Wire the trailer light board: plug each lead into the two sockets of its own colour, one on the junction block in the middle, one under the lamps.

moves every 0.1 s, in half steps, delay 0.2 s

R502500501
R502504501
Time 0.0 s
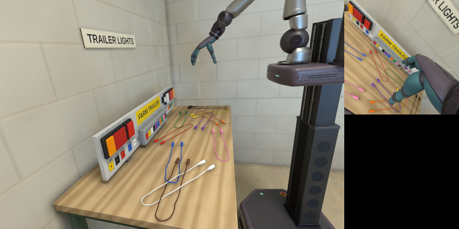C519 R542517513500600501401500510096t515488623i521606624m504606625r487607622l472604602e636413488

R502516501e500518500
R502534501e500536500
R503554499e499552502
R503566499e494556504
R502564501e495556502
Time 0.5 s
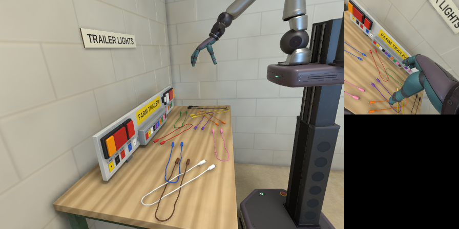C519 R542519513500600501401500510096t515488623i521606624m504606625r487607622l472604602e636415488

R504560502e497556501
R504556502e500556500
R502554501e500556500
R502550501e503556499
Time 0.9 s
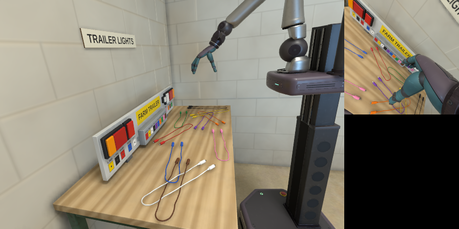C519 R542530513500600500401500510096t515488623i521606624m504606625r487607622l472604602e635424489

R502538501e509552496
hold
hold
hold
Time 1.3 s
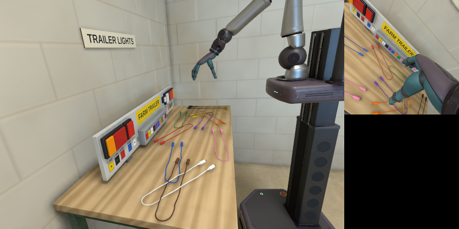C519 R542538513500600501401500510096t515488623i521606624m504606625r487607622l472604602e636433488

hold
R502500501
Rm500497500
Ri498500500m500480498r500487501l500497502
Ri496500500m501453483r500460494l502476507
Ri495500500m502444459r502439468l506444494
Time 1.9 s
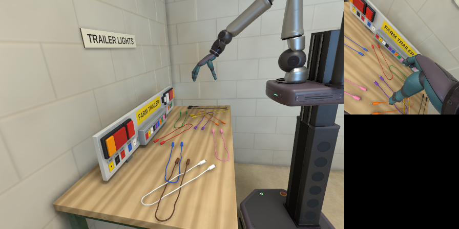C519 R542539513500600501401500510096t515488623i521606624m504606625r487607622l472604602e637435488

Rm502460454r503449451l507439465
Ri498500500m501484467r502475453l504462454
Rm501497486r501495474l501490464
Rr500500490l500500488
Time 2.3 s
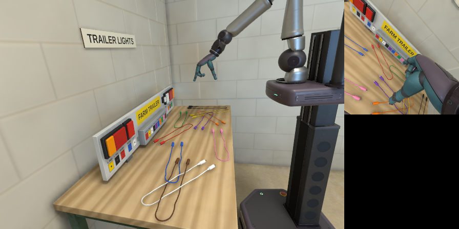C519 R542539513500600501401500510075t515488623i517605624m505551597r488553604l476562605e637435488

Rr500500498l501500498
Rr500500499l501500498 B504502498
Rl501500498 B514508492
B528515485
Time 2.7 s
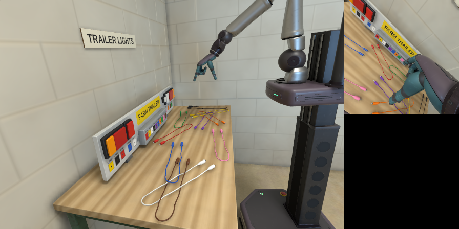C519 R542539513500600501401500510072t515488623i516605624m506544575r490540567l478538563e637435488

Rl500501499 B541521479
B551525474
B556527471
B557528470
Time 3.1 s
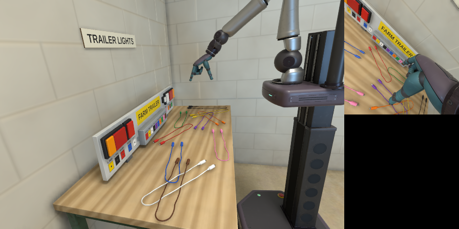C519 R534539514499600501401499514072t515488623i516605624m506544575r490540566l479538561e627435485

B553527472
B547524475
B537518480
B525512486
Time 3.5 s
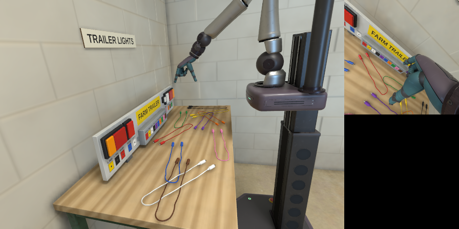C519 R512539515500600501402500522072t515488623i516605624m506544575r490540566l479539560e603435479

B511506494
hold
hold
hold
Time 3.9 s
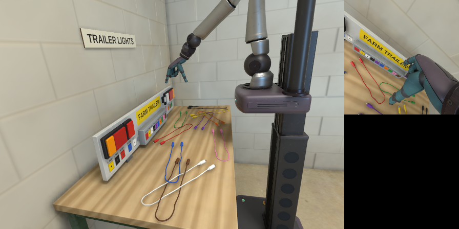C519 R501539517500600501403500526072t515488623i516605624m506544575r490540566l479539560e591435477

hold
hold
hold
hold
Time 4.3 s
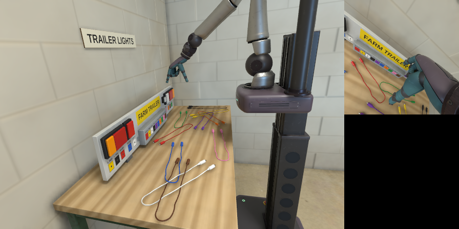C519 R502539517500600501403500526072t515488623i516605624m506544575r490540566l479539560e591435477

R499514493497502501500t500504501i500496501
R492530485495506502500t500512501i500489501
R484558474492510503500t500511501i500488501
R476578463489514504500t500512499i500486495
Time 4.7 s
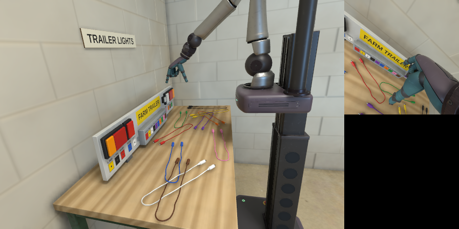C519 R502539517500600500403500526071t515489623i516604624m506544575r490540566l479539560e591435477

R468602452488518505500t500510494i500487488
R464620444486522506500t500512487i500487483
R460634437484524505500t501511484i501490487
R459638435483526507500t501510488i501490494e393572636
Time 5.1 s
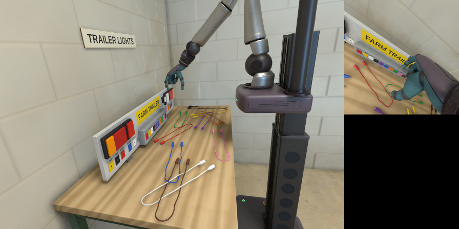C519 R499548512498600496405500531049t515502624i516588623m506544575r490540566l479539560e583437482

R458640432482526509500t501513494i501490499e384596636
R458638432483526512500i501489500e376618626
R458636432483526512500t501511499i501495500e374634607
R460632433486524511500t500503499i500498499l500500499e378646586
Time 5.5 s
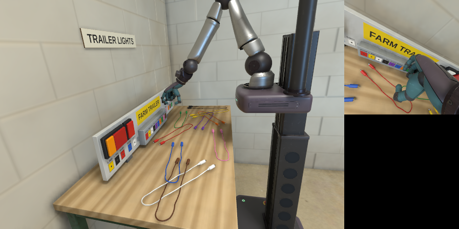C519 R492570502495599488410501543027t517517608i517573608m506544575r490540566l479539560e566447502

R465622440486522511500t500505497i501492496m500500498r500501498l500500498e392642562
R471606447488520510500t500499500i500498500m499500500r500501500l501500500e410630540
R479582462492516507500t501501500i500500501e435602523
R483558471495510506500t501504499i501496499m500500499r500499500l501500500
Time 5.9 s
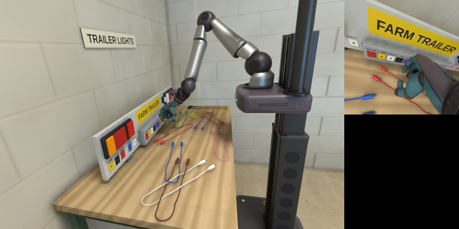C519 R484595489486597479418500557011t517528606i518565607m506543574r490540566l478539559e546469517

R493534483496506503500t501513495i502488494m500500497r500500497l500500497
Rt500500501i500502501m501500500r500499500l499500500
R501504498i499506503m500500502r500500501l500500501
hold
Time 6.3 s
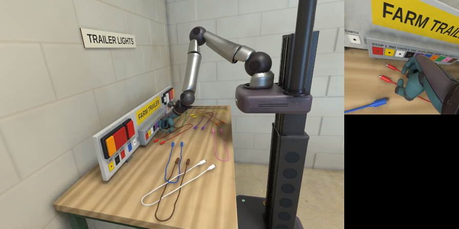C519 R480606484481595476422500563003t518533604i519558605m506543573r490540565l479539559e537484521

hold
hold
hold
hold
R504496500
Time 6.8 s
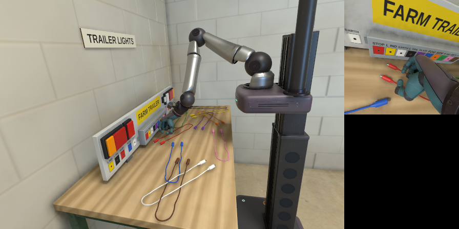C519 R480607483481595476423500563009t518529607i518564608m506543574r490540566l479539560e537484521

hold
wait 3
R496512489
R489526477502498501500
R483542467
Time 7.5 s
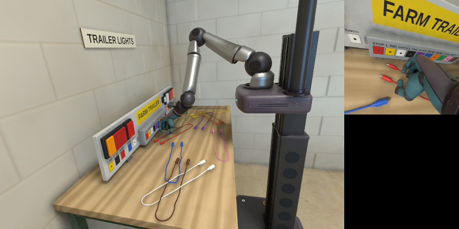C519 R480607483481595476423500563009t518529607i518564608m506543574r490540566l479539560e537484521

R480550463
R488548471500498500500
R493538483
R498522495
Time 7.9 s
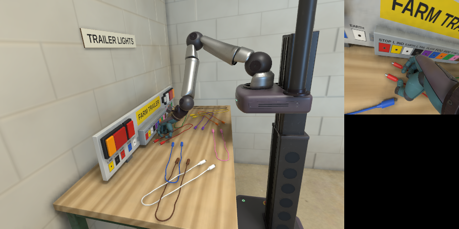C519 R478611480481595476422500563009t518529607i518564608m506543574r490540566l479539560e532490518

hold
hold
hold
hold
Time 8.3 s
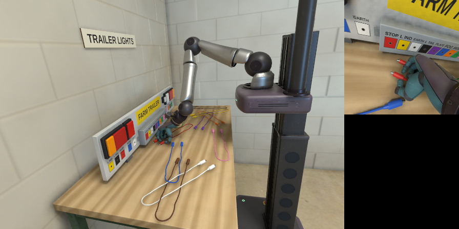C519 R476617477481595476422500562009t518529607i518564608m506543574r490540566l479539560e529495517

Rt500505500i500495500
hold
Ri501495500
Rt500502500i501495500
Rt500497499i500499499
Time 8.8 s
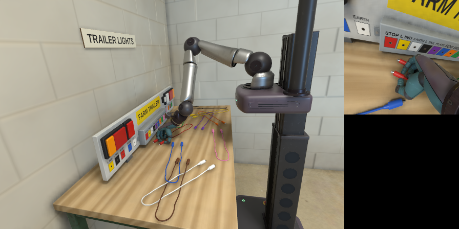C519 R476617477481595476422500562004t518533607i518560608m506543574r490540566l479539560e529495517

Rt501507495i501492495m500500498r500500499l500500499
Rt502517489i503484489m500500497r500500497l500500497
Rt503523486i505480486m500500497l501500497
R502488501m500500497r500500497
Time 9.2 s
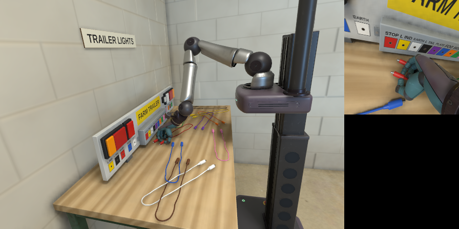C519 R476617477481595476422500562001t518534605i519557607m506543573r490540566l479539559e529495517

R502470501t503522487i505479486m500500497r500500497l501501498
R504440497498510499500m500500497l501500498
R505410491496526498500i505479486m500500497r500500497l500500498e522420473
R505396482494552495500t503521486m500500497r500500497l500500498e517412453
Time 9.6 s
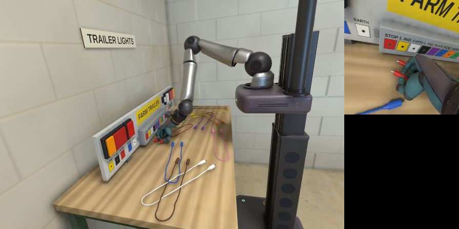C519 R476616477481595476422500562000t518536605i519557607m506543570r490540562l479539556e529494517

R505400471490580493500e506426436
R510426462488602489500i505479485m500500497r500501497l500501498e486458430
R514460455483616489500e468498435
R515492456482614491500e457530447
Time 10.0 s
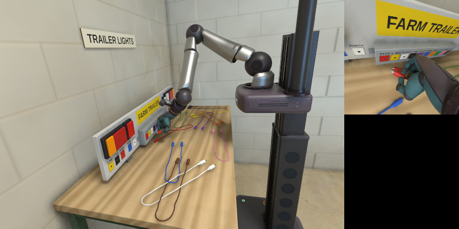C519 R477601475477595478438503578000t518536605i519557607m506543566r490540559l479540554e532481511

R514514460483604494500m500501498r500501499l500501499e454550459
R510524467487586495500
R508524475489566499500
R505520485494544499500m500501500r499501499
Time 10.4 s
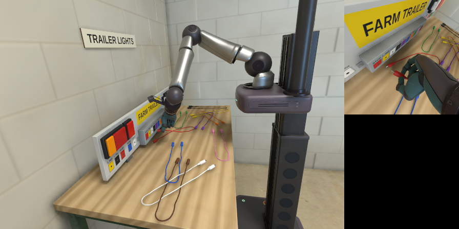C519 R478597469470594485496514599000t518536605i519557607m506544564r490541557l478541552e527482502

R505512491496524500500
R504504497
hold
hold
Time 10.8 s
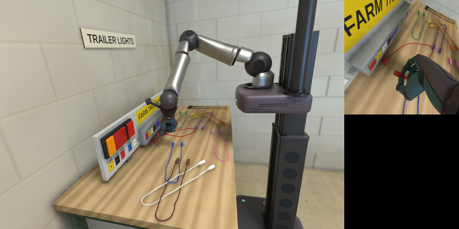C519 R479601465467594491526518595000t518536605i519557607m506545563r490542556l478541551e522488499

hold
R483508507504494506500
R462516512506490510500
R442520518507488513500
R436516519508490511500
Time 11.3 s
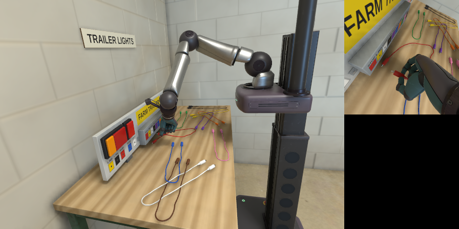C519 R478601465467594491527519595000t518536605i519557607m506545563r490542556l478541551e522489498

R447508516
R462504512
R473500509501498503500
R480498508
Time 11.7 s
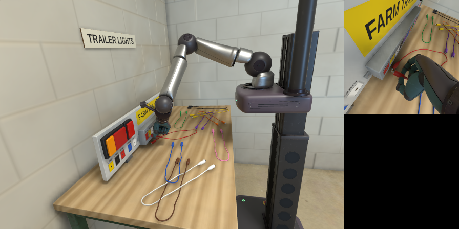C519 R467604468462592493520516597000t518536605i519557607m506545563r490542556l478541551e520492496

R487498507
hold
hold
hold
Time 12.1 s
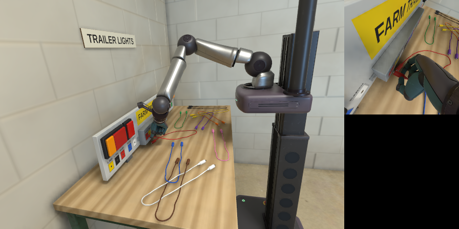C519 R465604469461592492519516597000t518536605i519557607m506545563r490542556l478541551e520493496

R499498502
R504498502
R512498499
R518498496
R520498496
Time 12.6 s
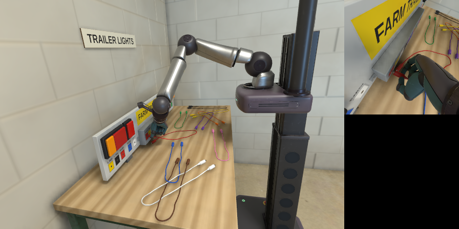C519 R465604469461592493519516597000t518536605i519557607m506545563r490542556l478541551e520493496

hold
hold
hold
R502498501
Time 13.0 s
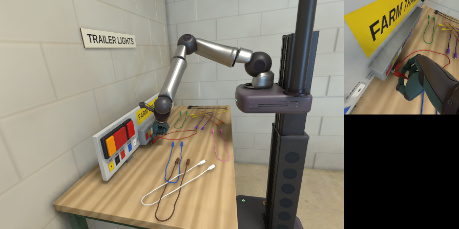C519 R466604468461592493519516597000t518536605i519557607m506545563r490542556l478541551e520492496

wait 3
R506498501
R513498497
R522494496
R533492492498502499500
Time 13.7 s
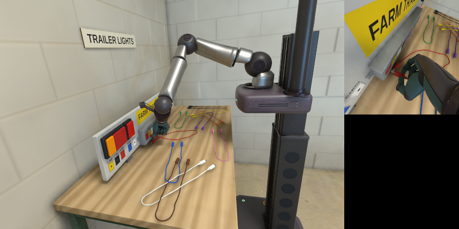C519 R467604468461592493519516597000t518536605i519557607m506545563r490542556l478541551e520492496

R541488489
R544486489
R538484490
R531486491
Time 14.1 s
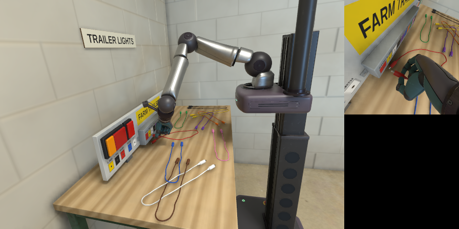C519 R471603467461592492520516597000t518536605i519557607m506545563r490542556l478541551e521491496

R522490496
hold
hold
hold
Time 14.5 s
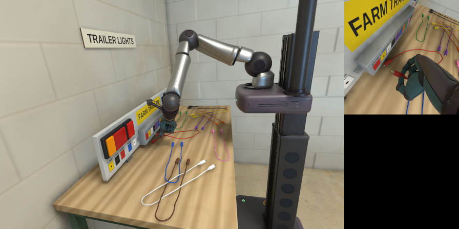C519 R477601465461592492520516597000t518536605i519557607m506545563r490542556l478541551e522488496

hold
R486506506496502491500
R468512511493504483500
R452516516490506479500
R446514518493506483500
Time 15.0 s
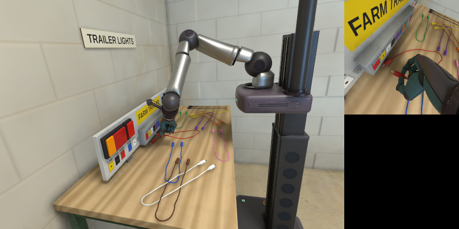C519 R476602465463593492521517596000t518536605i519557607m506545563r490542556l478541551e522488496

R453508517
R465504512
R475500510498500499500
R480498508t503520487i505478484r500501500
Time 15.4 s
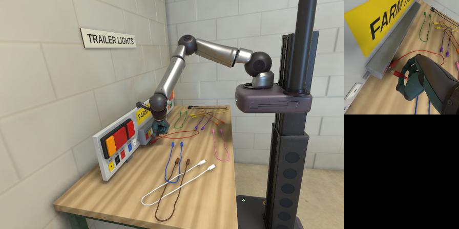C519 R468604468472595489525518595000t518536605i519557607m506545563r490542556l478541551e520493498

R487498507
R494498504
hold
hold
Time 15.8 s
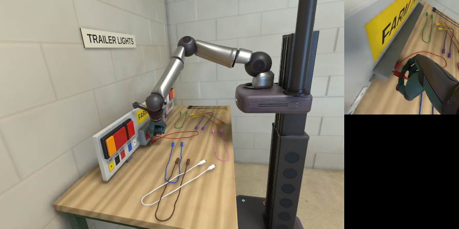C519 R465604469472595488525519595000t518536605i519557607m506545563r490543556l478541551e520495498

R492496503
R485496504
R479494505
R475494505
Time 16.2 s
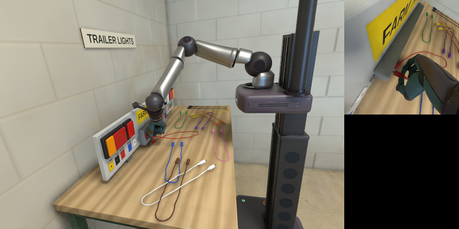C519 R464604469472595488525519595000t518536605i519557607m506545563r490543556l478541551e520495498

hold
R480494504
R493496501t503521486i505478484
R499496502
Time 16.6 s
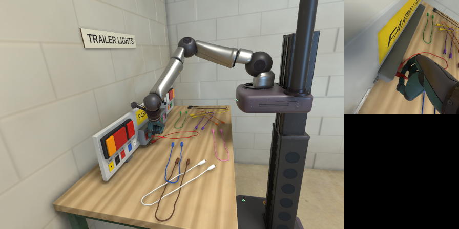C519 R463604469472595489526519595000t517536605i518557607m506545563r490543556l478541551e519496498

R504496500
R507498499
R507498499
hold
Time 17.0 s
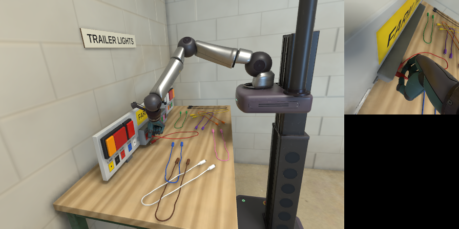C519 R463604469472595489526519595000t517536605i518557607m506545563r490543556l478541551e519496498

hold
hold
Rt501511493i502488493
Rt499500500i500499500
R502496501t500498500i499501500
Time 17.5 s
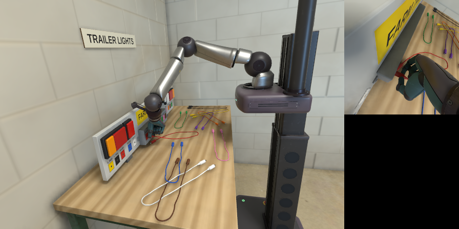C519 R463604469472595488525519595000t518536605i519557607m506545563r490543556l478541551e519495498

Rt499496501i496503499
Rt499494501i498506499m500499503r500499502l500499502
R504496500t499494501i498506499m500499507r500498504l500499504
R517488497t500498500i499504500m500498508r500499503l500499503
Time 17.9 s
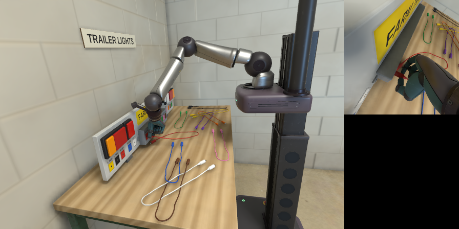C519 R463604469472595488525519595005t518533606i519561608m506545563r490543556l478541551e519495498

R531480496502498501500i500501500m500499507r500499506l501498503
R550468503504488502500l501498503e521464520
R564462519505474503500i500499500m500500503r500499505l501499503e534448531
R566468556511448505500r500500502
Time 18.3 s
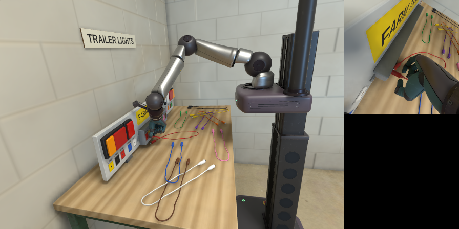C519 R466602469472595489525519595010t518529606i518565607m506543572r490541562l478539556e520494498

R563478592515424510500r500500502l500500502
R558488616517408515500
R555492622516402517500e592438589
R552494611512408515500e595456592
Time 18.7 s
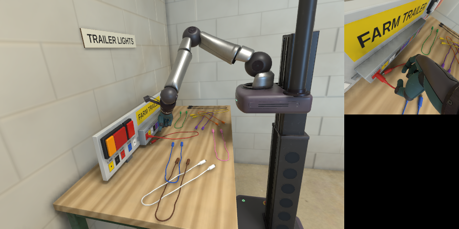C519 R474598475472595487502514599009t518530606i518565608m506543574r490540565l479539558e527484505

R546496595510420516500
R537498573507438513500
R528498552504454511500
R516498530502472505500
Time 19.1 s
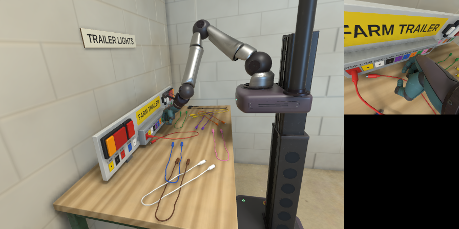C519 R483597496472594479447503585009t518530606i518565608m506543574r490540566l478538559e542475519

hold
hold
hold
hold
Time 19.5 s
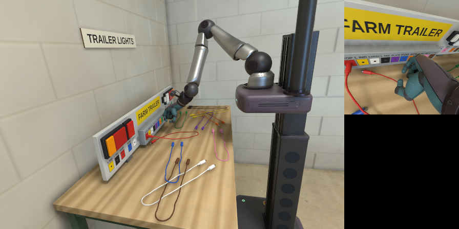C519 R485597501473593475434500575009t518530606i518565608m506543574r490540566l478538559e550475527

Rt500499501i500501502
Rt500493509i498509511
Rt501479517i497524517
Rt499467516i498533514
Rt499469508i500527505
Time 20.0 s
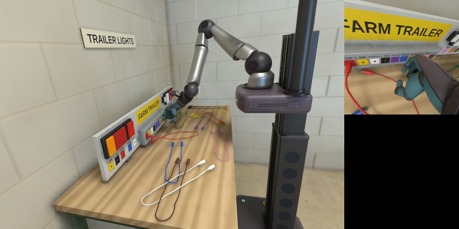C519 R485597501473593475434500575016t518526612i516570615m506543574r490540566l478538559e550475527

Rt497478500i501516498
hold
Rt498495499
Ri500505498
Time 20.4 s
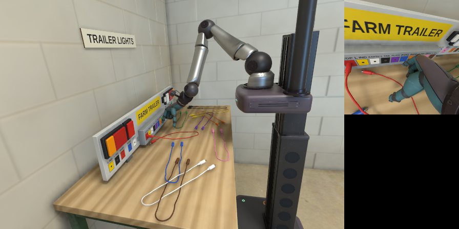C519 R485597501472593475434500575066t516491624i515600625m506543574r490540566l478538559e550475527

Rt500513501i500493500
Rt500516501i500490500
Rt500514501i500490500
Rt500511500i500490500
Rt500513500i500489500
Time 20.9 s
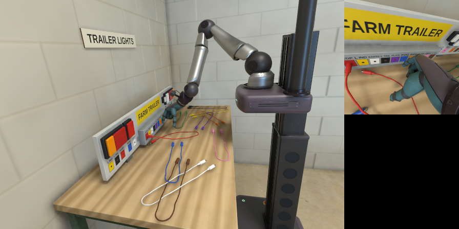C519 R485597501472593475434500575055t515499625i515594626m506543574r490540566l478538559e550475527

Rt500512500i500489500
Rt500511500i500490500
Rt500509500i500488500
Rt500509500i500487500
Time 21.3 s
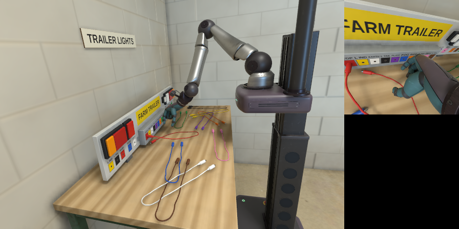C519 R485597501472593475434500575034t515513625i515581626m506543574r490540566l478538559e550475527

Rt500509500i500488500
Rt500509500i500494500
Rt500506499i500492498l501501500
Rt500501500i500499500
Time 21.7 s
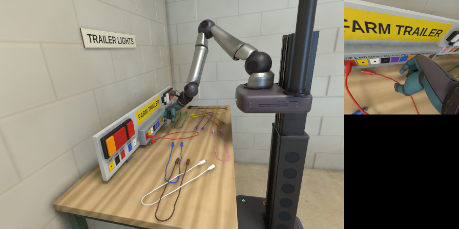C519 R485597501472593475434500575016t515524625i515567626m506543574r490540566l478538559e550475527

Rt500505498i501493498
Rt501514495i502486495m500500497r500500497l500500498
Rt500501500i500502500m500501500r500499500l500500501
Ri499507502r500500501l500500501
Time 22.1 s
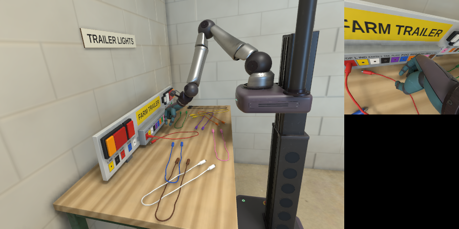C519 R485597501472593475434500575008t515530624i516562625m506543574r490540566l479539559e550475527

Rm500500502
hold
hold
R493512496499498502500
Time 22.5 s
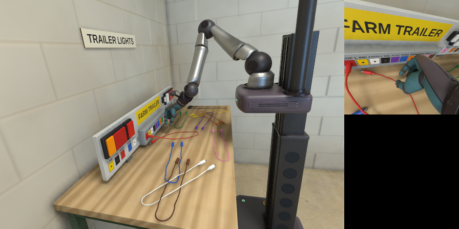C519 R485597501472593475434500575006t515532624i516562625m506544574r490540566l479539560e550475527

R481526493
R468548488499496502500
R461560485
R461566485502496501500
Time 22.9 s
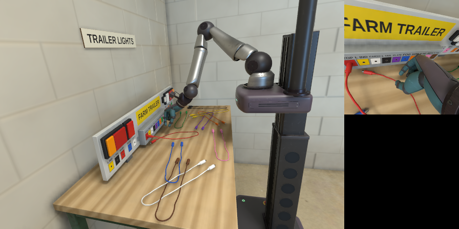C519 R483599500472593475433500575007t515531624i516563625m506543575r490540566l479539560e549477528

R467564486502496501500
R480552490
R491538495
R498520499
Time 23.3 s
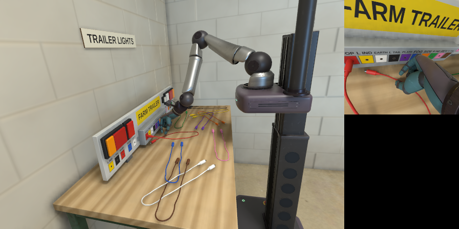C519 R477610498473593475432500573007t515531624i516563625m506543575r490540566l479539560e542487528

hold
R503504499
hold
hold
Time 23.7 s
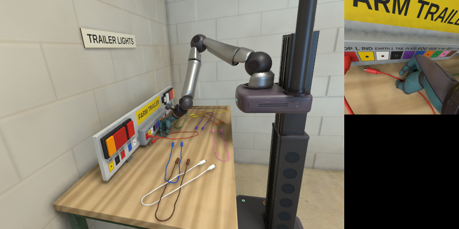C519 R476613497472593475431499573007t516531624i516563625m506543575r490540566l479539560e539492529

Rt499504500i500496500
hold
Ri500495500
Rt500505500i501495500
Ri501495500
Rt500505500i501495500
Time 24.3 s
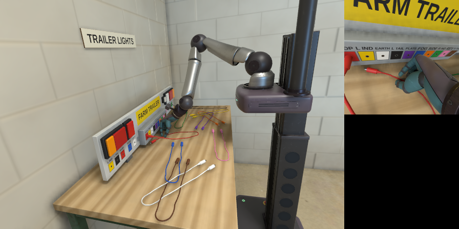C519 R476613497473593474431500573004t516532624i516558626m506543574r490540566l479539560e539492529

Rt499506500i500495500
Rt499506500i500496500
Rt499507499
Rt499504499i501497499
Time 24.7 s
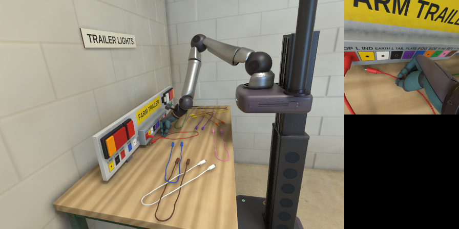C519 R476613497473593474431500573000t516535625i517554626m506543574r490540566l479539560e539492529

Rt500520492i503481492m500500498r500500498l500500498
Rt503534482i507467481m500500497r500500497l500500497
Rt505543473i509459471m500500497l501500497
Ri508459470m500500497r500500497l501501497
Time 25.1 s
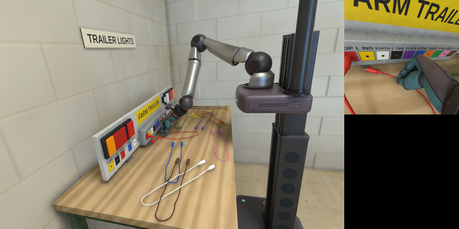C519 R476613497473593474431500573000t517539625i518549625m506543574r490540566l479539559e539492529

Rm500500497r500500497
R505502503m500500497l500500498
R510502503501502498500m500500497r500500497l500500498e504504506
R514502503504504497500m500500497l500500498e501502503
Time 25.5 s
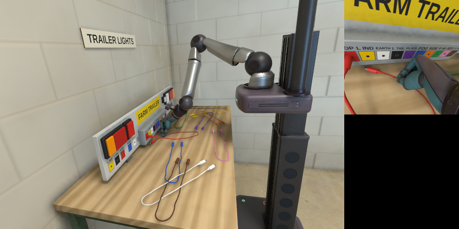C519 R476613497472593474431500573000t516542624i517550625m506543569r490540562l479540555e539492529

R519502503504504496500m500500497r500501497l500501498e497498496
R521502502504504496500m500500497r500501497l500501498
R521502502m500500497l500501498
R520502501503504495500m500501498r500501498
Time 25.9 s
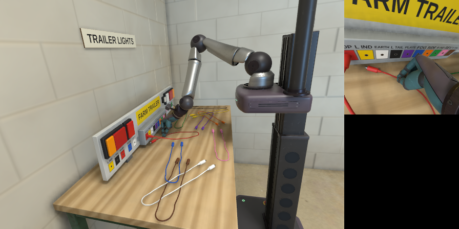C519 R477613497473593476432499574000t515543623i517550625m506544566r490541558l478541553e539492529

R520502501503504495500t507539475
R520502501504504496500m500501499r499501499
R520502501504502496500r499502499
R520502501504502496500
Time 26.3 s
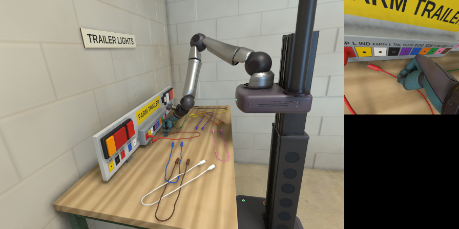C519 R480613498475594479434499575000t515543623i517550625m506544563r490542556l478541551e539491527

R520502501504502493500
R520502501504504493500
R520502501
R520502501503504495500
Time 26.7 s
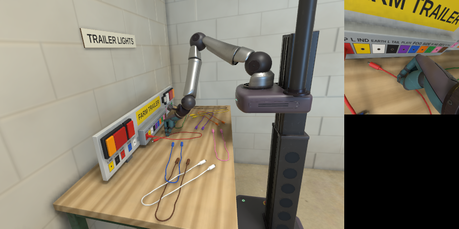C519 R482613498477595481435499576000t514543623i517550625m506545563r490543556l478541551e538489526

R521502502504504496500
R521502502504504496500
R521502502504504496500
R520502501503504495500
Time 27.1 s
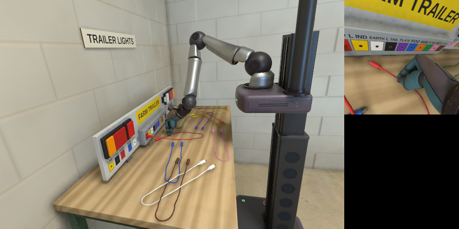C519 R485613498479596484436499577000t514543623i517550625m506545563r490543556l478541551e537488525

R520502501503504495500
R520502501503504495500
R520502501503502495500
R520502501503502495500
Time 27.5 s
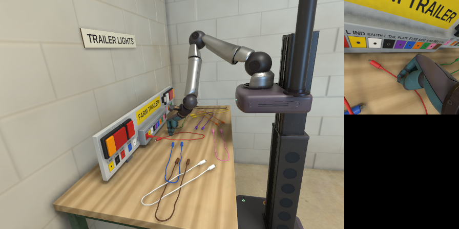C519 R487613499481597486438499579000t514543623i517550625m506545563r490543556l478541551e537487523

R520502501503502495500
R520502501504504493500
R520502501
R520502501503504495500
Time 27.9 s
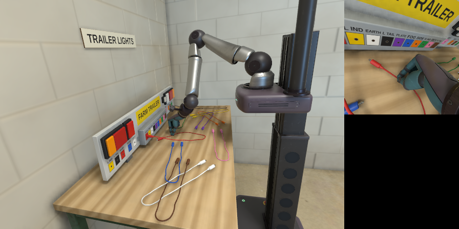C519 R490613499483598488439499579000t514543623i517550625m506545563r490543556l478541551e536486522

R521502502503504495500
R521502502504504496500
R521502502505504494500
R520502501
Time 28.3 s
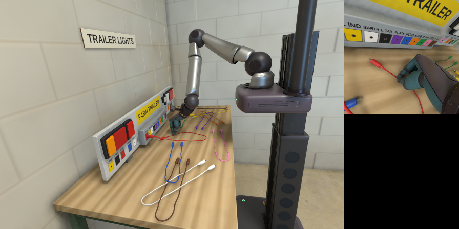C519 R492613499485598490441500581000t514543623i517550625m506545563r490543556l478541551e536486521

hold
hold
R509502500
hold
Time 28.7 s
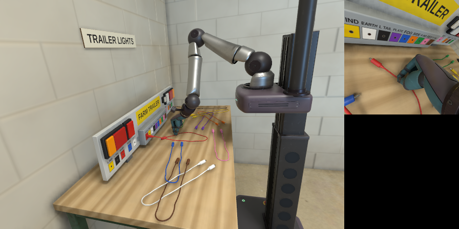C519 R494613499487599492442499581000t514543623i517550625m506545563r490543556l478541551e535485520

hold
hold
R502498501500500500500
hold
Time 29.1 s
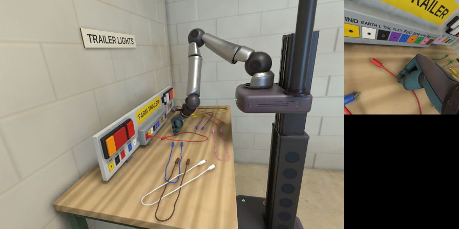C519 R495613499487599492442499581000t514543623i517550625m506545563r490543556l478541551e535485519

hold
Ri509459470
Rt507537477i509460472
Rt505523488i505475485m500499503r500498502l500500501
Rt503497499i500502498m500499506r500499503l501498506
R503500499t502482502i498519501m500498509r500499506l501498507
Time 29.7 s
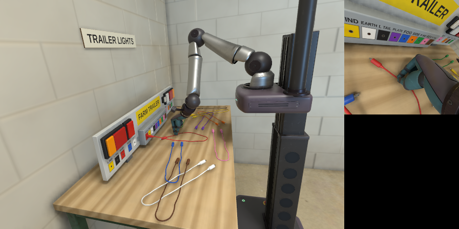C519 R495613499487599492442499581000t513543623i517550625m506545563r490543556l478541551e535485519

Rt501481501i498521500m500499508r500499505
Rt500486501i498516501m500500505l500499504
Ri499505500r500500502l500500502
Rt500498500m500501501r500500502
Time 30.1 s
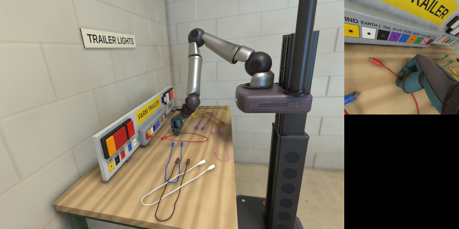C519 R495613499487599492442499581002t515534624i516559625m507543570r490542561l479539557e535485519

Rr500500502
Rr500500502
R502496501t500499501
R504484500t500501500i500498499r500499501
R504464500501502498500t501506499i501494499m500500499r500499500l501500499
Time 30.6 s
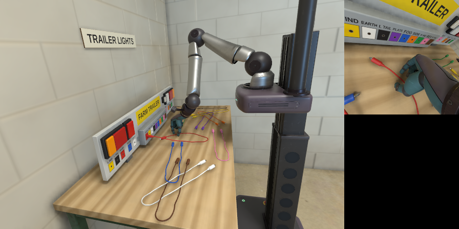C519 R495613499487599492442499581017t515524624i515569625m507544574r490541565l478539560e535485519

R504438500t500501500i500500501m500500501r500499501l501500500
R502416501i500502501
R503406499
R500406500e560414474
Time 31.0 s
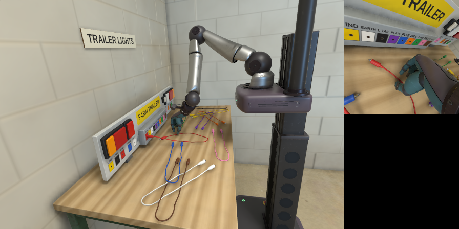C519 R495610499488599492442499582013t515527624i515566625m507544573r490540565l479539559e537480518

R501422498e554430478
R500442500e542450483
R502466501e524470488
Re512486495
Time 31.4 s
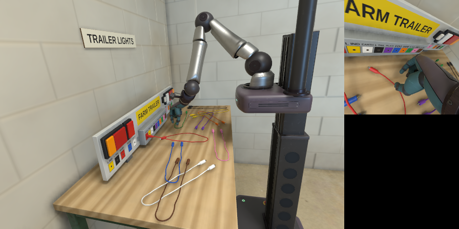C519 R495594499488599493442499582016t515525624i515569626m507544575r490540566l479539560e546466513

hold
hold
hold
Rt500498500i500503500
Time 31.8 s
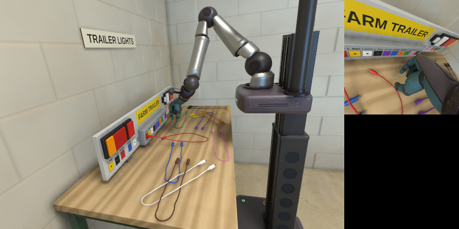C519 R495590499488599493442499582016t515525624i515569626m507544575r490540566l479539560e549462512

Rt500489502i499513502
Rt500475502i499526501
Rt500468499i500529499
Rt500474496i501523496
hold
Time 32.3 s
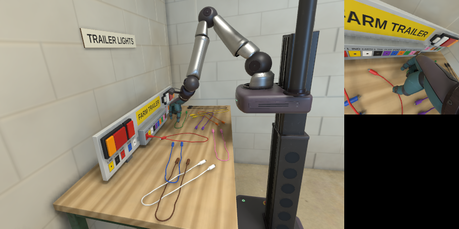C519 R495590499488599493442499582034t515514627i514583628m507544575r490540566l479539560e549462512

hold
hold
Rt500499500
hold
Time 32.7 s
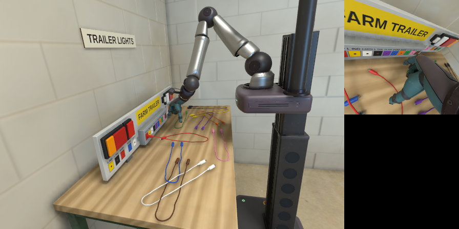C519 R495590499488599493442499582072t515488623i515606624m507544575r490540566l479539560e549462512

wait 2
R488510496495498506500t500515502i499490502
R476522490489498512500t500517500i499489502
R458538486482498522500t500515498i500487501
R449546481479500528500t500510492i500489494
R449544481480500526500t501511484i500490490
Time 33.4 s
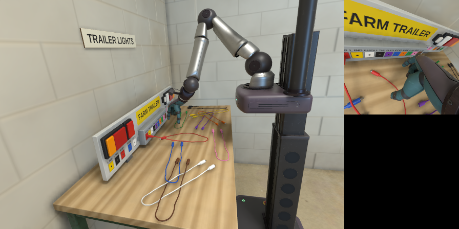C519 R492592498485598489442500581052t515502624i514595626m507544575r490540566l479539560e548464513

R456536485484500523500t501509486i501489483
R474522489t501511490i502490487
Rt501511496i502490492
R499502497498500504500t501510498i501490498
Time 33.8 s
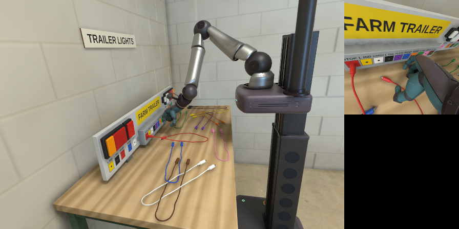C519 R484599495471594479442500581032t516515609i515580612m507544575r490540566l479539560e544476522

Rt500507500i500494500
Rt500503498i501495498m500500498r500500499l500500499
Rt500497500i501496500m499500500r500501500l500499500
Rt500501499i500496499l500499500
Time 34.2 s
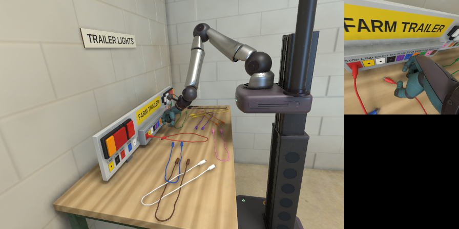C519 R483599495469593478442500581015t517526607i517569608m507544575r490540566l479539560e543479524

Rt501507498i502488496m500500498r500500498l500500499
Rt501503501i500498501m501500500r500499500l500501500
Rt500502500i500498500r500499500
R498508499t501509497i501494498m500500499r500500499l501500499
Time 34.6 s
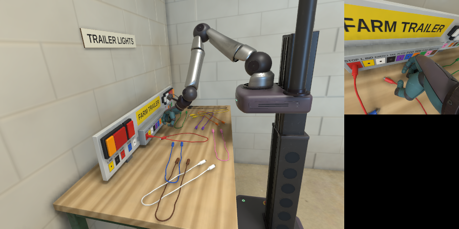C519 R483599495469593478442500581008t517529605i518561605m506543573r490540565l478539559e543479524

R494522495500498500500t500500501i500503501m499500501r500501501l501500500
R485542490t500498501i499504502
R479558485l500500501
R478568482500498500500
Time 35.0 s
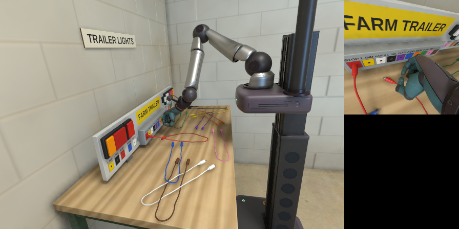C519 R482601494469593478441500581004t518533605i519560606m506543574r490540565l479539559e542480524

R480568486
R488560489
R494546495e479550505
R499530497e488534505
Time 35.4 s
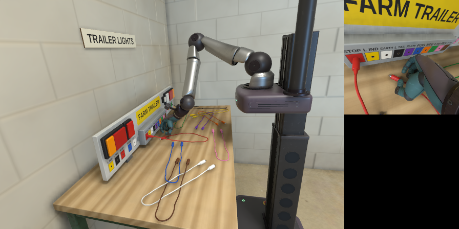C519 R478612492470593477441500580009t517529606i518564608m506543575r490540566l479539560e536490524

Re496518504
hold
R503500499
hold
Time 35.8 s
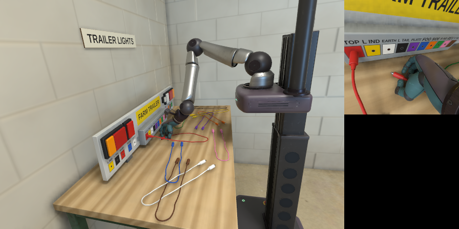C519 R477617491470593477440500580009t517529606i518564608m506543575r490541566l479539560e533497524

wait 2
Rt500505500i501495500
hold
Ri501495500
Ri500495500
Rt500498500i500499500
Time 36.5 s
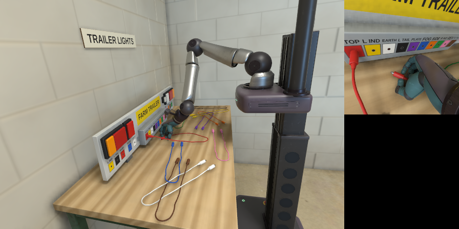C519 R477617491470593477440500580005t517533606i518561608m506543575r490541566l479539560e533497524

Rt501506496i501492495m500500498r500500498l500500499
Rt502516491i503484489m500500497r500500497l500500497
Rt503522486i505479485m500500497l501500497
R502496501i504480486m500500497r500500497
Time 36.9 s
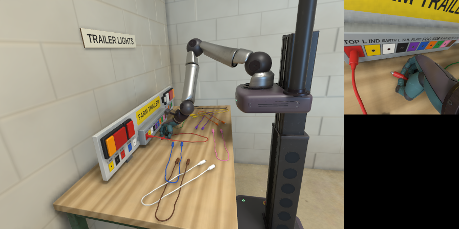C519 R477617491470593477440500580003t517533606i518559608m506543574r490541566l479539560e533497524

R502480501t503522486i504478485m500500497r500500497l501501498
R499460497m500500497l501500498
R495436479498508499500m500500497r500500497l500500498
R484420456497516496500m500500497l500500498
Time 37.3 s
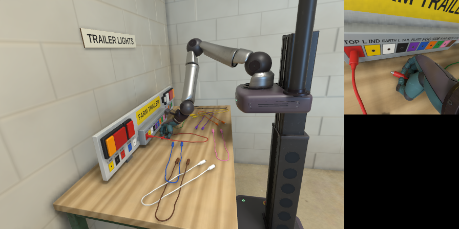C519 R477617491470593477441500580000t518536605i519557607m506543570r490540562l479540556e533496524

R471412420496530496500e481438427
R461414391494542495500i505478483m500500497r500501497l500501498e465456409
R452430364492552494500e448486398
R449450349490558493500e436514387
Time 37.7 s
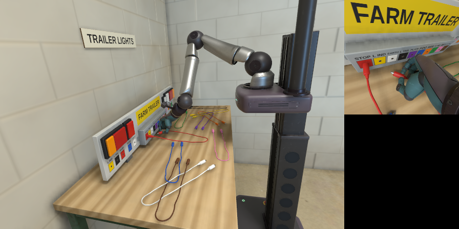C519 R475605486469593478447502585000t517536606i519557608m506543566r490540560l479540554e533486518

R447472339488560492500m500501498r500501499l500501499e428544381
R448490337486562493500
R448504337487562494500
R450514342487560495500r499501499
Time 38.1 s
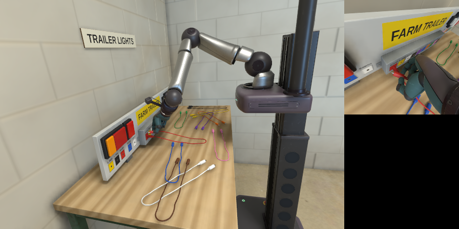C519 R466596463466593484475508596000t517536606i518557608m506544564r490541557l478541552e524486501

R455522359488554496500
R462524380489546499500
R469522410491536500500
R479516436493526501500
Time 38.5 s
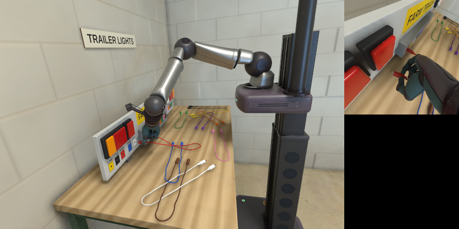C519 R458598437465593489509515598000t517536606i518557608m506544563r490542556l478542551e514499479

R487510464
hold
R500498496499502502500
hold
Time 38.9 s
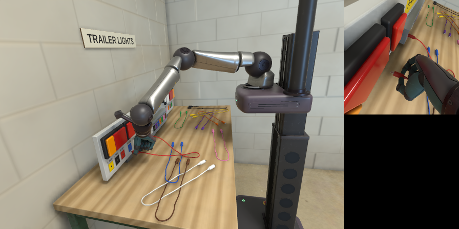C519 R453601424464593491526519595000t517536606i518557608m506544563r490542556l478542551e512509466

hold
R502498501
hold
hold
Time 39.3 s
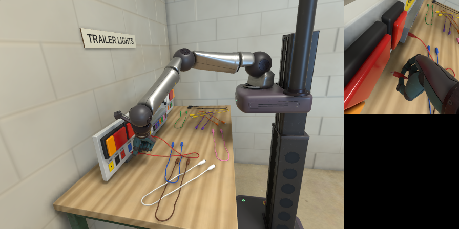C519 R453601423463592491526519594000t517536606i518557608m506544563r490542556l478542551e512509465

R494504504500502500500
R483512507499504497500
R470516510
R462514512499504497500
R462506512
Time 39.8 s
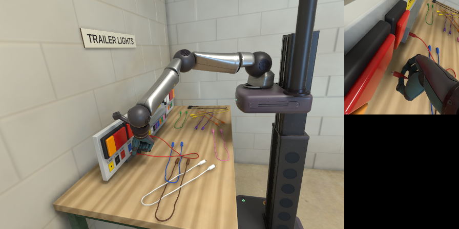C519 R451602424464593492528519594000t517536606i518557608m506544563r490542556l478542551e512510464

R470502512
R476498508
R480498508499500502500
R486498506
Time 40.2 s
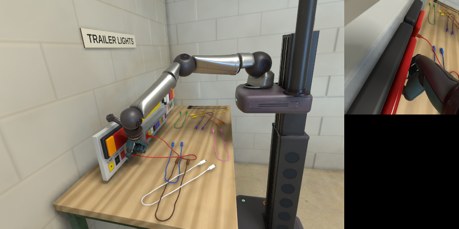C519 R445604426465593492529519594000t517536606i518557608m506544563r490542556l478542551e512515462

hold
R496496503
hold
hold
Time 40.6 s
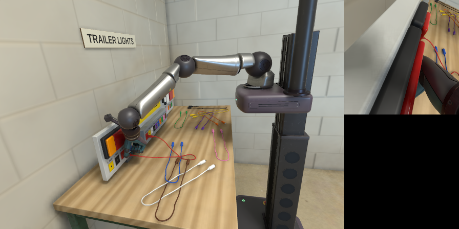C519 R443604426464593492529520594000t517536606i518557608m506544563r490542556l478542551e512516461

R491496504501500503500
R486494506
R479494507500502504500
R476492508
R479494507
hold
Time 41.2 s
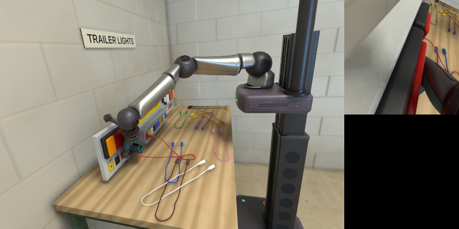C519 R442604426464593492529520594000t517536606i518558608m506544563r490542556l478542551e512517461

R491494504
R496496503
R502496501
R506498501
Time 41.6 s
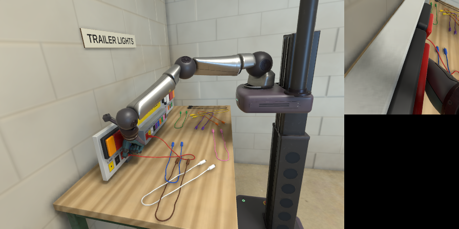C519 R441604427463593492530520593000t516537605i518558608m506544563r490542556l478542551e512518460

hold
hold
hold
hold
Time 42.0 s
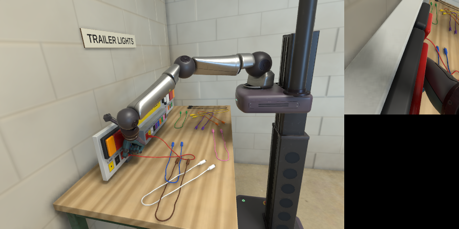C519 R441604427462592492530520593000t517536605i518557608m506544563r490542556l478542551e512517461

Rt502512494i503488493
Rt499500500i500499500
R499496502t499498500i498501500
R497496501500498500500t499495501i495503499
Rt500493501i498506499m500499503r500499502l500499502
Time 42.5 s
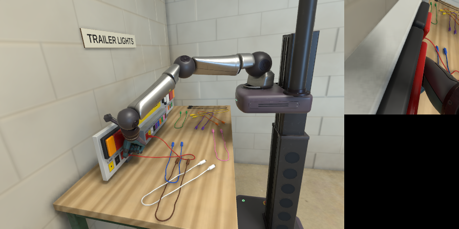C519 R442604427463592492530520593000t518536606i523558609m506544563r490542556l478542551e512517461

R504496500t501494501i499506499m500500506r500499504l500499504
R519486498t501498500m500499508l500499503
R535476497i500501500m500500506r500499506l501498503
R559466512502498501500i500499500m500500505l501498503
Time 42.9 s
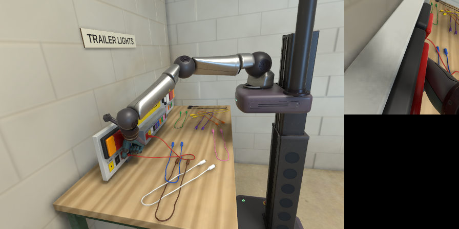C519 R441604426463592492529520594010t517529607i518564608m506544566r490541558l478541553e512517461

R575464538502494501500m500500503r500499505l501499504
R586472579504488502500r500500502
R588482618504482500500m500500501r500500502
R589490643504478500500m500500501l500500501e530426636
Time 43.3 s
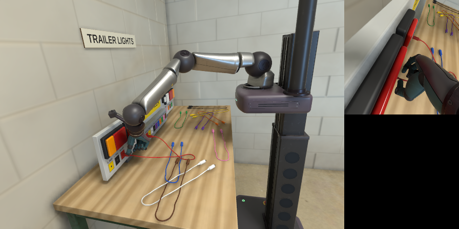C519 R448600428462592492528520594010t518529606i518565608m506543573r490540564l479539558e512509466

R588494654504478500500
R587496656504476500500
R587498656506478501500
R587498656506476501500
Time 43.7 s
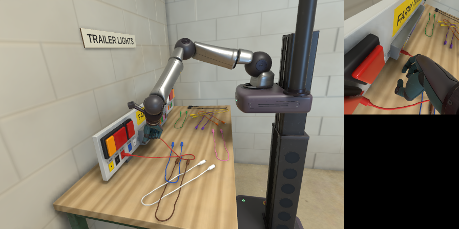C519 R462598448462592490517518597010t518529606i518565608m506543574r490540566l478539559e516496487

R587498656506478501500e577440606
R587496656505476503500e585444603
R587496656504478502500e594448599
R587496656504476502500e600448591
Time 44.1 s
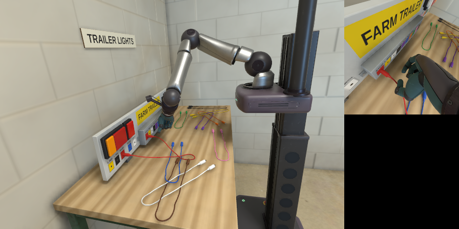C519 R474597470462592488506515599010t518529606i518565608m506543574r490540566l478539559e527485506

R587498656505478503500e603454584
R585498655505476503500e611456578
R585498655504478504500e619466576
R585496655504476504500e629470572
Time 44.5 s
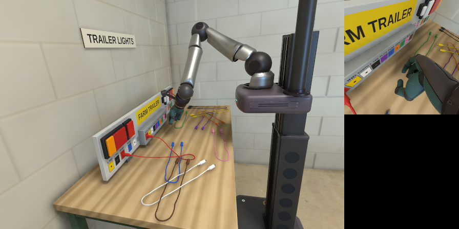C519 R489597499463592485491512599010t518529606i518565608m506543574r490540566l478539559e543477521

R587496656504476504500e636478568
R585496655504476504500e641486562
R585498655504478504500e647494556
R585498655504478504500e654506551
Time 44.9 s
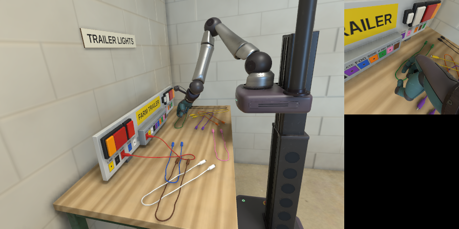C519 R502597524463591483477509597010t518529606i518565608m506543574r490540566l478539559e563471533

R585496655504476504500
R586496653504476504500
R586496653504476506500
R586498653502476505500
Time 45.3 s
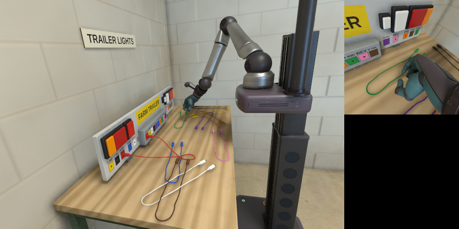C519 R515596550463591480465506593010t518529606i518565608m506543574r490540566l478539559e587471542

R585498655504476506500
R585498655504476504500
R584498650504478506500
R577496635502480505500
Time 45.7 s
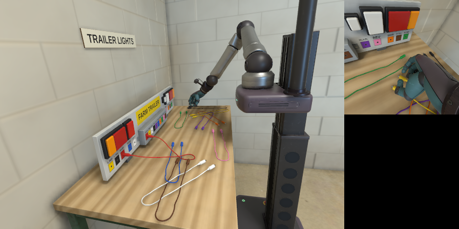C519 R529596575464590476452504588010t518529606i518565608m506543574r490540566l478539559e613480547

R568496617502482505500
R551496591503486504500
R536498565501490503500
R520500537
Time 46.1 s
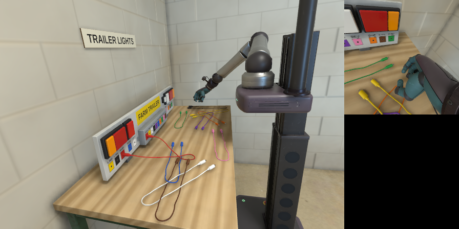C519 R541596598464589473442501581010t518529606i518565608m506543574r490540566l478539559e633497548

R510500516
hold
hold
R499498497
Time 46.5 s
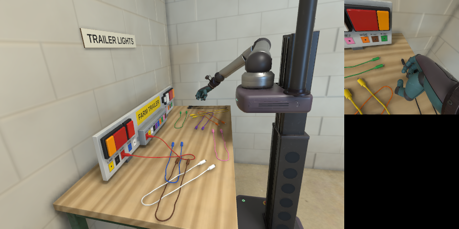C519 R546596606465589472438501579010t518529606i518565608m506543574r490540566l478539559e636504549

hold
hold
hold
R496498496
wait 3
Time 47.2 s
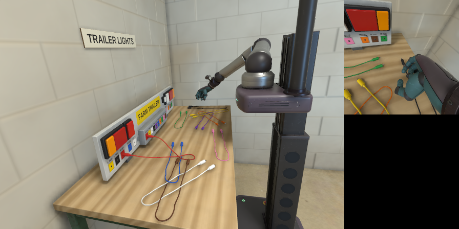C519 R546596607465589472438500579010t518529606i518565608m506543574r490540566l478539559e636504549

hold
B501503500
B504513500
B508529500
B512543500
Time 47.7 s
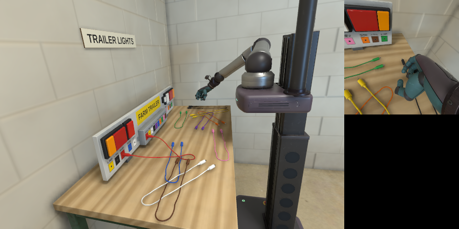C519 R545596606465589472438501579010t518529606i518565608m506543574r490540566l478539559e636504549

R496496491503500499500 B514550500
B513547500
R501502503 B510535500
B505517500
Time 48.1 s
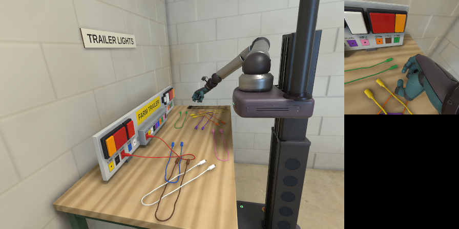C519 R536595590465589472438500579010t518529606i518565608m506543574r490540566l478539559e628503535

hold
hold
hold
hold
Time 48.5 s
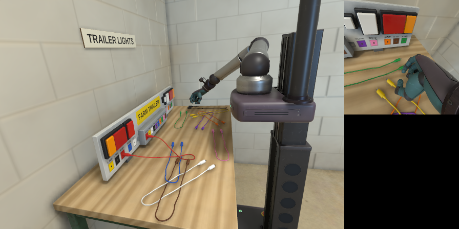C519 R532596585465589472438500579010t518529606i518565608m506543574r490540566l478539559e623504527

hold
hold
hold
hold
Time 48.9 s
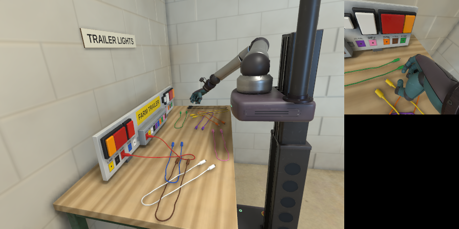C519 R533596585465589472438500579010t518529606i518565608m506543574r490540566l478539559e623503527

R495516493
R487536487500502500500
R478562478
R473578473500504500500
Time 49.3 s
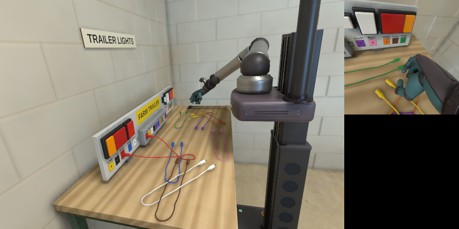C519 R532597585465589472438500579010t518529606i518565608m506543574r490540566l478539559e623504527

R475584474
R479582476500504500500
R486564484
R494548490
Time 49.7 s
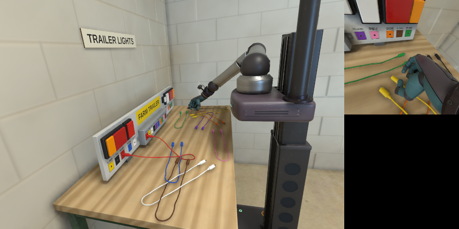C519 R529607581464589473439500580010t518529606i518565608m506543574r490540566l478539559e620510530

R498526495
hold
hold
hold
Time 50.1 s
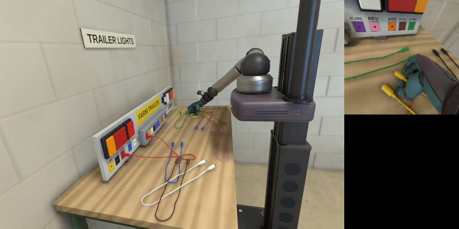C519 R527617579464589473440500580010t518529606i518565608m506543574r490540566l478539559e619517531

hold
hold
R500498500
hold
hold
R501498498
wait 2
Rt500505500i501495500
hold
Ri501495500
Ri500495500
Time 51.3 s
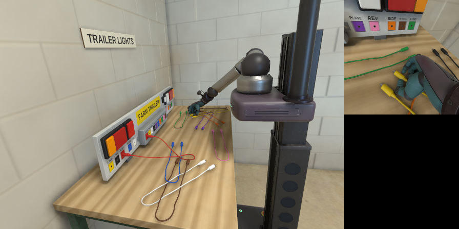C519 R527617580464589473440500580007t518531606i518563608m506543574r490540566l478539559e619517531

Rt500501498i500496498
Rt501511493i502488492m500500498r500500497l501501498
Rt503520487i505481486m500500497
Rt503521487i504480486m500500497r500500497l501501497
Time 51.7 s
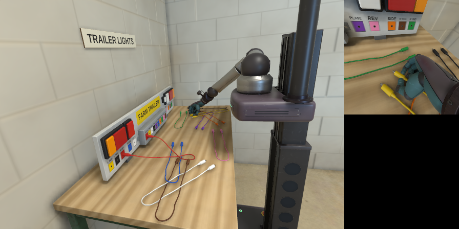C519 R527617580464589473440500580003t517533607i518559608m506543574r490540566l478539559e619517531

R501488498t503522487i505479486m500500497r500500497
R501472498i505479486m500500497r500500497l501500498
R496448489500502500500m500500497r500500497l500500498
R490426470500504500500i505479484m500500497r500500497l500500498
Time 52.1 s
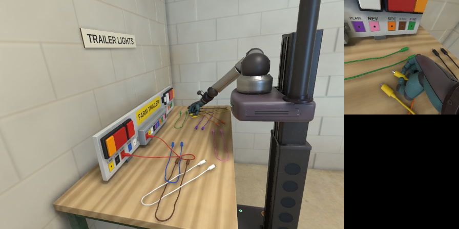C519 R527616580464589473440500580000t518536605i519558607m506543570r490540562l479540556e619517531

R479406444498508499500
R468392417498512499500m500500497r500501497l500501498
R460386397497514496500
R457384384497516496500
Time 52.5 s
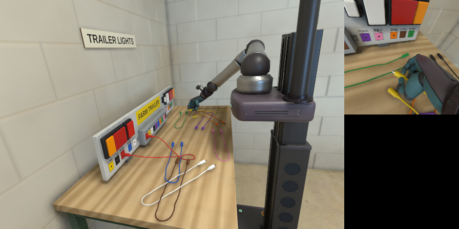C519 R526607576463589474442500581000t517536605i518558608m506543567r490540559l479540554e618506530

R456388379497516496500m500501498r500501498l500501498
R454392374497518496500
R452400368497518496500
R449412360497520496500i505478484m500501499r500502499
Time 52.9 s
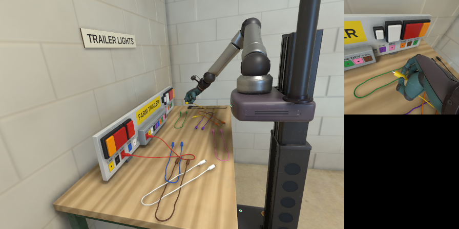C519 R518586557462590476450502587000t517536605i518558608m506544564r490541557l478541552e608478522

R446426354497520496500
R444438349497522496500
R444448349495522497500
R443458350495522497500e403436368
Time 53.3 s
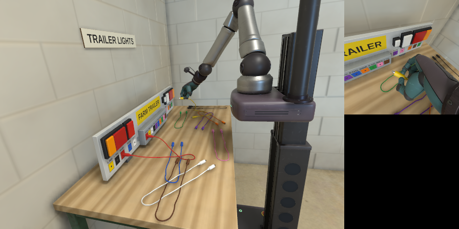C519 R510572534462590479460504592000t517536605i519557608m506545563r490543555l478542551e591455506

R444468353495520497500e421454377
R445478351496520498500e431468392
R444484349496522498500e438480406
R442492343495522497500e441492430
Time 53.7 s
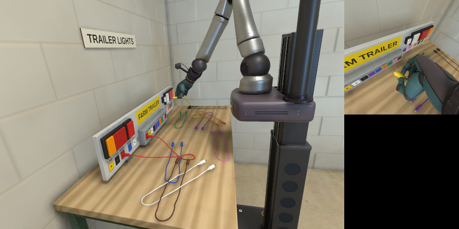C519 R500566510461590482472507596000t517536605i519557608m506545563r490543555l478542551e574442484

R441500341495522497500e438504455
R442508336493522496500e426516474
R443516337493524496500e410528484
R443522337493524496500e395538478
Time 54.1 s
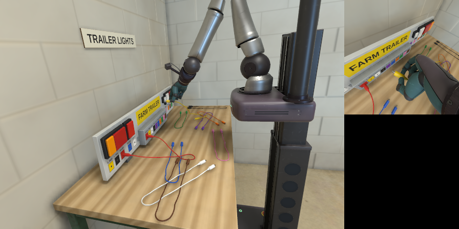C519 R491564488459590485483509598000t517536605i519557608m506545563r490543555l478542551e564440471

R444530340495522497500e381548469
R443538341495522497500e375560459
R444546344495522497500
R445554347495522497500
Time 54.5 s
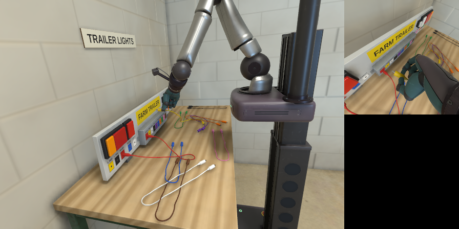C519 R482567462459590487496512599000t517536606i519557608m506545563r490543555l478542551e548445467

R448560350495520497500
R449568353496520500500
R450576359496520500500
R450582363496520500500
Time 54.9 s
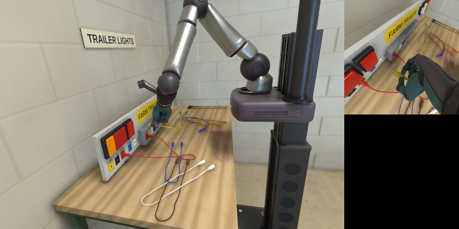C519 R471577434459591490510515598000t517536606i519557608m506545563r490543555l478542551e527458458

R454584374496518500500
R460580388496516500500
R466570407495514502500
R475554429
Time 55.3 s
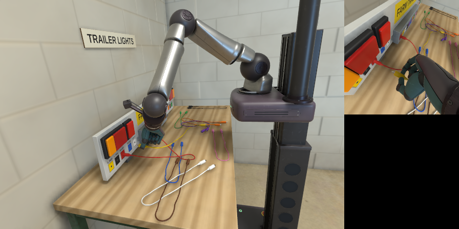C519 R464588414459591492520517597000t517536606i519557608m506545563r490543555l478542551e512475444

R482538451497506501500
R491520473
hold
R501500498
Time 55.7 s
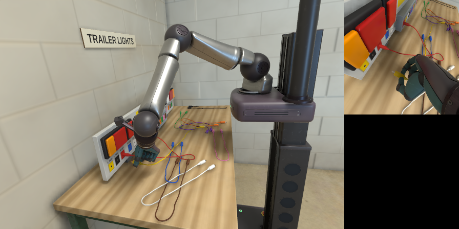C519 R458599400458591494526519595000t517536606i519557608m506545563r490543555l478542551e506489434

hold
hold
hold
hold
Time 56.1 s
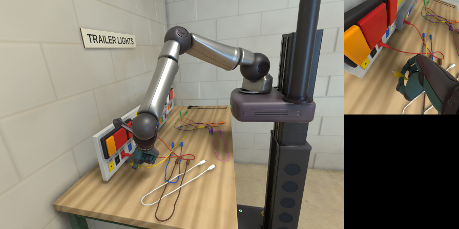C519 R458600399458591493526519595000t517536606i519557608m506545563r490543555l478542551e506491432

R503498504t504521487i505478483
R504498504
hold
hold
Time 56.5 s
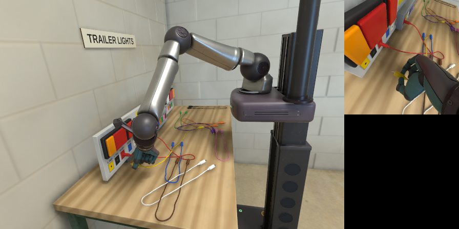C519 R458600399458591493526519595000t517536606i519557608m506545563r490543555l478542551e506491432

hold
hold
hold
hold
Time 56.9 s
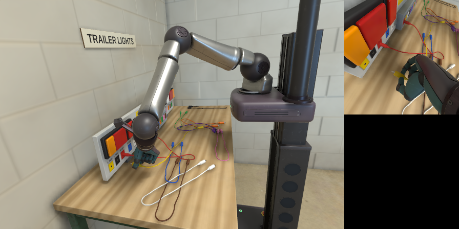C519 R458600399458591493526519595000t518536606i519557608m506545563r490543555l478542551e506490433

R484502505504498496500
R463508511507494490500
R436514517513490484500
R419518522514488480500
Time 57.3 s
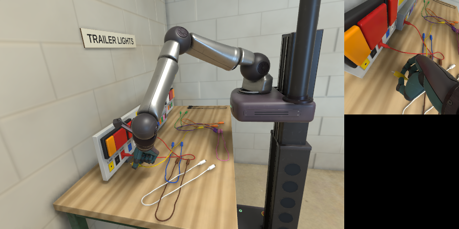C519 R458600399458591494526519595000t518536606i519557608m506545563r490543555l478542551e506491432

R419514524513488482500
R428510522509492487500
R449504517
R464500513
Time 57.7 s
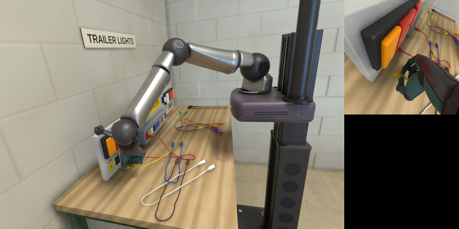C519 R446603402468595498522509597000t518536606i519557608m506545563r490543555l478542551e503500431

R475498510
R480498508
R487498504
hold
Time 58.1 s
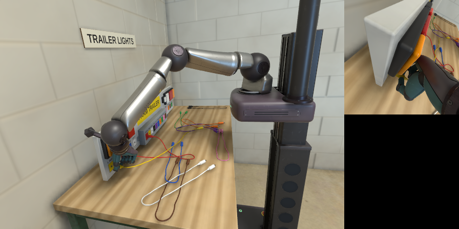C519 R438604405471596500521507598000t518536606i519557608m506545563r490543555l478542551e502505430

hold
hold
R494496504503500513500
R487496504504500522500
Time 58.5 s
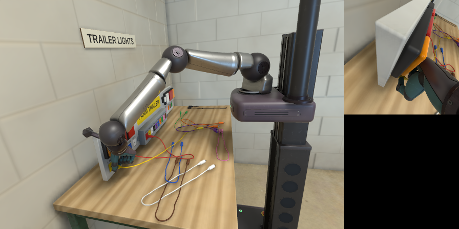C519 R437604405471596500521507598001t518536606i519557608m506545563r490543555l478542551e502507430

R481496506504500522500
R477494506
R477492506
hold
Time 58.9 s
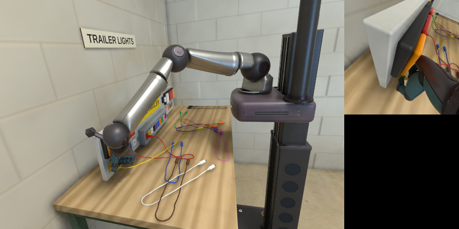C519 R436604405463593501520506598001t517536606i518558608m506545563r490543555l478542551e502506429

R494494504i506478481
R499494502t504522485i505478483
R506496501
R509496500
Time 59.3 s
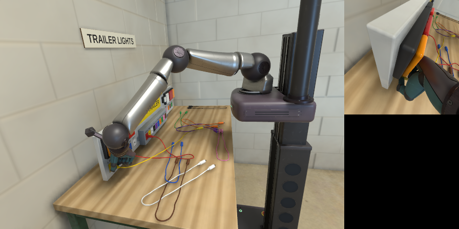C519 R435604406462593502520506598001t517536606i518558608m506545563r490543555l478542551e502507428

R509496500
hold
hold
Rt502517490i503483488
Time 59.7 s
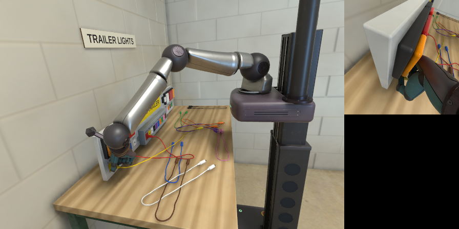C519 R435604406461592502520507598001t517536606i519557608m506545563r490543555l478542551e502506429

R504496502t501506497i501493497
Rt500499500i500501500
Rt500497500i499503500
Rt500495500i500505499
R506498501t500493501i499507499m500499505r500498504l500498504
R517490497t500496500i499505499m500499506l500499503
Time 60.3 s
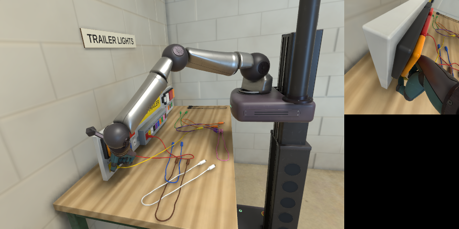C519 R435604406461592502520507598003t518534606i518559609m506545563r490543555l478542551e502505429

R533478497500498500500t500499500i499502500m500500506r500498507l501498506
R555468506501486498500m500500506
R574462522501468498500m500500505r500500502l500500503
R585470554501442498500m500499504r500500502l500500502
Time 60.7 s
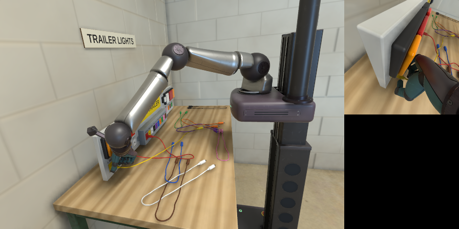C519 R437603405461592502520507598011t518528606i517565608m506544568r490541560l478540555e503503429

R586480582501420498500m500500502r500500502
R587490607503402499500
R592494616504392497500m500500501r500500502l501500501
R593498614504392497500
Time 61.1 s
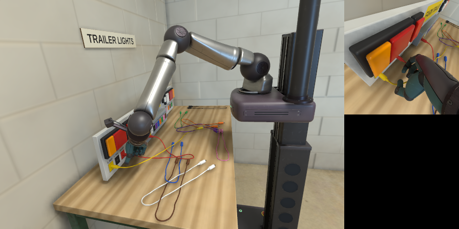C519 R447598409462592494500506600010t518529606i517565608m506543573r490541563l478539558e507487438

R590498606503398495500r500499501
R585500599503402495500
R579500596502406496500
R578500595501406498500
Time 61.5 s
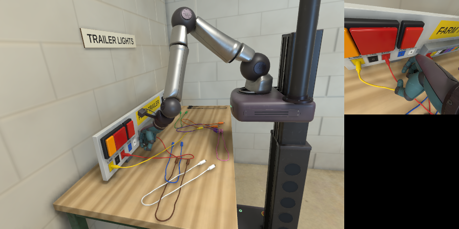C519 R460597427471593476445504583010t518529606i517565608m506543574r490541566l479539559e515471455

R575498591500408500500
R572496588502410501500
R569496586501412503500
R565496584501414503500
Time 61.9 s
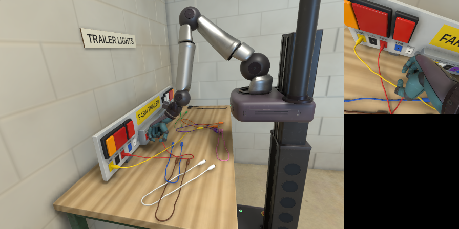C519 R475597444491593466408505538010t518529606i517565608m506543574r490540566l479539559e525467480

R561498584501416503500
R560496591501416503500e698644694
R564496599500406504500e701670662
R571492612499396506500
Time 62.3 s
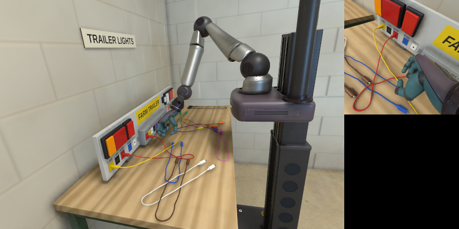C519 R485597455506594465400505496010t518529606i517565608m506543574r490540566l479539559e546475512

R578490616496388507500
R584490614495384506500
R585494612496382504500
R586494610496382503500
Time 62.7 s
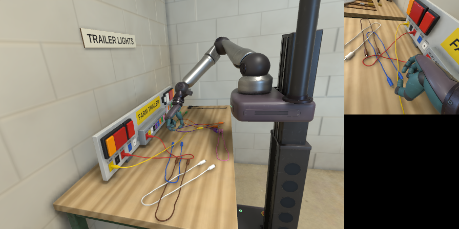C519 R497597471521594475416504446010t518529606i517565608m506543574r490540566l479539559e575501534

R586494610496384503500e483524503
R584494605497388501500e478510500
R574496593496400500500
R563496579496414500500
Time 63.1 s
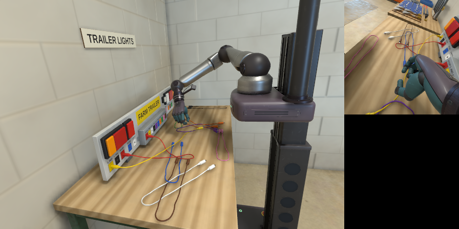C519 R514597493531595494474502404010t518529606i517565608m506543574r490540566l479539559e580510537

R546496559498434499500
R534496539498454499500
R519498521500474500500
hold
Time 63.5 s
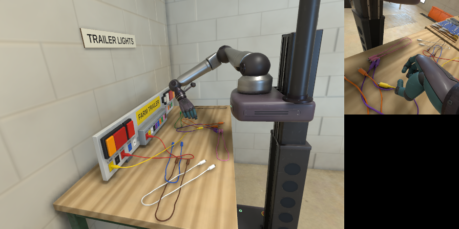C519 R525596508530595508524500403010t518529606i517565608m506543574r490540566l479539559e578510537

R502500501500496500500
hold
hold
hold
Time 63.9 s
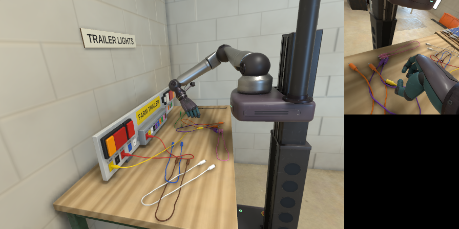C519 R527596511529595511535500406010t518529606i517565608m506543574r490540566l479539559e577508536

hold
hold
R501500494
hold
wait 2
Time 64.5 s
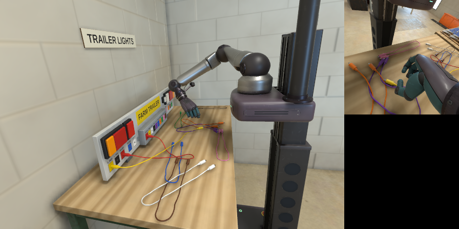C519 R527596511529595511535500406010t518529606i517565608m506543574r490540566l479539559e577509536

hold
R488504510498498504500
R475512523498494508500e490520502
R469538529498494508500e479538503
R474564525498494508500e474552503
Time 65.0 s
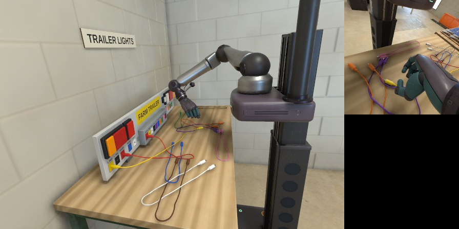C519 R527596511529595511535500407010t518529606i517565608m506543574r490540566l479539559e576509536

R491586513e479560503
R513592502
R539570489
R556544481
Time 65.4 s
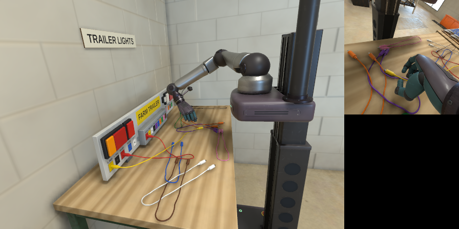C519 R522605515525596510538500408010t518529606i517565608m506543574r490540566l479539559e573516537

R551526483
R535522488
R514518494
R506510496
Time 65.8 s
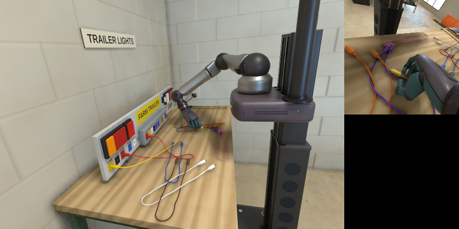C519 R529615514524596511539500408010t518529606i517565608m506543574r490540566l479539559e577520537

hold
hold
hold
hold
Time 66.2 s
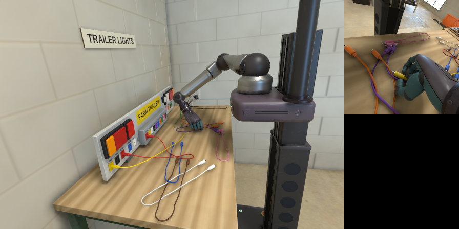C519 R531617513524596511539500408010t518529606i517565608m506543574r490540566l479539559e577521538

hold
hold
Rt500505500i501495500
hold
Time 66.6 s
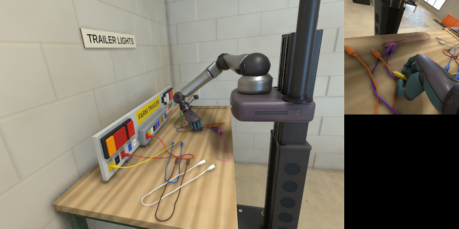C519 R531617513524596511539500408010t518529606i517565608m506543574r490540566l479539559e578521538

Ri501495500
Ri500495500
Rt500501500i500495500
Rt500498500i500499500
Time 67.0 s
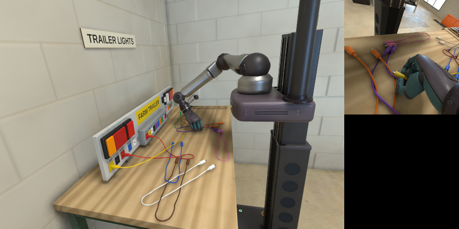C519 R531617513524596511539500408004t518533606i518561608m506543574r490540566l479539559e578521538

Rt500502498i501495497m500500499r500500499
Rt500503498m500500498l500500499
R501490498r500501498
R501472498t500504498i501495498m500500498l500500498e511492501
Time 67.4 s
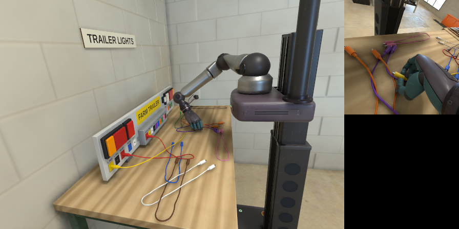C519 R531617513524596511539500408003t518533606i518558608m506543574r490540566l479539559e578521538

R494452495500512500500t500505498m500500498r500501498e520480501
R484436487504534502500i501494497m500500498r499500498l500500498
R470430480506560501500t500506497i501493497m500500497r499500497l500501498
R458432472511586501500t500507496i501492496l500501498
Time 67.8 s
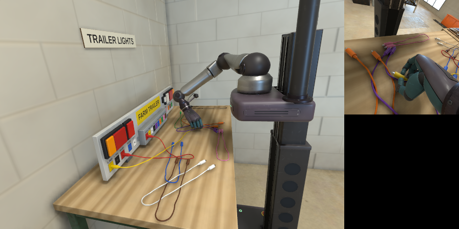C519 R531614513524596510538500407001t518534606i519557608m506543571r491541564l479539557e579519538

R450440466512602499500t501508496m500500497r500501497l500501498e554460496
R445450463513614497500t501509496i502491495m500501498e557456493
R443458462513616496500e554456491
R443466462512618495500t501510495i502490494e542444488
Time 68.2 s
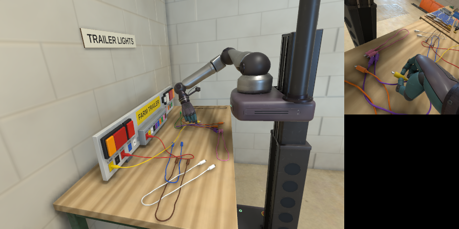C519 R526604510526596506506504400001t518534606i518557608m506543569r490541561l478540555e585512537

R445476463511618492500t501511494e526432484
R446482461509618491500i502489494e506414479
R446488461509618491500t501512494e477396470
R446492461507618490500i502488493
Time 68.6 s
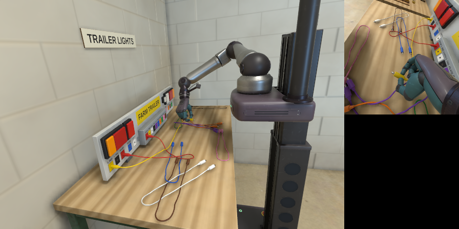C519 R516597503529595493438513422002t518534606i518556608m507544567r490542559l478541554e592504536

R448496460505618489500t501513493i501488492
R448500460502616487500
R452500462501612489500t502514492i500487491
R454500466498604490500
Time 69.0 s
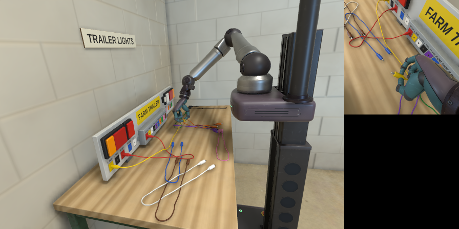C519 R507596496526594478405521477001t517534607i521556608m507544567r490542559l478541554e585485530

R455498469499598493500t502516491i503486490
R456498471497596492500
R454500470497598492500t502517490i503485489m500500499l501500499
R454504468495602493500
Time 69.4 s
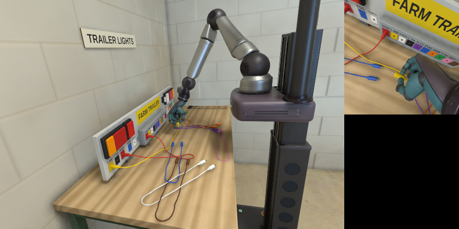C519 R499596489515592464410528534001t518534607i519556608m507544567r490542559l478541554e557464509

R453506465494604495500t503518490i504484489r500500499
R453510460492606494500
R454514459491606495500t503519489i504483488m500500499r500501499
R454516459488604496500
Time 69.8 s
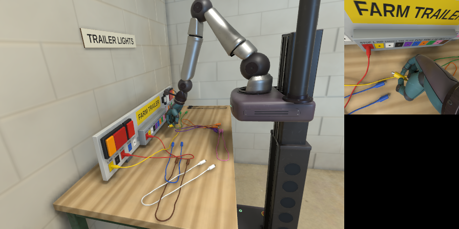C519 R490597484496590457443533575001t518534607i518556608m507544566r490541559l479541553e535458481

R455514460489596499500t502520488i504482487l500501499
R460512464491584500500t503521487r500500499
R470510471493564501500i505481486m500500499
R479508480496546500500
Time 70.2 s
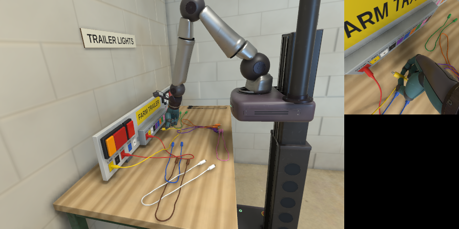C519 R483599479476588460488538592001t518534607i519556608m507544565r490542558l479541553e523461451

R489504490497526501500t503522486i505480485r500501499
Rt502519488i504483487m500501499r500501498l500500499
Rt502515492i503486491m500501498l500501498
Rt501512494i502489493
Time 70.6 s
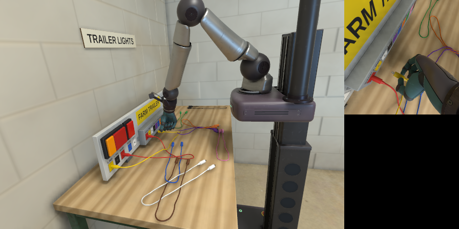C519 R477601475462587468521542588001t518534607i518556608m507544564r490542558l478542552e520468432

Rl500500499
Rt502512493
hold
hold
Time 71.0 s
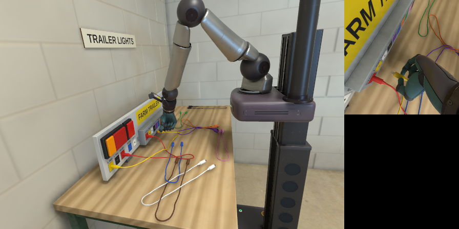C519 R476601474461587469524542587002t518534607i518556608m507545562r490543556l478542551e519468431

R504500504
hold
R504500504
hold
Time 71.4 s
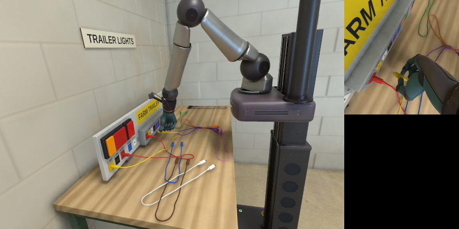C519 R477601474461587469524542587002t518534607i519556608m507545562r490543556l478542550e519468431

hold
R490504506501496498500
R477510511502492496500
R463512515502490496500
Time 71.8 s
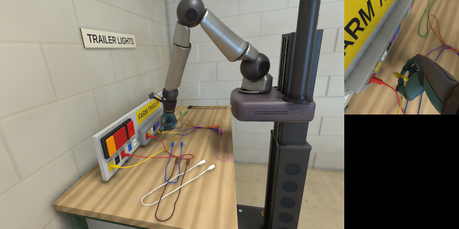C519 R477601475461587469524542587002t518534607i519556608m507545562r490543556l478542550e519468432

R458510517502492496500
R463504515
R470502512500498500500
R476500508
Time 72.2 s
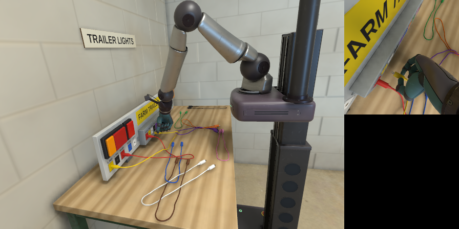C519 R471603477465588468521541589002t518534607i519556608m507545562r490543556l478542550e517472432

R480498508
R487498504
hold
Rt502513493i503487492
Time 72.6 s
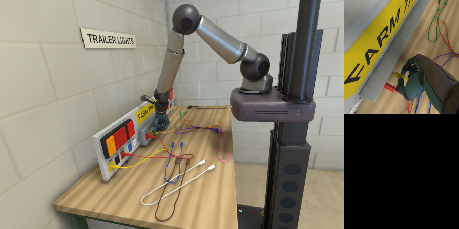C519 R467603478465588467520541589002t518534607i519556608m507545562r490543556l478542550e515474432

Rt502515491i504485489
Rt502518490i504483488
Rt503520488i505481486
Rt503521487i505480485
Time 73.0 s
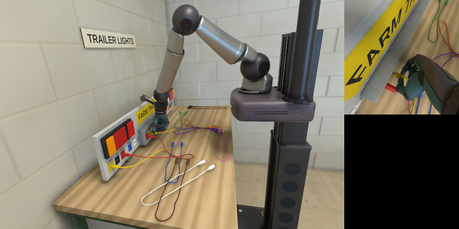C519 R466603478465588467520541589002t518534607i518556609m507545562r490543556l478542550e515474432

R501498503t503523485i505478483
Rt503524484i505477482
R498498504i506477481
R494496504
R487496503
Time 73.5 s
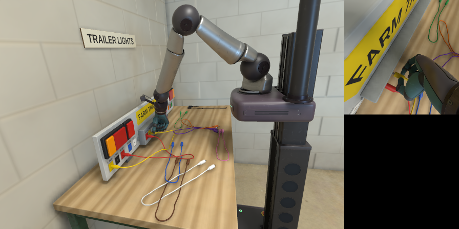C519 R466603478465588467520541589001t518535607i518556609m507545562r490543556l478542550e515474432

R483496503
R479494503
R479494503
hold
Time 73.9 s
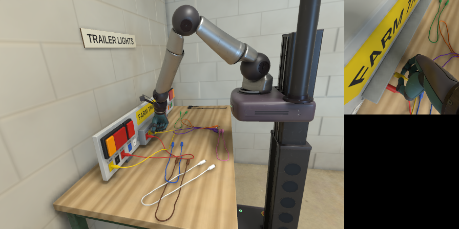C519 R466603478465588467520541589001t517535607i518556609m507545562r490543556l478542550e514475432

R487496503
R495498502
R501498503
R504498502
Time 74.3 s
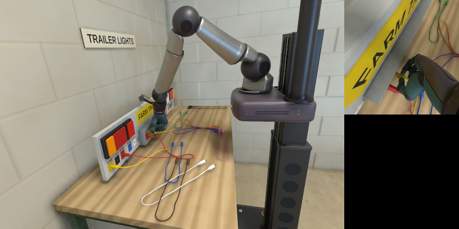C519 R465603478466588467521541589001t516535606i518557609m507545562r490543556l478542550e514476431

R504498502
R504498502
hold
hold
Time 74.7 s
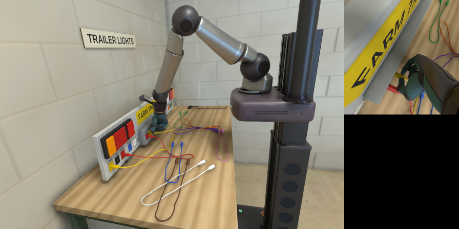C519 R465603478465588468520541589001t516535606i518557609m507545562r490543556l478542550e514475432

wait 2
R496498500
R487498498
R479498498
R472496497e495516484
R471496499e496514487
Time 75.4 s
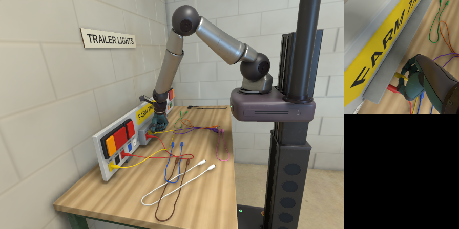C519 R465603478465588468520541589001t516535607i518557609m507545562r490543556l478542550e514475432

Re498510490
R487496500
R497498501
R504498502
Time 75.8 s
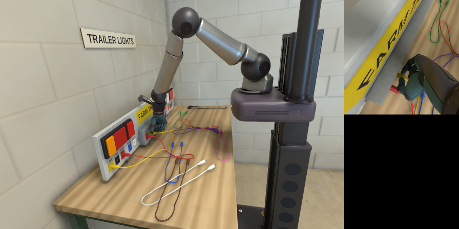C519 R464604478465588468521541589001t516536606i518557609m507545562r490543556l478542550e514477430

R509500500
R509500500
R507500499500498500500
Rt504522485i505479483
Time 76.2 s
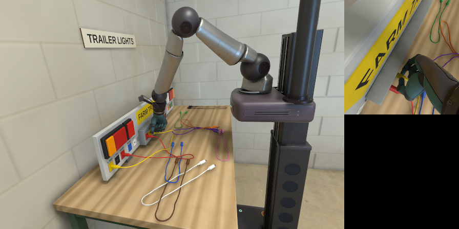C519 R464604478464588468521541589001t516535606i518557609m507545562r490543556l478542550e514476431

Rt503518488i504482487m500500499r499501499
Rt503516490i504484489
Rt503518488i504482487
Rt501510495i502490494
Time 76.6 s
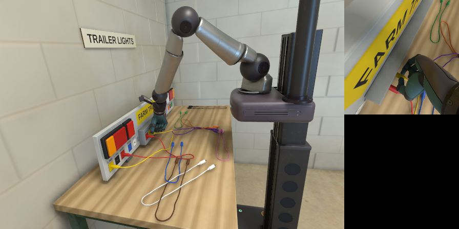C519 R464604478465588468520541589001t517535607i519556609m507545562r490543555l478542550e514476431

R504498502t499500500i500499500m500500501r501500500
Rt500498500i500502500
Rt500495501i500504500
R502500501t500493500i499509499m500499503r500498502l500499501
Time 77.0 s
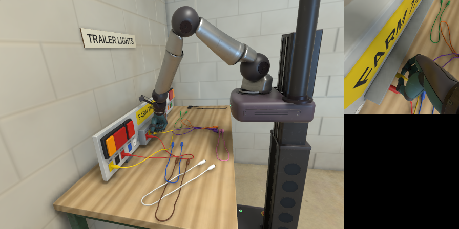C519 R464604478465588468520541589001t517535607i518557609m507545562r490544555l478542550e514476431

Rt500494500i499508499m500499506r499499503l500499503
R510492498t500499499i499504499r499498507l501498506
R525482495m500500506r500499504l501499504
R544470484500488500500i500499500m500500506r500497504
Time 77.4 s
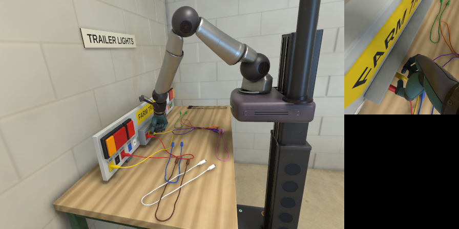C519 R464604478465588467520541589012t517528607i518564608m507544565r490542557l478541551e514476431

R560466474503468499500r500498503l500500502
R565470461504440500500m500500503r500499503
R560480452508412502500r500500502
R552490446510392503500r500500502l500500502
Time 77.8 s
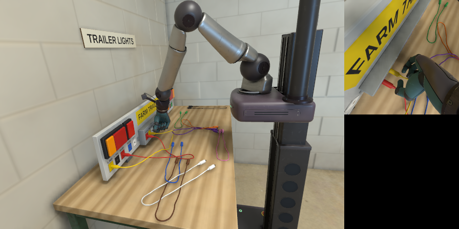C519 R470600476467588466515541590011t517529606i517565608m507544573r490539563l478540556e518470432

R545496442511382505500r500501502
R540496438510378507500
R539496437508376511500l501500501
R539496437507376513500
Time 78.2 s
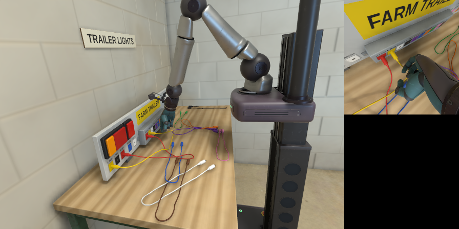C519 R480598467487590458466536587010t517529606i517565608m507544574r490539565l478540558e524460450

R539498437504376513500
R540498435501376512500l500499501
R540500433498376513500
R542500434495378513500
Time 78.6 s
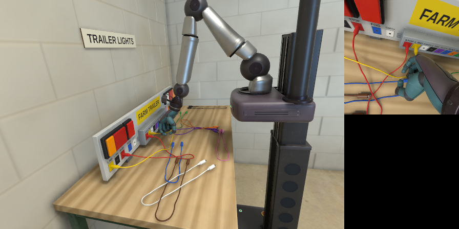C519 R487598457511592462416529546010t517529606i517565608m507544574r490540566l479540559e530459472

R542500434494378513500
R541502436494378513500
R540502435492376512500e538654665
R540506435488376510500e522676639
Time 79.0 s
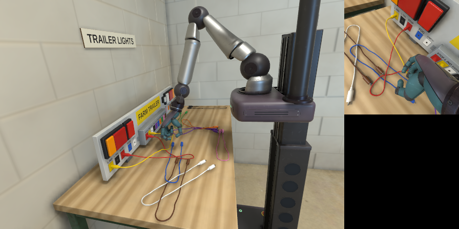C519 R494598446527593476405522480010t517529606i517565608m507544574r490540566l478539560e535467495

R540508433487378509500e500680598
R543512432486378506500
R545514429485378504500
R547516429484376501500
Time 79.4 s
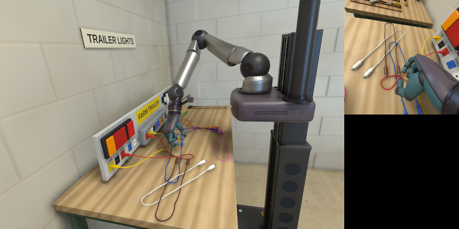C519 R499599437532594491432516428010t517529606i517565608m507544574r490540566l478539560e539491518

R547520429485376499500e409604445
R547520434486384497500e405588423
R541522440488396496500e412570417
R535518453491414495500e424554419
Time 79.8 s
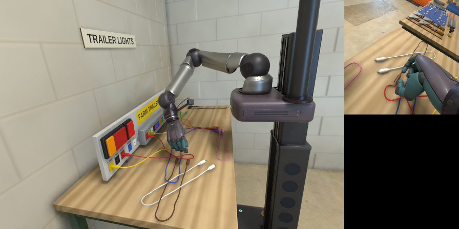C519 R507602425530595507503507400010t517529606i517565608m507544574r490540566l478539560e529512516

R527514464494434495500
R518510478497456496500
R511506488
hold
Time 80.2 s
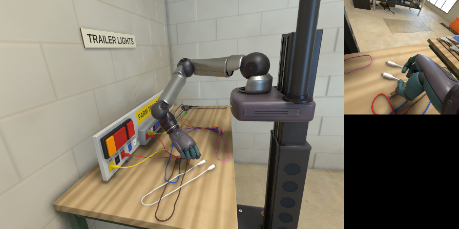C519 R513605417526595517553501415010t517529606i517565608m507544574r490540566l478539560e516522503

R504500500
hold
hold
R517504515496502503500
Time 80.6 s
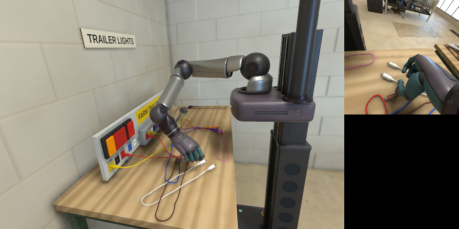C519 R514606415525595519561500421010t517529606i517565608m507544574r490540566l478539560e513523500

R531514527495504506500
R538536535495504506500
R533554528495504506500
R522558518
R512548508
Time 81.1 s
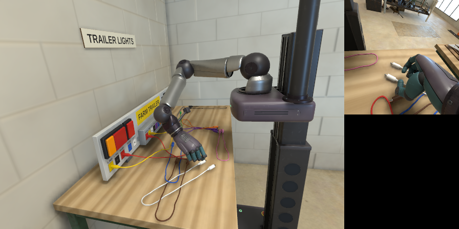C519 R516607418523596517560500420010t517529606i517565608m507544574r490540566l478539560e516523504

R505530503
Re502516501
hold
hold
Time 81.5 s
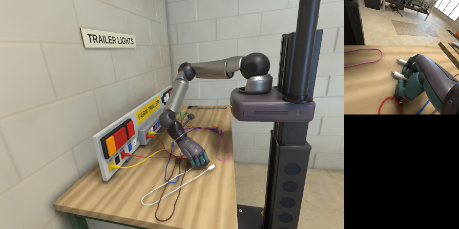C519 R520616421522596515559499419010t517529606i517565608m507544574r490540566l478539560e518527505

hold
hold
hold
R500498500
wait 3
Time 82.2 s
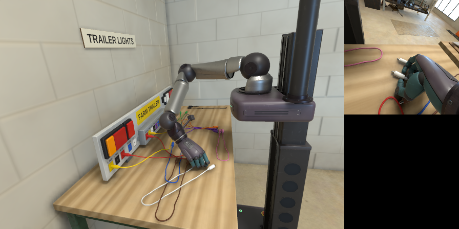C519 R520617421522596515559500419010t517529606i517565608m507544574r490540566l478539560e518529506

Rt501505500i501495500
hold
Rt500504500i500495500
Rt500502500i500495500
Ri501495500
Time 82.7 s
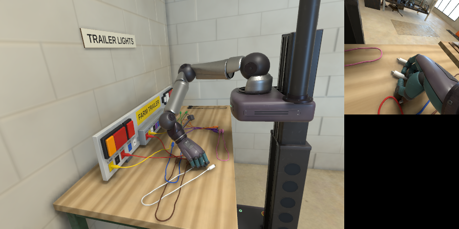C519 R519617420522596515559500419005t518532606i518561608m507544574r490540566l478539560e518529506

Rt500498500i500499499
Rt501507496i502492495m500500499r500500498l501501498
Rt502517490i503485489m500500497r500500497l501500497
R502496501t503523485i505480485l501500497
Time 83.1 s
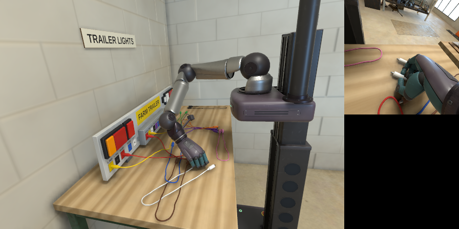C519 R519617420522596515559500419003t518533607i519558608m507544574r490540566l478539560e518529506

R502480501m500500497r500500497l501500497
R501460503500504500500t503522486i505477483m500500497r500500497
R492440516502526501500t503522487m500500497l501500498
R482430531505554503500m500500497r500500497l500500498
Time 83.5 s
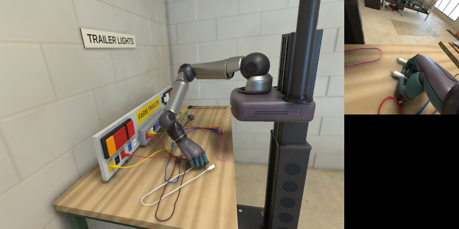C519 R519617420522596515559500419001t518535605i518558608m507544571r490540563l479539557e518528506

R470430550510584503500t503522486m500500497l500500498e585424581
R465436561513604502500t503520486i505478483m500500497r500501497l500500498e606416587
R461446568513616500500t502516490i504482487m500500497r500501497l500501498
R460456571512620499500t501512493i503486490m500500497l500501498
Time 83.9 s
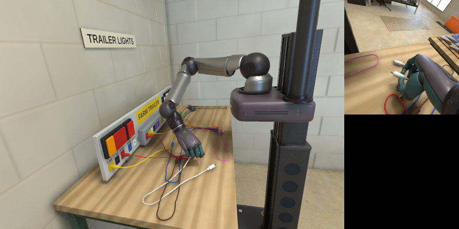C519 R517606424524596512539502408000t518536606i518557609m507544567r490540560l479539554e525519513

R459466573513622497500t501513493i503485490m500500497r499501498
R459474573512624495500t502515491i504483488m500501498l500501499
R460482571513624493500t502517490i504482487r500501499
R462488571512624490500t502518489i504481486r500502499l500501499
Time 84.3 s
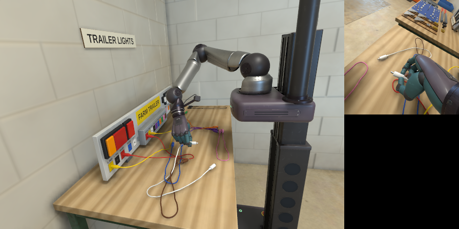C519 R511599434529596503482508402000t518535606i519557609m507544563r490541557l479540552e542503524

R463492569510622489500t502520487i505479484
R463494569508622488500t503522486i506477482
R460494570505624489500m500500501
R460494571504624488500
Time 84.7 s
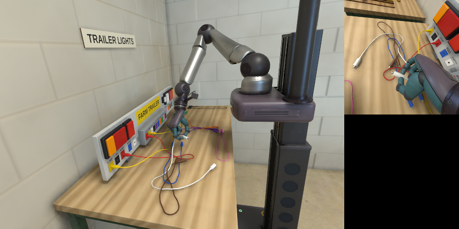C519 R504596446531594486420518443001t518535606i519557609m507545562r490543556l478541551e548478515

R460496571501624489500t503522485
R460500571499624488500
R460504570496624489500
R461508568496624489500
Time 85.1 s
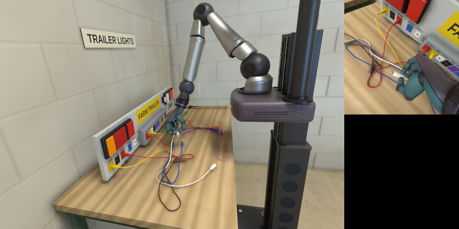C519 R497596457522592469404526508001t518535606i518557609m507545563r490543556l478542550e540460491

R465510565494622490500
R466512563492622489500
R465514561490622493500
R464518558489620495500
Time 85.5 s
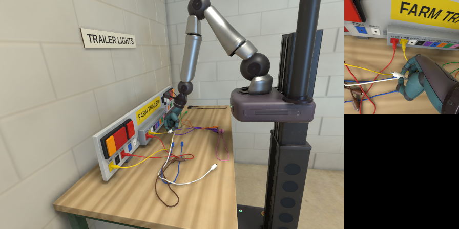C519 R490597468501590457433532567001t518535606i518557609m507545563r490543556l478542550e532457473

R467518553488610496500
R470516546490596497500
R478512536494574499500
R484510528496554500500
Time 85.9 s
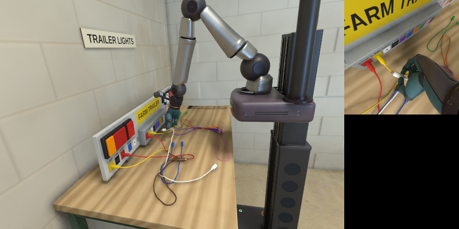C519 R483599478475588460489539591001t518535606i518557609m507545563r490543556l478542550e524461454

R492506516497532501500
Rt502520487i505478482
Rt502516490i504482486m500500499r500501499l500501500
Rt501512494i503485490m500501498l500501499
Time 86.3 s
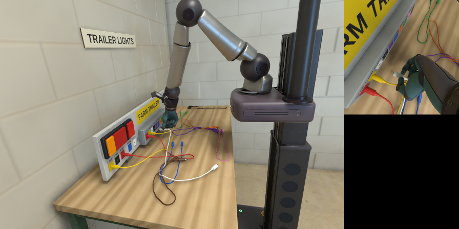C519 R479601483462587468522543588001t518535606i518557609m507545563r490543556l478542550e519467442

Rt501509495i503488491
Rm499500500
Ri503488492m500499501l500500501
hold
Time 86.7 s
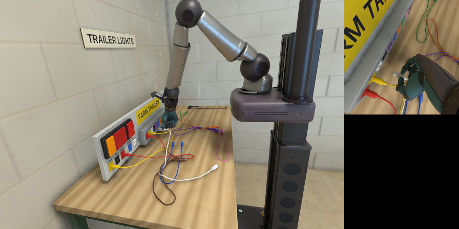C519 R479601483461587468524543587001t518535606i518557609m507546561r490544555l478543550e518467441

R504500502
Rr500499501
hold
hold
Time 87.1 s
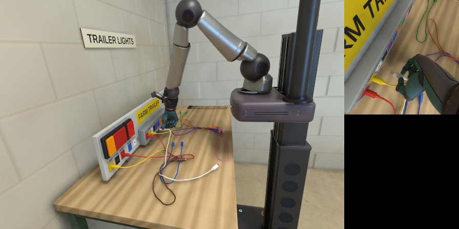C519 R479601483461587468524543587001t518535606i518557608m507545562r490544555l477543550e518467441

R493506505503500504500
R481512511504500506500
R469514513504500506500
R463510515504500506500
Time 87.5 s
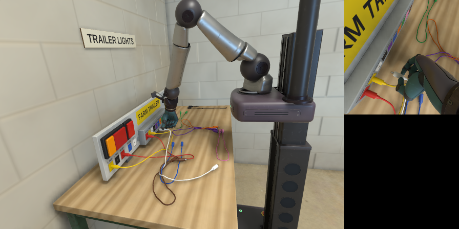C519 R478602483461587469524542587001t518535606i519557608m507545562r490543556l477543551e518468441

R467504512
R472500511
R478498509
R480498508
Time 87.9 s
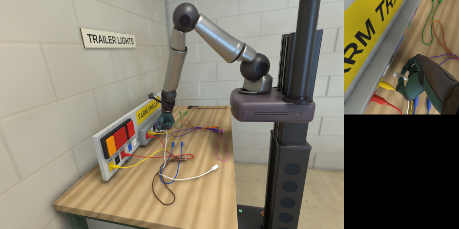C519 R472604485458586470523542588001t518535606i519557608m507545562r490543556l477543551e516471442

R487498504
hold
hold
Rt501512494i503486490l501499500
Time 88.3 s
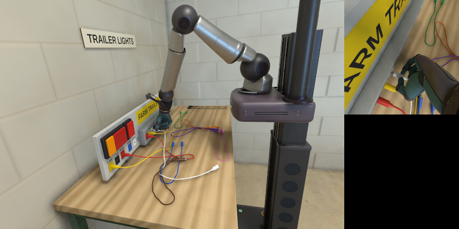C519 R469604486458586470523542588001t518535606i518557608m507545562r490543556l477543551e514473441

Rt502515492i504484488
Rt502517491i504482487
Rt503520489i505480485
Rt503523486i506478482
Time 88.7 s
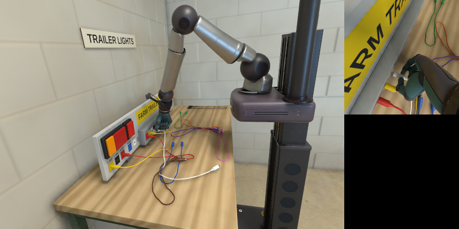C519 R469604486458586470523542588001t518535606i518557608m507545562r490543556l478542551e514473440

R494498504
R489496504
R482496504
R479494503
R479494503
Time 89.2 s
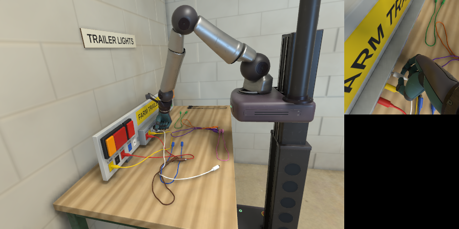C519 R469604486458586470523542588001t518535606i518557608m507545562r490543556l478542551e514473440

R480494504
R487496504
R498498504
R505498503
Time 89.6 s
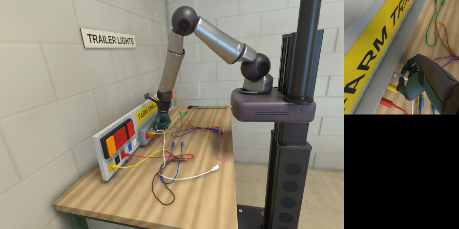C519 R467604487459586470523542588000t517536606i518557609m507545562r490543556l478542551e514474439

R510498503
R511498501
Rt504521487
R508498502
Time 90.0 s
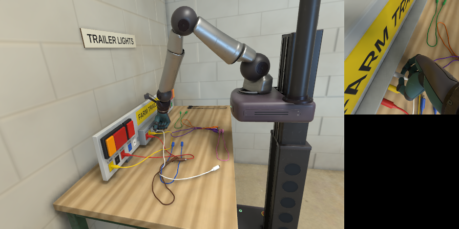C519 R467604487458586470523541588000t517536606i518557609m507545562r490543556l478542551e514474440

Rt504522486i506477481
Rt503522486
hold
Rt502514492i504485489
R505498503t500503499i500497499
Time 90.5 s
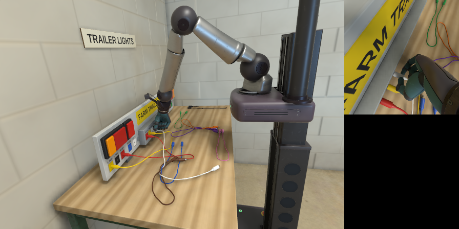C519 R467604487458586470522541588001t518535606i518557609m507545562r490543556l478542551e514473440

R504498502t500498500i500502500
Rt500496501i499504500
Rt500493499i499509499m500499502r500499501l500499501
Rt499493499m500499506r500499502
R509496500t500498499i500504499m500500507r500498506l501498505
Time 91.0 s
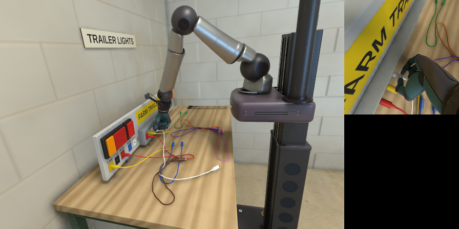C519 R468604487458586470523541588005t518532607i518559609m507545562r490543556l478542551e514473440

R521486497t500501500m500500506r500499504l501499504
R539472489500496500500m499500506r500497504
R560458474502484501500r500498503l500500502
R577448458504462500500m500500503r500499503
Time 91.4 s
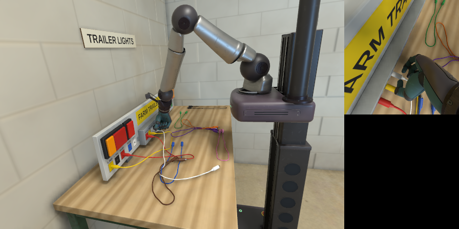C519 R469603487458586470523541588011t518528606i518565608m507544569r490541561l479539555e514473440

R591442440506432501500m500500502r500500502l500500502
R592440428508408502500r500500502
R589442417509392505500r500501502l500500502
R579448414509386509500
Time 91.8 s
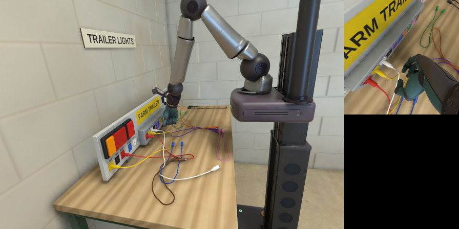C519 R480596481464587465507540592010t518529606i518565608m506544573r490539564l478539557e524461446

R570456414508384511500e591458609
R560464416505384512500l501500501
R550472418504384513500
R543480419503384513500
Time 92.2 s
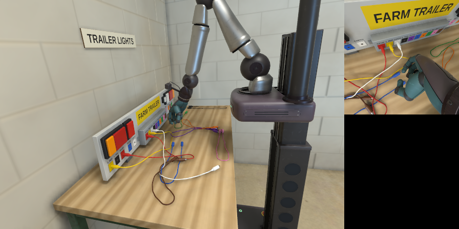C519 R495587465489588454445533577010t518529606i518565608m506544574r490540566l478539559e540449465

R538486421500384513500
R535492421496384512500
R531496421494384513500
R525498423492384512500
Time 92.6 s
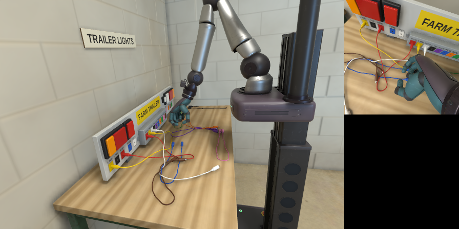C519 R503584451513589457407526527010t518529606i518565608m506544574r490540566l479539559e550449481

R522500426491384513500
R520504425489384512500
R524512422488384510500
R528520418486384506500
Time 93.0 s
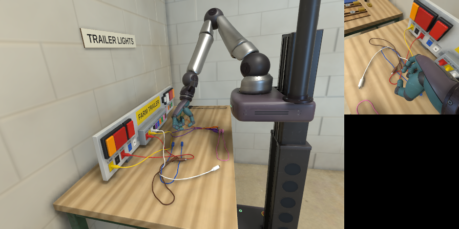C519 R509584439532590470409520463010t518529606i518565608m506544574r490540566l479539559e556465509

R533530416487384504500
R536538415486384502500e382660485
R541544415486384502500e370644450
R543552414485384499500
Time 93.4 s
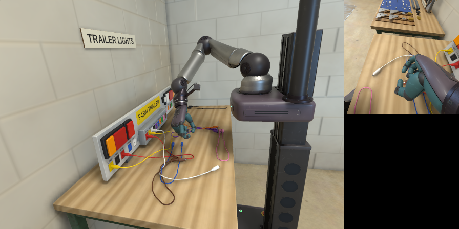C519 R513587427542590489450513414010t518529606i518565608m506544574r490540566l479539559e547495524

R545558415487384495500
R545562420487390494500
R543560428490402493500e390586368
R538554438492418494500e415572379
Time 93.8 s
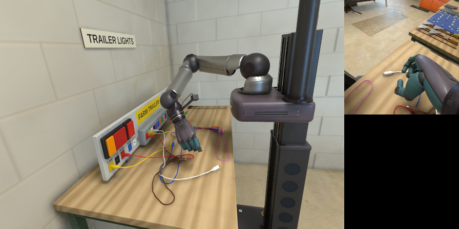C519 R520596414543590511513506401010t518529606i518565608m506544574r490540566l479539559e526517514

R530542454493436496500
R522530469496456498500
R513516484498476499500
hold
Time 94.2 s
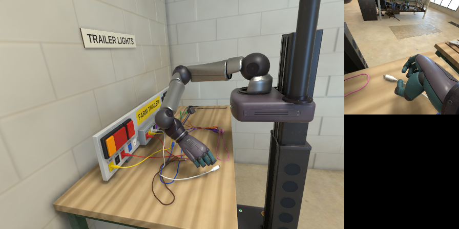C519 R525604405537589526556500417010t518529606i518565608m506544574r490540566l479539559e510530494

hold
hold
R514512512499502502500
R525526522496504504500
R536542531495506506500
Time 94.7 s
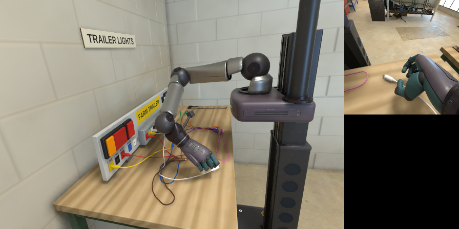C519 R526606403536589528562500421010t518529606i518565608m506544574r490540566l479539559e507531489

R536550531495506506500
R529548523
R518540513e512526513
R508524506
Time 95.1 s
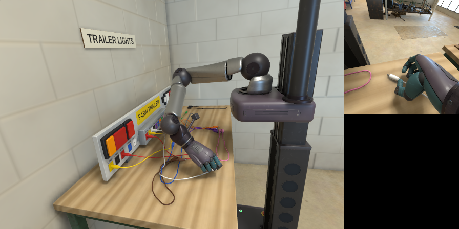C519 R529610406535590526560500420010t518529606i518565608m506544574r490540566l479539559e510533494

hold
hold
hold
hold
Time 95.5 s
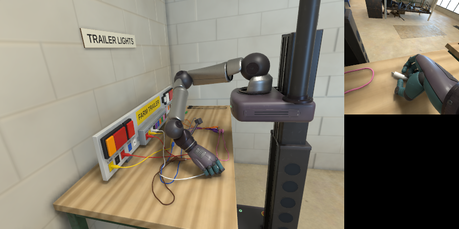C519 R532617408534591524559500419010t518529606i518565608m506544574r490540566l479539559e512536495

hold
hold
R499498502
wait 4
Rt500505500i500495500
hold
Ri500495500
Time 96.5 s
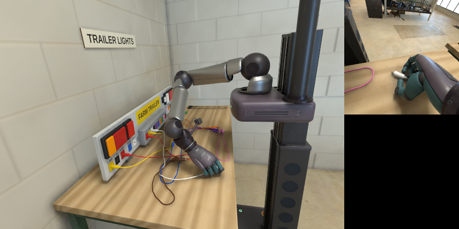C519 R531617409534591524559500419010t518529606i518565608m506544574r490540566l479539559e512536495

Ri501495500
Ri501495500
Rt500497500i501495500
Rt500501498i500497498m500500499r500500499l500500499
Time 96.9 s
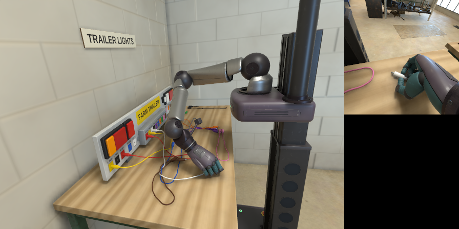C519 R531617409534591524559500419003t518534606i518560608m506544574r490540566l479539559e512536495

R502500501m500500498r500500498
R502490501t500506498i500498498l500500498
R502472501i501496498m500500498r500501498
R487448507499514502500t500505498i501495498m500500498l500500498
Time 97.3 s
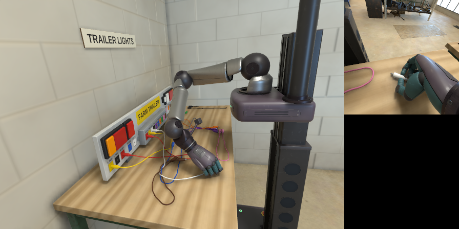C519 R531617409534591524559500419003t518533606i518557608m506544573r490540565l479539559e512536495

R461432520499536502500t501506497i501494497m500500497r499501498
R427426537497564501500t501507497i501493497m500500497r499500497l500501498e566456596
R394428554498592499500i501492496m500500497l500501498e591460613
R381434563498610499500t501508496m500500497r500501497l500501498e609460618
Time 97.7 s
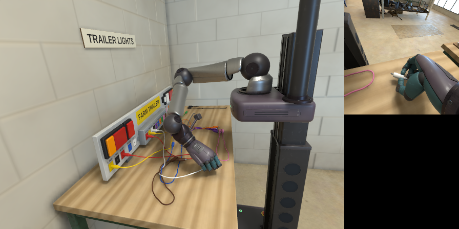C519 R529610409535591522554500416002t518534606i519558608m506544571r490541563l479540557e513532499

R380444565498620499500t501509495i502491495l500500498
R392454562497622501500t501510495m500500498r500501498
R405464560496624503500i502490495
R421472554498622504500t501511495i502489494e585404545
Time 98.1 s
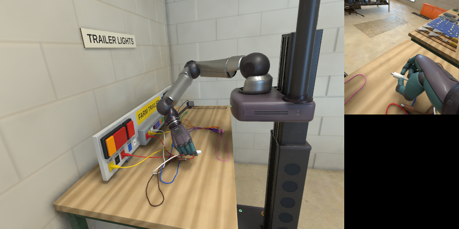C519 R514601416541591503509499400002t518534606i518557608m506544567r490541560l478541554e529525517

R435482550499620502500t501512494
R447488543501614503500i502488493m500500501r500500501
R461492534499604502500t502513493i501488492
R468492529498594504500i500487492l501500501e432286338
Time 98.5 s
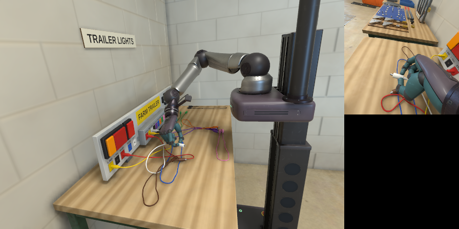C519 R497594426530591473437498422002t518534606i520557609m506544566r490542559l478540553e543510526

R468492529500594504500t503514492i498487491e424328314
R462492535502604505500
R457496541504616506500
R457502545506622505500t501516490i503486490r500500499
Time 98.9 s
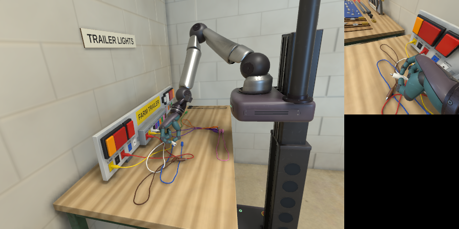C519 R491594429514591460408498462001t517534606i521557609m506544567r490542560l478540554e535477506

R457508545507624504500
R456512543508624502500t501518489i503485490m500500499l500500499
R456514538506624501500e444520380
R452518537506624501500t501519488i502484489e447534397
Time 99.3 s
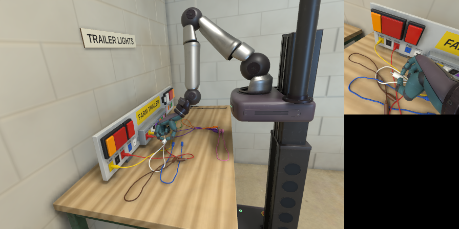C519 R482593436486591460403495525002t519534607i519557608m506544567r490542559l479540554e524467479

R452522534505624498500e448546420
R448526532504624497500t502520487i503483488r500500499l500501499e448560438
R448528528502616496500e450570457
R453528523502606496500t502521486i503482487m500501499e453576474
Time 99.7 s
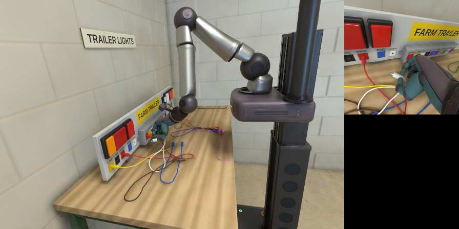C519 R472595445461591485449492586002t519534607i520557608m506544566r490542559l478540553e516471462

R460524518499586497500e459570484
R470518516501566498500
R478512512501544498500t502523484i505481486m500500499r500501499
hold
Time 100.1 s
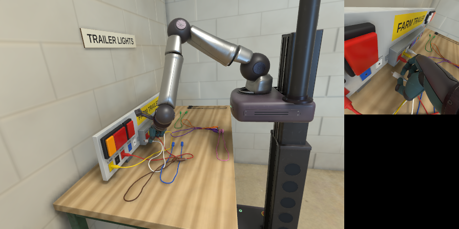C519 R463600450461592511508492599002t519534607i519557608m506545565r490542558l478541552e508482457

Rt501521486i504482488m500500498r500501498l500500499
Rt500517489i503486491m500501498l500501498
Rt500513492i502489494r500501498
hold
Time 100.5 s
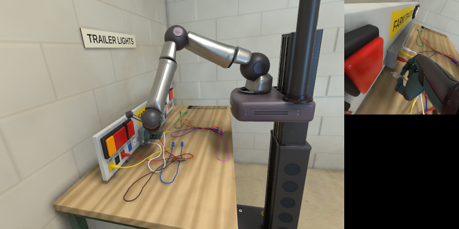C519 R461601452465592518527491596002t519534607i518557608m506545564r490543557l478541552e506487456

R504500502499502502500
R515502505497512501500
R528504512498528499500
R548508520496550498500
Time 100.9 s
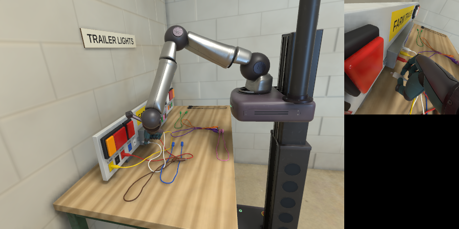C519 R461601452465592518527491596003t519534607i518557609m506546562r490543555l478542550e506487456

R567512527495568497500
R586514534492588498500
R600518541490604497500
R609520546487614498500t501514492i503487492
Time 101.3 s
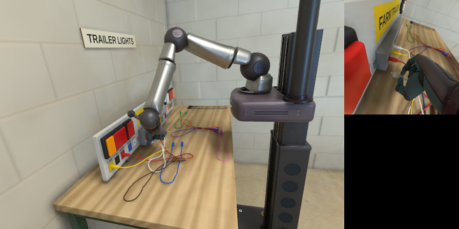C519 R467603455470592524547493588003t519534607i518557609m506546562r490544555l478542550e505489458

R613520548487620498500t500517490i503485490
R614520549488620501500t501519488i504483488
R614522549490620502500t501521486i504481486
R613522548489620504500t502523484i504479484
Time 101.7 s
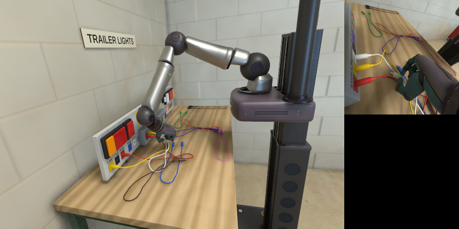C519 R481605461485594531585496553003t519534607i518557609m506546562r490544555l478542550e506492469

R610522549491618504500t502525482i505477482
R598526545493604505500
R584530538495586506500e569510608
R557536524496558504500t503525482e552528587
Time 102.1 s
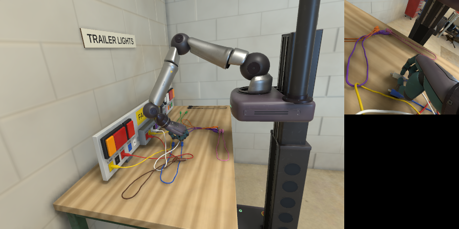C519 R500609468505596529599499489002t518534607i519557609m506546562r490544555l478542550e513492489

R531536514496534503500t503524483i505479484e531534558
R513526506t502520486i503482487m500500499e511528528
R504514502t502516489i503486491m500500498r499501499l500500499e502516510
Rt501515491i502488493m500500499r499500499
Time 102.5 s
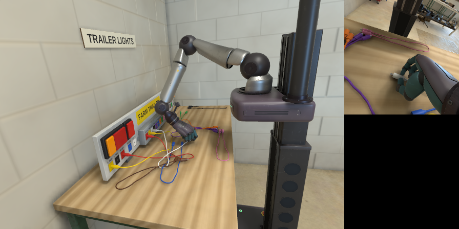C519 R514615474514597521583500444002t518534608i519557609m506546562r490544555l478542550e522494504

Rt502517489i503486491l501500500
Rt502519488i503483489m500500501r500500501
Rt502521487i501482488r500500501
R502504501t502522486i504480486
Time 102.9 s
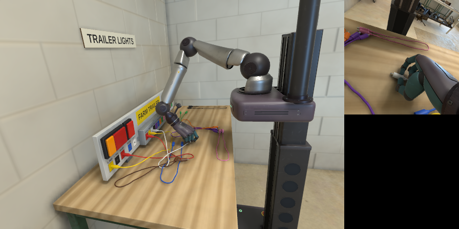C519 R514616474514597520582500442002t518534606i521557608m506546561r489544554l478542550e523496505

R502500501500500500500t502524484i505478484l500500501
hold
hold
R502500501
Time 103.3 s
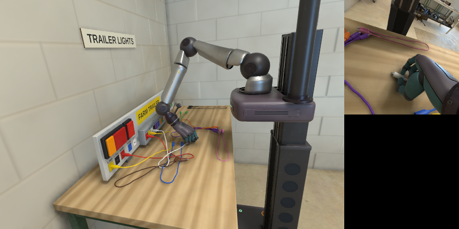C519 R514616474514597520582500442002t518534606i519557608m506546562r490544556l478542551e523496505

R503498499500500500500
hold
hold
R502500501
hold
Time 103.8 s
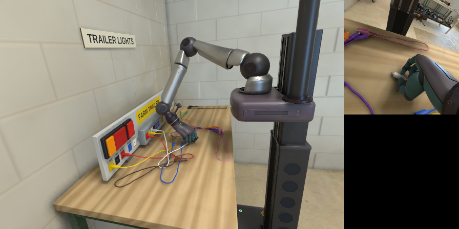C519 R514616474515597520581500442002t518534607i519557609m506546562r490544556l478542551e523496505

Rt501513493i502488493
Rt500499500i500499500
Rt500498500i500502500
Rt500495502i500504500
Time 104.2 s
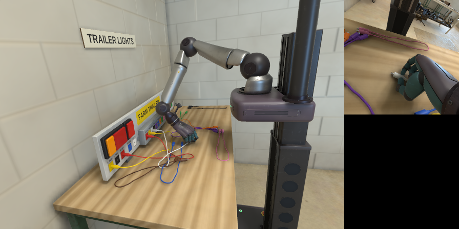C519 R514616474515597520581500442002t518534607i518557609m506546562r490544556l478542551e523495505

Rt500493500i499509500m500499503r500499502l500499501
Rt500496500i499507499m500499506r500498506l501498505
Rt500499499i500503499r500499504l501499503
Rt500501499i500500499m500500506r500498506l501498505
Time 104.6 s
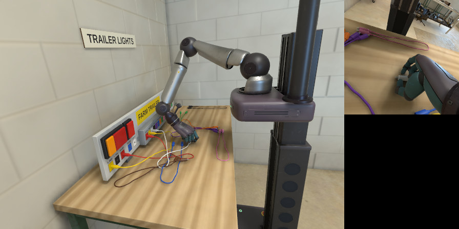C519 R514616474515597520581500442011t518528607i518563609m506545564r490543557l478542551e523496505

R502492501500498500500m500500506r500499504l500500503
R503478504502498501500t500501500m500499505r500499504l500500502
R503458517506496496500m500499504l500500502
R506438537513494493500m500500502r500500502
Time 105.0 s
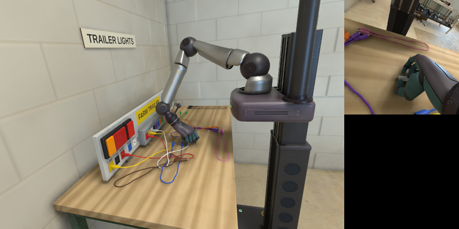C519 R514616474515597520582500442011t518529606i518565608m506544571r490541564l478540557e523495505

R510426556518494487500m500500501
R512424569523492485500l501500501
R512434569523492485500
R511448559521492486500
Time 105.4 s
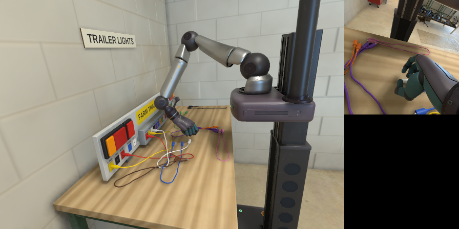C519 R515608479517595526583500444010t518529607i518565608m506544574r490541566l478540558e525489504

R507464539514496489500l500499501
hold
R503492508
hold
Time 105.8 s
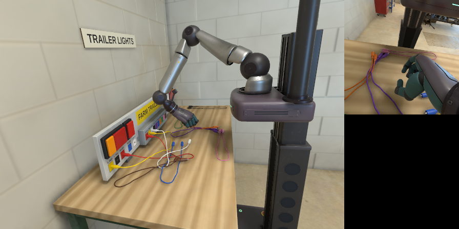C519 R516598489523590537585500448010t518529607i518565608m506544574r490541566l479539559e526483501

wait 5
R503500499
hold
hold
B500504500
B501517500
B501533500
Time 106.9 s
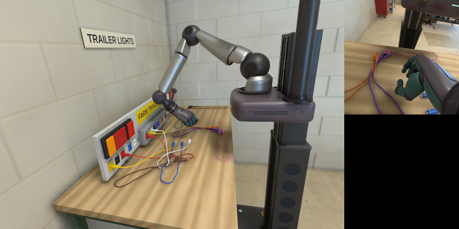C519 R517598490524589539585500448010t518530607i518565608m506544574r490541566l478539560e526482501

B502546500
B502550500
B502545500
B501531500
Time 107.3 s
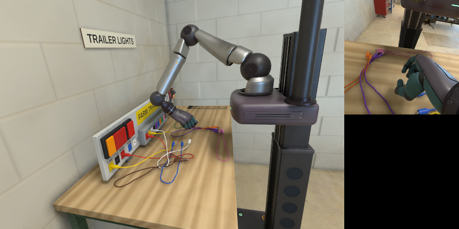C519 R514598483524589538585499448010t518530607i518565608m506544574r490541566l478539560e523482490

B500513500
hold
hold
hold
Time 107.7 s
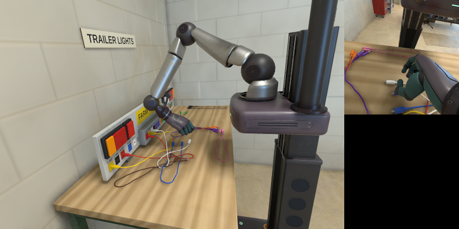C519 R509597466524589539585500448010t518530607i518565608m506544574r490541566l478539560e519482477

hold
hold
hold
hold
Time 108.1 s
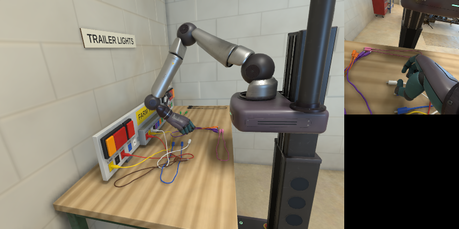C519 R510598468524589538585500448010t518530607i518565608m506544574r490541566l478539560e519482478

R502500501500498500500
R502498501499484502500
R504498502497468501500
R505498503496446503500
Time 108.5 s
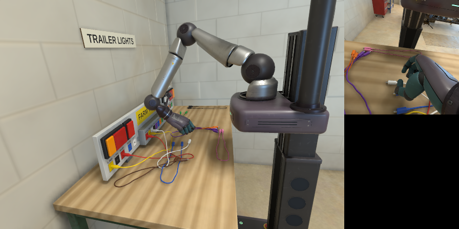C519 R509598467524589539585500448010t518530607i518565608m506544574r490541566l478539560e519482478

R507498504495430502500
R506500505495416502500
R505498507493410501500
R507498508493408501500
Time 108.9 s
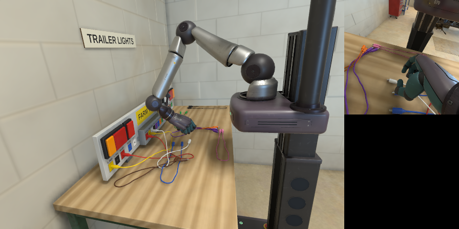C519 R509598468513590542595500470010t518529607i518565608m506544574r490541566l478539560e518480475

R507498508492406498500
R507498508492406498500
R506498510493406496500
R506498510495406497500
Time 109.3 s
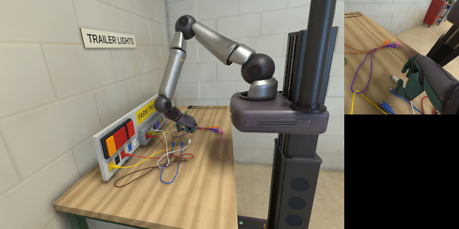C519 R509598469494591540599500514010t518529607i518565608m506544574r490541566l478539560e518475469

R505498512496406496500e515474488
R505498512496406496500e518476496
R504498513496406494500
R504498513496406494500
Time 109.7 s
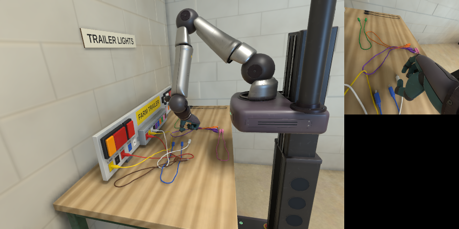C519 R509598470476593527573500568010t518529607i518565608m506544574r490541566l478539560e519470465

R504498511496406494500
R504498511496406494500
R502498510499404493500
R502498510501404494500e551488546
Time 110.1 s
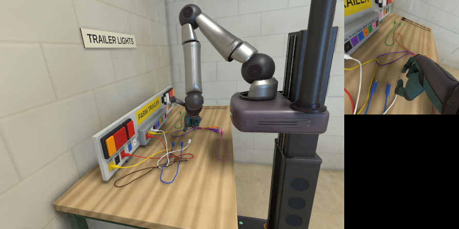C519 R509598472469595510529500596010t518529607i518565608m506544574r490541566l478539560e523467466

R500500509501404494500e562490551
R500498509501406494500
R499498511503406495500
R499498511504406496500
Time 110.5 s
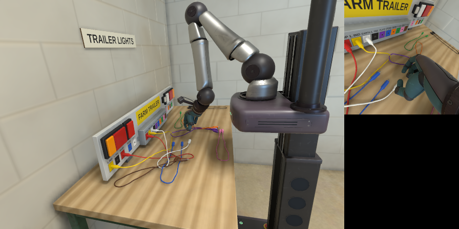C519 R509598473473596493476500597010t518529607i518565608m506544574r490541566l478539560e530465472

R499500511504404496500
R499502511505404498500
R500504509505404498500
R500506509505406498500
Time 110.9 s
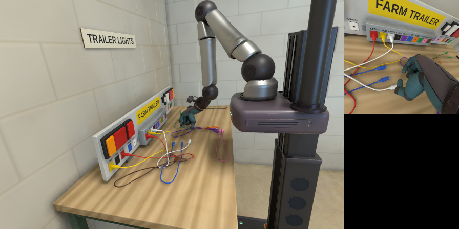C519 R509598474483597483430500572010t518529607i518565608m506544574r490541566l478539560e542462479

R500506509505408498500
R499506511507416499500
R497506514509424500500e546522534
R496508512508428502500e487512509
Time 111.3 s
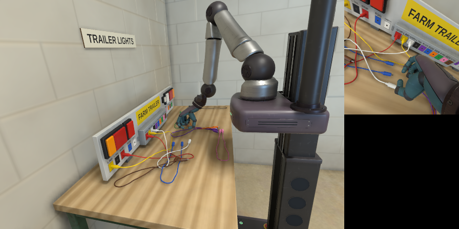C519 R509599475495598480403500526010t518529607i518565608m506544574r490541566l478539560e556463487

R495512509508422502500e440508490
R498516504506414501500e417512483
R501520503506408501500e416520485
R503524504505406503500e419528488
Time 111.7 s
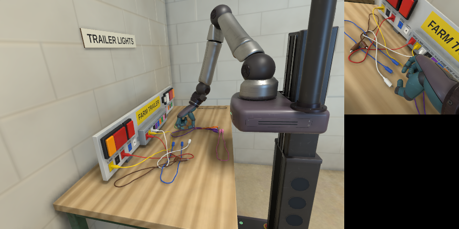C519 R509600477502599484401499484010t518529607i518565608m506544574r490541566l478539560e559466491

R503528504505404503500e426536492
R501532503504404504500
R501536503504404504500
R503540504504408504500e423546488
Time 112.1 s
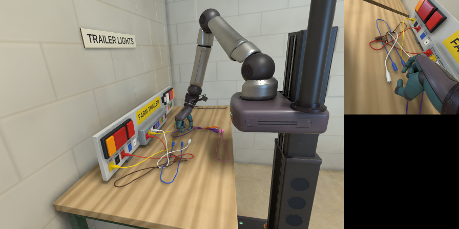C519 R509604478507599490423499437010t518529607i518565608m506544574r490541566l478539560e546470489

R504544502504418506500e415548477
R502548501502432505500e414550470
R500544500501454503500e430544474
R503536499e453536483
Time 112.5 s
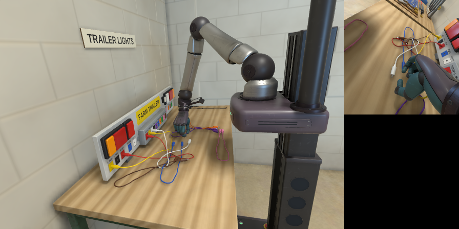C519 R509609479508600496459500409010t518529607i518565608m506544574r490541566l478539560e534477487

R512522499502490501500e474518489
R522510496e488506492
R534502495e501496498
R547498490
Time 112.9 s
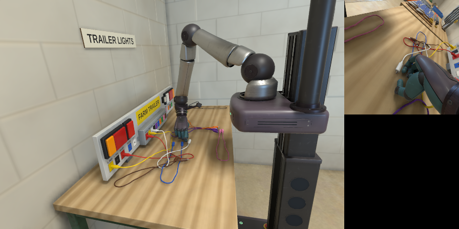C519 R509617479507600498484500401010t518529607i518565608m506544574r490541566l478539560e524484484

R561498490
R564494489
R546480494
R522466496
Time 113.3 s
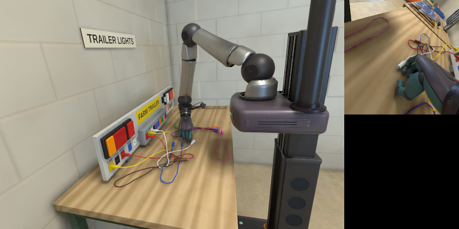C519 R516617478507600499485500401010t518529607i518565608m506544574r490541566l478539560e525482484

R504462497
R498468499
R498480499
hold
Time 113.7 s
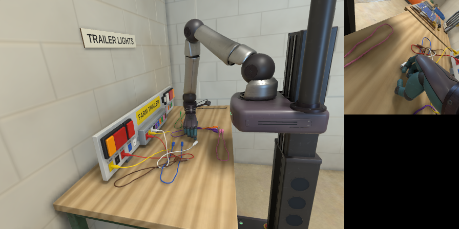C519 R521613477506600499484500401010t518529607i518565608m506544574r490541566l478539560e528478483

hold
hold
hold
hold
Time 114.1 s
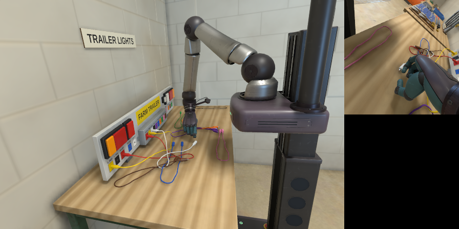C519 R521611477507600499484500401010t518529607i518565608m506544574r490541566l478539560e528476482

hold
hold
hold
hold
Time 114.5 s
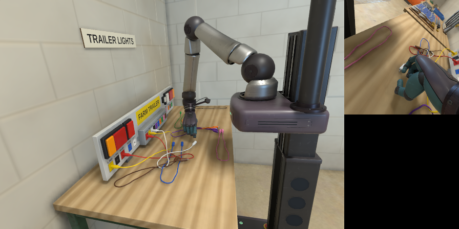C519 R521611477507600499485500401010t518529607i518565608m506544574r490541566l478539560e528476482

R501482498500504500500
R498464499500512500500
R492452498499534497500e530458488
R487452495498560495500
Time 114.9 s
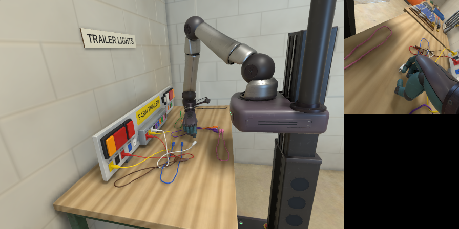C519 R521611477507600499484500401010t518529607i518565608m506544574r490541566l478539560e528476482

R480458495496586494500
R476464495496604494500
R476468495494614495500
R477472493494618495500e559462503
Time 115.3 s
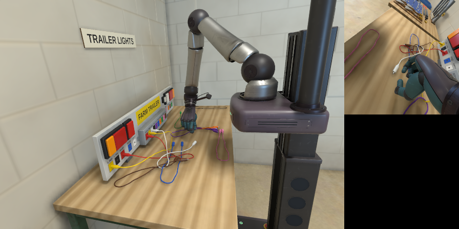C519 R519603477509600496458500409010t518529607i518565608m506544574r490541566l478539560e534469480

R482476491491620495500
R485480490490618497500
R490486488492614498500
R494488486491610500500
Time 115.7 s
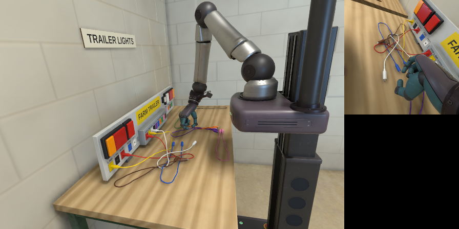C519 R514598475507599487412500453010t518529607i518565608m506544574r490541566l478539560e542463480

R496492485491608500500e484488474
R497494483490608502500e453494460
R496496485492610503500
R498496486494612504500
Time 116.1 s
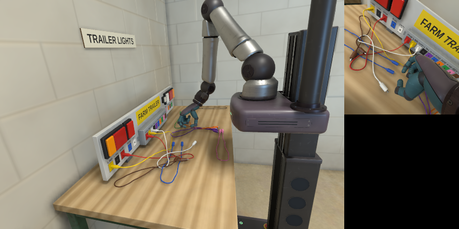C519 R512596473497598480401500514010t518529607i518565608m506544574r490541566l478539560e548459479

R500496487496614504500
R503498486497612505500
R502500483499612506500
R503502481499610506500
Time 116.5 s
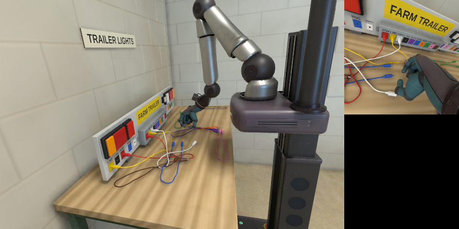C519 R510596470483597481428501569010t518529607i518565608m506544574r490541566l478539560e536460471

R501502480501610507500
R502504479500612509500
R501506476502614510500e455514435
R502510474502618510500e462520456
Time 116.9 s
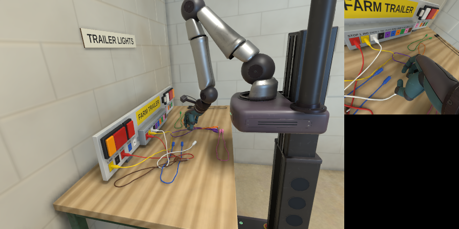C519 R510596468471596494481500598010t518529607i518565608m506544574r490541566l478539560e524461457

R500514473504620509500e464528478
R501516471504620509500e468534497
R501518471505620507500
R501520471505622507500
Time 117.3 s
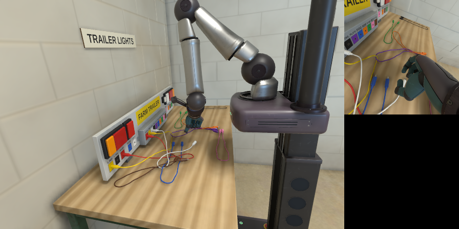C519 R511597466469594516544500590010t518529607i518565608m506544574r490541566l478539560e517464449

R502522474506622505500
R504526475509620505500
R505526478508618502500
R505526480509608500500
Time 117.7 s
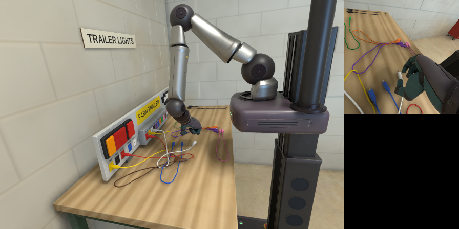C519 R512599462481592534587500550010t518529607i518565608m506544574r490541566l478539560e512471452

R506524483507596499500
R506520487505574498500
R505514491503554499500
R504508496503532499500
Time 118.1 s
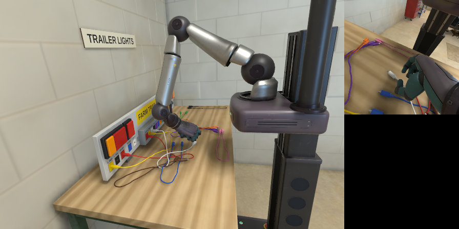C519 R513604459508590543598500481010t518529607i518565608m506544574r490541566l478539560e510479459

R504504497500516500500
R503500499500506500500
hold
hold
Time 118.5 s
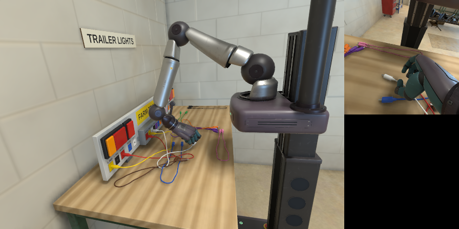C519 R514606457520589541591500458010t518529607i518565608m506544574r490541566l478539560e510483464

hold
R502500501
hold
hold
R504500502
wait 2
R508512515
R514526530500498500500
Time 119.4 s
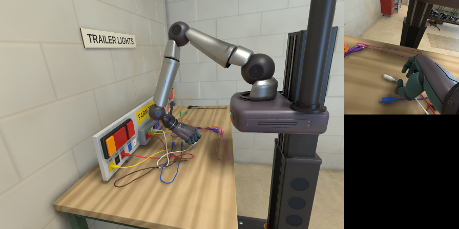C519 R514606457520589541590500457010t518529607i518565608m506544574r490541566l478539560e510483464

R523542543500496500500
R524552546
R520550535
R512542522
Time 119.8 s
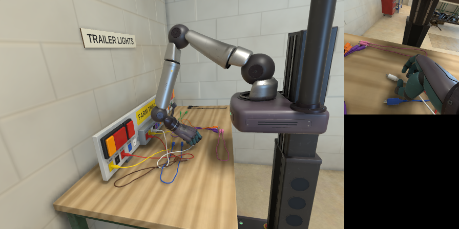C519 R516610462519589541591500458010t518529607i518565608m506544574r490541566l478539560e509485466

R507526508
hold
hold
hold
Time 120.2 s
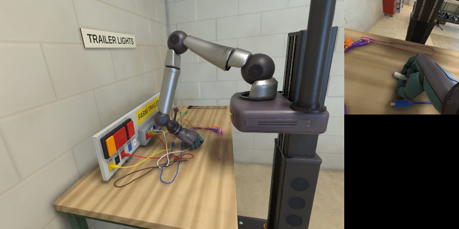C519 R518617465519589541591500458010t518529607i518565608m506544574r490541566l478539560e508491468

hold
Rt499505499i500495500
hold
Rt500504500
Ri500495500
hold
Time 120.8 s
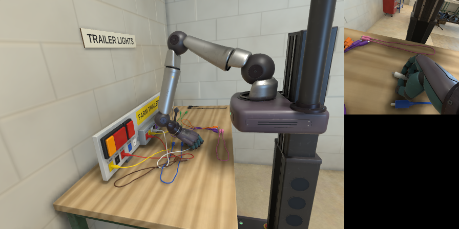C519 R518617465519589541591500458007t517532606i518563608m506544574r490541566l478539560e508491468

Rt500497500i500499500
Rt501507495i502492495m500500499r500500499l501501498
Rt502517489i503485489m500500497r500500497
Rt503523485i504480485l501501497
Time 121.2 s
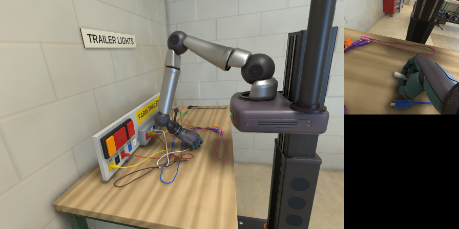C519 R518617465519589541591500458003t518533607i518559608m506544574r490541566l478539560e508491468

Rt503521487m500500497r500500497
R502490501t503521488i503480487m500500497r500500497l501500498
R502474501t502517491i503483490m500500497l500500498
R495450497500490500500t501512494i502487493m500500497r500500497l500500498
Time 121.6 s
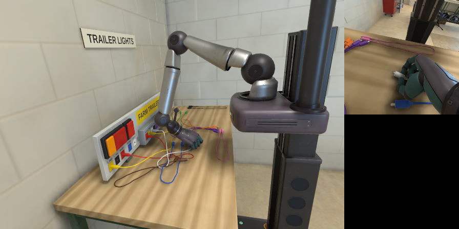C519 R518617465519589541591500458000t518535605i519557607m506544571r490541563l479540557e508491468

R481426493500476500500t501509495i502490494m500500497l500500498
R462412483498452499500m500500497r500501497l500501498
R437408473496426498500m500500497l500501498
R421420467496404496500
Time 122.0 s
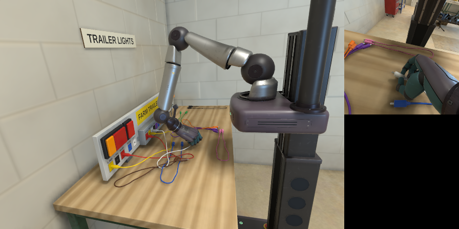C519 R517611465517589542593500463000t518535606i518557608m506544567r490541560l479540554e510485467

R409442463496392494500t501512493i502488492m500501498r500501498l500501498
R404464463497386492500t502515491i503485490m500501498
R402484464499386493500t502517490i502483489
R404498465499386493500t503519488i501481487r500501499
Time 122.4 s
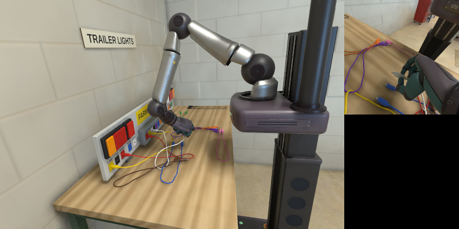C519 R505598461498590543600498509000t518535606i520557608m506544564r490542558l478541552e510475455

R404506465501388494500t503521486i503480485
R411512468501394494500t504522485i505479483
R420516471503406495500t503522485i505479484
R435516478502424496500
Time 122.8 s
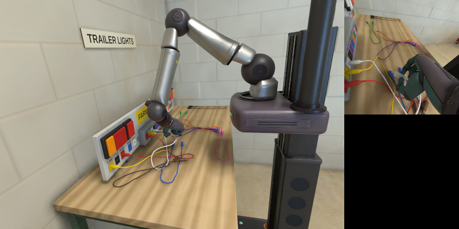C519 R488596455477591534574494567000t518535606i518557608m507545563r490543556l478542551e508474444

R452516485501442498500
R470512489501462498500
R487506495500478500500
Rt502518488i504482486
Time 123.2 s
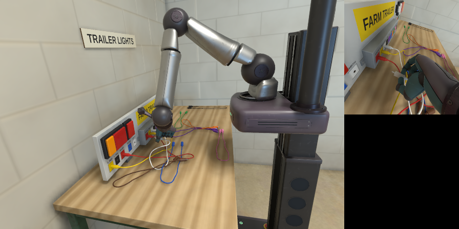C519 R475599450466592521536492593000t518536606i519557608m507545563r490543556l478542551e506475439

Rt501514492i503485490m500501498r499501498l500501499
Rt500510495i502489493
Rt501509495i502490493m500500499r500501499
Rm500500501
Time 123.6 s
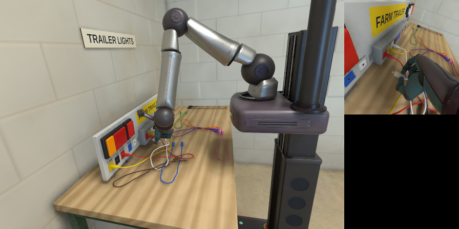C519 R473600449464592518526491596000t518536606i519557608m507545562r490543556l478542551e506475438

hold
hold
hold
hold
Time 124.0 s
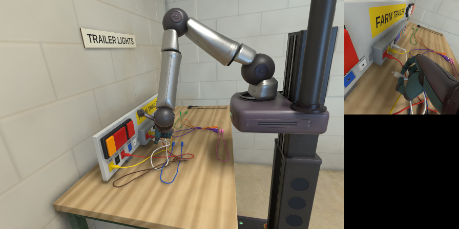C519 R473600449464592518526491596001t518535606i520557608m506545562r490544555l478543550e506475438

R501502489500494500500
R500506473498488499500
R498512450497478496500
R498516432494468495500
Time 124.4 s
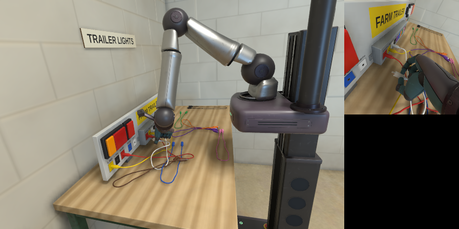C519 R473600449464592518526491596001t518535606i520557608m506546562r490544555l478543550e506475438

R496522411495458493500
R496524397494452490500
R495528385494446490500
R495528381495444488500
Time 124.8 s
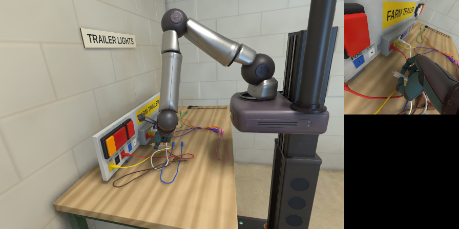C519 R472602439465593510511493599001t518535606i520557608m506546562r490544555l478543550e505476434

R493530380495444488500
R493528385495446488500
R495534399496452491500t501511495i501488494r500499501l501499501
R496536419497460492500
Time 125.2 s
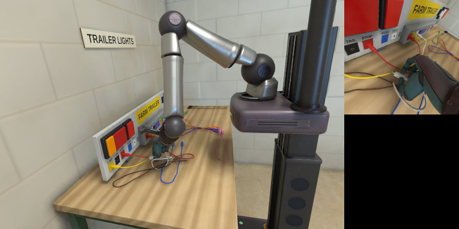C519 R471607419470595497480496598001t518535606i520557608m506546562r490544555l478543550e502479426

R499538448498474495500
R500536473499486497500
R501526489
hold
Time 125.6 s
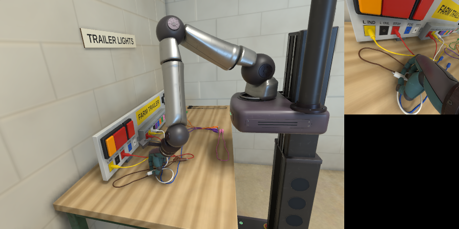C519 R470613405476596490459499591001t518535606i518557608m506546562r490543556l478542551e500484420

hold
hold
hold
hold
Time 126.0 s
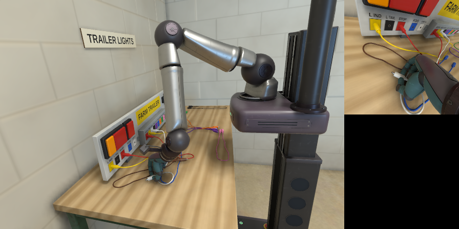C519 R470617402477597489455500589001t518535606i519557608m506546562r490543556l478542551e499487419

hold
R503496504
hold
hold
R502498501
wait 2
Rt500506497i501494497
Rt500499500i500499500
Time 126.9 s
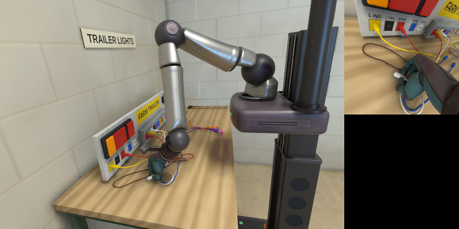C519 R470616403477597489455500589001t518535606i519557608m506546562r490543556l478542551e499487419

Rt500498500i500502500
Rt500496501i499504500
Rt500493501i499508499m500499503r500499502l500499501
Rt500493501i499507499m500498507r500497503l501497503
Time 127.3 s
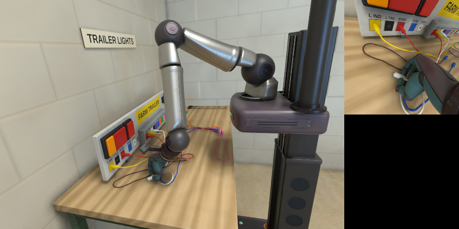C519 R470616403477597489455500589004t518533606i518558609m506546562r490543556l478542551e499487419

Rt500498499i500504499m500498508r500498506l500498505
Rt500502499m500499507r500499504l500499503
R504488502m500500505r500500503l500500502
R505470503499500502500m500500504r500500502l501500502
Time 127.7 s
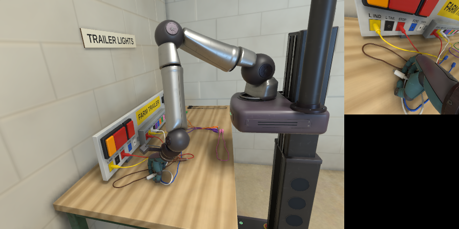C519 R470616403477597489455500589012t518527607i518565608m506543569r490540560l478539555e499487419

R514446507495498509500r500500502
R526424515489498521500r500500502
R533420519486496529500r500500502l500500502
R535428520484496528500r500500502
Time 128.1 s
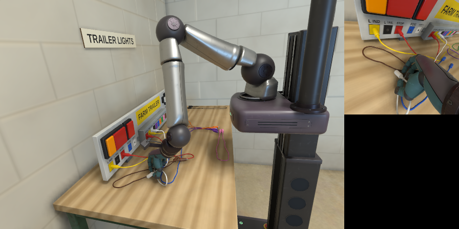C519 R471613403476596488455500589010t518529606i518565607m506543574r490540563l479539557e500484420

R529450514487498522500r500500502l500500502
R518472509
hold
hold
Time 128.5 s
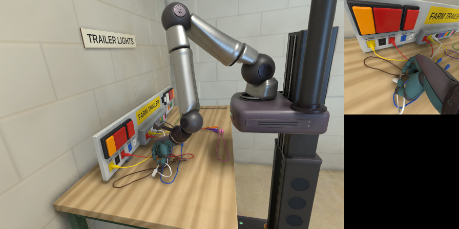C519 R475601405462590480453500588010t518529606i518565607m506543574r490540565l479539559e506474423

R502498501
hold
R501498503501500498500
R496498503505508489500
R490500502512516477500
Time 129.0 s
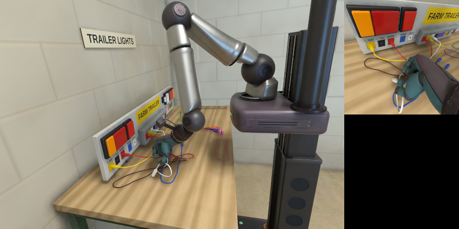C519 R476600406460589479453500588010t518529606i518565607m506543574r490540566l479539559e506473424

R483500498519528458500e504494493
R479502496523536445500e493510501
R476502495523542433500e477534511
R476504495520546425500
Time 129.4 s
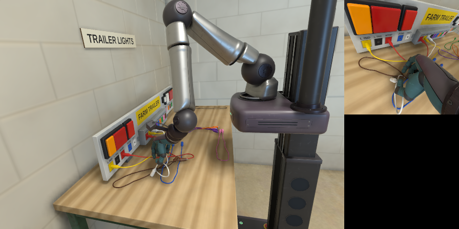C519 R474600406471595489462499593010t518529606i518565607m506543574r490540566l479539559e507472423

R475504496514548420500
R478506495508548417500
R481512497501548418500
R488522496497544422500
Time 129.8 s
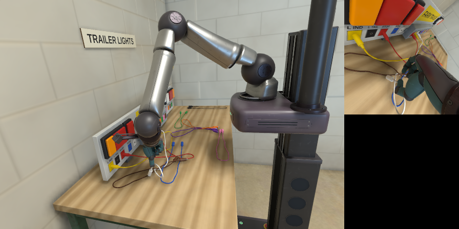C519 R471601406505600502484498599010t518529606i518565607m506543574r490540566l479539559e502480425

R504538497495532444500
R520550496497518467500
R529548497
R526538497
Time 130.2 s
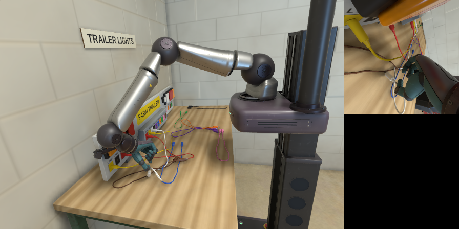C519 R470604405549587495510500599010t518529606i518565607m506543574r490540566l479539559e494499426

R518522500
hold
hold
R501500503
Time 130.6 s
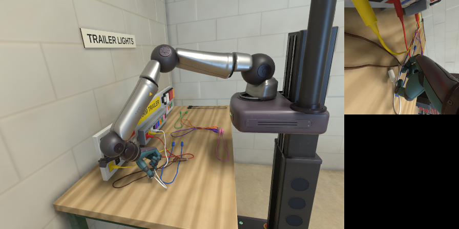C519 R474610404552585494512500599010t518529606i518565607m506543574r490540566l479539559e493505425

hold
hold
R502488501
R499476502501502503500
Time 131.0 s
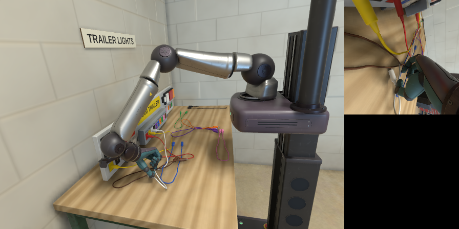C519 R474611405552585494512500599010t518529606i518565607m506543574r490540566l479539559e493505425

R499458502501502507500
R499444502502506514500
R502434496504510531500
R505434494509516549500
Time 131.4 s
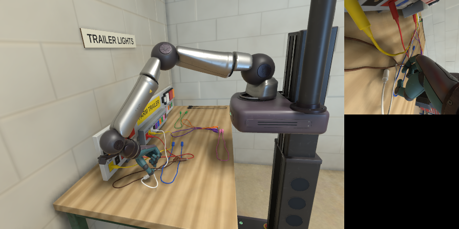C519 R474607405550586494513500599010t518529606i518565607m506543574r490540566l479539559e493503426

R509440491510518556500
R510448494511518553500
R509460496508516542500
R506472496507512530500
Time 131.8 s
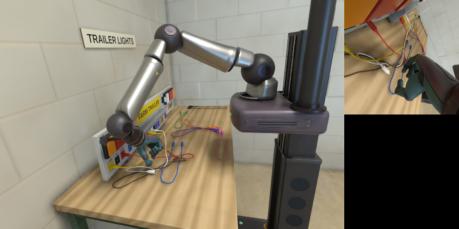C519 R473597404526596495521500598010t518529606i518565607m506543574r490540566l479539559e498489427

R505482498504508520500
hold
hold
hold
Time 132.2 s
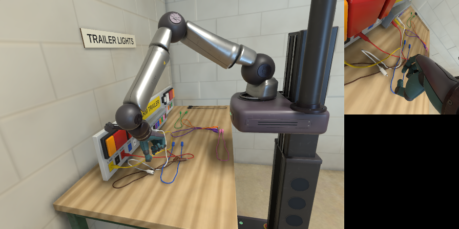C519 R473593403509600497527500596010t518529606i518565607m506543574r490540566l479539559e502480426

hold
hold
hold
R501502503504508506500
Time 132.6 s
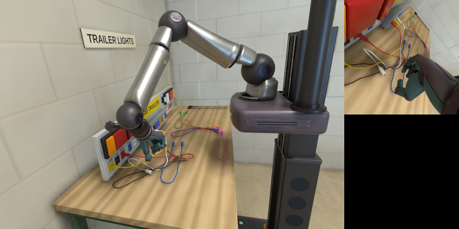C519 R473593403508600497528500596010t518529606i518565607m506543574r490540566l479539559e502479426

R502506505506516514500
R502510505512530526500
R503514508516540535500
R502516510520546539500e501504458
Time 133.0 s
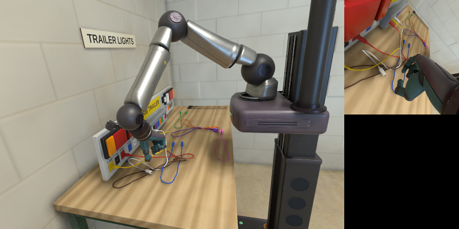C519 R473594403503600499532500595010t518529606i518565607m506543574r490540566l479539559e502479425

R502516510520546539500e499508453
R501514507520540532500
R500510504517530524500
R500506504511518514500
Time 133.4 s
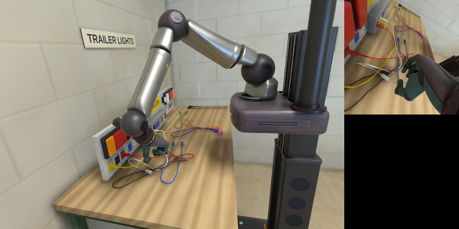C519 R472596405484598512555499584010t518529606i518565607m506543574r490540566l479539559e502480420

hold
hold
hold
hold
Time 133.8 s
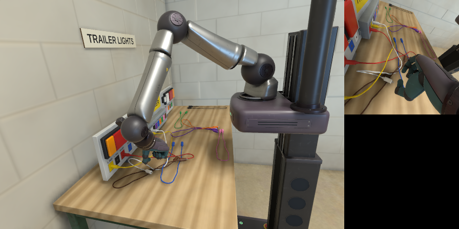C519 R472597406477595520563499577010t518529606i518565607m506543574r490540566l479539559e502481415

R507518499499502502500
R511538496
R510568498
R501582503
R482574518
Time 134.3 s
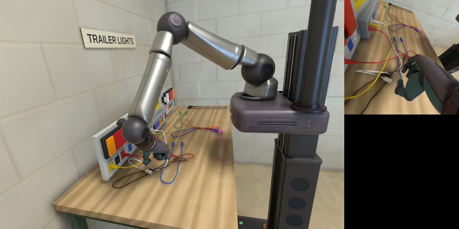C519 R472600405477595520564500577010t518529606i518565607m506543574r490540566l479539559e501483415

R467554530
R466536532
R479528523
R492520512
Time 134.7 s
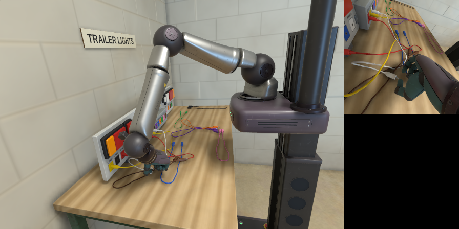C519 R470612407477595520564500577010t518529606i518565607m506543574r490540566l479539559e497492414

hold
hold
hold
hold
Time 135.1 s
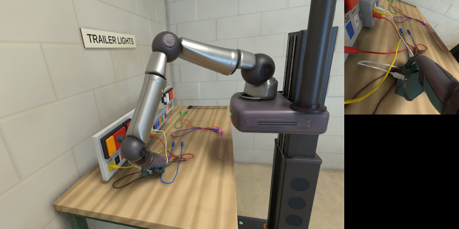C519 R467616410477595520564500577010t518529606i518565607m506543574r490540566l479539559e496496415

Rt500505500i500495500
hold
hold
Ri501495500
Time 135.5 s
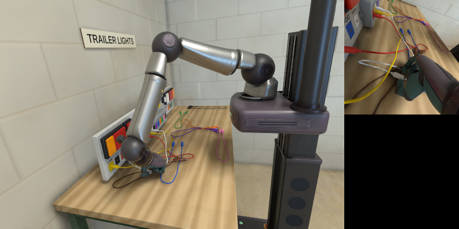C519 R467616410477595520564500577010t518529606i518565607m506543574r490540566l479539559e496496415

hold
Rt500497500i500499500
Rt501507495i501493495m500500498r500500499l500500499
Rt502517490i503485490m500500497r500500497l500500497
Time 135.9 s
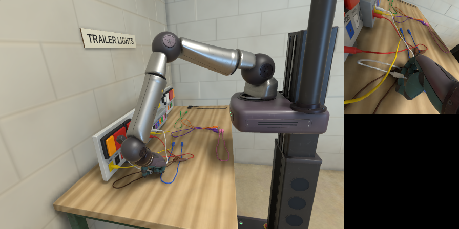C519 R467616410477595520564500577003t518533607i519559608m507543574r490540566l479539559e496496415

R502496501t503523485i505481486m500500497l501500497
R502484501t503521487m500500497r500500497
R505470498t503522487i505479486m500500497r500500497l501501498
R517456488500502500500m500500497l501500498
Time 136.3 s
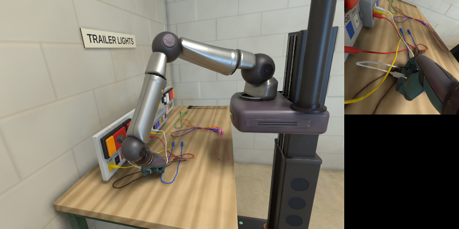C519 R467616410477595520564500577000t518535605i519558607m507543571r491540564l479539557e496496415

R532452471501506503500t503522486m500500497r500500497l500500498
R557466446504510504500i505479484m500500497r499500497l500500498
R577484427505512507500
R592500414507514508500m500500497r500501497l500501498
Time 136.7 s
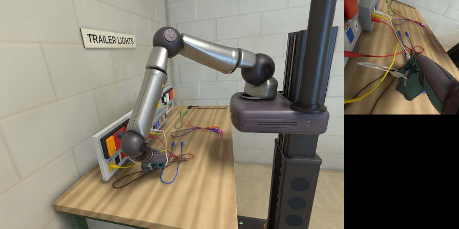C519 R468611409477595520565500576000t518536606i518557608m507543568r491540561l479540555e497491415

R597506410507516508500e516508423
R600508407507516508500
R599508406510516507500m500501499r499501499l500501499
R598508408510516507500
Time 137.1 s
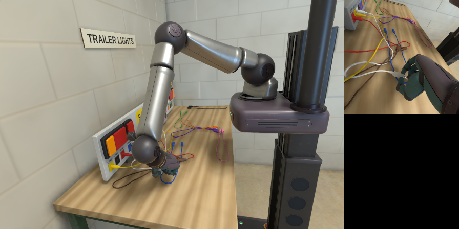C519 R482609396474593525570500571000t518536606i518557608m507543564r490541557l479540552e500490406

R594512411508516506500
R584520422506514505500m500501499r500502499
R573528436506510505500
R548534457504508504500
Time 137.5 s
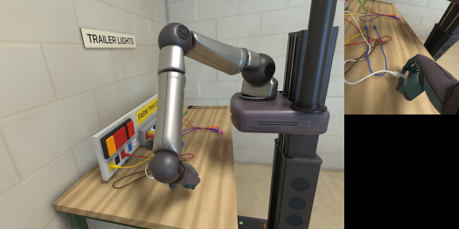C519 R495610382473591532576500565000t518536606i518557608m507544563r490542557l478541551e503493393

R528534476
R511526492
hold
hold
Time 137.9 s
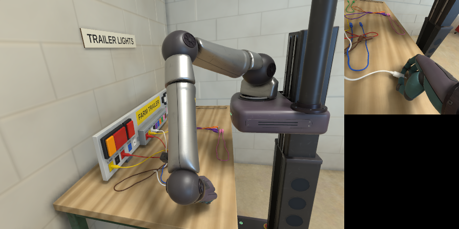C519 R506614372472589536579500561000t518536606i518557608m507545563r490543556l478541551e505500384

hold
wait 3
Rt502519489i504481487
Rt501508496i502491495
Rt500499500i500501500
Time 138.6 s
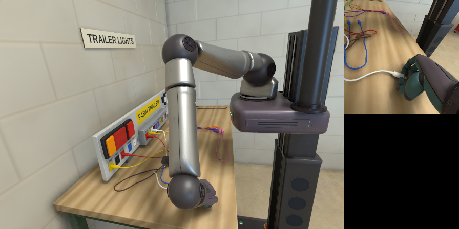C519 R507617372472589536580500560000t518536606i518557608m507545563r490543556l478541551e505501384

Rt500497501i499503500
Rt500495501i499505500
Rt500494501i499506499m500499504r500498504l500499502
Rt500496500m500498507r500499503l501498505
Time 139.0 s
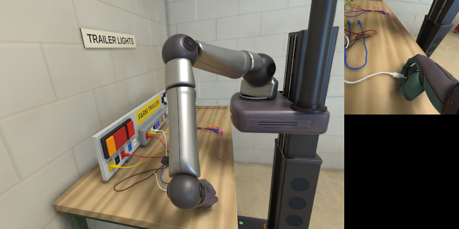C519 R507617372472589536580500560003t518534606i518559608m507545563r490543556l478541551e505501384

Rt500499499i500502500m500499508r500498507
Rm500500506l500499503
R501484503500498500500m500500505r500500504l500500502
R498466504500494500500r500500502l500500502
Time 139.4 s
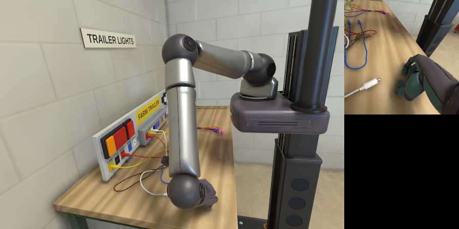C519 R507617372472589536580500560010t517529607i518565607m507543569r490541560l479539555e505501384

R481446511498474499500r500500502
R459432520498450499500l500500502
R436426530496424498500r500500502
R420426538497404496500r500499501
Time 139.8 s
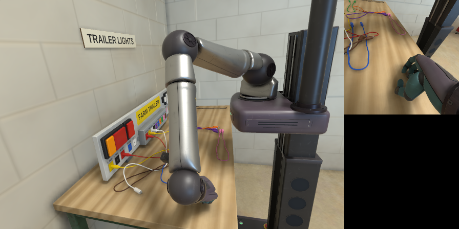C519 R506613372471589535577500563010t518529606i518565608m507543574r490541564l478539558e506498385

R422436539499390497500l501500501e534406531
R433446536499384497500e538410531
R451460531500380496500
R464470527502380496500
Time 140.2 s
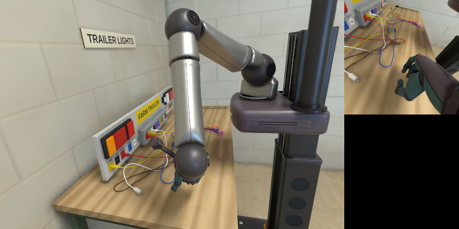C519 R495603376461590520547501589010t518529606i518565608m507543574r490540566l478539559e509484390

R478480525502380496500
R488486519502382496500
R498492517502382496500
R503498513504384497500
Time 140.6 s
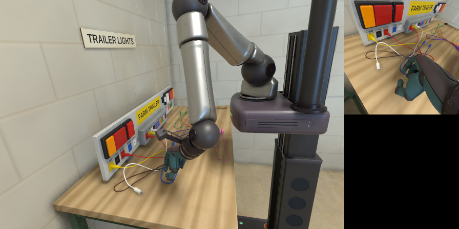C519 R486597380459591492481500598010t518529606i518565608m507543574r490540566l479539560e515471395

R509504513504386497500e481486582
R513510509504386497500e464502612
R519514507504386497500e458510631
R522518505503384499500e464518634
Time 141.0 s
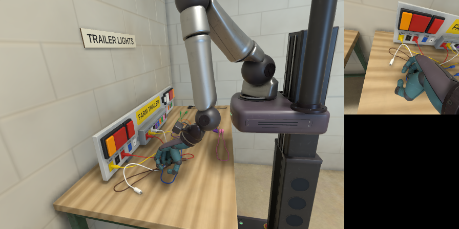C519 R485596381474592471425500566010t518529606i518565608m507543574r490540566l479539560e517465404

R529522501503382499500
R534526499502382501500
R536528500502390501500
R536528500501402503500
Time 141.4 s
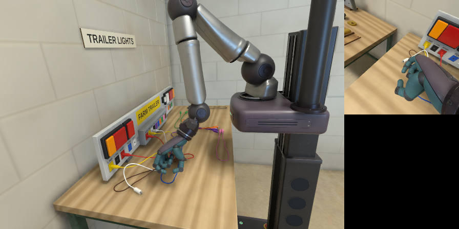C519 R489599382501593464400501499010t518529606i518565608m507543574r490540566l479539560e511467424

R529524501501420503500
R522520500501440503500
R513514500499462502500
hold
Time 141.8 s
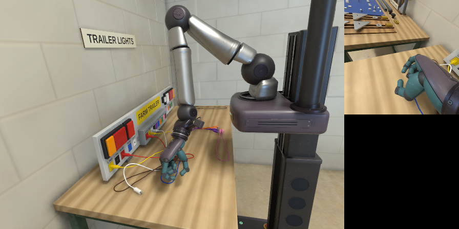C519 R496603381519594472417500445010t518529606i518565608m507543574r490540566l479539560e508473444

hold
R500500500500498500500
R500498500
hold
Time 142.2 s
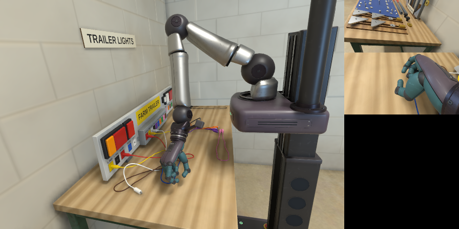C519 R498605382523594475427500431010t518529606i518565608m507543574r490540566l479539560e507478452

hold
R489492504
R475484505498498499500
R451474509498494499500
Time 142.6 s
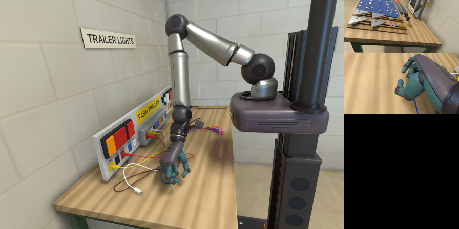C519 R498605381523594476427500431010t518529606i518565608m507543574r490540566l479539560e507478452

R431470512496492498500
R405468519498492499500e549662697
R389470525498492499500e548684672
R378476528498490499500e534676611
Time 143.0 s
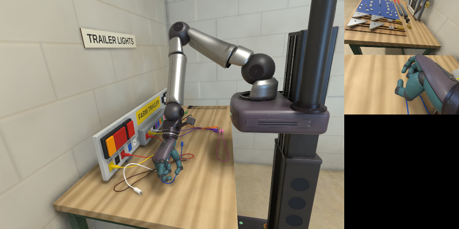C519 R490602382526594476430500428010t518529606i518565608m507543574r490540566l479539560e510483465

R375486526496488498500e511656553
R376496523496488498500e495628515
R386504521496488498500
R409506517496490498500
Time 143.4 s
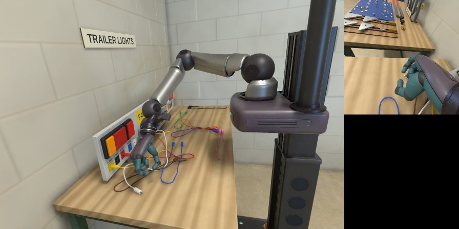C519 R469598387527593476434500425010t518529606i518565608m507543574r490540566l479539560e516511487

R431506512
R455504509498496499500
R478502504500498500500
hold
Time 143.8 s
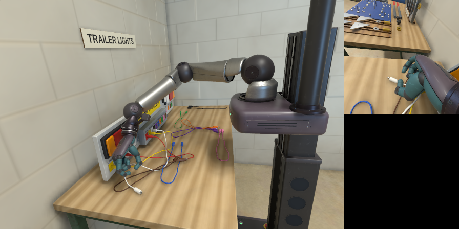C519 R455599389529593476438500422010t518529606i518565608m507543574r490540566l479539560e513525486

R496498503
hold
hold
R508506493504498502500
R519516485504496504500
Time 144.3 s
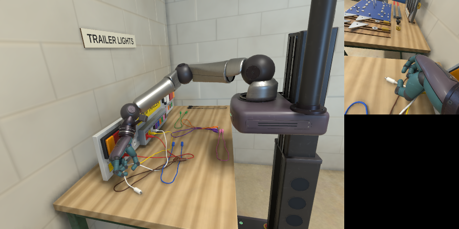C519 R453600389529593477438499421010t517529606i518565608m507543574r490540566l479539560e512527484

R523540480505494503500
R522562484e493534487
R513574491502498501500
R508572497
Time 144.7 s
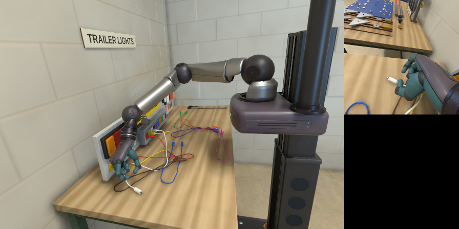C519 R455603387528594479440500420010t517529606i518565608m507543574r490540566l479539560e511526483

R506558501
R504540500
R502524501
R503510499
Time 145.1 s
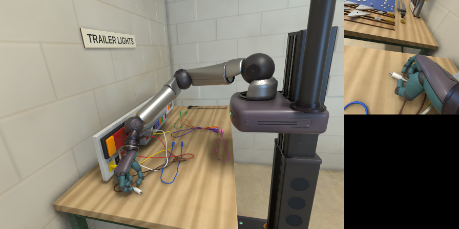C519 R455614387528594480440501420010t517529606i518565608m507543574r490540566l479539560e510533481

hold
hold
hold
Rt500505500i500495500
hold
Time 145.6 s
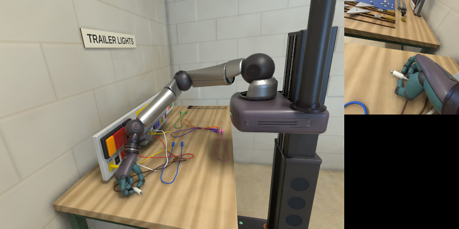C519 R456617387528594480440500420010t517529606i518565608m507543574r490540566l479539560e510535481

Ri500495500
Ri501495500
Rt500501500i501495500
Rt501501499i501496498
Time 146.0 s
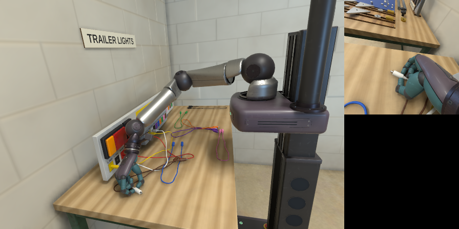C519 R456617387528594480440500420003t518534606i518560608m507543574r490540566l479539560e510535481

Rt501511493i502489492m500500498r500501498l500500498
Rt503520487i504482486m500500497r500500497
R502496501t503522486i505481486m500500497r500500497l501500497
R502480501t503523486i505478485m500500497r500500497
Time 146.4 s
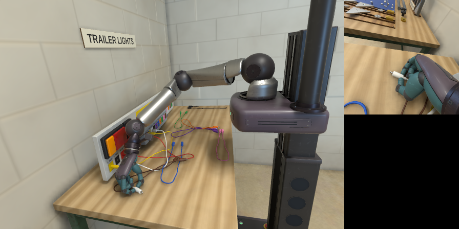C519 R456617387528594480440500420001t518534606i519557607m507543573r490540566l479539559e510535481

R502462505500502500500t502520489i504481488m500500497r500500497l501501497
R502438519499520502500t501515492i503485491m500500497r500500497e512440524
R504426536501540503500t500511494i502489493m500500497r500500497l500500498
R506432546501552503500t501510494m500500497r500500497l500500498
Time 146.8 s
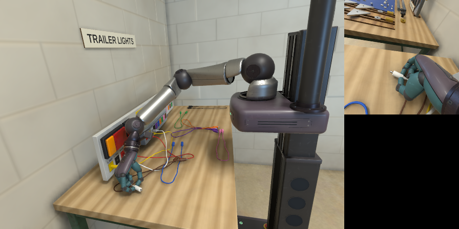C519 R456615387528594480440500420000t518535606i519557608m507543569r490540562l479540556e510533481

R507448548501554503500m500500497l500500498
R506462546500552500500t501512493i502488492m500500497r500501498l500501498e509348478
R508468542500552500500l500501498e495324430
R510476538500548500500t501512494m500501498e481302365
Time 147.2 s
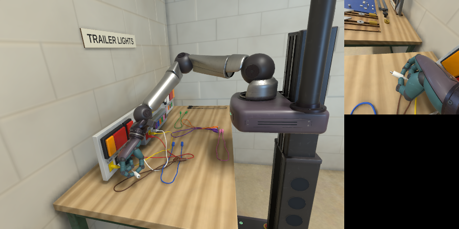C519 R456604394520594474421500439000t518535606i519557608m507543565r491540558l479540553e514514485

R511476537502544501500t503511494i495491494r499501499l500501499e477308318
R507476535499542502500m500501499
R502476537501542503500i495491494r499501499
R501480538501542503500t504511494r500502499e503432378
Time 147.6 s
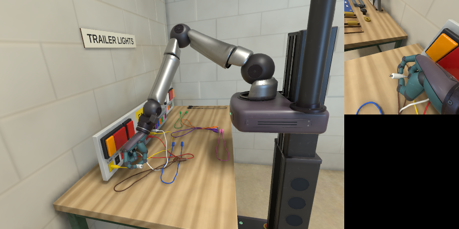C519 R457600399513594469408500462000t516535606i524556608m507544563r490541557l478541551e511484468

R501484538501540503500t503512493i501488493e505452393
R506486546502552501500t502511494i502490494
R508486560504572502500
R510486577504594502500t502514492i503488492
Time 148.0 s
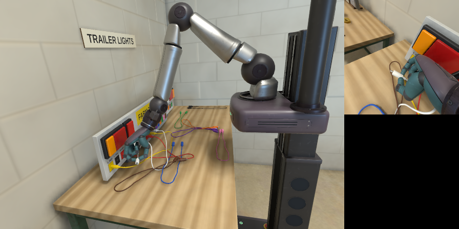C519 R457597405504594467401499484001t519535606i518556608m507545563r490543556l478542551e511469446

R511488589505608503500t502516491i503485491
R513492594505614503500t502518489i504483489
R515498595506616501500t503521487i505481487
R516504589506610501500t503523485i505480484
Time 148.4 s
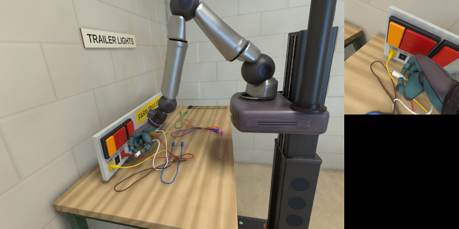C519 R457595417488595470406499534001t519535606i518557608m507545563r490543556l478542551e514464425

R515508577506600501500t503524484i505479483
R513510567504588500500
R513512558503578499500t503523484
R507510548503566499500e567688265
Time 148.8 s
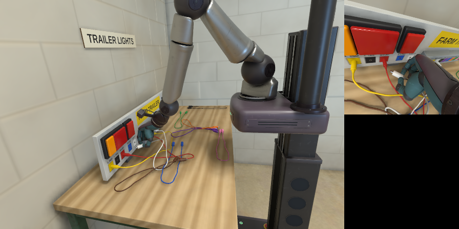C519 R459596432474595485443497582000t519535606i519557608m507545563r490543556l478542551e517467400

R500506536502556501500e574726286
R498502530502550501500e566718343
R503502535502552501500t503522485i505479484e549686404
R505506547503558499500
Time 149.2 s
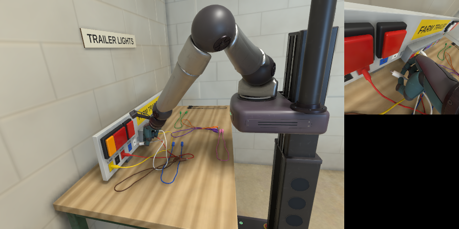C519 R460598440471596496473496596000t519535606i519557608m507545563r490543556l478542551e525490366

R506512555503566499500t503523484
R506512550504562497500t503521486i505480485
R507512539503550499500t503523484i505479483
R507506526503532499500
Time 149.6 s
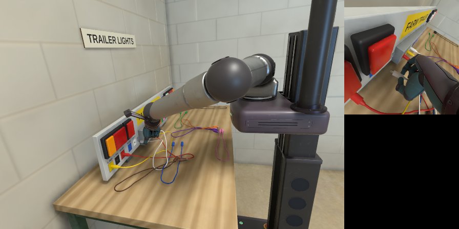C519 R460599447471596505504496600000t519535606i518557608m507545563r490543556l478542551e530518354

Rt502520487i504481486
R504500506t502516491i503485490m500501498r500501498l500501499
Rt501511494i502489493
Rm500501499r500500499
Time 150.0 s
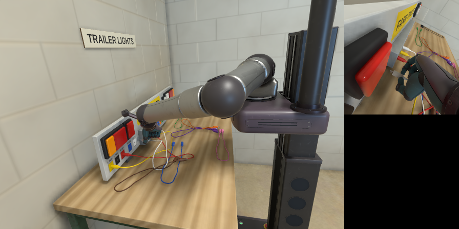C519 R460601452474596513527494596000t518535606i519557608m507545563r490543556l478542551e527527356

Rm500500501
hold
hold
R499506502507498504500
R496514504521494508500
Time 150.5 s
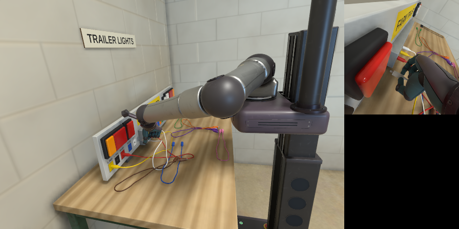C519 R460601452474596513527494596001t518535606i519557608m507546562r490543555l478543550e527528356

R484522505531490509500
R473524509533488510500
R465518512525492508500
R467512512
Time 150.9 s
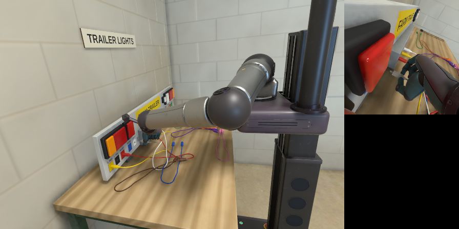C519 R459603453470593523524484596001t518535606i519557608m507545562r490543555l478543550e530535355

R475504510505498503500e487512513
R480500508e481492511
R487496504e486486506
R492494503501500503500e492490503
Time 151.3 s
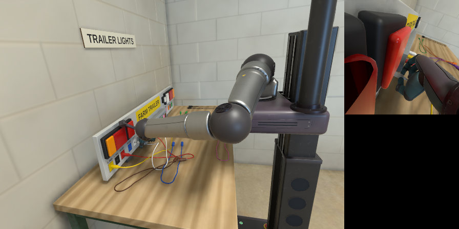C519 R453605455467590530522477595001t518535606i519557608m507545562r490543555l478543550e532545356

R497492501e497496501
R498490499t502513493i503488492r499500501l500499501
R500492500501498503500t502515491i503486490
Rt503518489i504483488
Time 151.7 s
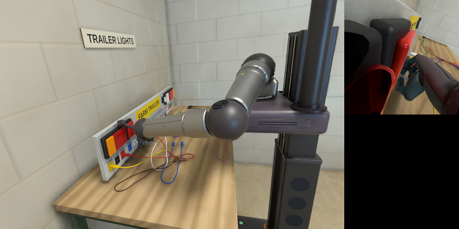C519 R452605455466589530522477595001t518535606i518557608m507545562r490543555l478543550e530543357

Rt503520487i504481486
Rt504522485i505479484
Rt504523484i506478482
Ri505478482
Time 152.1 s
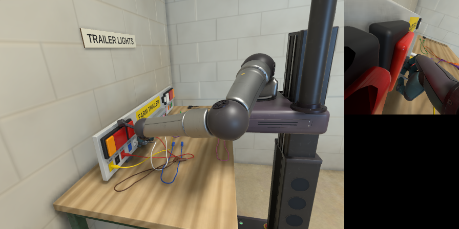C519 R452604455465589530522477595001t518535606i518557608m507545562r489543556l478542551e530543357

R500496500
R496498500500500504500
R489498499501498507500
R483498498
R479498498502498505500
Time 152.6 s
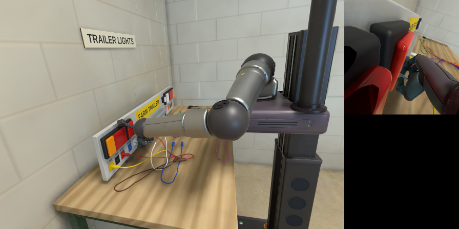C519 R451604455465589530522477595001t518535606i518557609m507545562r489543556l478542551e530543357

R481498497
hold
R495496497
R500496500
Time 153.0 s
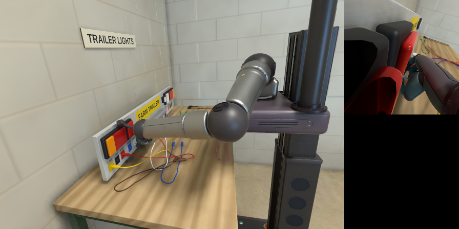C519 R450604455463588531523476594001t517536606i518557609m507545562r489543556l478542551e530545358

R505494503
R508494502
R508494502
hold
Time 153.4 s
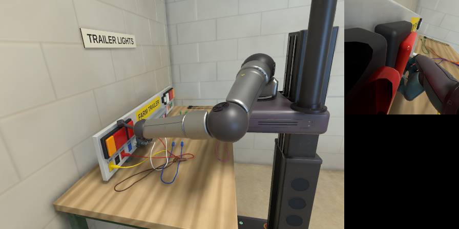C519 R450604455462587531522477595001t518536606i518557609m507545562r489543556l478542551e530545357

hold
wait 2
R504496502t502515491i503484489
Rt501504498i501496498
Rt500498500i500501500
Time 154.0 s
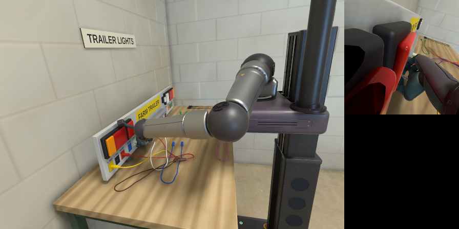C519 R450604455462588530522476595001t518536606i518557609m507545562r489543556l478542551e531544357

Rt500496500i499504500
Rt500494500i499508499m500500501r500499501l500500501
R505496503t499493501i498509499m500499505r500498504l501498503
R520488501t499497500i498509499m500499506r500499503l501497504
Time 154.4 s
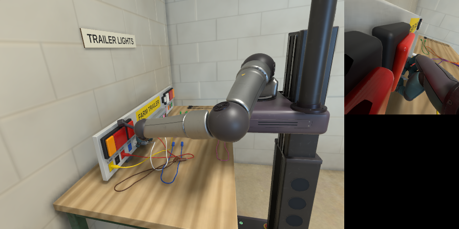C519 R450604455462587531522476595004t518533606i518558609m507545562r489543556l478542551e531544357

R539476502t499500500m500500506r500499506l501499503
R564466515497500501500i499506500m499500506l501500502
R583464531496500500500i500500499m499499505r500500502l501500502
R598468567494502499500i500497500m500499504r500500502l500500502
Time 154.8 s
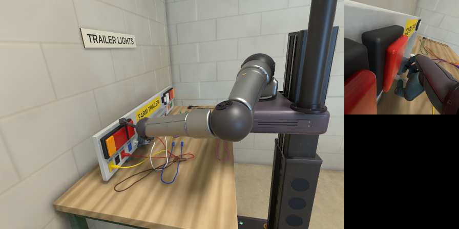C519 R452602455462587531522476595012t518528607i517567608m507545568r490541560l478539555e532543356

R608476601495502497500r500500502e450402520
R610484629492502498500m500500502l500500502e408374559
R608488642493502496500i500499500r500500502e372332617
R601490645493502496500l501500502
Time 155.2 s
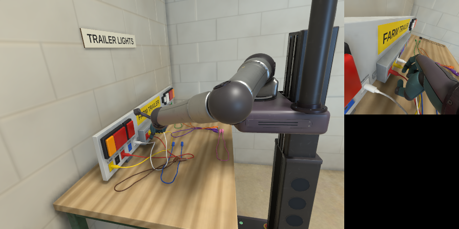C519 R468597466463588528522479595011t517529607i517565608m506544573r490541564l478540557e531531354

R591490644495502497500e369298729
R580494648494502499500r500499501l501500501e399330763
R575494654494502499500e437372768
R572494659491502500500e471406763
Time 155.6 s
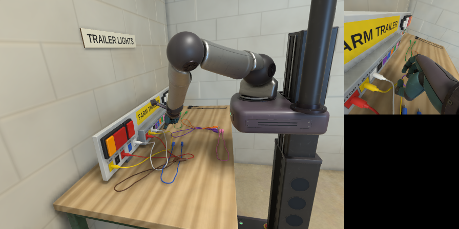C519 R484596489465590525523482596010t517529607i517565608m506543574r490541566l479540559e509501379

R569494665491502500500e500432749
R568496667491502500500e524448736
R567498668492502498500e544462719
R567498668492502498500e560474701
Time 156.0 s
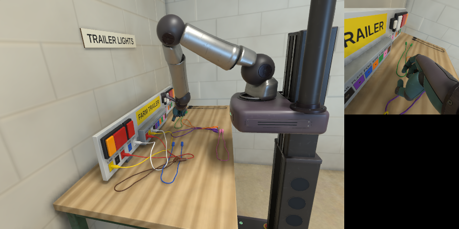C519 R494596511466591521523486596010t517529606i517565608m506543574r490540566l479539559e501483421

R567498668492502498500
R568498667492502498500
R568500667492502498500
R572500664492502498500
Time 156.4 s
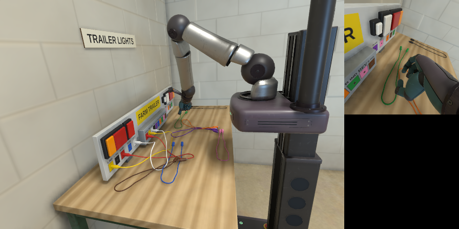C519 R505596541467593517524491597010t517529606i517565608m506543574r490540566l479539559e509477456

R575502663492502498500
R575500661492502498500
R575502659492502498500
R570500645495502497500
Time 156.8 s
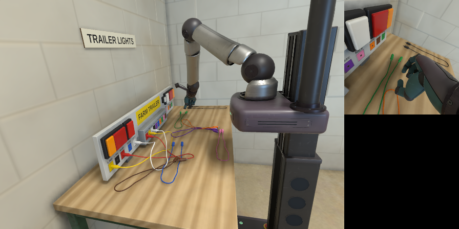C519 R515596568468594512525496597010t517529606i517565608m506543574r490540566l479539559e525478481

R566500627495502497500
R552498600
R539498573
R525498544497500501500
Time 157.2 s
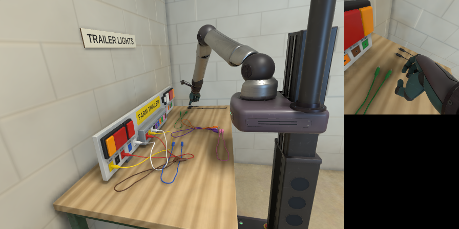C519 R526597592470595509526499597010t517529606i517565608m506543574r490540566l479539559e545484498

hold
hold
hold
hold
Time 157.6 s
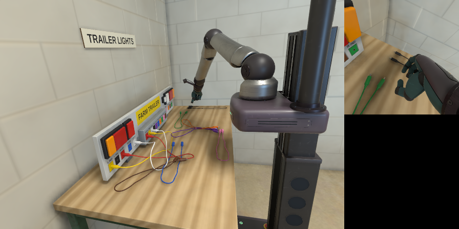C519 R531597600470595507526501597010t517529606i517565608m506543574r490540566l479539559e555489504

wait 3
R498498495
hold
hold
R502498496
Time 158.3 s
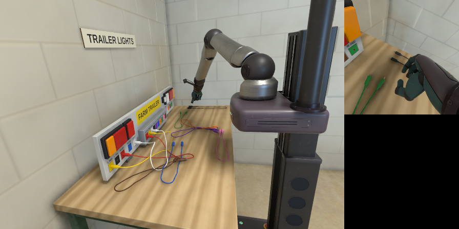C519 R530597599470595507526501597010t517529606i517565608m506543574r490540566l479539559e555489504

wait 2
B500497500
B500487500
B500471500
B500457500
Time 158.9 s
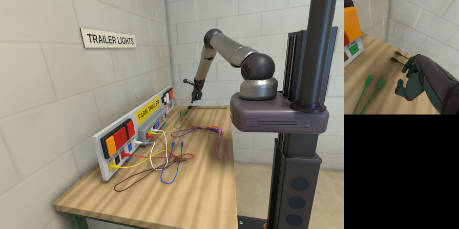C519 R530597599470595507526501597010t517529606i517565608m506543574r490540566l479539559e555489504

R504504506500500500500 B500450499
B500452499
B500463500
B500480500
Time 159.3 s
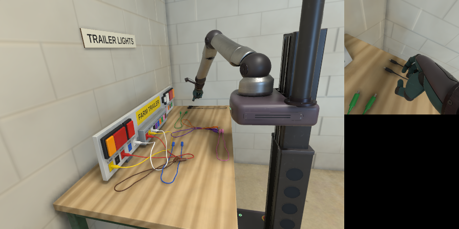C519 R535597617470595507526501597010t517529606i517565608m506543574r490540566l479539559e558489519

hold
hold
hold
hold
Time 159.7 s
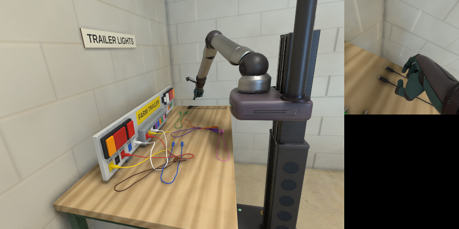C519 R537597624470595507526501597010t517529606i517565608m506543574r490540566l479539559e561488529

hold
hold
hold
R499500497
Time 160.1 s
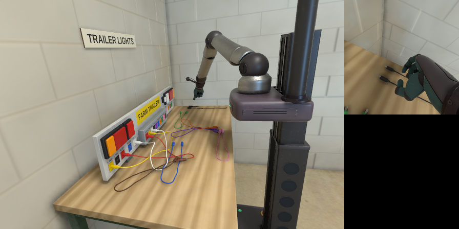C519 R537597624470595508526500597010t517529606i517565608m506543574r490540566l479539559e561489528

R491514500
R480532504
R467556508
R459570511
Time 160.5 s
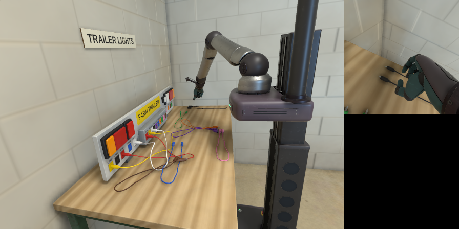C519 R536598624470595508526500597010t517529606i517565608m506543574r490540566l479539559e560489529

R457578510
R462574508
R476560503503500499500
R488544501
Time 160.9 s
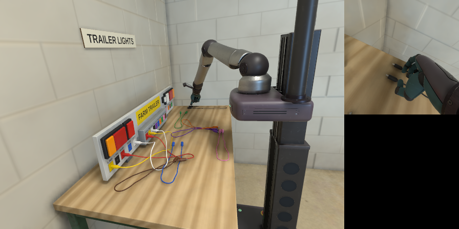C519 R530610626470595507526501597010t517529606i517565608m506543574r490540566l479539559e555500531

R496524498
hold
hold
hold
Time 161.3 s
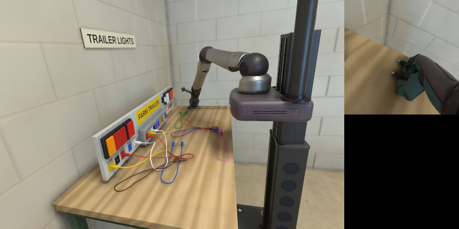C519 R527617626470595508526500597010t517529606i517565608m506543574r490540566l479539559e551509531

Rt500505500i500495500
hold
Ri500495500
Ri500495500
Ri501495500
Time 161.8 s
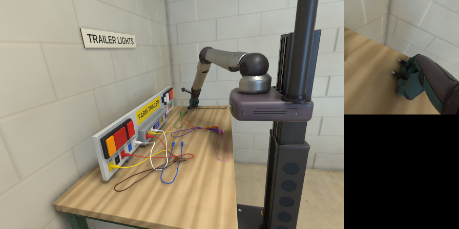C519 R527617626470595508526500597007t517531607i518563608m506543574r490540566l479539559e551509531

Rt501500498i501496498
Rt502511493i503489492m500500497r500500497l500500498
Rt503520487i504482486
R501494498t503522486i504481486m500500497r500500497l501500497
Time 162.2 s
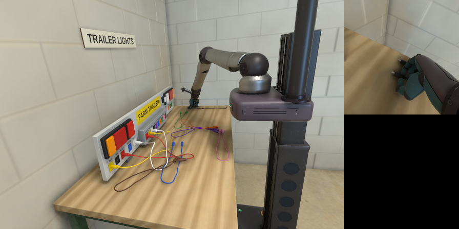C519 R527617626470595508526500597003t517533607i519558608m506543574r490540566l479539559e551509531

R503480499i503479486m500500497r500500497
R502458496t503522487m500500497l501501498
R496432480497500501500m500500497r500500497l500500498
R489412459m500500497r500500497l500500498
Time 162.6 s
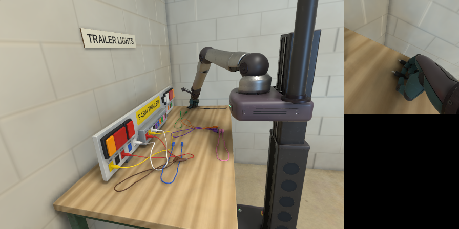C519 R527617626470595508526500597000t518536605i519557606m506544571r490540563l479540556e551509531

R479392431495500502500
R474382409492500503500i505479485m500500497r500501497l500501498
R470376391490500502500
R468380381487500503500m500500497l500501498
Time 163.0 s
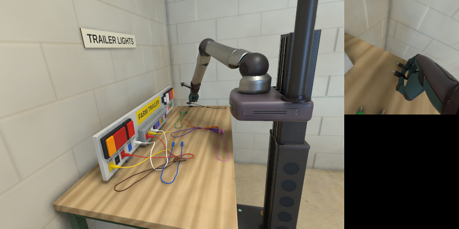C519 R526604622470595507526501597000t518536605i519557607m506544567r490540560l479540554e550495527

R463390369487500503500
R460404361486500502500m500501498r500501499l500501499
R457422350486500502500
R453438344485500504500
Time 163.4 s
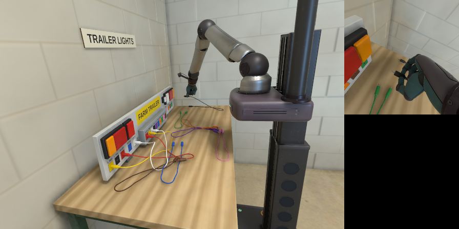C519 R521585603468595502526507596000t518536605i519557607m506544564r490541557l478541552e548473514

R451454339485500504500r500501499
R450468336483500503500e492438400
R451482334483500503500
R451494334483500503500
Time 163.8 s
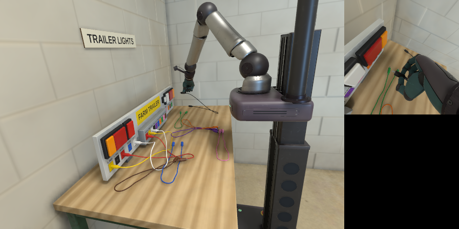C519 R513574579467594495526514595000t518536605i519557607m506545563r490542557l478542551e545459496

R451508334483500503500
R451520334485500504500
R454534338485500504500
R455546341485500504500
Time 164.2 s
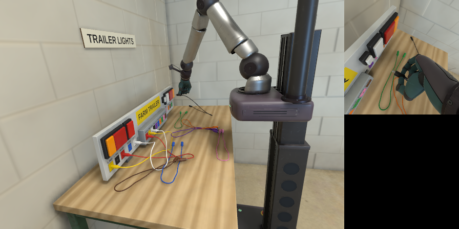C519 R506572555465593488526522594000t518536605i519557607m506545563r490542556l478542551e543451481

R455556345485500504500
R457566350486500502500
R458576356487500503500
R459582363487500503500
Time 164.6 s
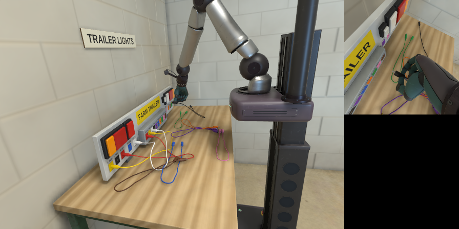C519 R497579525463591479525532591000t518536605i519557607m506545563r490542556l478542551e537451468

R466580377487500503500
R470574395489500504500
R480560420492500503500
R486544444495500502500
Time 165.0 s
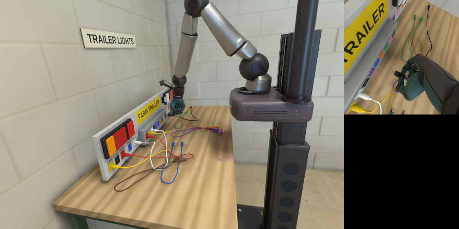C519 R489592502462588473525538589000t518536605i519557607m506545563r490542556l478542551e527457458

R493526470
R498512486
hold
hold
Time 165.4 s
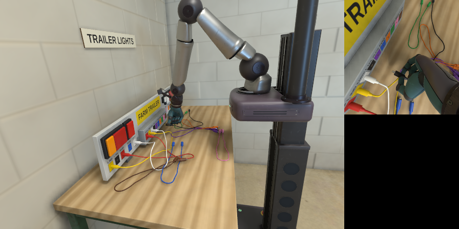C519 R486600491461587470525542587000t518536605i519557607m506545563r490542556l478542551e521463454

R502498501
hold
hold
hold
R503498504
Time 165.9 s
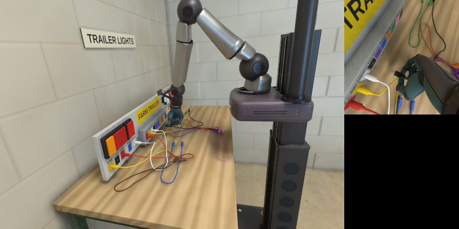C519 R486601490461587469525542587000t518536605i519557607m506545563r490542556l478542551e521463454

hold
hold
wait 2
R489504504501498498500
R477508506502494496500
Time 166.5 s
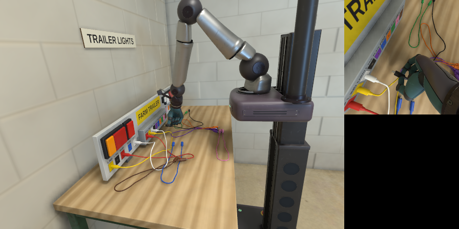C519 R486600491461587469525542587000t518536605i519557607m506545563r490542556l478542551e521463454

R459514511502492492500
R449516512503490490500
R446514513
R453510514503494495500
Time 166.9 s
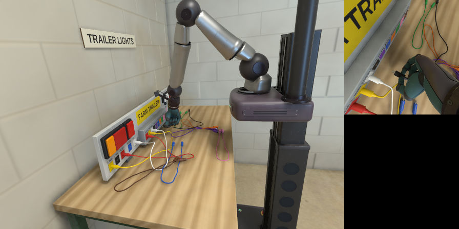C519 R482602491465588469523541588000t518536605i519557607m506545563r490542556l478542551e519465454

R462504512
R470500510
R476498508
R481498506e495506509
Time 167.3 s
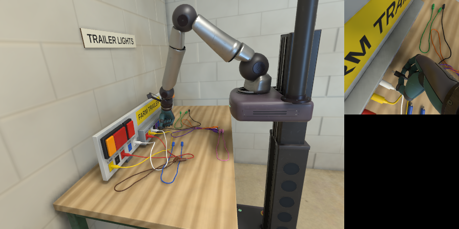C519 R474604494469590469522539590000t518536605i519557607m506545563r490542556l478542551e515470453

R487498504
hold
Ri505478484r500501500
hold
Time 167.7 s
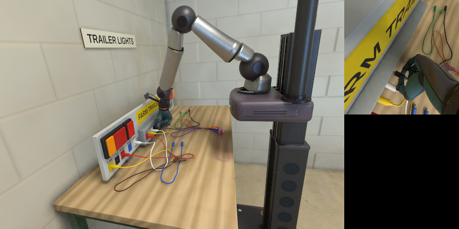C519 R471604494469590469522539590000t518536605i518557607m506545563r490542556l478542551e514471453

hold
R490496502
R484496501
R477494502
R474494503
R474492503
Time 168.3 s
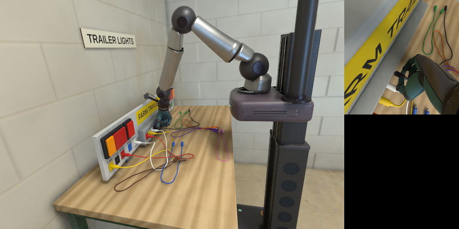C519 R470604494469590469522539590000t518536605i518557608m506545563r490543556l478542551e514471454

R479494501
R491494500t503520488i505478483
R497496501
R504496502
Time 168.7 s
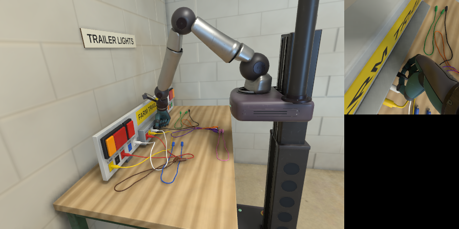C519 R469604495469590469523539589000t517536605i518557608m506545563r490543556l478542551e514472454

R508498502
R509498500
hold
hold
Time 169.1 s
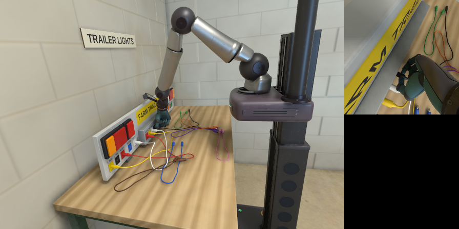C519 R469604495469590469522539589000t517536605i519557608m506545563r490543556l478542551e514471454

hold
R504498500t501511494i502487492
Rt499500500i500499500
R502496501t499498500i499502500
Rt499496501i497503499
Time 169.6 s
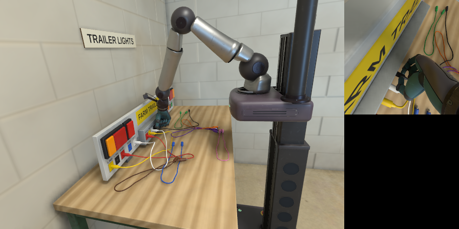C519 R469604495469590469522539590000t518536605i520557608m506545563r490543556l478542551e514471454

Rt500494501i499506499m500499503r500499502l500499501
R504496500t500494501i499506499m500499506r500498504l501498505
R517488497t500498500i499504500r500499503l500499503
R533478497500502500500i500501500m500500506r500499506l501498503
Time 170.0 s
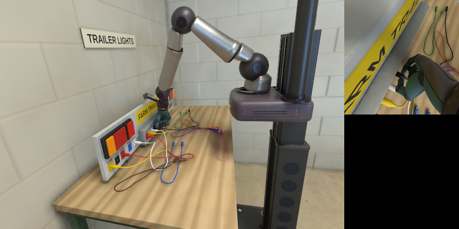C519 R469604495469590469522539590006t518532606i518562608m506544563r490543557l478542551e514471454

R555470510502508501500i500499500m500500506l501498503
R571466533505516503500r500499505
R578472573510526503500m500500503l500500502
R579482609514536503500l500500501
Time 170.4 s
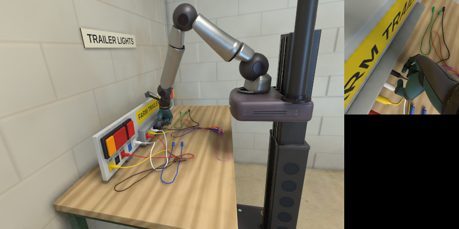C519 R472602494468590469522539590010t518529607i518565608m506543570r490541562l478539555e516468453

R576492637517544502500l500500501
R575498650520548501500r500500501l500500501
R574498651521550499500
R574498651521550499500l500501501
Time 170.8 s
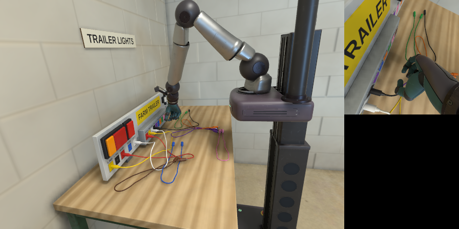C519 R484598506463591479535534587009t518530606i518565608m506543574r490540565l479538558e518466455

R574498651521548497500
R573498653520548496500
R573502653521548495500e466572550
R571504652519548494500e467580557
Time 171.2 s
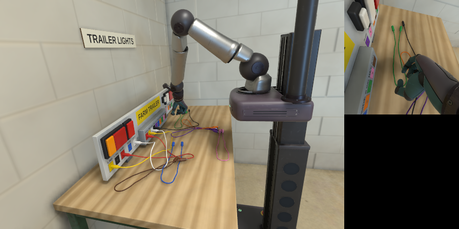C519 R495598532460592500558525578009t518530606i518565608m506543574r490540566l478539559e513474460

R572510651520548492500e468592563
R570514650520546492500e472602569
R570520650518546491500e478614574
R568524644516544490500e487620579
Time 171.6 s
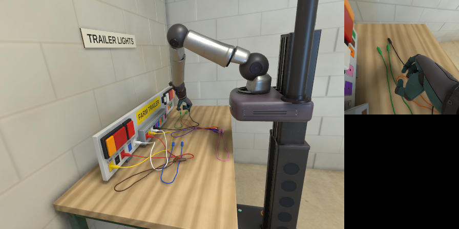C519 R509599561467592522579514559009t518530606i518565608m506543574r490540566l478539560e507486469

R561526632513540491500e498616580
R553526612513534491500e508600573
R540522585510526494500e511584562
R530518560507520495500e512564547
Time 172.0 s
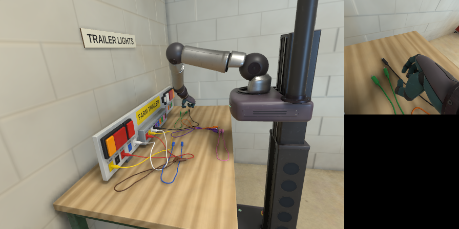C519 R519602583478591536591506540009t518530606i518565608m506543574r490540566l478539560e505504482

R519510534e509538527
R510504516e506516514
hold
hold
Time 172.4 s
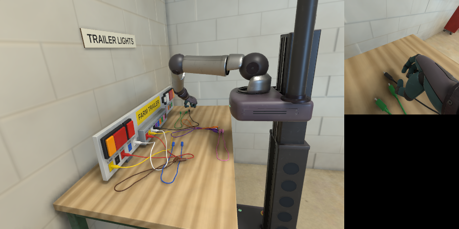C519 R525606598488589543596501526009t518530606i518565608m506543574r490540566l478539560e507515490

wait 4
R502498496
hold
hold
hold
R497512514
R494526530
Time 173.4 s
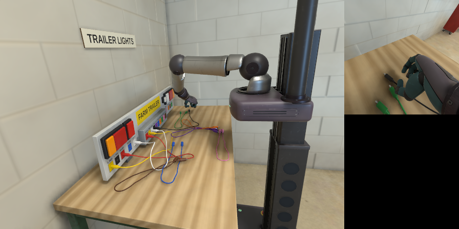C519 R526606599488589544597500525009t518530606i518565608m506543574r490540566l478539560e507516491

R492544547501502498500
R489554553
R493552541
R495544522
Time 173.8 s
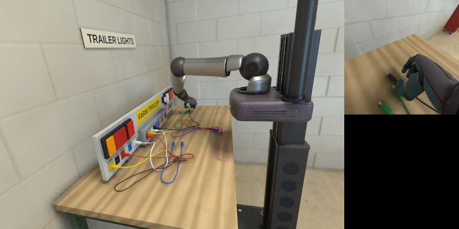C519 R525609603489589544597500525009t518530606i518565608m506543574r490540566l478539560e509520494

R498526508
hold
R501502498
hold
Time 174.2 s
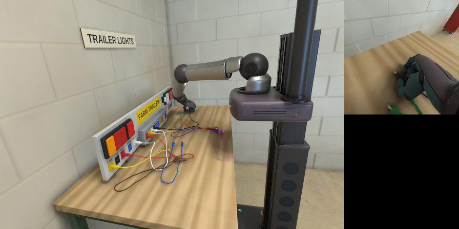C519 R524617608490589544597499524009t518530606i518565608m506543574r490540566l478539560e512529500

hold
hold
Rt500505500i500495500
hold
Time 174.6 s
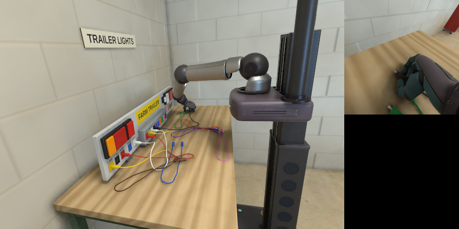C519 R524618608489589544597499524009t518530606i518565608m506543574r490540566l478539560e512529500

Ri501495500
Ri501495500
Rt500504496i501493496m500500499r500500499l500500499
Rt502514491i503485490m500500497r500500497l501500497
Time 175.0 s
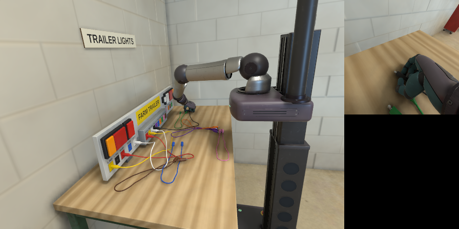C519 R524618608489589544597499524003t518534607i518561608m506543574r490540566l478539560e512529500

R501496498t503522485i504480484
R501482498t503521488i504481487m500500497r500500497
R500462496t503522487i504479486m500500497r500500497l501500498
R493438479500498500500i504479486m500500497l500500498
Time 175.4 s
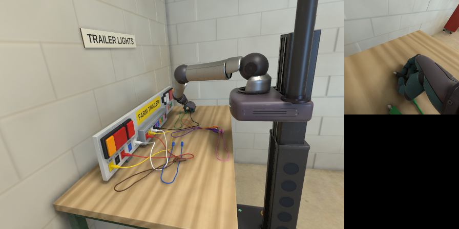C519 R524618608489589544597499524000t518535605i519558607m506543572r490540564l479539557e512529500

R486422453499494502500m500500497r500500497l500500498
R476412419499488502500i505479484m500500497r500500497l500500498
R468408390499484502500
R461406368499480502500m500500497r499501497l500501498
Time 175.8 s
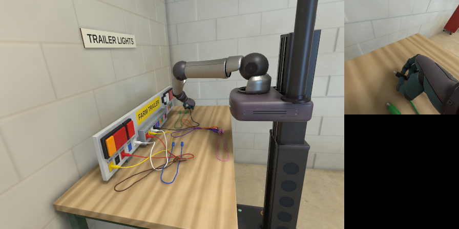C519 R523610606489589544597500525000t517536605i519558608m506543568r491540561l479539555e510522496

R458408360499480502500
R457416355497478501500
R456424352498478499500t504521486m500501498r500501499l500501499
R456436348497476501500
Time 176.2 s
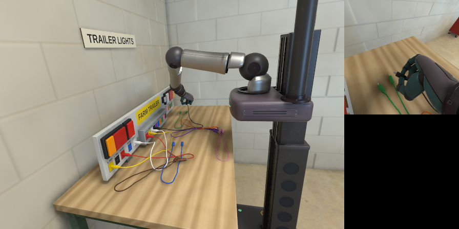C519 R517595586483589542594501535000t517536605i518558608m506543565r490541558l479540552e503504477

R453444344497476501500
R452456342497476501500r500501499l500501499
R450464341497476501500
R451472339496476500500e547452362
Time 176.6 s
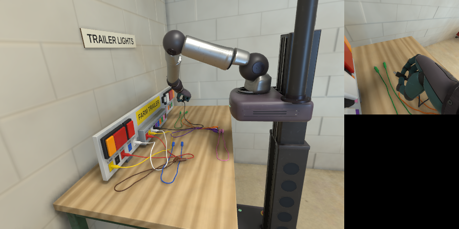C519 R509584562477589538588502547000t517536605i518558608m506544563r490542557l478541552e504489453

R451478339496476500500e556458367
R451484339496476500500e562466372
R451492339497474501500e567476377
R450496338497474501500
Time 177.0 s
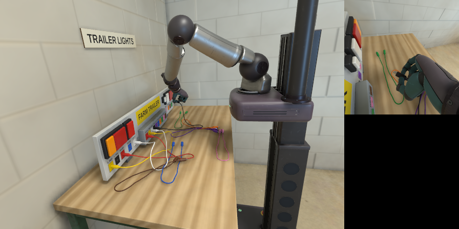C519 R501579539473590534582503558000t517536605i518558608m506544563r490542556l478542551e511481430

R450500338497474501500
R450502338496476500500
R450506338496476500500
R451512339496476500500
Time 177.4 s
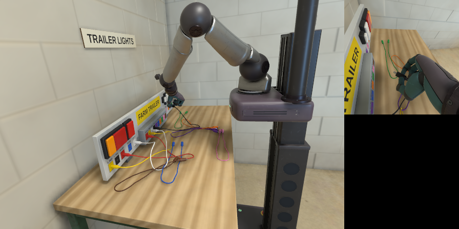C519 R492577508468590528571504570000t517536605i518558608m506544563r490542556l478542551e522478410

R451516339498474499500
R450522341498474499500
R450526341497474501500e555518445
R450532341496474500500
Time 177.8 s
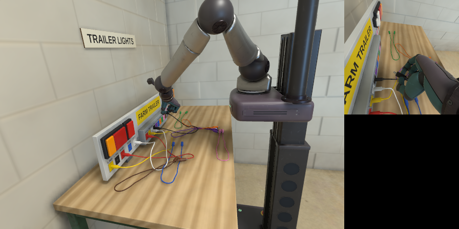C519 R483579481464591522561505579000t517536605i518558608m506544563r490542556l478542551e534479395

R450536341496474500500
R451542343496476498500
R452548346496476500500
R454552347496476500500
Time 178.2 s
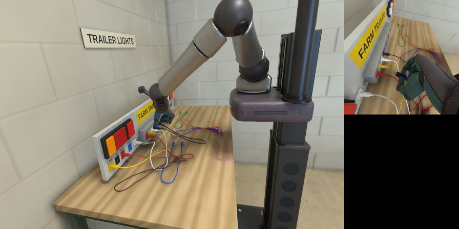C519 R474584455462591515549506587000t517536605i518558608m506544563r490542556l478542551e543482386

R454554351496476500500
R458554365498478499500
R465550384498480499500
R474542409498484499500
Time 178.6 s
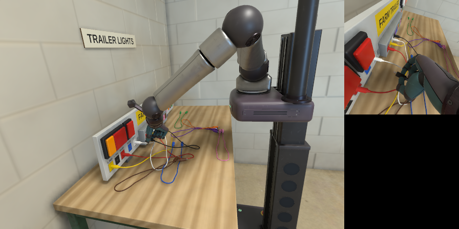C519 R466592429461592509537507593000t517536605i518558608m506544563r490542556l478542551e546490380

R481530435497490501500
R490518462497494501500
hold
R500500496
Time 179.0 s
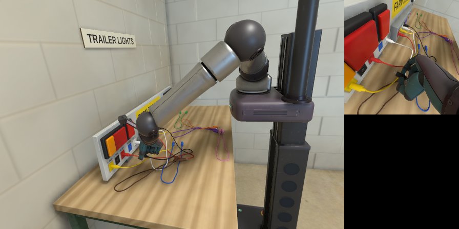C519 R461600412461592504528507596000t517536605i518558608m506544563r490542556l478542551e546498377

hold
hold
hold
hold
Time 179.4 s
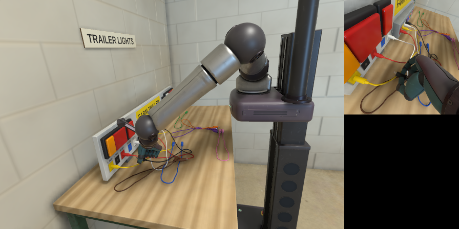C519 R460601410461592503527508596000t517536605i518558608m506544563r490542556l478542551e546499376

R503498504
R502498505
hold
Rt504521487i505478483m500501500r500501500
hold
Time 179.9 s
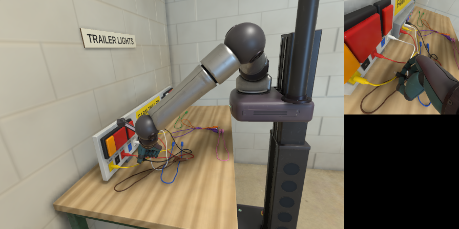C519 R460601410460592503527508596000t517536605i518558608m506544563r490542556l478542551e546499377

hold
hold
hold
R499498502
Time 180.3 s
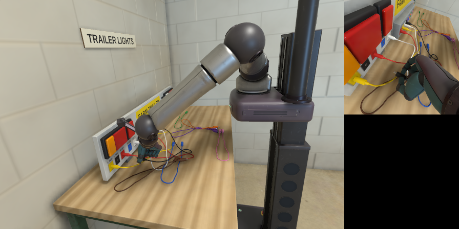C519 R460601410460592503527508596001t518536605i519558608m506545563r490543556l478542551e546499377

R484502505501496498500
R463508511501492494500
R439514519500488491500
R421516523501486489500
R419514524500486491500
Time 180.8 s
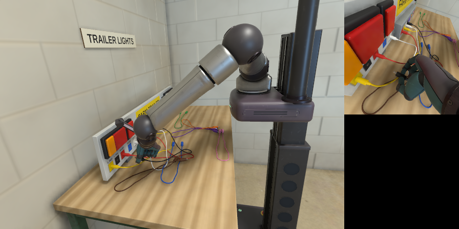C519 R459601410461592503526508596001t518536605i519558608m506545563r490543556l478542551e544500377

R427510521501488494500
R446504518
R464500513
R475498510
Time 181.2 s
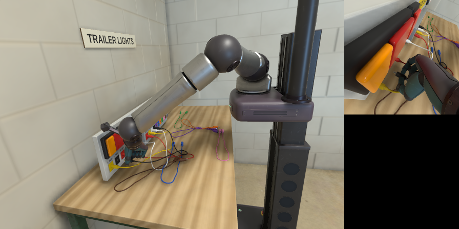C519 R445604414467594501519506598001t518536605i519558608m506545563r490543556l478542551e533505383

R481498506
R488498505501500503500
R494498504502500505500
R497496501501500507500
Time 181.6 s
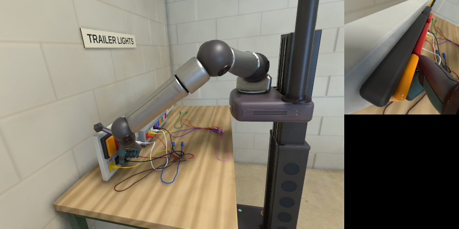C519 R440604415467594500517506598001t518536605i519558608m506545563r490543556l478542551e529507386

R499496502500500509500
hold
hold
R499494502501500503500
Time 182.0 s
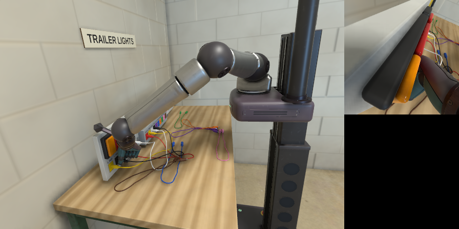C519 R439604416464593501518505598000t517536605i519558608m506545563r490543556l478542551e529508385

Rt505521488
hold
hold
R493496501503500513500
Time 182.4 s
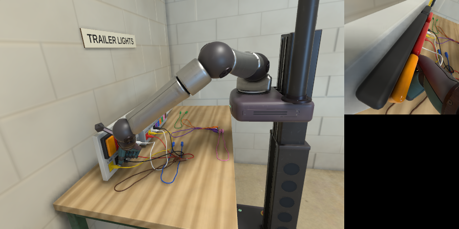C519 R439605416463593501517506598001t517536606i519558608m506545563r490543556l478542551e530508385

R488496501504502522500
R481496502504502522500
R479494501
R479492501
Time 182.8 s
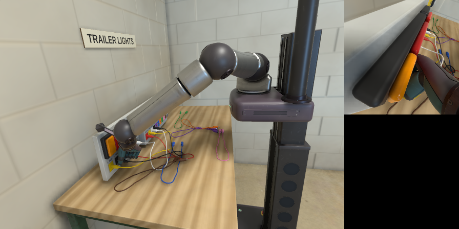C519 R438605416459591503518505598001t518536606i518558608m506545563r490543556l478542551e531510384

R482492500500498504500
R491494500i506478481
R500494500
R504494500499498502500
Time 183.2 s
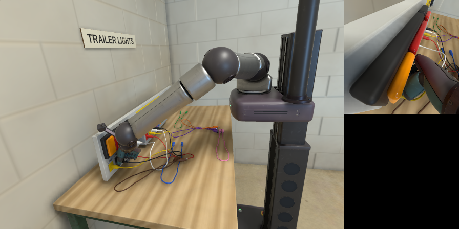C519 R436605416454589504519505598001t517536606i518558608m506545563r490543556l478542551e532512383

R507494499
hold
hold
hold
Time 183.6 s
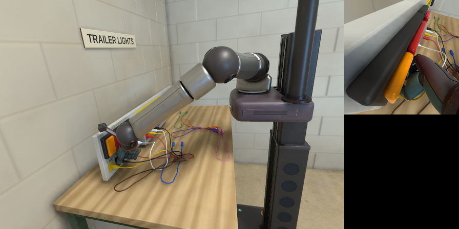C519 R436605416453588504518505598001t518536606i518558608m506545563r490543556l478542551e533511382

Rt503516491i504482487
R502494501t501506497i501493496
Rt500499500i500501500
R502496501t500496501i500503500
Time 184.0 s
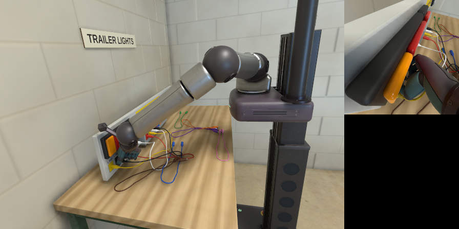C519 R436605416453588503518506598001t518536606i518558608m506545563r490543556l478542551e533511382

Rt500494501i500505499
R506498501t499493501i499506499m500499505r500498503l500498504
R518490496t499493502i499504500m500498507r500497504l500499503
R534480495500498500500t499493500m500498507r500498506l501498506
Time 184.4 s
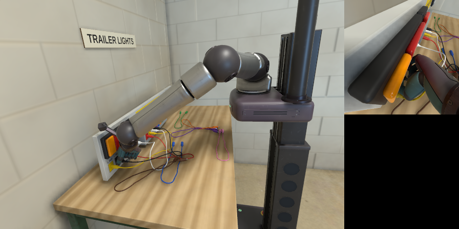C519 R437604416453588503517506598005t518533607i518561608m506545563r490543556l478542551e533511382

R558468505501490498500m500500506l501500503
R580460529500476496500t500500499m500500505r500500502l500500503
R595462566501454489500t500503500r500500502l500500502
R604470600503434486500t500504500r500500502
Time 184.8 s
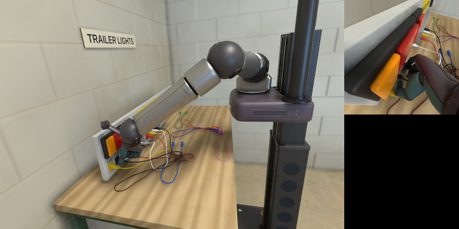C519 R441602416453588502516506599013t517526607i517565608m506543571r490540562l479540556e537507380

R606480627505418482500
R607486639507410481500r500500502l500500501
R601490645509408482500r500500502
R598492643511406483500i500499500e427434604
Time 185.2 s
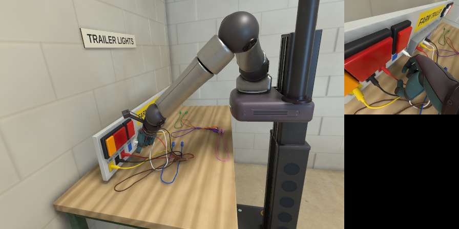C519 R456597428460591490485505599010t517529607i517565608m506543574r490540564l478540558e543490382

R593494645514404485500l501499501e412466608
R593496645513404487500e401498607
R593500643515404488500
R596500643516404490500
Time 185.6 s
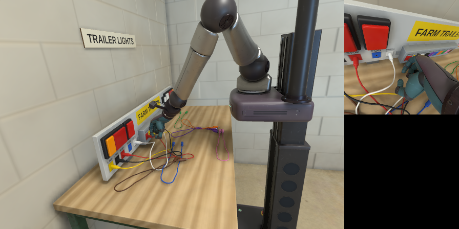C519 R472595452478595479437502578009t517530607i517565608m506543574r490540566l478540559e533477398

R601502638517406493500e390566630
R607502635516408495500e398580641
R613506626516410499500e409588654
R619506620515412501500e426590664
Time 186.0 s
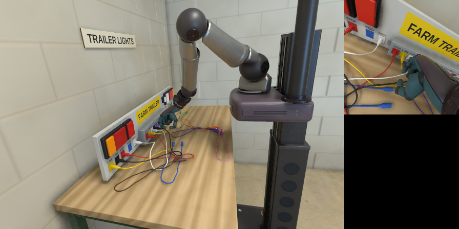C519 R487596475495598482406502535009t517530607i517564608m506543574r490540566l479539560e515482417

R624508614516414504500e445590667
R625510608513418505500e462588664
R619510593513428506500
R606510578509438505500e497552635
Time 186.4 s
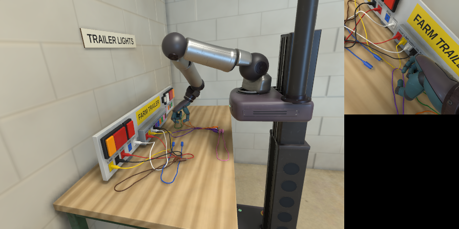C519 R506597496502600491401501486009t517530607i517564608m506543574r490540566l479539560e502497442

R583508558507454504500e509520607
R562506540505466503500e514506583
R536502522503480504500
hold
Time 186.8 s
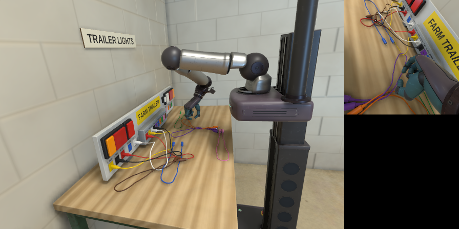C519 R524598510501600498413500451009t517530607i517564608m506543574r490540566l479539560e500507465

R505500503
hold
hold
hold
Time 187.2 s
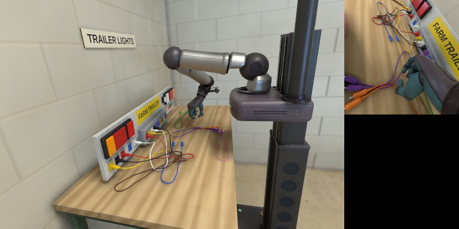C519 R528599513499600500417499444009t517530607i517564608m506543574r490540566l479539560e501506472

hold
R501500498
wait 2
R503500499 B496500500
B483500500
B466500499
B453500499
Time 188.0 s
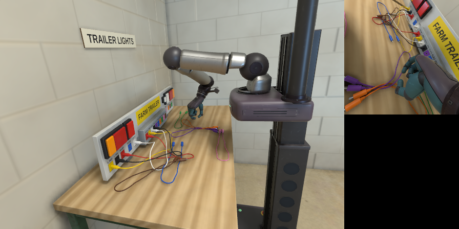C519 R528599512500600500417499444009t517530607i517564608m506543574r490540566l479539560e501507471

B451500499
B458500500
B474500500
hold
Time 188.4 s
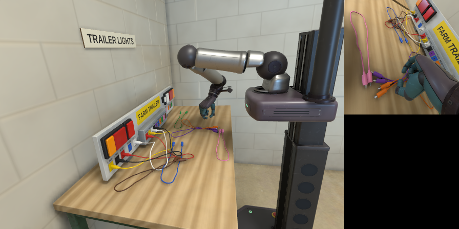C519 R545599508499600500417499444009t517530607i517564608m506543574r490540566l479539560e517507468

hold
hold
hold
hold
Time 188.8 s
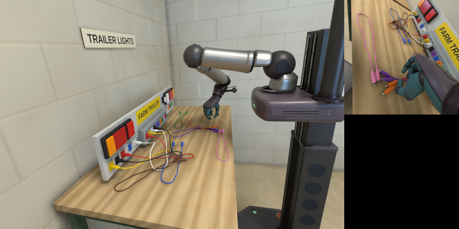C519 R550599507499600500417499444009t517530607i517564608m506543574r490540566l479539560e524507466

hold
hold
hold
hold
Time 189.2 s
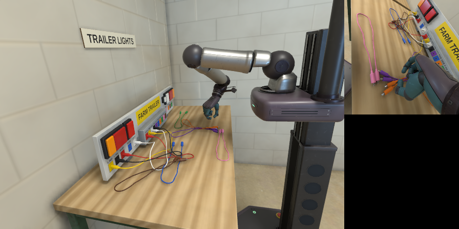C519 R550599507499600500417499444009t517530607i517564608m506543574r490540566l479539560e523507466

Rt510505502i499509505m500500502r500500501
Rt533520500i499531510m498508529r499499513l499501503
Rt545538490i503559501m496549551r496522546l497505526
Rt538552476i507564487m497594535r491573549l489537544
Rt512555467i509543483m499596503r493603515l485574528
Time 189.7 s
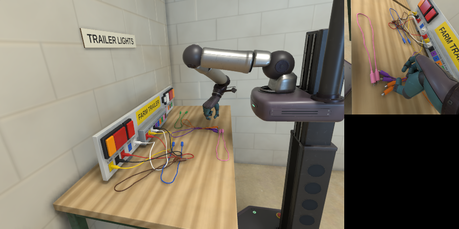C519 R550599507499600500417499444009t529535609i516575614m506543581r490539569l479539560e523507466

Rt493540474i507521485m503560481r496583485l485574503
Rt489521485r500539478l488544486
Rt491504500i499496504m501499500r500509492l497512492
Rt497489508i492465524m499465516r501481514l499496502
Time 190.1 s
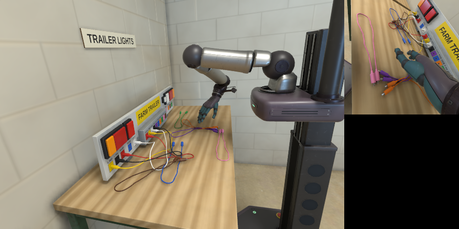C519 R550599507499600500417499444032t569591581i524637603m503638616r482624614l468591604e523507466

Rt491473514i491431529m500416505r503435520l503468513
Rt481461510i495416516m501407470r507404489l512432498
Rt469455498i499444504m502436451r506421454l515431469
Rt475467495i501468495r505461452l508457457
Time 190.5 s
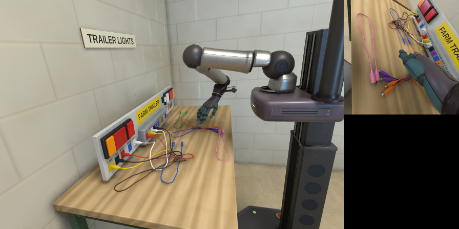C519 R550599507499600500417499444001t555592584i518609622m504607625r483619616l463607597e523507466

Rt484481496i500492498l505488470
Rt492492497i500495499m501500495r500499493l503499492
R504500497t497498498i500496499r500501495l501500497
R512502486t498498499i500498500m500500499
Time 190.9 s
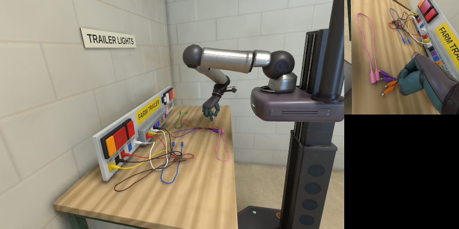C519 R550599507499600500417499444000t525547583i517550625m506543576r490540571l477539563e523507466

R522508473t499499499
R531524462
R531544460501500498500
R525562468
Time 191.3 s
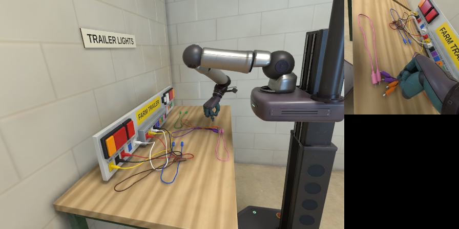C519 R551600505499600500417499444000t522544581i517547624m506544575r490541566l478539560e523507465

R516570481e496548512
R508560493e498548513
R503546499
R496526496
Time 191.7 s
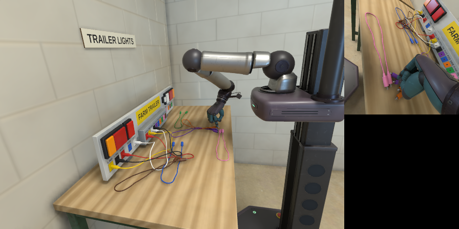C519 R555608500500600500417500444000t521544581i517547624m506544575r490541566l478539560e523512466

R488512492
R477504484
R466502478i500502501
R454502472
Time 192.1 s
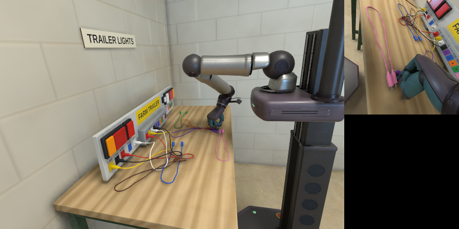C519 R555614499500600500417500444000t521544581i518545624m506544575r490541566l478539560e522516467

R445500468i499504501
R437498468i499506502
R437490470i498509503
R452472480
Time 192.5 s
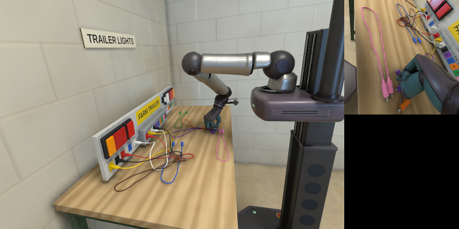C519 R549614495500600500417500444000t521544581i518542622m506544575r490541566l478539560e521513460

R472452488i499507502e504460462
R491444495i500499500
R500444500i501497499
R502456501
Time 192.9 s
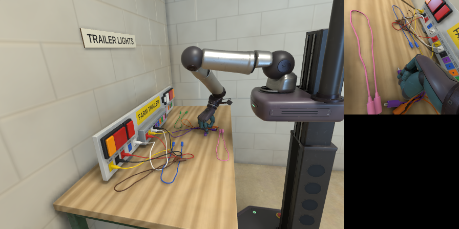C519 R540611491500600500417500444000t521544581i517551625m506544575r490541566l478539560e521507452

R502466501
Ri500499500
R503490499i500498500
Ri500499500
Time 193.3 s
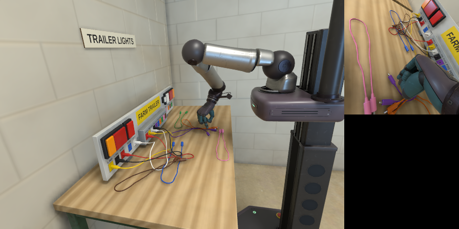C519 R540603491500600500417500444000t521544581i518547624m506544575r490541566l478539560e522502449

Ri500501500
R502498501
hold
Ri499502501
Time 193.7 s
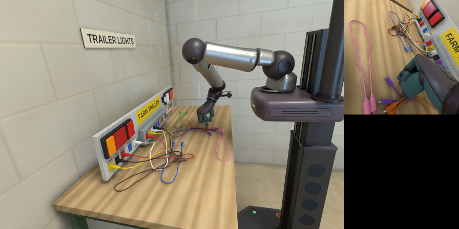C519 R540602491500600500417500444000t521544581i518547624m506544575r490541566l478539560e522501449

Ri499502501
R501500503
hold
hold
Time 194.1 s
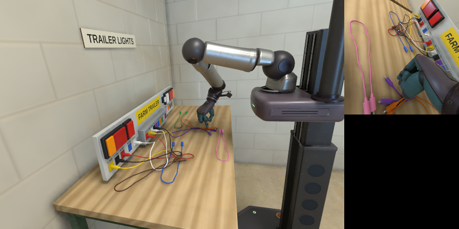C519 R540602491500600500417500444000t521544581i517547624m506544575r490541566l478539560e522501449

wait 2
Rt500501506i499508502
Rt498495525i497526505
Rt496473541i497540503
Rt495449536i499549499l501500500
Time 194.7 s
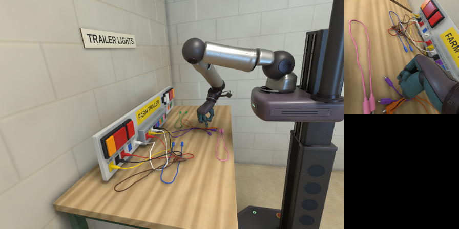C519 R539602491500600500417500444000t521544582i517548625m506544575r490541566l478539560e522501449

Rt496452519i500538495
Rt498468502
Rt499487497
hold
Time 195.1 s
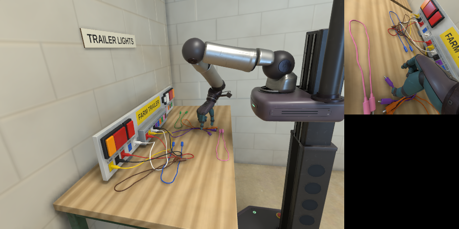C519 R539602491500600500417500444054t516501626i515595627m506544575r490541566l478539560e522501449

hold
R503504513493510496500t500514501i500489501
R503508526482520491500t500516500i500488501
R503516544470534485500t500515497i500488499
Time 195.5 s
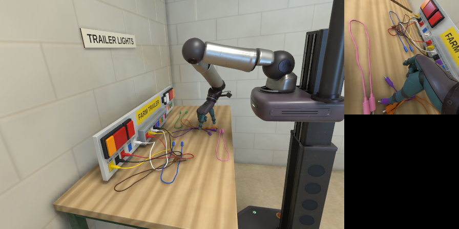C519 R539602491500600500417500444070t515488623i515603625m506544575r490541566l478539560e522501449

R503522553462540483500t500511491i500491491e505530588
R503522553462540483500t500512484i500488483e508534587
R503518542468534488500t501510486i501489484
R503510526479522492500t501511491i502491491
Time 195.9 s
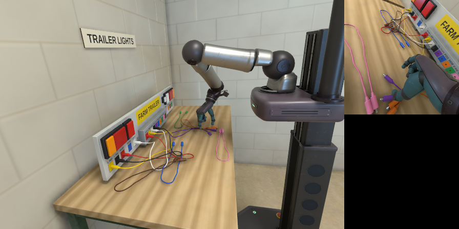C519 R540604496506599486410500457044t516507621i515587623m506544575r490541566l478539560e523503458

Rt501510496i502490497
Rt501512499i501488500
Rt500501499i500498499m500500499l501500499
Rt500508497i501492496m500500497r500500498l501501498
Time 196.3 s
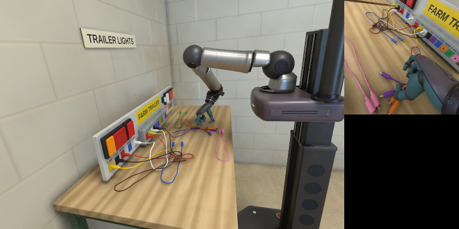C519 R540606501509595471404500471023t517521607i517573608m506544575r490541566l478539560e524507468

R502500501t500502500i500497500m501500500r500499500l501500500
Rt500501499i501492498m500500499r500500499l500500499
Rt501510496i503485494m500500498r500500498l500500498
Rt501500500i500499500m500500501r500500501l500500501
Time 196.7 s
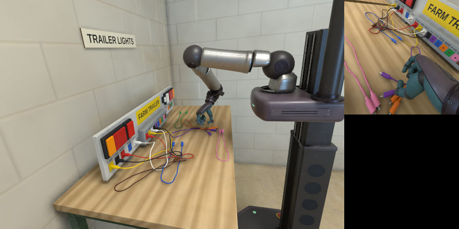C519 R540606501509595470404500471012t517528605i518566606m506544573r490541565l479539559e524507468

R505506491t501508498i500496499m500500499r500500499l500500499
R507518477t500496503i498510505m500500502r500500502l500500502
R513534462
R514550454m500500502
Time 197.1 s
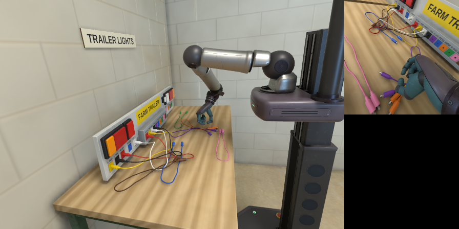C519 R540606501509595471404500471003t518533604i519558605m507543573r490540565l479539559e524507468

R514554458
R510548471
R505534485
R503518495
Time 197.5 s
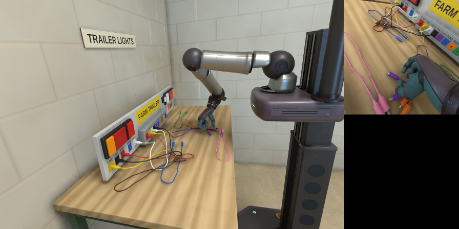C519 R542613495509595471404500471009t518530606i518565608m506543574r490540566l478539560e523510467

hold
hold
hold
Rt500505500i500495500
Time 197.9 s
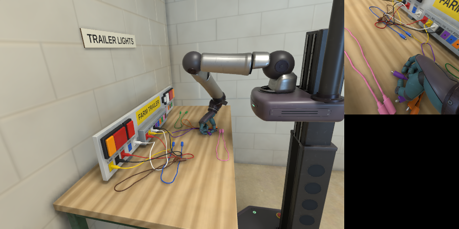C519 R542618493509595471404500471009t518530606i518565608m506543574r490540566l478539560e523513467

hold
Ri501495500
Ri501495500
Rt500497500i500499499
Rt501506496i501491495m500500498r500500499l501500498
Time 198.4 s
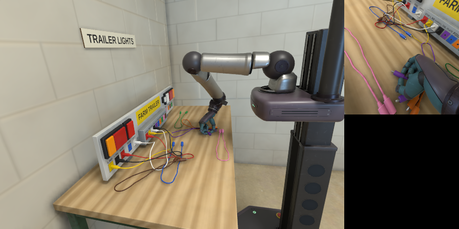C519 R542618493509595471404500471003t518534606i518561608m506543574r490540566l478539560e523513467

Rt502516490i503484489m500500497r500500497
Rt503523486i505480486m500500497l501500497
Rt503521487m500500497r500500497
Rt503522486i504479486m500500497r500500497l501501497e511476523
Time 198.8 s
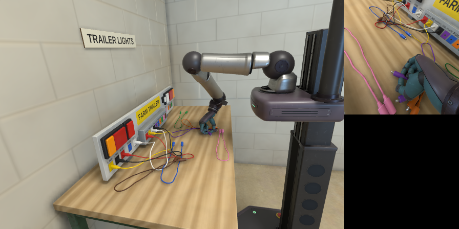C519 R542618493509595471404500471001t518534605i519557607m507543573r490540565l479539559e523513467

Rm500500497e524446550
Rm500500497r500500497l500501498e539422573
R502498501m500500497l500500498e550416583
Rm500500497r500501497l500500498e558420585
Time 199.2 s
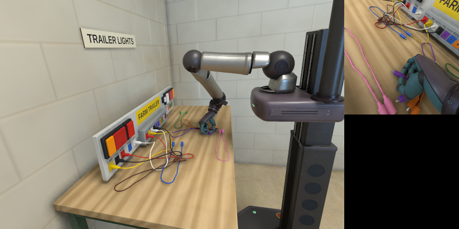C519 R542618493509595471404500471000t518536605i519557607m507543569r490540561l479540555e524510470

Re565426584
Rm500501497r500501498l500501498e570434583
Re576440581
R502484501e571442563
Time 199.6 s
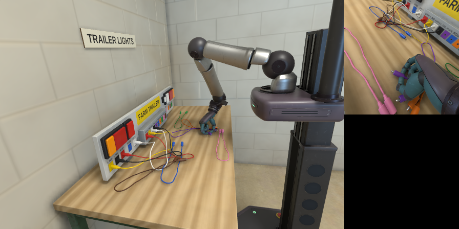C519 R542618493509595470404500471000t518536605i519557607m507544565r490541558l479540553e532497483

R500466500m500501499r500501499l500501499e555440532
R490442502501514498500
R471420503501536494500
R447412507502564487500r499501499
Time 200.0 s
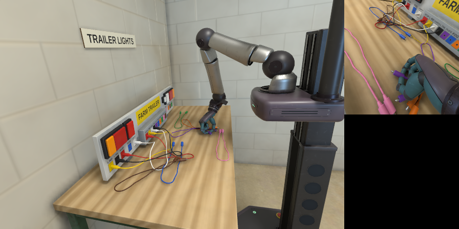C519 R542617493509595471404500471000t518536605i519557607m507545563r490541557l478541552e544487494

R428412510502588483500
R414428510499604479500
R410446510496614478500
R407466511490616479500
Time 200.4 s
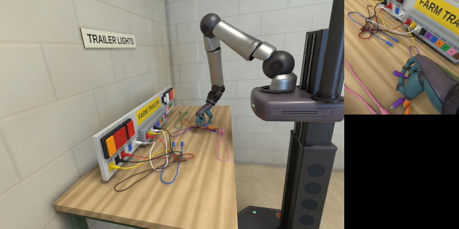C519 R537605494506595470400504492000t518536605i519557607m507545563r490542556l478542551e548472485

R405482510489618481500
R405494510487618482500
R404502508483618485500
R404508508481616488500
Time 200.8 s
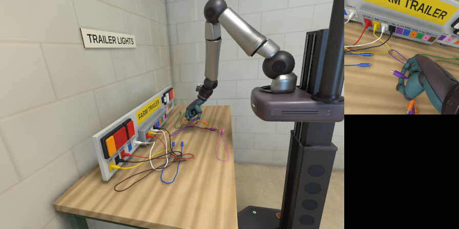C519 R519596496496593464421519558000t518536605i519557607m507545563r490543556l478542551e550461471

R406512509479614492500
R413516508479606494500
R423520506479594496500e467536503
R440518503485576499500e469534500
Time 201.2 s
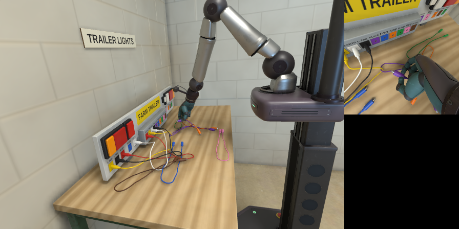C519 R505597497482591462466530589000t518536605i519557607m507545563r490543556l478542551e548462468

R456516503488556501500
R474508503495536502500
R487504503497518501500
hold
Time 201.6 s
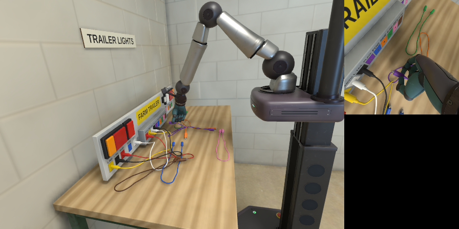C519 R491600498464587467518541589000t518536605i519557607m507545563r490543556l478542551e543467468

hold
hold
hold
hold
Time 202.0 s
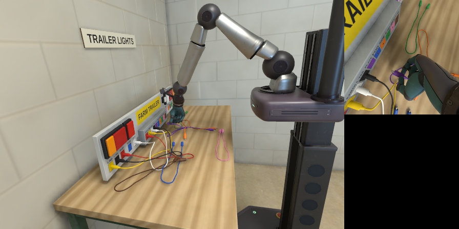C519 R489601499461587469525542587000t518536605i519557607m507545563r490543556l478542551e542468468

hold
R490502502500498496500
R477508506501498494500
R460514509501496489500
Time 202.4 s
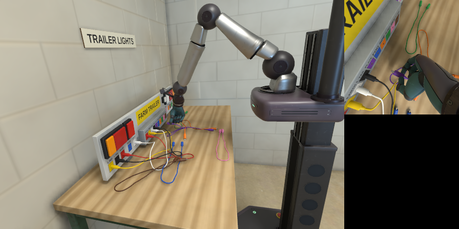C519 R489601499461587469525542587000t518536605i519557607m507545563r490543556l478542551e542468468

R450518511502496487500
R449514512501496489500
R453508512
R463504511
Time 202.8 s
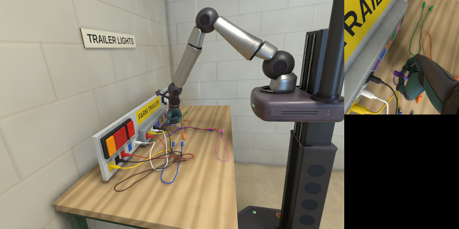C519 R484603500466589469525540588000t518536605i519557607m507545563r490543556l478542551e540472470

R470500510
R476500508
R479498505
R487500503
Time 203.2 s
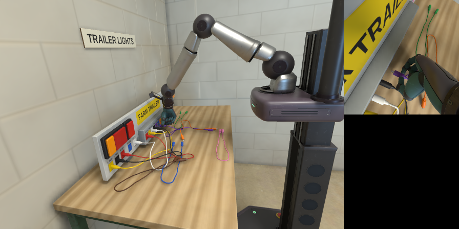C519 R477604502469590469525540588000t518536605i519557607m507545563r490543556l478542551e537477472

hold
R497498501500500500500
hold
hold
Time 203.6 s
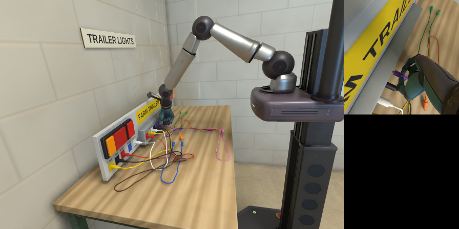C519 R474604502469590469526540588000t518536605i519557607m507545563r490543556l478542551e537478472

hold
R493496501
R486494502
R478492500
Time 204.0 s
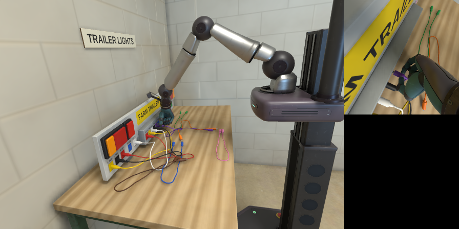C519 R474604502469590469526539588000t518537605i519557607m507545563r490543556l478542551e536478472

R475492501
R476492499
hold
R487496500
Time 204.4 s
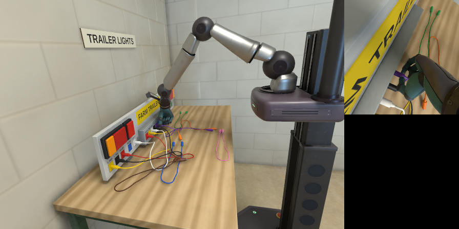C519 R473604503469590469526539588000t517537605i519558607m507545563r490543556l478542551e536479473

R494498499
R500500500
R504500500
hold
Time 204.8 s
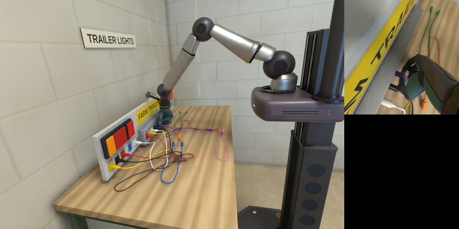C519 R473604503469590469527539588000t516537605i519558607m507545563r490543556l478542551e536480473

hold
hold
R494496499
R487494498
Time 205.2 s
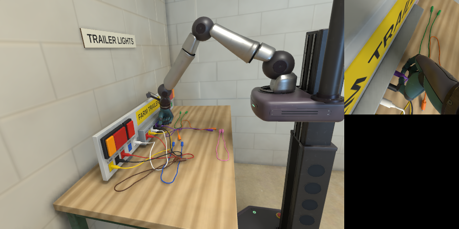C519 R473604503469590469526540588000t518537605i519557607m507545563r490543556l478542551e536479472

R479494498
R471492499
R471492499
hold
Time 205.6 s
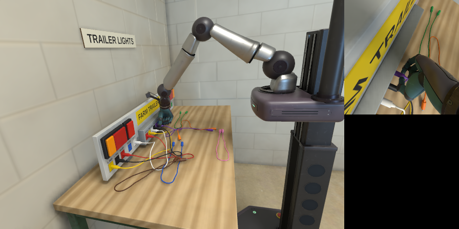C519 R473604503469590469527539588000t516537605i519558607m507545563r490543556l478542551e536479472

R487496498
R498498499
R504498500
R509500500
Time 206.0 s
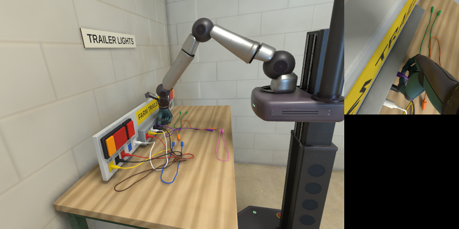C519 R472604503469590469527539588000t516537605i519558607m507545563r490543556l478542551e536480472

hold
hold
hold
hold
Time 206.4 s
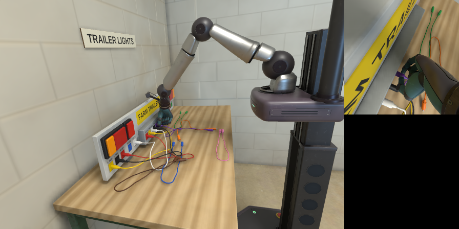C519 R472604503469590469526540588000t518537605i519558607m507545563r490543556l478542551e536479472

hold
R505498498
R507498499
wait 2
Rt501516490i503483489
R504500500t500506497i501493497
Rt500499500i500501500
Rt500497500i500503500
Rt500495500i499504500
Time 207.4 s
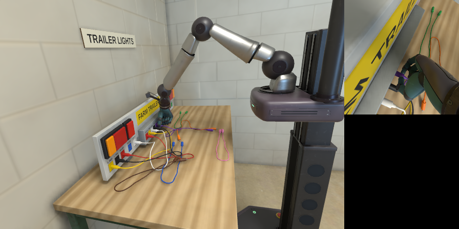C519 R472604503469590469525539588000t518536605i519558607m507545563r490543556l478542551e536479472

R507498499t500494501i499506500m500499505r500500503l500498504e502500505
R518488496t499495501m500498507r500499504l500499503e510486503
R533476492500496500500t499499501i499502500m500498507r500498507l501498506
R555466489503482499500m500500506r500499504l501500503
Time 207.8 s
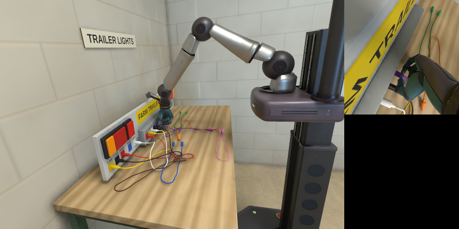C519 R473605503469590469526539588008t518531606i518562608m507545563r490543556l478541552e536479472

R570464490504460500500t500501500m500500505r500501503l500500503
R579470495507432499500r500500502l500500502
R579482499509408500500r500500502
R574490504510390503500
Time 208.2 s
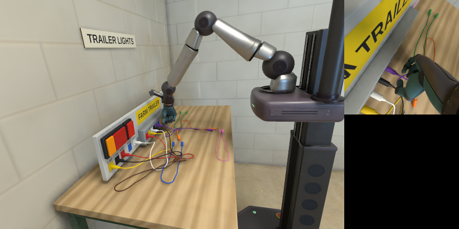C519 R478601501471590468521539590010t517529607i517565608m507543571r490541562l478540557e540472472

R570494504509384505500r500500501l501500501
R568496503508382506500r500499501
R566496502507384508500
R564498501506388510500r500499501
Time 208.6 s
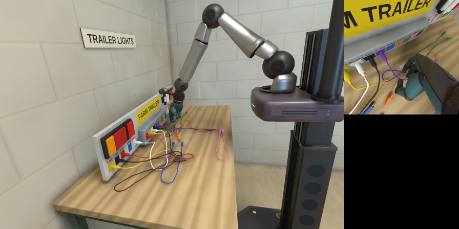C519 R493598501491592462467533588009t518530607i517565608m507543574r490541564l478539559e551466481

R562496502504392511500
R562496502503392513500
R562492502500388513500
R563490503497384514500
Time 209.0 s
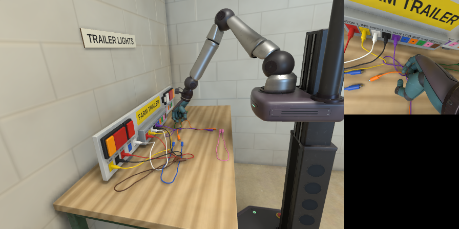C519 R504598501511594467419528552009t518530607i517565608m507543574r490540566l479540559e571470505

R564490501495382515500
R567490500493380514500e623660558
R568492498493380514500e579636533
R569494497491378513500e542608519
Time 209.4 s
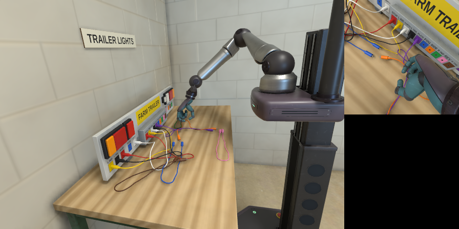C519 R514597503523595478403522494009t518530607i517565608m507543574r490540566l479540559e602493528

R570496495488378510500e512580511
R570496495487378507500e487560507
R570496495487380504500e469538504
R570496495487380503500e461522503
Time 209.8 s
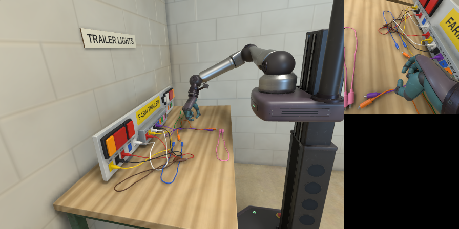C519 R524597503526596490421515440009t518530607i517565608m507543574r490540566l479540559e612513532

R571496493487382500500e454512502
R568496494487388498500e457508501
R561496495489400495500
R549498496492418494500
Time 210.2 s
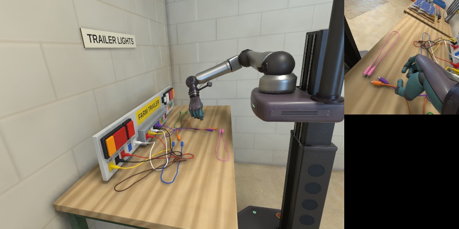C519 R537596503525597502484506401009t518530607i517565608m507543574r490540566l479540559e608518533

R538498497496438496500
R526498497497460496500
hold
hold
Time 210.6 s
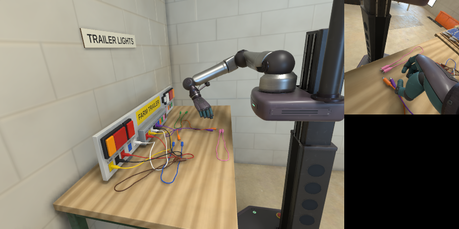C519 R545596503524597509533501406009t518530607i517565608m507543574r490540566l479540559e602518533

hold
hold
hold
R501498498
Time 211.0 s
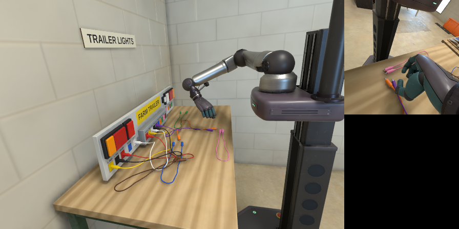C519 R547596503524597511542500409009t518530607i517565608m507543574r490540566l479540559e601517533

R499498497
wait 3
R501502498t500499500i500501500
R506516501498496504500t500497500i500502500
R511536505496492507500e513526502
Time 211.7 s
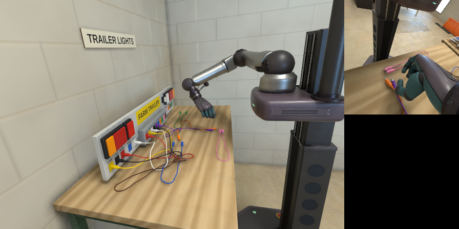C519 R547596503524596511542500409009t518530607i517565608m507543574r490540566l479540559e601517533

R517560511495490511500e521542504
R522578513493488514500
R521584515493488514500
R519580512494488513500
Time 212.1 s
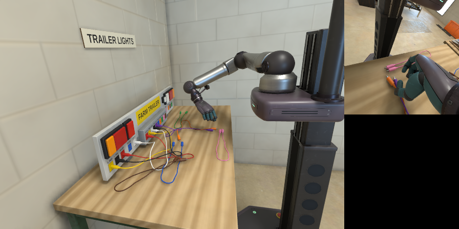C519 R548602504520598510545500411013t518527606i517566608m507543574r490540566l479540559e602520533

R513564506e510540498
R508546502
R504526500
hold
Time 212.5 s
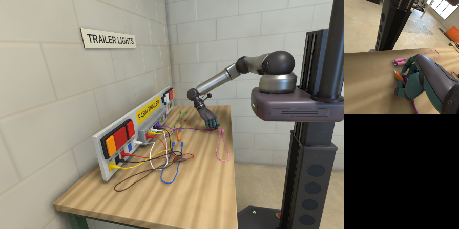C519 R550615506513599507550500414013t518527607i517566608m507543574r490540566l479540559e605527533

hold
hold
hold
Rt500505500i501495500
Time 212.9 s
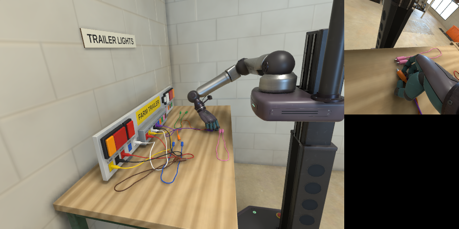C519 R550617506513599508550500414013t518527607i517566608m507543574r490540566l479540559e605530533

hold
Ri501495500
Rt500502500i500495500
Rt500502500i500495500
Rt500502498i500496497
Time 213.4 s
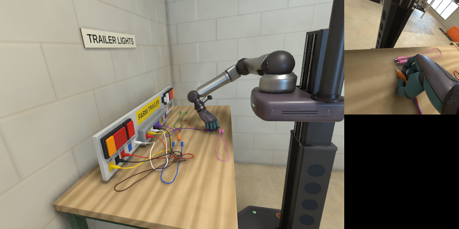C519 R550617506513599508550500414007t518531607i518562608m507543574r490540566l479540559e605530533

Rt501512493i502488492m500500497r500501498l500500498
Rt502520487i504482486r500500497
R501492498t503521488i504482488m500500497l501500497
R501478498t503521489i504480487m500500497r500500497
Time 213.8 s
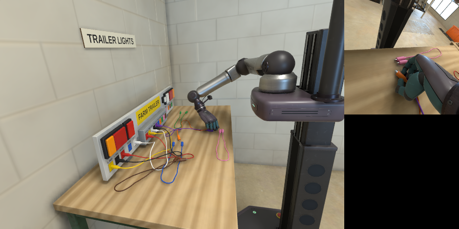C519 R550617506513599508550500414004t518532606i518559607m507543574r490540566l479540559e605530533

R498464495500508500500m500500497r500500497l501501498
R494452490501524498500i504479487m500500497l500500498
R487458482502550496500t504520488i504479486m500500497r500500497l500500498e531490500
R480472474503578495500e546504498
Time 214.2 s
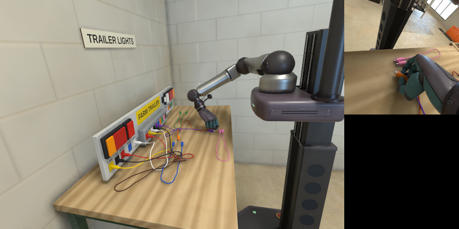C519 R550615506513599507550500413000t517536605i519557607m507543569r490540562l479540556e606528533

R475490465501600494500t504521487i504479484m500500497r500501497l500501498
R471500461501610494500
R469504460499616493500e576508491
R471504461499616493500m500501498r500501498l500501498e582506488
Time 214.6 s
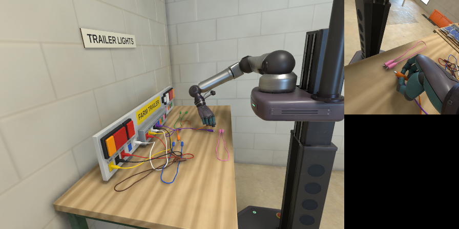C519 R548609503517598503516500401000t517536605i519557608m507543566r490540559l479540553e612528533

R471506461496618494500e584504484
R472506461496616494500e578492483
R474514462496608496500t505520487m500501499r500502499e568482485
R479522467496596498500e547480488
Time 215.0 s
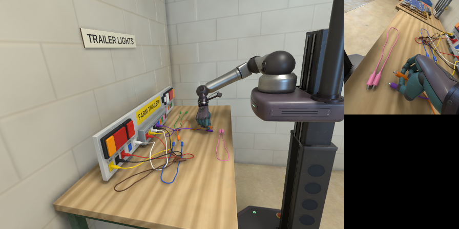C519 R543610496520598490453500412000t516536605i519557608m507544563r490542556l478542551e624528531

R484530474498574499500
R491536482497546501500
R496530491
R500520496
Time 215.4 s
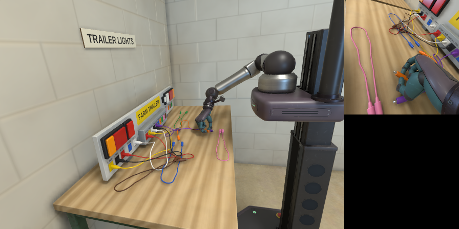C519 R538613490513597478413500450000t517536605i519557608m507545562r490543555l478542551e632526529

hold
hold
R501500498
hold
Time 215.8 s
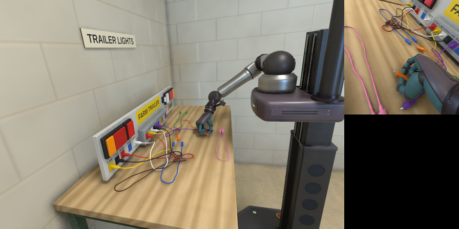C519 R538617489510597476409500459000t517536605i519557608m507545562r490543555l478542551e632526529

hold
hold
hold
R498500499
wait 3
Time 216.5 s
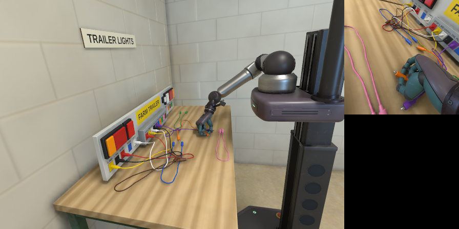C519 R538617489510597476409500459000t517536605i519557608m507545562r490543555l478542551e632526529

hold
Rt502511495i502488493
Rt499500500i500499500
Rt500498500i500502500
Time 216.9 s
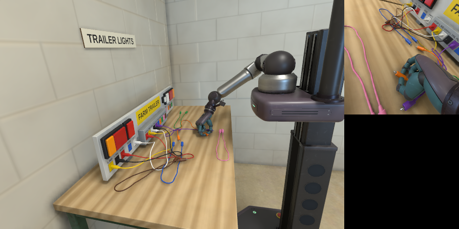C519 R537617489510597476409500458000t517536605i519557608m507545562r490543555l478542551e632527529

Rt500496500i500504500
Rt501494500i500506499m500499503r500499502l500499501
Rt500493501i499506499m500499506r500496503l501497503
Rt500498501i499503500r500499505l501498505
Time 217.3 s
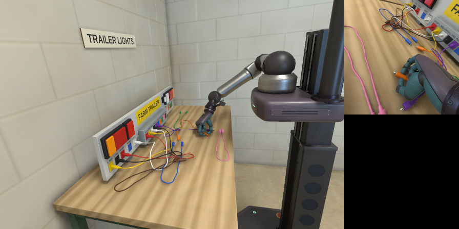C519 R538617489510597476409500458006t517532605i519560608m507545562r490543556l478542551e632526529

Rm500500506r500499504
R501488498m500500506r500500507
R500470500l500501503
R499442506500490500500m499500503
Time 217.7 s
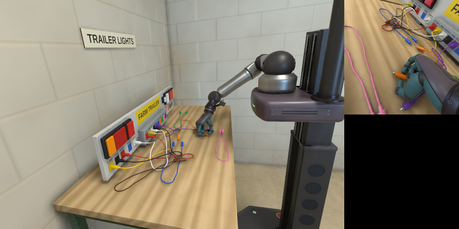C519 R538617489510597476409500458011t517529606i518565608m507544570r490541561l479539555e632527529

R498414517496476498500l500500502e504476500
R495406533496450496500l500500501e477492506
R493418555491422491500m500500501e436508517
R490450564489404490500l500500501e392520524
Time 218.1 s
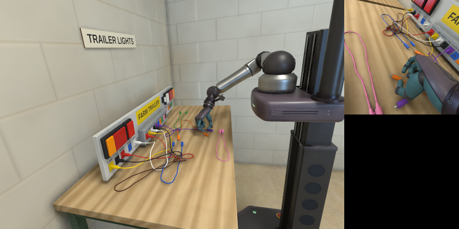C519 R537610490512596476411500455010t517529606i518565608m506544573r490540566l478540558e633523529

R488490563488402487500e370532522
R491522554490414488500
R494538539494434490500l501499501
R498538526496456494500
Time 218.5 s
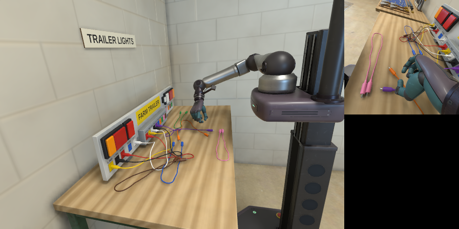C519 R537600500526595481440501420010t517529606i518565608m506544574r490540566l478540559e620525532

R500524513497476496500
hold
R500502500501496498500
hold
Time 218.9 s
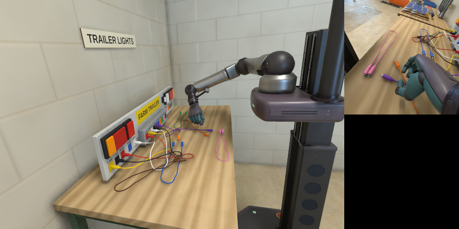C519 R536606506535593488468500405010t517529606i518565608m506544574r490540566l479539560e606529533

hold
R516512495
R530526490
R545544487
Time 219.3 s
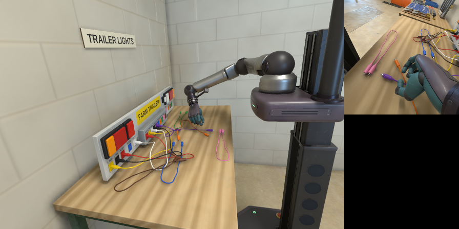C519 R536606506536593488469500405010t517529606i518565608m506544574r490540566l479539560e605529533

R546552485501498503500e533528497
R535550488
R520540492
R509524496
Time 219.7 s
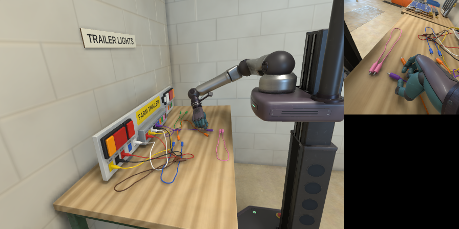C519 R541612505536593489469500405010t517529606i518565608m506544574r490540566l479539560e609532532

hold
hold
hold
hold
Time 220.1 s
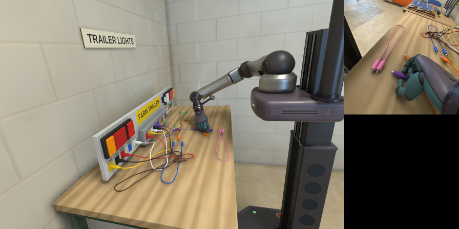C519 R544617504535593489470500405010t517529606i518565608m506544574r490540566l479539560e610535532

Rt501505500i501495500
hold
Rt500504500i500495500
Rt500502500i501495500
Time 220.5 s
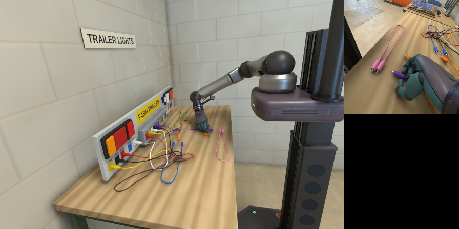C519 R544617504535593489470500405007t518532606i518562608m506544574r490540566l479539560e610535532

Ri500499500
Rt501505496i502492495m500500499r500500499l500500499
Rt502515490i503484489m500500497r500500497l500500497
Rt503521486i505479484
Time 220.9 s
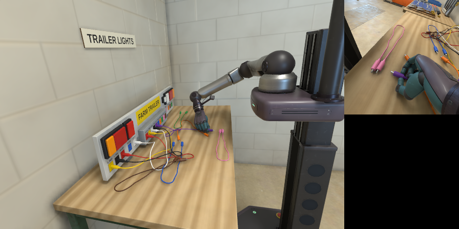C519 R544617504535593489470500405003t518534607i519559609m506544574r490540566l479539560e610535532

R501496498i504480486m500500497r500500497l501500497
R501482498t503522487i505478485m500500497r500500497l501501497
R500464500500504500500m500500497
R492442512503522499500m500500497r499500497l500500498
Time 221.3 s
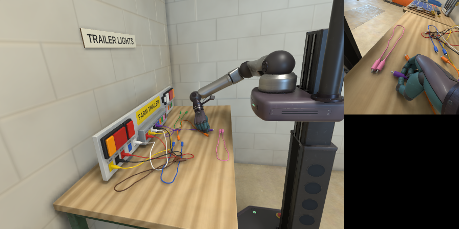C519 R544617504535593489470500405000t518536605i518558607m506544571r491540562l479539556e610535532

R482426527505544498500i505478483m500500497r499500497l500500498e542458501
R470422546508572497500e562456498
R462428562509594496500m500500497r500501498l500501498e568458494
R458440571510608494500e569454492
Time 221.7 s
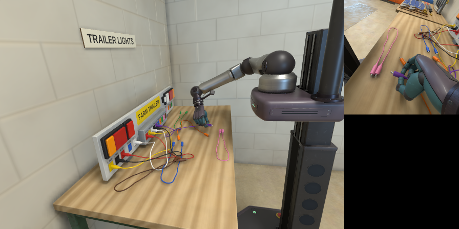C519 R543610506535593487461502408000t518536606i518557608m506544567r490540559l479540554e613530532

R456452574509614491500m500500497e559448489
R454466573509616491500m500501498r500501499l500501499e548440489
R453476575507616490500e532434489
R454482573505616489500e514420489
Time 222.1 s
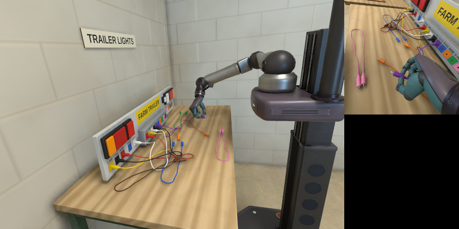C519 R535599517526593473414509449000t518536605i519557608m506544564r490541557l479541552e624522531

R456488574504616488500r500501499e492406489
R457494572501616489500
R455500571501616489500
R456502570499616488500
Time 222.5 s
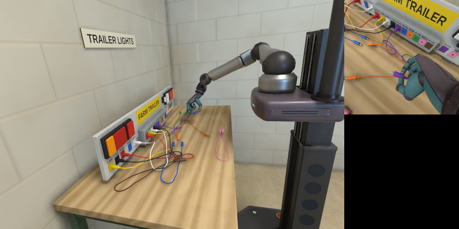C519 R528596528512592464401515504000t518536605i519557608m506545563r490542556l478541551e627510530

R456504570496616489500
R455504571496618491500
R454504573495618493500
R454502573495616493500
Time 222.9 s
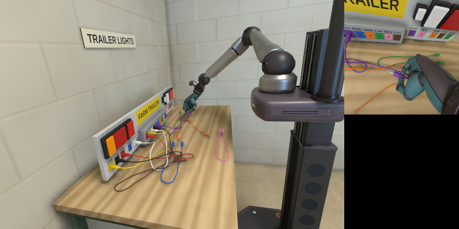C519 R518597540491591460430523568000t518536605i519557608m506545563r490542556l478541551e611489526

R455502571496614496500
R459502564495602497500
R462504553496590498500
R471506539496570498500
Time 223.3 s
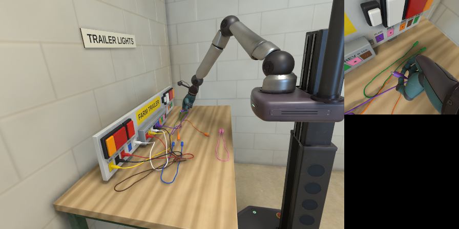C519 R510599552470590468485529595000t518536605i519557608m506545563r490542556l478541551e578475512

R479506528496550498500e436522468
R489504517498530499500e469516486
Ri505477482r499501500e487508495
hold
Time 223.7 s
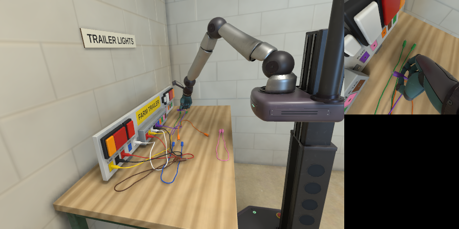C519 R505599560460589479522532592000t518536605i519557608m506545563r490542556l478541551e559476502

hold
hold
R501498498
R496500498
R480504504497500501500
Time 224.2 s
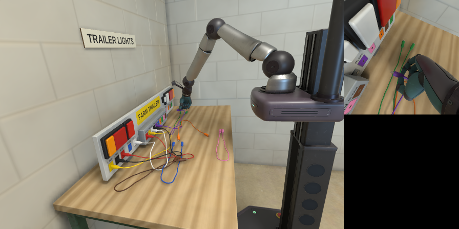C519 R504600560460589480526532591000t518536605i519557608m506545563r489543556l478541551e557477502

R460510509493500501500
R435516519490502502500
R419520522487502503500
R417516523489502504500
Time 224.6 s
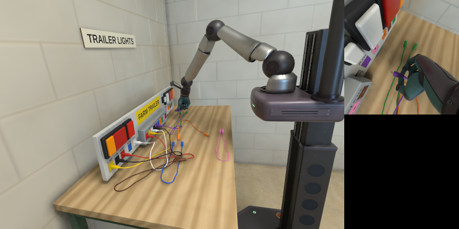C519 R500601561459589479526534590000t518536605i519557608m506545563r489543556l478541551e557479503

R426512519492500503500
R445504512
R461502507t503521487i506477481
R473498504
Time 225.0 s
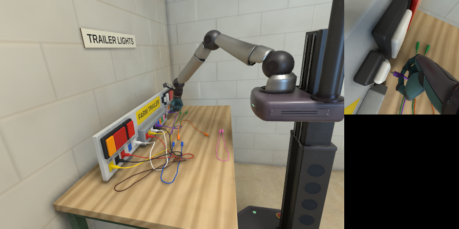C519 R487604565458587474526539588000t518536605i519557608m506545563r489543556l478541551e555490507

R479498505
hold
hold
hold
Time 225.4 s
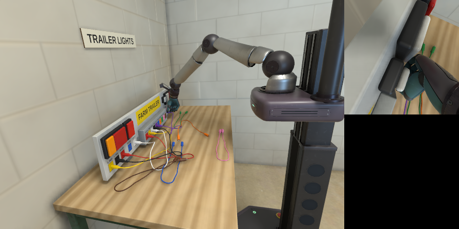C519 R483604566458587473526540588000t518536606i518557608m506545563r489543556l478541551e552494508

hold
R490496497
R483494498
R475492496
R470492496
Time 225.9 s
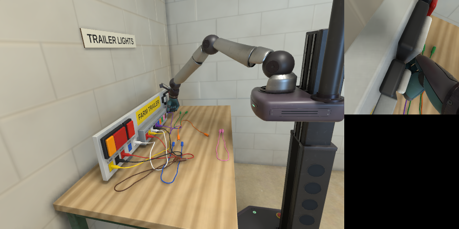C519 R482604566458587473526540588000t518536606i518557608m506545563r489543556l478541551e552495508

R472492497
hold
R486494497t504521486i506478483
R496498498
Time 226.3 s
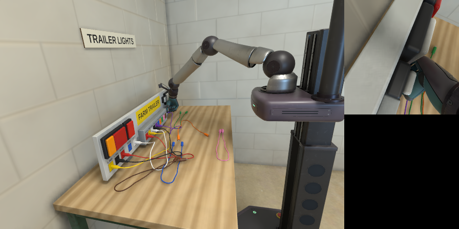C519 R481604566459587473527540588000t517536605i518558608m506545563r489543556l478541551e551497507

R505498498
R508500497
R508500497
hold
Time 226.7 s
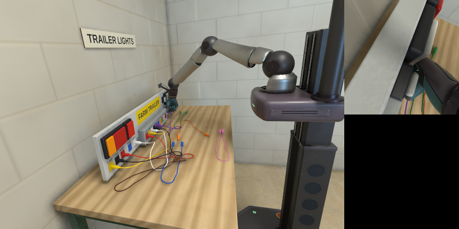C519 R480604567458587474527540588000t517536605i518558608m506545563r489543556l478541551e551497508

hold
R504498496
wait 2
Rt501512493i503487492
R504498497t499500500i500499500
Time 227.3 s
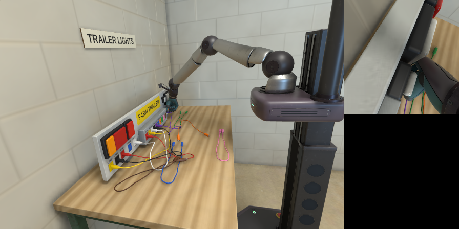C519 R480604567458587473526540588000t519536606i518557608m506545563r489543556l478541551e551496508

Rt500498500i500502500
Rt500496501i500504500
Rt500493501i499507499m500499503r500499502l500499501
R505498498t499493501i499507499m500499507r500500504l500499504
R516488495t499498500i499504500m500498507r500498506l500499503
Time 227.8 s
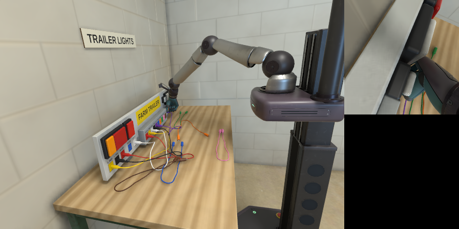C519 R481604567458587473526540588003t519534606i518559609m506545563r489543556l478541551e552496508

R531476487500502500500i500501500m500500506r500499503l501499506e517462497
R544466462503510499500i500499500m500500505r500500502l501499504e509432473
R549464430507520499500r500500502l501499504
R537474387513536497500
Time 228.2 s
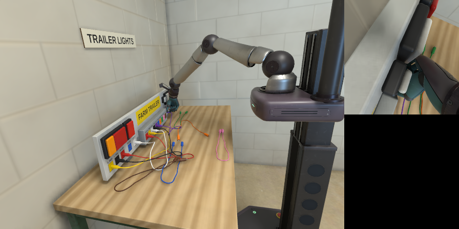C519 R482603566458587473526540588011t518528607i517566608m506543570r490541561l478540554e553494507

R521484352517550497500r500500502
R509490332520562496500m500500501r500500502
R503492325521566495500
R501492324521568493500e423504280
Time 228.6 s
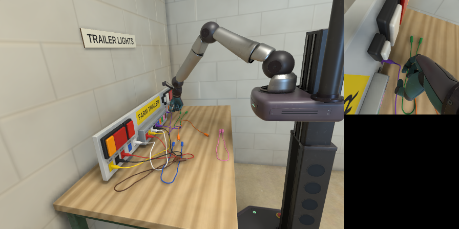C519 R489599551455588485540535584010t518529606i517565608m506543574r490541564l479539559e546480492

R500494323521566490500r500499501e447518299
R501496321521566490500e465530321
R499498320520566488500e474548325
R499500320518566487500e483566326
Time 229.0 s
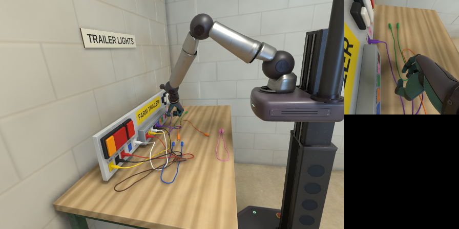C519 R489598524457590511570525567010t518530606i517565608m506543574r490541565l479539559e532478456

R497500319514566485500e489590326
R497502319513566484500e497604342
R496502321509564482500e502618362
R495504336506558483500e509616388
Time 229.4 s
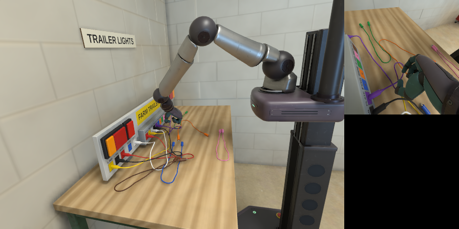C519 R490598497472590534591514539010t518530606i517565608m506543574r490540566l479539559e529487428

R498504358505550485500e512626405
R499504387504538488500e514622424
R499502417501528489500e515612443
R499502448e510578467
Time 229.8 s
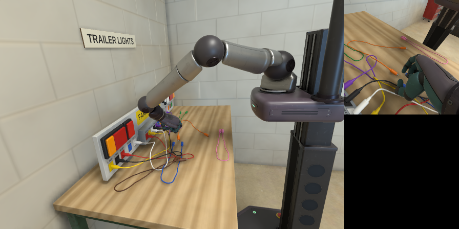C519 R490598471493589545600504506010t518530606i517565608m506543574r490540566l479539559e530504408

hold
R503502490
hold
hold
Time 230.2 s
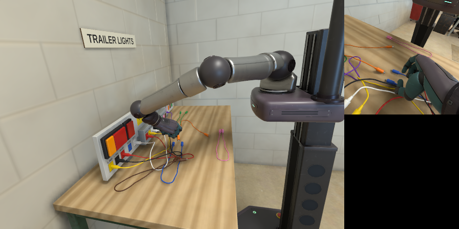C519 R490598460503589546600500494010t518530606i517565608m506543574r490540566l479539559e532519400

hold
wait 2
R504498504
hold
hold
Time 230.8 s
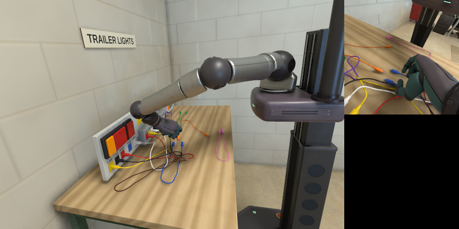C519 R490598460503589545600499494010t518530606i517565608m506543574r490540566l479539559e533519400

hold
hold
R513502513
R527508527
R537526539
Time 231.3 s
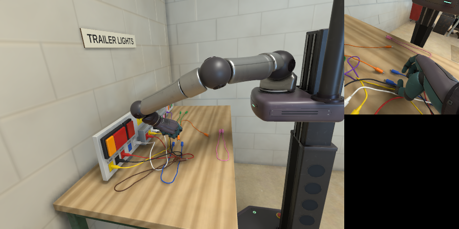C519 R490598460503589545600499494010t518530606i517565608m506543574r490540566l479539559e533519400

R540546540501498503500
R529570531
R511584519
R485576508500500500500
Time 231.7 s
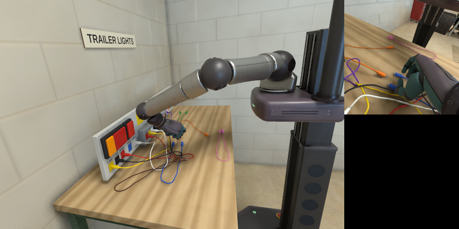C519 R495603466503589545600500494010t518530606i517565608m506543574r490540566l479539559e533520399

R462556505e483562538
R465536503e486556531
R477528502e495552518
R493518501
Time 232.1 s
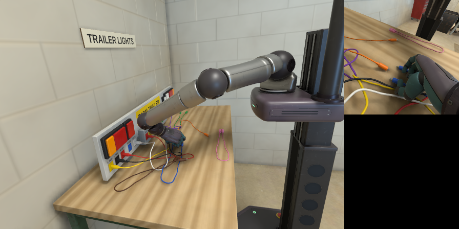C519 R493615467502589546600500495010t518530606i517565608m506543574r490540566l479539559e531528403

hold
R502502501
hold
hold
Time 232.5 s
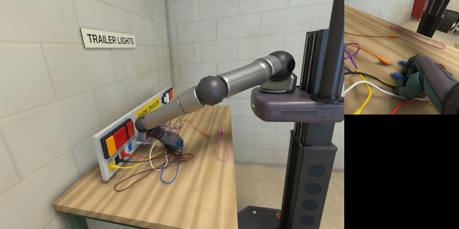C519 R490618467502589546600500494010t518530606i517565608m506543574r490540566l479539559e530534405

hold
hold
hold
Rt500505500i501495500
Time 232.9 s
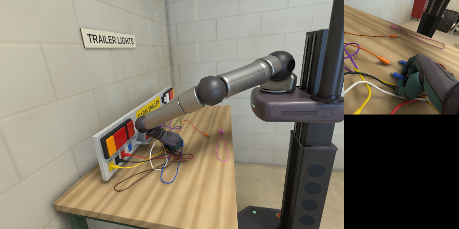C519 R490618467502589546600500495010t518530606i517565608m506543574r490540566l479539559e530534405

hold
Ri500495500
Rt499502500i500495500
Ri500495500
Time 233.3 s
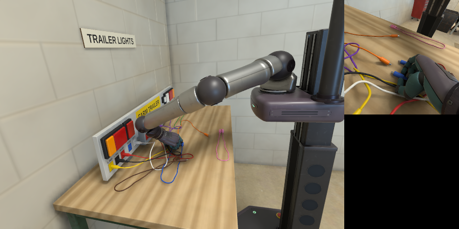C519 R490618467502589546600500495005t518533606i518562608m506543574r490540566l479539559e530534405

Rt500501499i501496498
Rt501512493i503487492m500500497r500500498l500501498
Rt502522486i505479485r500500497l501500497
R502490501t503524485i504478484m500500497l501500497
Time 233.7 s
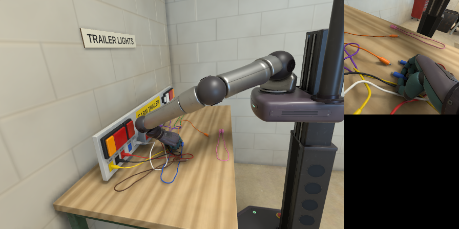C519 R491618467502589546600500494002t518534607i519558608m506543574r490540566l479539559e530534405

R502472501t503524484m500500497r500500497l501501498
R502446501i505477483m500500497r500500497l501500498
R502414501t503524483m500500497l500500498
R508388493500492500500m500500497r500500497l500500498
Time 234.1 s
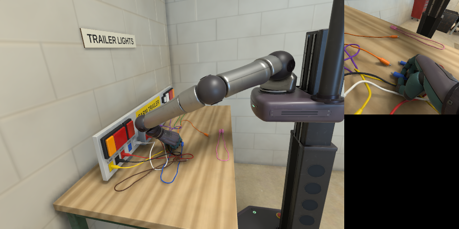C519 R490616467502589546600500495000t518535607i518557608m506543570r490540562l479540556e530533405

R520366474498478499500e542418429
R533362447498454499500t503524483m500500497r500501497l500501498
R541370422496428498500
R533396407497406496500
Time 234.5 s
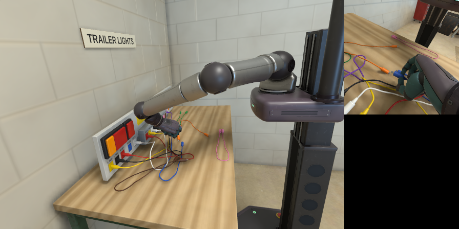C519 R492598465499589545600500501000t518535607i518557608m506543567r490540559l479540554e533523399

R512434401496392496500m500501498r500501498l500501499
R474478409496388494500
R428522426496392494500
R387554448498404495500m500501499r500502499l500501499e514530485
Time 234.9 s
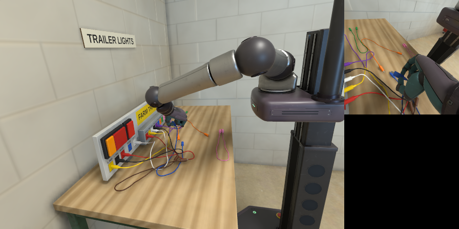C519 R495582450478590537586500550000t518535607i518557608m506544564r490541557l478541552e554508378

R364574467500420496500
R362576484499436497500
R373572494499450497500
R394562501498464499500
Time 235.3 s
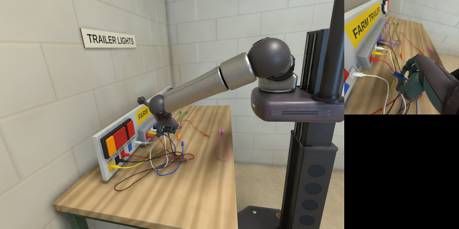C519 R477590440466592521549498587001t518535607i518557608m506545563r490543556l478542551e560510373

R420548502500474500500
R449534503499484502500
R472516502
hold
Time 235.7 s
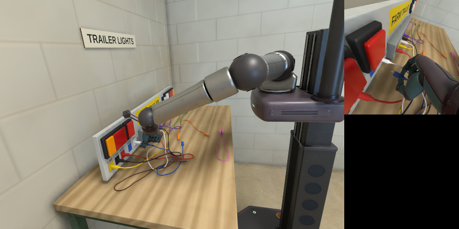C519 R460600440464592514530497595001t518535607i518557608m506545563r490543556l478542551e550518379

R499500502
hold
hold
R493504505496496494500
R483508507493490487500
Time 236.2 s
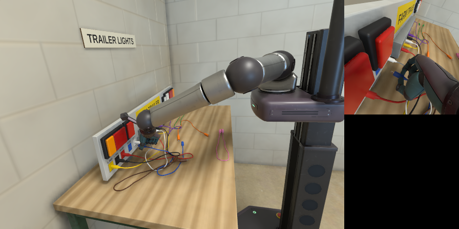C519 R457602440463592512527498596001t518535607i518557608m506545563r490543556l478542551e548520381

R470510512492488485500
R461510514494490486500
R462504512
R470502512
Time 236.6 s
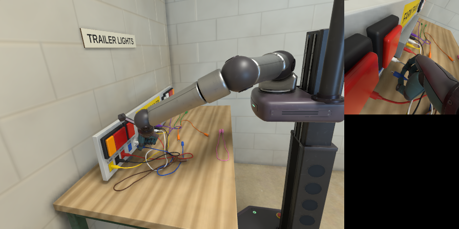C519 R455603440467594509523499597001t518535607i518557608m506545563r490543556l478542551e545519384

R476500508
R480498508
R487498504
hold
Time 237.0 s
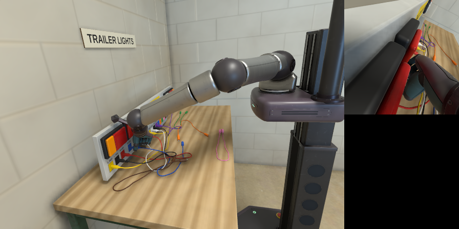C519 R449604442471595507521500598001t518535607i518557608m506545563r490543556l478542551e540520390

hold
hold
R496498500499500502500
R488498501500500504500
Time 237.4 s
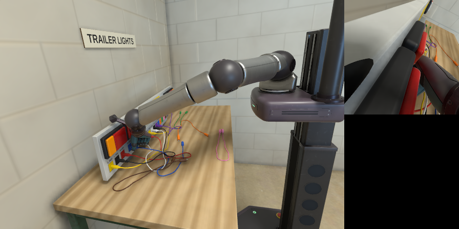C519 R447604442471595507521500598001t518535607i518557608m506545563r490543556l478542551e538521391

R482498500
R479498498
R481498497
hold
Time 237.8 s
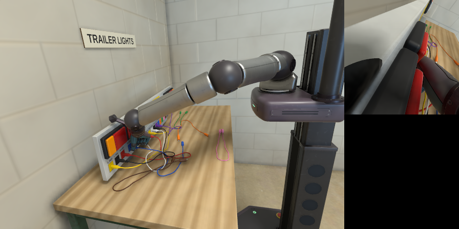C519 R446604443470595507522500598001t518535607i518557608m506545563r490543556l478542551e538522392

R494496499
R498496499
R504496500
R506496501
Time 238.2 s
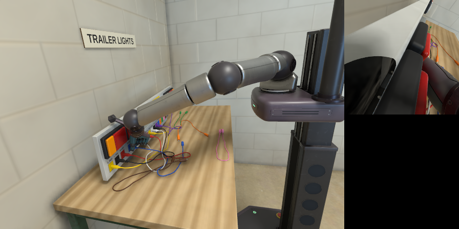C519 R446604443469595507522500598001t517536606i518557608m506545563r490543556l478542551e537523393

hold
R506498501500498500500
hold
hold
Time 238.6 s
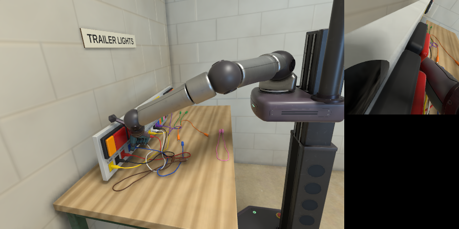C519 R446604443469595507521500598001t518536607i518557608m506545563r490543556l478542551e538522392

hold
Rt502517490i504483490
R503498499t501504498i501496498
Rt500498500i500501500
R502498501t500496500i500504500
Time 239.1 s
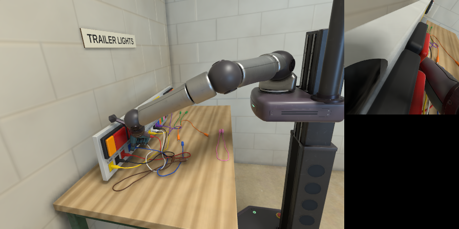C519 R446604443469595507521500598001t518535607i518557609m506545563r490543556l478542551e538521392

Rt500494500i499507499m500500501r500499501l500499501
R506496501t499493500i499507499m500499505r500498504l500498503
R517488497t499497500m500498507l501498505
R532478494500502500500i500501500m500498508r500498506l501497504
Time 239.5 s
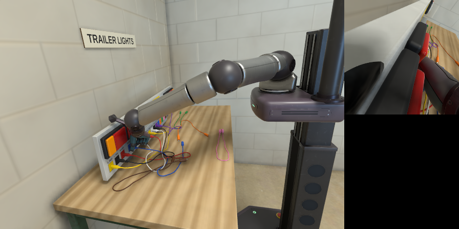C519 R446604443469595507521500598005t518533607i518560609m506545563r490543556l478542551e538521392

R557468493500510500500t500501500m500500506r500500504l501499505
R581464498500524500500m500500504r500500503
R607472514500552500500r500500502l500501503e533480465
R626482530500578500500r500500502l500500502e520496479
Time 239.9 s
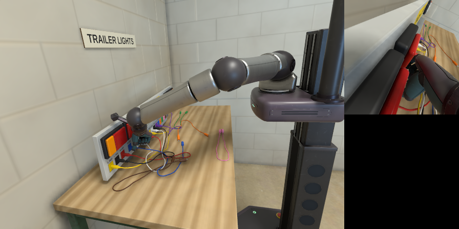C519 R450602442469595507522500598010t517529607i518565608m506543572r490541562l479539556e541518388

R637492544500600500500m500500501r500500502
R643498550500610500500r500500502
R642500551499612497500
R639502552499610497500r500499501
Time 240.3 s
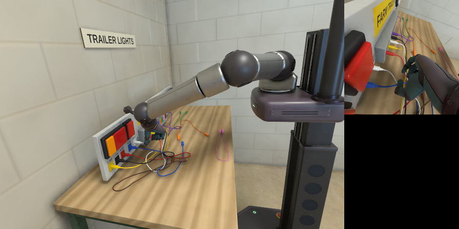C519 R468598445473595517555500584010t518529607i518565608m506543574r490541564l478539559e546515384

R624504547499600497500
R607504541499586497500
R583506531500566500500
R562504524500548500500
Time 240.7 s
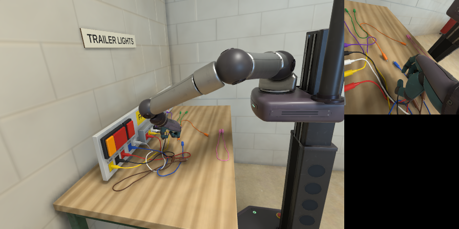C519 R488599453486595528590500544010t518529607i518565608m506543574r490540566l478539560e542514387

R538502514500530500500
R521500508
hold
hold
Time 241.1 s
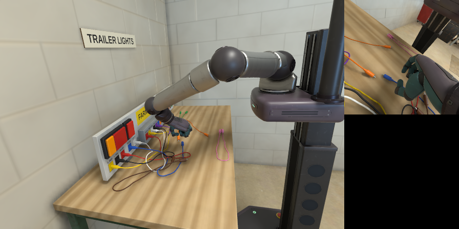C519 R502600458497595531600500508010t518529607i518565608m506543574r490540566l478539560e539512391

hold
hold
R500514509e493518505
R500530518e488528510
R501552530e482540518
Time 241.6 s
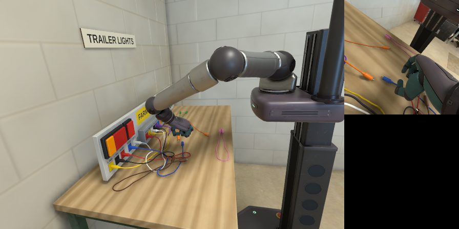C519 R503600459499595531600500504010t518529607i518565608m506543574r490540566l478539560e539512391

R500566536e475548528
R501572534e477548529
R501568530
R502554519
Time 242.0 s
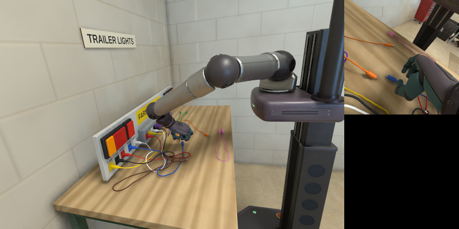C519 R503608463499595531600500504010t518529607i518565608m506543574r490540566l478539560e537517394

R502538510
R503522504497502501500
hold
hold
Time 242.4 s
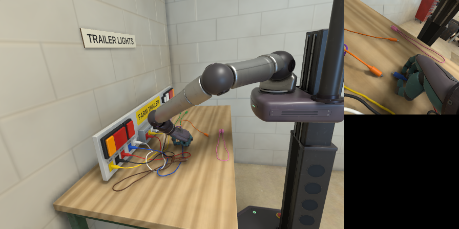C519 R503616466499595531600500504010t518529607i518565608m506543574r490540566l478539560e534524397

R502500501500500500500
R502498501
hold
Rt500505500i501495500
hold
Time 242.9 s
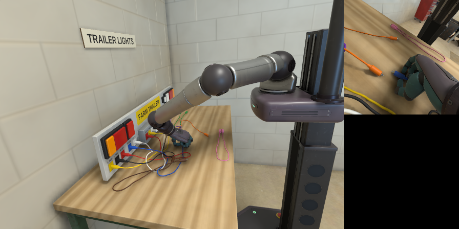C519 R503618466499595530600500503010t518529607i518565608m506543574r490540566l478539560e533524398

Ri501495500
Ri500495500
Rt500501500i500495500
Rt500501498i500496498
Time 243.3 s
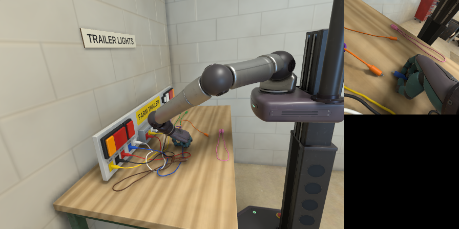C519 R503618466499595531600500503003t518533607i519560608m506543574r490540566l478539560e533524398

Rt501512493i502488492m500500498r500500498l501500498
Rt503520486i505482485m500500497r500500497
R504490502t503522486i505481485m500500497l501500497
R504474502t503523486i505478485m500500497r500500497l501500497
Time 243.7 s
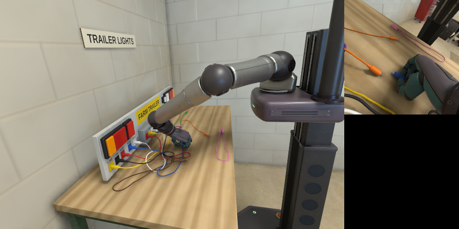C519 R503618466499595531600500503001t517534606i518557608m506543574r490540566l479539559e533524398

R500448509499494502500m500500497r500500497
R494426521499482506500m500500497r500500497l500500498e515458479
R486410546497462514500i505478483m500500497r500500497l500500498
R476404578494438521500
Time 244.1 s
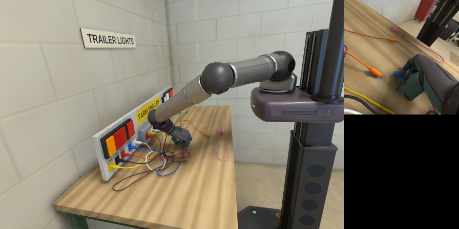C519 R503616466499595531600500503000t518535605i518557608m507543570r491540562l479539556e534522398

R469416605489418526500m500500497r500501497l500501498
R464440625485404530500
R460472632480396530500
R459496634477394529500m500501498r499501499l500501499
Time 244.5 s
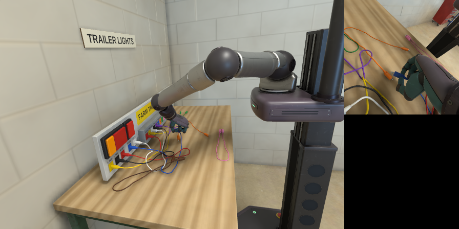C519 R498600476481595524594511531000t518535606i519557608m507543566r491540559l479539553e537510394

R460512628477400524500
R466520617477410520500
R470522595479426514500m500501499r500501499l500501499
R477520573483444512500
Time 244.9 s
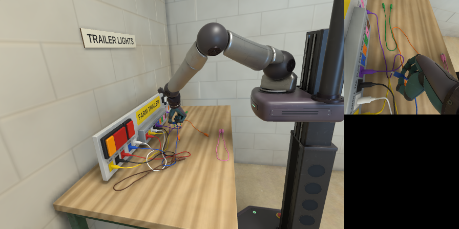C519 R491598495461592494560530574000t518535606i519557608m507544564r490541557l479541552e532491414

R483514547489462508500
hold
R496500512
hold
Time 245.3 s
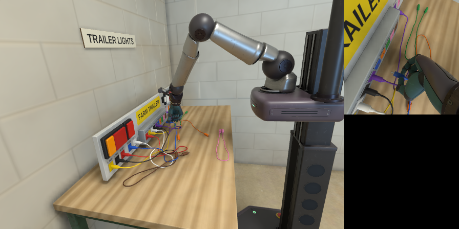C519 R486601508461587471528542587001t518535606i519557608m507545563r490542556l478542551e530480445

hold
R502500501
R502502501
R492508503
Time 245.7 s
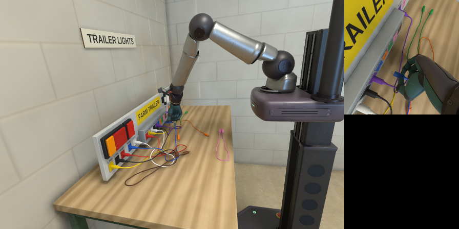C519 R486601509462587469524542587001t518535606i519557608m507545563r490542556l478542551e531480449

R481512506498500499500
R468514511
R462510512
R465506512
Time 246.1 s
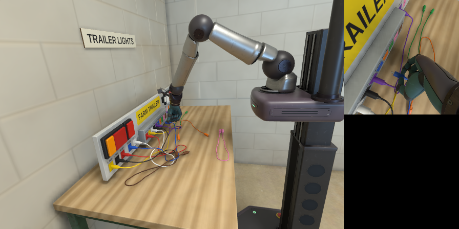C519 R484603509461587469525542587001t518535606i519557608m507545563r490542556l478542551e530481449

R473502509
R478500509
R481498506
R486498506
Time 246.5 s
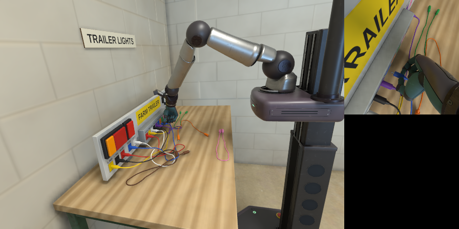C519 R478604511462587468525543587001t518535606i519557608m507545563r490542556l478542551e528486449

hold
hold
hold
R497498501
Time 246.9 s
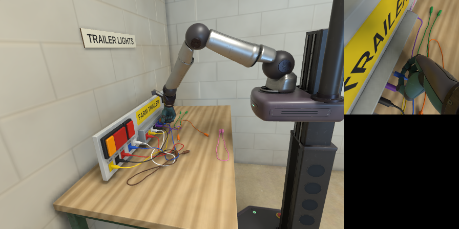C519 R476604512462587468525543587001t517535606i519557608m507545563r490542556l478542551e527488449

R491496500
R485494499
R476494499
R473492500
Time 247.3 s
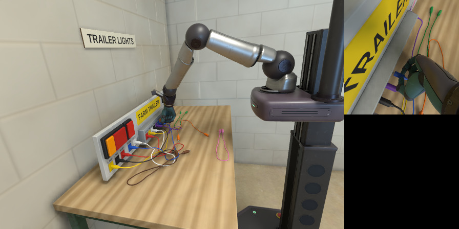C519 R476604512462587468525543587001t517535606i519557608m507545563r490542556l478542551e527488449

R473492500
hold
R489496499
R497496501
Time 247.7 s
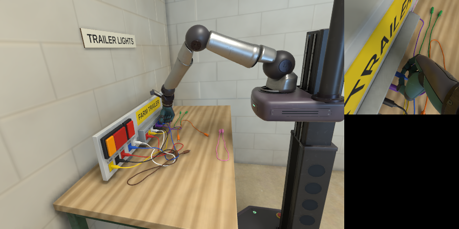C519 R474604512462587468526543587000t517536605i518557608m507545563r490542556l478542551e526490449

R504498502
R508500502
R509500500
hold
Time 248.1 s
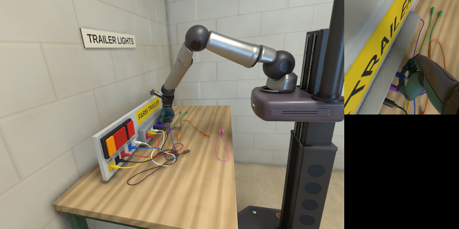C519 R474604512462587468525543587000t517536606i518557608m507545563r490542556l478542551e526489449

hold
hold
R504498500t501512493i502488493r500501500
Rt499500500i500499500r500500499
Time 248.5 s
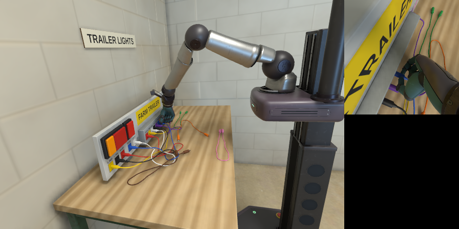C519 R474604512462587468525543587000t518535606i519557608m507545563r490542556l478542551e526488449

R502498501t499498500i499502500r500499500
R499498502500500500500t499495501i497503499r500499500
R502500501t500493501i499507499m500499503r500499502l500499501
R504496500t500493501i498507499m500499507r500499503l501497503
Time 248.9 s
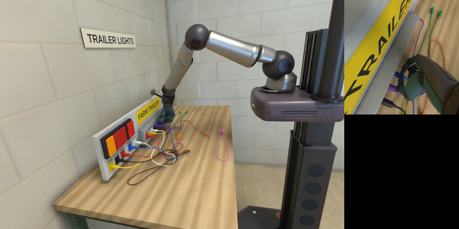C519 R475604512462587468525543587003t518534606i519559609m507545563r490541556l478542551e527488449

R518488496t500499500i499504500m500498507r500499507l500498505
R531476491502498501500m500499507l500499503
R549468482504482500500i500499500m500500505l500500502
R556464477507462499500r500500502l501500502
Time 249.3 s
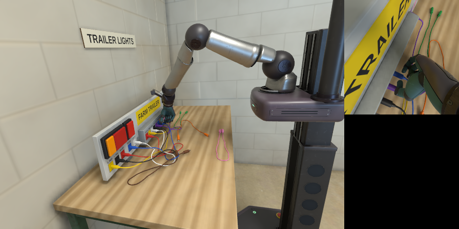C519 R475604512462587468525543587013t517527607i517565608m507544569r490540560l479539554e527488449

R552472472513432500500r500500502
R542484470518410500500r500500502
R531496469521394504500r500500502l500500502
R525498468521386506500
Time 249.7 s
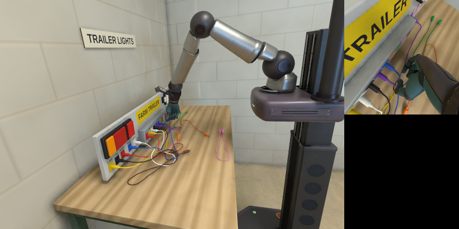C519 R484599508470589464504538592010t518529607i517565608m507543574r490540564l479539557e532477452

R521498468519386512500l500500502
R519494467517388515500
R517494466515388519500
R518496464512386522500
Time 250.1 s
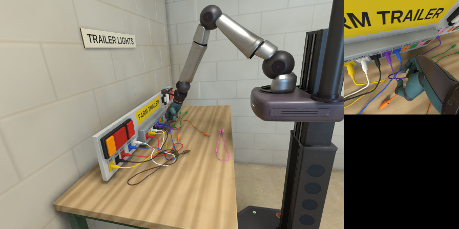C519 R489599502491592463447527580010t517530607i517565608m507543574r490540566l479539559e546468476

R518500464508384524500
R520502465504386527500
R518502469501396525500
R519504471497408523500
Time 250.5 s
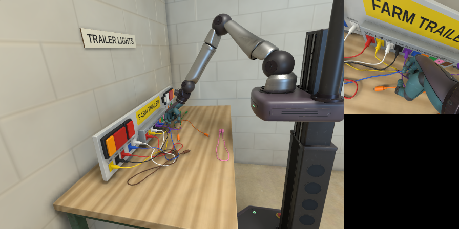C519 R492599497503595468407515534010t517529607i517565608m507543574r490540566l479539559e565473504

R513504478495426518500
R512506481496444512500
R508502488496464507500
hold
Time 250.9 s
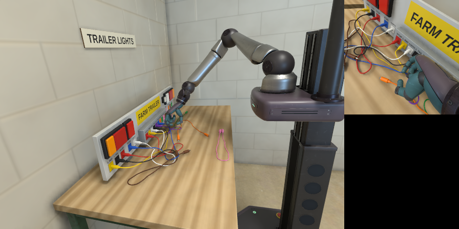C519 R494599493507595471401503484010t517529607i517565608m507543574r490540566l479539559e580489522

hold
hold
hold
hold
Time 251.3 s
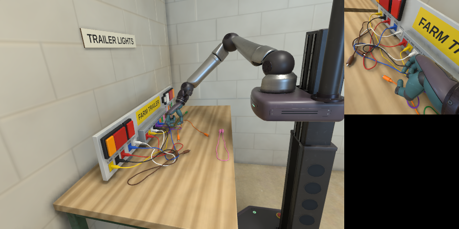C519 R495600492509595471404500473010t517529607i517565608m507543574r490540566l479539559e583494525

R502500496
R501500494
hold
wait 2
R508500493512506504500
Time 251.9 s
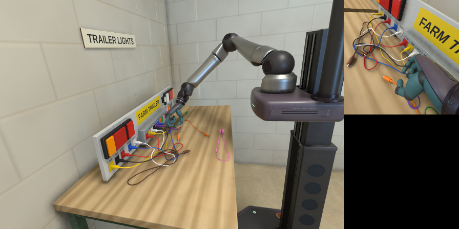C519 R495600491509595470404500473010t517529607i517565608m507543574r490540566l479539559e583494525

R516500486526512506500
R528502476545520509500
R535504471557526511500
R540510464568530512500e377376357
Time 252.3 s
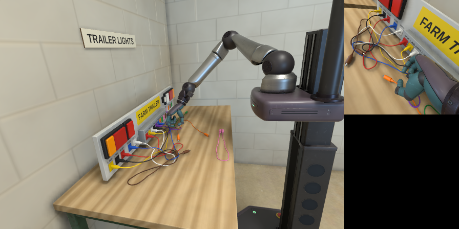C519 R496600490506597477403501476010t517529607i517565608m507543574r490540566l479539559e582491523

R539518468571530511500e357410343
R530542480557524506500e372474386
R514564494537514503500
R488566501518506500500
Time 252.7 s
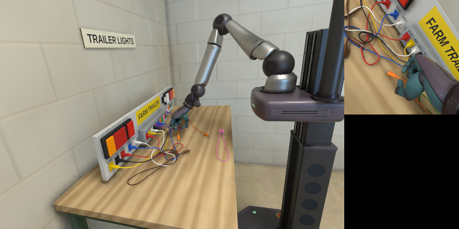C519 R501602486499600507400500490010t517529607i517565608m507543574r490540566l479539559e566473505

R466552501
R465534498
R478526495
R492518498
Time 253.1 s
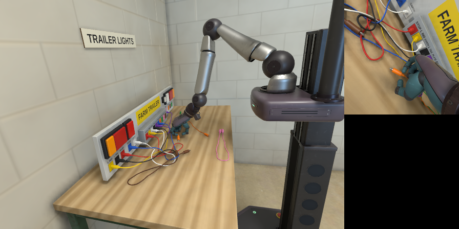C519 R500612486499597523400500497010t517529607i517565608m507543574r490540566l479539559e552478497

hold
hold
R503500499
hold
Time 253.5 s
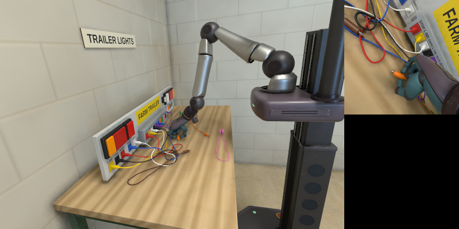C519 R497615486499597523400500497010t517529607i517565608m507543574r490540566l479539559e549482497

hold
hold
hold
R501498503
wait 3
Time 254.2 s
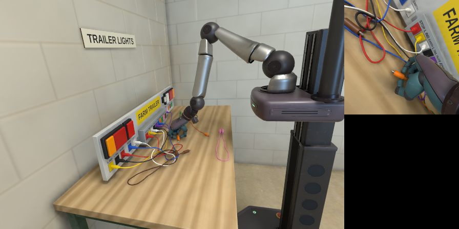C519 R497615486499597523400500497010t517529607i517565608m507543574r490540566l479539559e549482497

Rt500505500i501495500
hold
Ri501495500
Ri500495500
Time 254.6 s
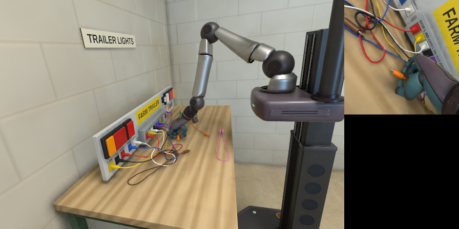C519 R497615486499597523400500497009t517530607i518564608m507543574r490540566l479539559e549482497

Rt500497499i500499499
Rt501507495i502491495m500500499r500500499l500500499
Rt502518489i504483488m500500497r500500497l500500497
Rt503524485i505478485l501500497
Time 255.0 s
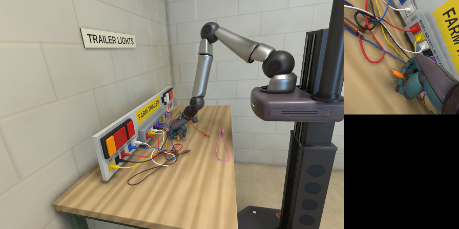C519 R497615486499597523400500497003t517533607i518559608m507543574r490540566l479539559e549482497

R503496499m500500497r500500497
R503480499t503522487m500500497r500500497l501501498
R501458503498506499500m500500497l500500498
R498432517494524495500t503522486i505478485m500500497r500500497l500500498
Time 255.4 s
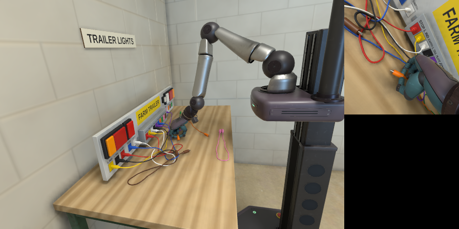C519 R497615486499597523400500497000t517536605i519557606m507544571r490540563l479539557e549482497

R495414531487548491500m500500497r500500497l500500498
R492418543479566487500
R490434546475578487500m500500497r499501498l500501498
R487450547473580491500
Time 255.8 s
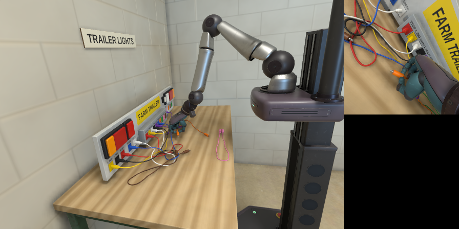C519 R497609488502598522400502503000t517536605i519557607m507544567r491540560l479540554e551472491

R486464545474576494500
R486476542476570499500m500501499r500501498l500501499
R487482538479566501500
R490486542479570503500
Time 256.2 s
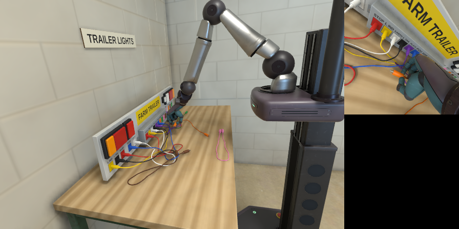C519 R496598495515599501413513547000t517537605i519557607m507544564r490541558l479541552e548463471

R489490553473586504500m500501499r500502499
R489498566469606509500e438588419
R488508572466620514500e446588464
R490516573468622520500e455580495
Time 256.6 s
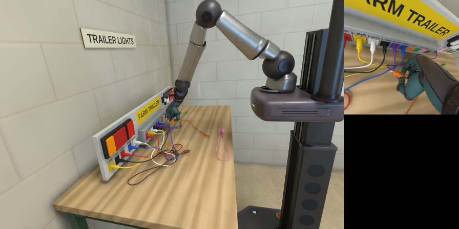C519 R494596501511598482438521575000t517537605i519557607m507545563r490542556l478542551e537470446

R492522565473614522500e463570506
R494524557479598523500e470560510
R494522542486578520500
R496518530490556515500
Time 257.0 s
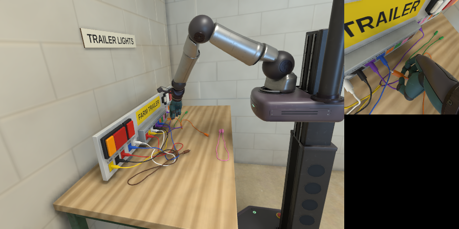C519 R491598510488593465486533593000t517537605i519557607m507545562r490543556l478542551e529483442

R498510517494532508500
hold
R503500504499504502500
hold
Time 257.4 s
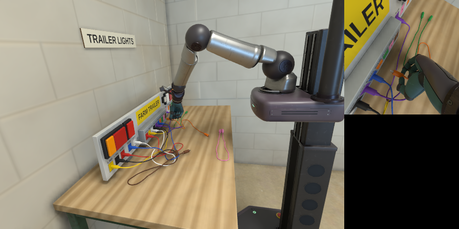C519 R488601517462587469523542588000t517537605i519557607m507545562r490543556l478542551e526490443

hold
R497506501498500490500
R487512503497498479500
R475516505495498470500
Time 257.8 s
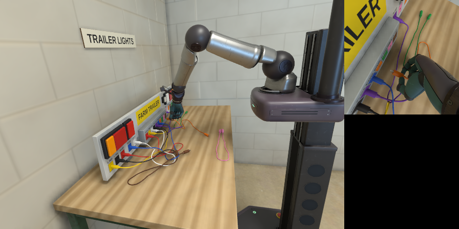C519 R488601518461587469525542587000t517537605i519557607m507545562r490543556l478542551e526490443

R464516509497498471500
R464510509496498480500
R470506510
R476500508
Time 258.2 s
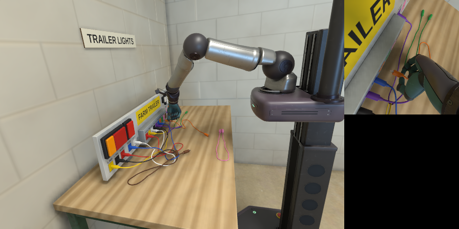C519 R486603518471590467528541587000t517537605i519557607m507545562r490543556l478542551e523498441

R480498508
R486498506500500500500
hold
R497498501
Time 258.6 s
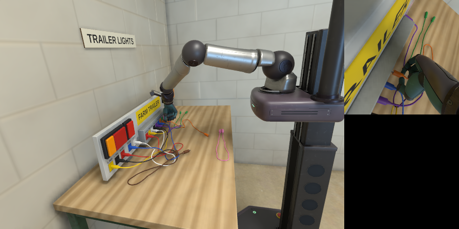C519 R481605519477591466530540586000t517537605i519557607m507545562r490543556l478542551e522503443

hold
hold
R492498498
R483496498
R475496496
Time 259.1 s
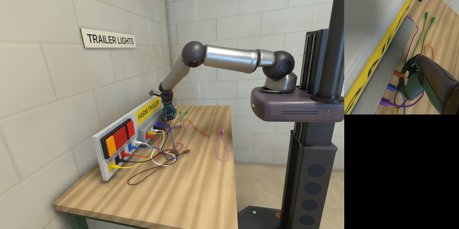C519 R480605520478591466531540586000t517537605i518557608m507545562r490543556l478542551e522504444

R472494497
R472494497
Ri506476483l500500499
R489496499
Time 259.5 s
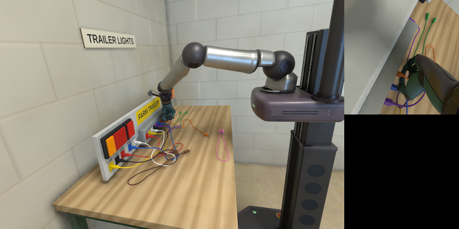C519 R478604520478591466531540586000t516537605i518558608m507545562r490543556l478542551e521505444

R498498499e498506495
R504500500e500500496
R509500500
hold
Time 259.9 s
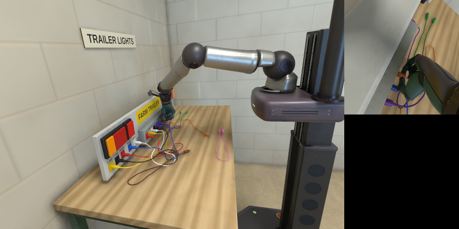C519 R478605520477591466531540586000t516537605i518558608m507545562r490543556l478542551e521505444

hold
hold
R504498500
hold
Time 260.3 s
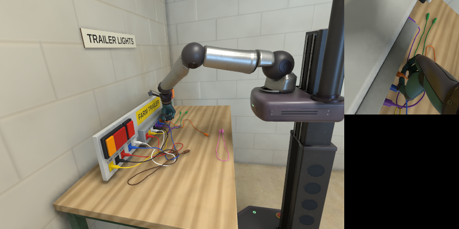C519 R478605520477591466530540586000t517537605i518557608m507545562r490543556l478542551e521505444

Rt502512494i503487493
Rt499500500i500499500
R502498501t500498500i500502500
R502500501t500496500i500504499
Rt500494500i499507499m500499503r500499502l500499501
R504500500t500493501i499506499m500499506r500497503l501498505
R510494498t500497501i499503500r500498506l500499504
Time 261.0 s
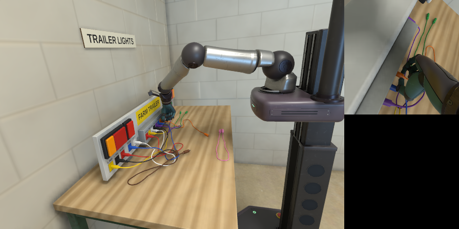C519 R478605520478591466530540586005t517533605i518561608m507545562r490543556l478542551e521505444

R522484496m500500506r500499504l501498504
R538472490505502503500i500499500m499500506l501499504
R557458484514504507500m499499505r500500502l501499504
R566452480526508515500r500500502l500501503
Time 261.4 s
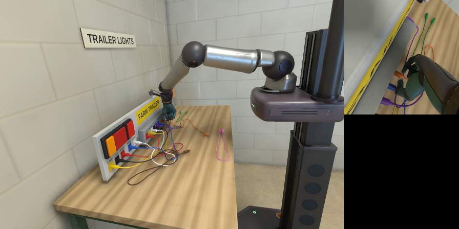C519 R480604520477591466531540586011t517529606i517565608m507544570r490541561l478539555e522504443

R567452478540512522500r500500502l500500502e530448401
R561460481544512524500m500500501r500500502l500500501e531462404
R547470486540510522500r500500502e526476421
R532480494528506516500r500500502
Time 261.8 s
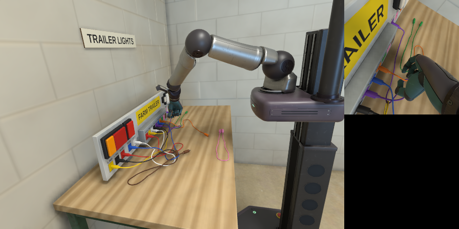C519 R488597518470593477531532589010t517529606i517565608m506543574r490541563l479539559e525495433

R517490497
R508496502507502504500
hold
hold
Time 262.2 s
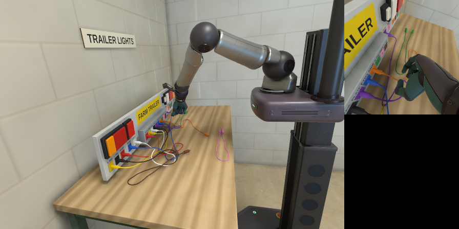C519 R494593516460592496533518593010t517529606i517565608m506543574r490540566l479539559e529491423

hold
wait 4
B500497500
B500489500
B500477500
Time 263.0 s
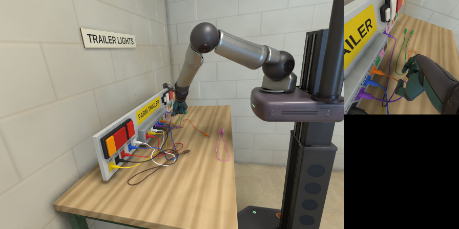C519 R494593517459591498533517593010t517529606i517565608m506543574r490540566l479539559e529491422

B500464500
B500453500
B500444500
B500437500
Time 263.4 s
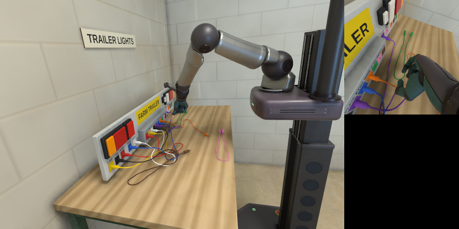C519 R496593524460591498533517593010t517529606i517565608m506543574r490540566l479539559e531491430

B500433500
B500431501
B500432501
B500435500
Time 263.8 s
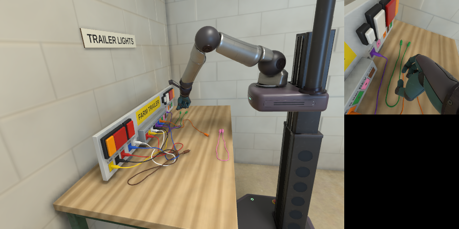C519 R503593548459591498533517593010t517529606i517565608m506543574r490540566l479539559e537491454

B500440500
B500447500
B500456500
B500468500
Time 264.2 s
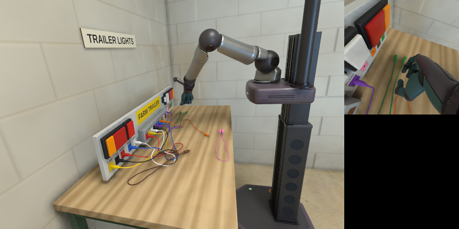C519 R509593571459591497533517593010t517529606i517565608m506543574r490540566l479539559e545491480

B500480500
R502498496
hold
hold
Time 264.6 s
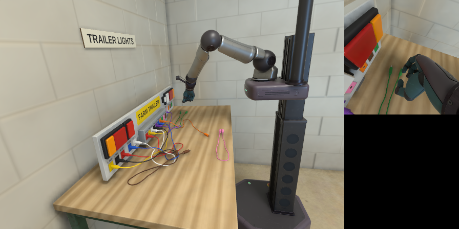C519 R514593589459591497533518593010t517529606i517565608m506543574r490540566l479539559e548491494

hold
hold
R503500504500498500500
R504502504501486498500
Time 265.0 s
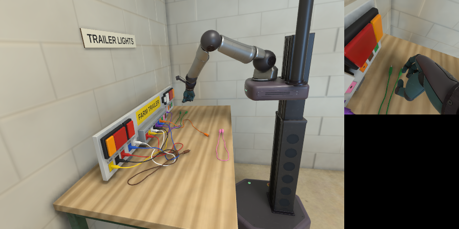C519 R514593588460591497533517593010t517529606i517565608m506543574r490540566l479539559e548491494

R505504507500472496500
R505506512501458494500
R506508514502450492500
R508508515503446490500
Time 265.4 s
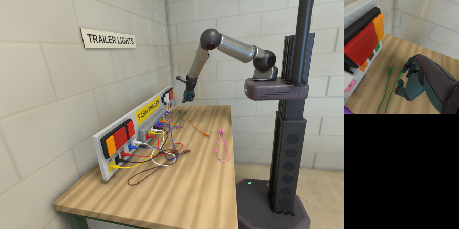C519 R514594588461592495528517595010t517529606i517565608m506543574r490540566l479539559e549487498

R508504515505442491500e585408718
R505500516506436492500e593434706
R502498514506430492500e592462681
R499498515508424493500
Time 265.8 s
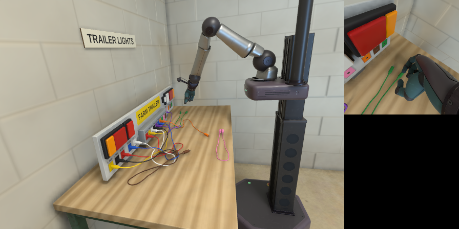C519 R515596590469594486501515599010t517529606i517565608m506543574r490540566l479539559e557471527

R500500518512410490500
R503502521513396491500
R498504526517384493500
R490512529518378496500
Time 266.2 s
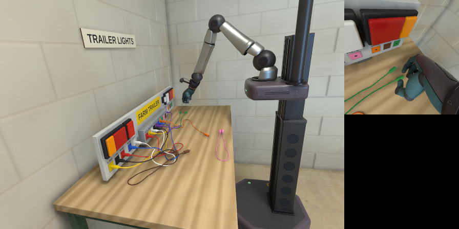C519 R516596592479596481467512594010t517529606i517565608m506543574r490540566l479539559e572466555

R475520532521376499500
R465532534521378502500
R455540536520388505500
R453544535517404506500
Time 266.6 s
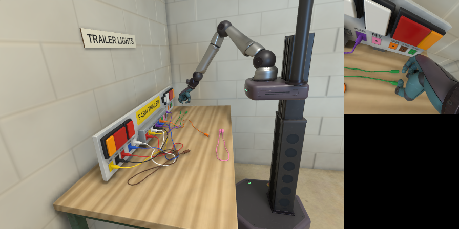C519 R514597597498599484413506549010t517529606i517565608m506543574r490540566l479539559e590474580

R459540528510426507500
R469532518506446505500
R482520509503468504500
hold
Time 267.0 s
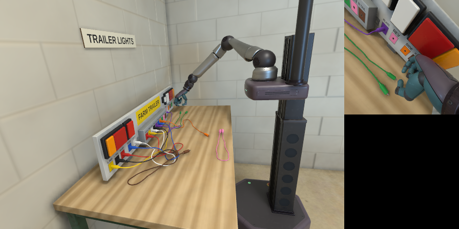C519 R507603603502600494400502498010t517529606i517565608m506543574r490540566l479539559e599496596

hold
hold
hold
hold
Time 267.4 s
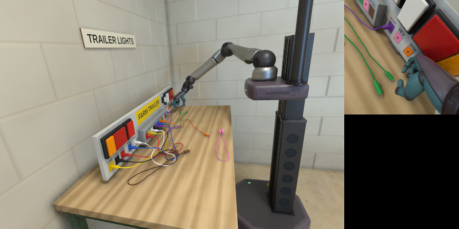C519 R504606605501600496402500480010t517529606i517565608m506543574r490541566l479539559e600504598

R501514489
R505530482r499499501
R505546476501502498500
R506552479
R504546484
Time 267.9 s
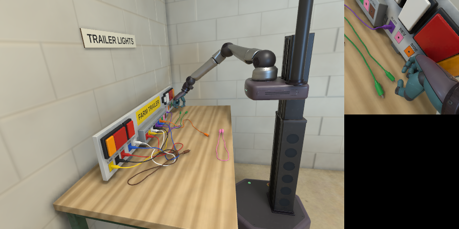C519 R504608604501600496402500480010t517529606i517565608m506543574r490540566l479539559e600505598

R505538491r501501500
R503522495
hold
hold
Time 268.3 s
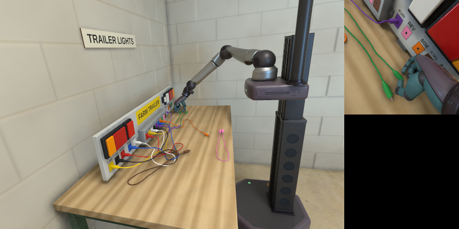C519 R505616601501600496402500481010t517529606i517565608m506543574r490540567l478539559e598509599

hold
hold
hold
R502498496
R501498494
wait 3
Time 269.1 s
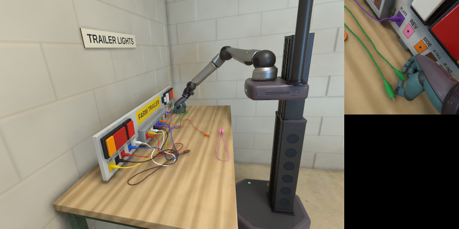C519 R505617601501600497402500481010t517529606i517565608m506543574r490540567l479539559e598510599

Rt500503500i500496500
Rt501505500i501495500
Ri501495500
Rt500503500i501494500
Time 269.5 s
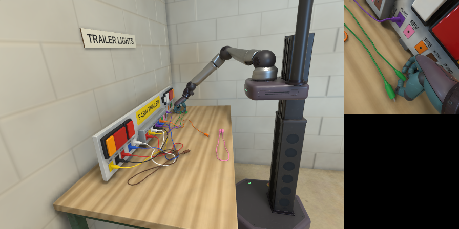C519 R505617601501600497402500481008t517530606i518563608m506543574r490540567l479539559e598510599

Ri501494500
Rt500504497i501493496m500500499r500500499l500500499
Rt502514491i503486490m500500497r500500497l501501498
Rt503522485i504481484l501500497
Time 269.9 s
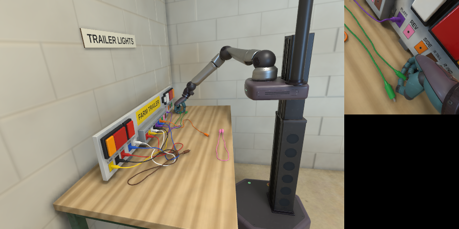C519 R505617601501600497402500481003t517533607i519559609m506543574r490540567l479539559e598510599

R501496498i504481486m500500497r500500497l501501497
R501488498t504522488i505479487m500500497r499500497
R501474498t504521489m500500497l500500498
R511458496500508500500i504479486m500500497r500500497l500500498
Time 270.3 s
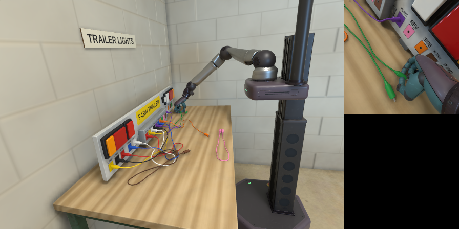C519 R505617601501600497402500481000t517536604i519557606m506543571r491540563l479540556e598510599

R526448493500520500500t504521487i505479484m500500497l500500498
R556458483500544500500
R585478473500570500500m500500497r500501497l500501498
R608494467500588500500
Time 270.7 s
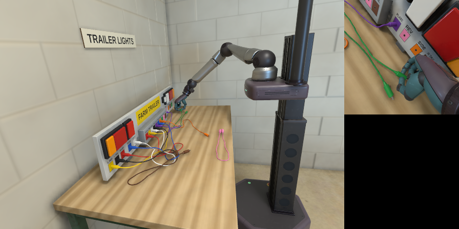C519 R507611600501600496401500487000t517536605i519557608m506543567r490540560l479540554e599504598

R620500466500598500500e452386426
R624502468503602499500m500501498r499501498l500501499e444408425
R621506469503600499500e444436434
R610516473504588497500e449470454
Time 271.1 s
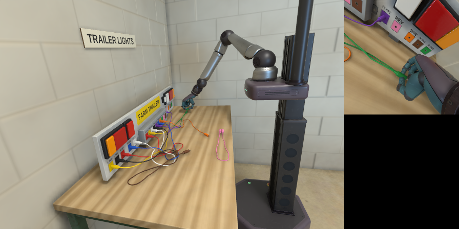C519 R523610595498600495406500534000t517536605i519557608m506543564r490541558l478541552e597485590

R591526479502572496500e455498473
R562534484501548498500m500501500r500501499
R534538490501526498500
R513528493
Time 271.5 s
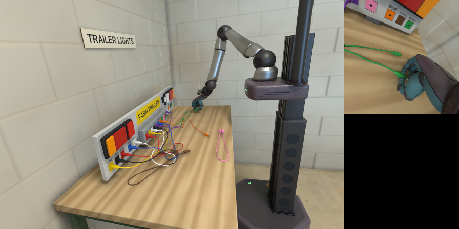C519 R540613591497600497432500574000t517536605i519557608m506544563r490542556l478542551e589477582

R504516497
hold
hold
R501500498500500500500
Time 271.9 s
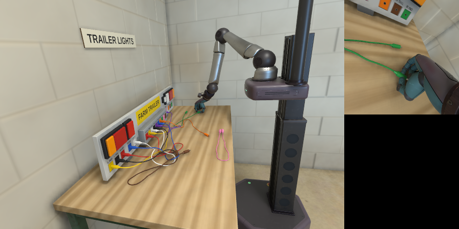C519 R543617590497600498438500579000t517536605i519557608m506545563r490543556l478542551e586481583

hold
Rt503513493i503486491
Rt500502499i500497499
Rt500498500i500501500
Rt500497500i500503500
Rt500494500i499506499m500499502r500499501l500499501
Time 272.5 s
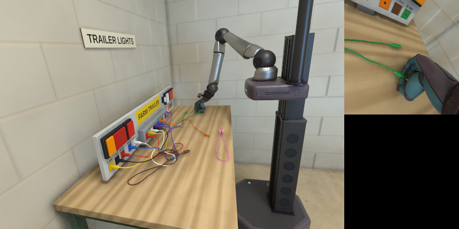C519 R543617590497600498438500579001t517535605i518558608m506545563r490543556l478542551e586482583

Rt500493501i499506499m500499505r500497503l500498504
Rt501496501m500498507r500498506l500499503
Rt501500501i500501500m500499507r500499504l501498503
R501492498m500500506r500500503l501499504
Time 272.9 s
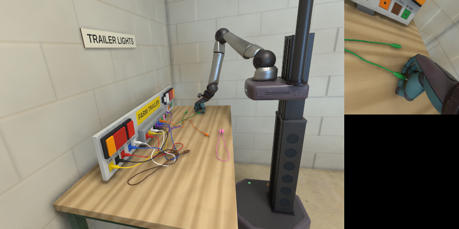C519 R543617590497600498438500579011t516529605i518564607m506544566r490540558l478540553e586482583

R501478498500502500500r500500502l501499504
R498458499499512502500r500500502
R489436499496530507500m500500501r500500502
R480424499495554511500m500500501r500500502l500500501
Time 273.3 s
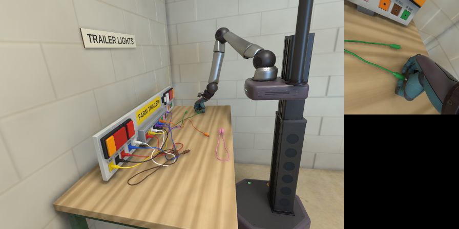C519 R542616590497600498439500579010t517529606i518565608m506544573r490540563l479539558e586481582

R470422496494576517500r500500502e475440429
R464432495495594520500r500500502e465456431
R460450495495604522500e460480446
R460468495497608523500
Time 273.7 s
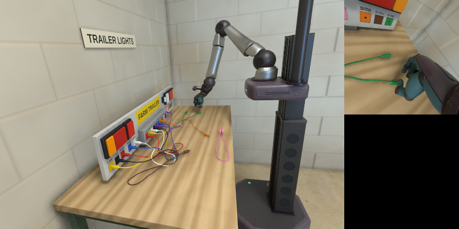C519 R539604590490599497465499594009t517530606i518565608m506543574r490540565l478539559e585471574

R461482494502610523500
R460494491504610522500
R459504493508610520500
R459514493511608519500
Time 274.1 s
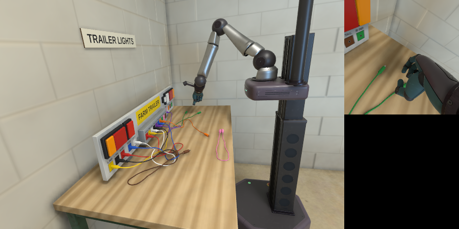C519 R532599590478597504517500599009t517530606i518565608m506543574r490540566l478539559e578469566

R459524493514606516500
R461530494515602514500
R463532493517590511500
R470530496514576507500
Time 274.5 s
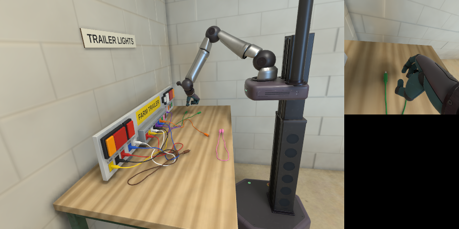C519 R524601590477593527576500565009t517530606i518565608m506543574r490540566l478539559e567479564

R477524497512556504500
R485518499507540504500
R494510499505522503500
hold
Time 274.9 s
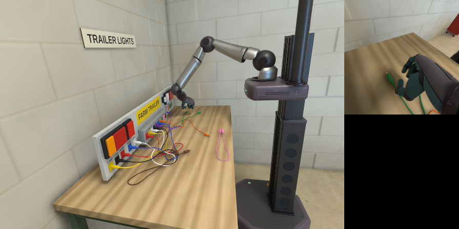C519 R520605590488590542596500528009t517530606i518565608m506543574r490540566l478539559e558493562

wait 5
R502500501
hold
hold
R498510517t500497500i500502500
R495524531498498499500
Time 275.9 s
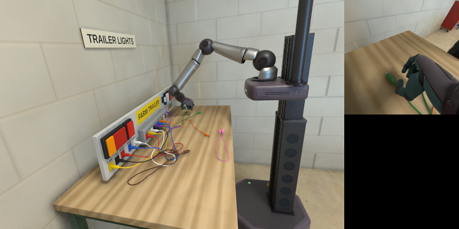C519 R519606590490589544598500522009t517530606i518565608m506543574r490540566l478539559e556497561

R493540546
R493550550
R495548538
R500540522
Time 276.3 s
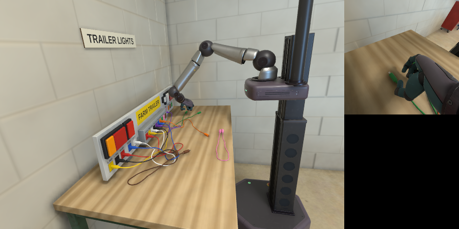C519 R518610594490589544597500522013t517527606i518567608m506544574r490540566l478539559e555500563

R501524507
hold
hold
hold
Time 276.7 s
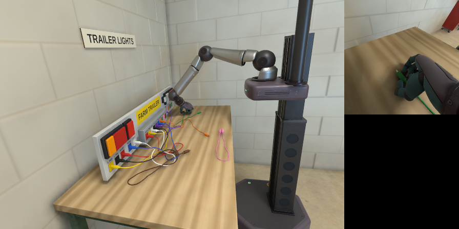C519 R517617599490589544597500523013t517527606i518567608m506544574r490540566l478539559e555507564

hold
Rt500505500i500495500
hold
Ri500495500
Rt500502500i501495500
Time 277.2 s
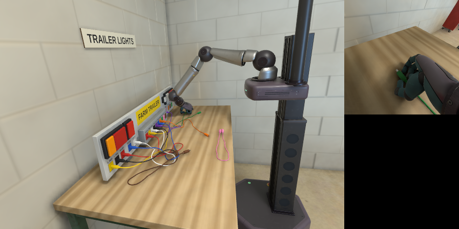C519 R517617599490589544597500523010t517529606i518565608m506544574r490540566l478539559e554508564

Ri501495500
Rt500498500i501495500
Rt501506497i501493496m500500499r500500499
Rt502516491i503486490m500500497r500500497l501501498
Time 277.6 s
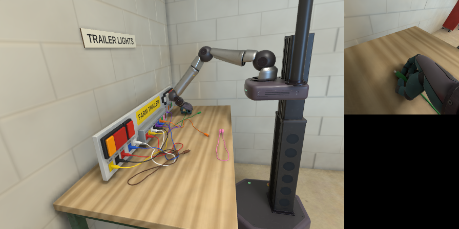C519 R517617599490589544597500523005t517532606i518560608m506544574r490540566l478539559e554507564

Rt503524486i504481485
Rt503521487i504482487m500500497r500500497l501501497
R502488501t503522487i505480487m500500497r500500497
R502470501t502517490i503483490m500500497l500500498
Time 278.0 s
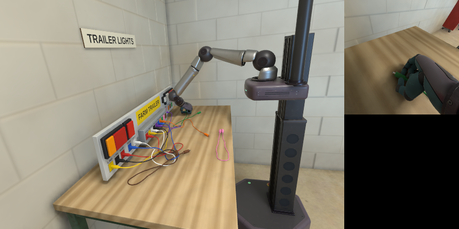C519 R517617599490589544597500523001t518534605i519557607m506544571r490540563l479540557e554507564

R497446487499494502500t502513493i503487492m500500497r500500497l500500498
R491426464497484505500t501509495i502489494m500500497l500500498
R481414430493470510500m500500497r500501497l500501498
R471412398491456513500t501510495m500500497r500501497l500501498
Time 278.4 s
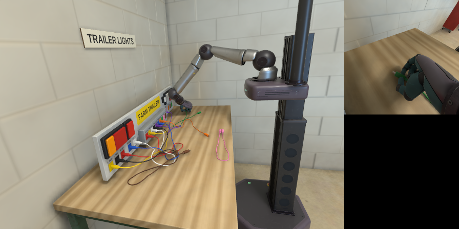C519 R517612598489589543597500524001t518535606i518557608m506544568r490540560l479540555e555504564

R463424369487444518500t502513493i503488492m500500497l500501498
R458444351486436520500t502515491i503485490m500501498r500501498l500501498
R457466342481432520500t502517490i504483489
R452484337479430519500t502519488i504482487m500501499r500502499
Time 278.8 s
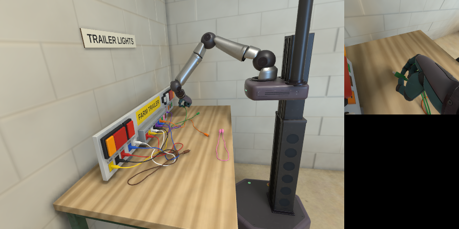C519 R511599581472590534588510547001t518535606i518557608m506544564r490541557l478541552e559488560

R452498337477428515500i504481486
R452508337477428515500
R456516348477432511500r499501500
R461520364478440509500t503521487
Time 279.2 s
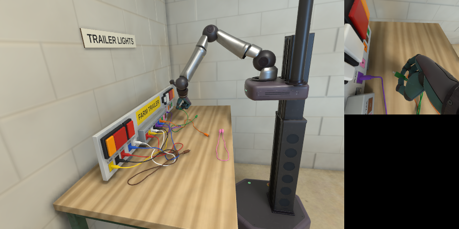C519 R503596558456589512566523572001t518535606i519557608m506545563r490542556l478542551e561478553

R468520390481450506500t503523485i505479484
R477518417485462504500
R485512445490474502500
R494506472495486502500t503521486i505480485
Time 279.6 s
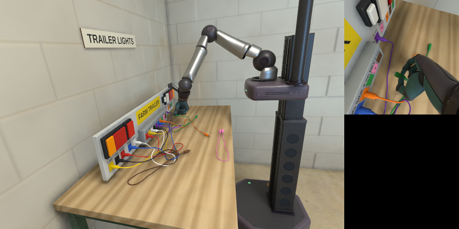C519 R496599533452586485535535587001t518535606i519557608m506545563r490543556l478542551e558479550

Rt502517490i504483489m500501499r500501499l500501499
Rt502512493i503487492m500501498r500501498
Rt501510495i502490494m500500499
Rr500500499
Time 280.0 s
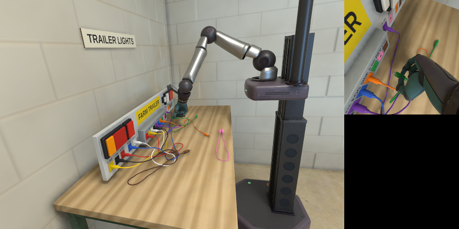C519 R494601526453585476525539589001t518535606i518557608m506545562r490543556l478542551e557480549

Rm500500501r500500501
hold
R491502504501496498500t502511494i503489493m500500501l501499501
R472508511502488496500t502512493i503488492
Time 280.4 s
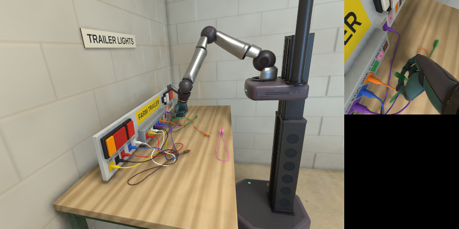C519 R494601526453585476525539589002t518535606i518557608m506545561r490544555l478543550e557480549

R451514518504484496500r500499500
R440514521504482496500
R443510520504486496500
R454504515
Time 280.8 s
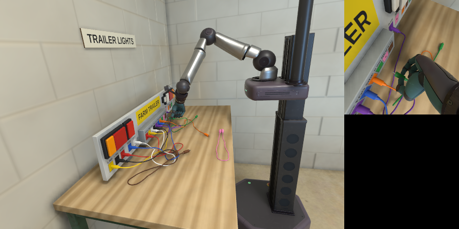C519 R489602527456586474520537590002t518534606i518557607m506545562r490543556l478542551e556483550

R468500511
R477500506t502513493
R484498505i503487492
R491498504t502514492
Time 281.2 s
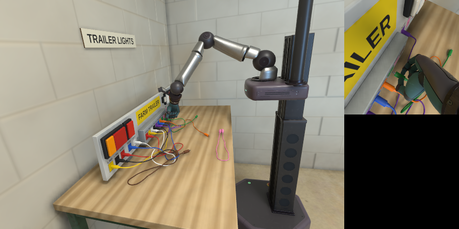C519 R482604530459587473516536592002t518534606i519557607m506545562r490543556l478542551e554487550

Rt502515491i503486491
Rt503518489i504484489
Rt503520487i504482487
Rt504522485i505480485
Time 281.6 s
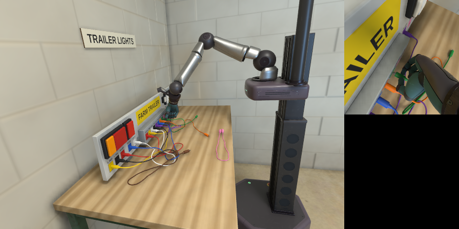C519 R481604530459587473516536592002t517535606i519557607m506545562r490543556l478542551e553489550

Rt504523485i505479485
R499498502
R502498501
R510498498
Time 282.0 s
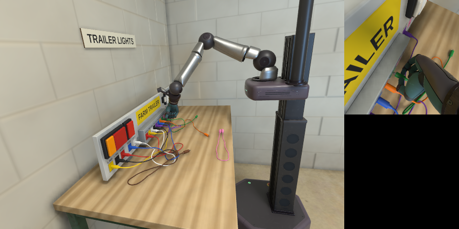C519 R481604530459587473516536592001t517535606i519557607m506545562r490543556l478542551e553489550

R518496496
R521496495
hold
hold
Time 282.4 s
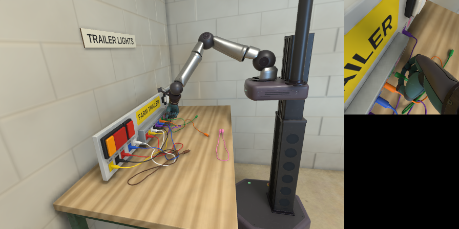C519 R481604530459587473516536592001t517535606i518557608m506545562r490543556l478542551e553488550

hold
R502498501
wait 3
R505498498
R513498497
R523494494
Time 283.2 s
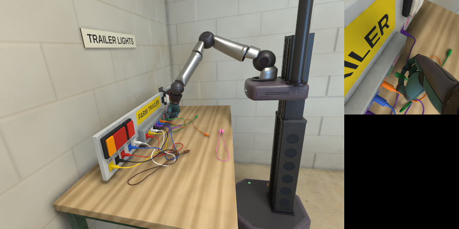C519 R483604529459587473516536592001t517535606i518557608m506545562r490543556l478542551e554487550

R533492492
R541488489
R544484489
R538484490
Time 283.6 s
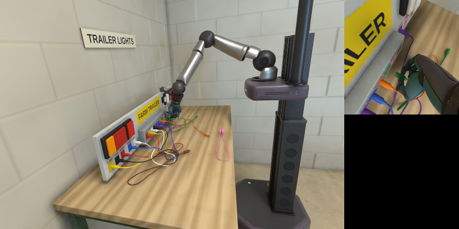C519 R485603529459587473516536592001t517535606i518557608m506545562r490543556l478542551e555486550

R533486492498500499500
R522490496
hold
hold
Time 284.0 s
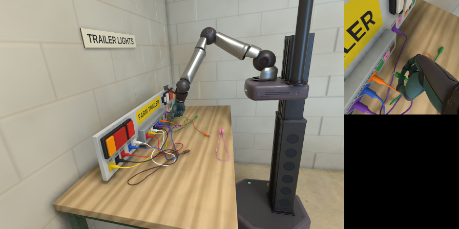C519 R491601527459587473516536592001t517535606i518557608m506545562r490543556l478542551e557481550

hold
R487508504500502500500
R470516512498504499500
R452520516
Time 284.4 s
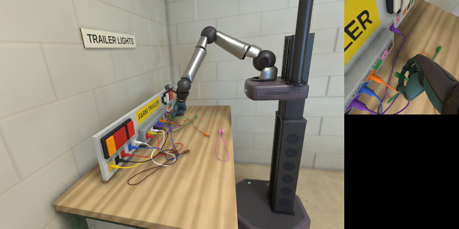C519 R493600526459587473516536592001t517535606i518557608m506545562r490543556l478542551e558480550

R446516518496504498500
R453508514498502499500
R465502512
R476500508
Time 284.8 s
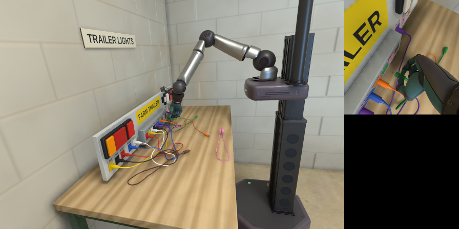C519 R485603529460587473519537591001t517535606i518557608m506545562r490543556l478542551e555485551

R481498506
R487498504
hold
hold
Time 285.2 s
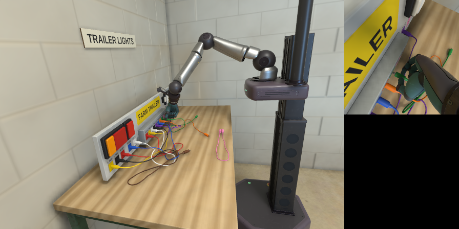C519 R481604530460587473519537591001t517535606i518557608m506545562r490543556l478542551e554489551

hold
R492496503
R485496504
R478494504
R476494503
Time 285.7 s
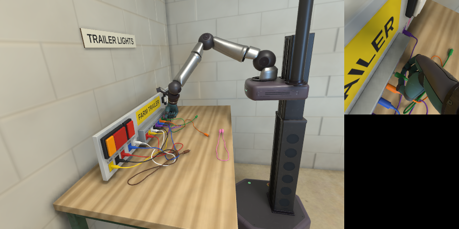C519 R480604530460587473519537591001t517535606i518557608m506545562r490543556l478542551e553489551

R476492503
hold
R492494503
R499496502
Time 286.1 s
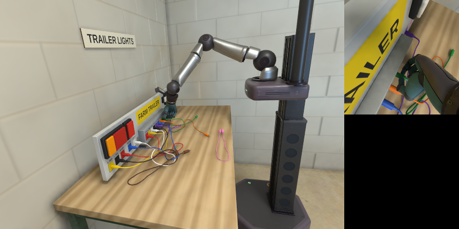C519 R478604530460588473520537591001t516535606i518557608m506545562r490543556l478542551e553491551

R504498500
R507498499
R509498500
R507498499
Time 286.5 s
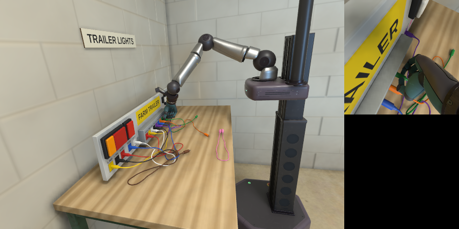C519 R478604530460587473519537591001t517535606i518557608m506545562r490543556l478542551e553490551

hold
hold
R504498500t502512493i503488493
Rt499500500i500499500
Rt500498500i500502500
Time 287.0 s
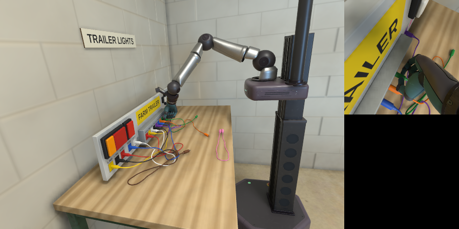C519 R478604530460587473519537591001t517535606i518557608m506545562r490543556l478542551e553490551

Rt500495501i500504500
Rt500493500i499508499m500499503r500499502l500499501
R504498500m500499506r500497503l501497503
R515488496t500499500i499504500r500498506l501498505
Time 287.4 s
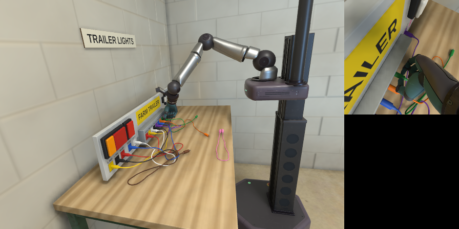C519 R479604530460587473519537591004t517533607i518559608m506545562r490543556l478542551e553490551

R532478494500502500500t500501500m500500506r500499504
R558468496504516500500i500499500m500500506l500500502
R580464505507534499500m500499505r500500502l500500502
R594472523513562496500m500500502r500500502
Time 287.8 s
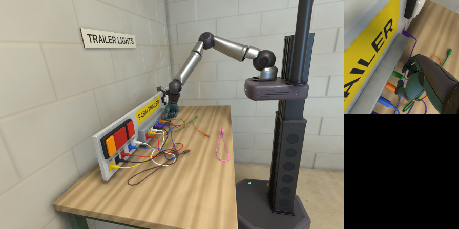C519 R481603530460587473519537591011t517529607i517565608m506544569r490540561l479539555e554488551

R598484541518586491500m500500502r500500502
R596496553520604488500m500500501r500500502l501500502
R596500558521614486500r500500502
R597502560519616480500r500500502
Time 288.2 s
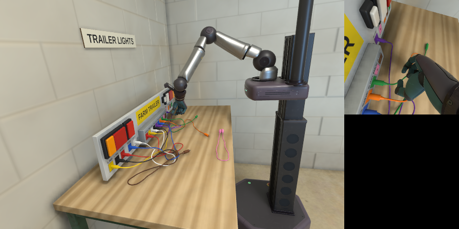C519 R496598534456590494550530581010t517529607i517565608m506544574r490541563l478539557e556481548

R596504562515616479500l500500501
R596514562512616477500
R592522562508612475500
R584532556504602475500
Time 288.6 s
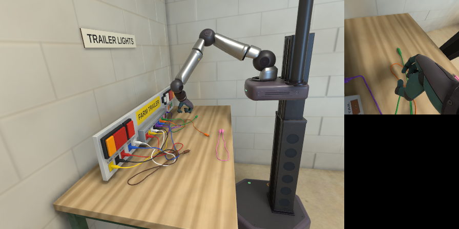C519 R510598544469592524588518543010t517529607i517565608m506543574r490541565l479539559e554484547

R573534550502588479500
R556532540499568484500
R541524530498550490500
R525514517498530495500
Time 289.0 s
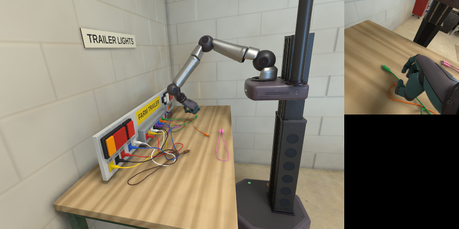C519 R526604554504593537598504481010t517529607i518565608m506543574r490541566l479539559e554492555

hold
hold
hold
hold
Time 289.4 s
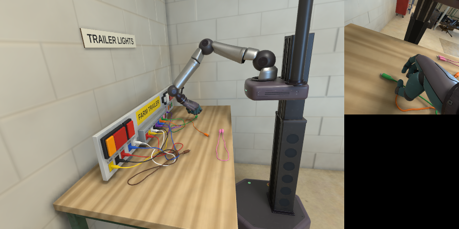C519 R530606557513593535593500464010t517529607i518565608m506543574r490541566l479539559e555496560

R508512515
R513526531500498500500
R520544546
R520554550
R515552537
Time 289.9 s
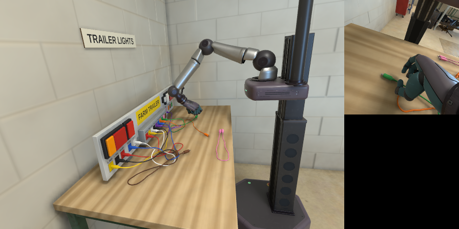C519 R531607558513593535593500464010t517529607i518565608m506543574r490541566l479539559e555497561

R511542523
R504526509
hold
hold
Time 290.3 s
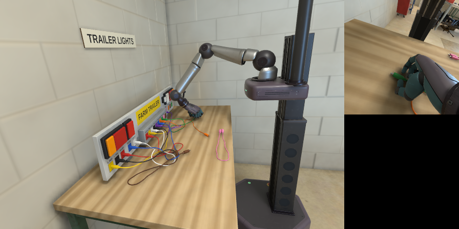C519 R533616566513593535594500465010t517529607i518565608m506543574r490541566l479539559e555503564

hold
Rt500505500i501495500
hold
Ri501495500
Ri500495500
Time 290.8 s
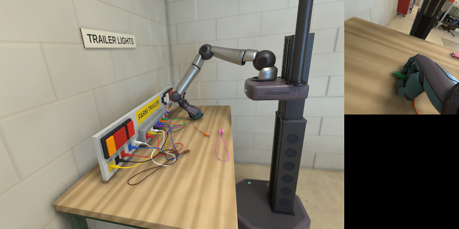C519 R533618566513593535594500465009t517530607i518564608m506543574r490541566l479539559e555504564

Rt500498500i500499500
Rt501506496i502492495m500500499r500500499l500500499
Rt502516490i503484489m500500497r500500497l501500497
Rt503519488i504482487
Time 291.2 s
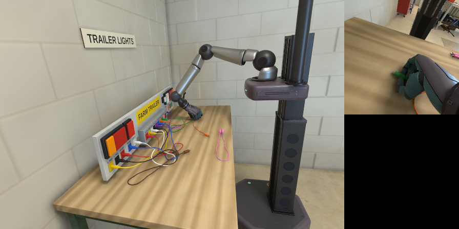C519 R533618566513593535594500465003t517533607i518559609m506543574r490541566l479539559e555504564

R503496499t502513493i502487492m500500497r500500497l501501497
R503482499t501510496i501489495m500500497r500500497l501501497
R502464501500498500500t501509497i502490496m500500497
R498438513499486502500t501509496i502490495m500500497r500500497l500500498
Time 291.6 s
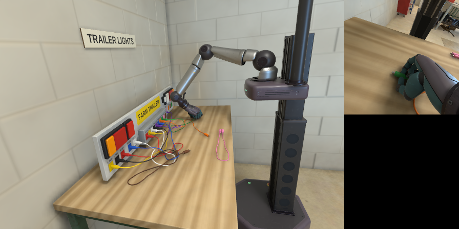C519 R533618566513593535594500465000t518535605i519557607m506544571r490541563l479539556e555504564

R494418530500470504500i502489494m500500497l500500498
R487408556499442506500m500500497r500501497l500500498
R481410578500418509500
R476430596497400510500m500500497l500501499
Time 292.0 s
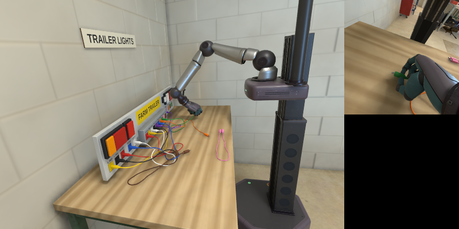C519 R533610568510593536596501471000t518535606i519557608m506544567r490540559l479540553e557498564

R473450603496392512500t501511495i503488493m500501498r499501498l500501499
R473474607494388513500t501510495i503489493m500501498
R473488607492388512500t501512494i503487492m500501499l500501499
R473502607491390509500t501514492i502485490r500501499
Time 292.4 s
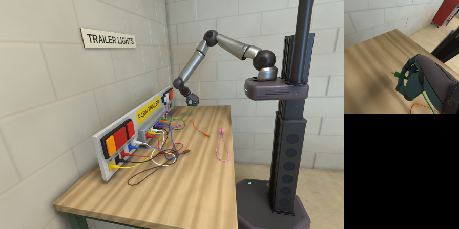C519 R528598581487593534598506520001t518535605i518557608m507544564r490542557l479541552e565483565

R473510603491392509500t503517490i499483488
R476516593490402506500t503519488i503482487
R479516581491416504500t504521487i505480486
R485516562494434504500t504522486i505479484
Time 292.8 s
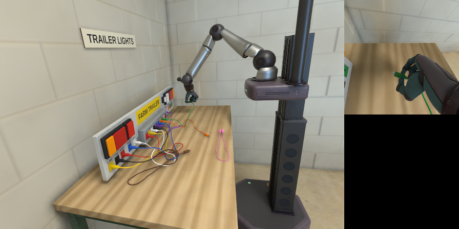C519 R522597598466593514567514573001t517535605i519557607m506545563r490543556l478542551e575476571

R488512546496452503500
R494508526496472503500i505479485
Rt503520488i505481486
Rt502516491i504484490m500501499r500501499l500501499
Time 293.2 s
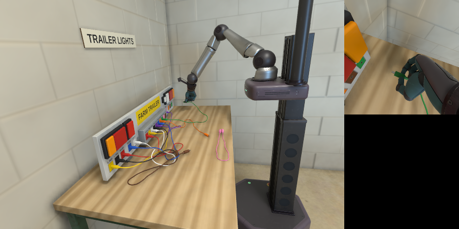C519 R519600609463593494532518593000t518535605i519557607m506545563r490543556l478542551e583477578

Rt501512494i503488493m500501498
Rt501509496i502490495
Ri502490494m500499500
R492502503502500501500l500499501
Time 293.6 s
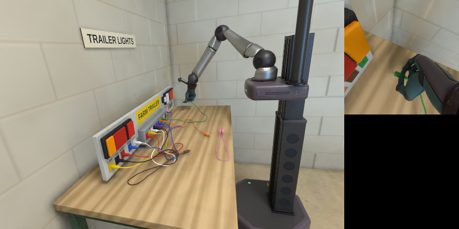C519 R518600611463593491526519595001t518535605i518557607m506546562r490543555l478543550e584477579

R472506506
R446514513
R423518519502498501500
R413520521
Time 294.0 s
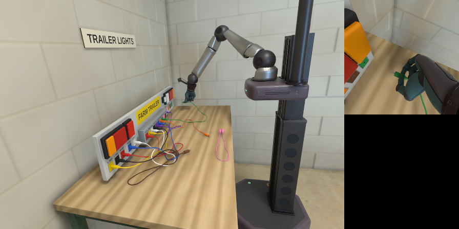C519 R518600611463592492526519595001t518535606i518557608m507545562r490543555l478542550e584478579

R418514521
R434508516
R453502512
R467500508
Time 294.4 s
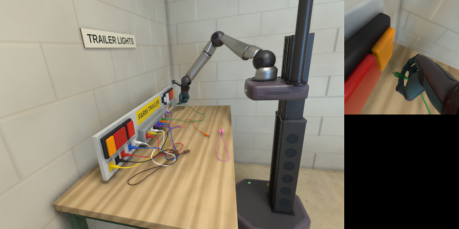C519 R506603614463592492526519595001t518535606i518557608m507545562r490543555l477542551e577487580

R475498505
R482498504
hold
hold
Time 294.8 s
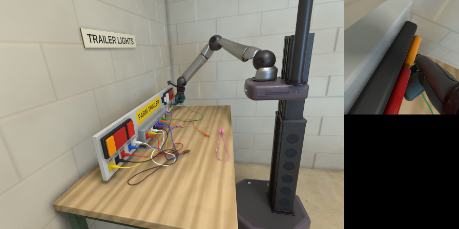C519 R497604616463592492525519595001t518535606i518557608m507545562r490543555l477542551e575492580

Rt502512494i503487492m500500501r500500501l501500500
Rt502514492i503485490
R498498499502500501500t502517491i504483489
Rt502519489i504482487
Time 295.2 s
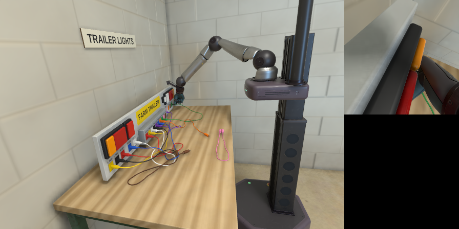C519 R496604617463592492526519595001t518535606i518557608m507545562r490543555l478542551e574493580

Rt503521488i505480485
Rt504522487i505479484
hold
R492496498501500503500
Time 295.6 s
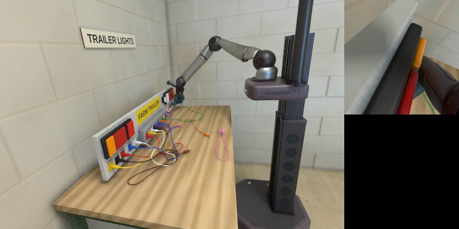C519 R496604617462592493526518595000t517535605i519557607m506545563r490543556l478542551e574493580

R486496497500500504500
R479494498
R475494496
R477492497
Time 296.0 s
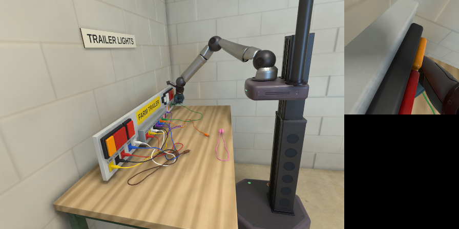C519 R495605617462592493526518595000t517536605i519557607m506545563r490543556l478542551e574493580

R482494495
R490494497
R498494499
R504496500
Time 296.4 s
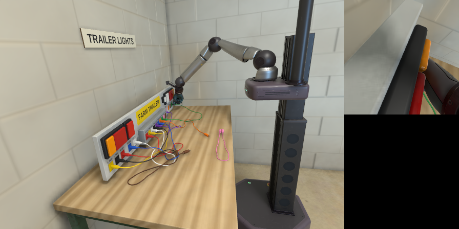C519 R494605617461592493526519595000t517536605i518557607m506545563r490543556l478542551e573494580

R509496500
hold
hold
hold
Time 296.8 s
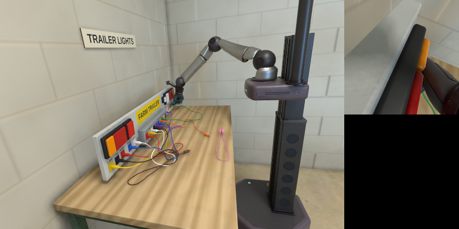C519 R494605617461592492526519595000t518536606i519557607m506545563r490543556l478542551e573493580

R503496499t502515492i504484490
Rt500505497i501494497
Rt500499500i500501500
Rt500497500i500503500
Rt500495500i500504500
R505496498t500494500i499506499m500499505r500498503l500498504
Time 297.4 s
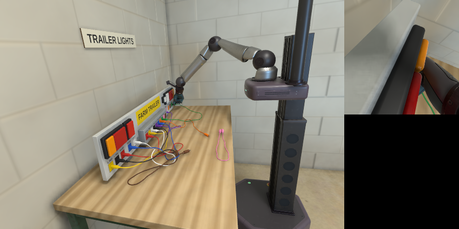C519 R494604617461592492525519595003t518534606i518558608m506545563r490543556l478542551e574493580

R518488496m500498507r500499503l500499503
R534478486500498500500t500499500m500498508r500498506l501498506
R550468463502486501500t500501500i500501500m500500506r500499503l501499504
R562466435503470499500m500501504l500500503
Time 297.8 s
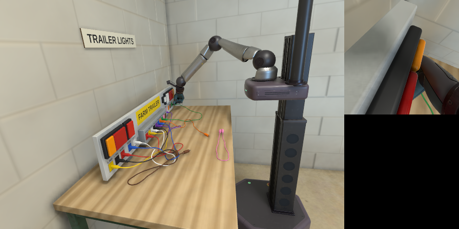C519 R496604617461592493525519595011t518528606i518564607m506543568r490542559l478540554e574492580

R561472396504446500500m500501503r500500502l500500502e538420479
R555482364507424499500e537430480
R551494342506410501500r500500502e542448492
R548498329506402501500r500500502l501500501e548468511
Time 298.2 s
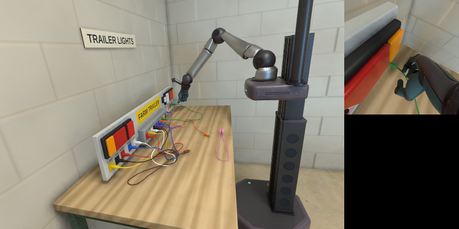C519 R503599609462592489512517598010t518529606i518565607m507543573r490541562l478540557e579481578

R547500327504400502500r500500502l501500501e554490527
R544498328505398503500e555504537
R543500329504400504500r500499501
R542500328504400506500r500499501
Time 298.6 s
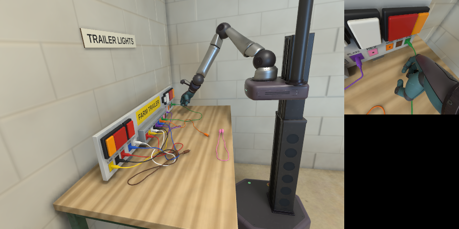C519 R512598578473593473456512589010t518529606i518565607m507543574r490541565l479539559e587474578

R542502328503400508500
R540504328503398508500
R542510328502398510500
R540514328500400509500
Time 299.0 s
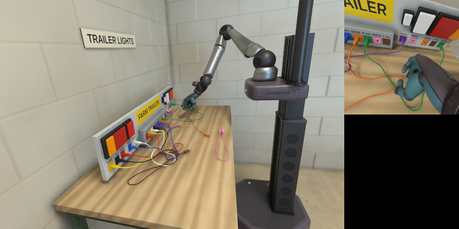C519 R520599550488593465415509551010t518529606i518565607m507543574r490540566l479539559e593477584

R542522328498402508500
R539524334498404508500
R536528348498412508500
R531526368497422505500
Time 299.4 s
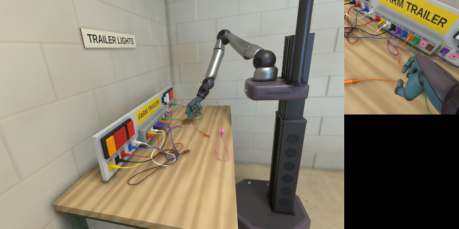C519 R527601522505593463400504498010t518529606i518565607m507543574r490540566l479539559e590484586

R525522396497440505500
R520516425498456504500
R513510457
R508504479499488502500
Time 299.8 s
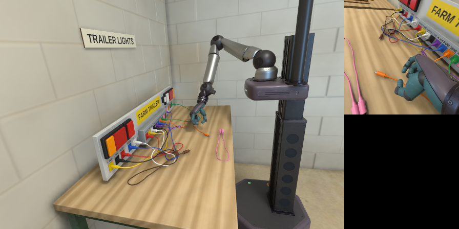C519 R532605503516593467409501460010t518529606i518565607m507543574r490540566l479539559e578492583

hold
hold
hold
R509512487
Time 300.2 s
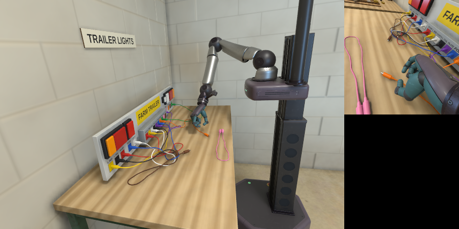C519 R533607497518593468414500450010t518529606i518565607m507543574r490540566l479539559e575495582

R515526474498500499500
R522542460
R522550457498502499500
R519548467
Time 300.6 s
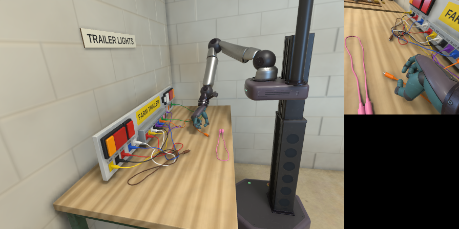C519 R534608496519593468414500450010t518529606i518565607m507543574r490540566l479539559e574496582

R513540479
R506524492500500500500
hold
R502504501
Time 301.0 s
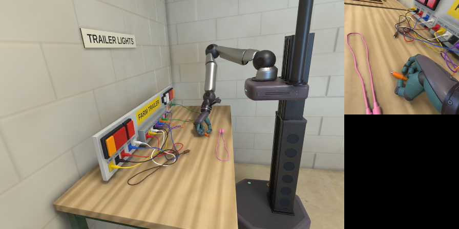C519 R537616490519592467413500450010t518529606i518565607m507543574r490540566l479539559e569505580

hold
hold
hold
Rt499505500i500496500
hold
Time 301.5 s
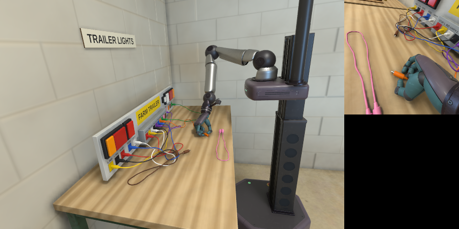C519 R537618490519592467413500450010t518529606i518565607m507543574r490540566l479539559e568507580

Rt500504500i501496500
Ri500496500
Rt500501500i500496500
Rt500498500i500498500
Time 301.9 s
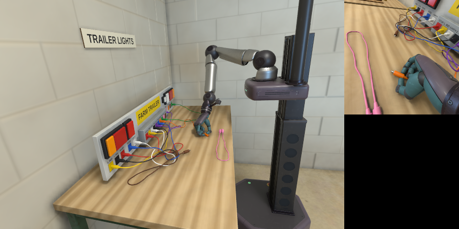C519 R537618490519592467413500450004t517534606i518561607m507543574r490540566l479539559e568507580

Rt501506496i501493496m500500499r500500499l500500499
Rt502516490i503485490m500500497r500500497l500500497
Rt503523486i504480486
Rt503521488i504481487m500500497r500500497
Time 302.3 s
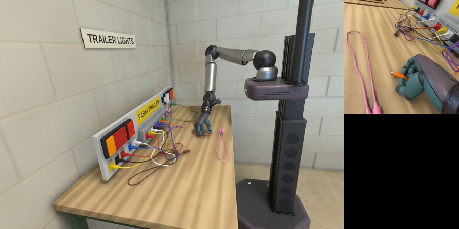C519 R537618490519592467413500450002t518534605i518558607m507543574r490540565l479539559e568507580

R502490501t504522487i504479486m500500497r500500497l501501498
R502472501m500500497l501501498
R496452512500508500500m500500497r500500497l501501498
R491434531501520498500t503522486m500500497r500500497l500500498
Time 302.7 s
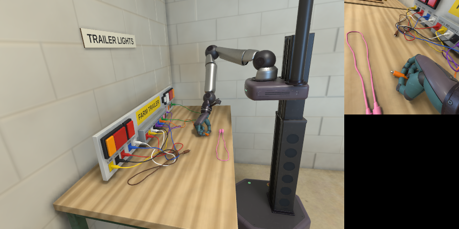C519 R537617490519592467413500450000t518536605i519557607m507544569r490540561l479540556e568506580

R480426562502540496500e554416514
R470426595504562496500m500500497r500501498l500500498
R463434622504580493500
R457444639504592493500
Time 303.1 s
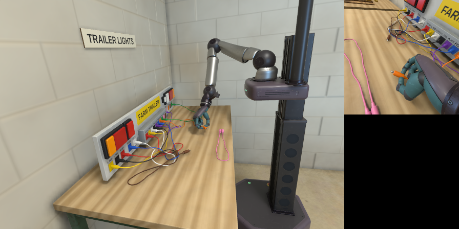C519 R535607496516593465407501462000t518536605i519557607m507544566r491540558l479540553e572496581

R455456647502596492500m500501498r499501499l500501499
R453468651502600492500e542438488
R452480653502602492500e523450480
R451488655500602491500r500501499l500501499e506460474
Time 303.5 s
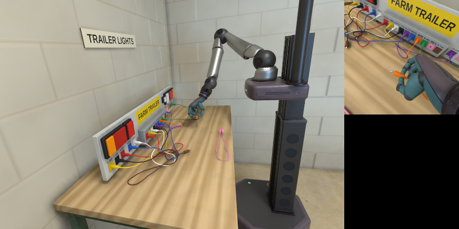C519 R527598518501593462401506512000t518536605i519557607m507544563r490541557l479541552e584482582

R449494654500602491500e490468470
R449500654497602492500e477476466
R449504651497604492500e467488468
R449510651496604494500
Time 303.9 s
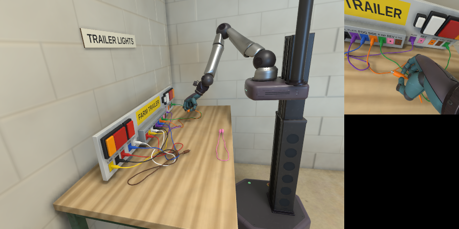C519 R519596540487593465419510558000t518536605i519557607m507545563r490542556l478542551e587475579

R449512649496602494500
R450518647496600496500
R454518636495592497500e459544502
R458520618495582497500e465554512
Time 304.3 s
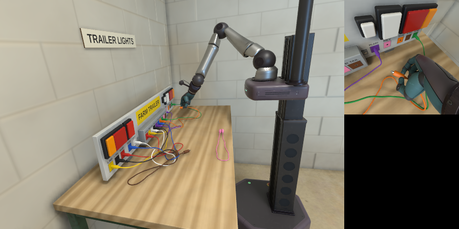C519 R509598568471593476472515595000t517536605i519557607m507545563r490542556l478542551e582474575

R467518596495568497500
R476514571496552498500
R486510546497534501500
hold
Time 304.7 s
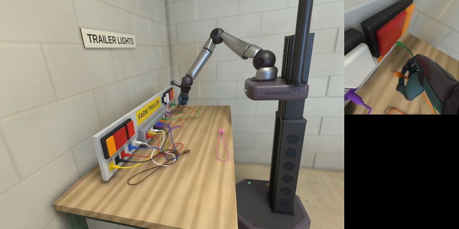C519 R503601586465593487512518598000t517536605i519557607m507545563r490542556l478542551e576481575

hold
R501498503502502501500
hold
hold
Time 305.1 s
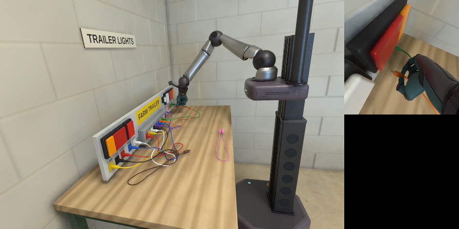C519 R501602592463592491527520594000t517536605i519557607m507545563r490542556l478542551e574485576

R488506501498498495500
R479512503498498490500
R464514504496498489500
R461512507497498492500
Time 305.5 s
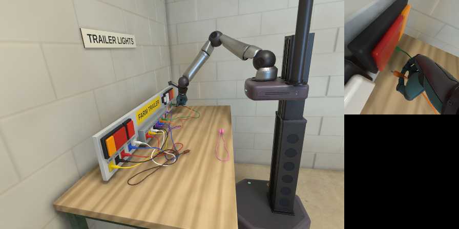C519 R500602593464593491527519594000t517536605i519557607m507545563r490542556l478542551e574486576

R463504506
R471502508
R477498506
R479500505
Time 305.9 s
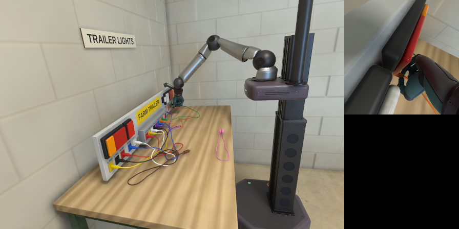C519 R494605593469594490527520594000t517536605i519557607m507545563r490542556l478542551e570491576

hold
R493498501502500501500
R497496501
hold
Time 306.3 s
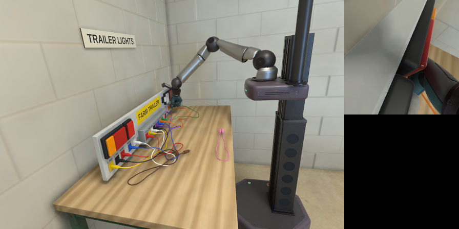C519 R491605594469594489527520594000t517536605i519557607m507545563r490542556l478542551e569494576

hold
R493496501502500505500
R487496500502502510500
R480496499504502511500
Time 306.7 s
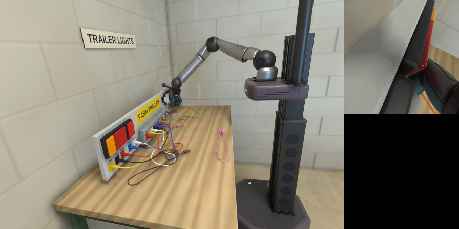C519 R491605595468594490527519594000t517536605i518557607m507545563r490542556l478542551e569494576

R476494499
R477494497
hold
R492496498
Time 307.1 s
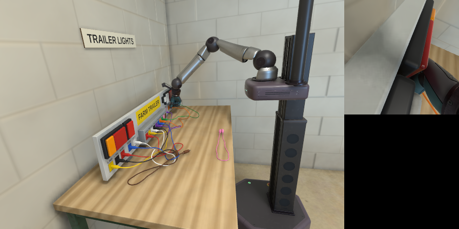C519 R489604595464593492527519594000t516537605i518558607m507545563r490542556l478542551e568494575

R498498499
R504498500
R507498499
R507498499
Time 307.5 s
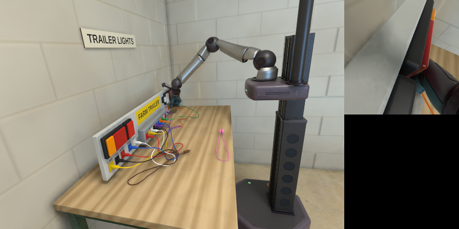C519 R488604595464593492528519594000t516537605i518558607m507545563r490542556l478542551e568494575

hold
hold
hold
hold
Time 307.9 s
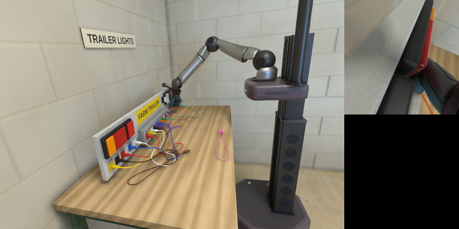C519 R489605595464593492527519594000t517536605i518557607m507545563r490542556l478542551e568493575

R503498499t503517490i504483489r500501500
R502498501500500500500t501506497i501494497
Rt500499500i500501500r500499500
Rt500497501i500503500r500499500
Rt500495501i500505500
R505498498t500494502i499506500m500499505r500499504l500498504
R516488495t500495500m500498507l500499503
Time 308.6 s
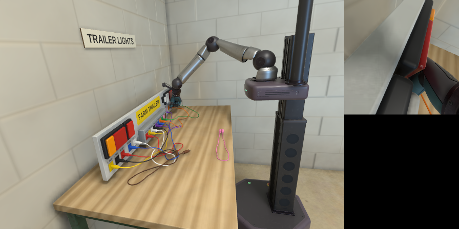C519 R489604595464593492527519594004t518534606i518560608m507545563r490542556l478542551e568493575

R533476488t500499499i499502500m500498508r500499507l501498506
R557466471501500498500m500500506l500499503
R577466449502500496500t500501500m500501504r500500504l500500503
R595472418502498492500l500500502
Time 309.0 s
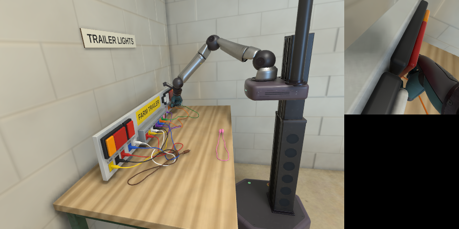C519 R492603594464593492527519594010t518529606i517565608m507542570r490540562l479540556e569491575

R604482391503498490500m500500502r500500502
R610490374504496488500
R612496366505498487500l500500501
R613498364505498487500e489464456
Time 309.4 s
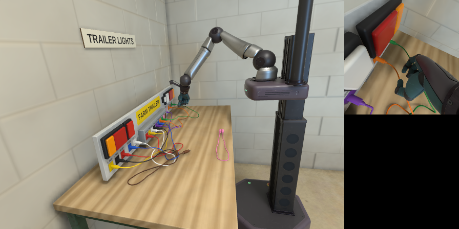C519 R507598581467594493527516595010t518529607i517565608m507543574r490540565l478540558e574480572

R611498364505498487500e482474455
R611498364505498487500l501499501
R611498364505498487500
R612502362503498486500
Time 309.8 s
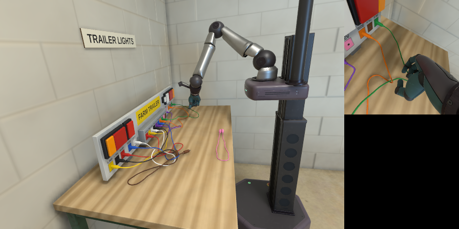C519 R523598562473596495527512596010t518529607i517565608m507543574r490540566l478540559e572473565

R612504362503498486500
R613510364504498484500
R613514364505498485500e430540425
R611520368505498485500
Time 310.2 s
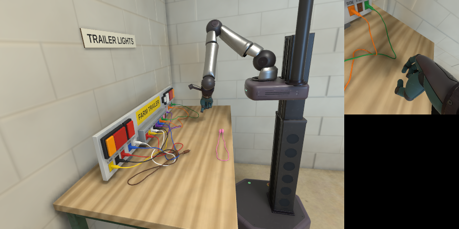C519 R543598537481598497526508596010t518529607i517565608m507543574r490540566l479539560e567472555

R608524371505498487500
R599526384504498488500
R587526398503500490500
R566522422502500492500
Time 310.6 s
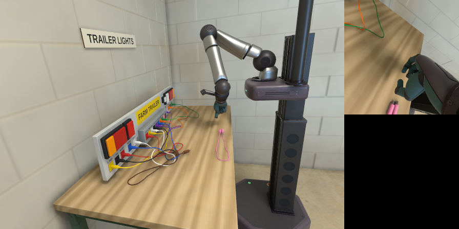C519 R561602516489599500525503597010t518529607i517565608m507543574r490540566l479539560e555479541

R548516444501500494500
R530510468
hold
hold
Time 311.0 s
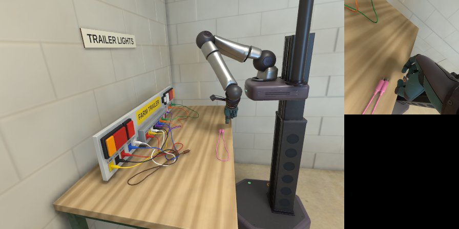C519 R571605504493600502525500597010t518529607i517565608m507543574r490540566l479539560e547488527

hold
R502498501500500500500
hold
R493504505
R477512511
R461524516500498500500
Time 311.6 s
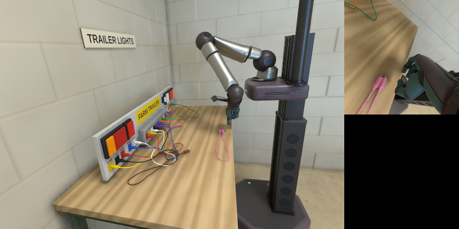C519 R573606502494600502525500597010t518529607i517565608m507543574r490540566l479539560e546490525

R449536517
R456542516e489532512
R470542512e488536505
R485534508e489532504
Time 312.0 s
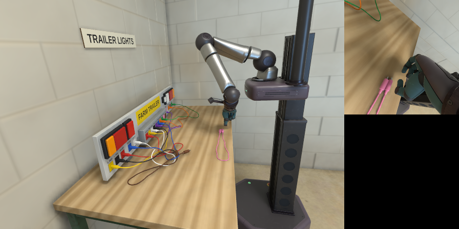C519 R567609503494600502525500597010t518529607i517565608m507543574r490540566l479539560e546491527

R488524505
R483518507
R472516511
R457516514
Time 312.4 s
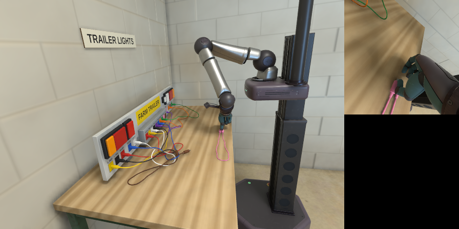C519 R563615505494600502524500597009t517530606i517565608m507543574r490540566l479539560e544496528

R443514516502500501500
R435510519t504497504
R437500518t502497503
R454482515t500499501
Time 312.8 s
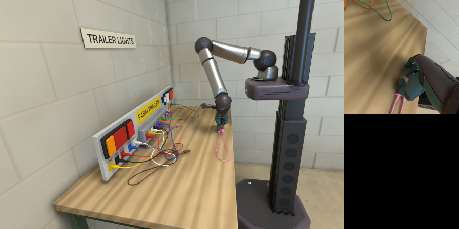C519 R559616506493600501524500597007t516532603i517565608m507543574r490540566l479539560e544496530

R478470509t499500500
R496464503
R507466499
R507476499
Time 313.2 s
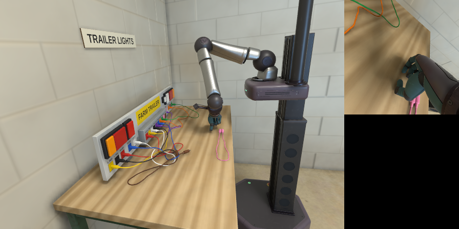C519 R548615508494600502524499597010t518529607i517565608m507543574r490540566l479539560e545495532

R504486500
hold
hold
hold
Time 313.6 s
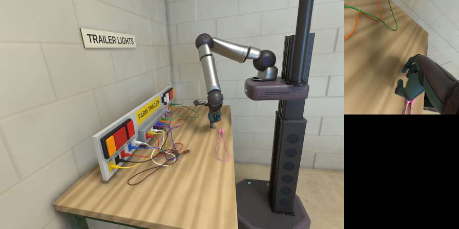C519 R549611508493600502524499597010t517529607i517565608m507543574r490540566l479539560e547491532

R505500485
R509500464
R515500438
R518500420
R521500405
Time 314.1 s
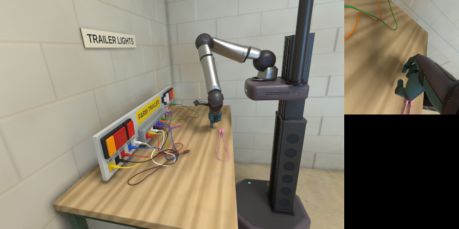C519 R549611506493600502524499597010t517529607i517565608m507543574r490540566l479539560e546491531

R524502400497500501500
R523504397
R524510400e490538428
R520518412e491546428
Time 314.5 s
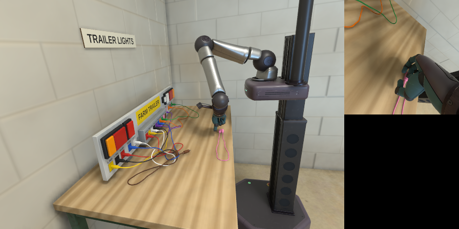C519 R552611492493600502524499597010t517529607i517565608m507543574r490540566l479539560e544495520

R518526429
R512530454
R507526477
R497518496
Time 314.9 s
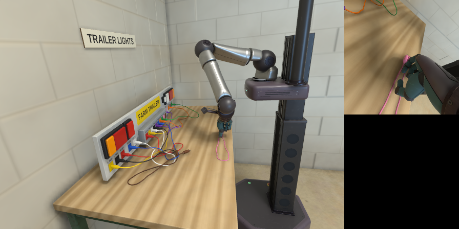C519 R555614477493600502524500597010t517529607i517565608m507543574r490540566l479539560e542501509

R487508507
R476502517500498500500
R466500523
R453500530
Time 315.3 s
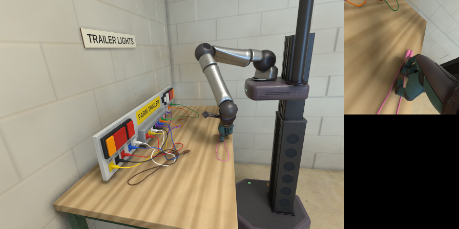C519 R556617474493600501524500597010t517529607i517565608m507543574r490540566l479539560e542505506

R445500533
R439498536
R439496536
R444490535
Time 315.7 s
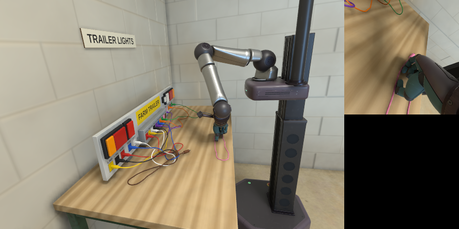C519 R548618478493600501523500597010t517529607i517565608m507543574r490540566l479539560e542504510

R453484530
R470472519
R488464510
R502462501
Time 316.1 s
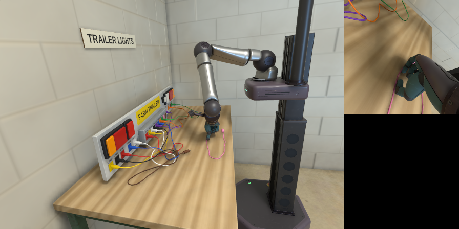C519 R539617483493600501523500597010t517529607i517565608m507543574r490540566l479539560e542502515

R505468498
R504480500
hold
hold
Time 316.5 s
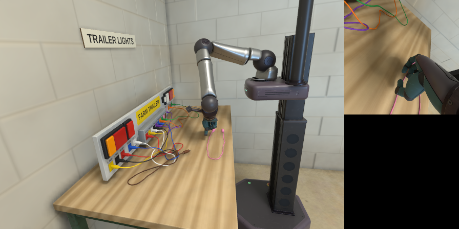C519 R537611484493600501523500597010t517529607i517565608m507543574r490540566l479539560e543498517

hold
R504482502500502500500
R507466508499508502500
R515450528502526505500
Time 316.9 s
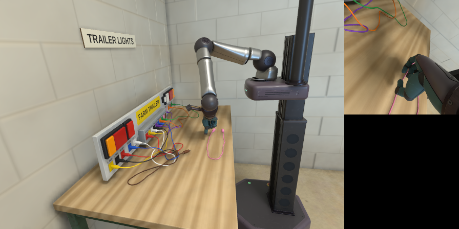C519 R537610484493600501523500597010t517529607i517565608m507543574r490540566l479539560e543497517

R525446553503550508500
R536452581507576513500
R543462600509594513500
R549474612513606513500e528472595
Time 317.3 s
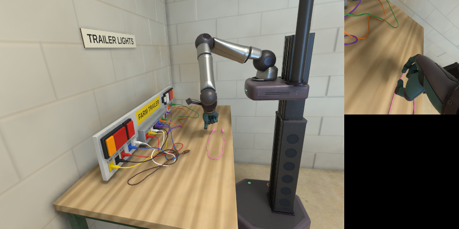C519 R539603489491599504539500592010t517529607i517565608m507543574r490540566l479539560e545492521

R551484616514610512500
R551494617517612511500
R551500617519612507500
R548506618518612505500
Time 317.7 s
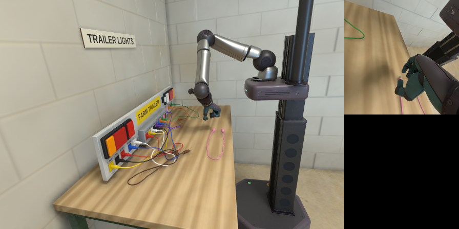C519 R547599507489598517583500555010t517529607i517565608m507543574r490540566l479539560e549486536

R547510616520608501500
R543514607516598499500
R537516590514584498500
R529514571511566496500
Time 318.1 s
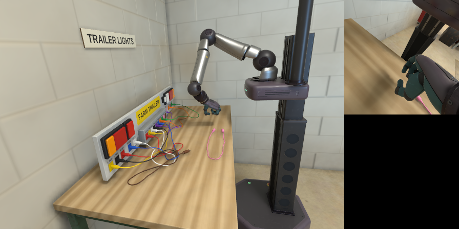C519 R555599527501595531600500496010t517529607i517565608m507543574r490540566l479539560e557484552

R521512551508548497500
R514506530505528498500
hold
R503500504
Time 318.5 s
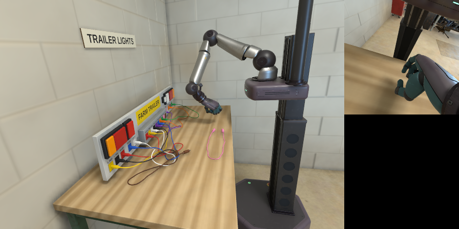C519 R560602538515593534592500460010t517529607i517565608m507543574r490540566l479539560e563484563

hold
hold
B500504500
B500514500
B500529500
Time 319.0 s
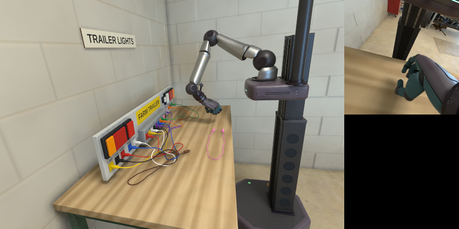C519 R560602539516593534590500457010t517529607i517565608m507543574r490540566l479539560e564485564

B500543501
B500554501
B500561501
B501564500
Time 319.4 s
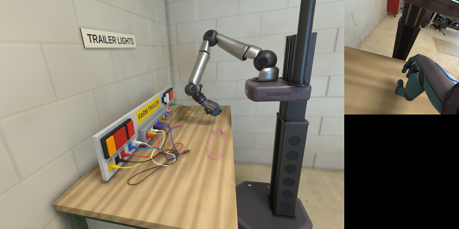C519 R558602530516593534590500457010t517529607i517565608m507543574r490540566l479539560e561485555

B501562501
B500557501
B500547501
B500535500
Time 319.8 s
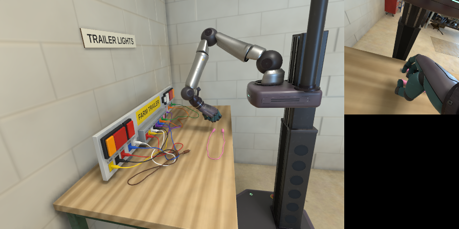C519 R550602505516593534590500457010t517529607i517565608m507543574r490540566l479539560e554485530

B500520500
hold
hold
hold
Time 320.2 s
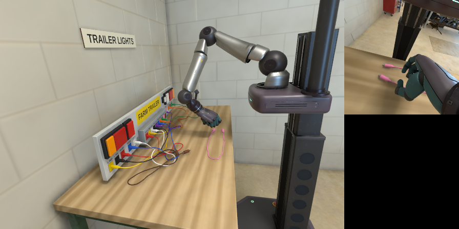C519 R546602489516593534590500457010t517529607i517565608m507543574r490540566l479539560e550484515

hold
hold
hold
hold
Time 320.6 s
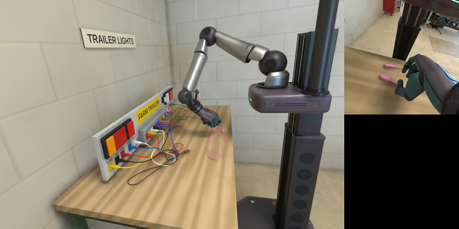C519 R547602491516593534590500457010t517529607i517565608m507543574r490540566l479539560e550485515

hold
R505510512
R511524523
R518542540
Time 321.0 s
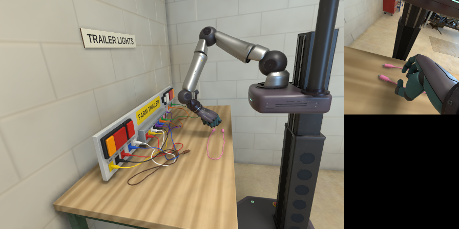C519 R546602490516593534590500457010t517529607i517565608m507543574r490540566l479539560e550485515

R520554548500502500500
R521558547
R518556540
R514546525
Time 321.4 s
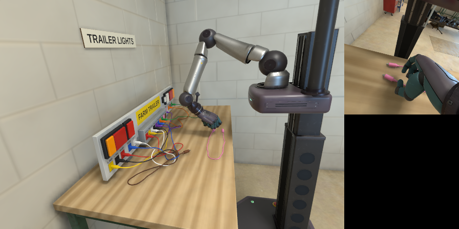C519 R548607495516593534590500457010t517529607i517565608m507543574r490540566l479539560e550488518

R506536514
R504522504
hold
hold
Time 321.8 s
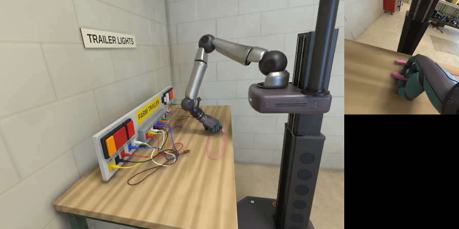C519 R550615500517593534590500456010t517529607i517565608m507543574r490540566l479539560e549494520

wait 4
R502498501
hold
hold
Rt500505500i500495500
hold
Ri500495500
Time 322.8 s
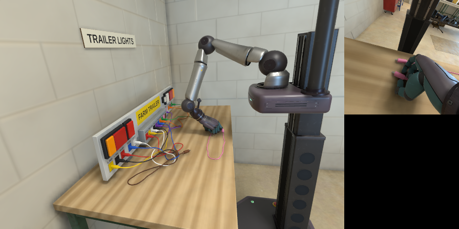C519 R550617500516593534590500456010t517529607i517565608m507543574r490540566l479539560e549495520

Ri500495500
Rt500501500i501495500
Rt501501498i501496498
Rt502511493i503489493m500500498r500500498l500501498
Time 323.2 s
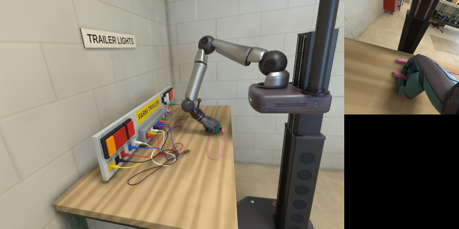C519 R551617500516593534590500456003t517534607i518560608m507543574r490540566l479539560e549495520

Rt503520487i504482487m500500497r500500497l500500497
R502490501t503522486i504481485m500500497l501500497
R502474501t503523486i503478484m500500497r500500497l501500497
R495452511499494502500m500500497r500500497
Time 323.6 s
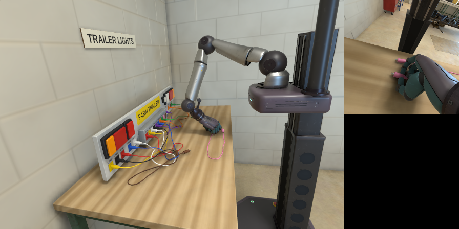C519 R550617500516593534590500456000t518535605i521557607m507543573r490540564l479539558e549495520

R486432529501480503500m500500497l500500498
R471420557500462504500m500500497r500500497l500500498
R457416586501440507500
R444426611500424509500m500500497r499501497l500501498
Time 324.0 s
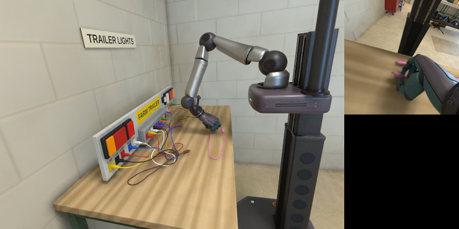C519 R550611502515593534591500459000t518535606i519557608m507543569r491540561l479539555e551490520

R432440629500412509500
R427458640499406511500m500500497l500501498
R424474646497400510500
R425488648496398512500m500501498r500501499l500501499
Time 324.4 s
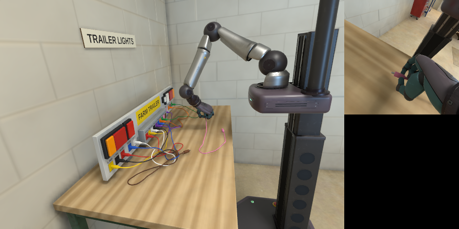C519 R540599518497593536600505496000t518535606i519557608m507543566r490541558l479540553e557478519

R423496649495398511500
R423504649494398508500
R423510649494400508500m500501499r500502499
R428514638493406505500
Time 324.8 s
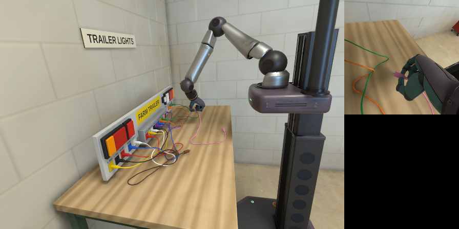C519 R527596541474593525587511549000t518535606i519557608m507544563r490542557l478541551e565473522

R437516625493416505500
R450514600494432504500
R461514577496448504500
R475510550498464504500
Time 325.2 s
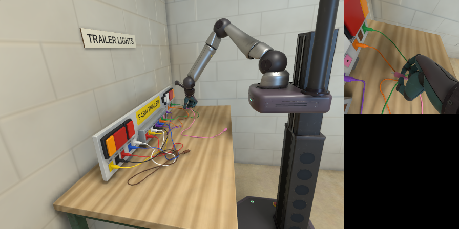C519 R514598563464593503550516585001t518535606i519557608m507545562r490543556l478541551e573476530

hold
hold
R499500502
hold
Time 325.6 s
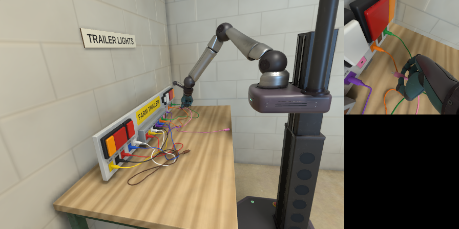C519 R509600573463593492527519594001t518535606i519557608m507545562r490543556l478541551e577480535

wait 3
R499498497
R481502502498500499500
R461508507496502500500
R432516515494502499500
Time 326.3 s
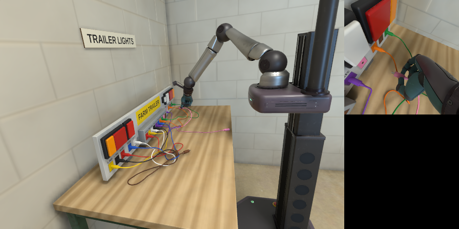C519 R508600574463592492527519595001t518535606i519557608m507545562r490543556l478541551e577480535

R414520519492504498500
R411518520494502499500
R422512517496502500500t503524484i505477483
R445506512
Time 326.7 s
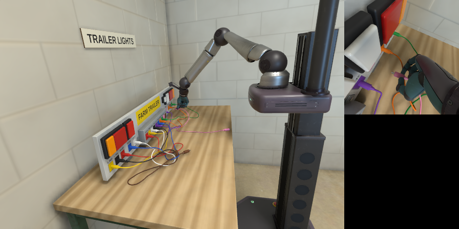C519 R500602576463592490528521594001t518535606i519557608m507545562r490543556l478541551e573487537

R460500509
R474498507500500500500
R479498505
R486498502
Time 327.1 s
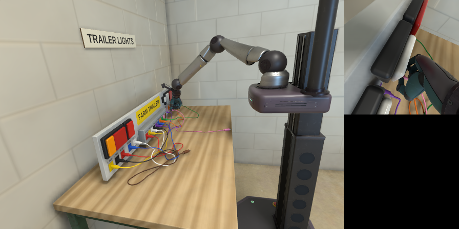C519 R488604578464592488529524593000t517536606i519557608m507545562r490543556l478541551e568495538

hold
hold
hold
R492498498504502511500
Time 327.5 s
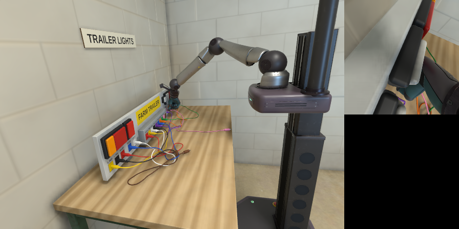C519 R486604579464592488529524593000t517536606i519557609m507545562r490543556l478541551e566498538

R486496497504504518500
R479496496505504516500
R476494495504502511500
R476494495
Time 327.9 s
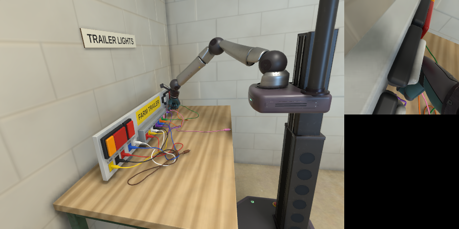C519 R485604579462592489529524593000t517536606i519557609m507545562r490543556l478541551e566497537

hold
R491496495
R499496497
R505498498
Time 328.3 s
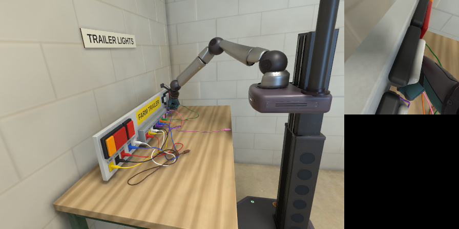C519 R483604580456590491530524592000t516536606i518558609m507545562r490543556l478541551e566497537

R507498499
R508498497
hold
hold
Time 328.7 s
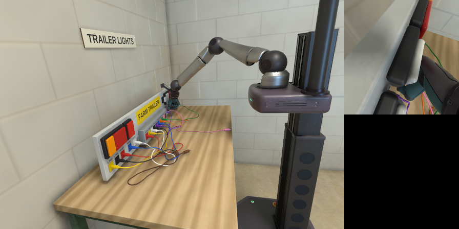C519 R483604580456589491529524593000t516536606i518557609m507545562r490543556l478541551e566497537

hold
R504498497t502513493i503486492
R503498499t499500500i500499500
Rt500498500i500502500
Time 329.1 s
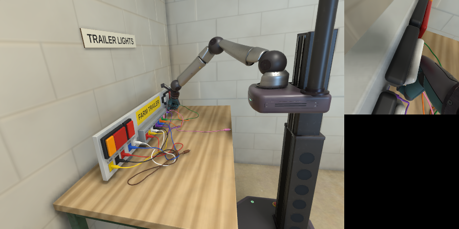C519 R484604580456589491529524593000t517536606i518557609m507545562r490543556l478541551e566496537

Rt500496501i500504500
Rt500493499i499508499m500499503r500499502l500499501
R505496498t500493500i499508499m500499506r500500504l501497503
R517488493t500497499i499504499r500499505l501498505
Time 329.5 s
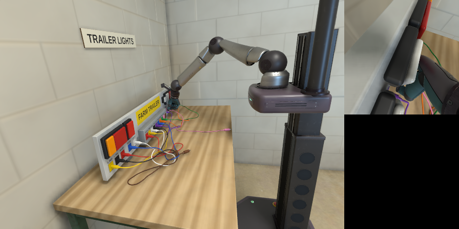C519 R484604580456589491529524593005t517532607i518560609m507545562r490543556l478541551e566497537

R533476488500498500500t500501500i500500499m500500506r500497505l500499503
R556466474500482500500m499500506r500497504l500500502
R573464458503462499500i500499500m499500505r500498503l500500502
R582472439505432498500r500500502
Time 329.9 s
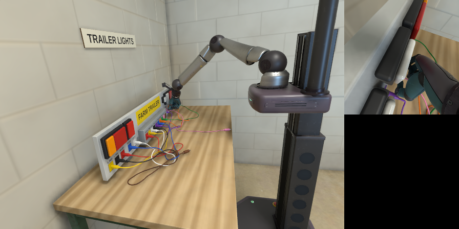C519 R487602579456589491528524593011t517528606i517565608m507544570r490541562l478539555e568494537

R583484423506406496500m500500502r500500502
R583494414508390497500l501500502
R579498410507384499500r500500502e562454498
R570498419506394501500e511448470
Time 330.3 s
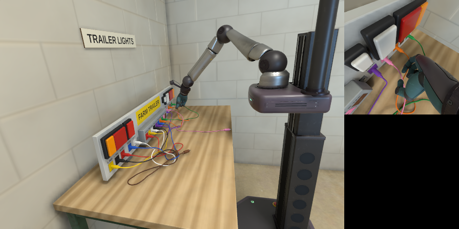C519 R500598569463590478492521597010t517529606i517565608m506543574r490540565l478539557e578482537

R557498430505410503500t501500500l500500501e480454459
R551498438505422503500e472464461
R553498435505418503500e487478478
R562496426505404503500e501486489
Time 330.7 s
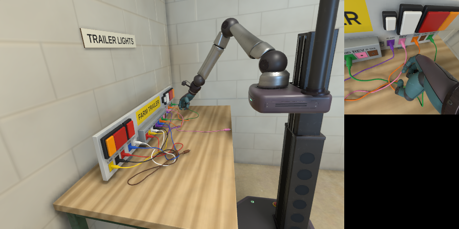C519 R511598556481592465439517578010t517529606i517565608m506543574r490540566l479539559e584474535

R572498415504390504500e506492496
R575500408504382506500e504496500
R577500405504380506500
R577502405503380508500
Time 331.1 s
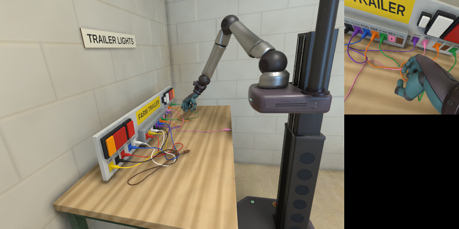C519 R521598544499593463408513536010t518529606i517565608m506543574r490540566l479539559e583471532

R578504403501380507500
R578508403498378508500
R576512402498378508500
R576514402496378507500e458512486
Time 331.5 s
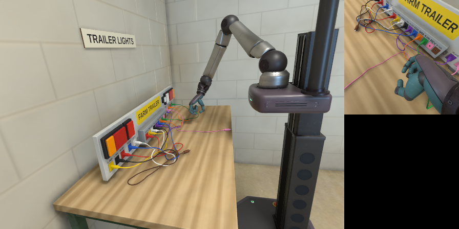C519 R534599529518594471405509470010t518529606i517565608m506543574r490540566l479539559e583471532

R576518402496380507500e447512480
R577522405495382506500e441512475
R573524409493390505500e440514472
R566524419494400504500
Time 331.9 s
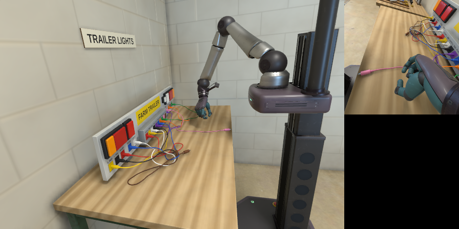C519 R547601514529595486445505417010t518529606i517565608m506543574r490540566l479539559e578472530

R552520432494418504500
R540516448495438502500
R525510468497460501500
hold
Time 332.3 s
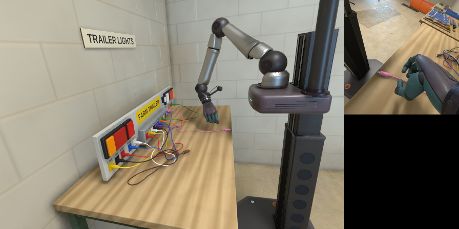C519 R558605502531595500496501400010t518529606i517565608m506543574r490540566l479539559e569474526

R507502495
R504500497
hold
hold
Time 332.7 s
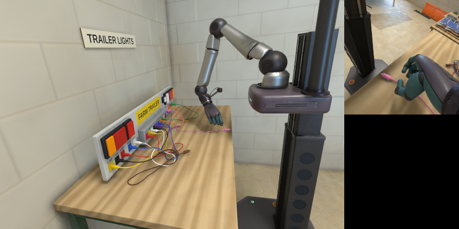C519 R560606499531595503509500400010t518529606i517565608m506543574r490540566l479539559e565475523

hold
R503502499
R514512503
R527526505
R539542506
R543552508500502500500
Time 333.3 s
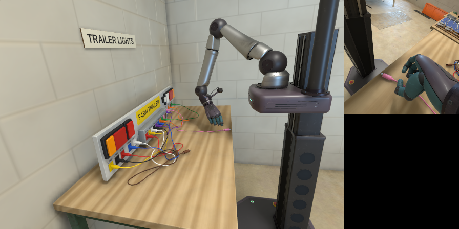C519 R561607499531595503509500400010t518529606i517565608m506543574r490540566l479539559e565475524

R535550506
R521542504
hold
R503512499
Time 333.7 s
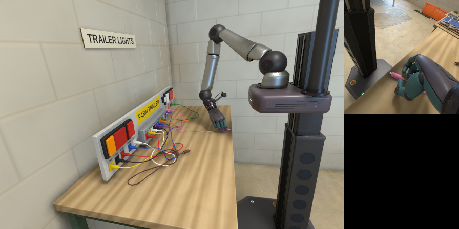C519 R566614500531595503508500400010t518529606i517565608m506543574r490540566l479539559e565481528

hold
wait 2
Rt500505500i501495500
hold
Ri501495500
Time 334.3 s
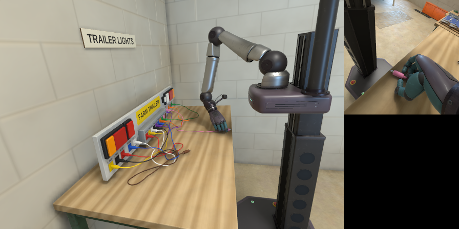C519 R567617500531595503508500400010t518529606i517565608m506543574r490540566l479539559e565484530

Ri501495500
Ri500495500
Rt500497499i500499499
Rt501507496i501492495m500500498r500501498l500501499
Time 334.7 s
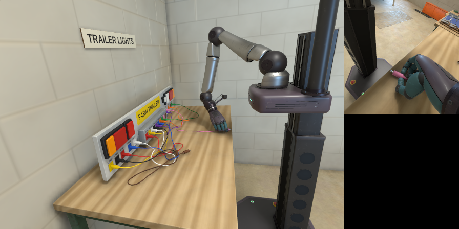C519 R567617500531595503508500400003t518534606i518560608m506544574r490540566l479539559e565484530

R503500499t502517490i503485489m500500497r500500497l501500497
R503496499t503523486i504480486m500500497
R503482499m500500497r500500497l501501497
R500462500500504500500t503522486i505478484m500500497r500500497l501500497
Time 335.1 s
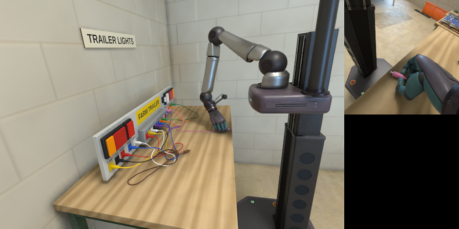C519 R567617500531595503508500400001t518534605i519557607m506544573r490540565l479539558e565484530

R485442508502522501500m500500497r500500497l500500498
R470428516504546500500m500500497r500500497l500500498e548436489
R450428528509576500500
R437432536510596498500m500500497r500501497l500501498
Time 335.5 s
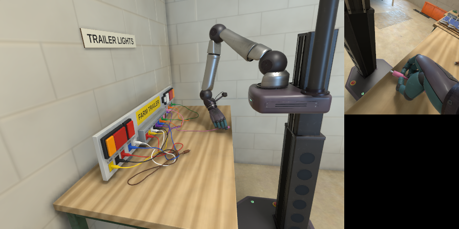C519 R567613500531595502506500400000t518536606i518557608m506544569r490540561l479539555e567480529

R427444542513610497500
R424454544512614495500m500500497l500501498
R422466544511616492500m500501498r499501498
R422474544509618491500e530470488
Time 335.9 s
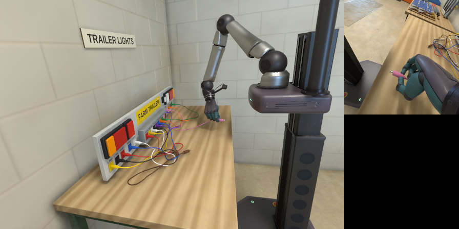C519 R559603504531595494467505406000t518536606i518557608m506544566r491540558l479540553e578470528

R424482544508618488500e522474487
R427488544508618488500i505478483m500501499r500502499l500501500e515478488
R427494542505618487500e510486489
R427496542503618486500
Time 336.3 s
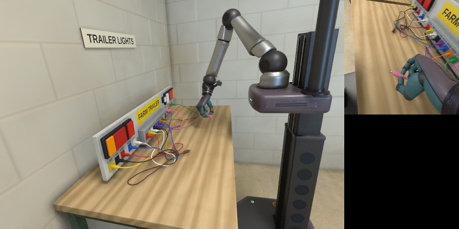C519 R546597511527594480417512446000t518536606i518557608m506545564r490541556l478541551e584464526

R427500539500618487500
R427502539500618487500
R427506537497618487500
R429506538493618487500
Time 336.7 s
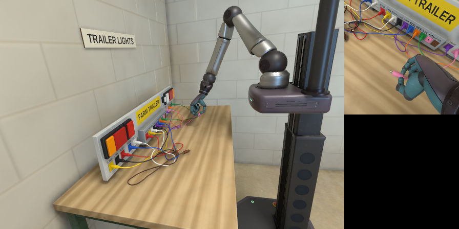C519 R532596519515593466404521517001t518536606i519557608m506545563r490543556l478542551e584462524

R429508538492618489500e520564566
R427508539491616491500e484556541
R426512536490616493500
R427514533489612495500
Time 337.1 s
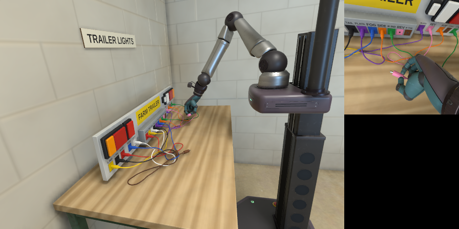C519 R519597525496591459436529572001t518536606i519557608m506545563r490543556l478542551e588469532

R434514529490604497500
R443514525492590498500
R457510519493570501500
R469508513496550500500
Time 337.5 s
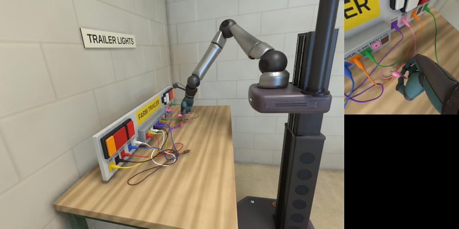C519 R506599531474589463492536593001t518536606i519557608m506545563r490543556l478542551e580476534

R482504509497530501500
hold
hold
hold
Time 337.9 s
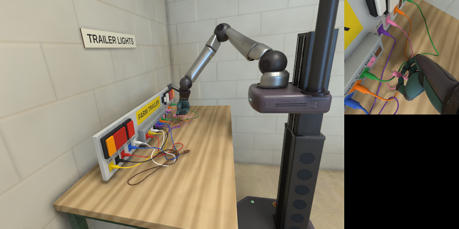C519 R499601534463588471523539589001t518536606i519557608m506545563r490543556l478542551e573480533

hold
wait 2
R482506504
R462514510502498501500
R442518513
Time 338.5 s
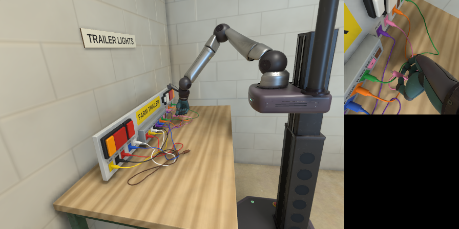C519 R499601534462588472525539589001t518536606i519557608m506545563r490543556l478542551e573481533

R438516516t502521486i505477482
R446508513
R461502511
R474500507
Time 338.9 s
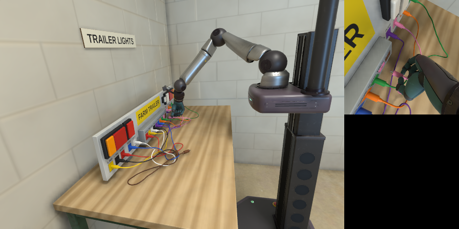C519 R490604536462588472524539589001t518536606i519557608m506545563r490543556l478542551e568486534

R479498505
R487498503
R493498501
hold
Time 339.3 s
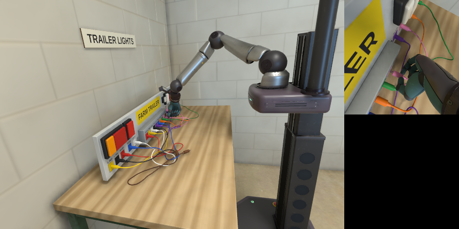C519 R485604538462588472524539589001t518536606i519557608m506545563r490543556l478542551e566489533

hold
R493498501501498503500
R484498501
R479496501
R475494501
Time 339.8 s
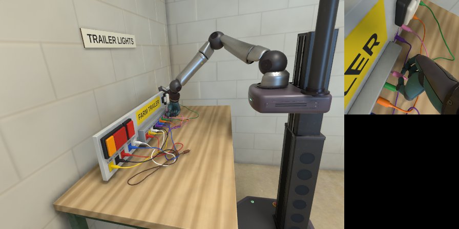C519 R484604538462588472524539589000t518536606i519557608m506545563r490543556l478542551e565490533

R478494500
hold
R492496498t504522485i505478483
R498498499
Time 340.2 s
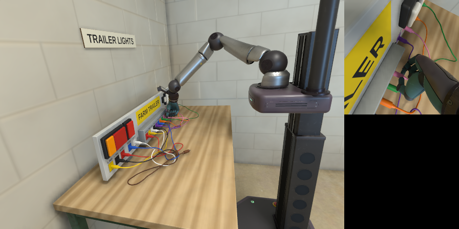C519 R482604538462588472524539589000t517536606i518557608m506545563r490543556l478542551e564491533

R503500499
R507500499
hold
hold
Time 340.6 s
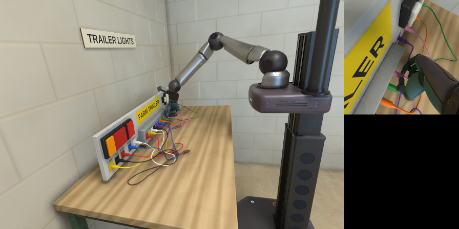C519 R482604538461588472523539589000t517536606i518557608m506545563r490543556l478542551e564491533

hold
hold
hold
R505498498
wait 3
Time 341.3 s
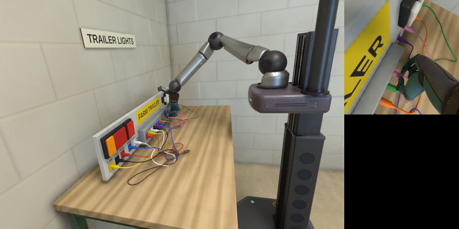C519 R483604538461588472523539589000t518536606i519557608m506545563r490543556l478542551e565490533

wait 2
Rt501513492i503486491
R503500499t500501499i500498499
Rt500498500i500502500
Rt500496501i500504500
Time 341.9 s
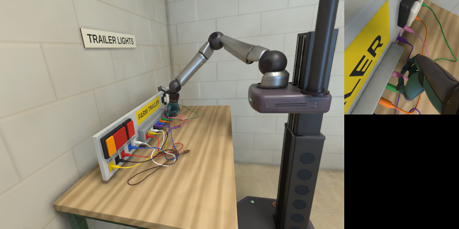C519 R483604538461588472523539589001t518536606i518557608m506545563r490543556l478542551e565490533

Rt500494500i500508500m500499502r500499502l500499501
R504496497t499493500i499507499m500498506r500498504l501498503
R516486495t499497500i499504500m500498507r500497505l501498505
R532476485m500499507r500499506l500500504
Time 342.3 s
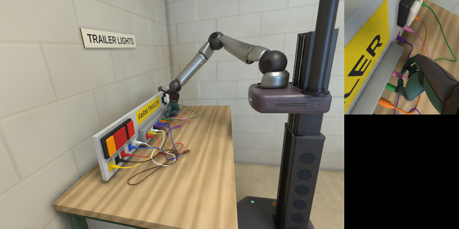C519 R483604538462588472523539589009t518530606i518563608m506545564r490542557l478541552e565490533

R539466459503494499500t500502500i500499500m500500506l500499503
R535466426504486497500r500500504l500500502
R511472385507474495500r500500502
R489484353511466492500r500500502l500500502e454480450
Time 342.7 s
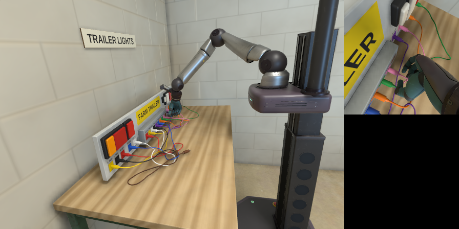C519 R487601535462588472522538590010t517529606i517565608m506543573r490541563l478540557e567486533

R471492335513462493500
R464498327514460494500
R462498326514460494500l501500501
R463498325516458495500
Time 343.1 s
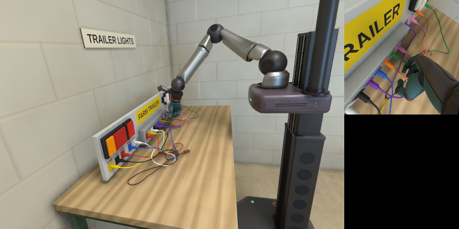C519 R487598516469591471509533594009t517530606i518565608m506543574r490541565l478539559e562481526

R463500325516458495500
R462500326515458496500
R462500326514460498500
R462498326514460498500
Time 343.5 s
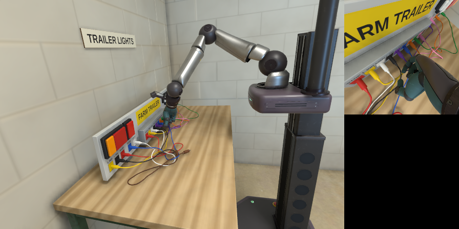C519 R480598484480594474485524596009t517530606i518565608m506543574r490541566l479539559e549482512

R462498326516460499500
R462498326516460499500e446540390
R462498326515460501500
R462498326514460503500
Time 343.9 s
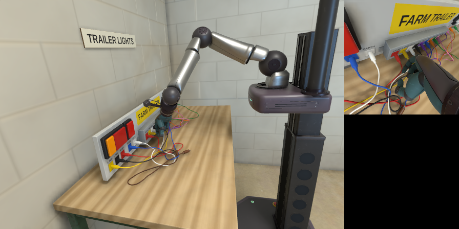C519 R474598459486596477466517593009t517530606i518565608m506543574r490541566l479539559e538486495

R463498329516460504500
R464498332515460505500
R468498345513464505500
R472498365511468505500
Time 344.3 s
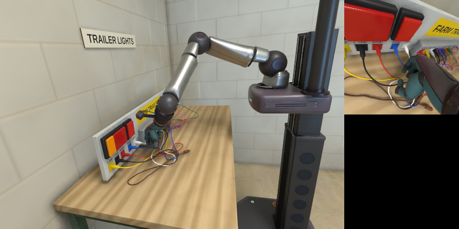C519 R467598427491598484444508582009t517530606i518565608m506543574r490541566l479539559e531493476

R479496395509476505500
R484498425507482504500
R492498458
hold
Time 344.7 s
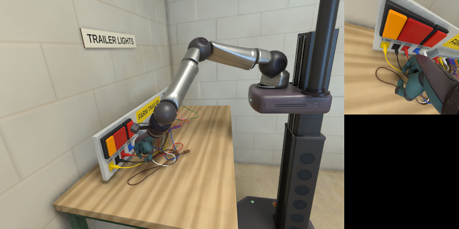C519 R462598406491599489430501571009t517530606i518565608m506543574r490541566l479539559e529500458

R502498496499498502500
hold
hold
hold
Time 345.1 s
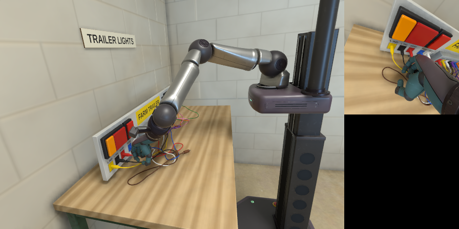C519 R461598402491599490428500569009t517530606i518565608m506543574r490541566l479539559e529502454

hold
hold
R501496503
R500496504
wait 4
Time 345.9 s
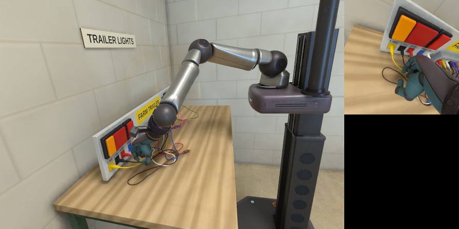C519 R461598402490599490428500569009t517530606i518565608m506543574r490541566l479539559e529502454

Rt501497505i499504506
Rt500486514i497516515
Rt501474518i497531516
Rt499466512i499534508
Rt499471503
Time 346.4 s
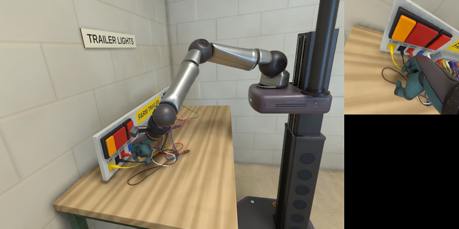C519 R461598402490599490428500569023t518522616i515576620m506543574r490541566l479539559e529502454

Rt497484499i501510499
Rt498493498
Ri500501500
Rt499504501i500494501
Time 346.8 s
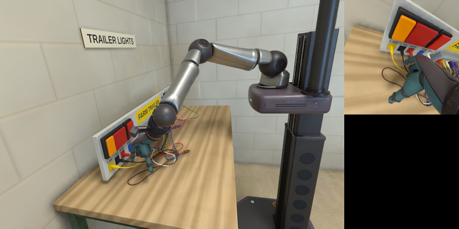C519 R461598402490599490428500569069t517490624i515605624m506543574r490541566l479539559e529502454

Rt500516502i500489502
Ri500487501
Ri500487500
Ri500488500
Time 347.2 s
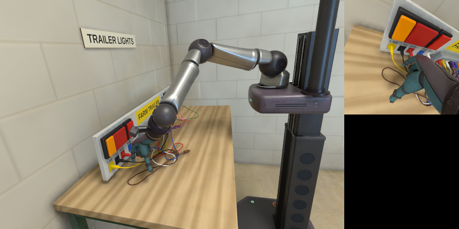C519 R461598402490599490428500569059t515496624i515597625m506543574r490541566l479539559e529502454

Ri500488500
Rt500501498i500488500
Rt500506499i500488500
Rt500509499i500488500
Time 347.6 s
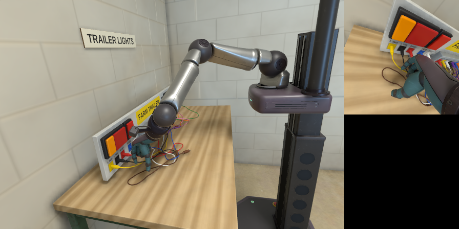C519 R461598402490599490428500569044t516505625i515583625m506543574r490541566l479539559e529502454

Rt499510500i500488500
Rt500511500i500495500
Rt500511500i500495500
Rt500511500
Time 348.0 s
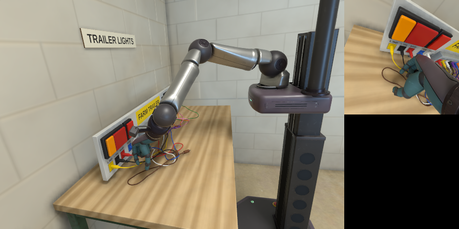C519 R461598402490599490428500569026t515514624i515567626m506543574r490541566l479539559e529502454

Rt500511500
Rt500507498i501490497
Rt500502500i500499500
Rt500506498i501494498
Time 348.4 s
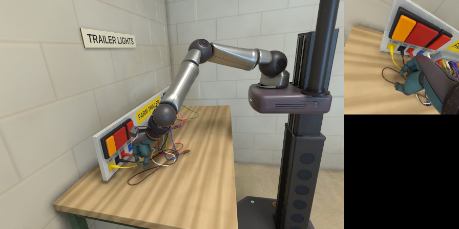C519 R461598402490599490428500569011t515527625i515564626m506543574r490541566l479539559e529502454

Rt501517495i502486495m500500497r500500497l500500498
Rt500499500i500501500m500500501r500499500l500499500
Rt500504499i500498499m500500499r500500499l500500499
Rt499492503i498511503m500500502r500500502l500500501
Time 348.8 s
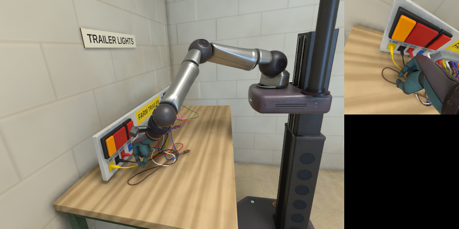C519 R461598402490599490428500569000t516535622i517555623m506543573r490541565l479539559e529502454

hold
hold
R497512496
R494526490
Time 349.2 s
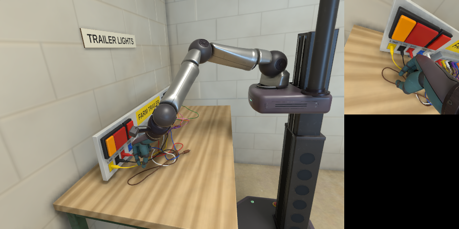C519 R461598402490599490428500569006t515531624i516561625m506543574r490540566l479539559e529502454

R488546483
R484556478
R483560480
R486556484
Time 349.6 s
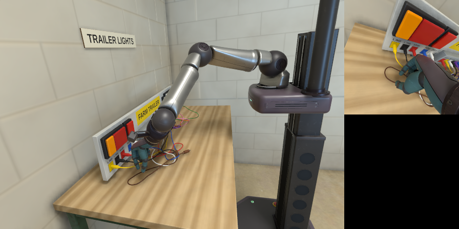C519 R460603401491599490428500569008t515530624i515562625m506544574r490540566l479539559e529505452

R493544492
R497532496
hold
R502508501
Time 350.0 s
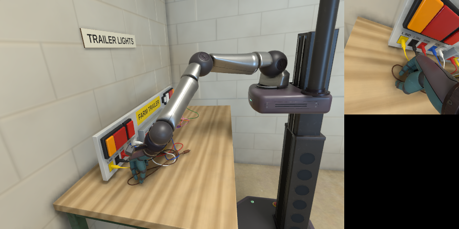C519 R457612398491599490428500569008t515530624i515562625m506544574r490540566l479539559e529514447

R504504502
Rt501500500
hold
hold
Rt501505500i500497500
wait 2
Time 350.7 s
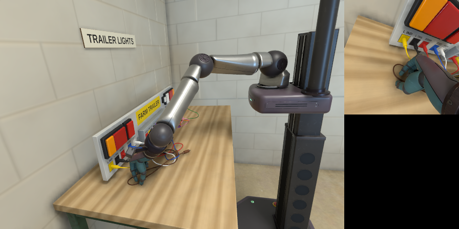C519 R457613398490599490428500569007t514530624i515562625m506544574r490540566l479539559e529516447

Rt501506500i501496501
Rt501506500
Rt501506500i501495500
Rt500507499i500493499
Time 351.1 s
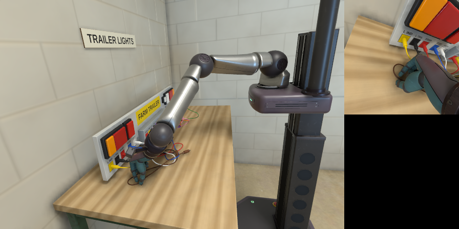C519 R457613397491599490428500569003t514533625i516559625m506543574r490540566l479539559e529516447

Rt500507499
R506506501t500503499i500498500
R515506496500500500500t502520493i503483493m500500498r500500498l500500499
R529504488500498500500t505534483i507469482m500500497r500500497l501500497
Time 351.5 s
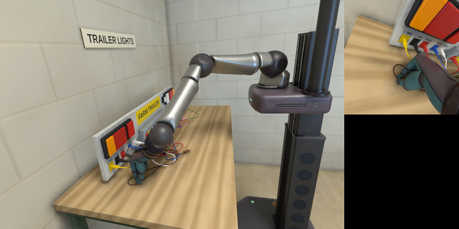C519 R457613397491599490428500569000t515538625i516552626m506543574r490540566l479539559e529516447

R542504479t507543473i509461471m500500497
R556504470500496500500t506540474i508461471m500500497r500500497
R569502461500494500500m500500497r500500497l501500498
R577504454500492500500m500500497l500500498
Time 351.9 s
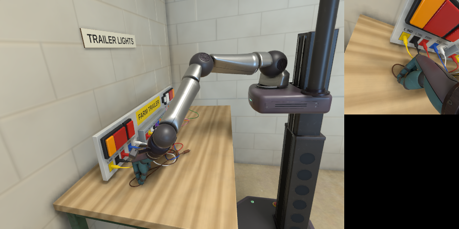C519 R460613395490599490427500569000t514544623i517550625m506544571r490540563l479539557e529515446

R581504451500492500500t510537476m500500497r500500497l500500498
R583502450498492499500m500500497l500500498
R583502450499494497500m500500497r500500497l500501498
R586502449499494497500m500500497l500501498
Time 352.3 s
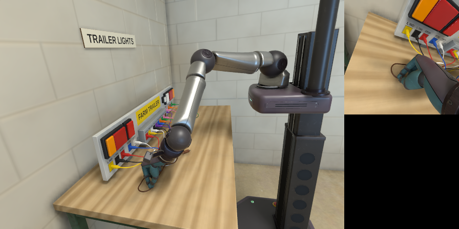C519 R471613388490599490425499566000t511546622i517551625m506544568r490540560l479539554e530512443

R583502450501494498500m500500497r500501498
R583502450500492500500m500501498l500501499
R583502450500492500500l500501499
R583502450498492499500m500501499r499501499
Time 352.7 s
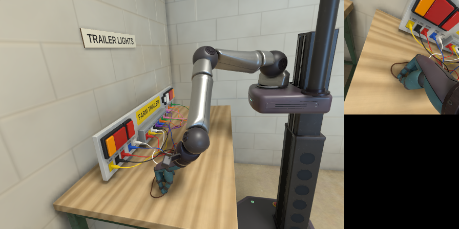C519 R484613380491599489422500563000t511546622i517551625m506544564r491541557l479540552e532509439

R584502448499492497500l500501499
R584502448499492497500r499501499
R583502450r500502499
R580502453500494500500
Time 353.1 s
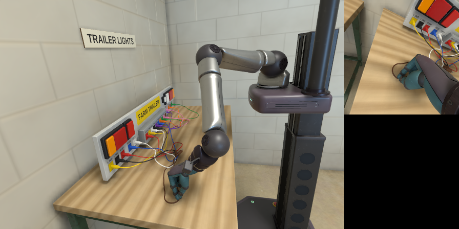C519 R496613372491599489420500560000t510547622i517551625m506545563r490541557l478542551e534508433

R572502460500494500500
R560502465500494500500
R547502472
R534502481i509459471
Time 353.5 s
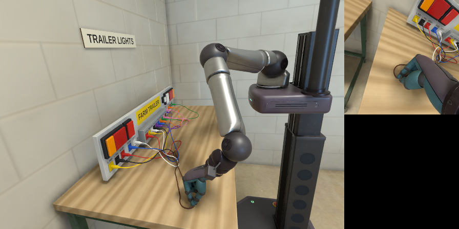C519 R508613365492599489418500557000t510547622i517551625m506545563r490543556l478542551e537508427

hold
hold
Rt512533478
Rt511524485i505481484
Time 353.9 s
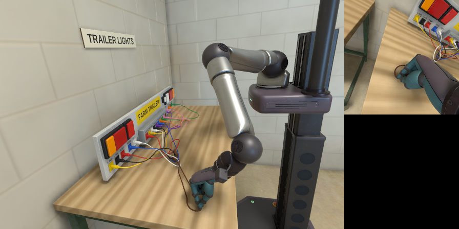C519 R512613363492599489417500556000t509554618i519539621m506545562r490543556l478542551e539508424

Rt511522486i504483486
hold
R502498501
Rt509517490i503486489m500499501r500500501l500500501
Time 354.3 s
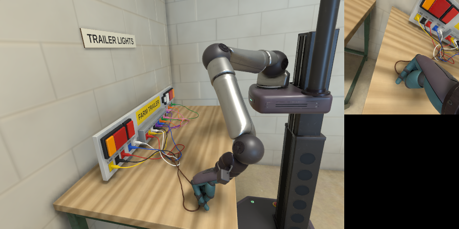C519 R513614362492599488417500556000t509559615i520531616m506547562r490543556l478542551e539508424

Rt505500501i500503501m500497505r500499502l500500503
Rt501478507i496524508m500495507r500499505l500499505
Rt500471508i496531509m500498507r500498505l501498505
Rt500473507i496530508
Rm500500503r500500502l500499502
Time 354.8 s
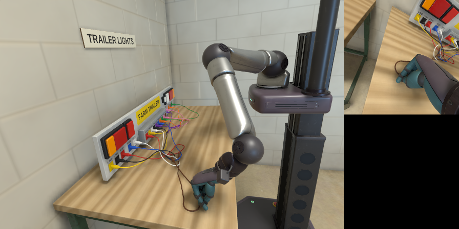C519 R513614362492599488417500556000t510557616i520535617m506545565r490542558l478542553e539508424

Rt505489503i499509502m500500502r500500502l500500502
Rt506493502i499505501m500500502r500500502
Rt505499501i500501500m500500503r500499503l501499502
Rt503507499i501495499m500499500r500499501l501499500
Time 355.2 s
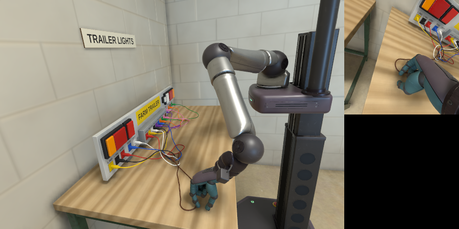C519 R513613362492599488417500556006t512532623i516562625m506544572r490541563l478540558e539508424

R504492502500498500500t503511497i501490497m500500497r500500497l501500498
R501474503t503514496i501488496m500500497r500500497
R496454521500490500500t500495502i498505502m500500502r500500502l500500502e490464533
R488442550500476500500t499490503i498509503m500500502r500500502l500500502e480440566
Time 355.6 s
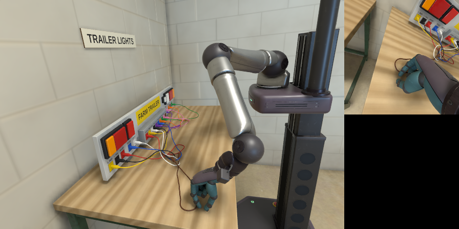C519 R513613362492599488417500556000t515536623i517558624m506543572r490540564l479539558e539508424

R476448593500456500500m500500502r500500502e470426608
R463466631500438500500m500500502r500500502l500500501e470414644
R460482650500428500500e477420661
R465492650500430500500
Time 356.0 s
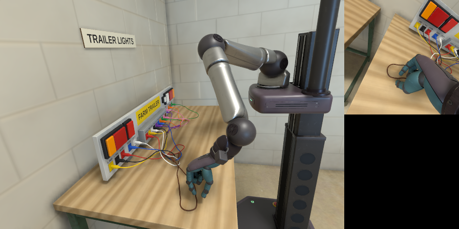C519 R510605370494599487410500543007t515531624i515562625m506544573r490540564l479539559e536500433

R475496626500440500500
R483498597500454500500
R488498563500468500500
R495498536
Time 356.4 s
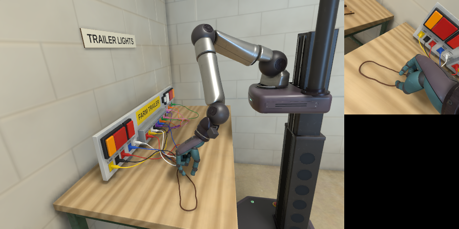C519 R504604393499599486400500506008t515530624i515563625m506543574r490540566l479539560e534488458

hold
hold
hold
R502498501500500500500
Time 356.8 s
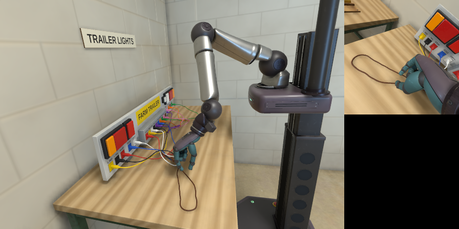C519 R503604399500599486400500496008t515530624i515563625m506543574r490540566l479539560e534485466

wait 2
R507512495500492500500
R513526491500486500500
R518542487500482500500
R519548489500482500500
R515544492498486499500
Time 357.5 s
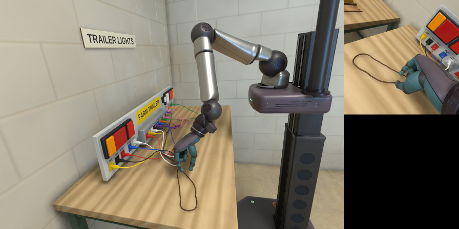C519 R503604399501599486400500494008t515530624i515563625m506543574r490540566l479539560e534486466

R511534496
R504518500e491524504
Re496512504
hold
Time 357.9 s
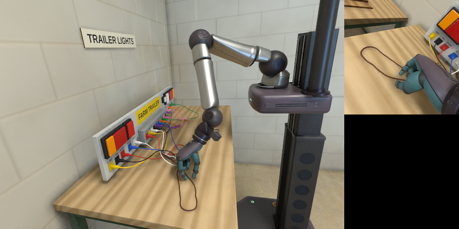C519 R506612397503599486401500484008t515530624i515563625m506543574r490540566l479539560e531492466

hold
Rt500505500i500496500
hold
Rt500506500i501495500
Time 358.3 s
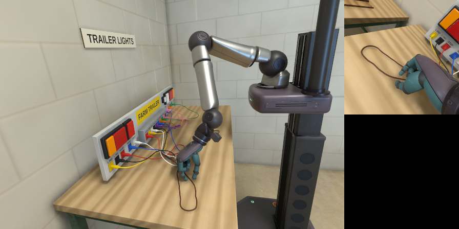C519 R506613397503599486401500484008t515530624i515563625m506543574r490540566l479539560e531493466

Rt500507500i501495500
Rt500507499i501495500
R499504502t500508499i500495500
Rt500509499i500495500
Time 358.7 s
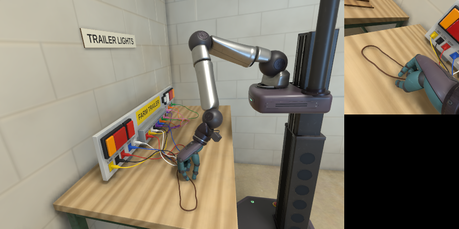C519 R506613397503599486401501484003t515532625i516558626m506543574r490540566l479539560e531493466

Ri500496500
R504504500t500508499i501494499
R513504497501502503500t500509499i501495498
R524506492
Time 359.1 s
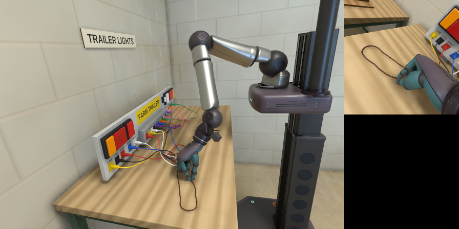C519 R506613397503599486401501483000t515538626i517552626m506543574r490540566l479539560e531493466

R538506488500504500500t501508499
R554506482500504500500t503509497i502491497m500500499r500500499l500500499
R571506475500506500500t504516494i503484493m500500497r500500497l500500497
R580506471500506500500t504521492i503479491l501500497e496520464
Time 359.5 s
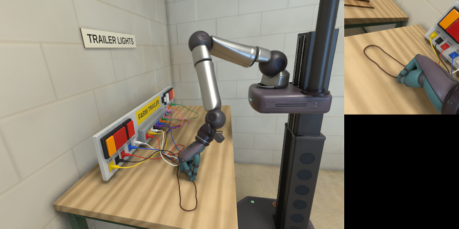C519 R508613396502599486401500485000t512541626i517551625m506543574r490540566l479539560e531493465

R585504469m500500497r500500497e497522462
R585504469501506498500m500500497r500500497l501501498
R584504471501506498500m500500497l501500498
R579504473500506500500m500500497r500500497l500500498
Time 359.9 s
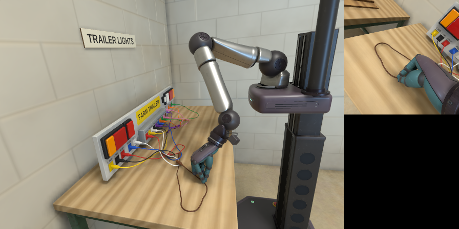C519 R520613391501599486401500488000t511544625i518550625m506544571r490540563l479539557e531495460

R571504475500504500500m500500497r500500497l500500498
R559504481500504500500m500500497l500500498
R547504486m500500497r500501497l500501498
R533504492m500500497l500501498
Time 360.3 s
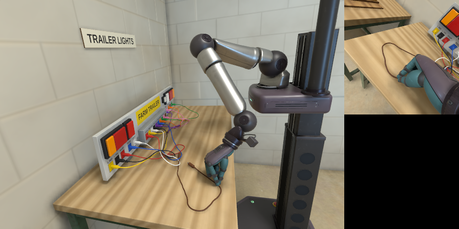C519 R531613386501599486400500491000t511544624i518550625m506544567r491540559l479540554e531497452

hold
R512504499m500501498r499501499l500501499
Rl500501499
Rr499501499
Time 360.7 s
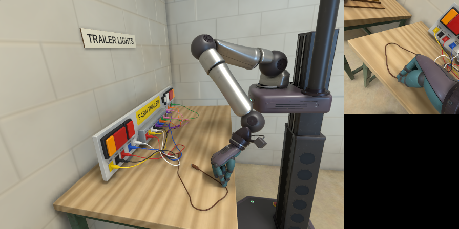C519 R536613385501599486400499492000t511544624i518550625m506544564r491541557l479541552e531498448

Rr500501499
R502498501500500500500
hold
Rr500501500
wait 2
Rt506514495i502486494m500500501r500500501l500500501
Rt505500499i499499499m500500502r500500503l500499503
Rt505489500i498514502m500497508r500499506l500499505
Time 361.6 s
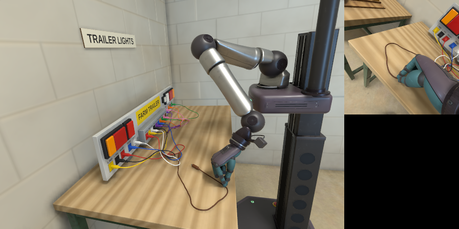C519 R536613385501599486400500492000t510544625i518549625m506545563r490543556l478542551e532498448

Rt505487500i498516501m500499509r500498508l501498507
Rt504489500i498515500m500499508r500498506
Rt501495500i499507499m500501504l501499503
Ri500501500r500500502
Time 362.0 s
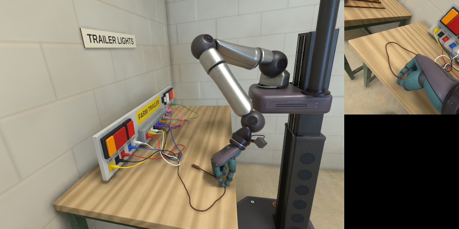C519 R536613385501599486400500492000t513538625i516555626m506543568r490542560l478541555e532498448

Ri500499500r500500501l500500501
hold
Ri500499500
R504486502
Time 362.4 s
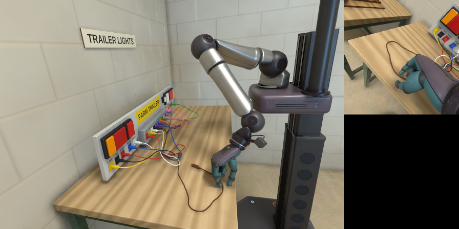C519 R536613385501599486400500492008t515530625i515564625m506543574r490541566l479539560e532498448

R505470503
R487454512498498499500
R463444524499496497500
R424454544501492498500e508444582
R392472564500488500500
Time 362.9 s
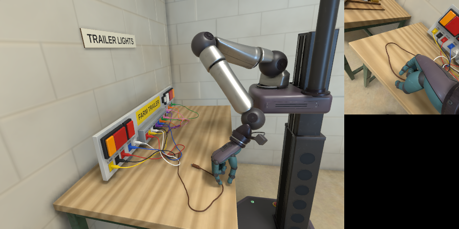C519 R536610385501599486400500492008t515530625i515564626m506543574r490541566l479539560e532495449

R369490577500484500500
R359498584500482500500
R369498577500484500500e508484582
R384498569500486500500
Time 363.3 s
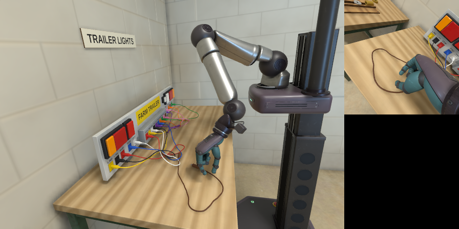C519 R521604393502599486401501486008t515530625i515564626m506543574r490541566l479539560e533487464

R409498555497490501500
R432498542499492502500
R461498525
R480498512
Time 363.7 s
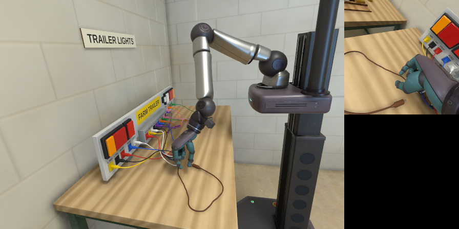C519 R502604404504599487402501479008t515530625i515564626m506543574r490541566l479539560e535484475

R495498506500498500500
hold
hold
hold
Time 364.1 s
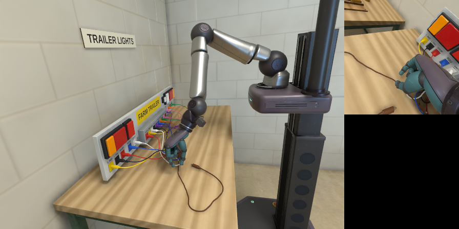C519 R495604408504599487403501476008t515530625i515564626m506543574r490541566l479539560e535484477

R503510490
R505524480
R506538474499500502500
R505544476
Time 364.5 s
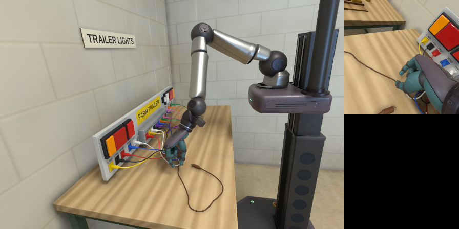C519 R495605407504599487403501475008t515530625i515564626m506543574r490541566l479539560e535484477

R504540484
R503532490
R502518496
hold
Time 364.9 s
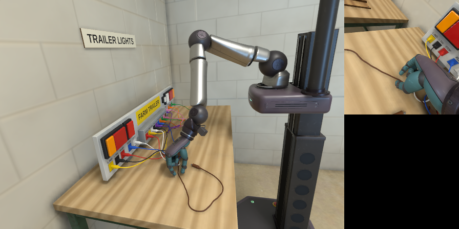C519 R495612404504599486403500475008t515530625i515564626m506543574r490541566l479539560e532491474

R504504502
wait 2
Rt500505500i501495500
hold
Rt500506500i501494500
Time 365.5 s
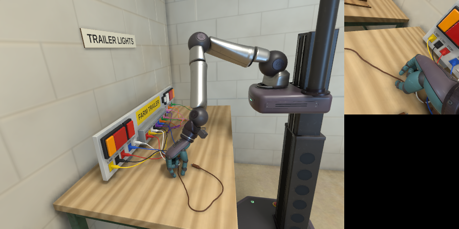C519 R495613403504599486403500475008t515530625i515563626m506543574r490541566l479539560e531493474

Rt500507500i500494500
Rt500507499i500495500
Rt500509499i500494500
Rt501510499i501495500
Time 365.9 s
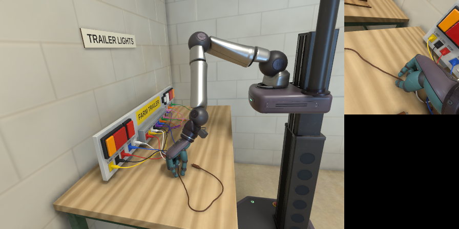C519 R496613403504599486403500475003t514532626i516556626m506544574r490541566l479539560e531493474

R499504497
R496506489499496502500t501509497i501494498
R493506479499492502500t502515495i502488496m500500497r500500498l500500498
R491506469499488502500t503522492i503482492r500500497l501500497e495512484
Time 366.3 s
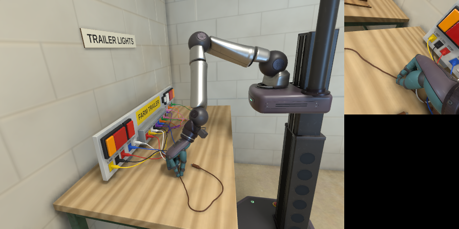C519 R495613403504599486403500475000t514538626i517550625m506544574r490541566l479539560e531493473

R489504459500486500500m500500497e496512473
R489504452500484500500m500500497r500500497l501501497
R487504446500482500500t506521492i503484492m500500497r500500497
R487504442499482502500m500500497l500500498
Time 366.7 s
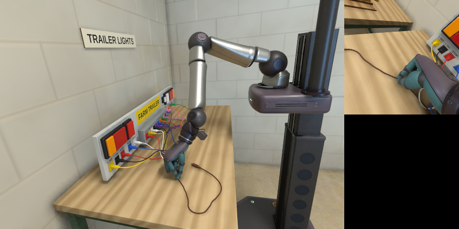C519 R494613398505599487405500469000t511540625i518547624m506544571r490541563l479539557e531494471

R487504442499482502500m500500497r500500497l500500498
R487504442499482502500t507520493i503485493m500500497l500500498
R489504450500482500500m500500497r500501497l500501498
R491504455500484500500m500500497l500501498
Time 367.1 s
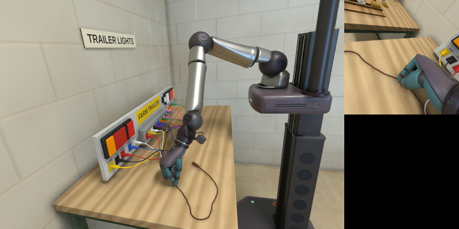C519 R491613390505599487408500461000t509541624i518546624m506544568r490540560l479540554e531494463

R494504468500488500500r499501498
R497504476m500501498r499501498l500501498
R499504484497496501500t508520493
Rm500501499r500501499
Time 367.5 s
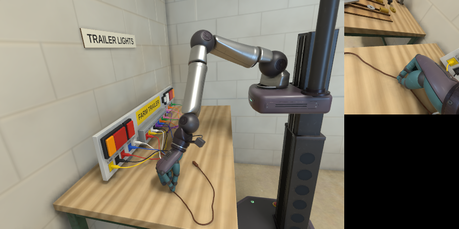C519 R489613383507599488412500453000t509541624i518545624m506544564r490541557l479541552e532494455

hold
R503504499r500501500
R502504501500500500500
hold
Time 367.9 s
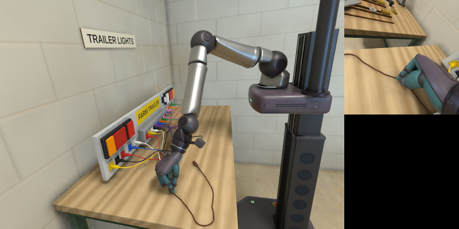C519 R489613381507599488413500451000t508543624i518544623m506545563r490542556l478542551e532494454

hold
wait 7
R500504496500498500500
R500502487500494500500
R499502475500492500500
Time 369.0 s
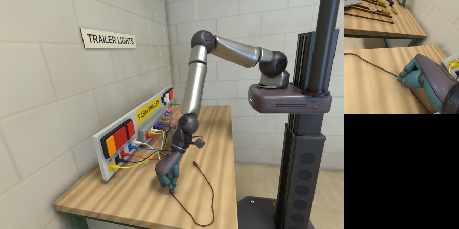C519 R489613381507599488413500451000t508544623i518543623m506545563r490543556l478542551e532494453

R500502464500488500500
R498504454500484500500
R499504448499482502500
R498502443499480502500
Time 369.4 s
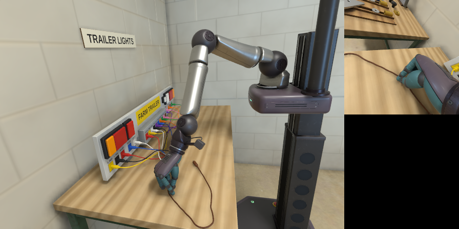C519 R488613377507599488414500448000t507545623i518543623m506545563r490543556l478542551e533494449

R498502441500480500500
R498502443500482500500
R499502448500484500500
R500500460497488501500
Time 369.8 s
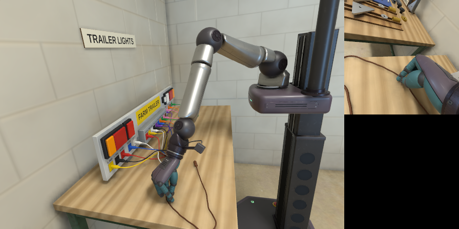C519 R487613369508599489420500440000t507546623i518542622m506545563r490543556l478542551e537493437

R503500472498490499500e515514461
Re510508476
R502500492
hold
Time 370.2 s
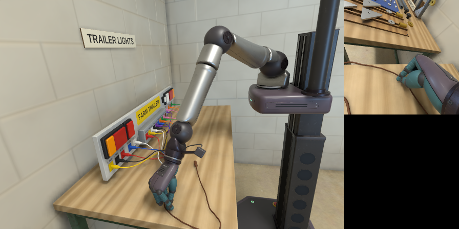C519 R487613362509599490425500434000t507546623i518542622m506545563r490543556l478542551e542494427

hold
hold
hold
hold
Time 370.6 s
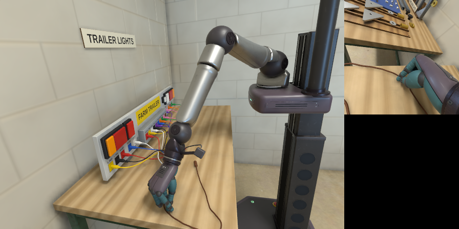C519 R487613361510599490426500433000t507546623i518542622m506545563r490543556l478542551e543495424

hold
hold
hold
hold
R504500502
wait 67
Rt509513495i502491495l500500501
Rt509502499i500502500m500500502r500499502l500500502
Rt508487502i498518503m500499507r500498506l501498507
Rt508480502i497525503m500499510l501498505
Rm500499508r500499504l500499503
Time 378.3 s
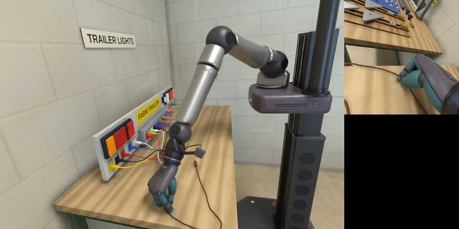C519 R487613361510599490426500433000t507546622i518542622m506545563r490543557l478542551e543495424

Rt506484502m500500502r500500502l500500502
Rt502491501i498509501m500500502r500500502
Rt501494500i499507501m500500502r500500502
Ri499507501m500500502r500500502l500500501
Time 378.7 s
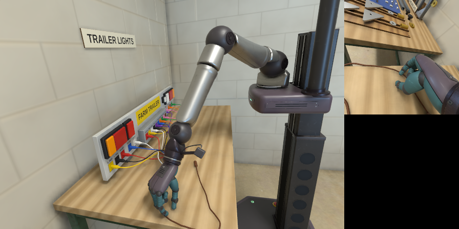C519 R487613361510599490426500433010t515529624i516563625m506544572r490541562l478540557e543495424

Rt500497500i499506501r500500502l500500501
Rt499500500
Rt499502500
R502494501t499503500l501499501
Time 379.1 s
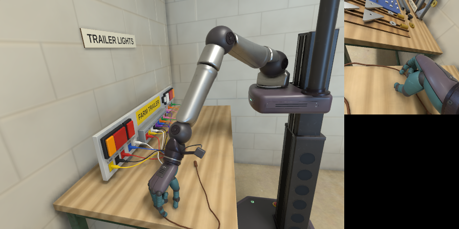C519 R487613361510599489426500433017t516524624i515566625m506544574r490541564l478540558e543495425

R502478501t500503500i499506501
R502456505500494500500
R501430516500478500500i499500500
R498420535498454499500i500496499
R497432555497424496500e483480547
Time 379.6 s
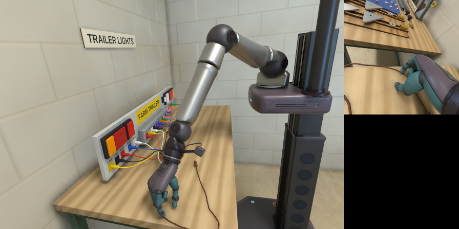C519 R487611360510599489426500432017t515526624i515572626m506544574r490541566l479539560e544493424

R496450570496400494500e466512554
R494462578496386494500e458540548
R495468580498386495500
R498470575499396493500
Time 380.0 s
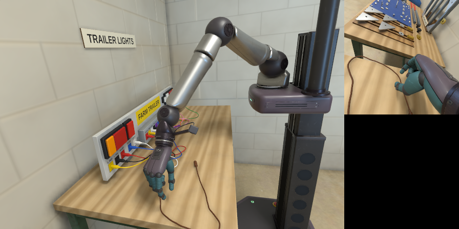C519 R487600367514599493454500411015t515526624i515569625m506544574r490541566l479539560e542488430

R499476564501412494500
R500482549501432494500
R501486534502452496500
R503492521501472498500
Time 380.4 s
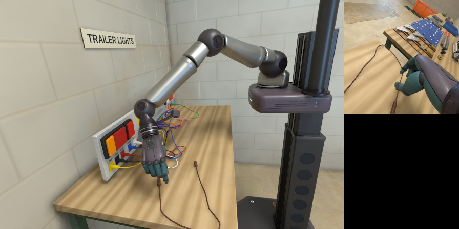C519 R486595379518598502511500401015t515526624i515568625m506544574r490541566l479539560e536496436

hold
hold
hold
R502498501
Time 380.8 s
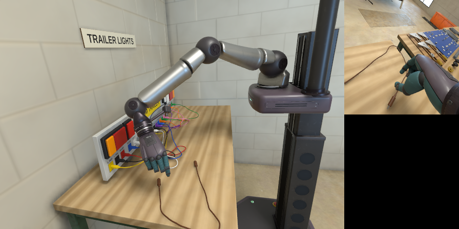C519 R485594383519598507532500405015t515526624i515568625m506544574r490541566l479539560e534502436

hold
Rt500497501i500503501
Rt499487502i499514502
Rt500474502i500527501
Rt500467499i501531498
Rt500474496i501523496
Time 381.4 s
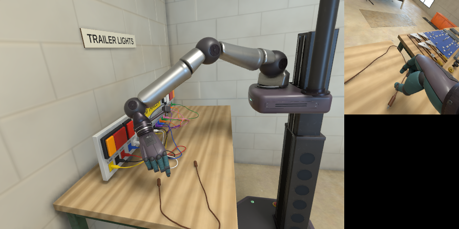C519 R485594384519598507533500405021t515523625i514573626m506544574r490541566l479539560e534502436

hold
hold
Rt500498500
Ri500504499
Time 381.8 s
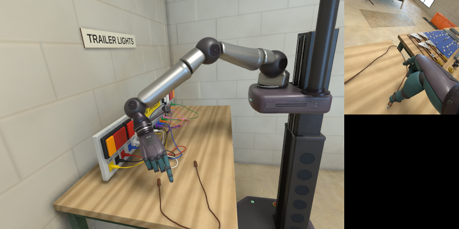C519 R485594384519598507533500405068t515490623i515602625m506544574r490541566l479539560e534502436

hold
hold
hold
R510500507501486498500t500512502i500493502
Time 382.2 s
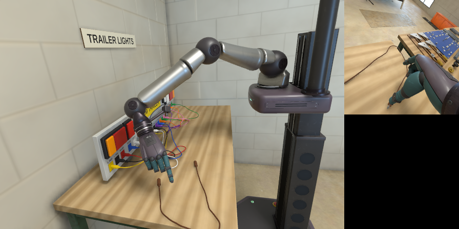C519 R485594383519598507533500405072t515488623i515605624m506544574r490541566l479539560e534502436

R518500513501470498500t500516501i500489502
R529504522502448496500t500514499i500485500
R539502529503428495500t500509494i500488495
R551506537504406493500t501510488i500489489
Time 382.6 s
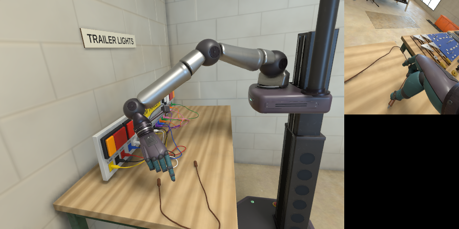C519 R487594385519598509541500409055t515501625i515596626m506544574r490541566l479539560e534503436

R559506543505392494500t501511484i501488483
R563508548507382495500t501511487i501490487
R565506549509380496500t501512493i501490493e539502428
R562506547509388496500t501510498i501490499e544478430
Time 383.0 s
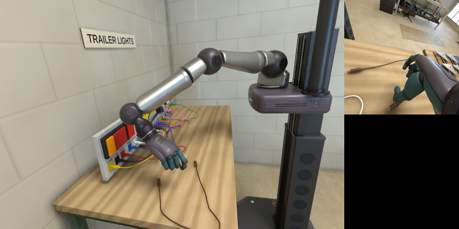C519 R494595391514597520581500441032t516514611i516579611m506544574r490541566l479539560e534511432

R555502541509402496500i501497499
R543502535508424497500t500508497i501492496m500500498r500500498l500500498
R531500527507444499500t500504500i500495500m500500501r500499500l500501500
R519500516504466500500t500501499i501492499m500500499l500500499
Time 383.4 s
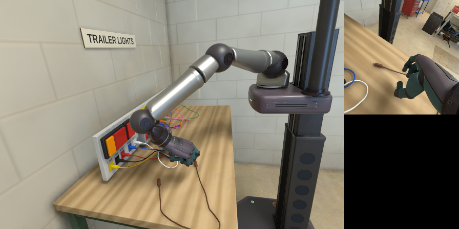C519 R503597398501596529600500498017t517525607i517570607m506544574r490541566l479539560e541509421

Rt501509496i502486495m500500498r500500498l500501498
Rt501501500i500500501m500500501r500500501l500500501
Rt501505499i501496500m500499500r500501500l501500500
R504498502t500496503i499507504m500500502r500500502l500500501
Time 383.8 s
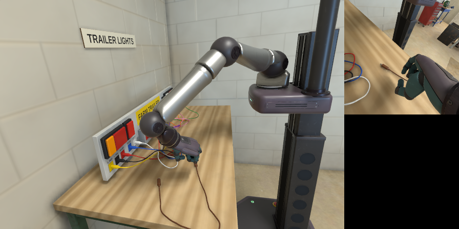C519 R505597401495595530598500518007t517530605i518560605m506544573r490540565l479539558e545504417

Rl500500501
B503503500
B511511500
Rt500499500 B522523499
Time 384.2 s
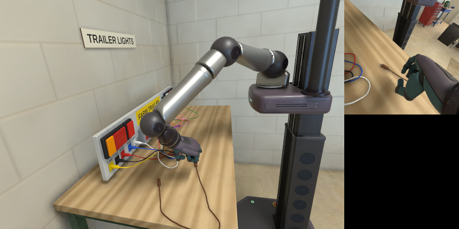C519 R505597401495595531598500518008t518531606i518563607m506544574r490540566l479539559e545504417

B532534499
B538540499
B538540499
R503498504 B533534499
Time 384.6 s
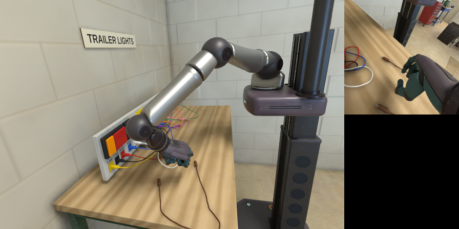C519 R494597394495595531598500518009t518530606i518564608m506544574r490540566l479539560e535504411

B524524499
B512511500
hold
hold
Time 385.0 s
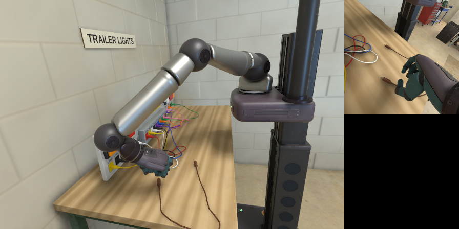C519 R478597385495595531598499518009t518529606i518564608m506544574r490540566l479539560e518503401

hold
hold
hold
hold
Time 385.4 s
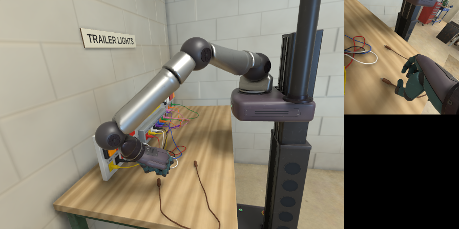C519 R479597385495595531598500518009t518529606i518564608m506544574r490540566l479539560e518503401

hold
R502514510
R500534518500502500500
R497560528500504500500
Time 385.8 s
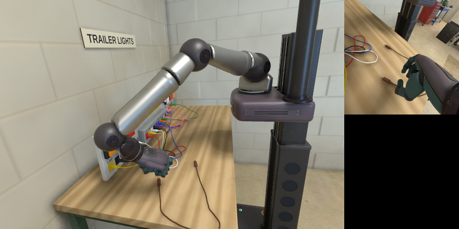C519 R478597385495595531598500518009t518529606i518564608m506544574r490540566l479539560e518504401

R496576534
R497580537499504502500
R498576530
R501560521
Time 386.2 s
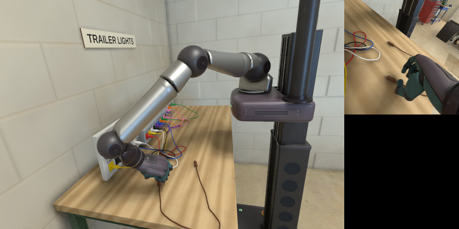C519 R477607389496595531599499516009t518529606i518564608m506544574r490540566l479539560e515509402

R501544512
R502524505
hold
R502502501
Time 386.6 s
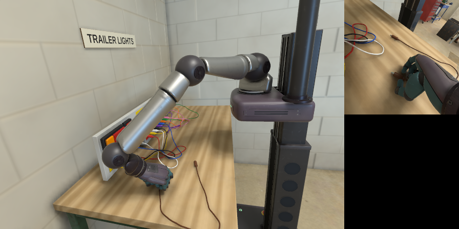C519 R477617392495595531599500515009t518529606i518564608m506544574r490540566l479539560e513516404

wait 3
Rt500505500i500495500
hold
Ri500495500
Rt500502500i501495500
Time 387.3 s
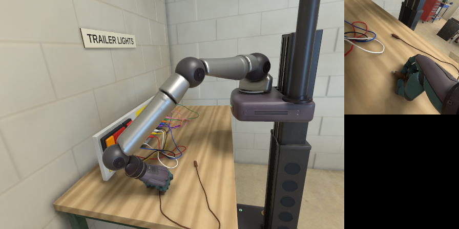C519 R477618392495595531599500515008t518530606i518563608m506544574r490540566l479539560e513517404

Rt500501498i500496498
Rt501510494i502488493m500500498r500500498l500500498
Rt503519487i504482486m500500497r500500497l501500497
Rt503522487i504481486m500500497
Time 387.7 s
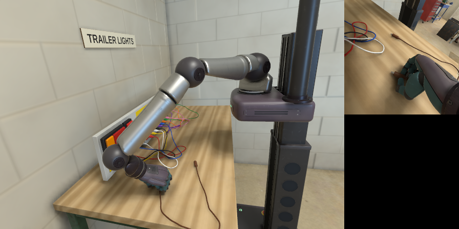C519 R477618392495595531599500515003t517533607i518558608m506544574r490540566l479539560e513517404

R504488502t503522487i505479485m500500497r500500497l501501497
R504468502i505478485m500500497r500500497
R504448515499514502500t503522486m500500497l500500498
R507436539500540504500i505478484m500500497r500500497l500500498e493424532
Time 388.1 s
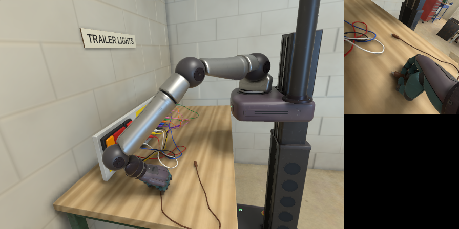C519 R477617392495595531599500515000t518535605i519557607m507544571r490540563l479540557e513517404

R510434572499570506500e483406561
R514440601501596507500m500500497r500501497l500501498e478398588
R517448618503612508500e480396606
R519454626503620508500m500500497r500501498l500501498e487398614
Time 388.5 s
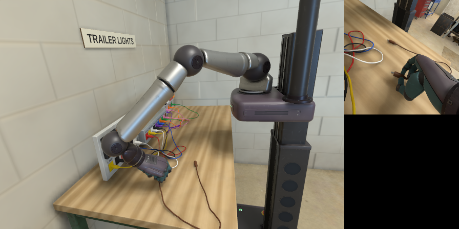C519 R477610395497595531600502504000t518535606i518557608m507544567r490540560l479540554e512506408

R520460629504624509500e498402615
R519466631507624508500e506412613
R519472631508624506500i505478483m500501499r499501499e513422607
R519476631509624505500e518432601
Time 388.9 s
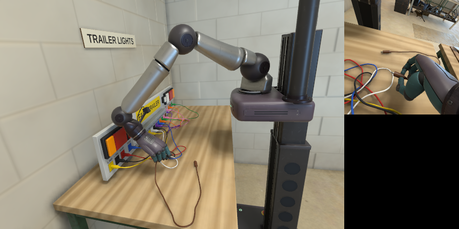C519 R480601416514595528578507438000t518535606i519557608m507544564r490541557l478541552e510488426

R521482632509624505500e523438597
R521486632510624503500e526446591
R523490632511622501500r500502499e527454585
R523492632510622498500e527462579
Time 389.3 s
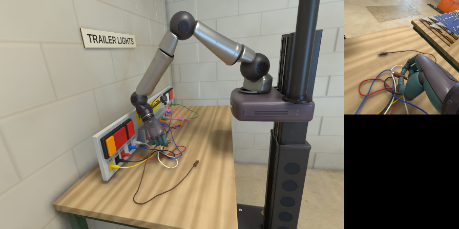C519 R483597435526594520528512405000t518535606i519557608m507545563r490542556l478541551e513476443

R523496632511622496500e528468573
R523498632510624494500e528472568
R525498633508624493500e527478563
R526498634506624492500e523482556
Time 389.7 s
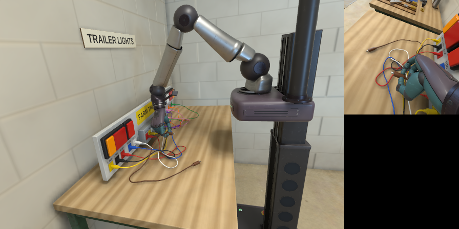C519 R487596458535594501453518414000t518535606i519557608m507545563r490543556l478541551e517469456

R527500632506622492500
R527502632505622489500
R528504631504622488500
R527504628501622489500e511500532
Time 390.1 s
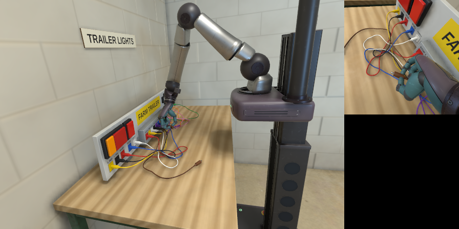C519 R491596479533592480409524465000t518535606i519557608m507545563r490543556l478541551e521466466

R527504628498622490500e504504527
R528506626498622490500e500510522
R528508626496624491500e495514522
R529510624493624492500e491518522
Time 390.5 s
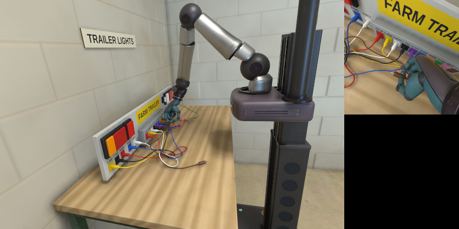C519 R494596499518591462410531531000t518535606i519557608m507545563r490543556l478541551e523465472

R527512624492624494500
R528512622492622494500
R526512614491616495500
R522510603492604498500e470542503
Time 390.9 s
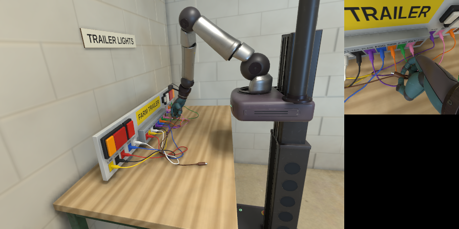C519 R498598519492589455452537580000t518535606i519557608m507545563r490543556l478541551e522468476

R518510585494588499500
R514508565496566500500
R509504540498546499500
R506502523
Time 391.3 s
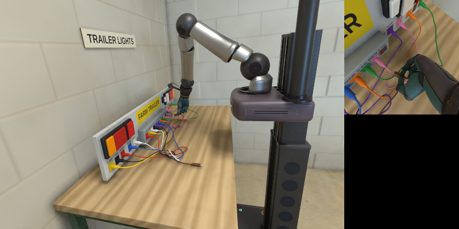C519 R500600537468587462506542591000t518535606i519557608m507545563r490543556l478541551e518474478

hold
hold
hold
hold
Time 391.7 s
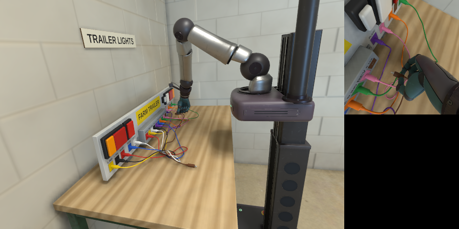C519 R501601543461587469524542587000t518535606i519557608m507545563r490543556l478541551e515478477

hold
hold
R502500496
hold
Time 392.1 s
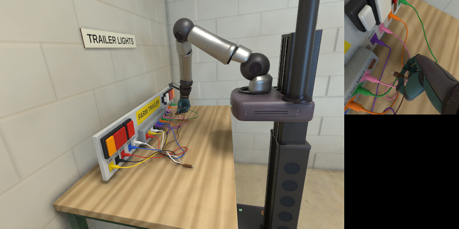C519 R501601543461587469524542587000t518535606i519557608m507545563r490543556l478541551e515478477

hold
hold
R501498498
hold
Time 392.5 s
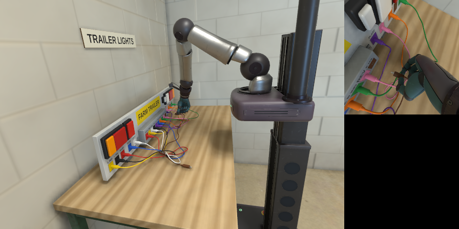C519 R501601543462587469524542587000t518535606i519557608m507545563r490543556l478541551e515478477

hold
R482506504499502502500
R459514511499504502500
R438518516498506504500
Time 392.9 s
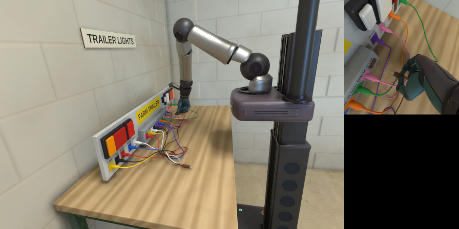C519 R501601542462587469524542587000t518535606i519557608m507545563r490543556l478541551e515478477

R433516518499506502500
R445510515
R461504511t503522486i505478482
R474500507
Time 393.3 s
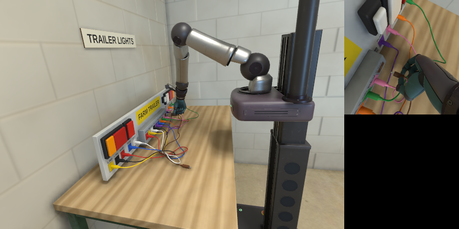C519 R493603545460586469526543586000t518535606i519557608m507545563r490543556l478541551e512483476

R479498505
R487498504
hold
hold
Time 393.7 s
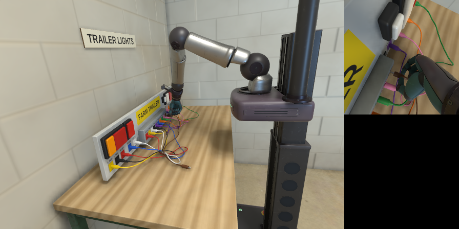C519 R487604546459586469527543586000t518535606i519557608m507545563r490543556l478541551e510486474

hold
R498498499
R491496500
R483496498
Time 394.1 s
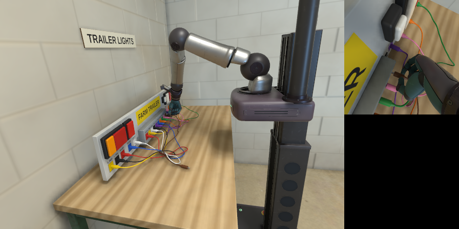C519 R486604547459586469527543586000t517535606i519557608m507545563r490543556l478541551e509487474

R476494499
R471494499
R471492499
Re492510489
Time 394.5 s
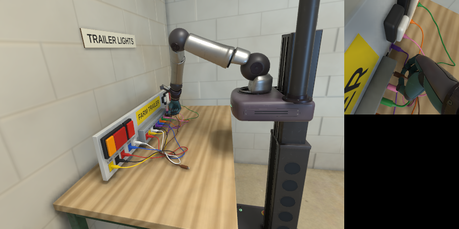C519 R485604547459586470527543586000t517536606i518557608m507545563r490543556l478541551e509488473

R489494499
R498496499
R504498500
R510500498t504522485i505478483
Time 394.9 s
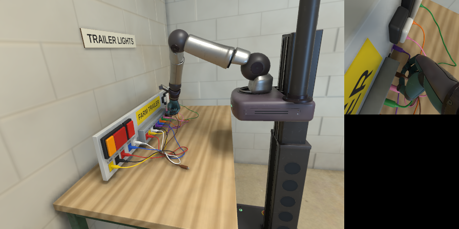C519 R484604547459586470528543586000t516536606i518558608m507545563r490543556l478541551e508489473

R510500498
hold
hold
hold
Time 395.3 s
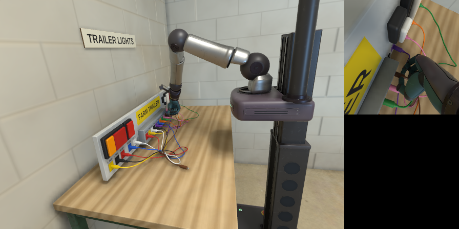C519 R484604547459586470527543586000t517536606i519557608m507545563r490543556l478541551e509488473

hold
hold
Rt503520486i505480485
R503498499t501510494i502490494
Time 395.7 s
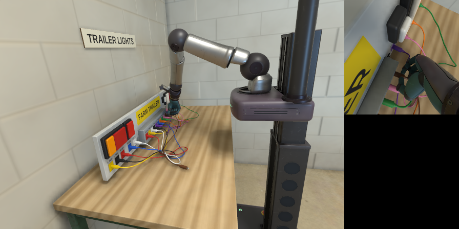C519 R484604547459586470527543586000t517536606i519557608m507545563r490543556l478541551e509488474

Rt500499500i501500500
Rt500497500i500502500
R503498499t500496500i499504500
R505496498t500494500i499507499m500499504r500499502l500499502
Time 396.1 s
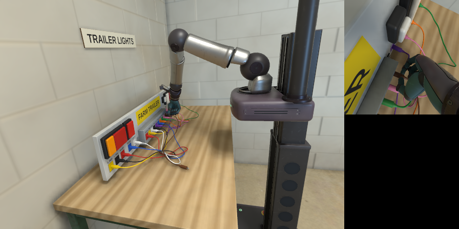C519 R484604547459586470527543586002t518535606i519558609m507545563r490543556l478541551e509488474

R516488495i499507499m500499506r500498506l500499503
R530478488500498500500t500498500i499503499m500500506r500499504l501497504
R545470469502488501500i499500500m500500506r500497504l501499505
R549466446504472500500t500501500m500500505r500498504e539430497
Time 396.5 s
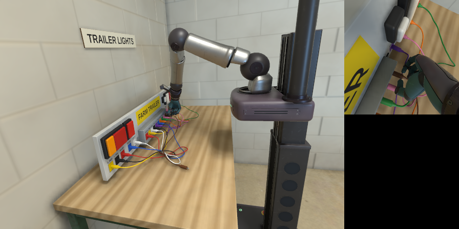C519 R486603547459586470527543586011t517529606i518565608m507544567r490542559l478540554e509487474

R539472414509448500500m500500504e558412509
R523482388512428499500l500500502
R510492373513416500500r500500502
R506496373513414502500
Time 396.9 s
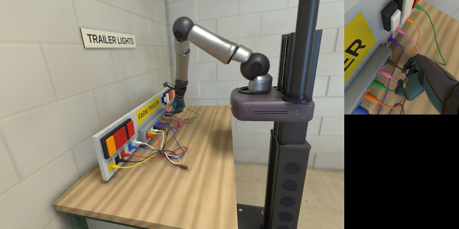C519 R492599540463587467516541590010t517529606i517565608m507544573r490539564l479539558e515477474

R503498374514414503500
R501500364513406505500r500501501
R499500352514398507500
R500498341514392512500
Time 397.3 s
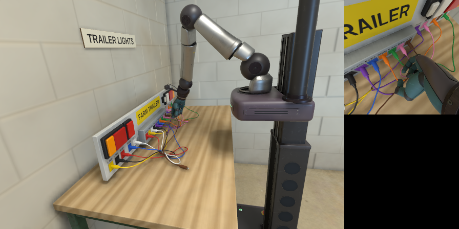C519 R494598516482590459468534588010t518530606i518565608m507544574r490539565l478539559e524466475

R500498336512390515500
R501498335510388516500
R501500335507388517500
R501500335505388516500
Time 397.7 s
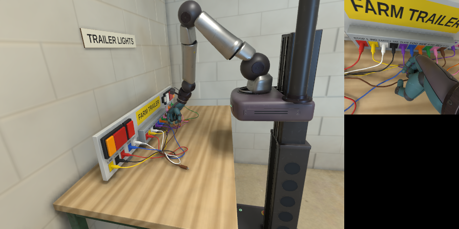C519 R494598491501592461421525557010t517530606i518565608m507544574r490540566l478539559e522465463

R501500335503388517500
R501500333498388517500
R501500333495390518500
R501500333492392516500
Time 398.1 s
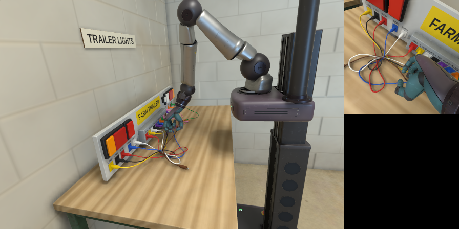C519 R494598464515594470401516499010t517530606i518565608m507544574r490540566l479539559e520465453

R501500337490394515500
R502500353490404511500
R503500374491416509500
R503500405492436507500e495516457
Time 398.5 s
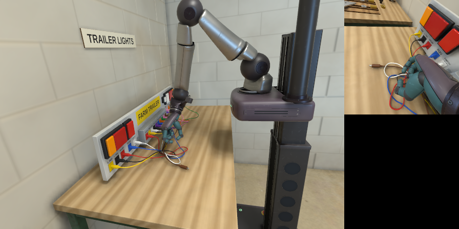C519 R494599437523595479419506442010t517530606i518565608m507544574r490540566l479539559e520466445

R504500430493454505500
R505500460496472503500
R503498481
hold
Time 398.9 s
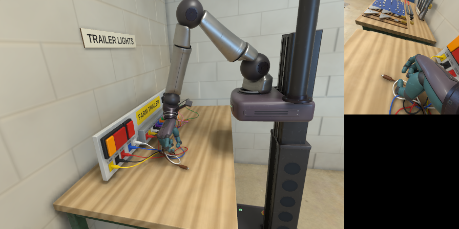C519 R495599421526595484445501416010t517530606i518565608m507544574r490540566l479539559e519468438

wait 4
R503498504
hold
hold
R516506495
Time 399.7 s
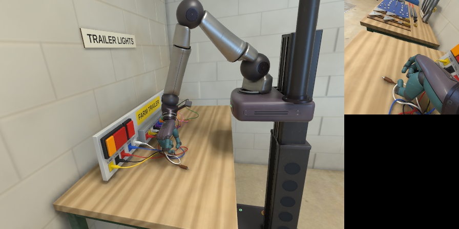C519 R495599420526595484448500414010t517530606i518565608m507544574r490540566l479539559e519469436

R530518486
R535544484497502501500
R530568486
R517582493
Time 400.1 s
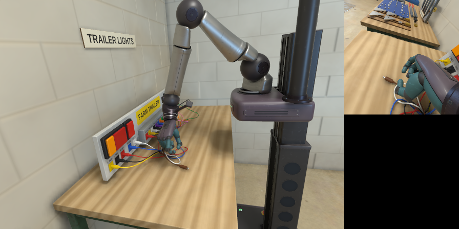C519 R496600419526595484448500414010t517530606i518565608m507544574r490540566l479539559e519469436

R508580497500500500500e454572497
R504564500e465560498
R504546502e476544495
R504526502
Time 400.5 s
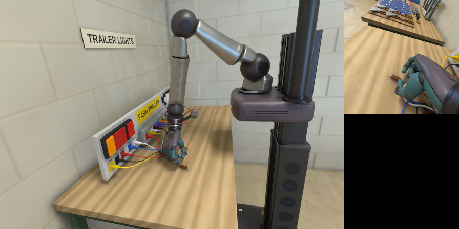C519 R500611417526595483448499415010t517530606i518565608m507544574r490540566l479539559e512479437

hold
hold
hold
hold
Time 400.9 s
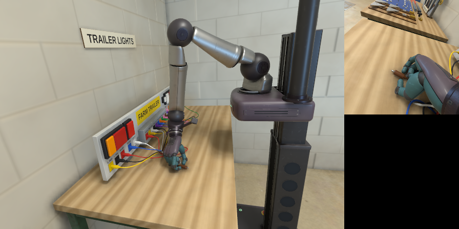C519 R500617417526595483448500415010t517530606i518565608m507544574r490540566l479539559e509484436

hold
hold
Rt500505500i501495500
hold
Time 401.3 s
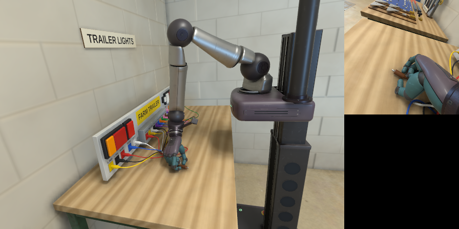C519 R500618417526595484448500415010t517530606i518565608m507544574r490540566l479539559e509484436

Ri501495500
Ri500495500
Ri499500500
Rt501506496i502491495m500500499r500500499l500500499
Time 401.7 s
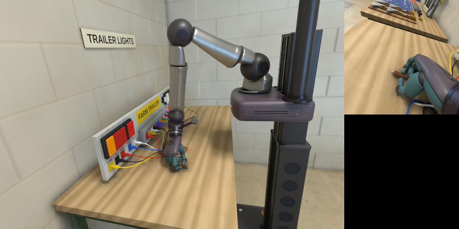C519 R500618417526595484448500415004t518533606i518561608m507544574r490540566l479539559e509484436

Rt502517490i504483489m500500497r500500497l501500497
Rt503523485i505477484
R499492497500506500500m500500497r500500497
R495482493500516500500m500500497r500500497l501500498
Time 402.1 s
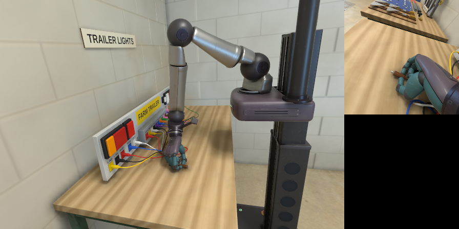C519 R500618417526595484448500415001t518535605i519558607m507544572r490540565l479539558e509484436

R484476483500536500500t503523485i505478484m500500497l500500498
R471478469499558502500i505477484m500500497r500500497l500500498
R457482456499578502500t503523484i505477483m500500497r500500497l500500498e519478471
R446488448500596500500e532486420
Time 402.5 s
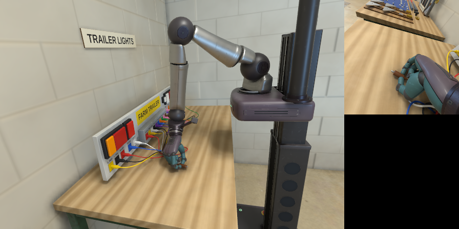C519 R499616417526595482444500417000t518536606i519557608m507544569r490540562l479539555e510482436

R438474451500606500500m500500497r500501497l500501498e559480370
R435444465500610500500e586454364
R440410490502606501500e623434363
R455384522499594502500m500501498r499501499l500501499e648426371
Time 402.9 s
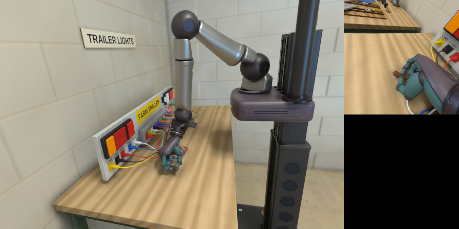C519 R490613408514595472410500456000t518536606i519557608m507544565r490540558l479540553e515479427

R476378553499584502500e657436384
R509390589501574503500e640452409
R537412622501570503500r500502499l500501499e612468438
R561436645502564501500e581484456
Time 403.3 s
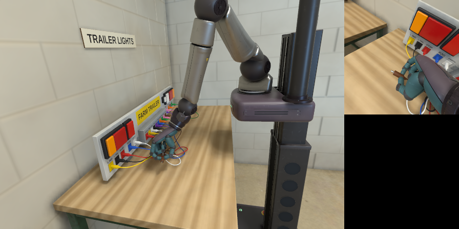C519 R481598409498595469400501509000t518536606i519557608m507545563r490541557l478541551e535468406

R572452655502560501500e558500460
R575462659503556499500e534518459
R575472661501554498500e508536457
R573478662501552498500e480556459
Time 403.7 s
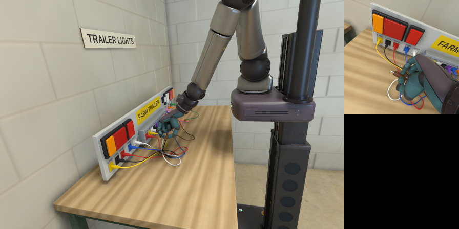C519 R488586430487595472410500544000t518536606i519557608m507545562r490543556l478542550e550464398

R570486663499552497500e447560480
R567490666499550497500e417550514
R567496666499548497500e392536553
R566500667499548497500e378528586
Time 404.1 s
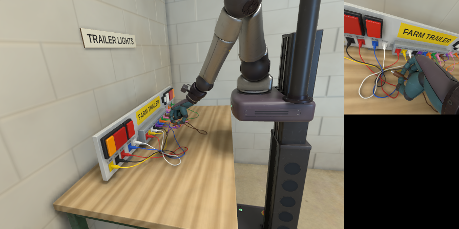C519 R498582453481595477425501566000t518536606i519557608m507545562r490543556l478542550e549471392

R564502667498546499500e374526609
R564506667498546499500e379528629
R561508667498544499500e388530643
R557510667498544499500e405528654
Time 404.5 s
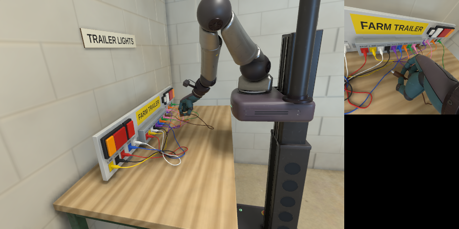C519 R509582483476596483449502586000t518536606i519557608m507545562r490543556l478542550e530476404

R551512669498544499500
R544516670496542498500
R539520672496540498500
R529522674496538498500
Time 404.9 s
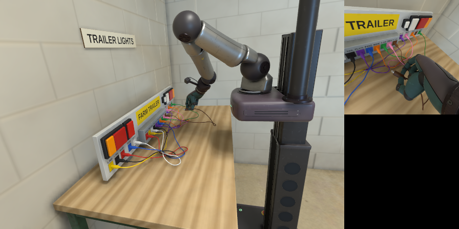C519 R518583510473595488472504596000t518536606i519557608m507545562r490543556l478542550e513481428

R522524674496536498500e493512656
R513526674496534498500e507510651
R505530673496532498500e515514644
R497532671497532501500
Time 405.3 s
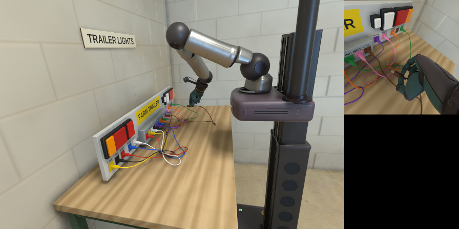C519 R522587535471595491491506599000t518536606i519557608m507545562r490543556l478542550e507485454

R489536669497530501500
R482536665497526501500
R475538660496524500500e531550616
R472534645496520500500e523566597
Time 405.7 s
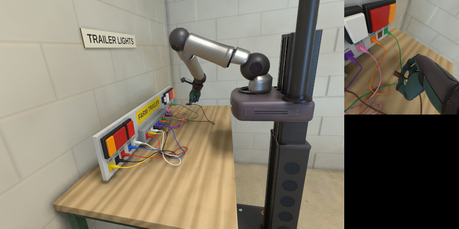C519 R522593566470595494511509599000t518536606i519557608m507545562r490543556l478542550e510488478

R473532625497518501500
R476526593497512501500
R483518565500510500500
R489510535
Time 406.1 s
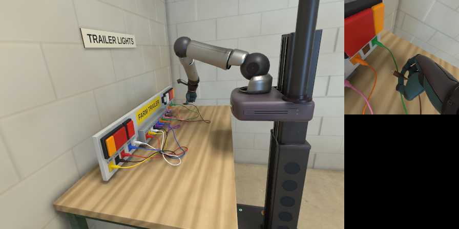C519 R519598589469595495522512597000t518536606i519557608m507545562r490543556l478542550e515497495

R495504515
hold
hold
hold
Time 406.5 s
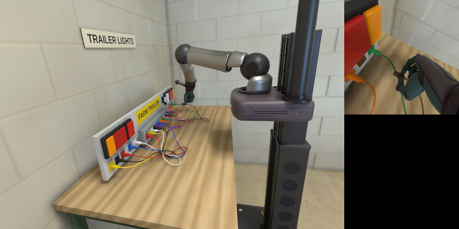C519 R516601600469595496527513596000t518536606i519557608m507545562r490543556l478542550e515504500

hold
hold
R502496496
R501496494
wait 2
R501498498
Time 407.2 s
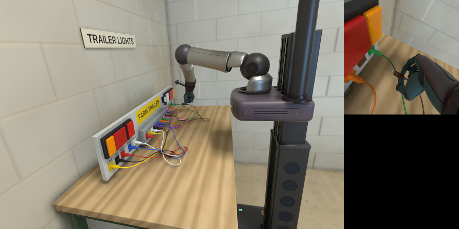C519 R516601600469595496527512596000t518536606i519557608m507545562r490543556l478542550e515504500

hold
hold
R483502503499498497500
R462506510500494496500
R434512516499490493500
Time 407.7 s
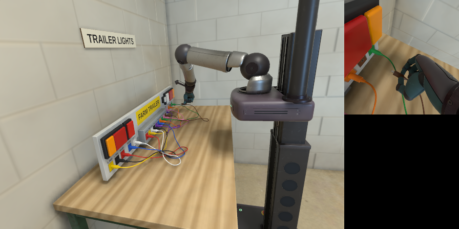C519 R516601600469595496527512596000t518536606i519557608m507545562r490543556l478542550e515504500

R418514521500490491500
R418512521500490491500e486568493
R427510517
R446506513500496496500t503524483i506476482
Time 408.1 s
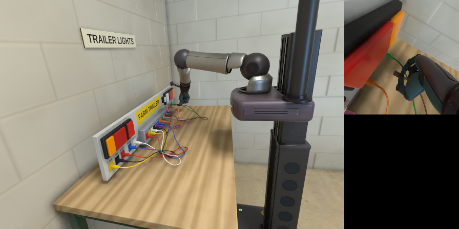C519 R507603602472596495523512596000t518536606i519557608m507545562r490543556l478542550e514510499

R462502508
R472498506
R479498505
R487498503
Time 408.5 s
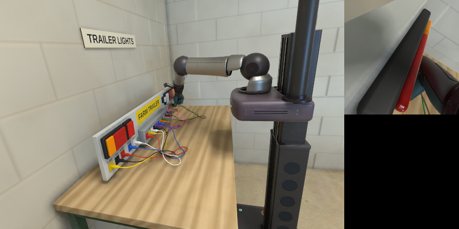C519 R496604605476597494521511597000t518536606i518557609m507545562r490543556l478542550e512518499

hold
R496498498
hold
hold
R488496496503502513500
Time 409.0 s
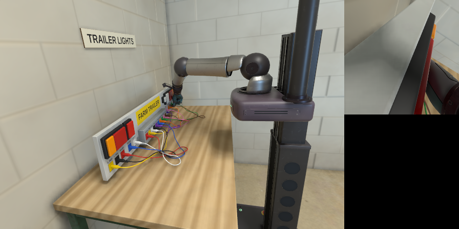C519 R494604606476597494521511597000t518536606i518557609m507545562r490543556l478542550e513520499

R479496496505502521500
R470494494505502521500
R462494495504500513500
R462494495
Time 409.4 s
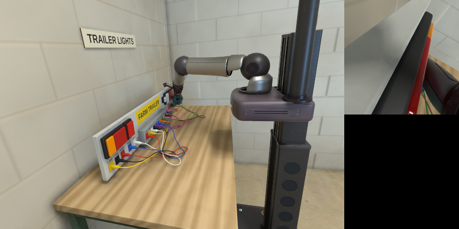C519 R494604606470595496522511597000t517536607i518557609m507545562r490543556l478542550e513518499

hold
R479496496
R493498496
R506500496
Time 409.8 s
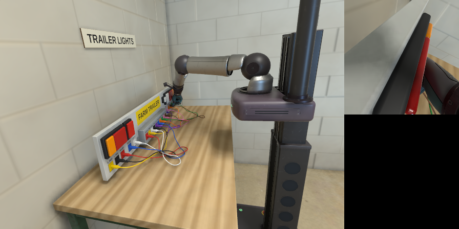C519 R492604606467594497523511597000t516536606i518557609m507545562r490543556l478542550e513517500

R513500497
R511500496
R509500496
hold
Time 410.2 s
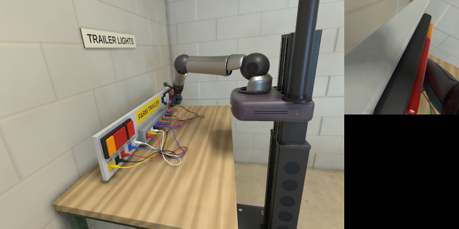C519 R492604607466594497521511597000t517536607i518557609m507545562r490543556l478542550e513516500

hold
R506500496t502519488i504481487
R505500498t501507496i502493496
Rt500499500i500501500
Rt500497500i499503500
Rt500495500i499505500
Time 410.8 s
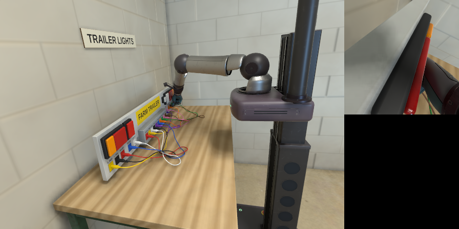C519 R492604606466594497521511597001t517536607i519557609m507545562r490543556l478542550e514516500

R506498496t500492501i499509499m500499505r500498504l500498504e497504496
R516490495t500494500i499509499m500498507r500499504l501497504e499490497
R530478490t500499499i498509499m500499508r500498507l500499504e500472496
R550464480m499500506r500500504l500500502e501448489
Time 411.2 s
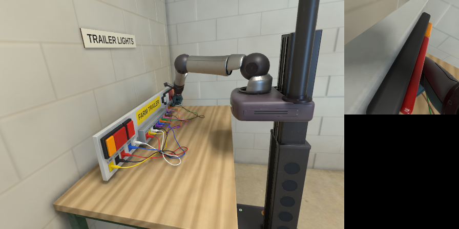C519 R493604606466594497521511597007t518530607i518560608m507545563r490543556l478542551e514516500

R564450463500500500500i499502500m499500505r500500503l500500502e498426477
R574438434504502497500i500497501r500500502
R579432410504502496500m500500502r500500502l501500502
R584428392506504492500i500497500r500500502e497384422
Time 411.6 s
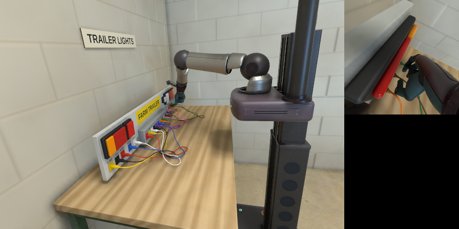C519 R498601605466594497521511597012t518529606i517569607m506544572r490541563l478540555e514509499

R584428383506504492500i500498500r500500502l500500502e503388414
R583430380506504492500r500499501l500500502e507396407
R581432384506504492500r500499501e511406407
R573438396506504492500
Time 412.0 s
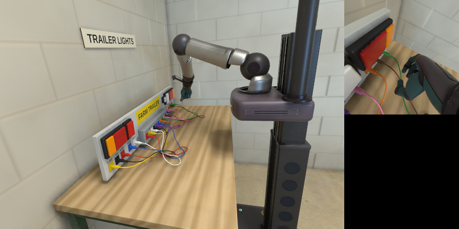C519 R510590591468595500523507597011t518529606i517566608m506543574r490541565l479540557e513490488

R563446411504504493500l501499501
R549460430503502495500
R537470449502502496500
R523482471
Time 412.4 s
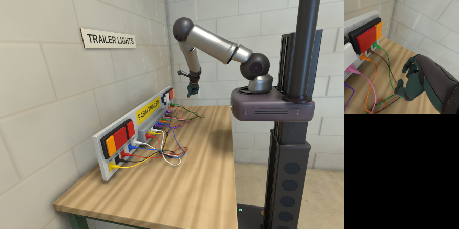C519 R523579573473596505525502597010t517529606i517565608m506543574r490540566l478540559e515476473

hold
hold
hold
hold
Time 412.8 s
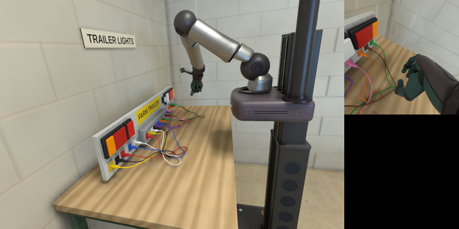C519 R528575565475597506527501596010t517529606i517565608m506543574r490540566l479539560e517472467

hold
hold
R504500502
hold
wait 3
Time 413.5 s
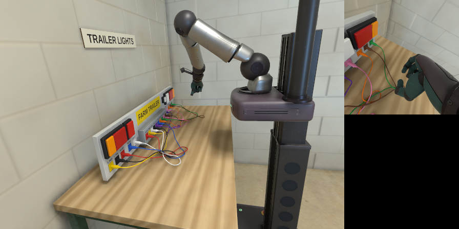C519 R529575565475597506527501596010t517529606i517565608m506543574r490540566l479539560e517472468

hold
hold
hold
hold
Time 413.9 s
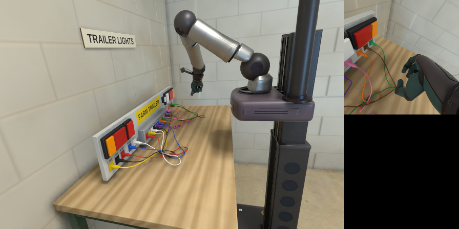C519 R529575565475597506527501596010t517529606i517565608m506543574r490540566l479539560e517472468

hold
hold
hold
hold
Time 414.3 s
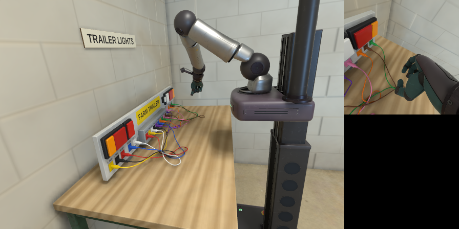C519 R529575565475597506527501596010t517529606i517565608m506543574r490540566l479539560e517472468

done
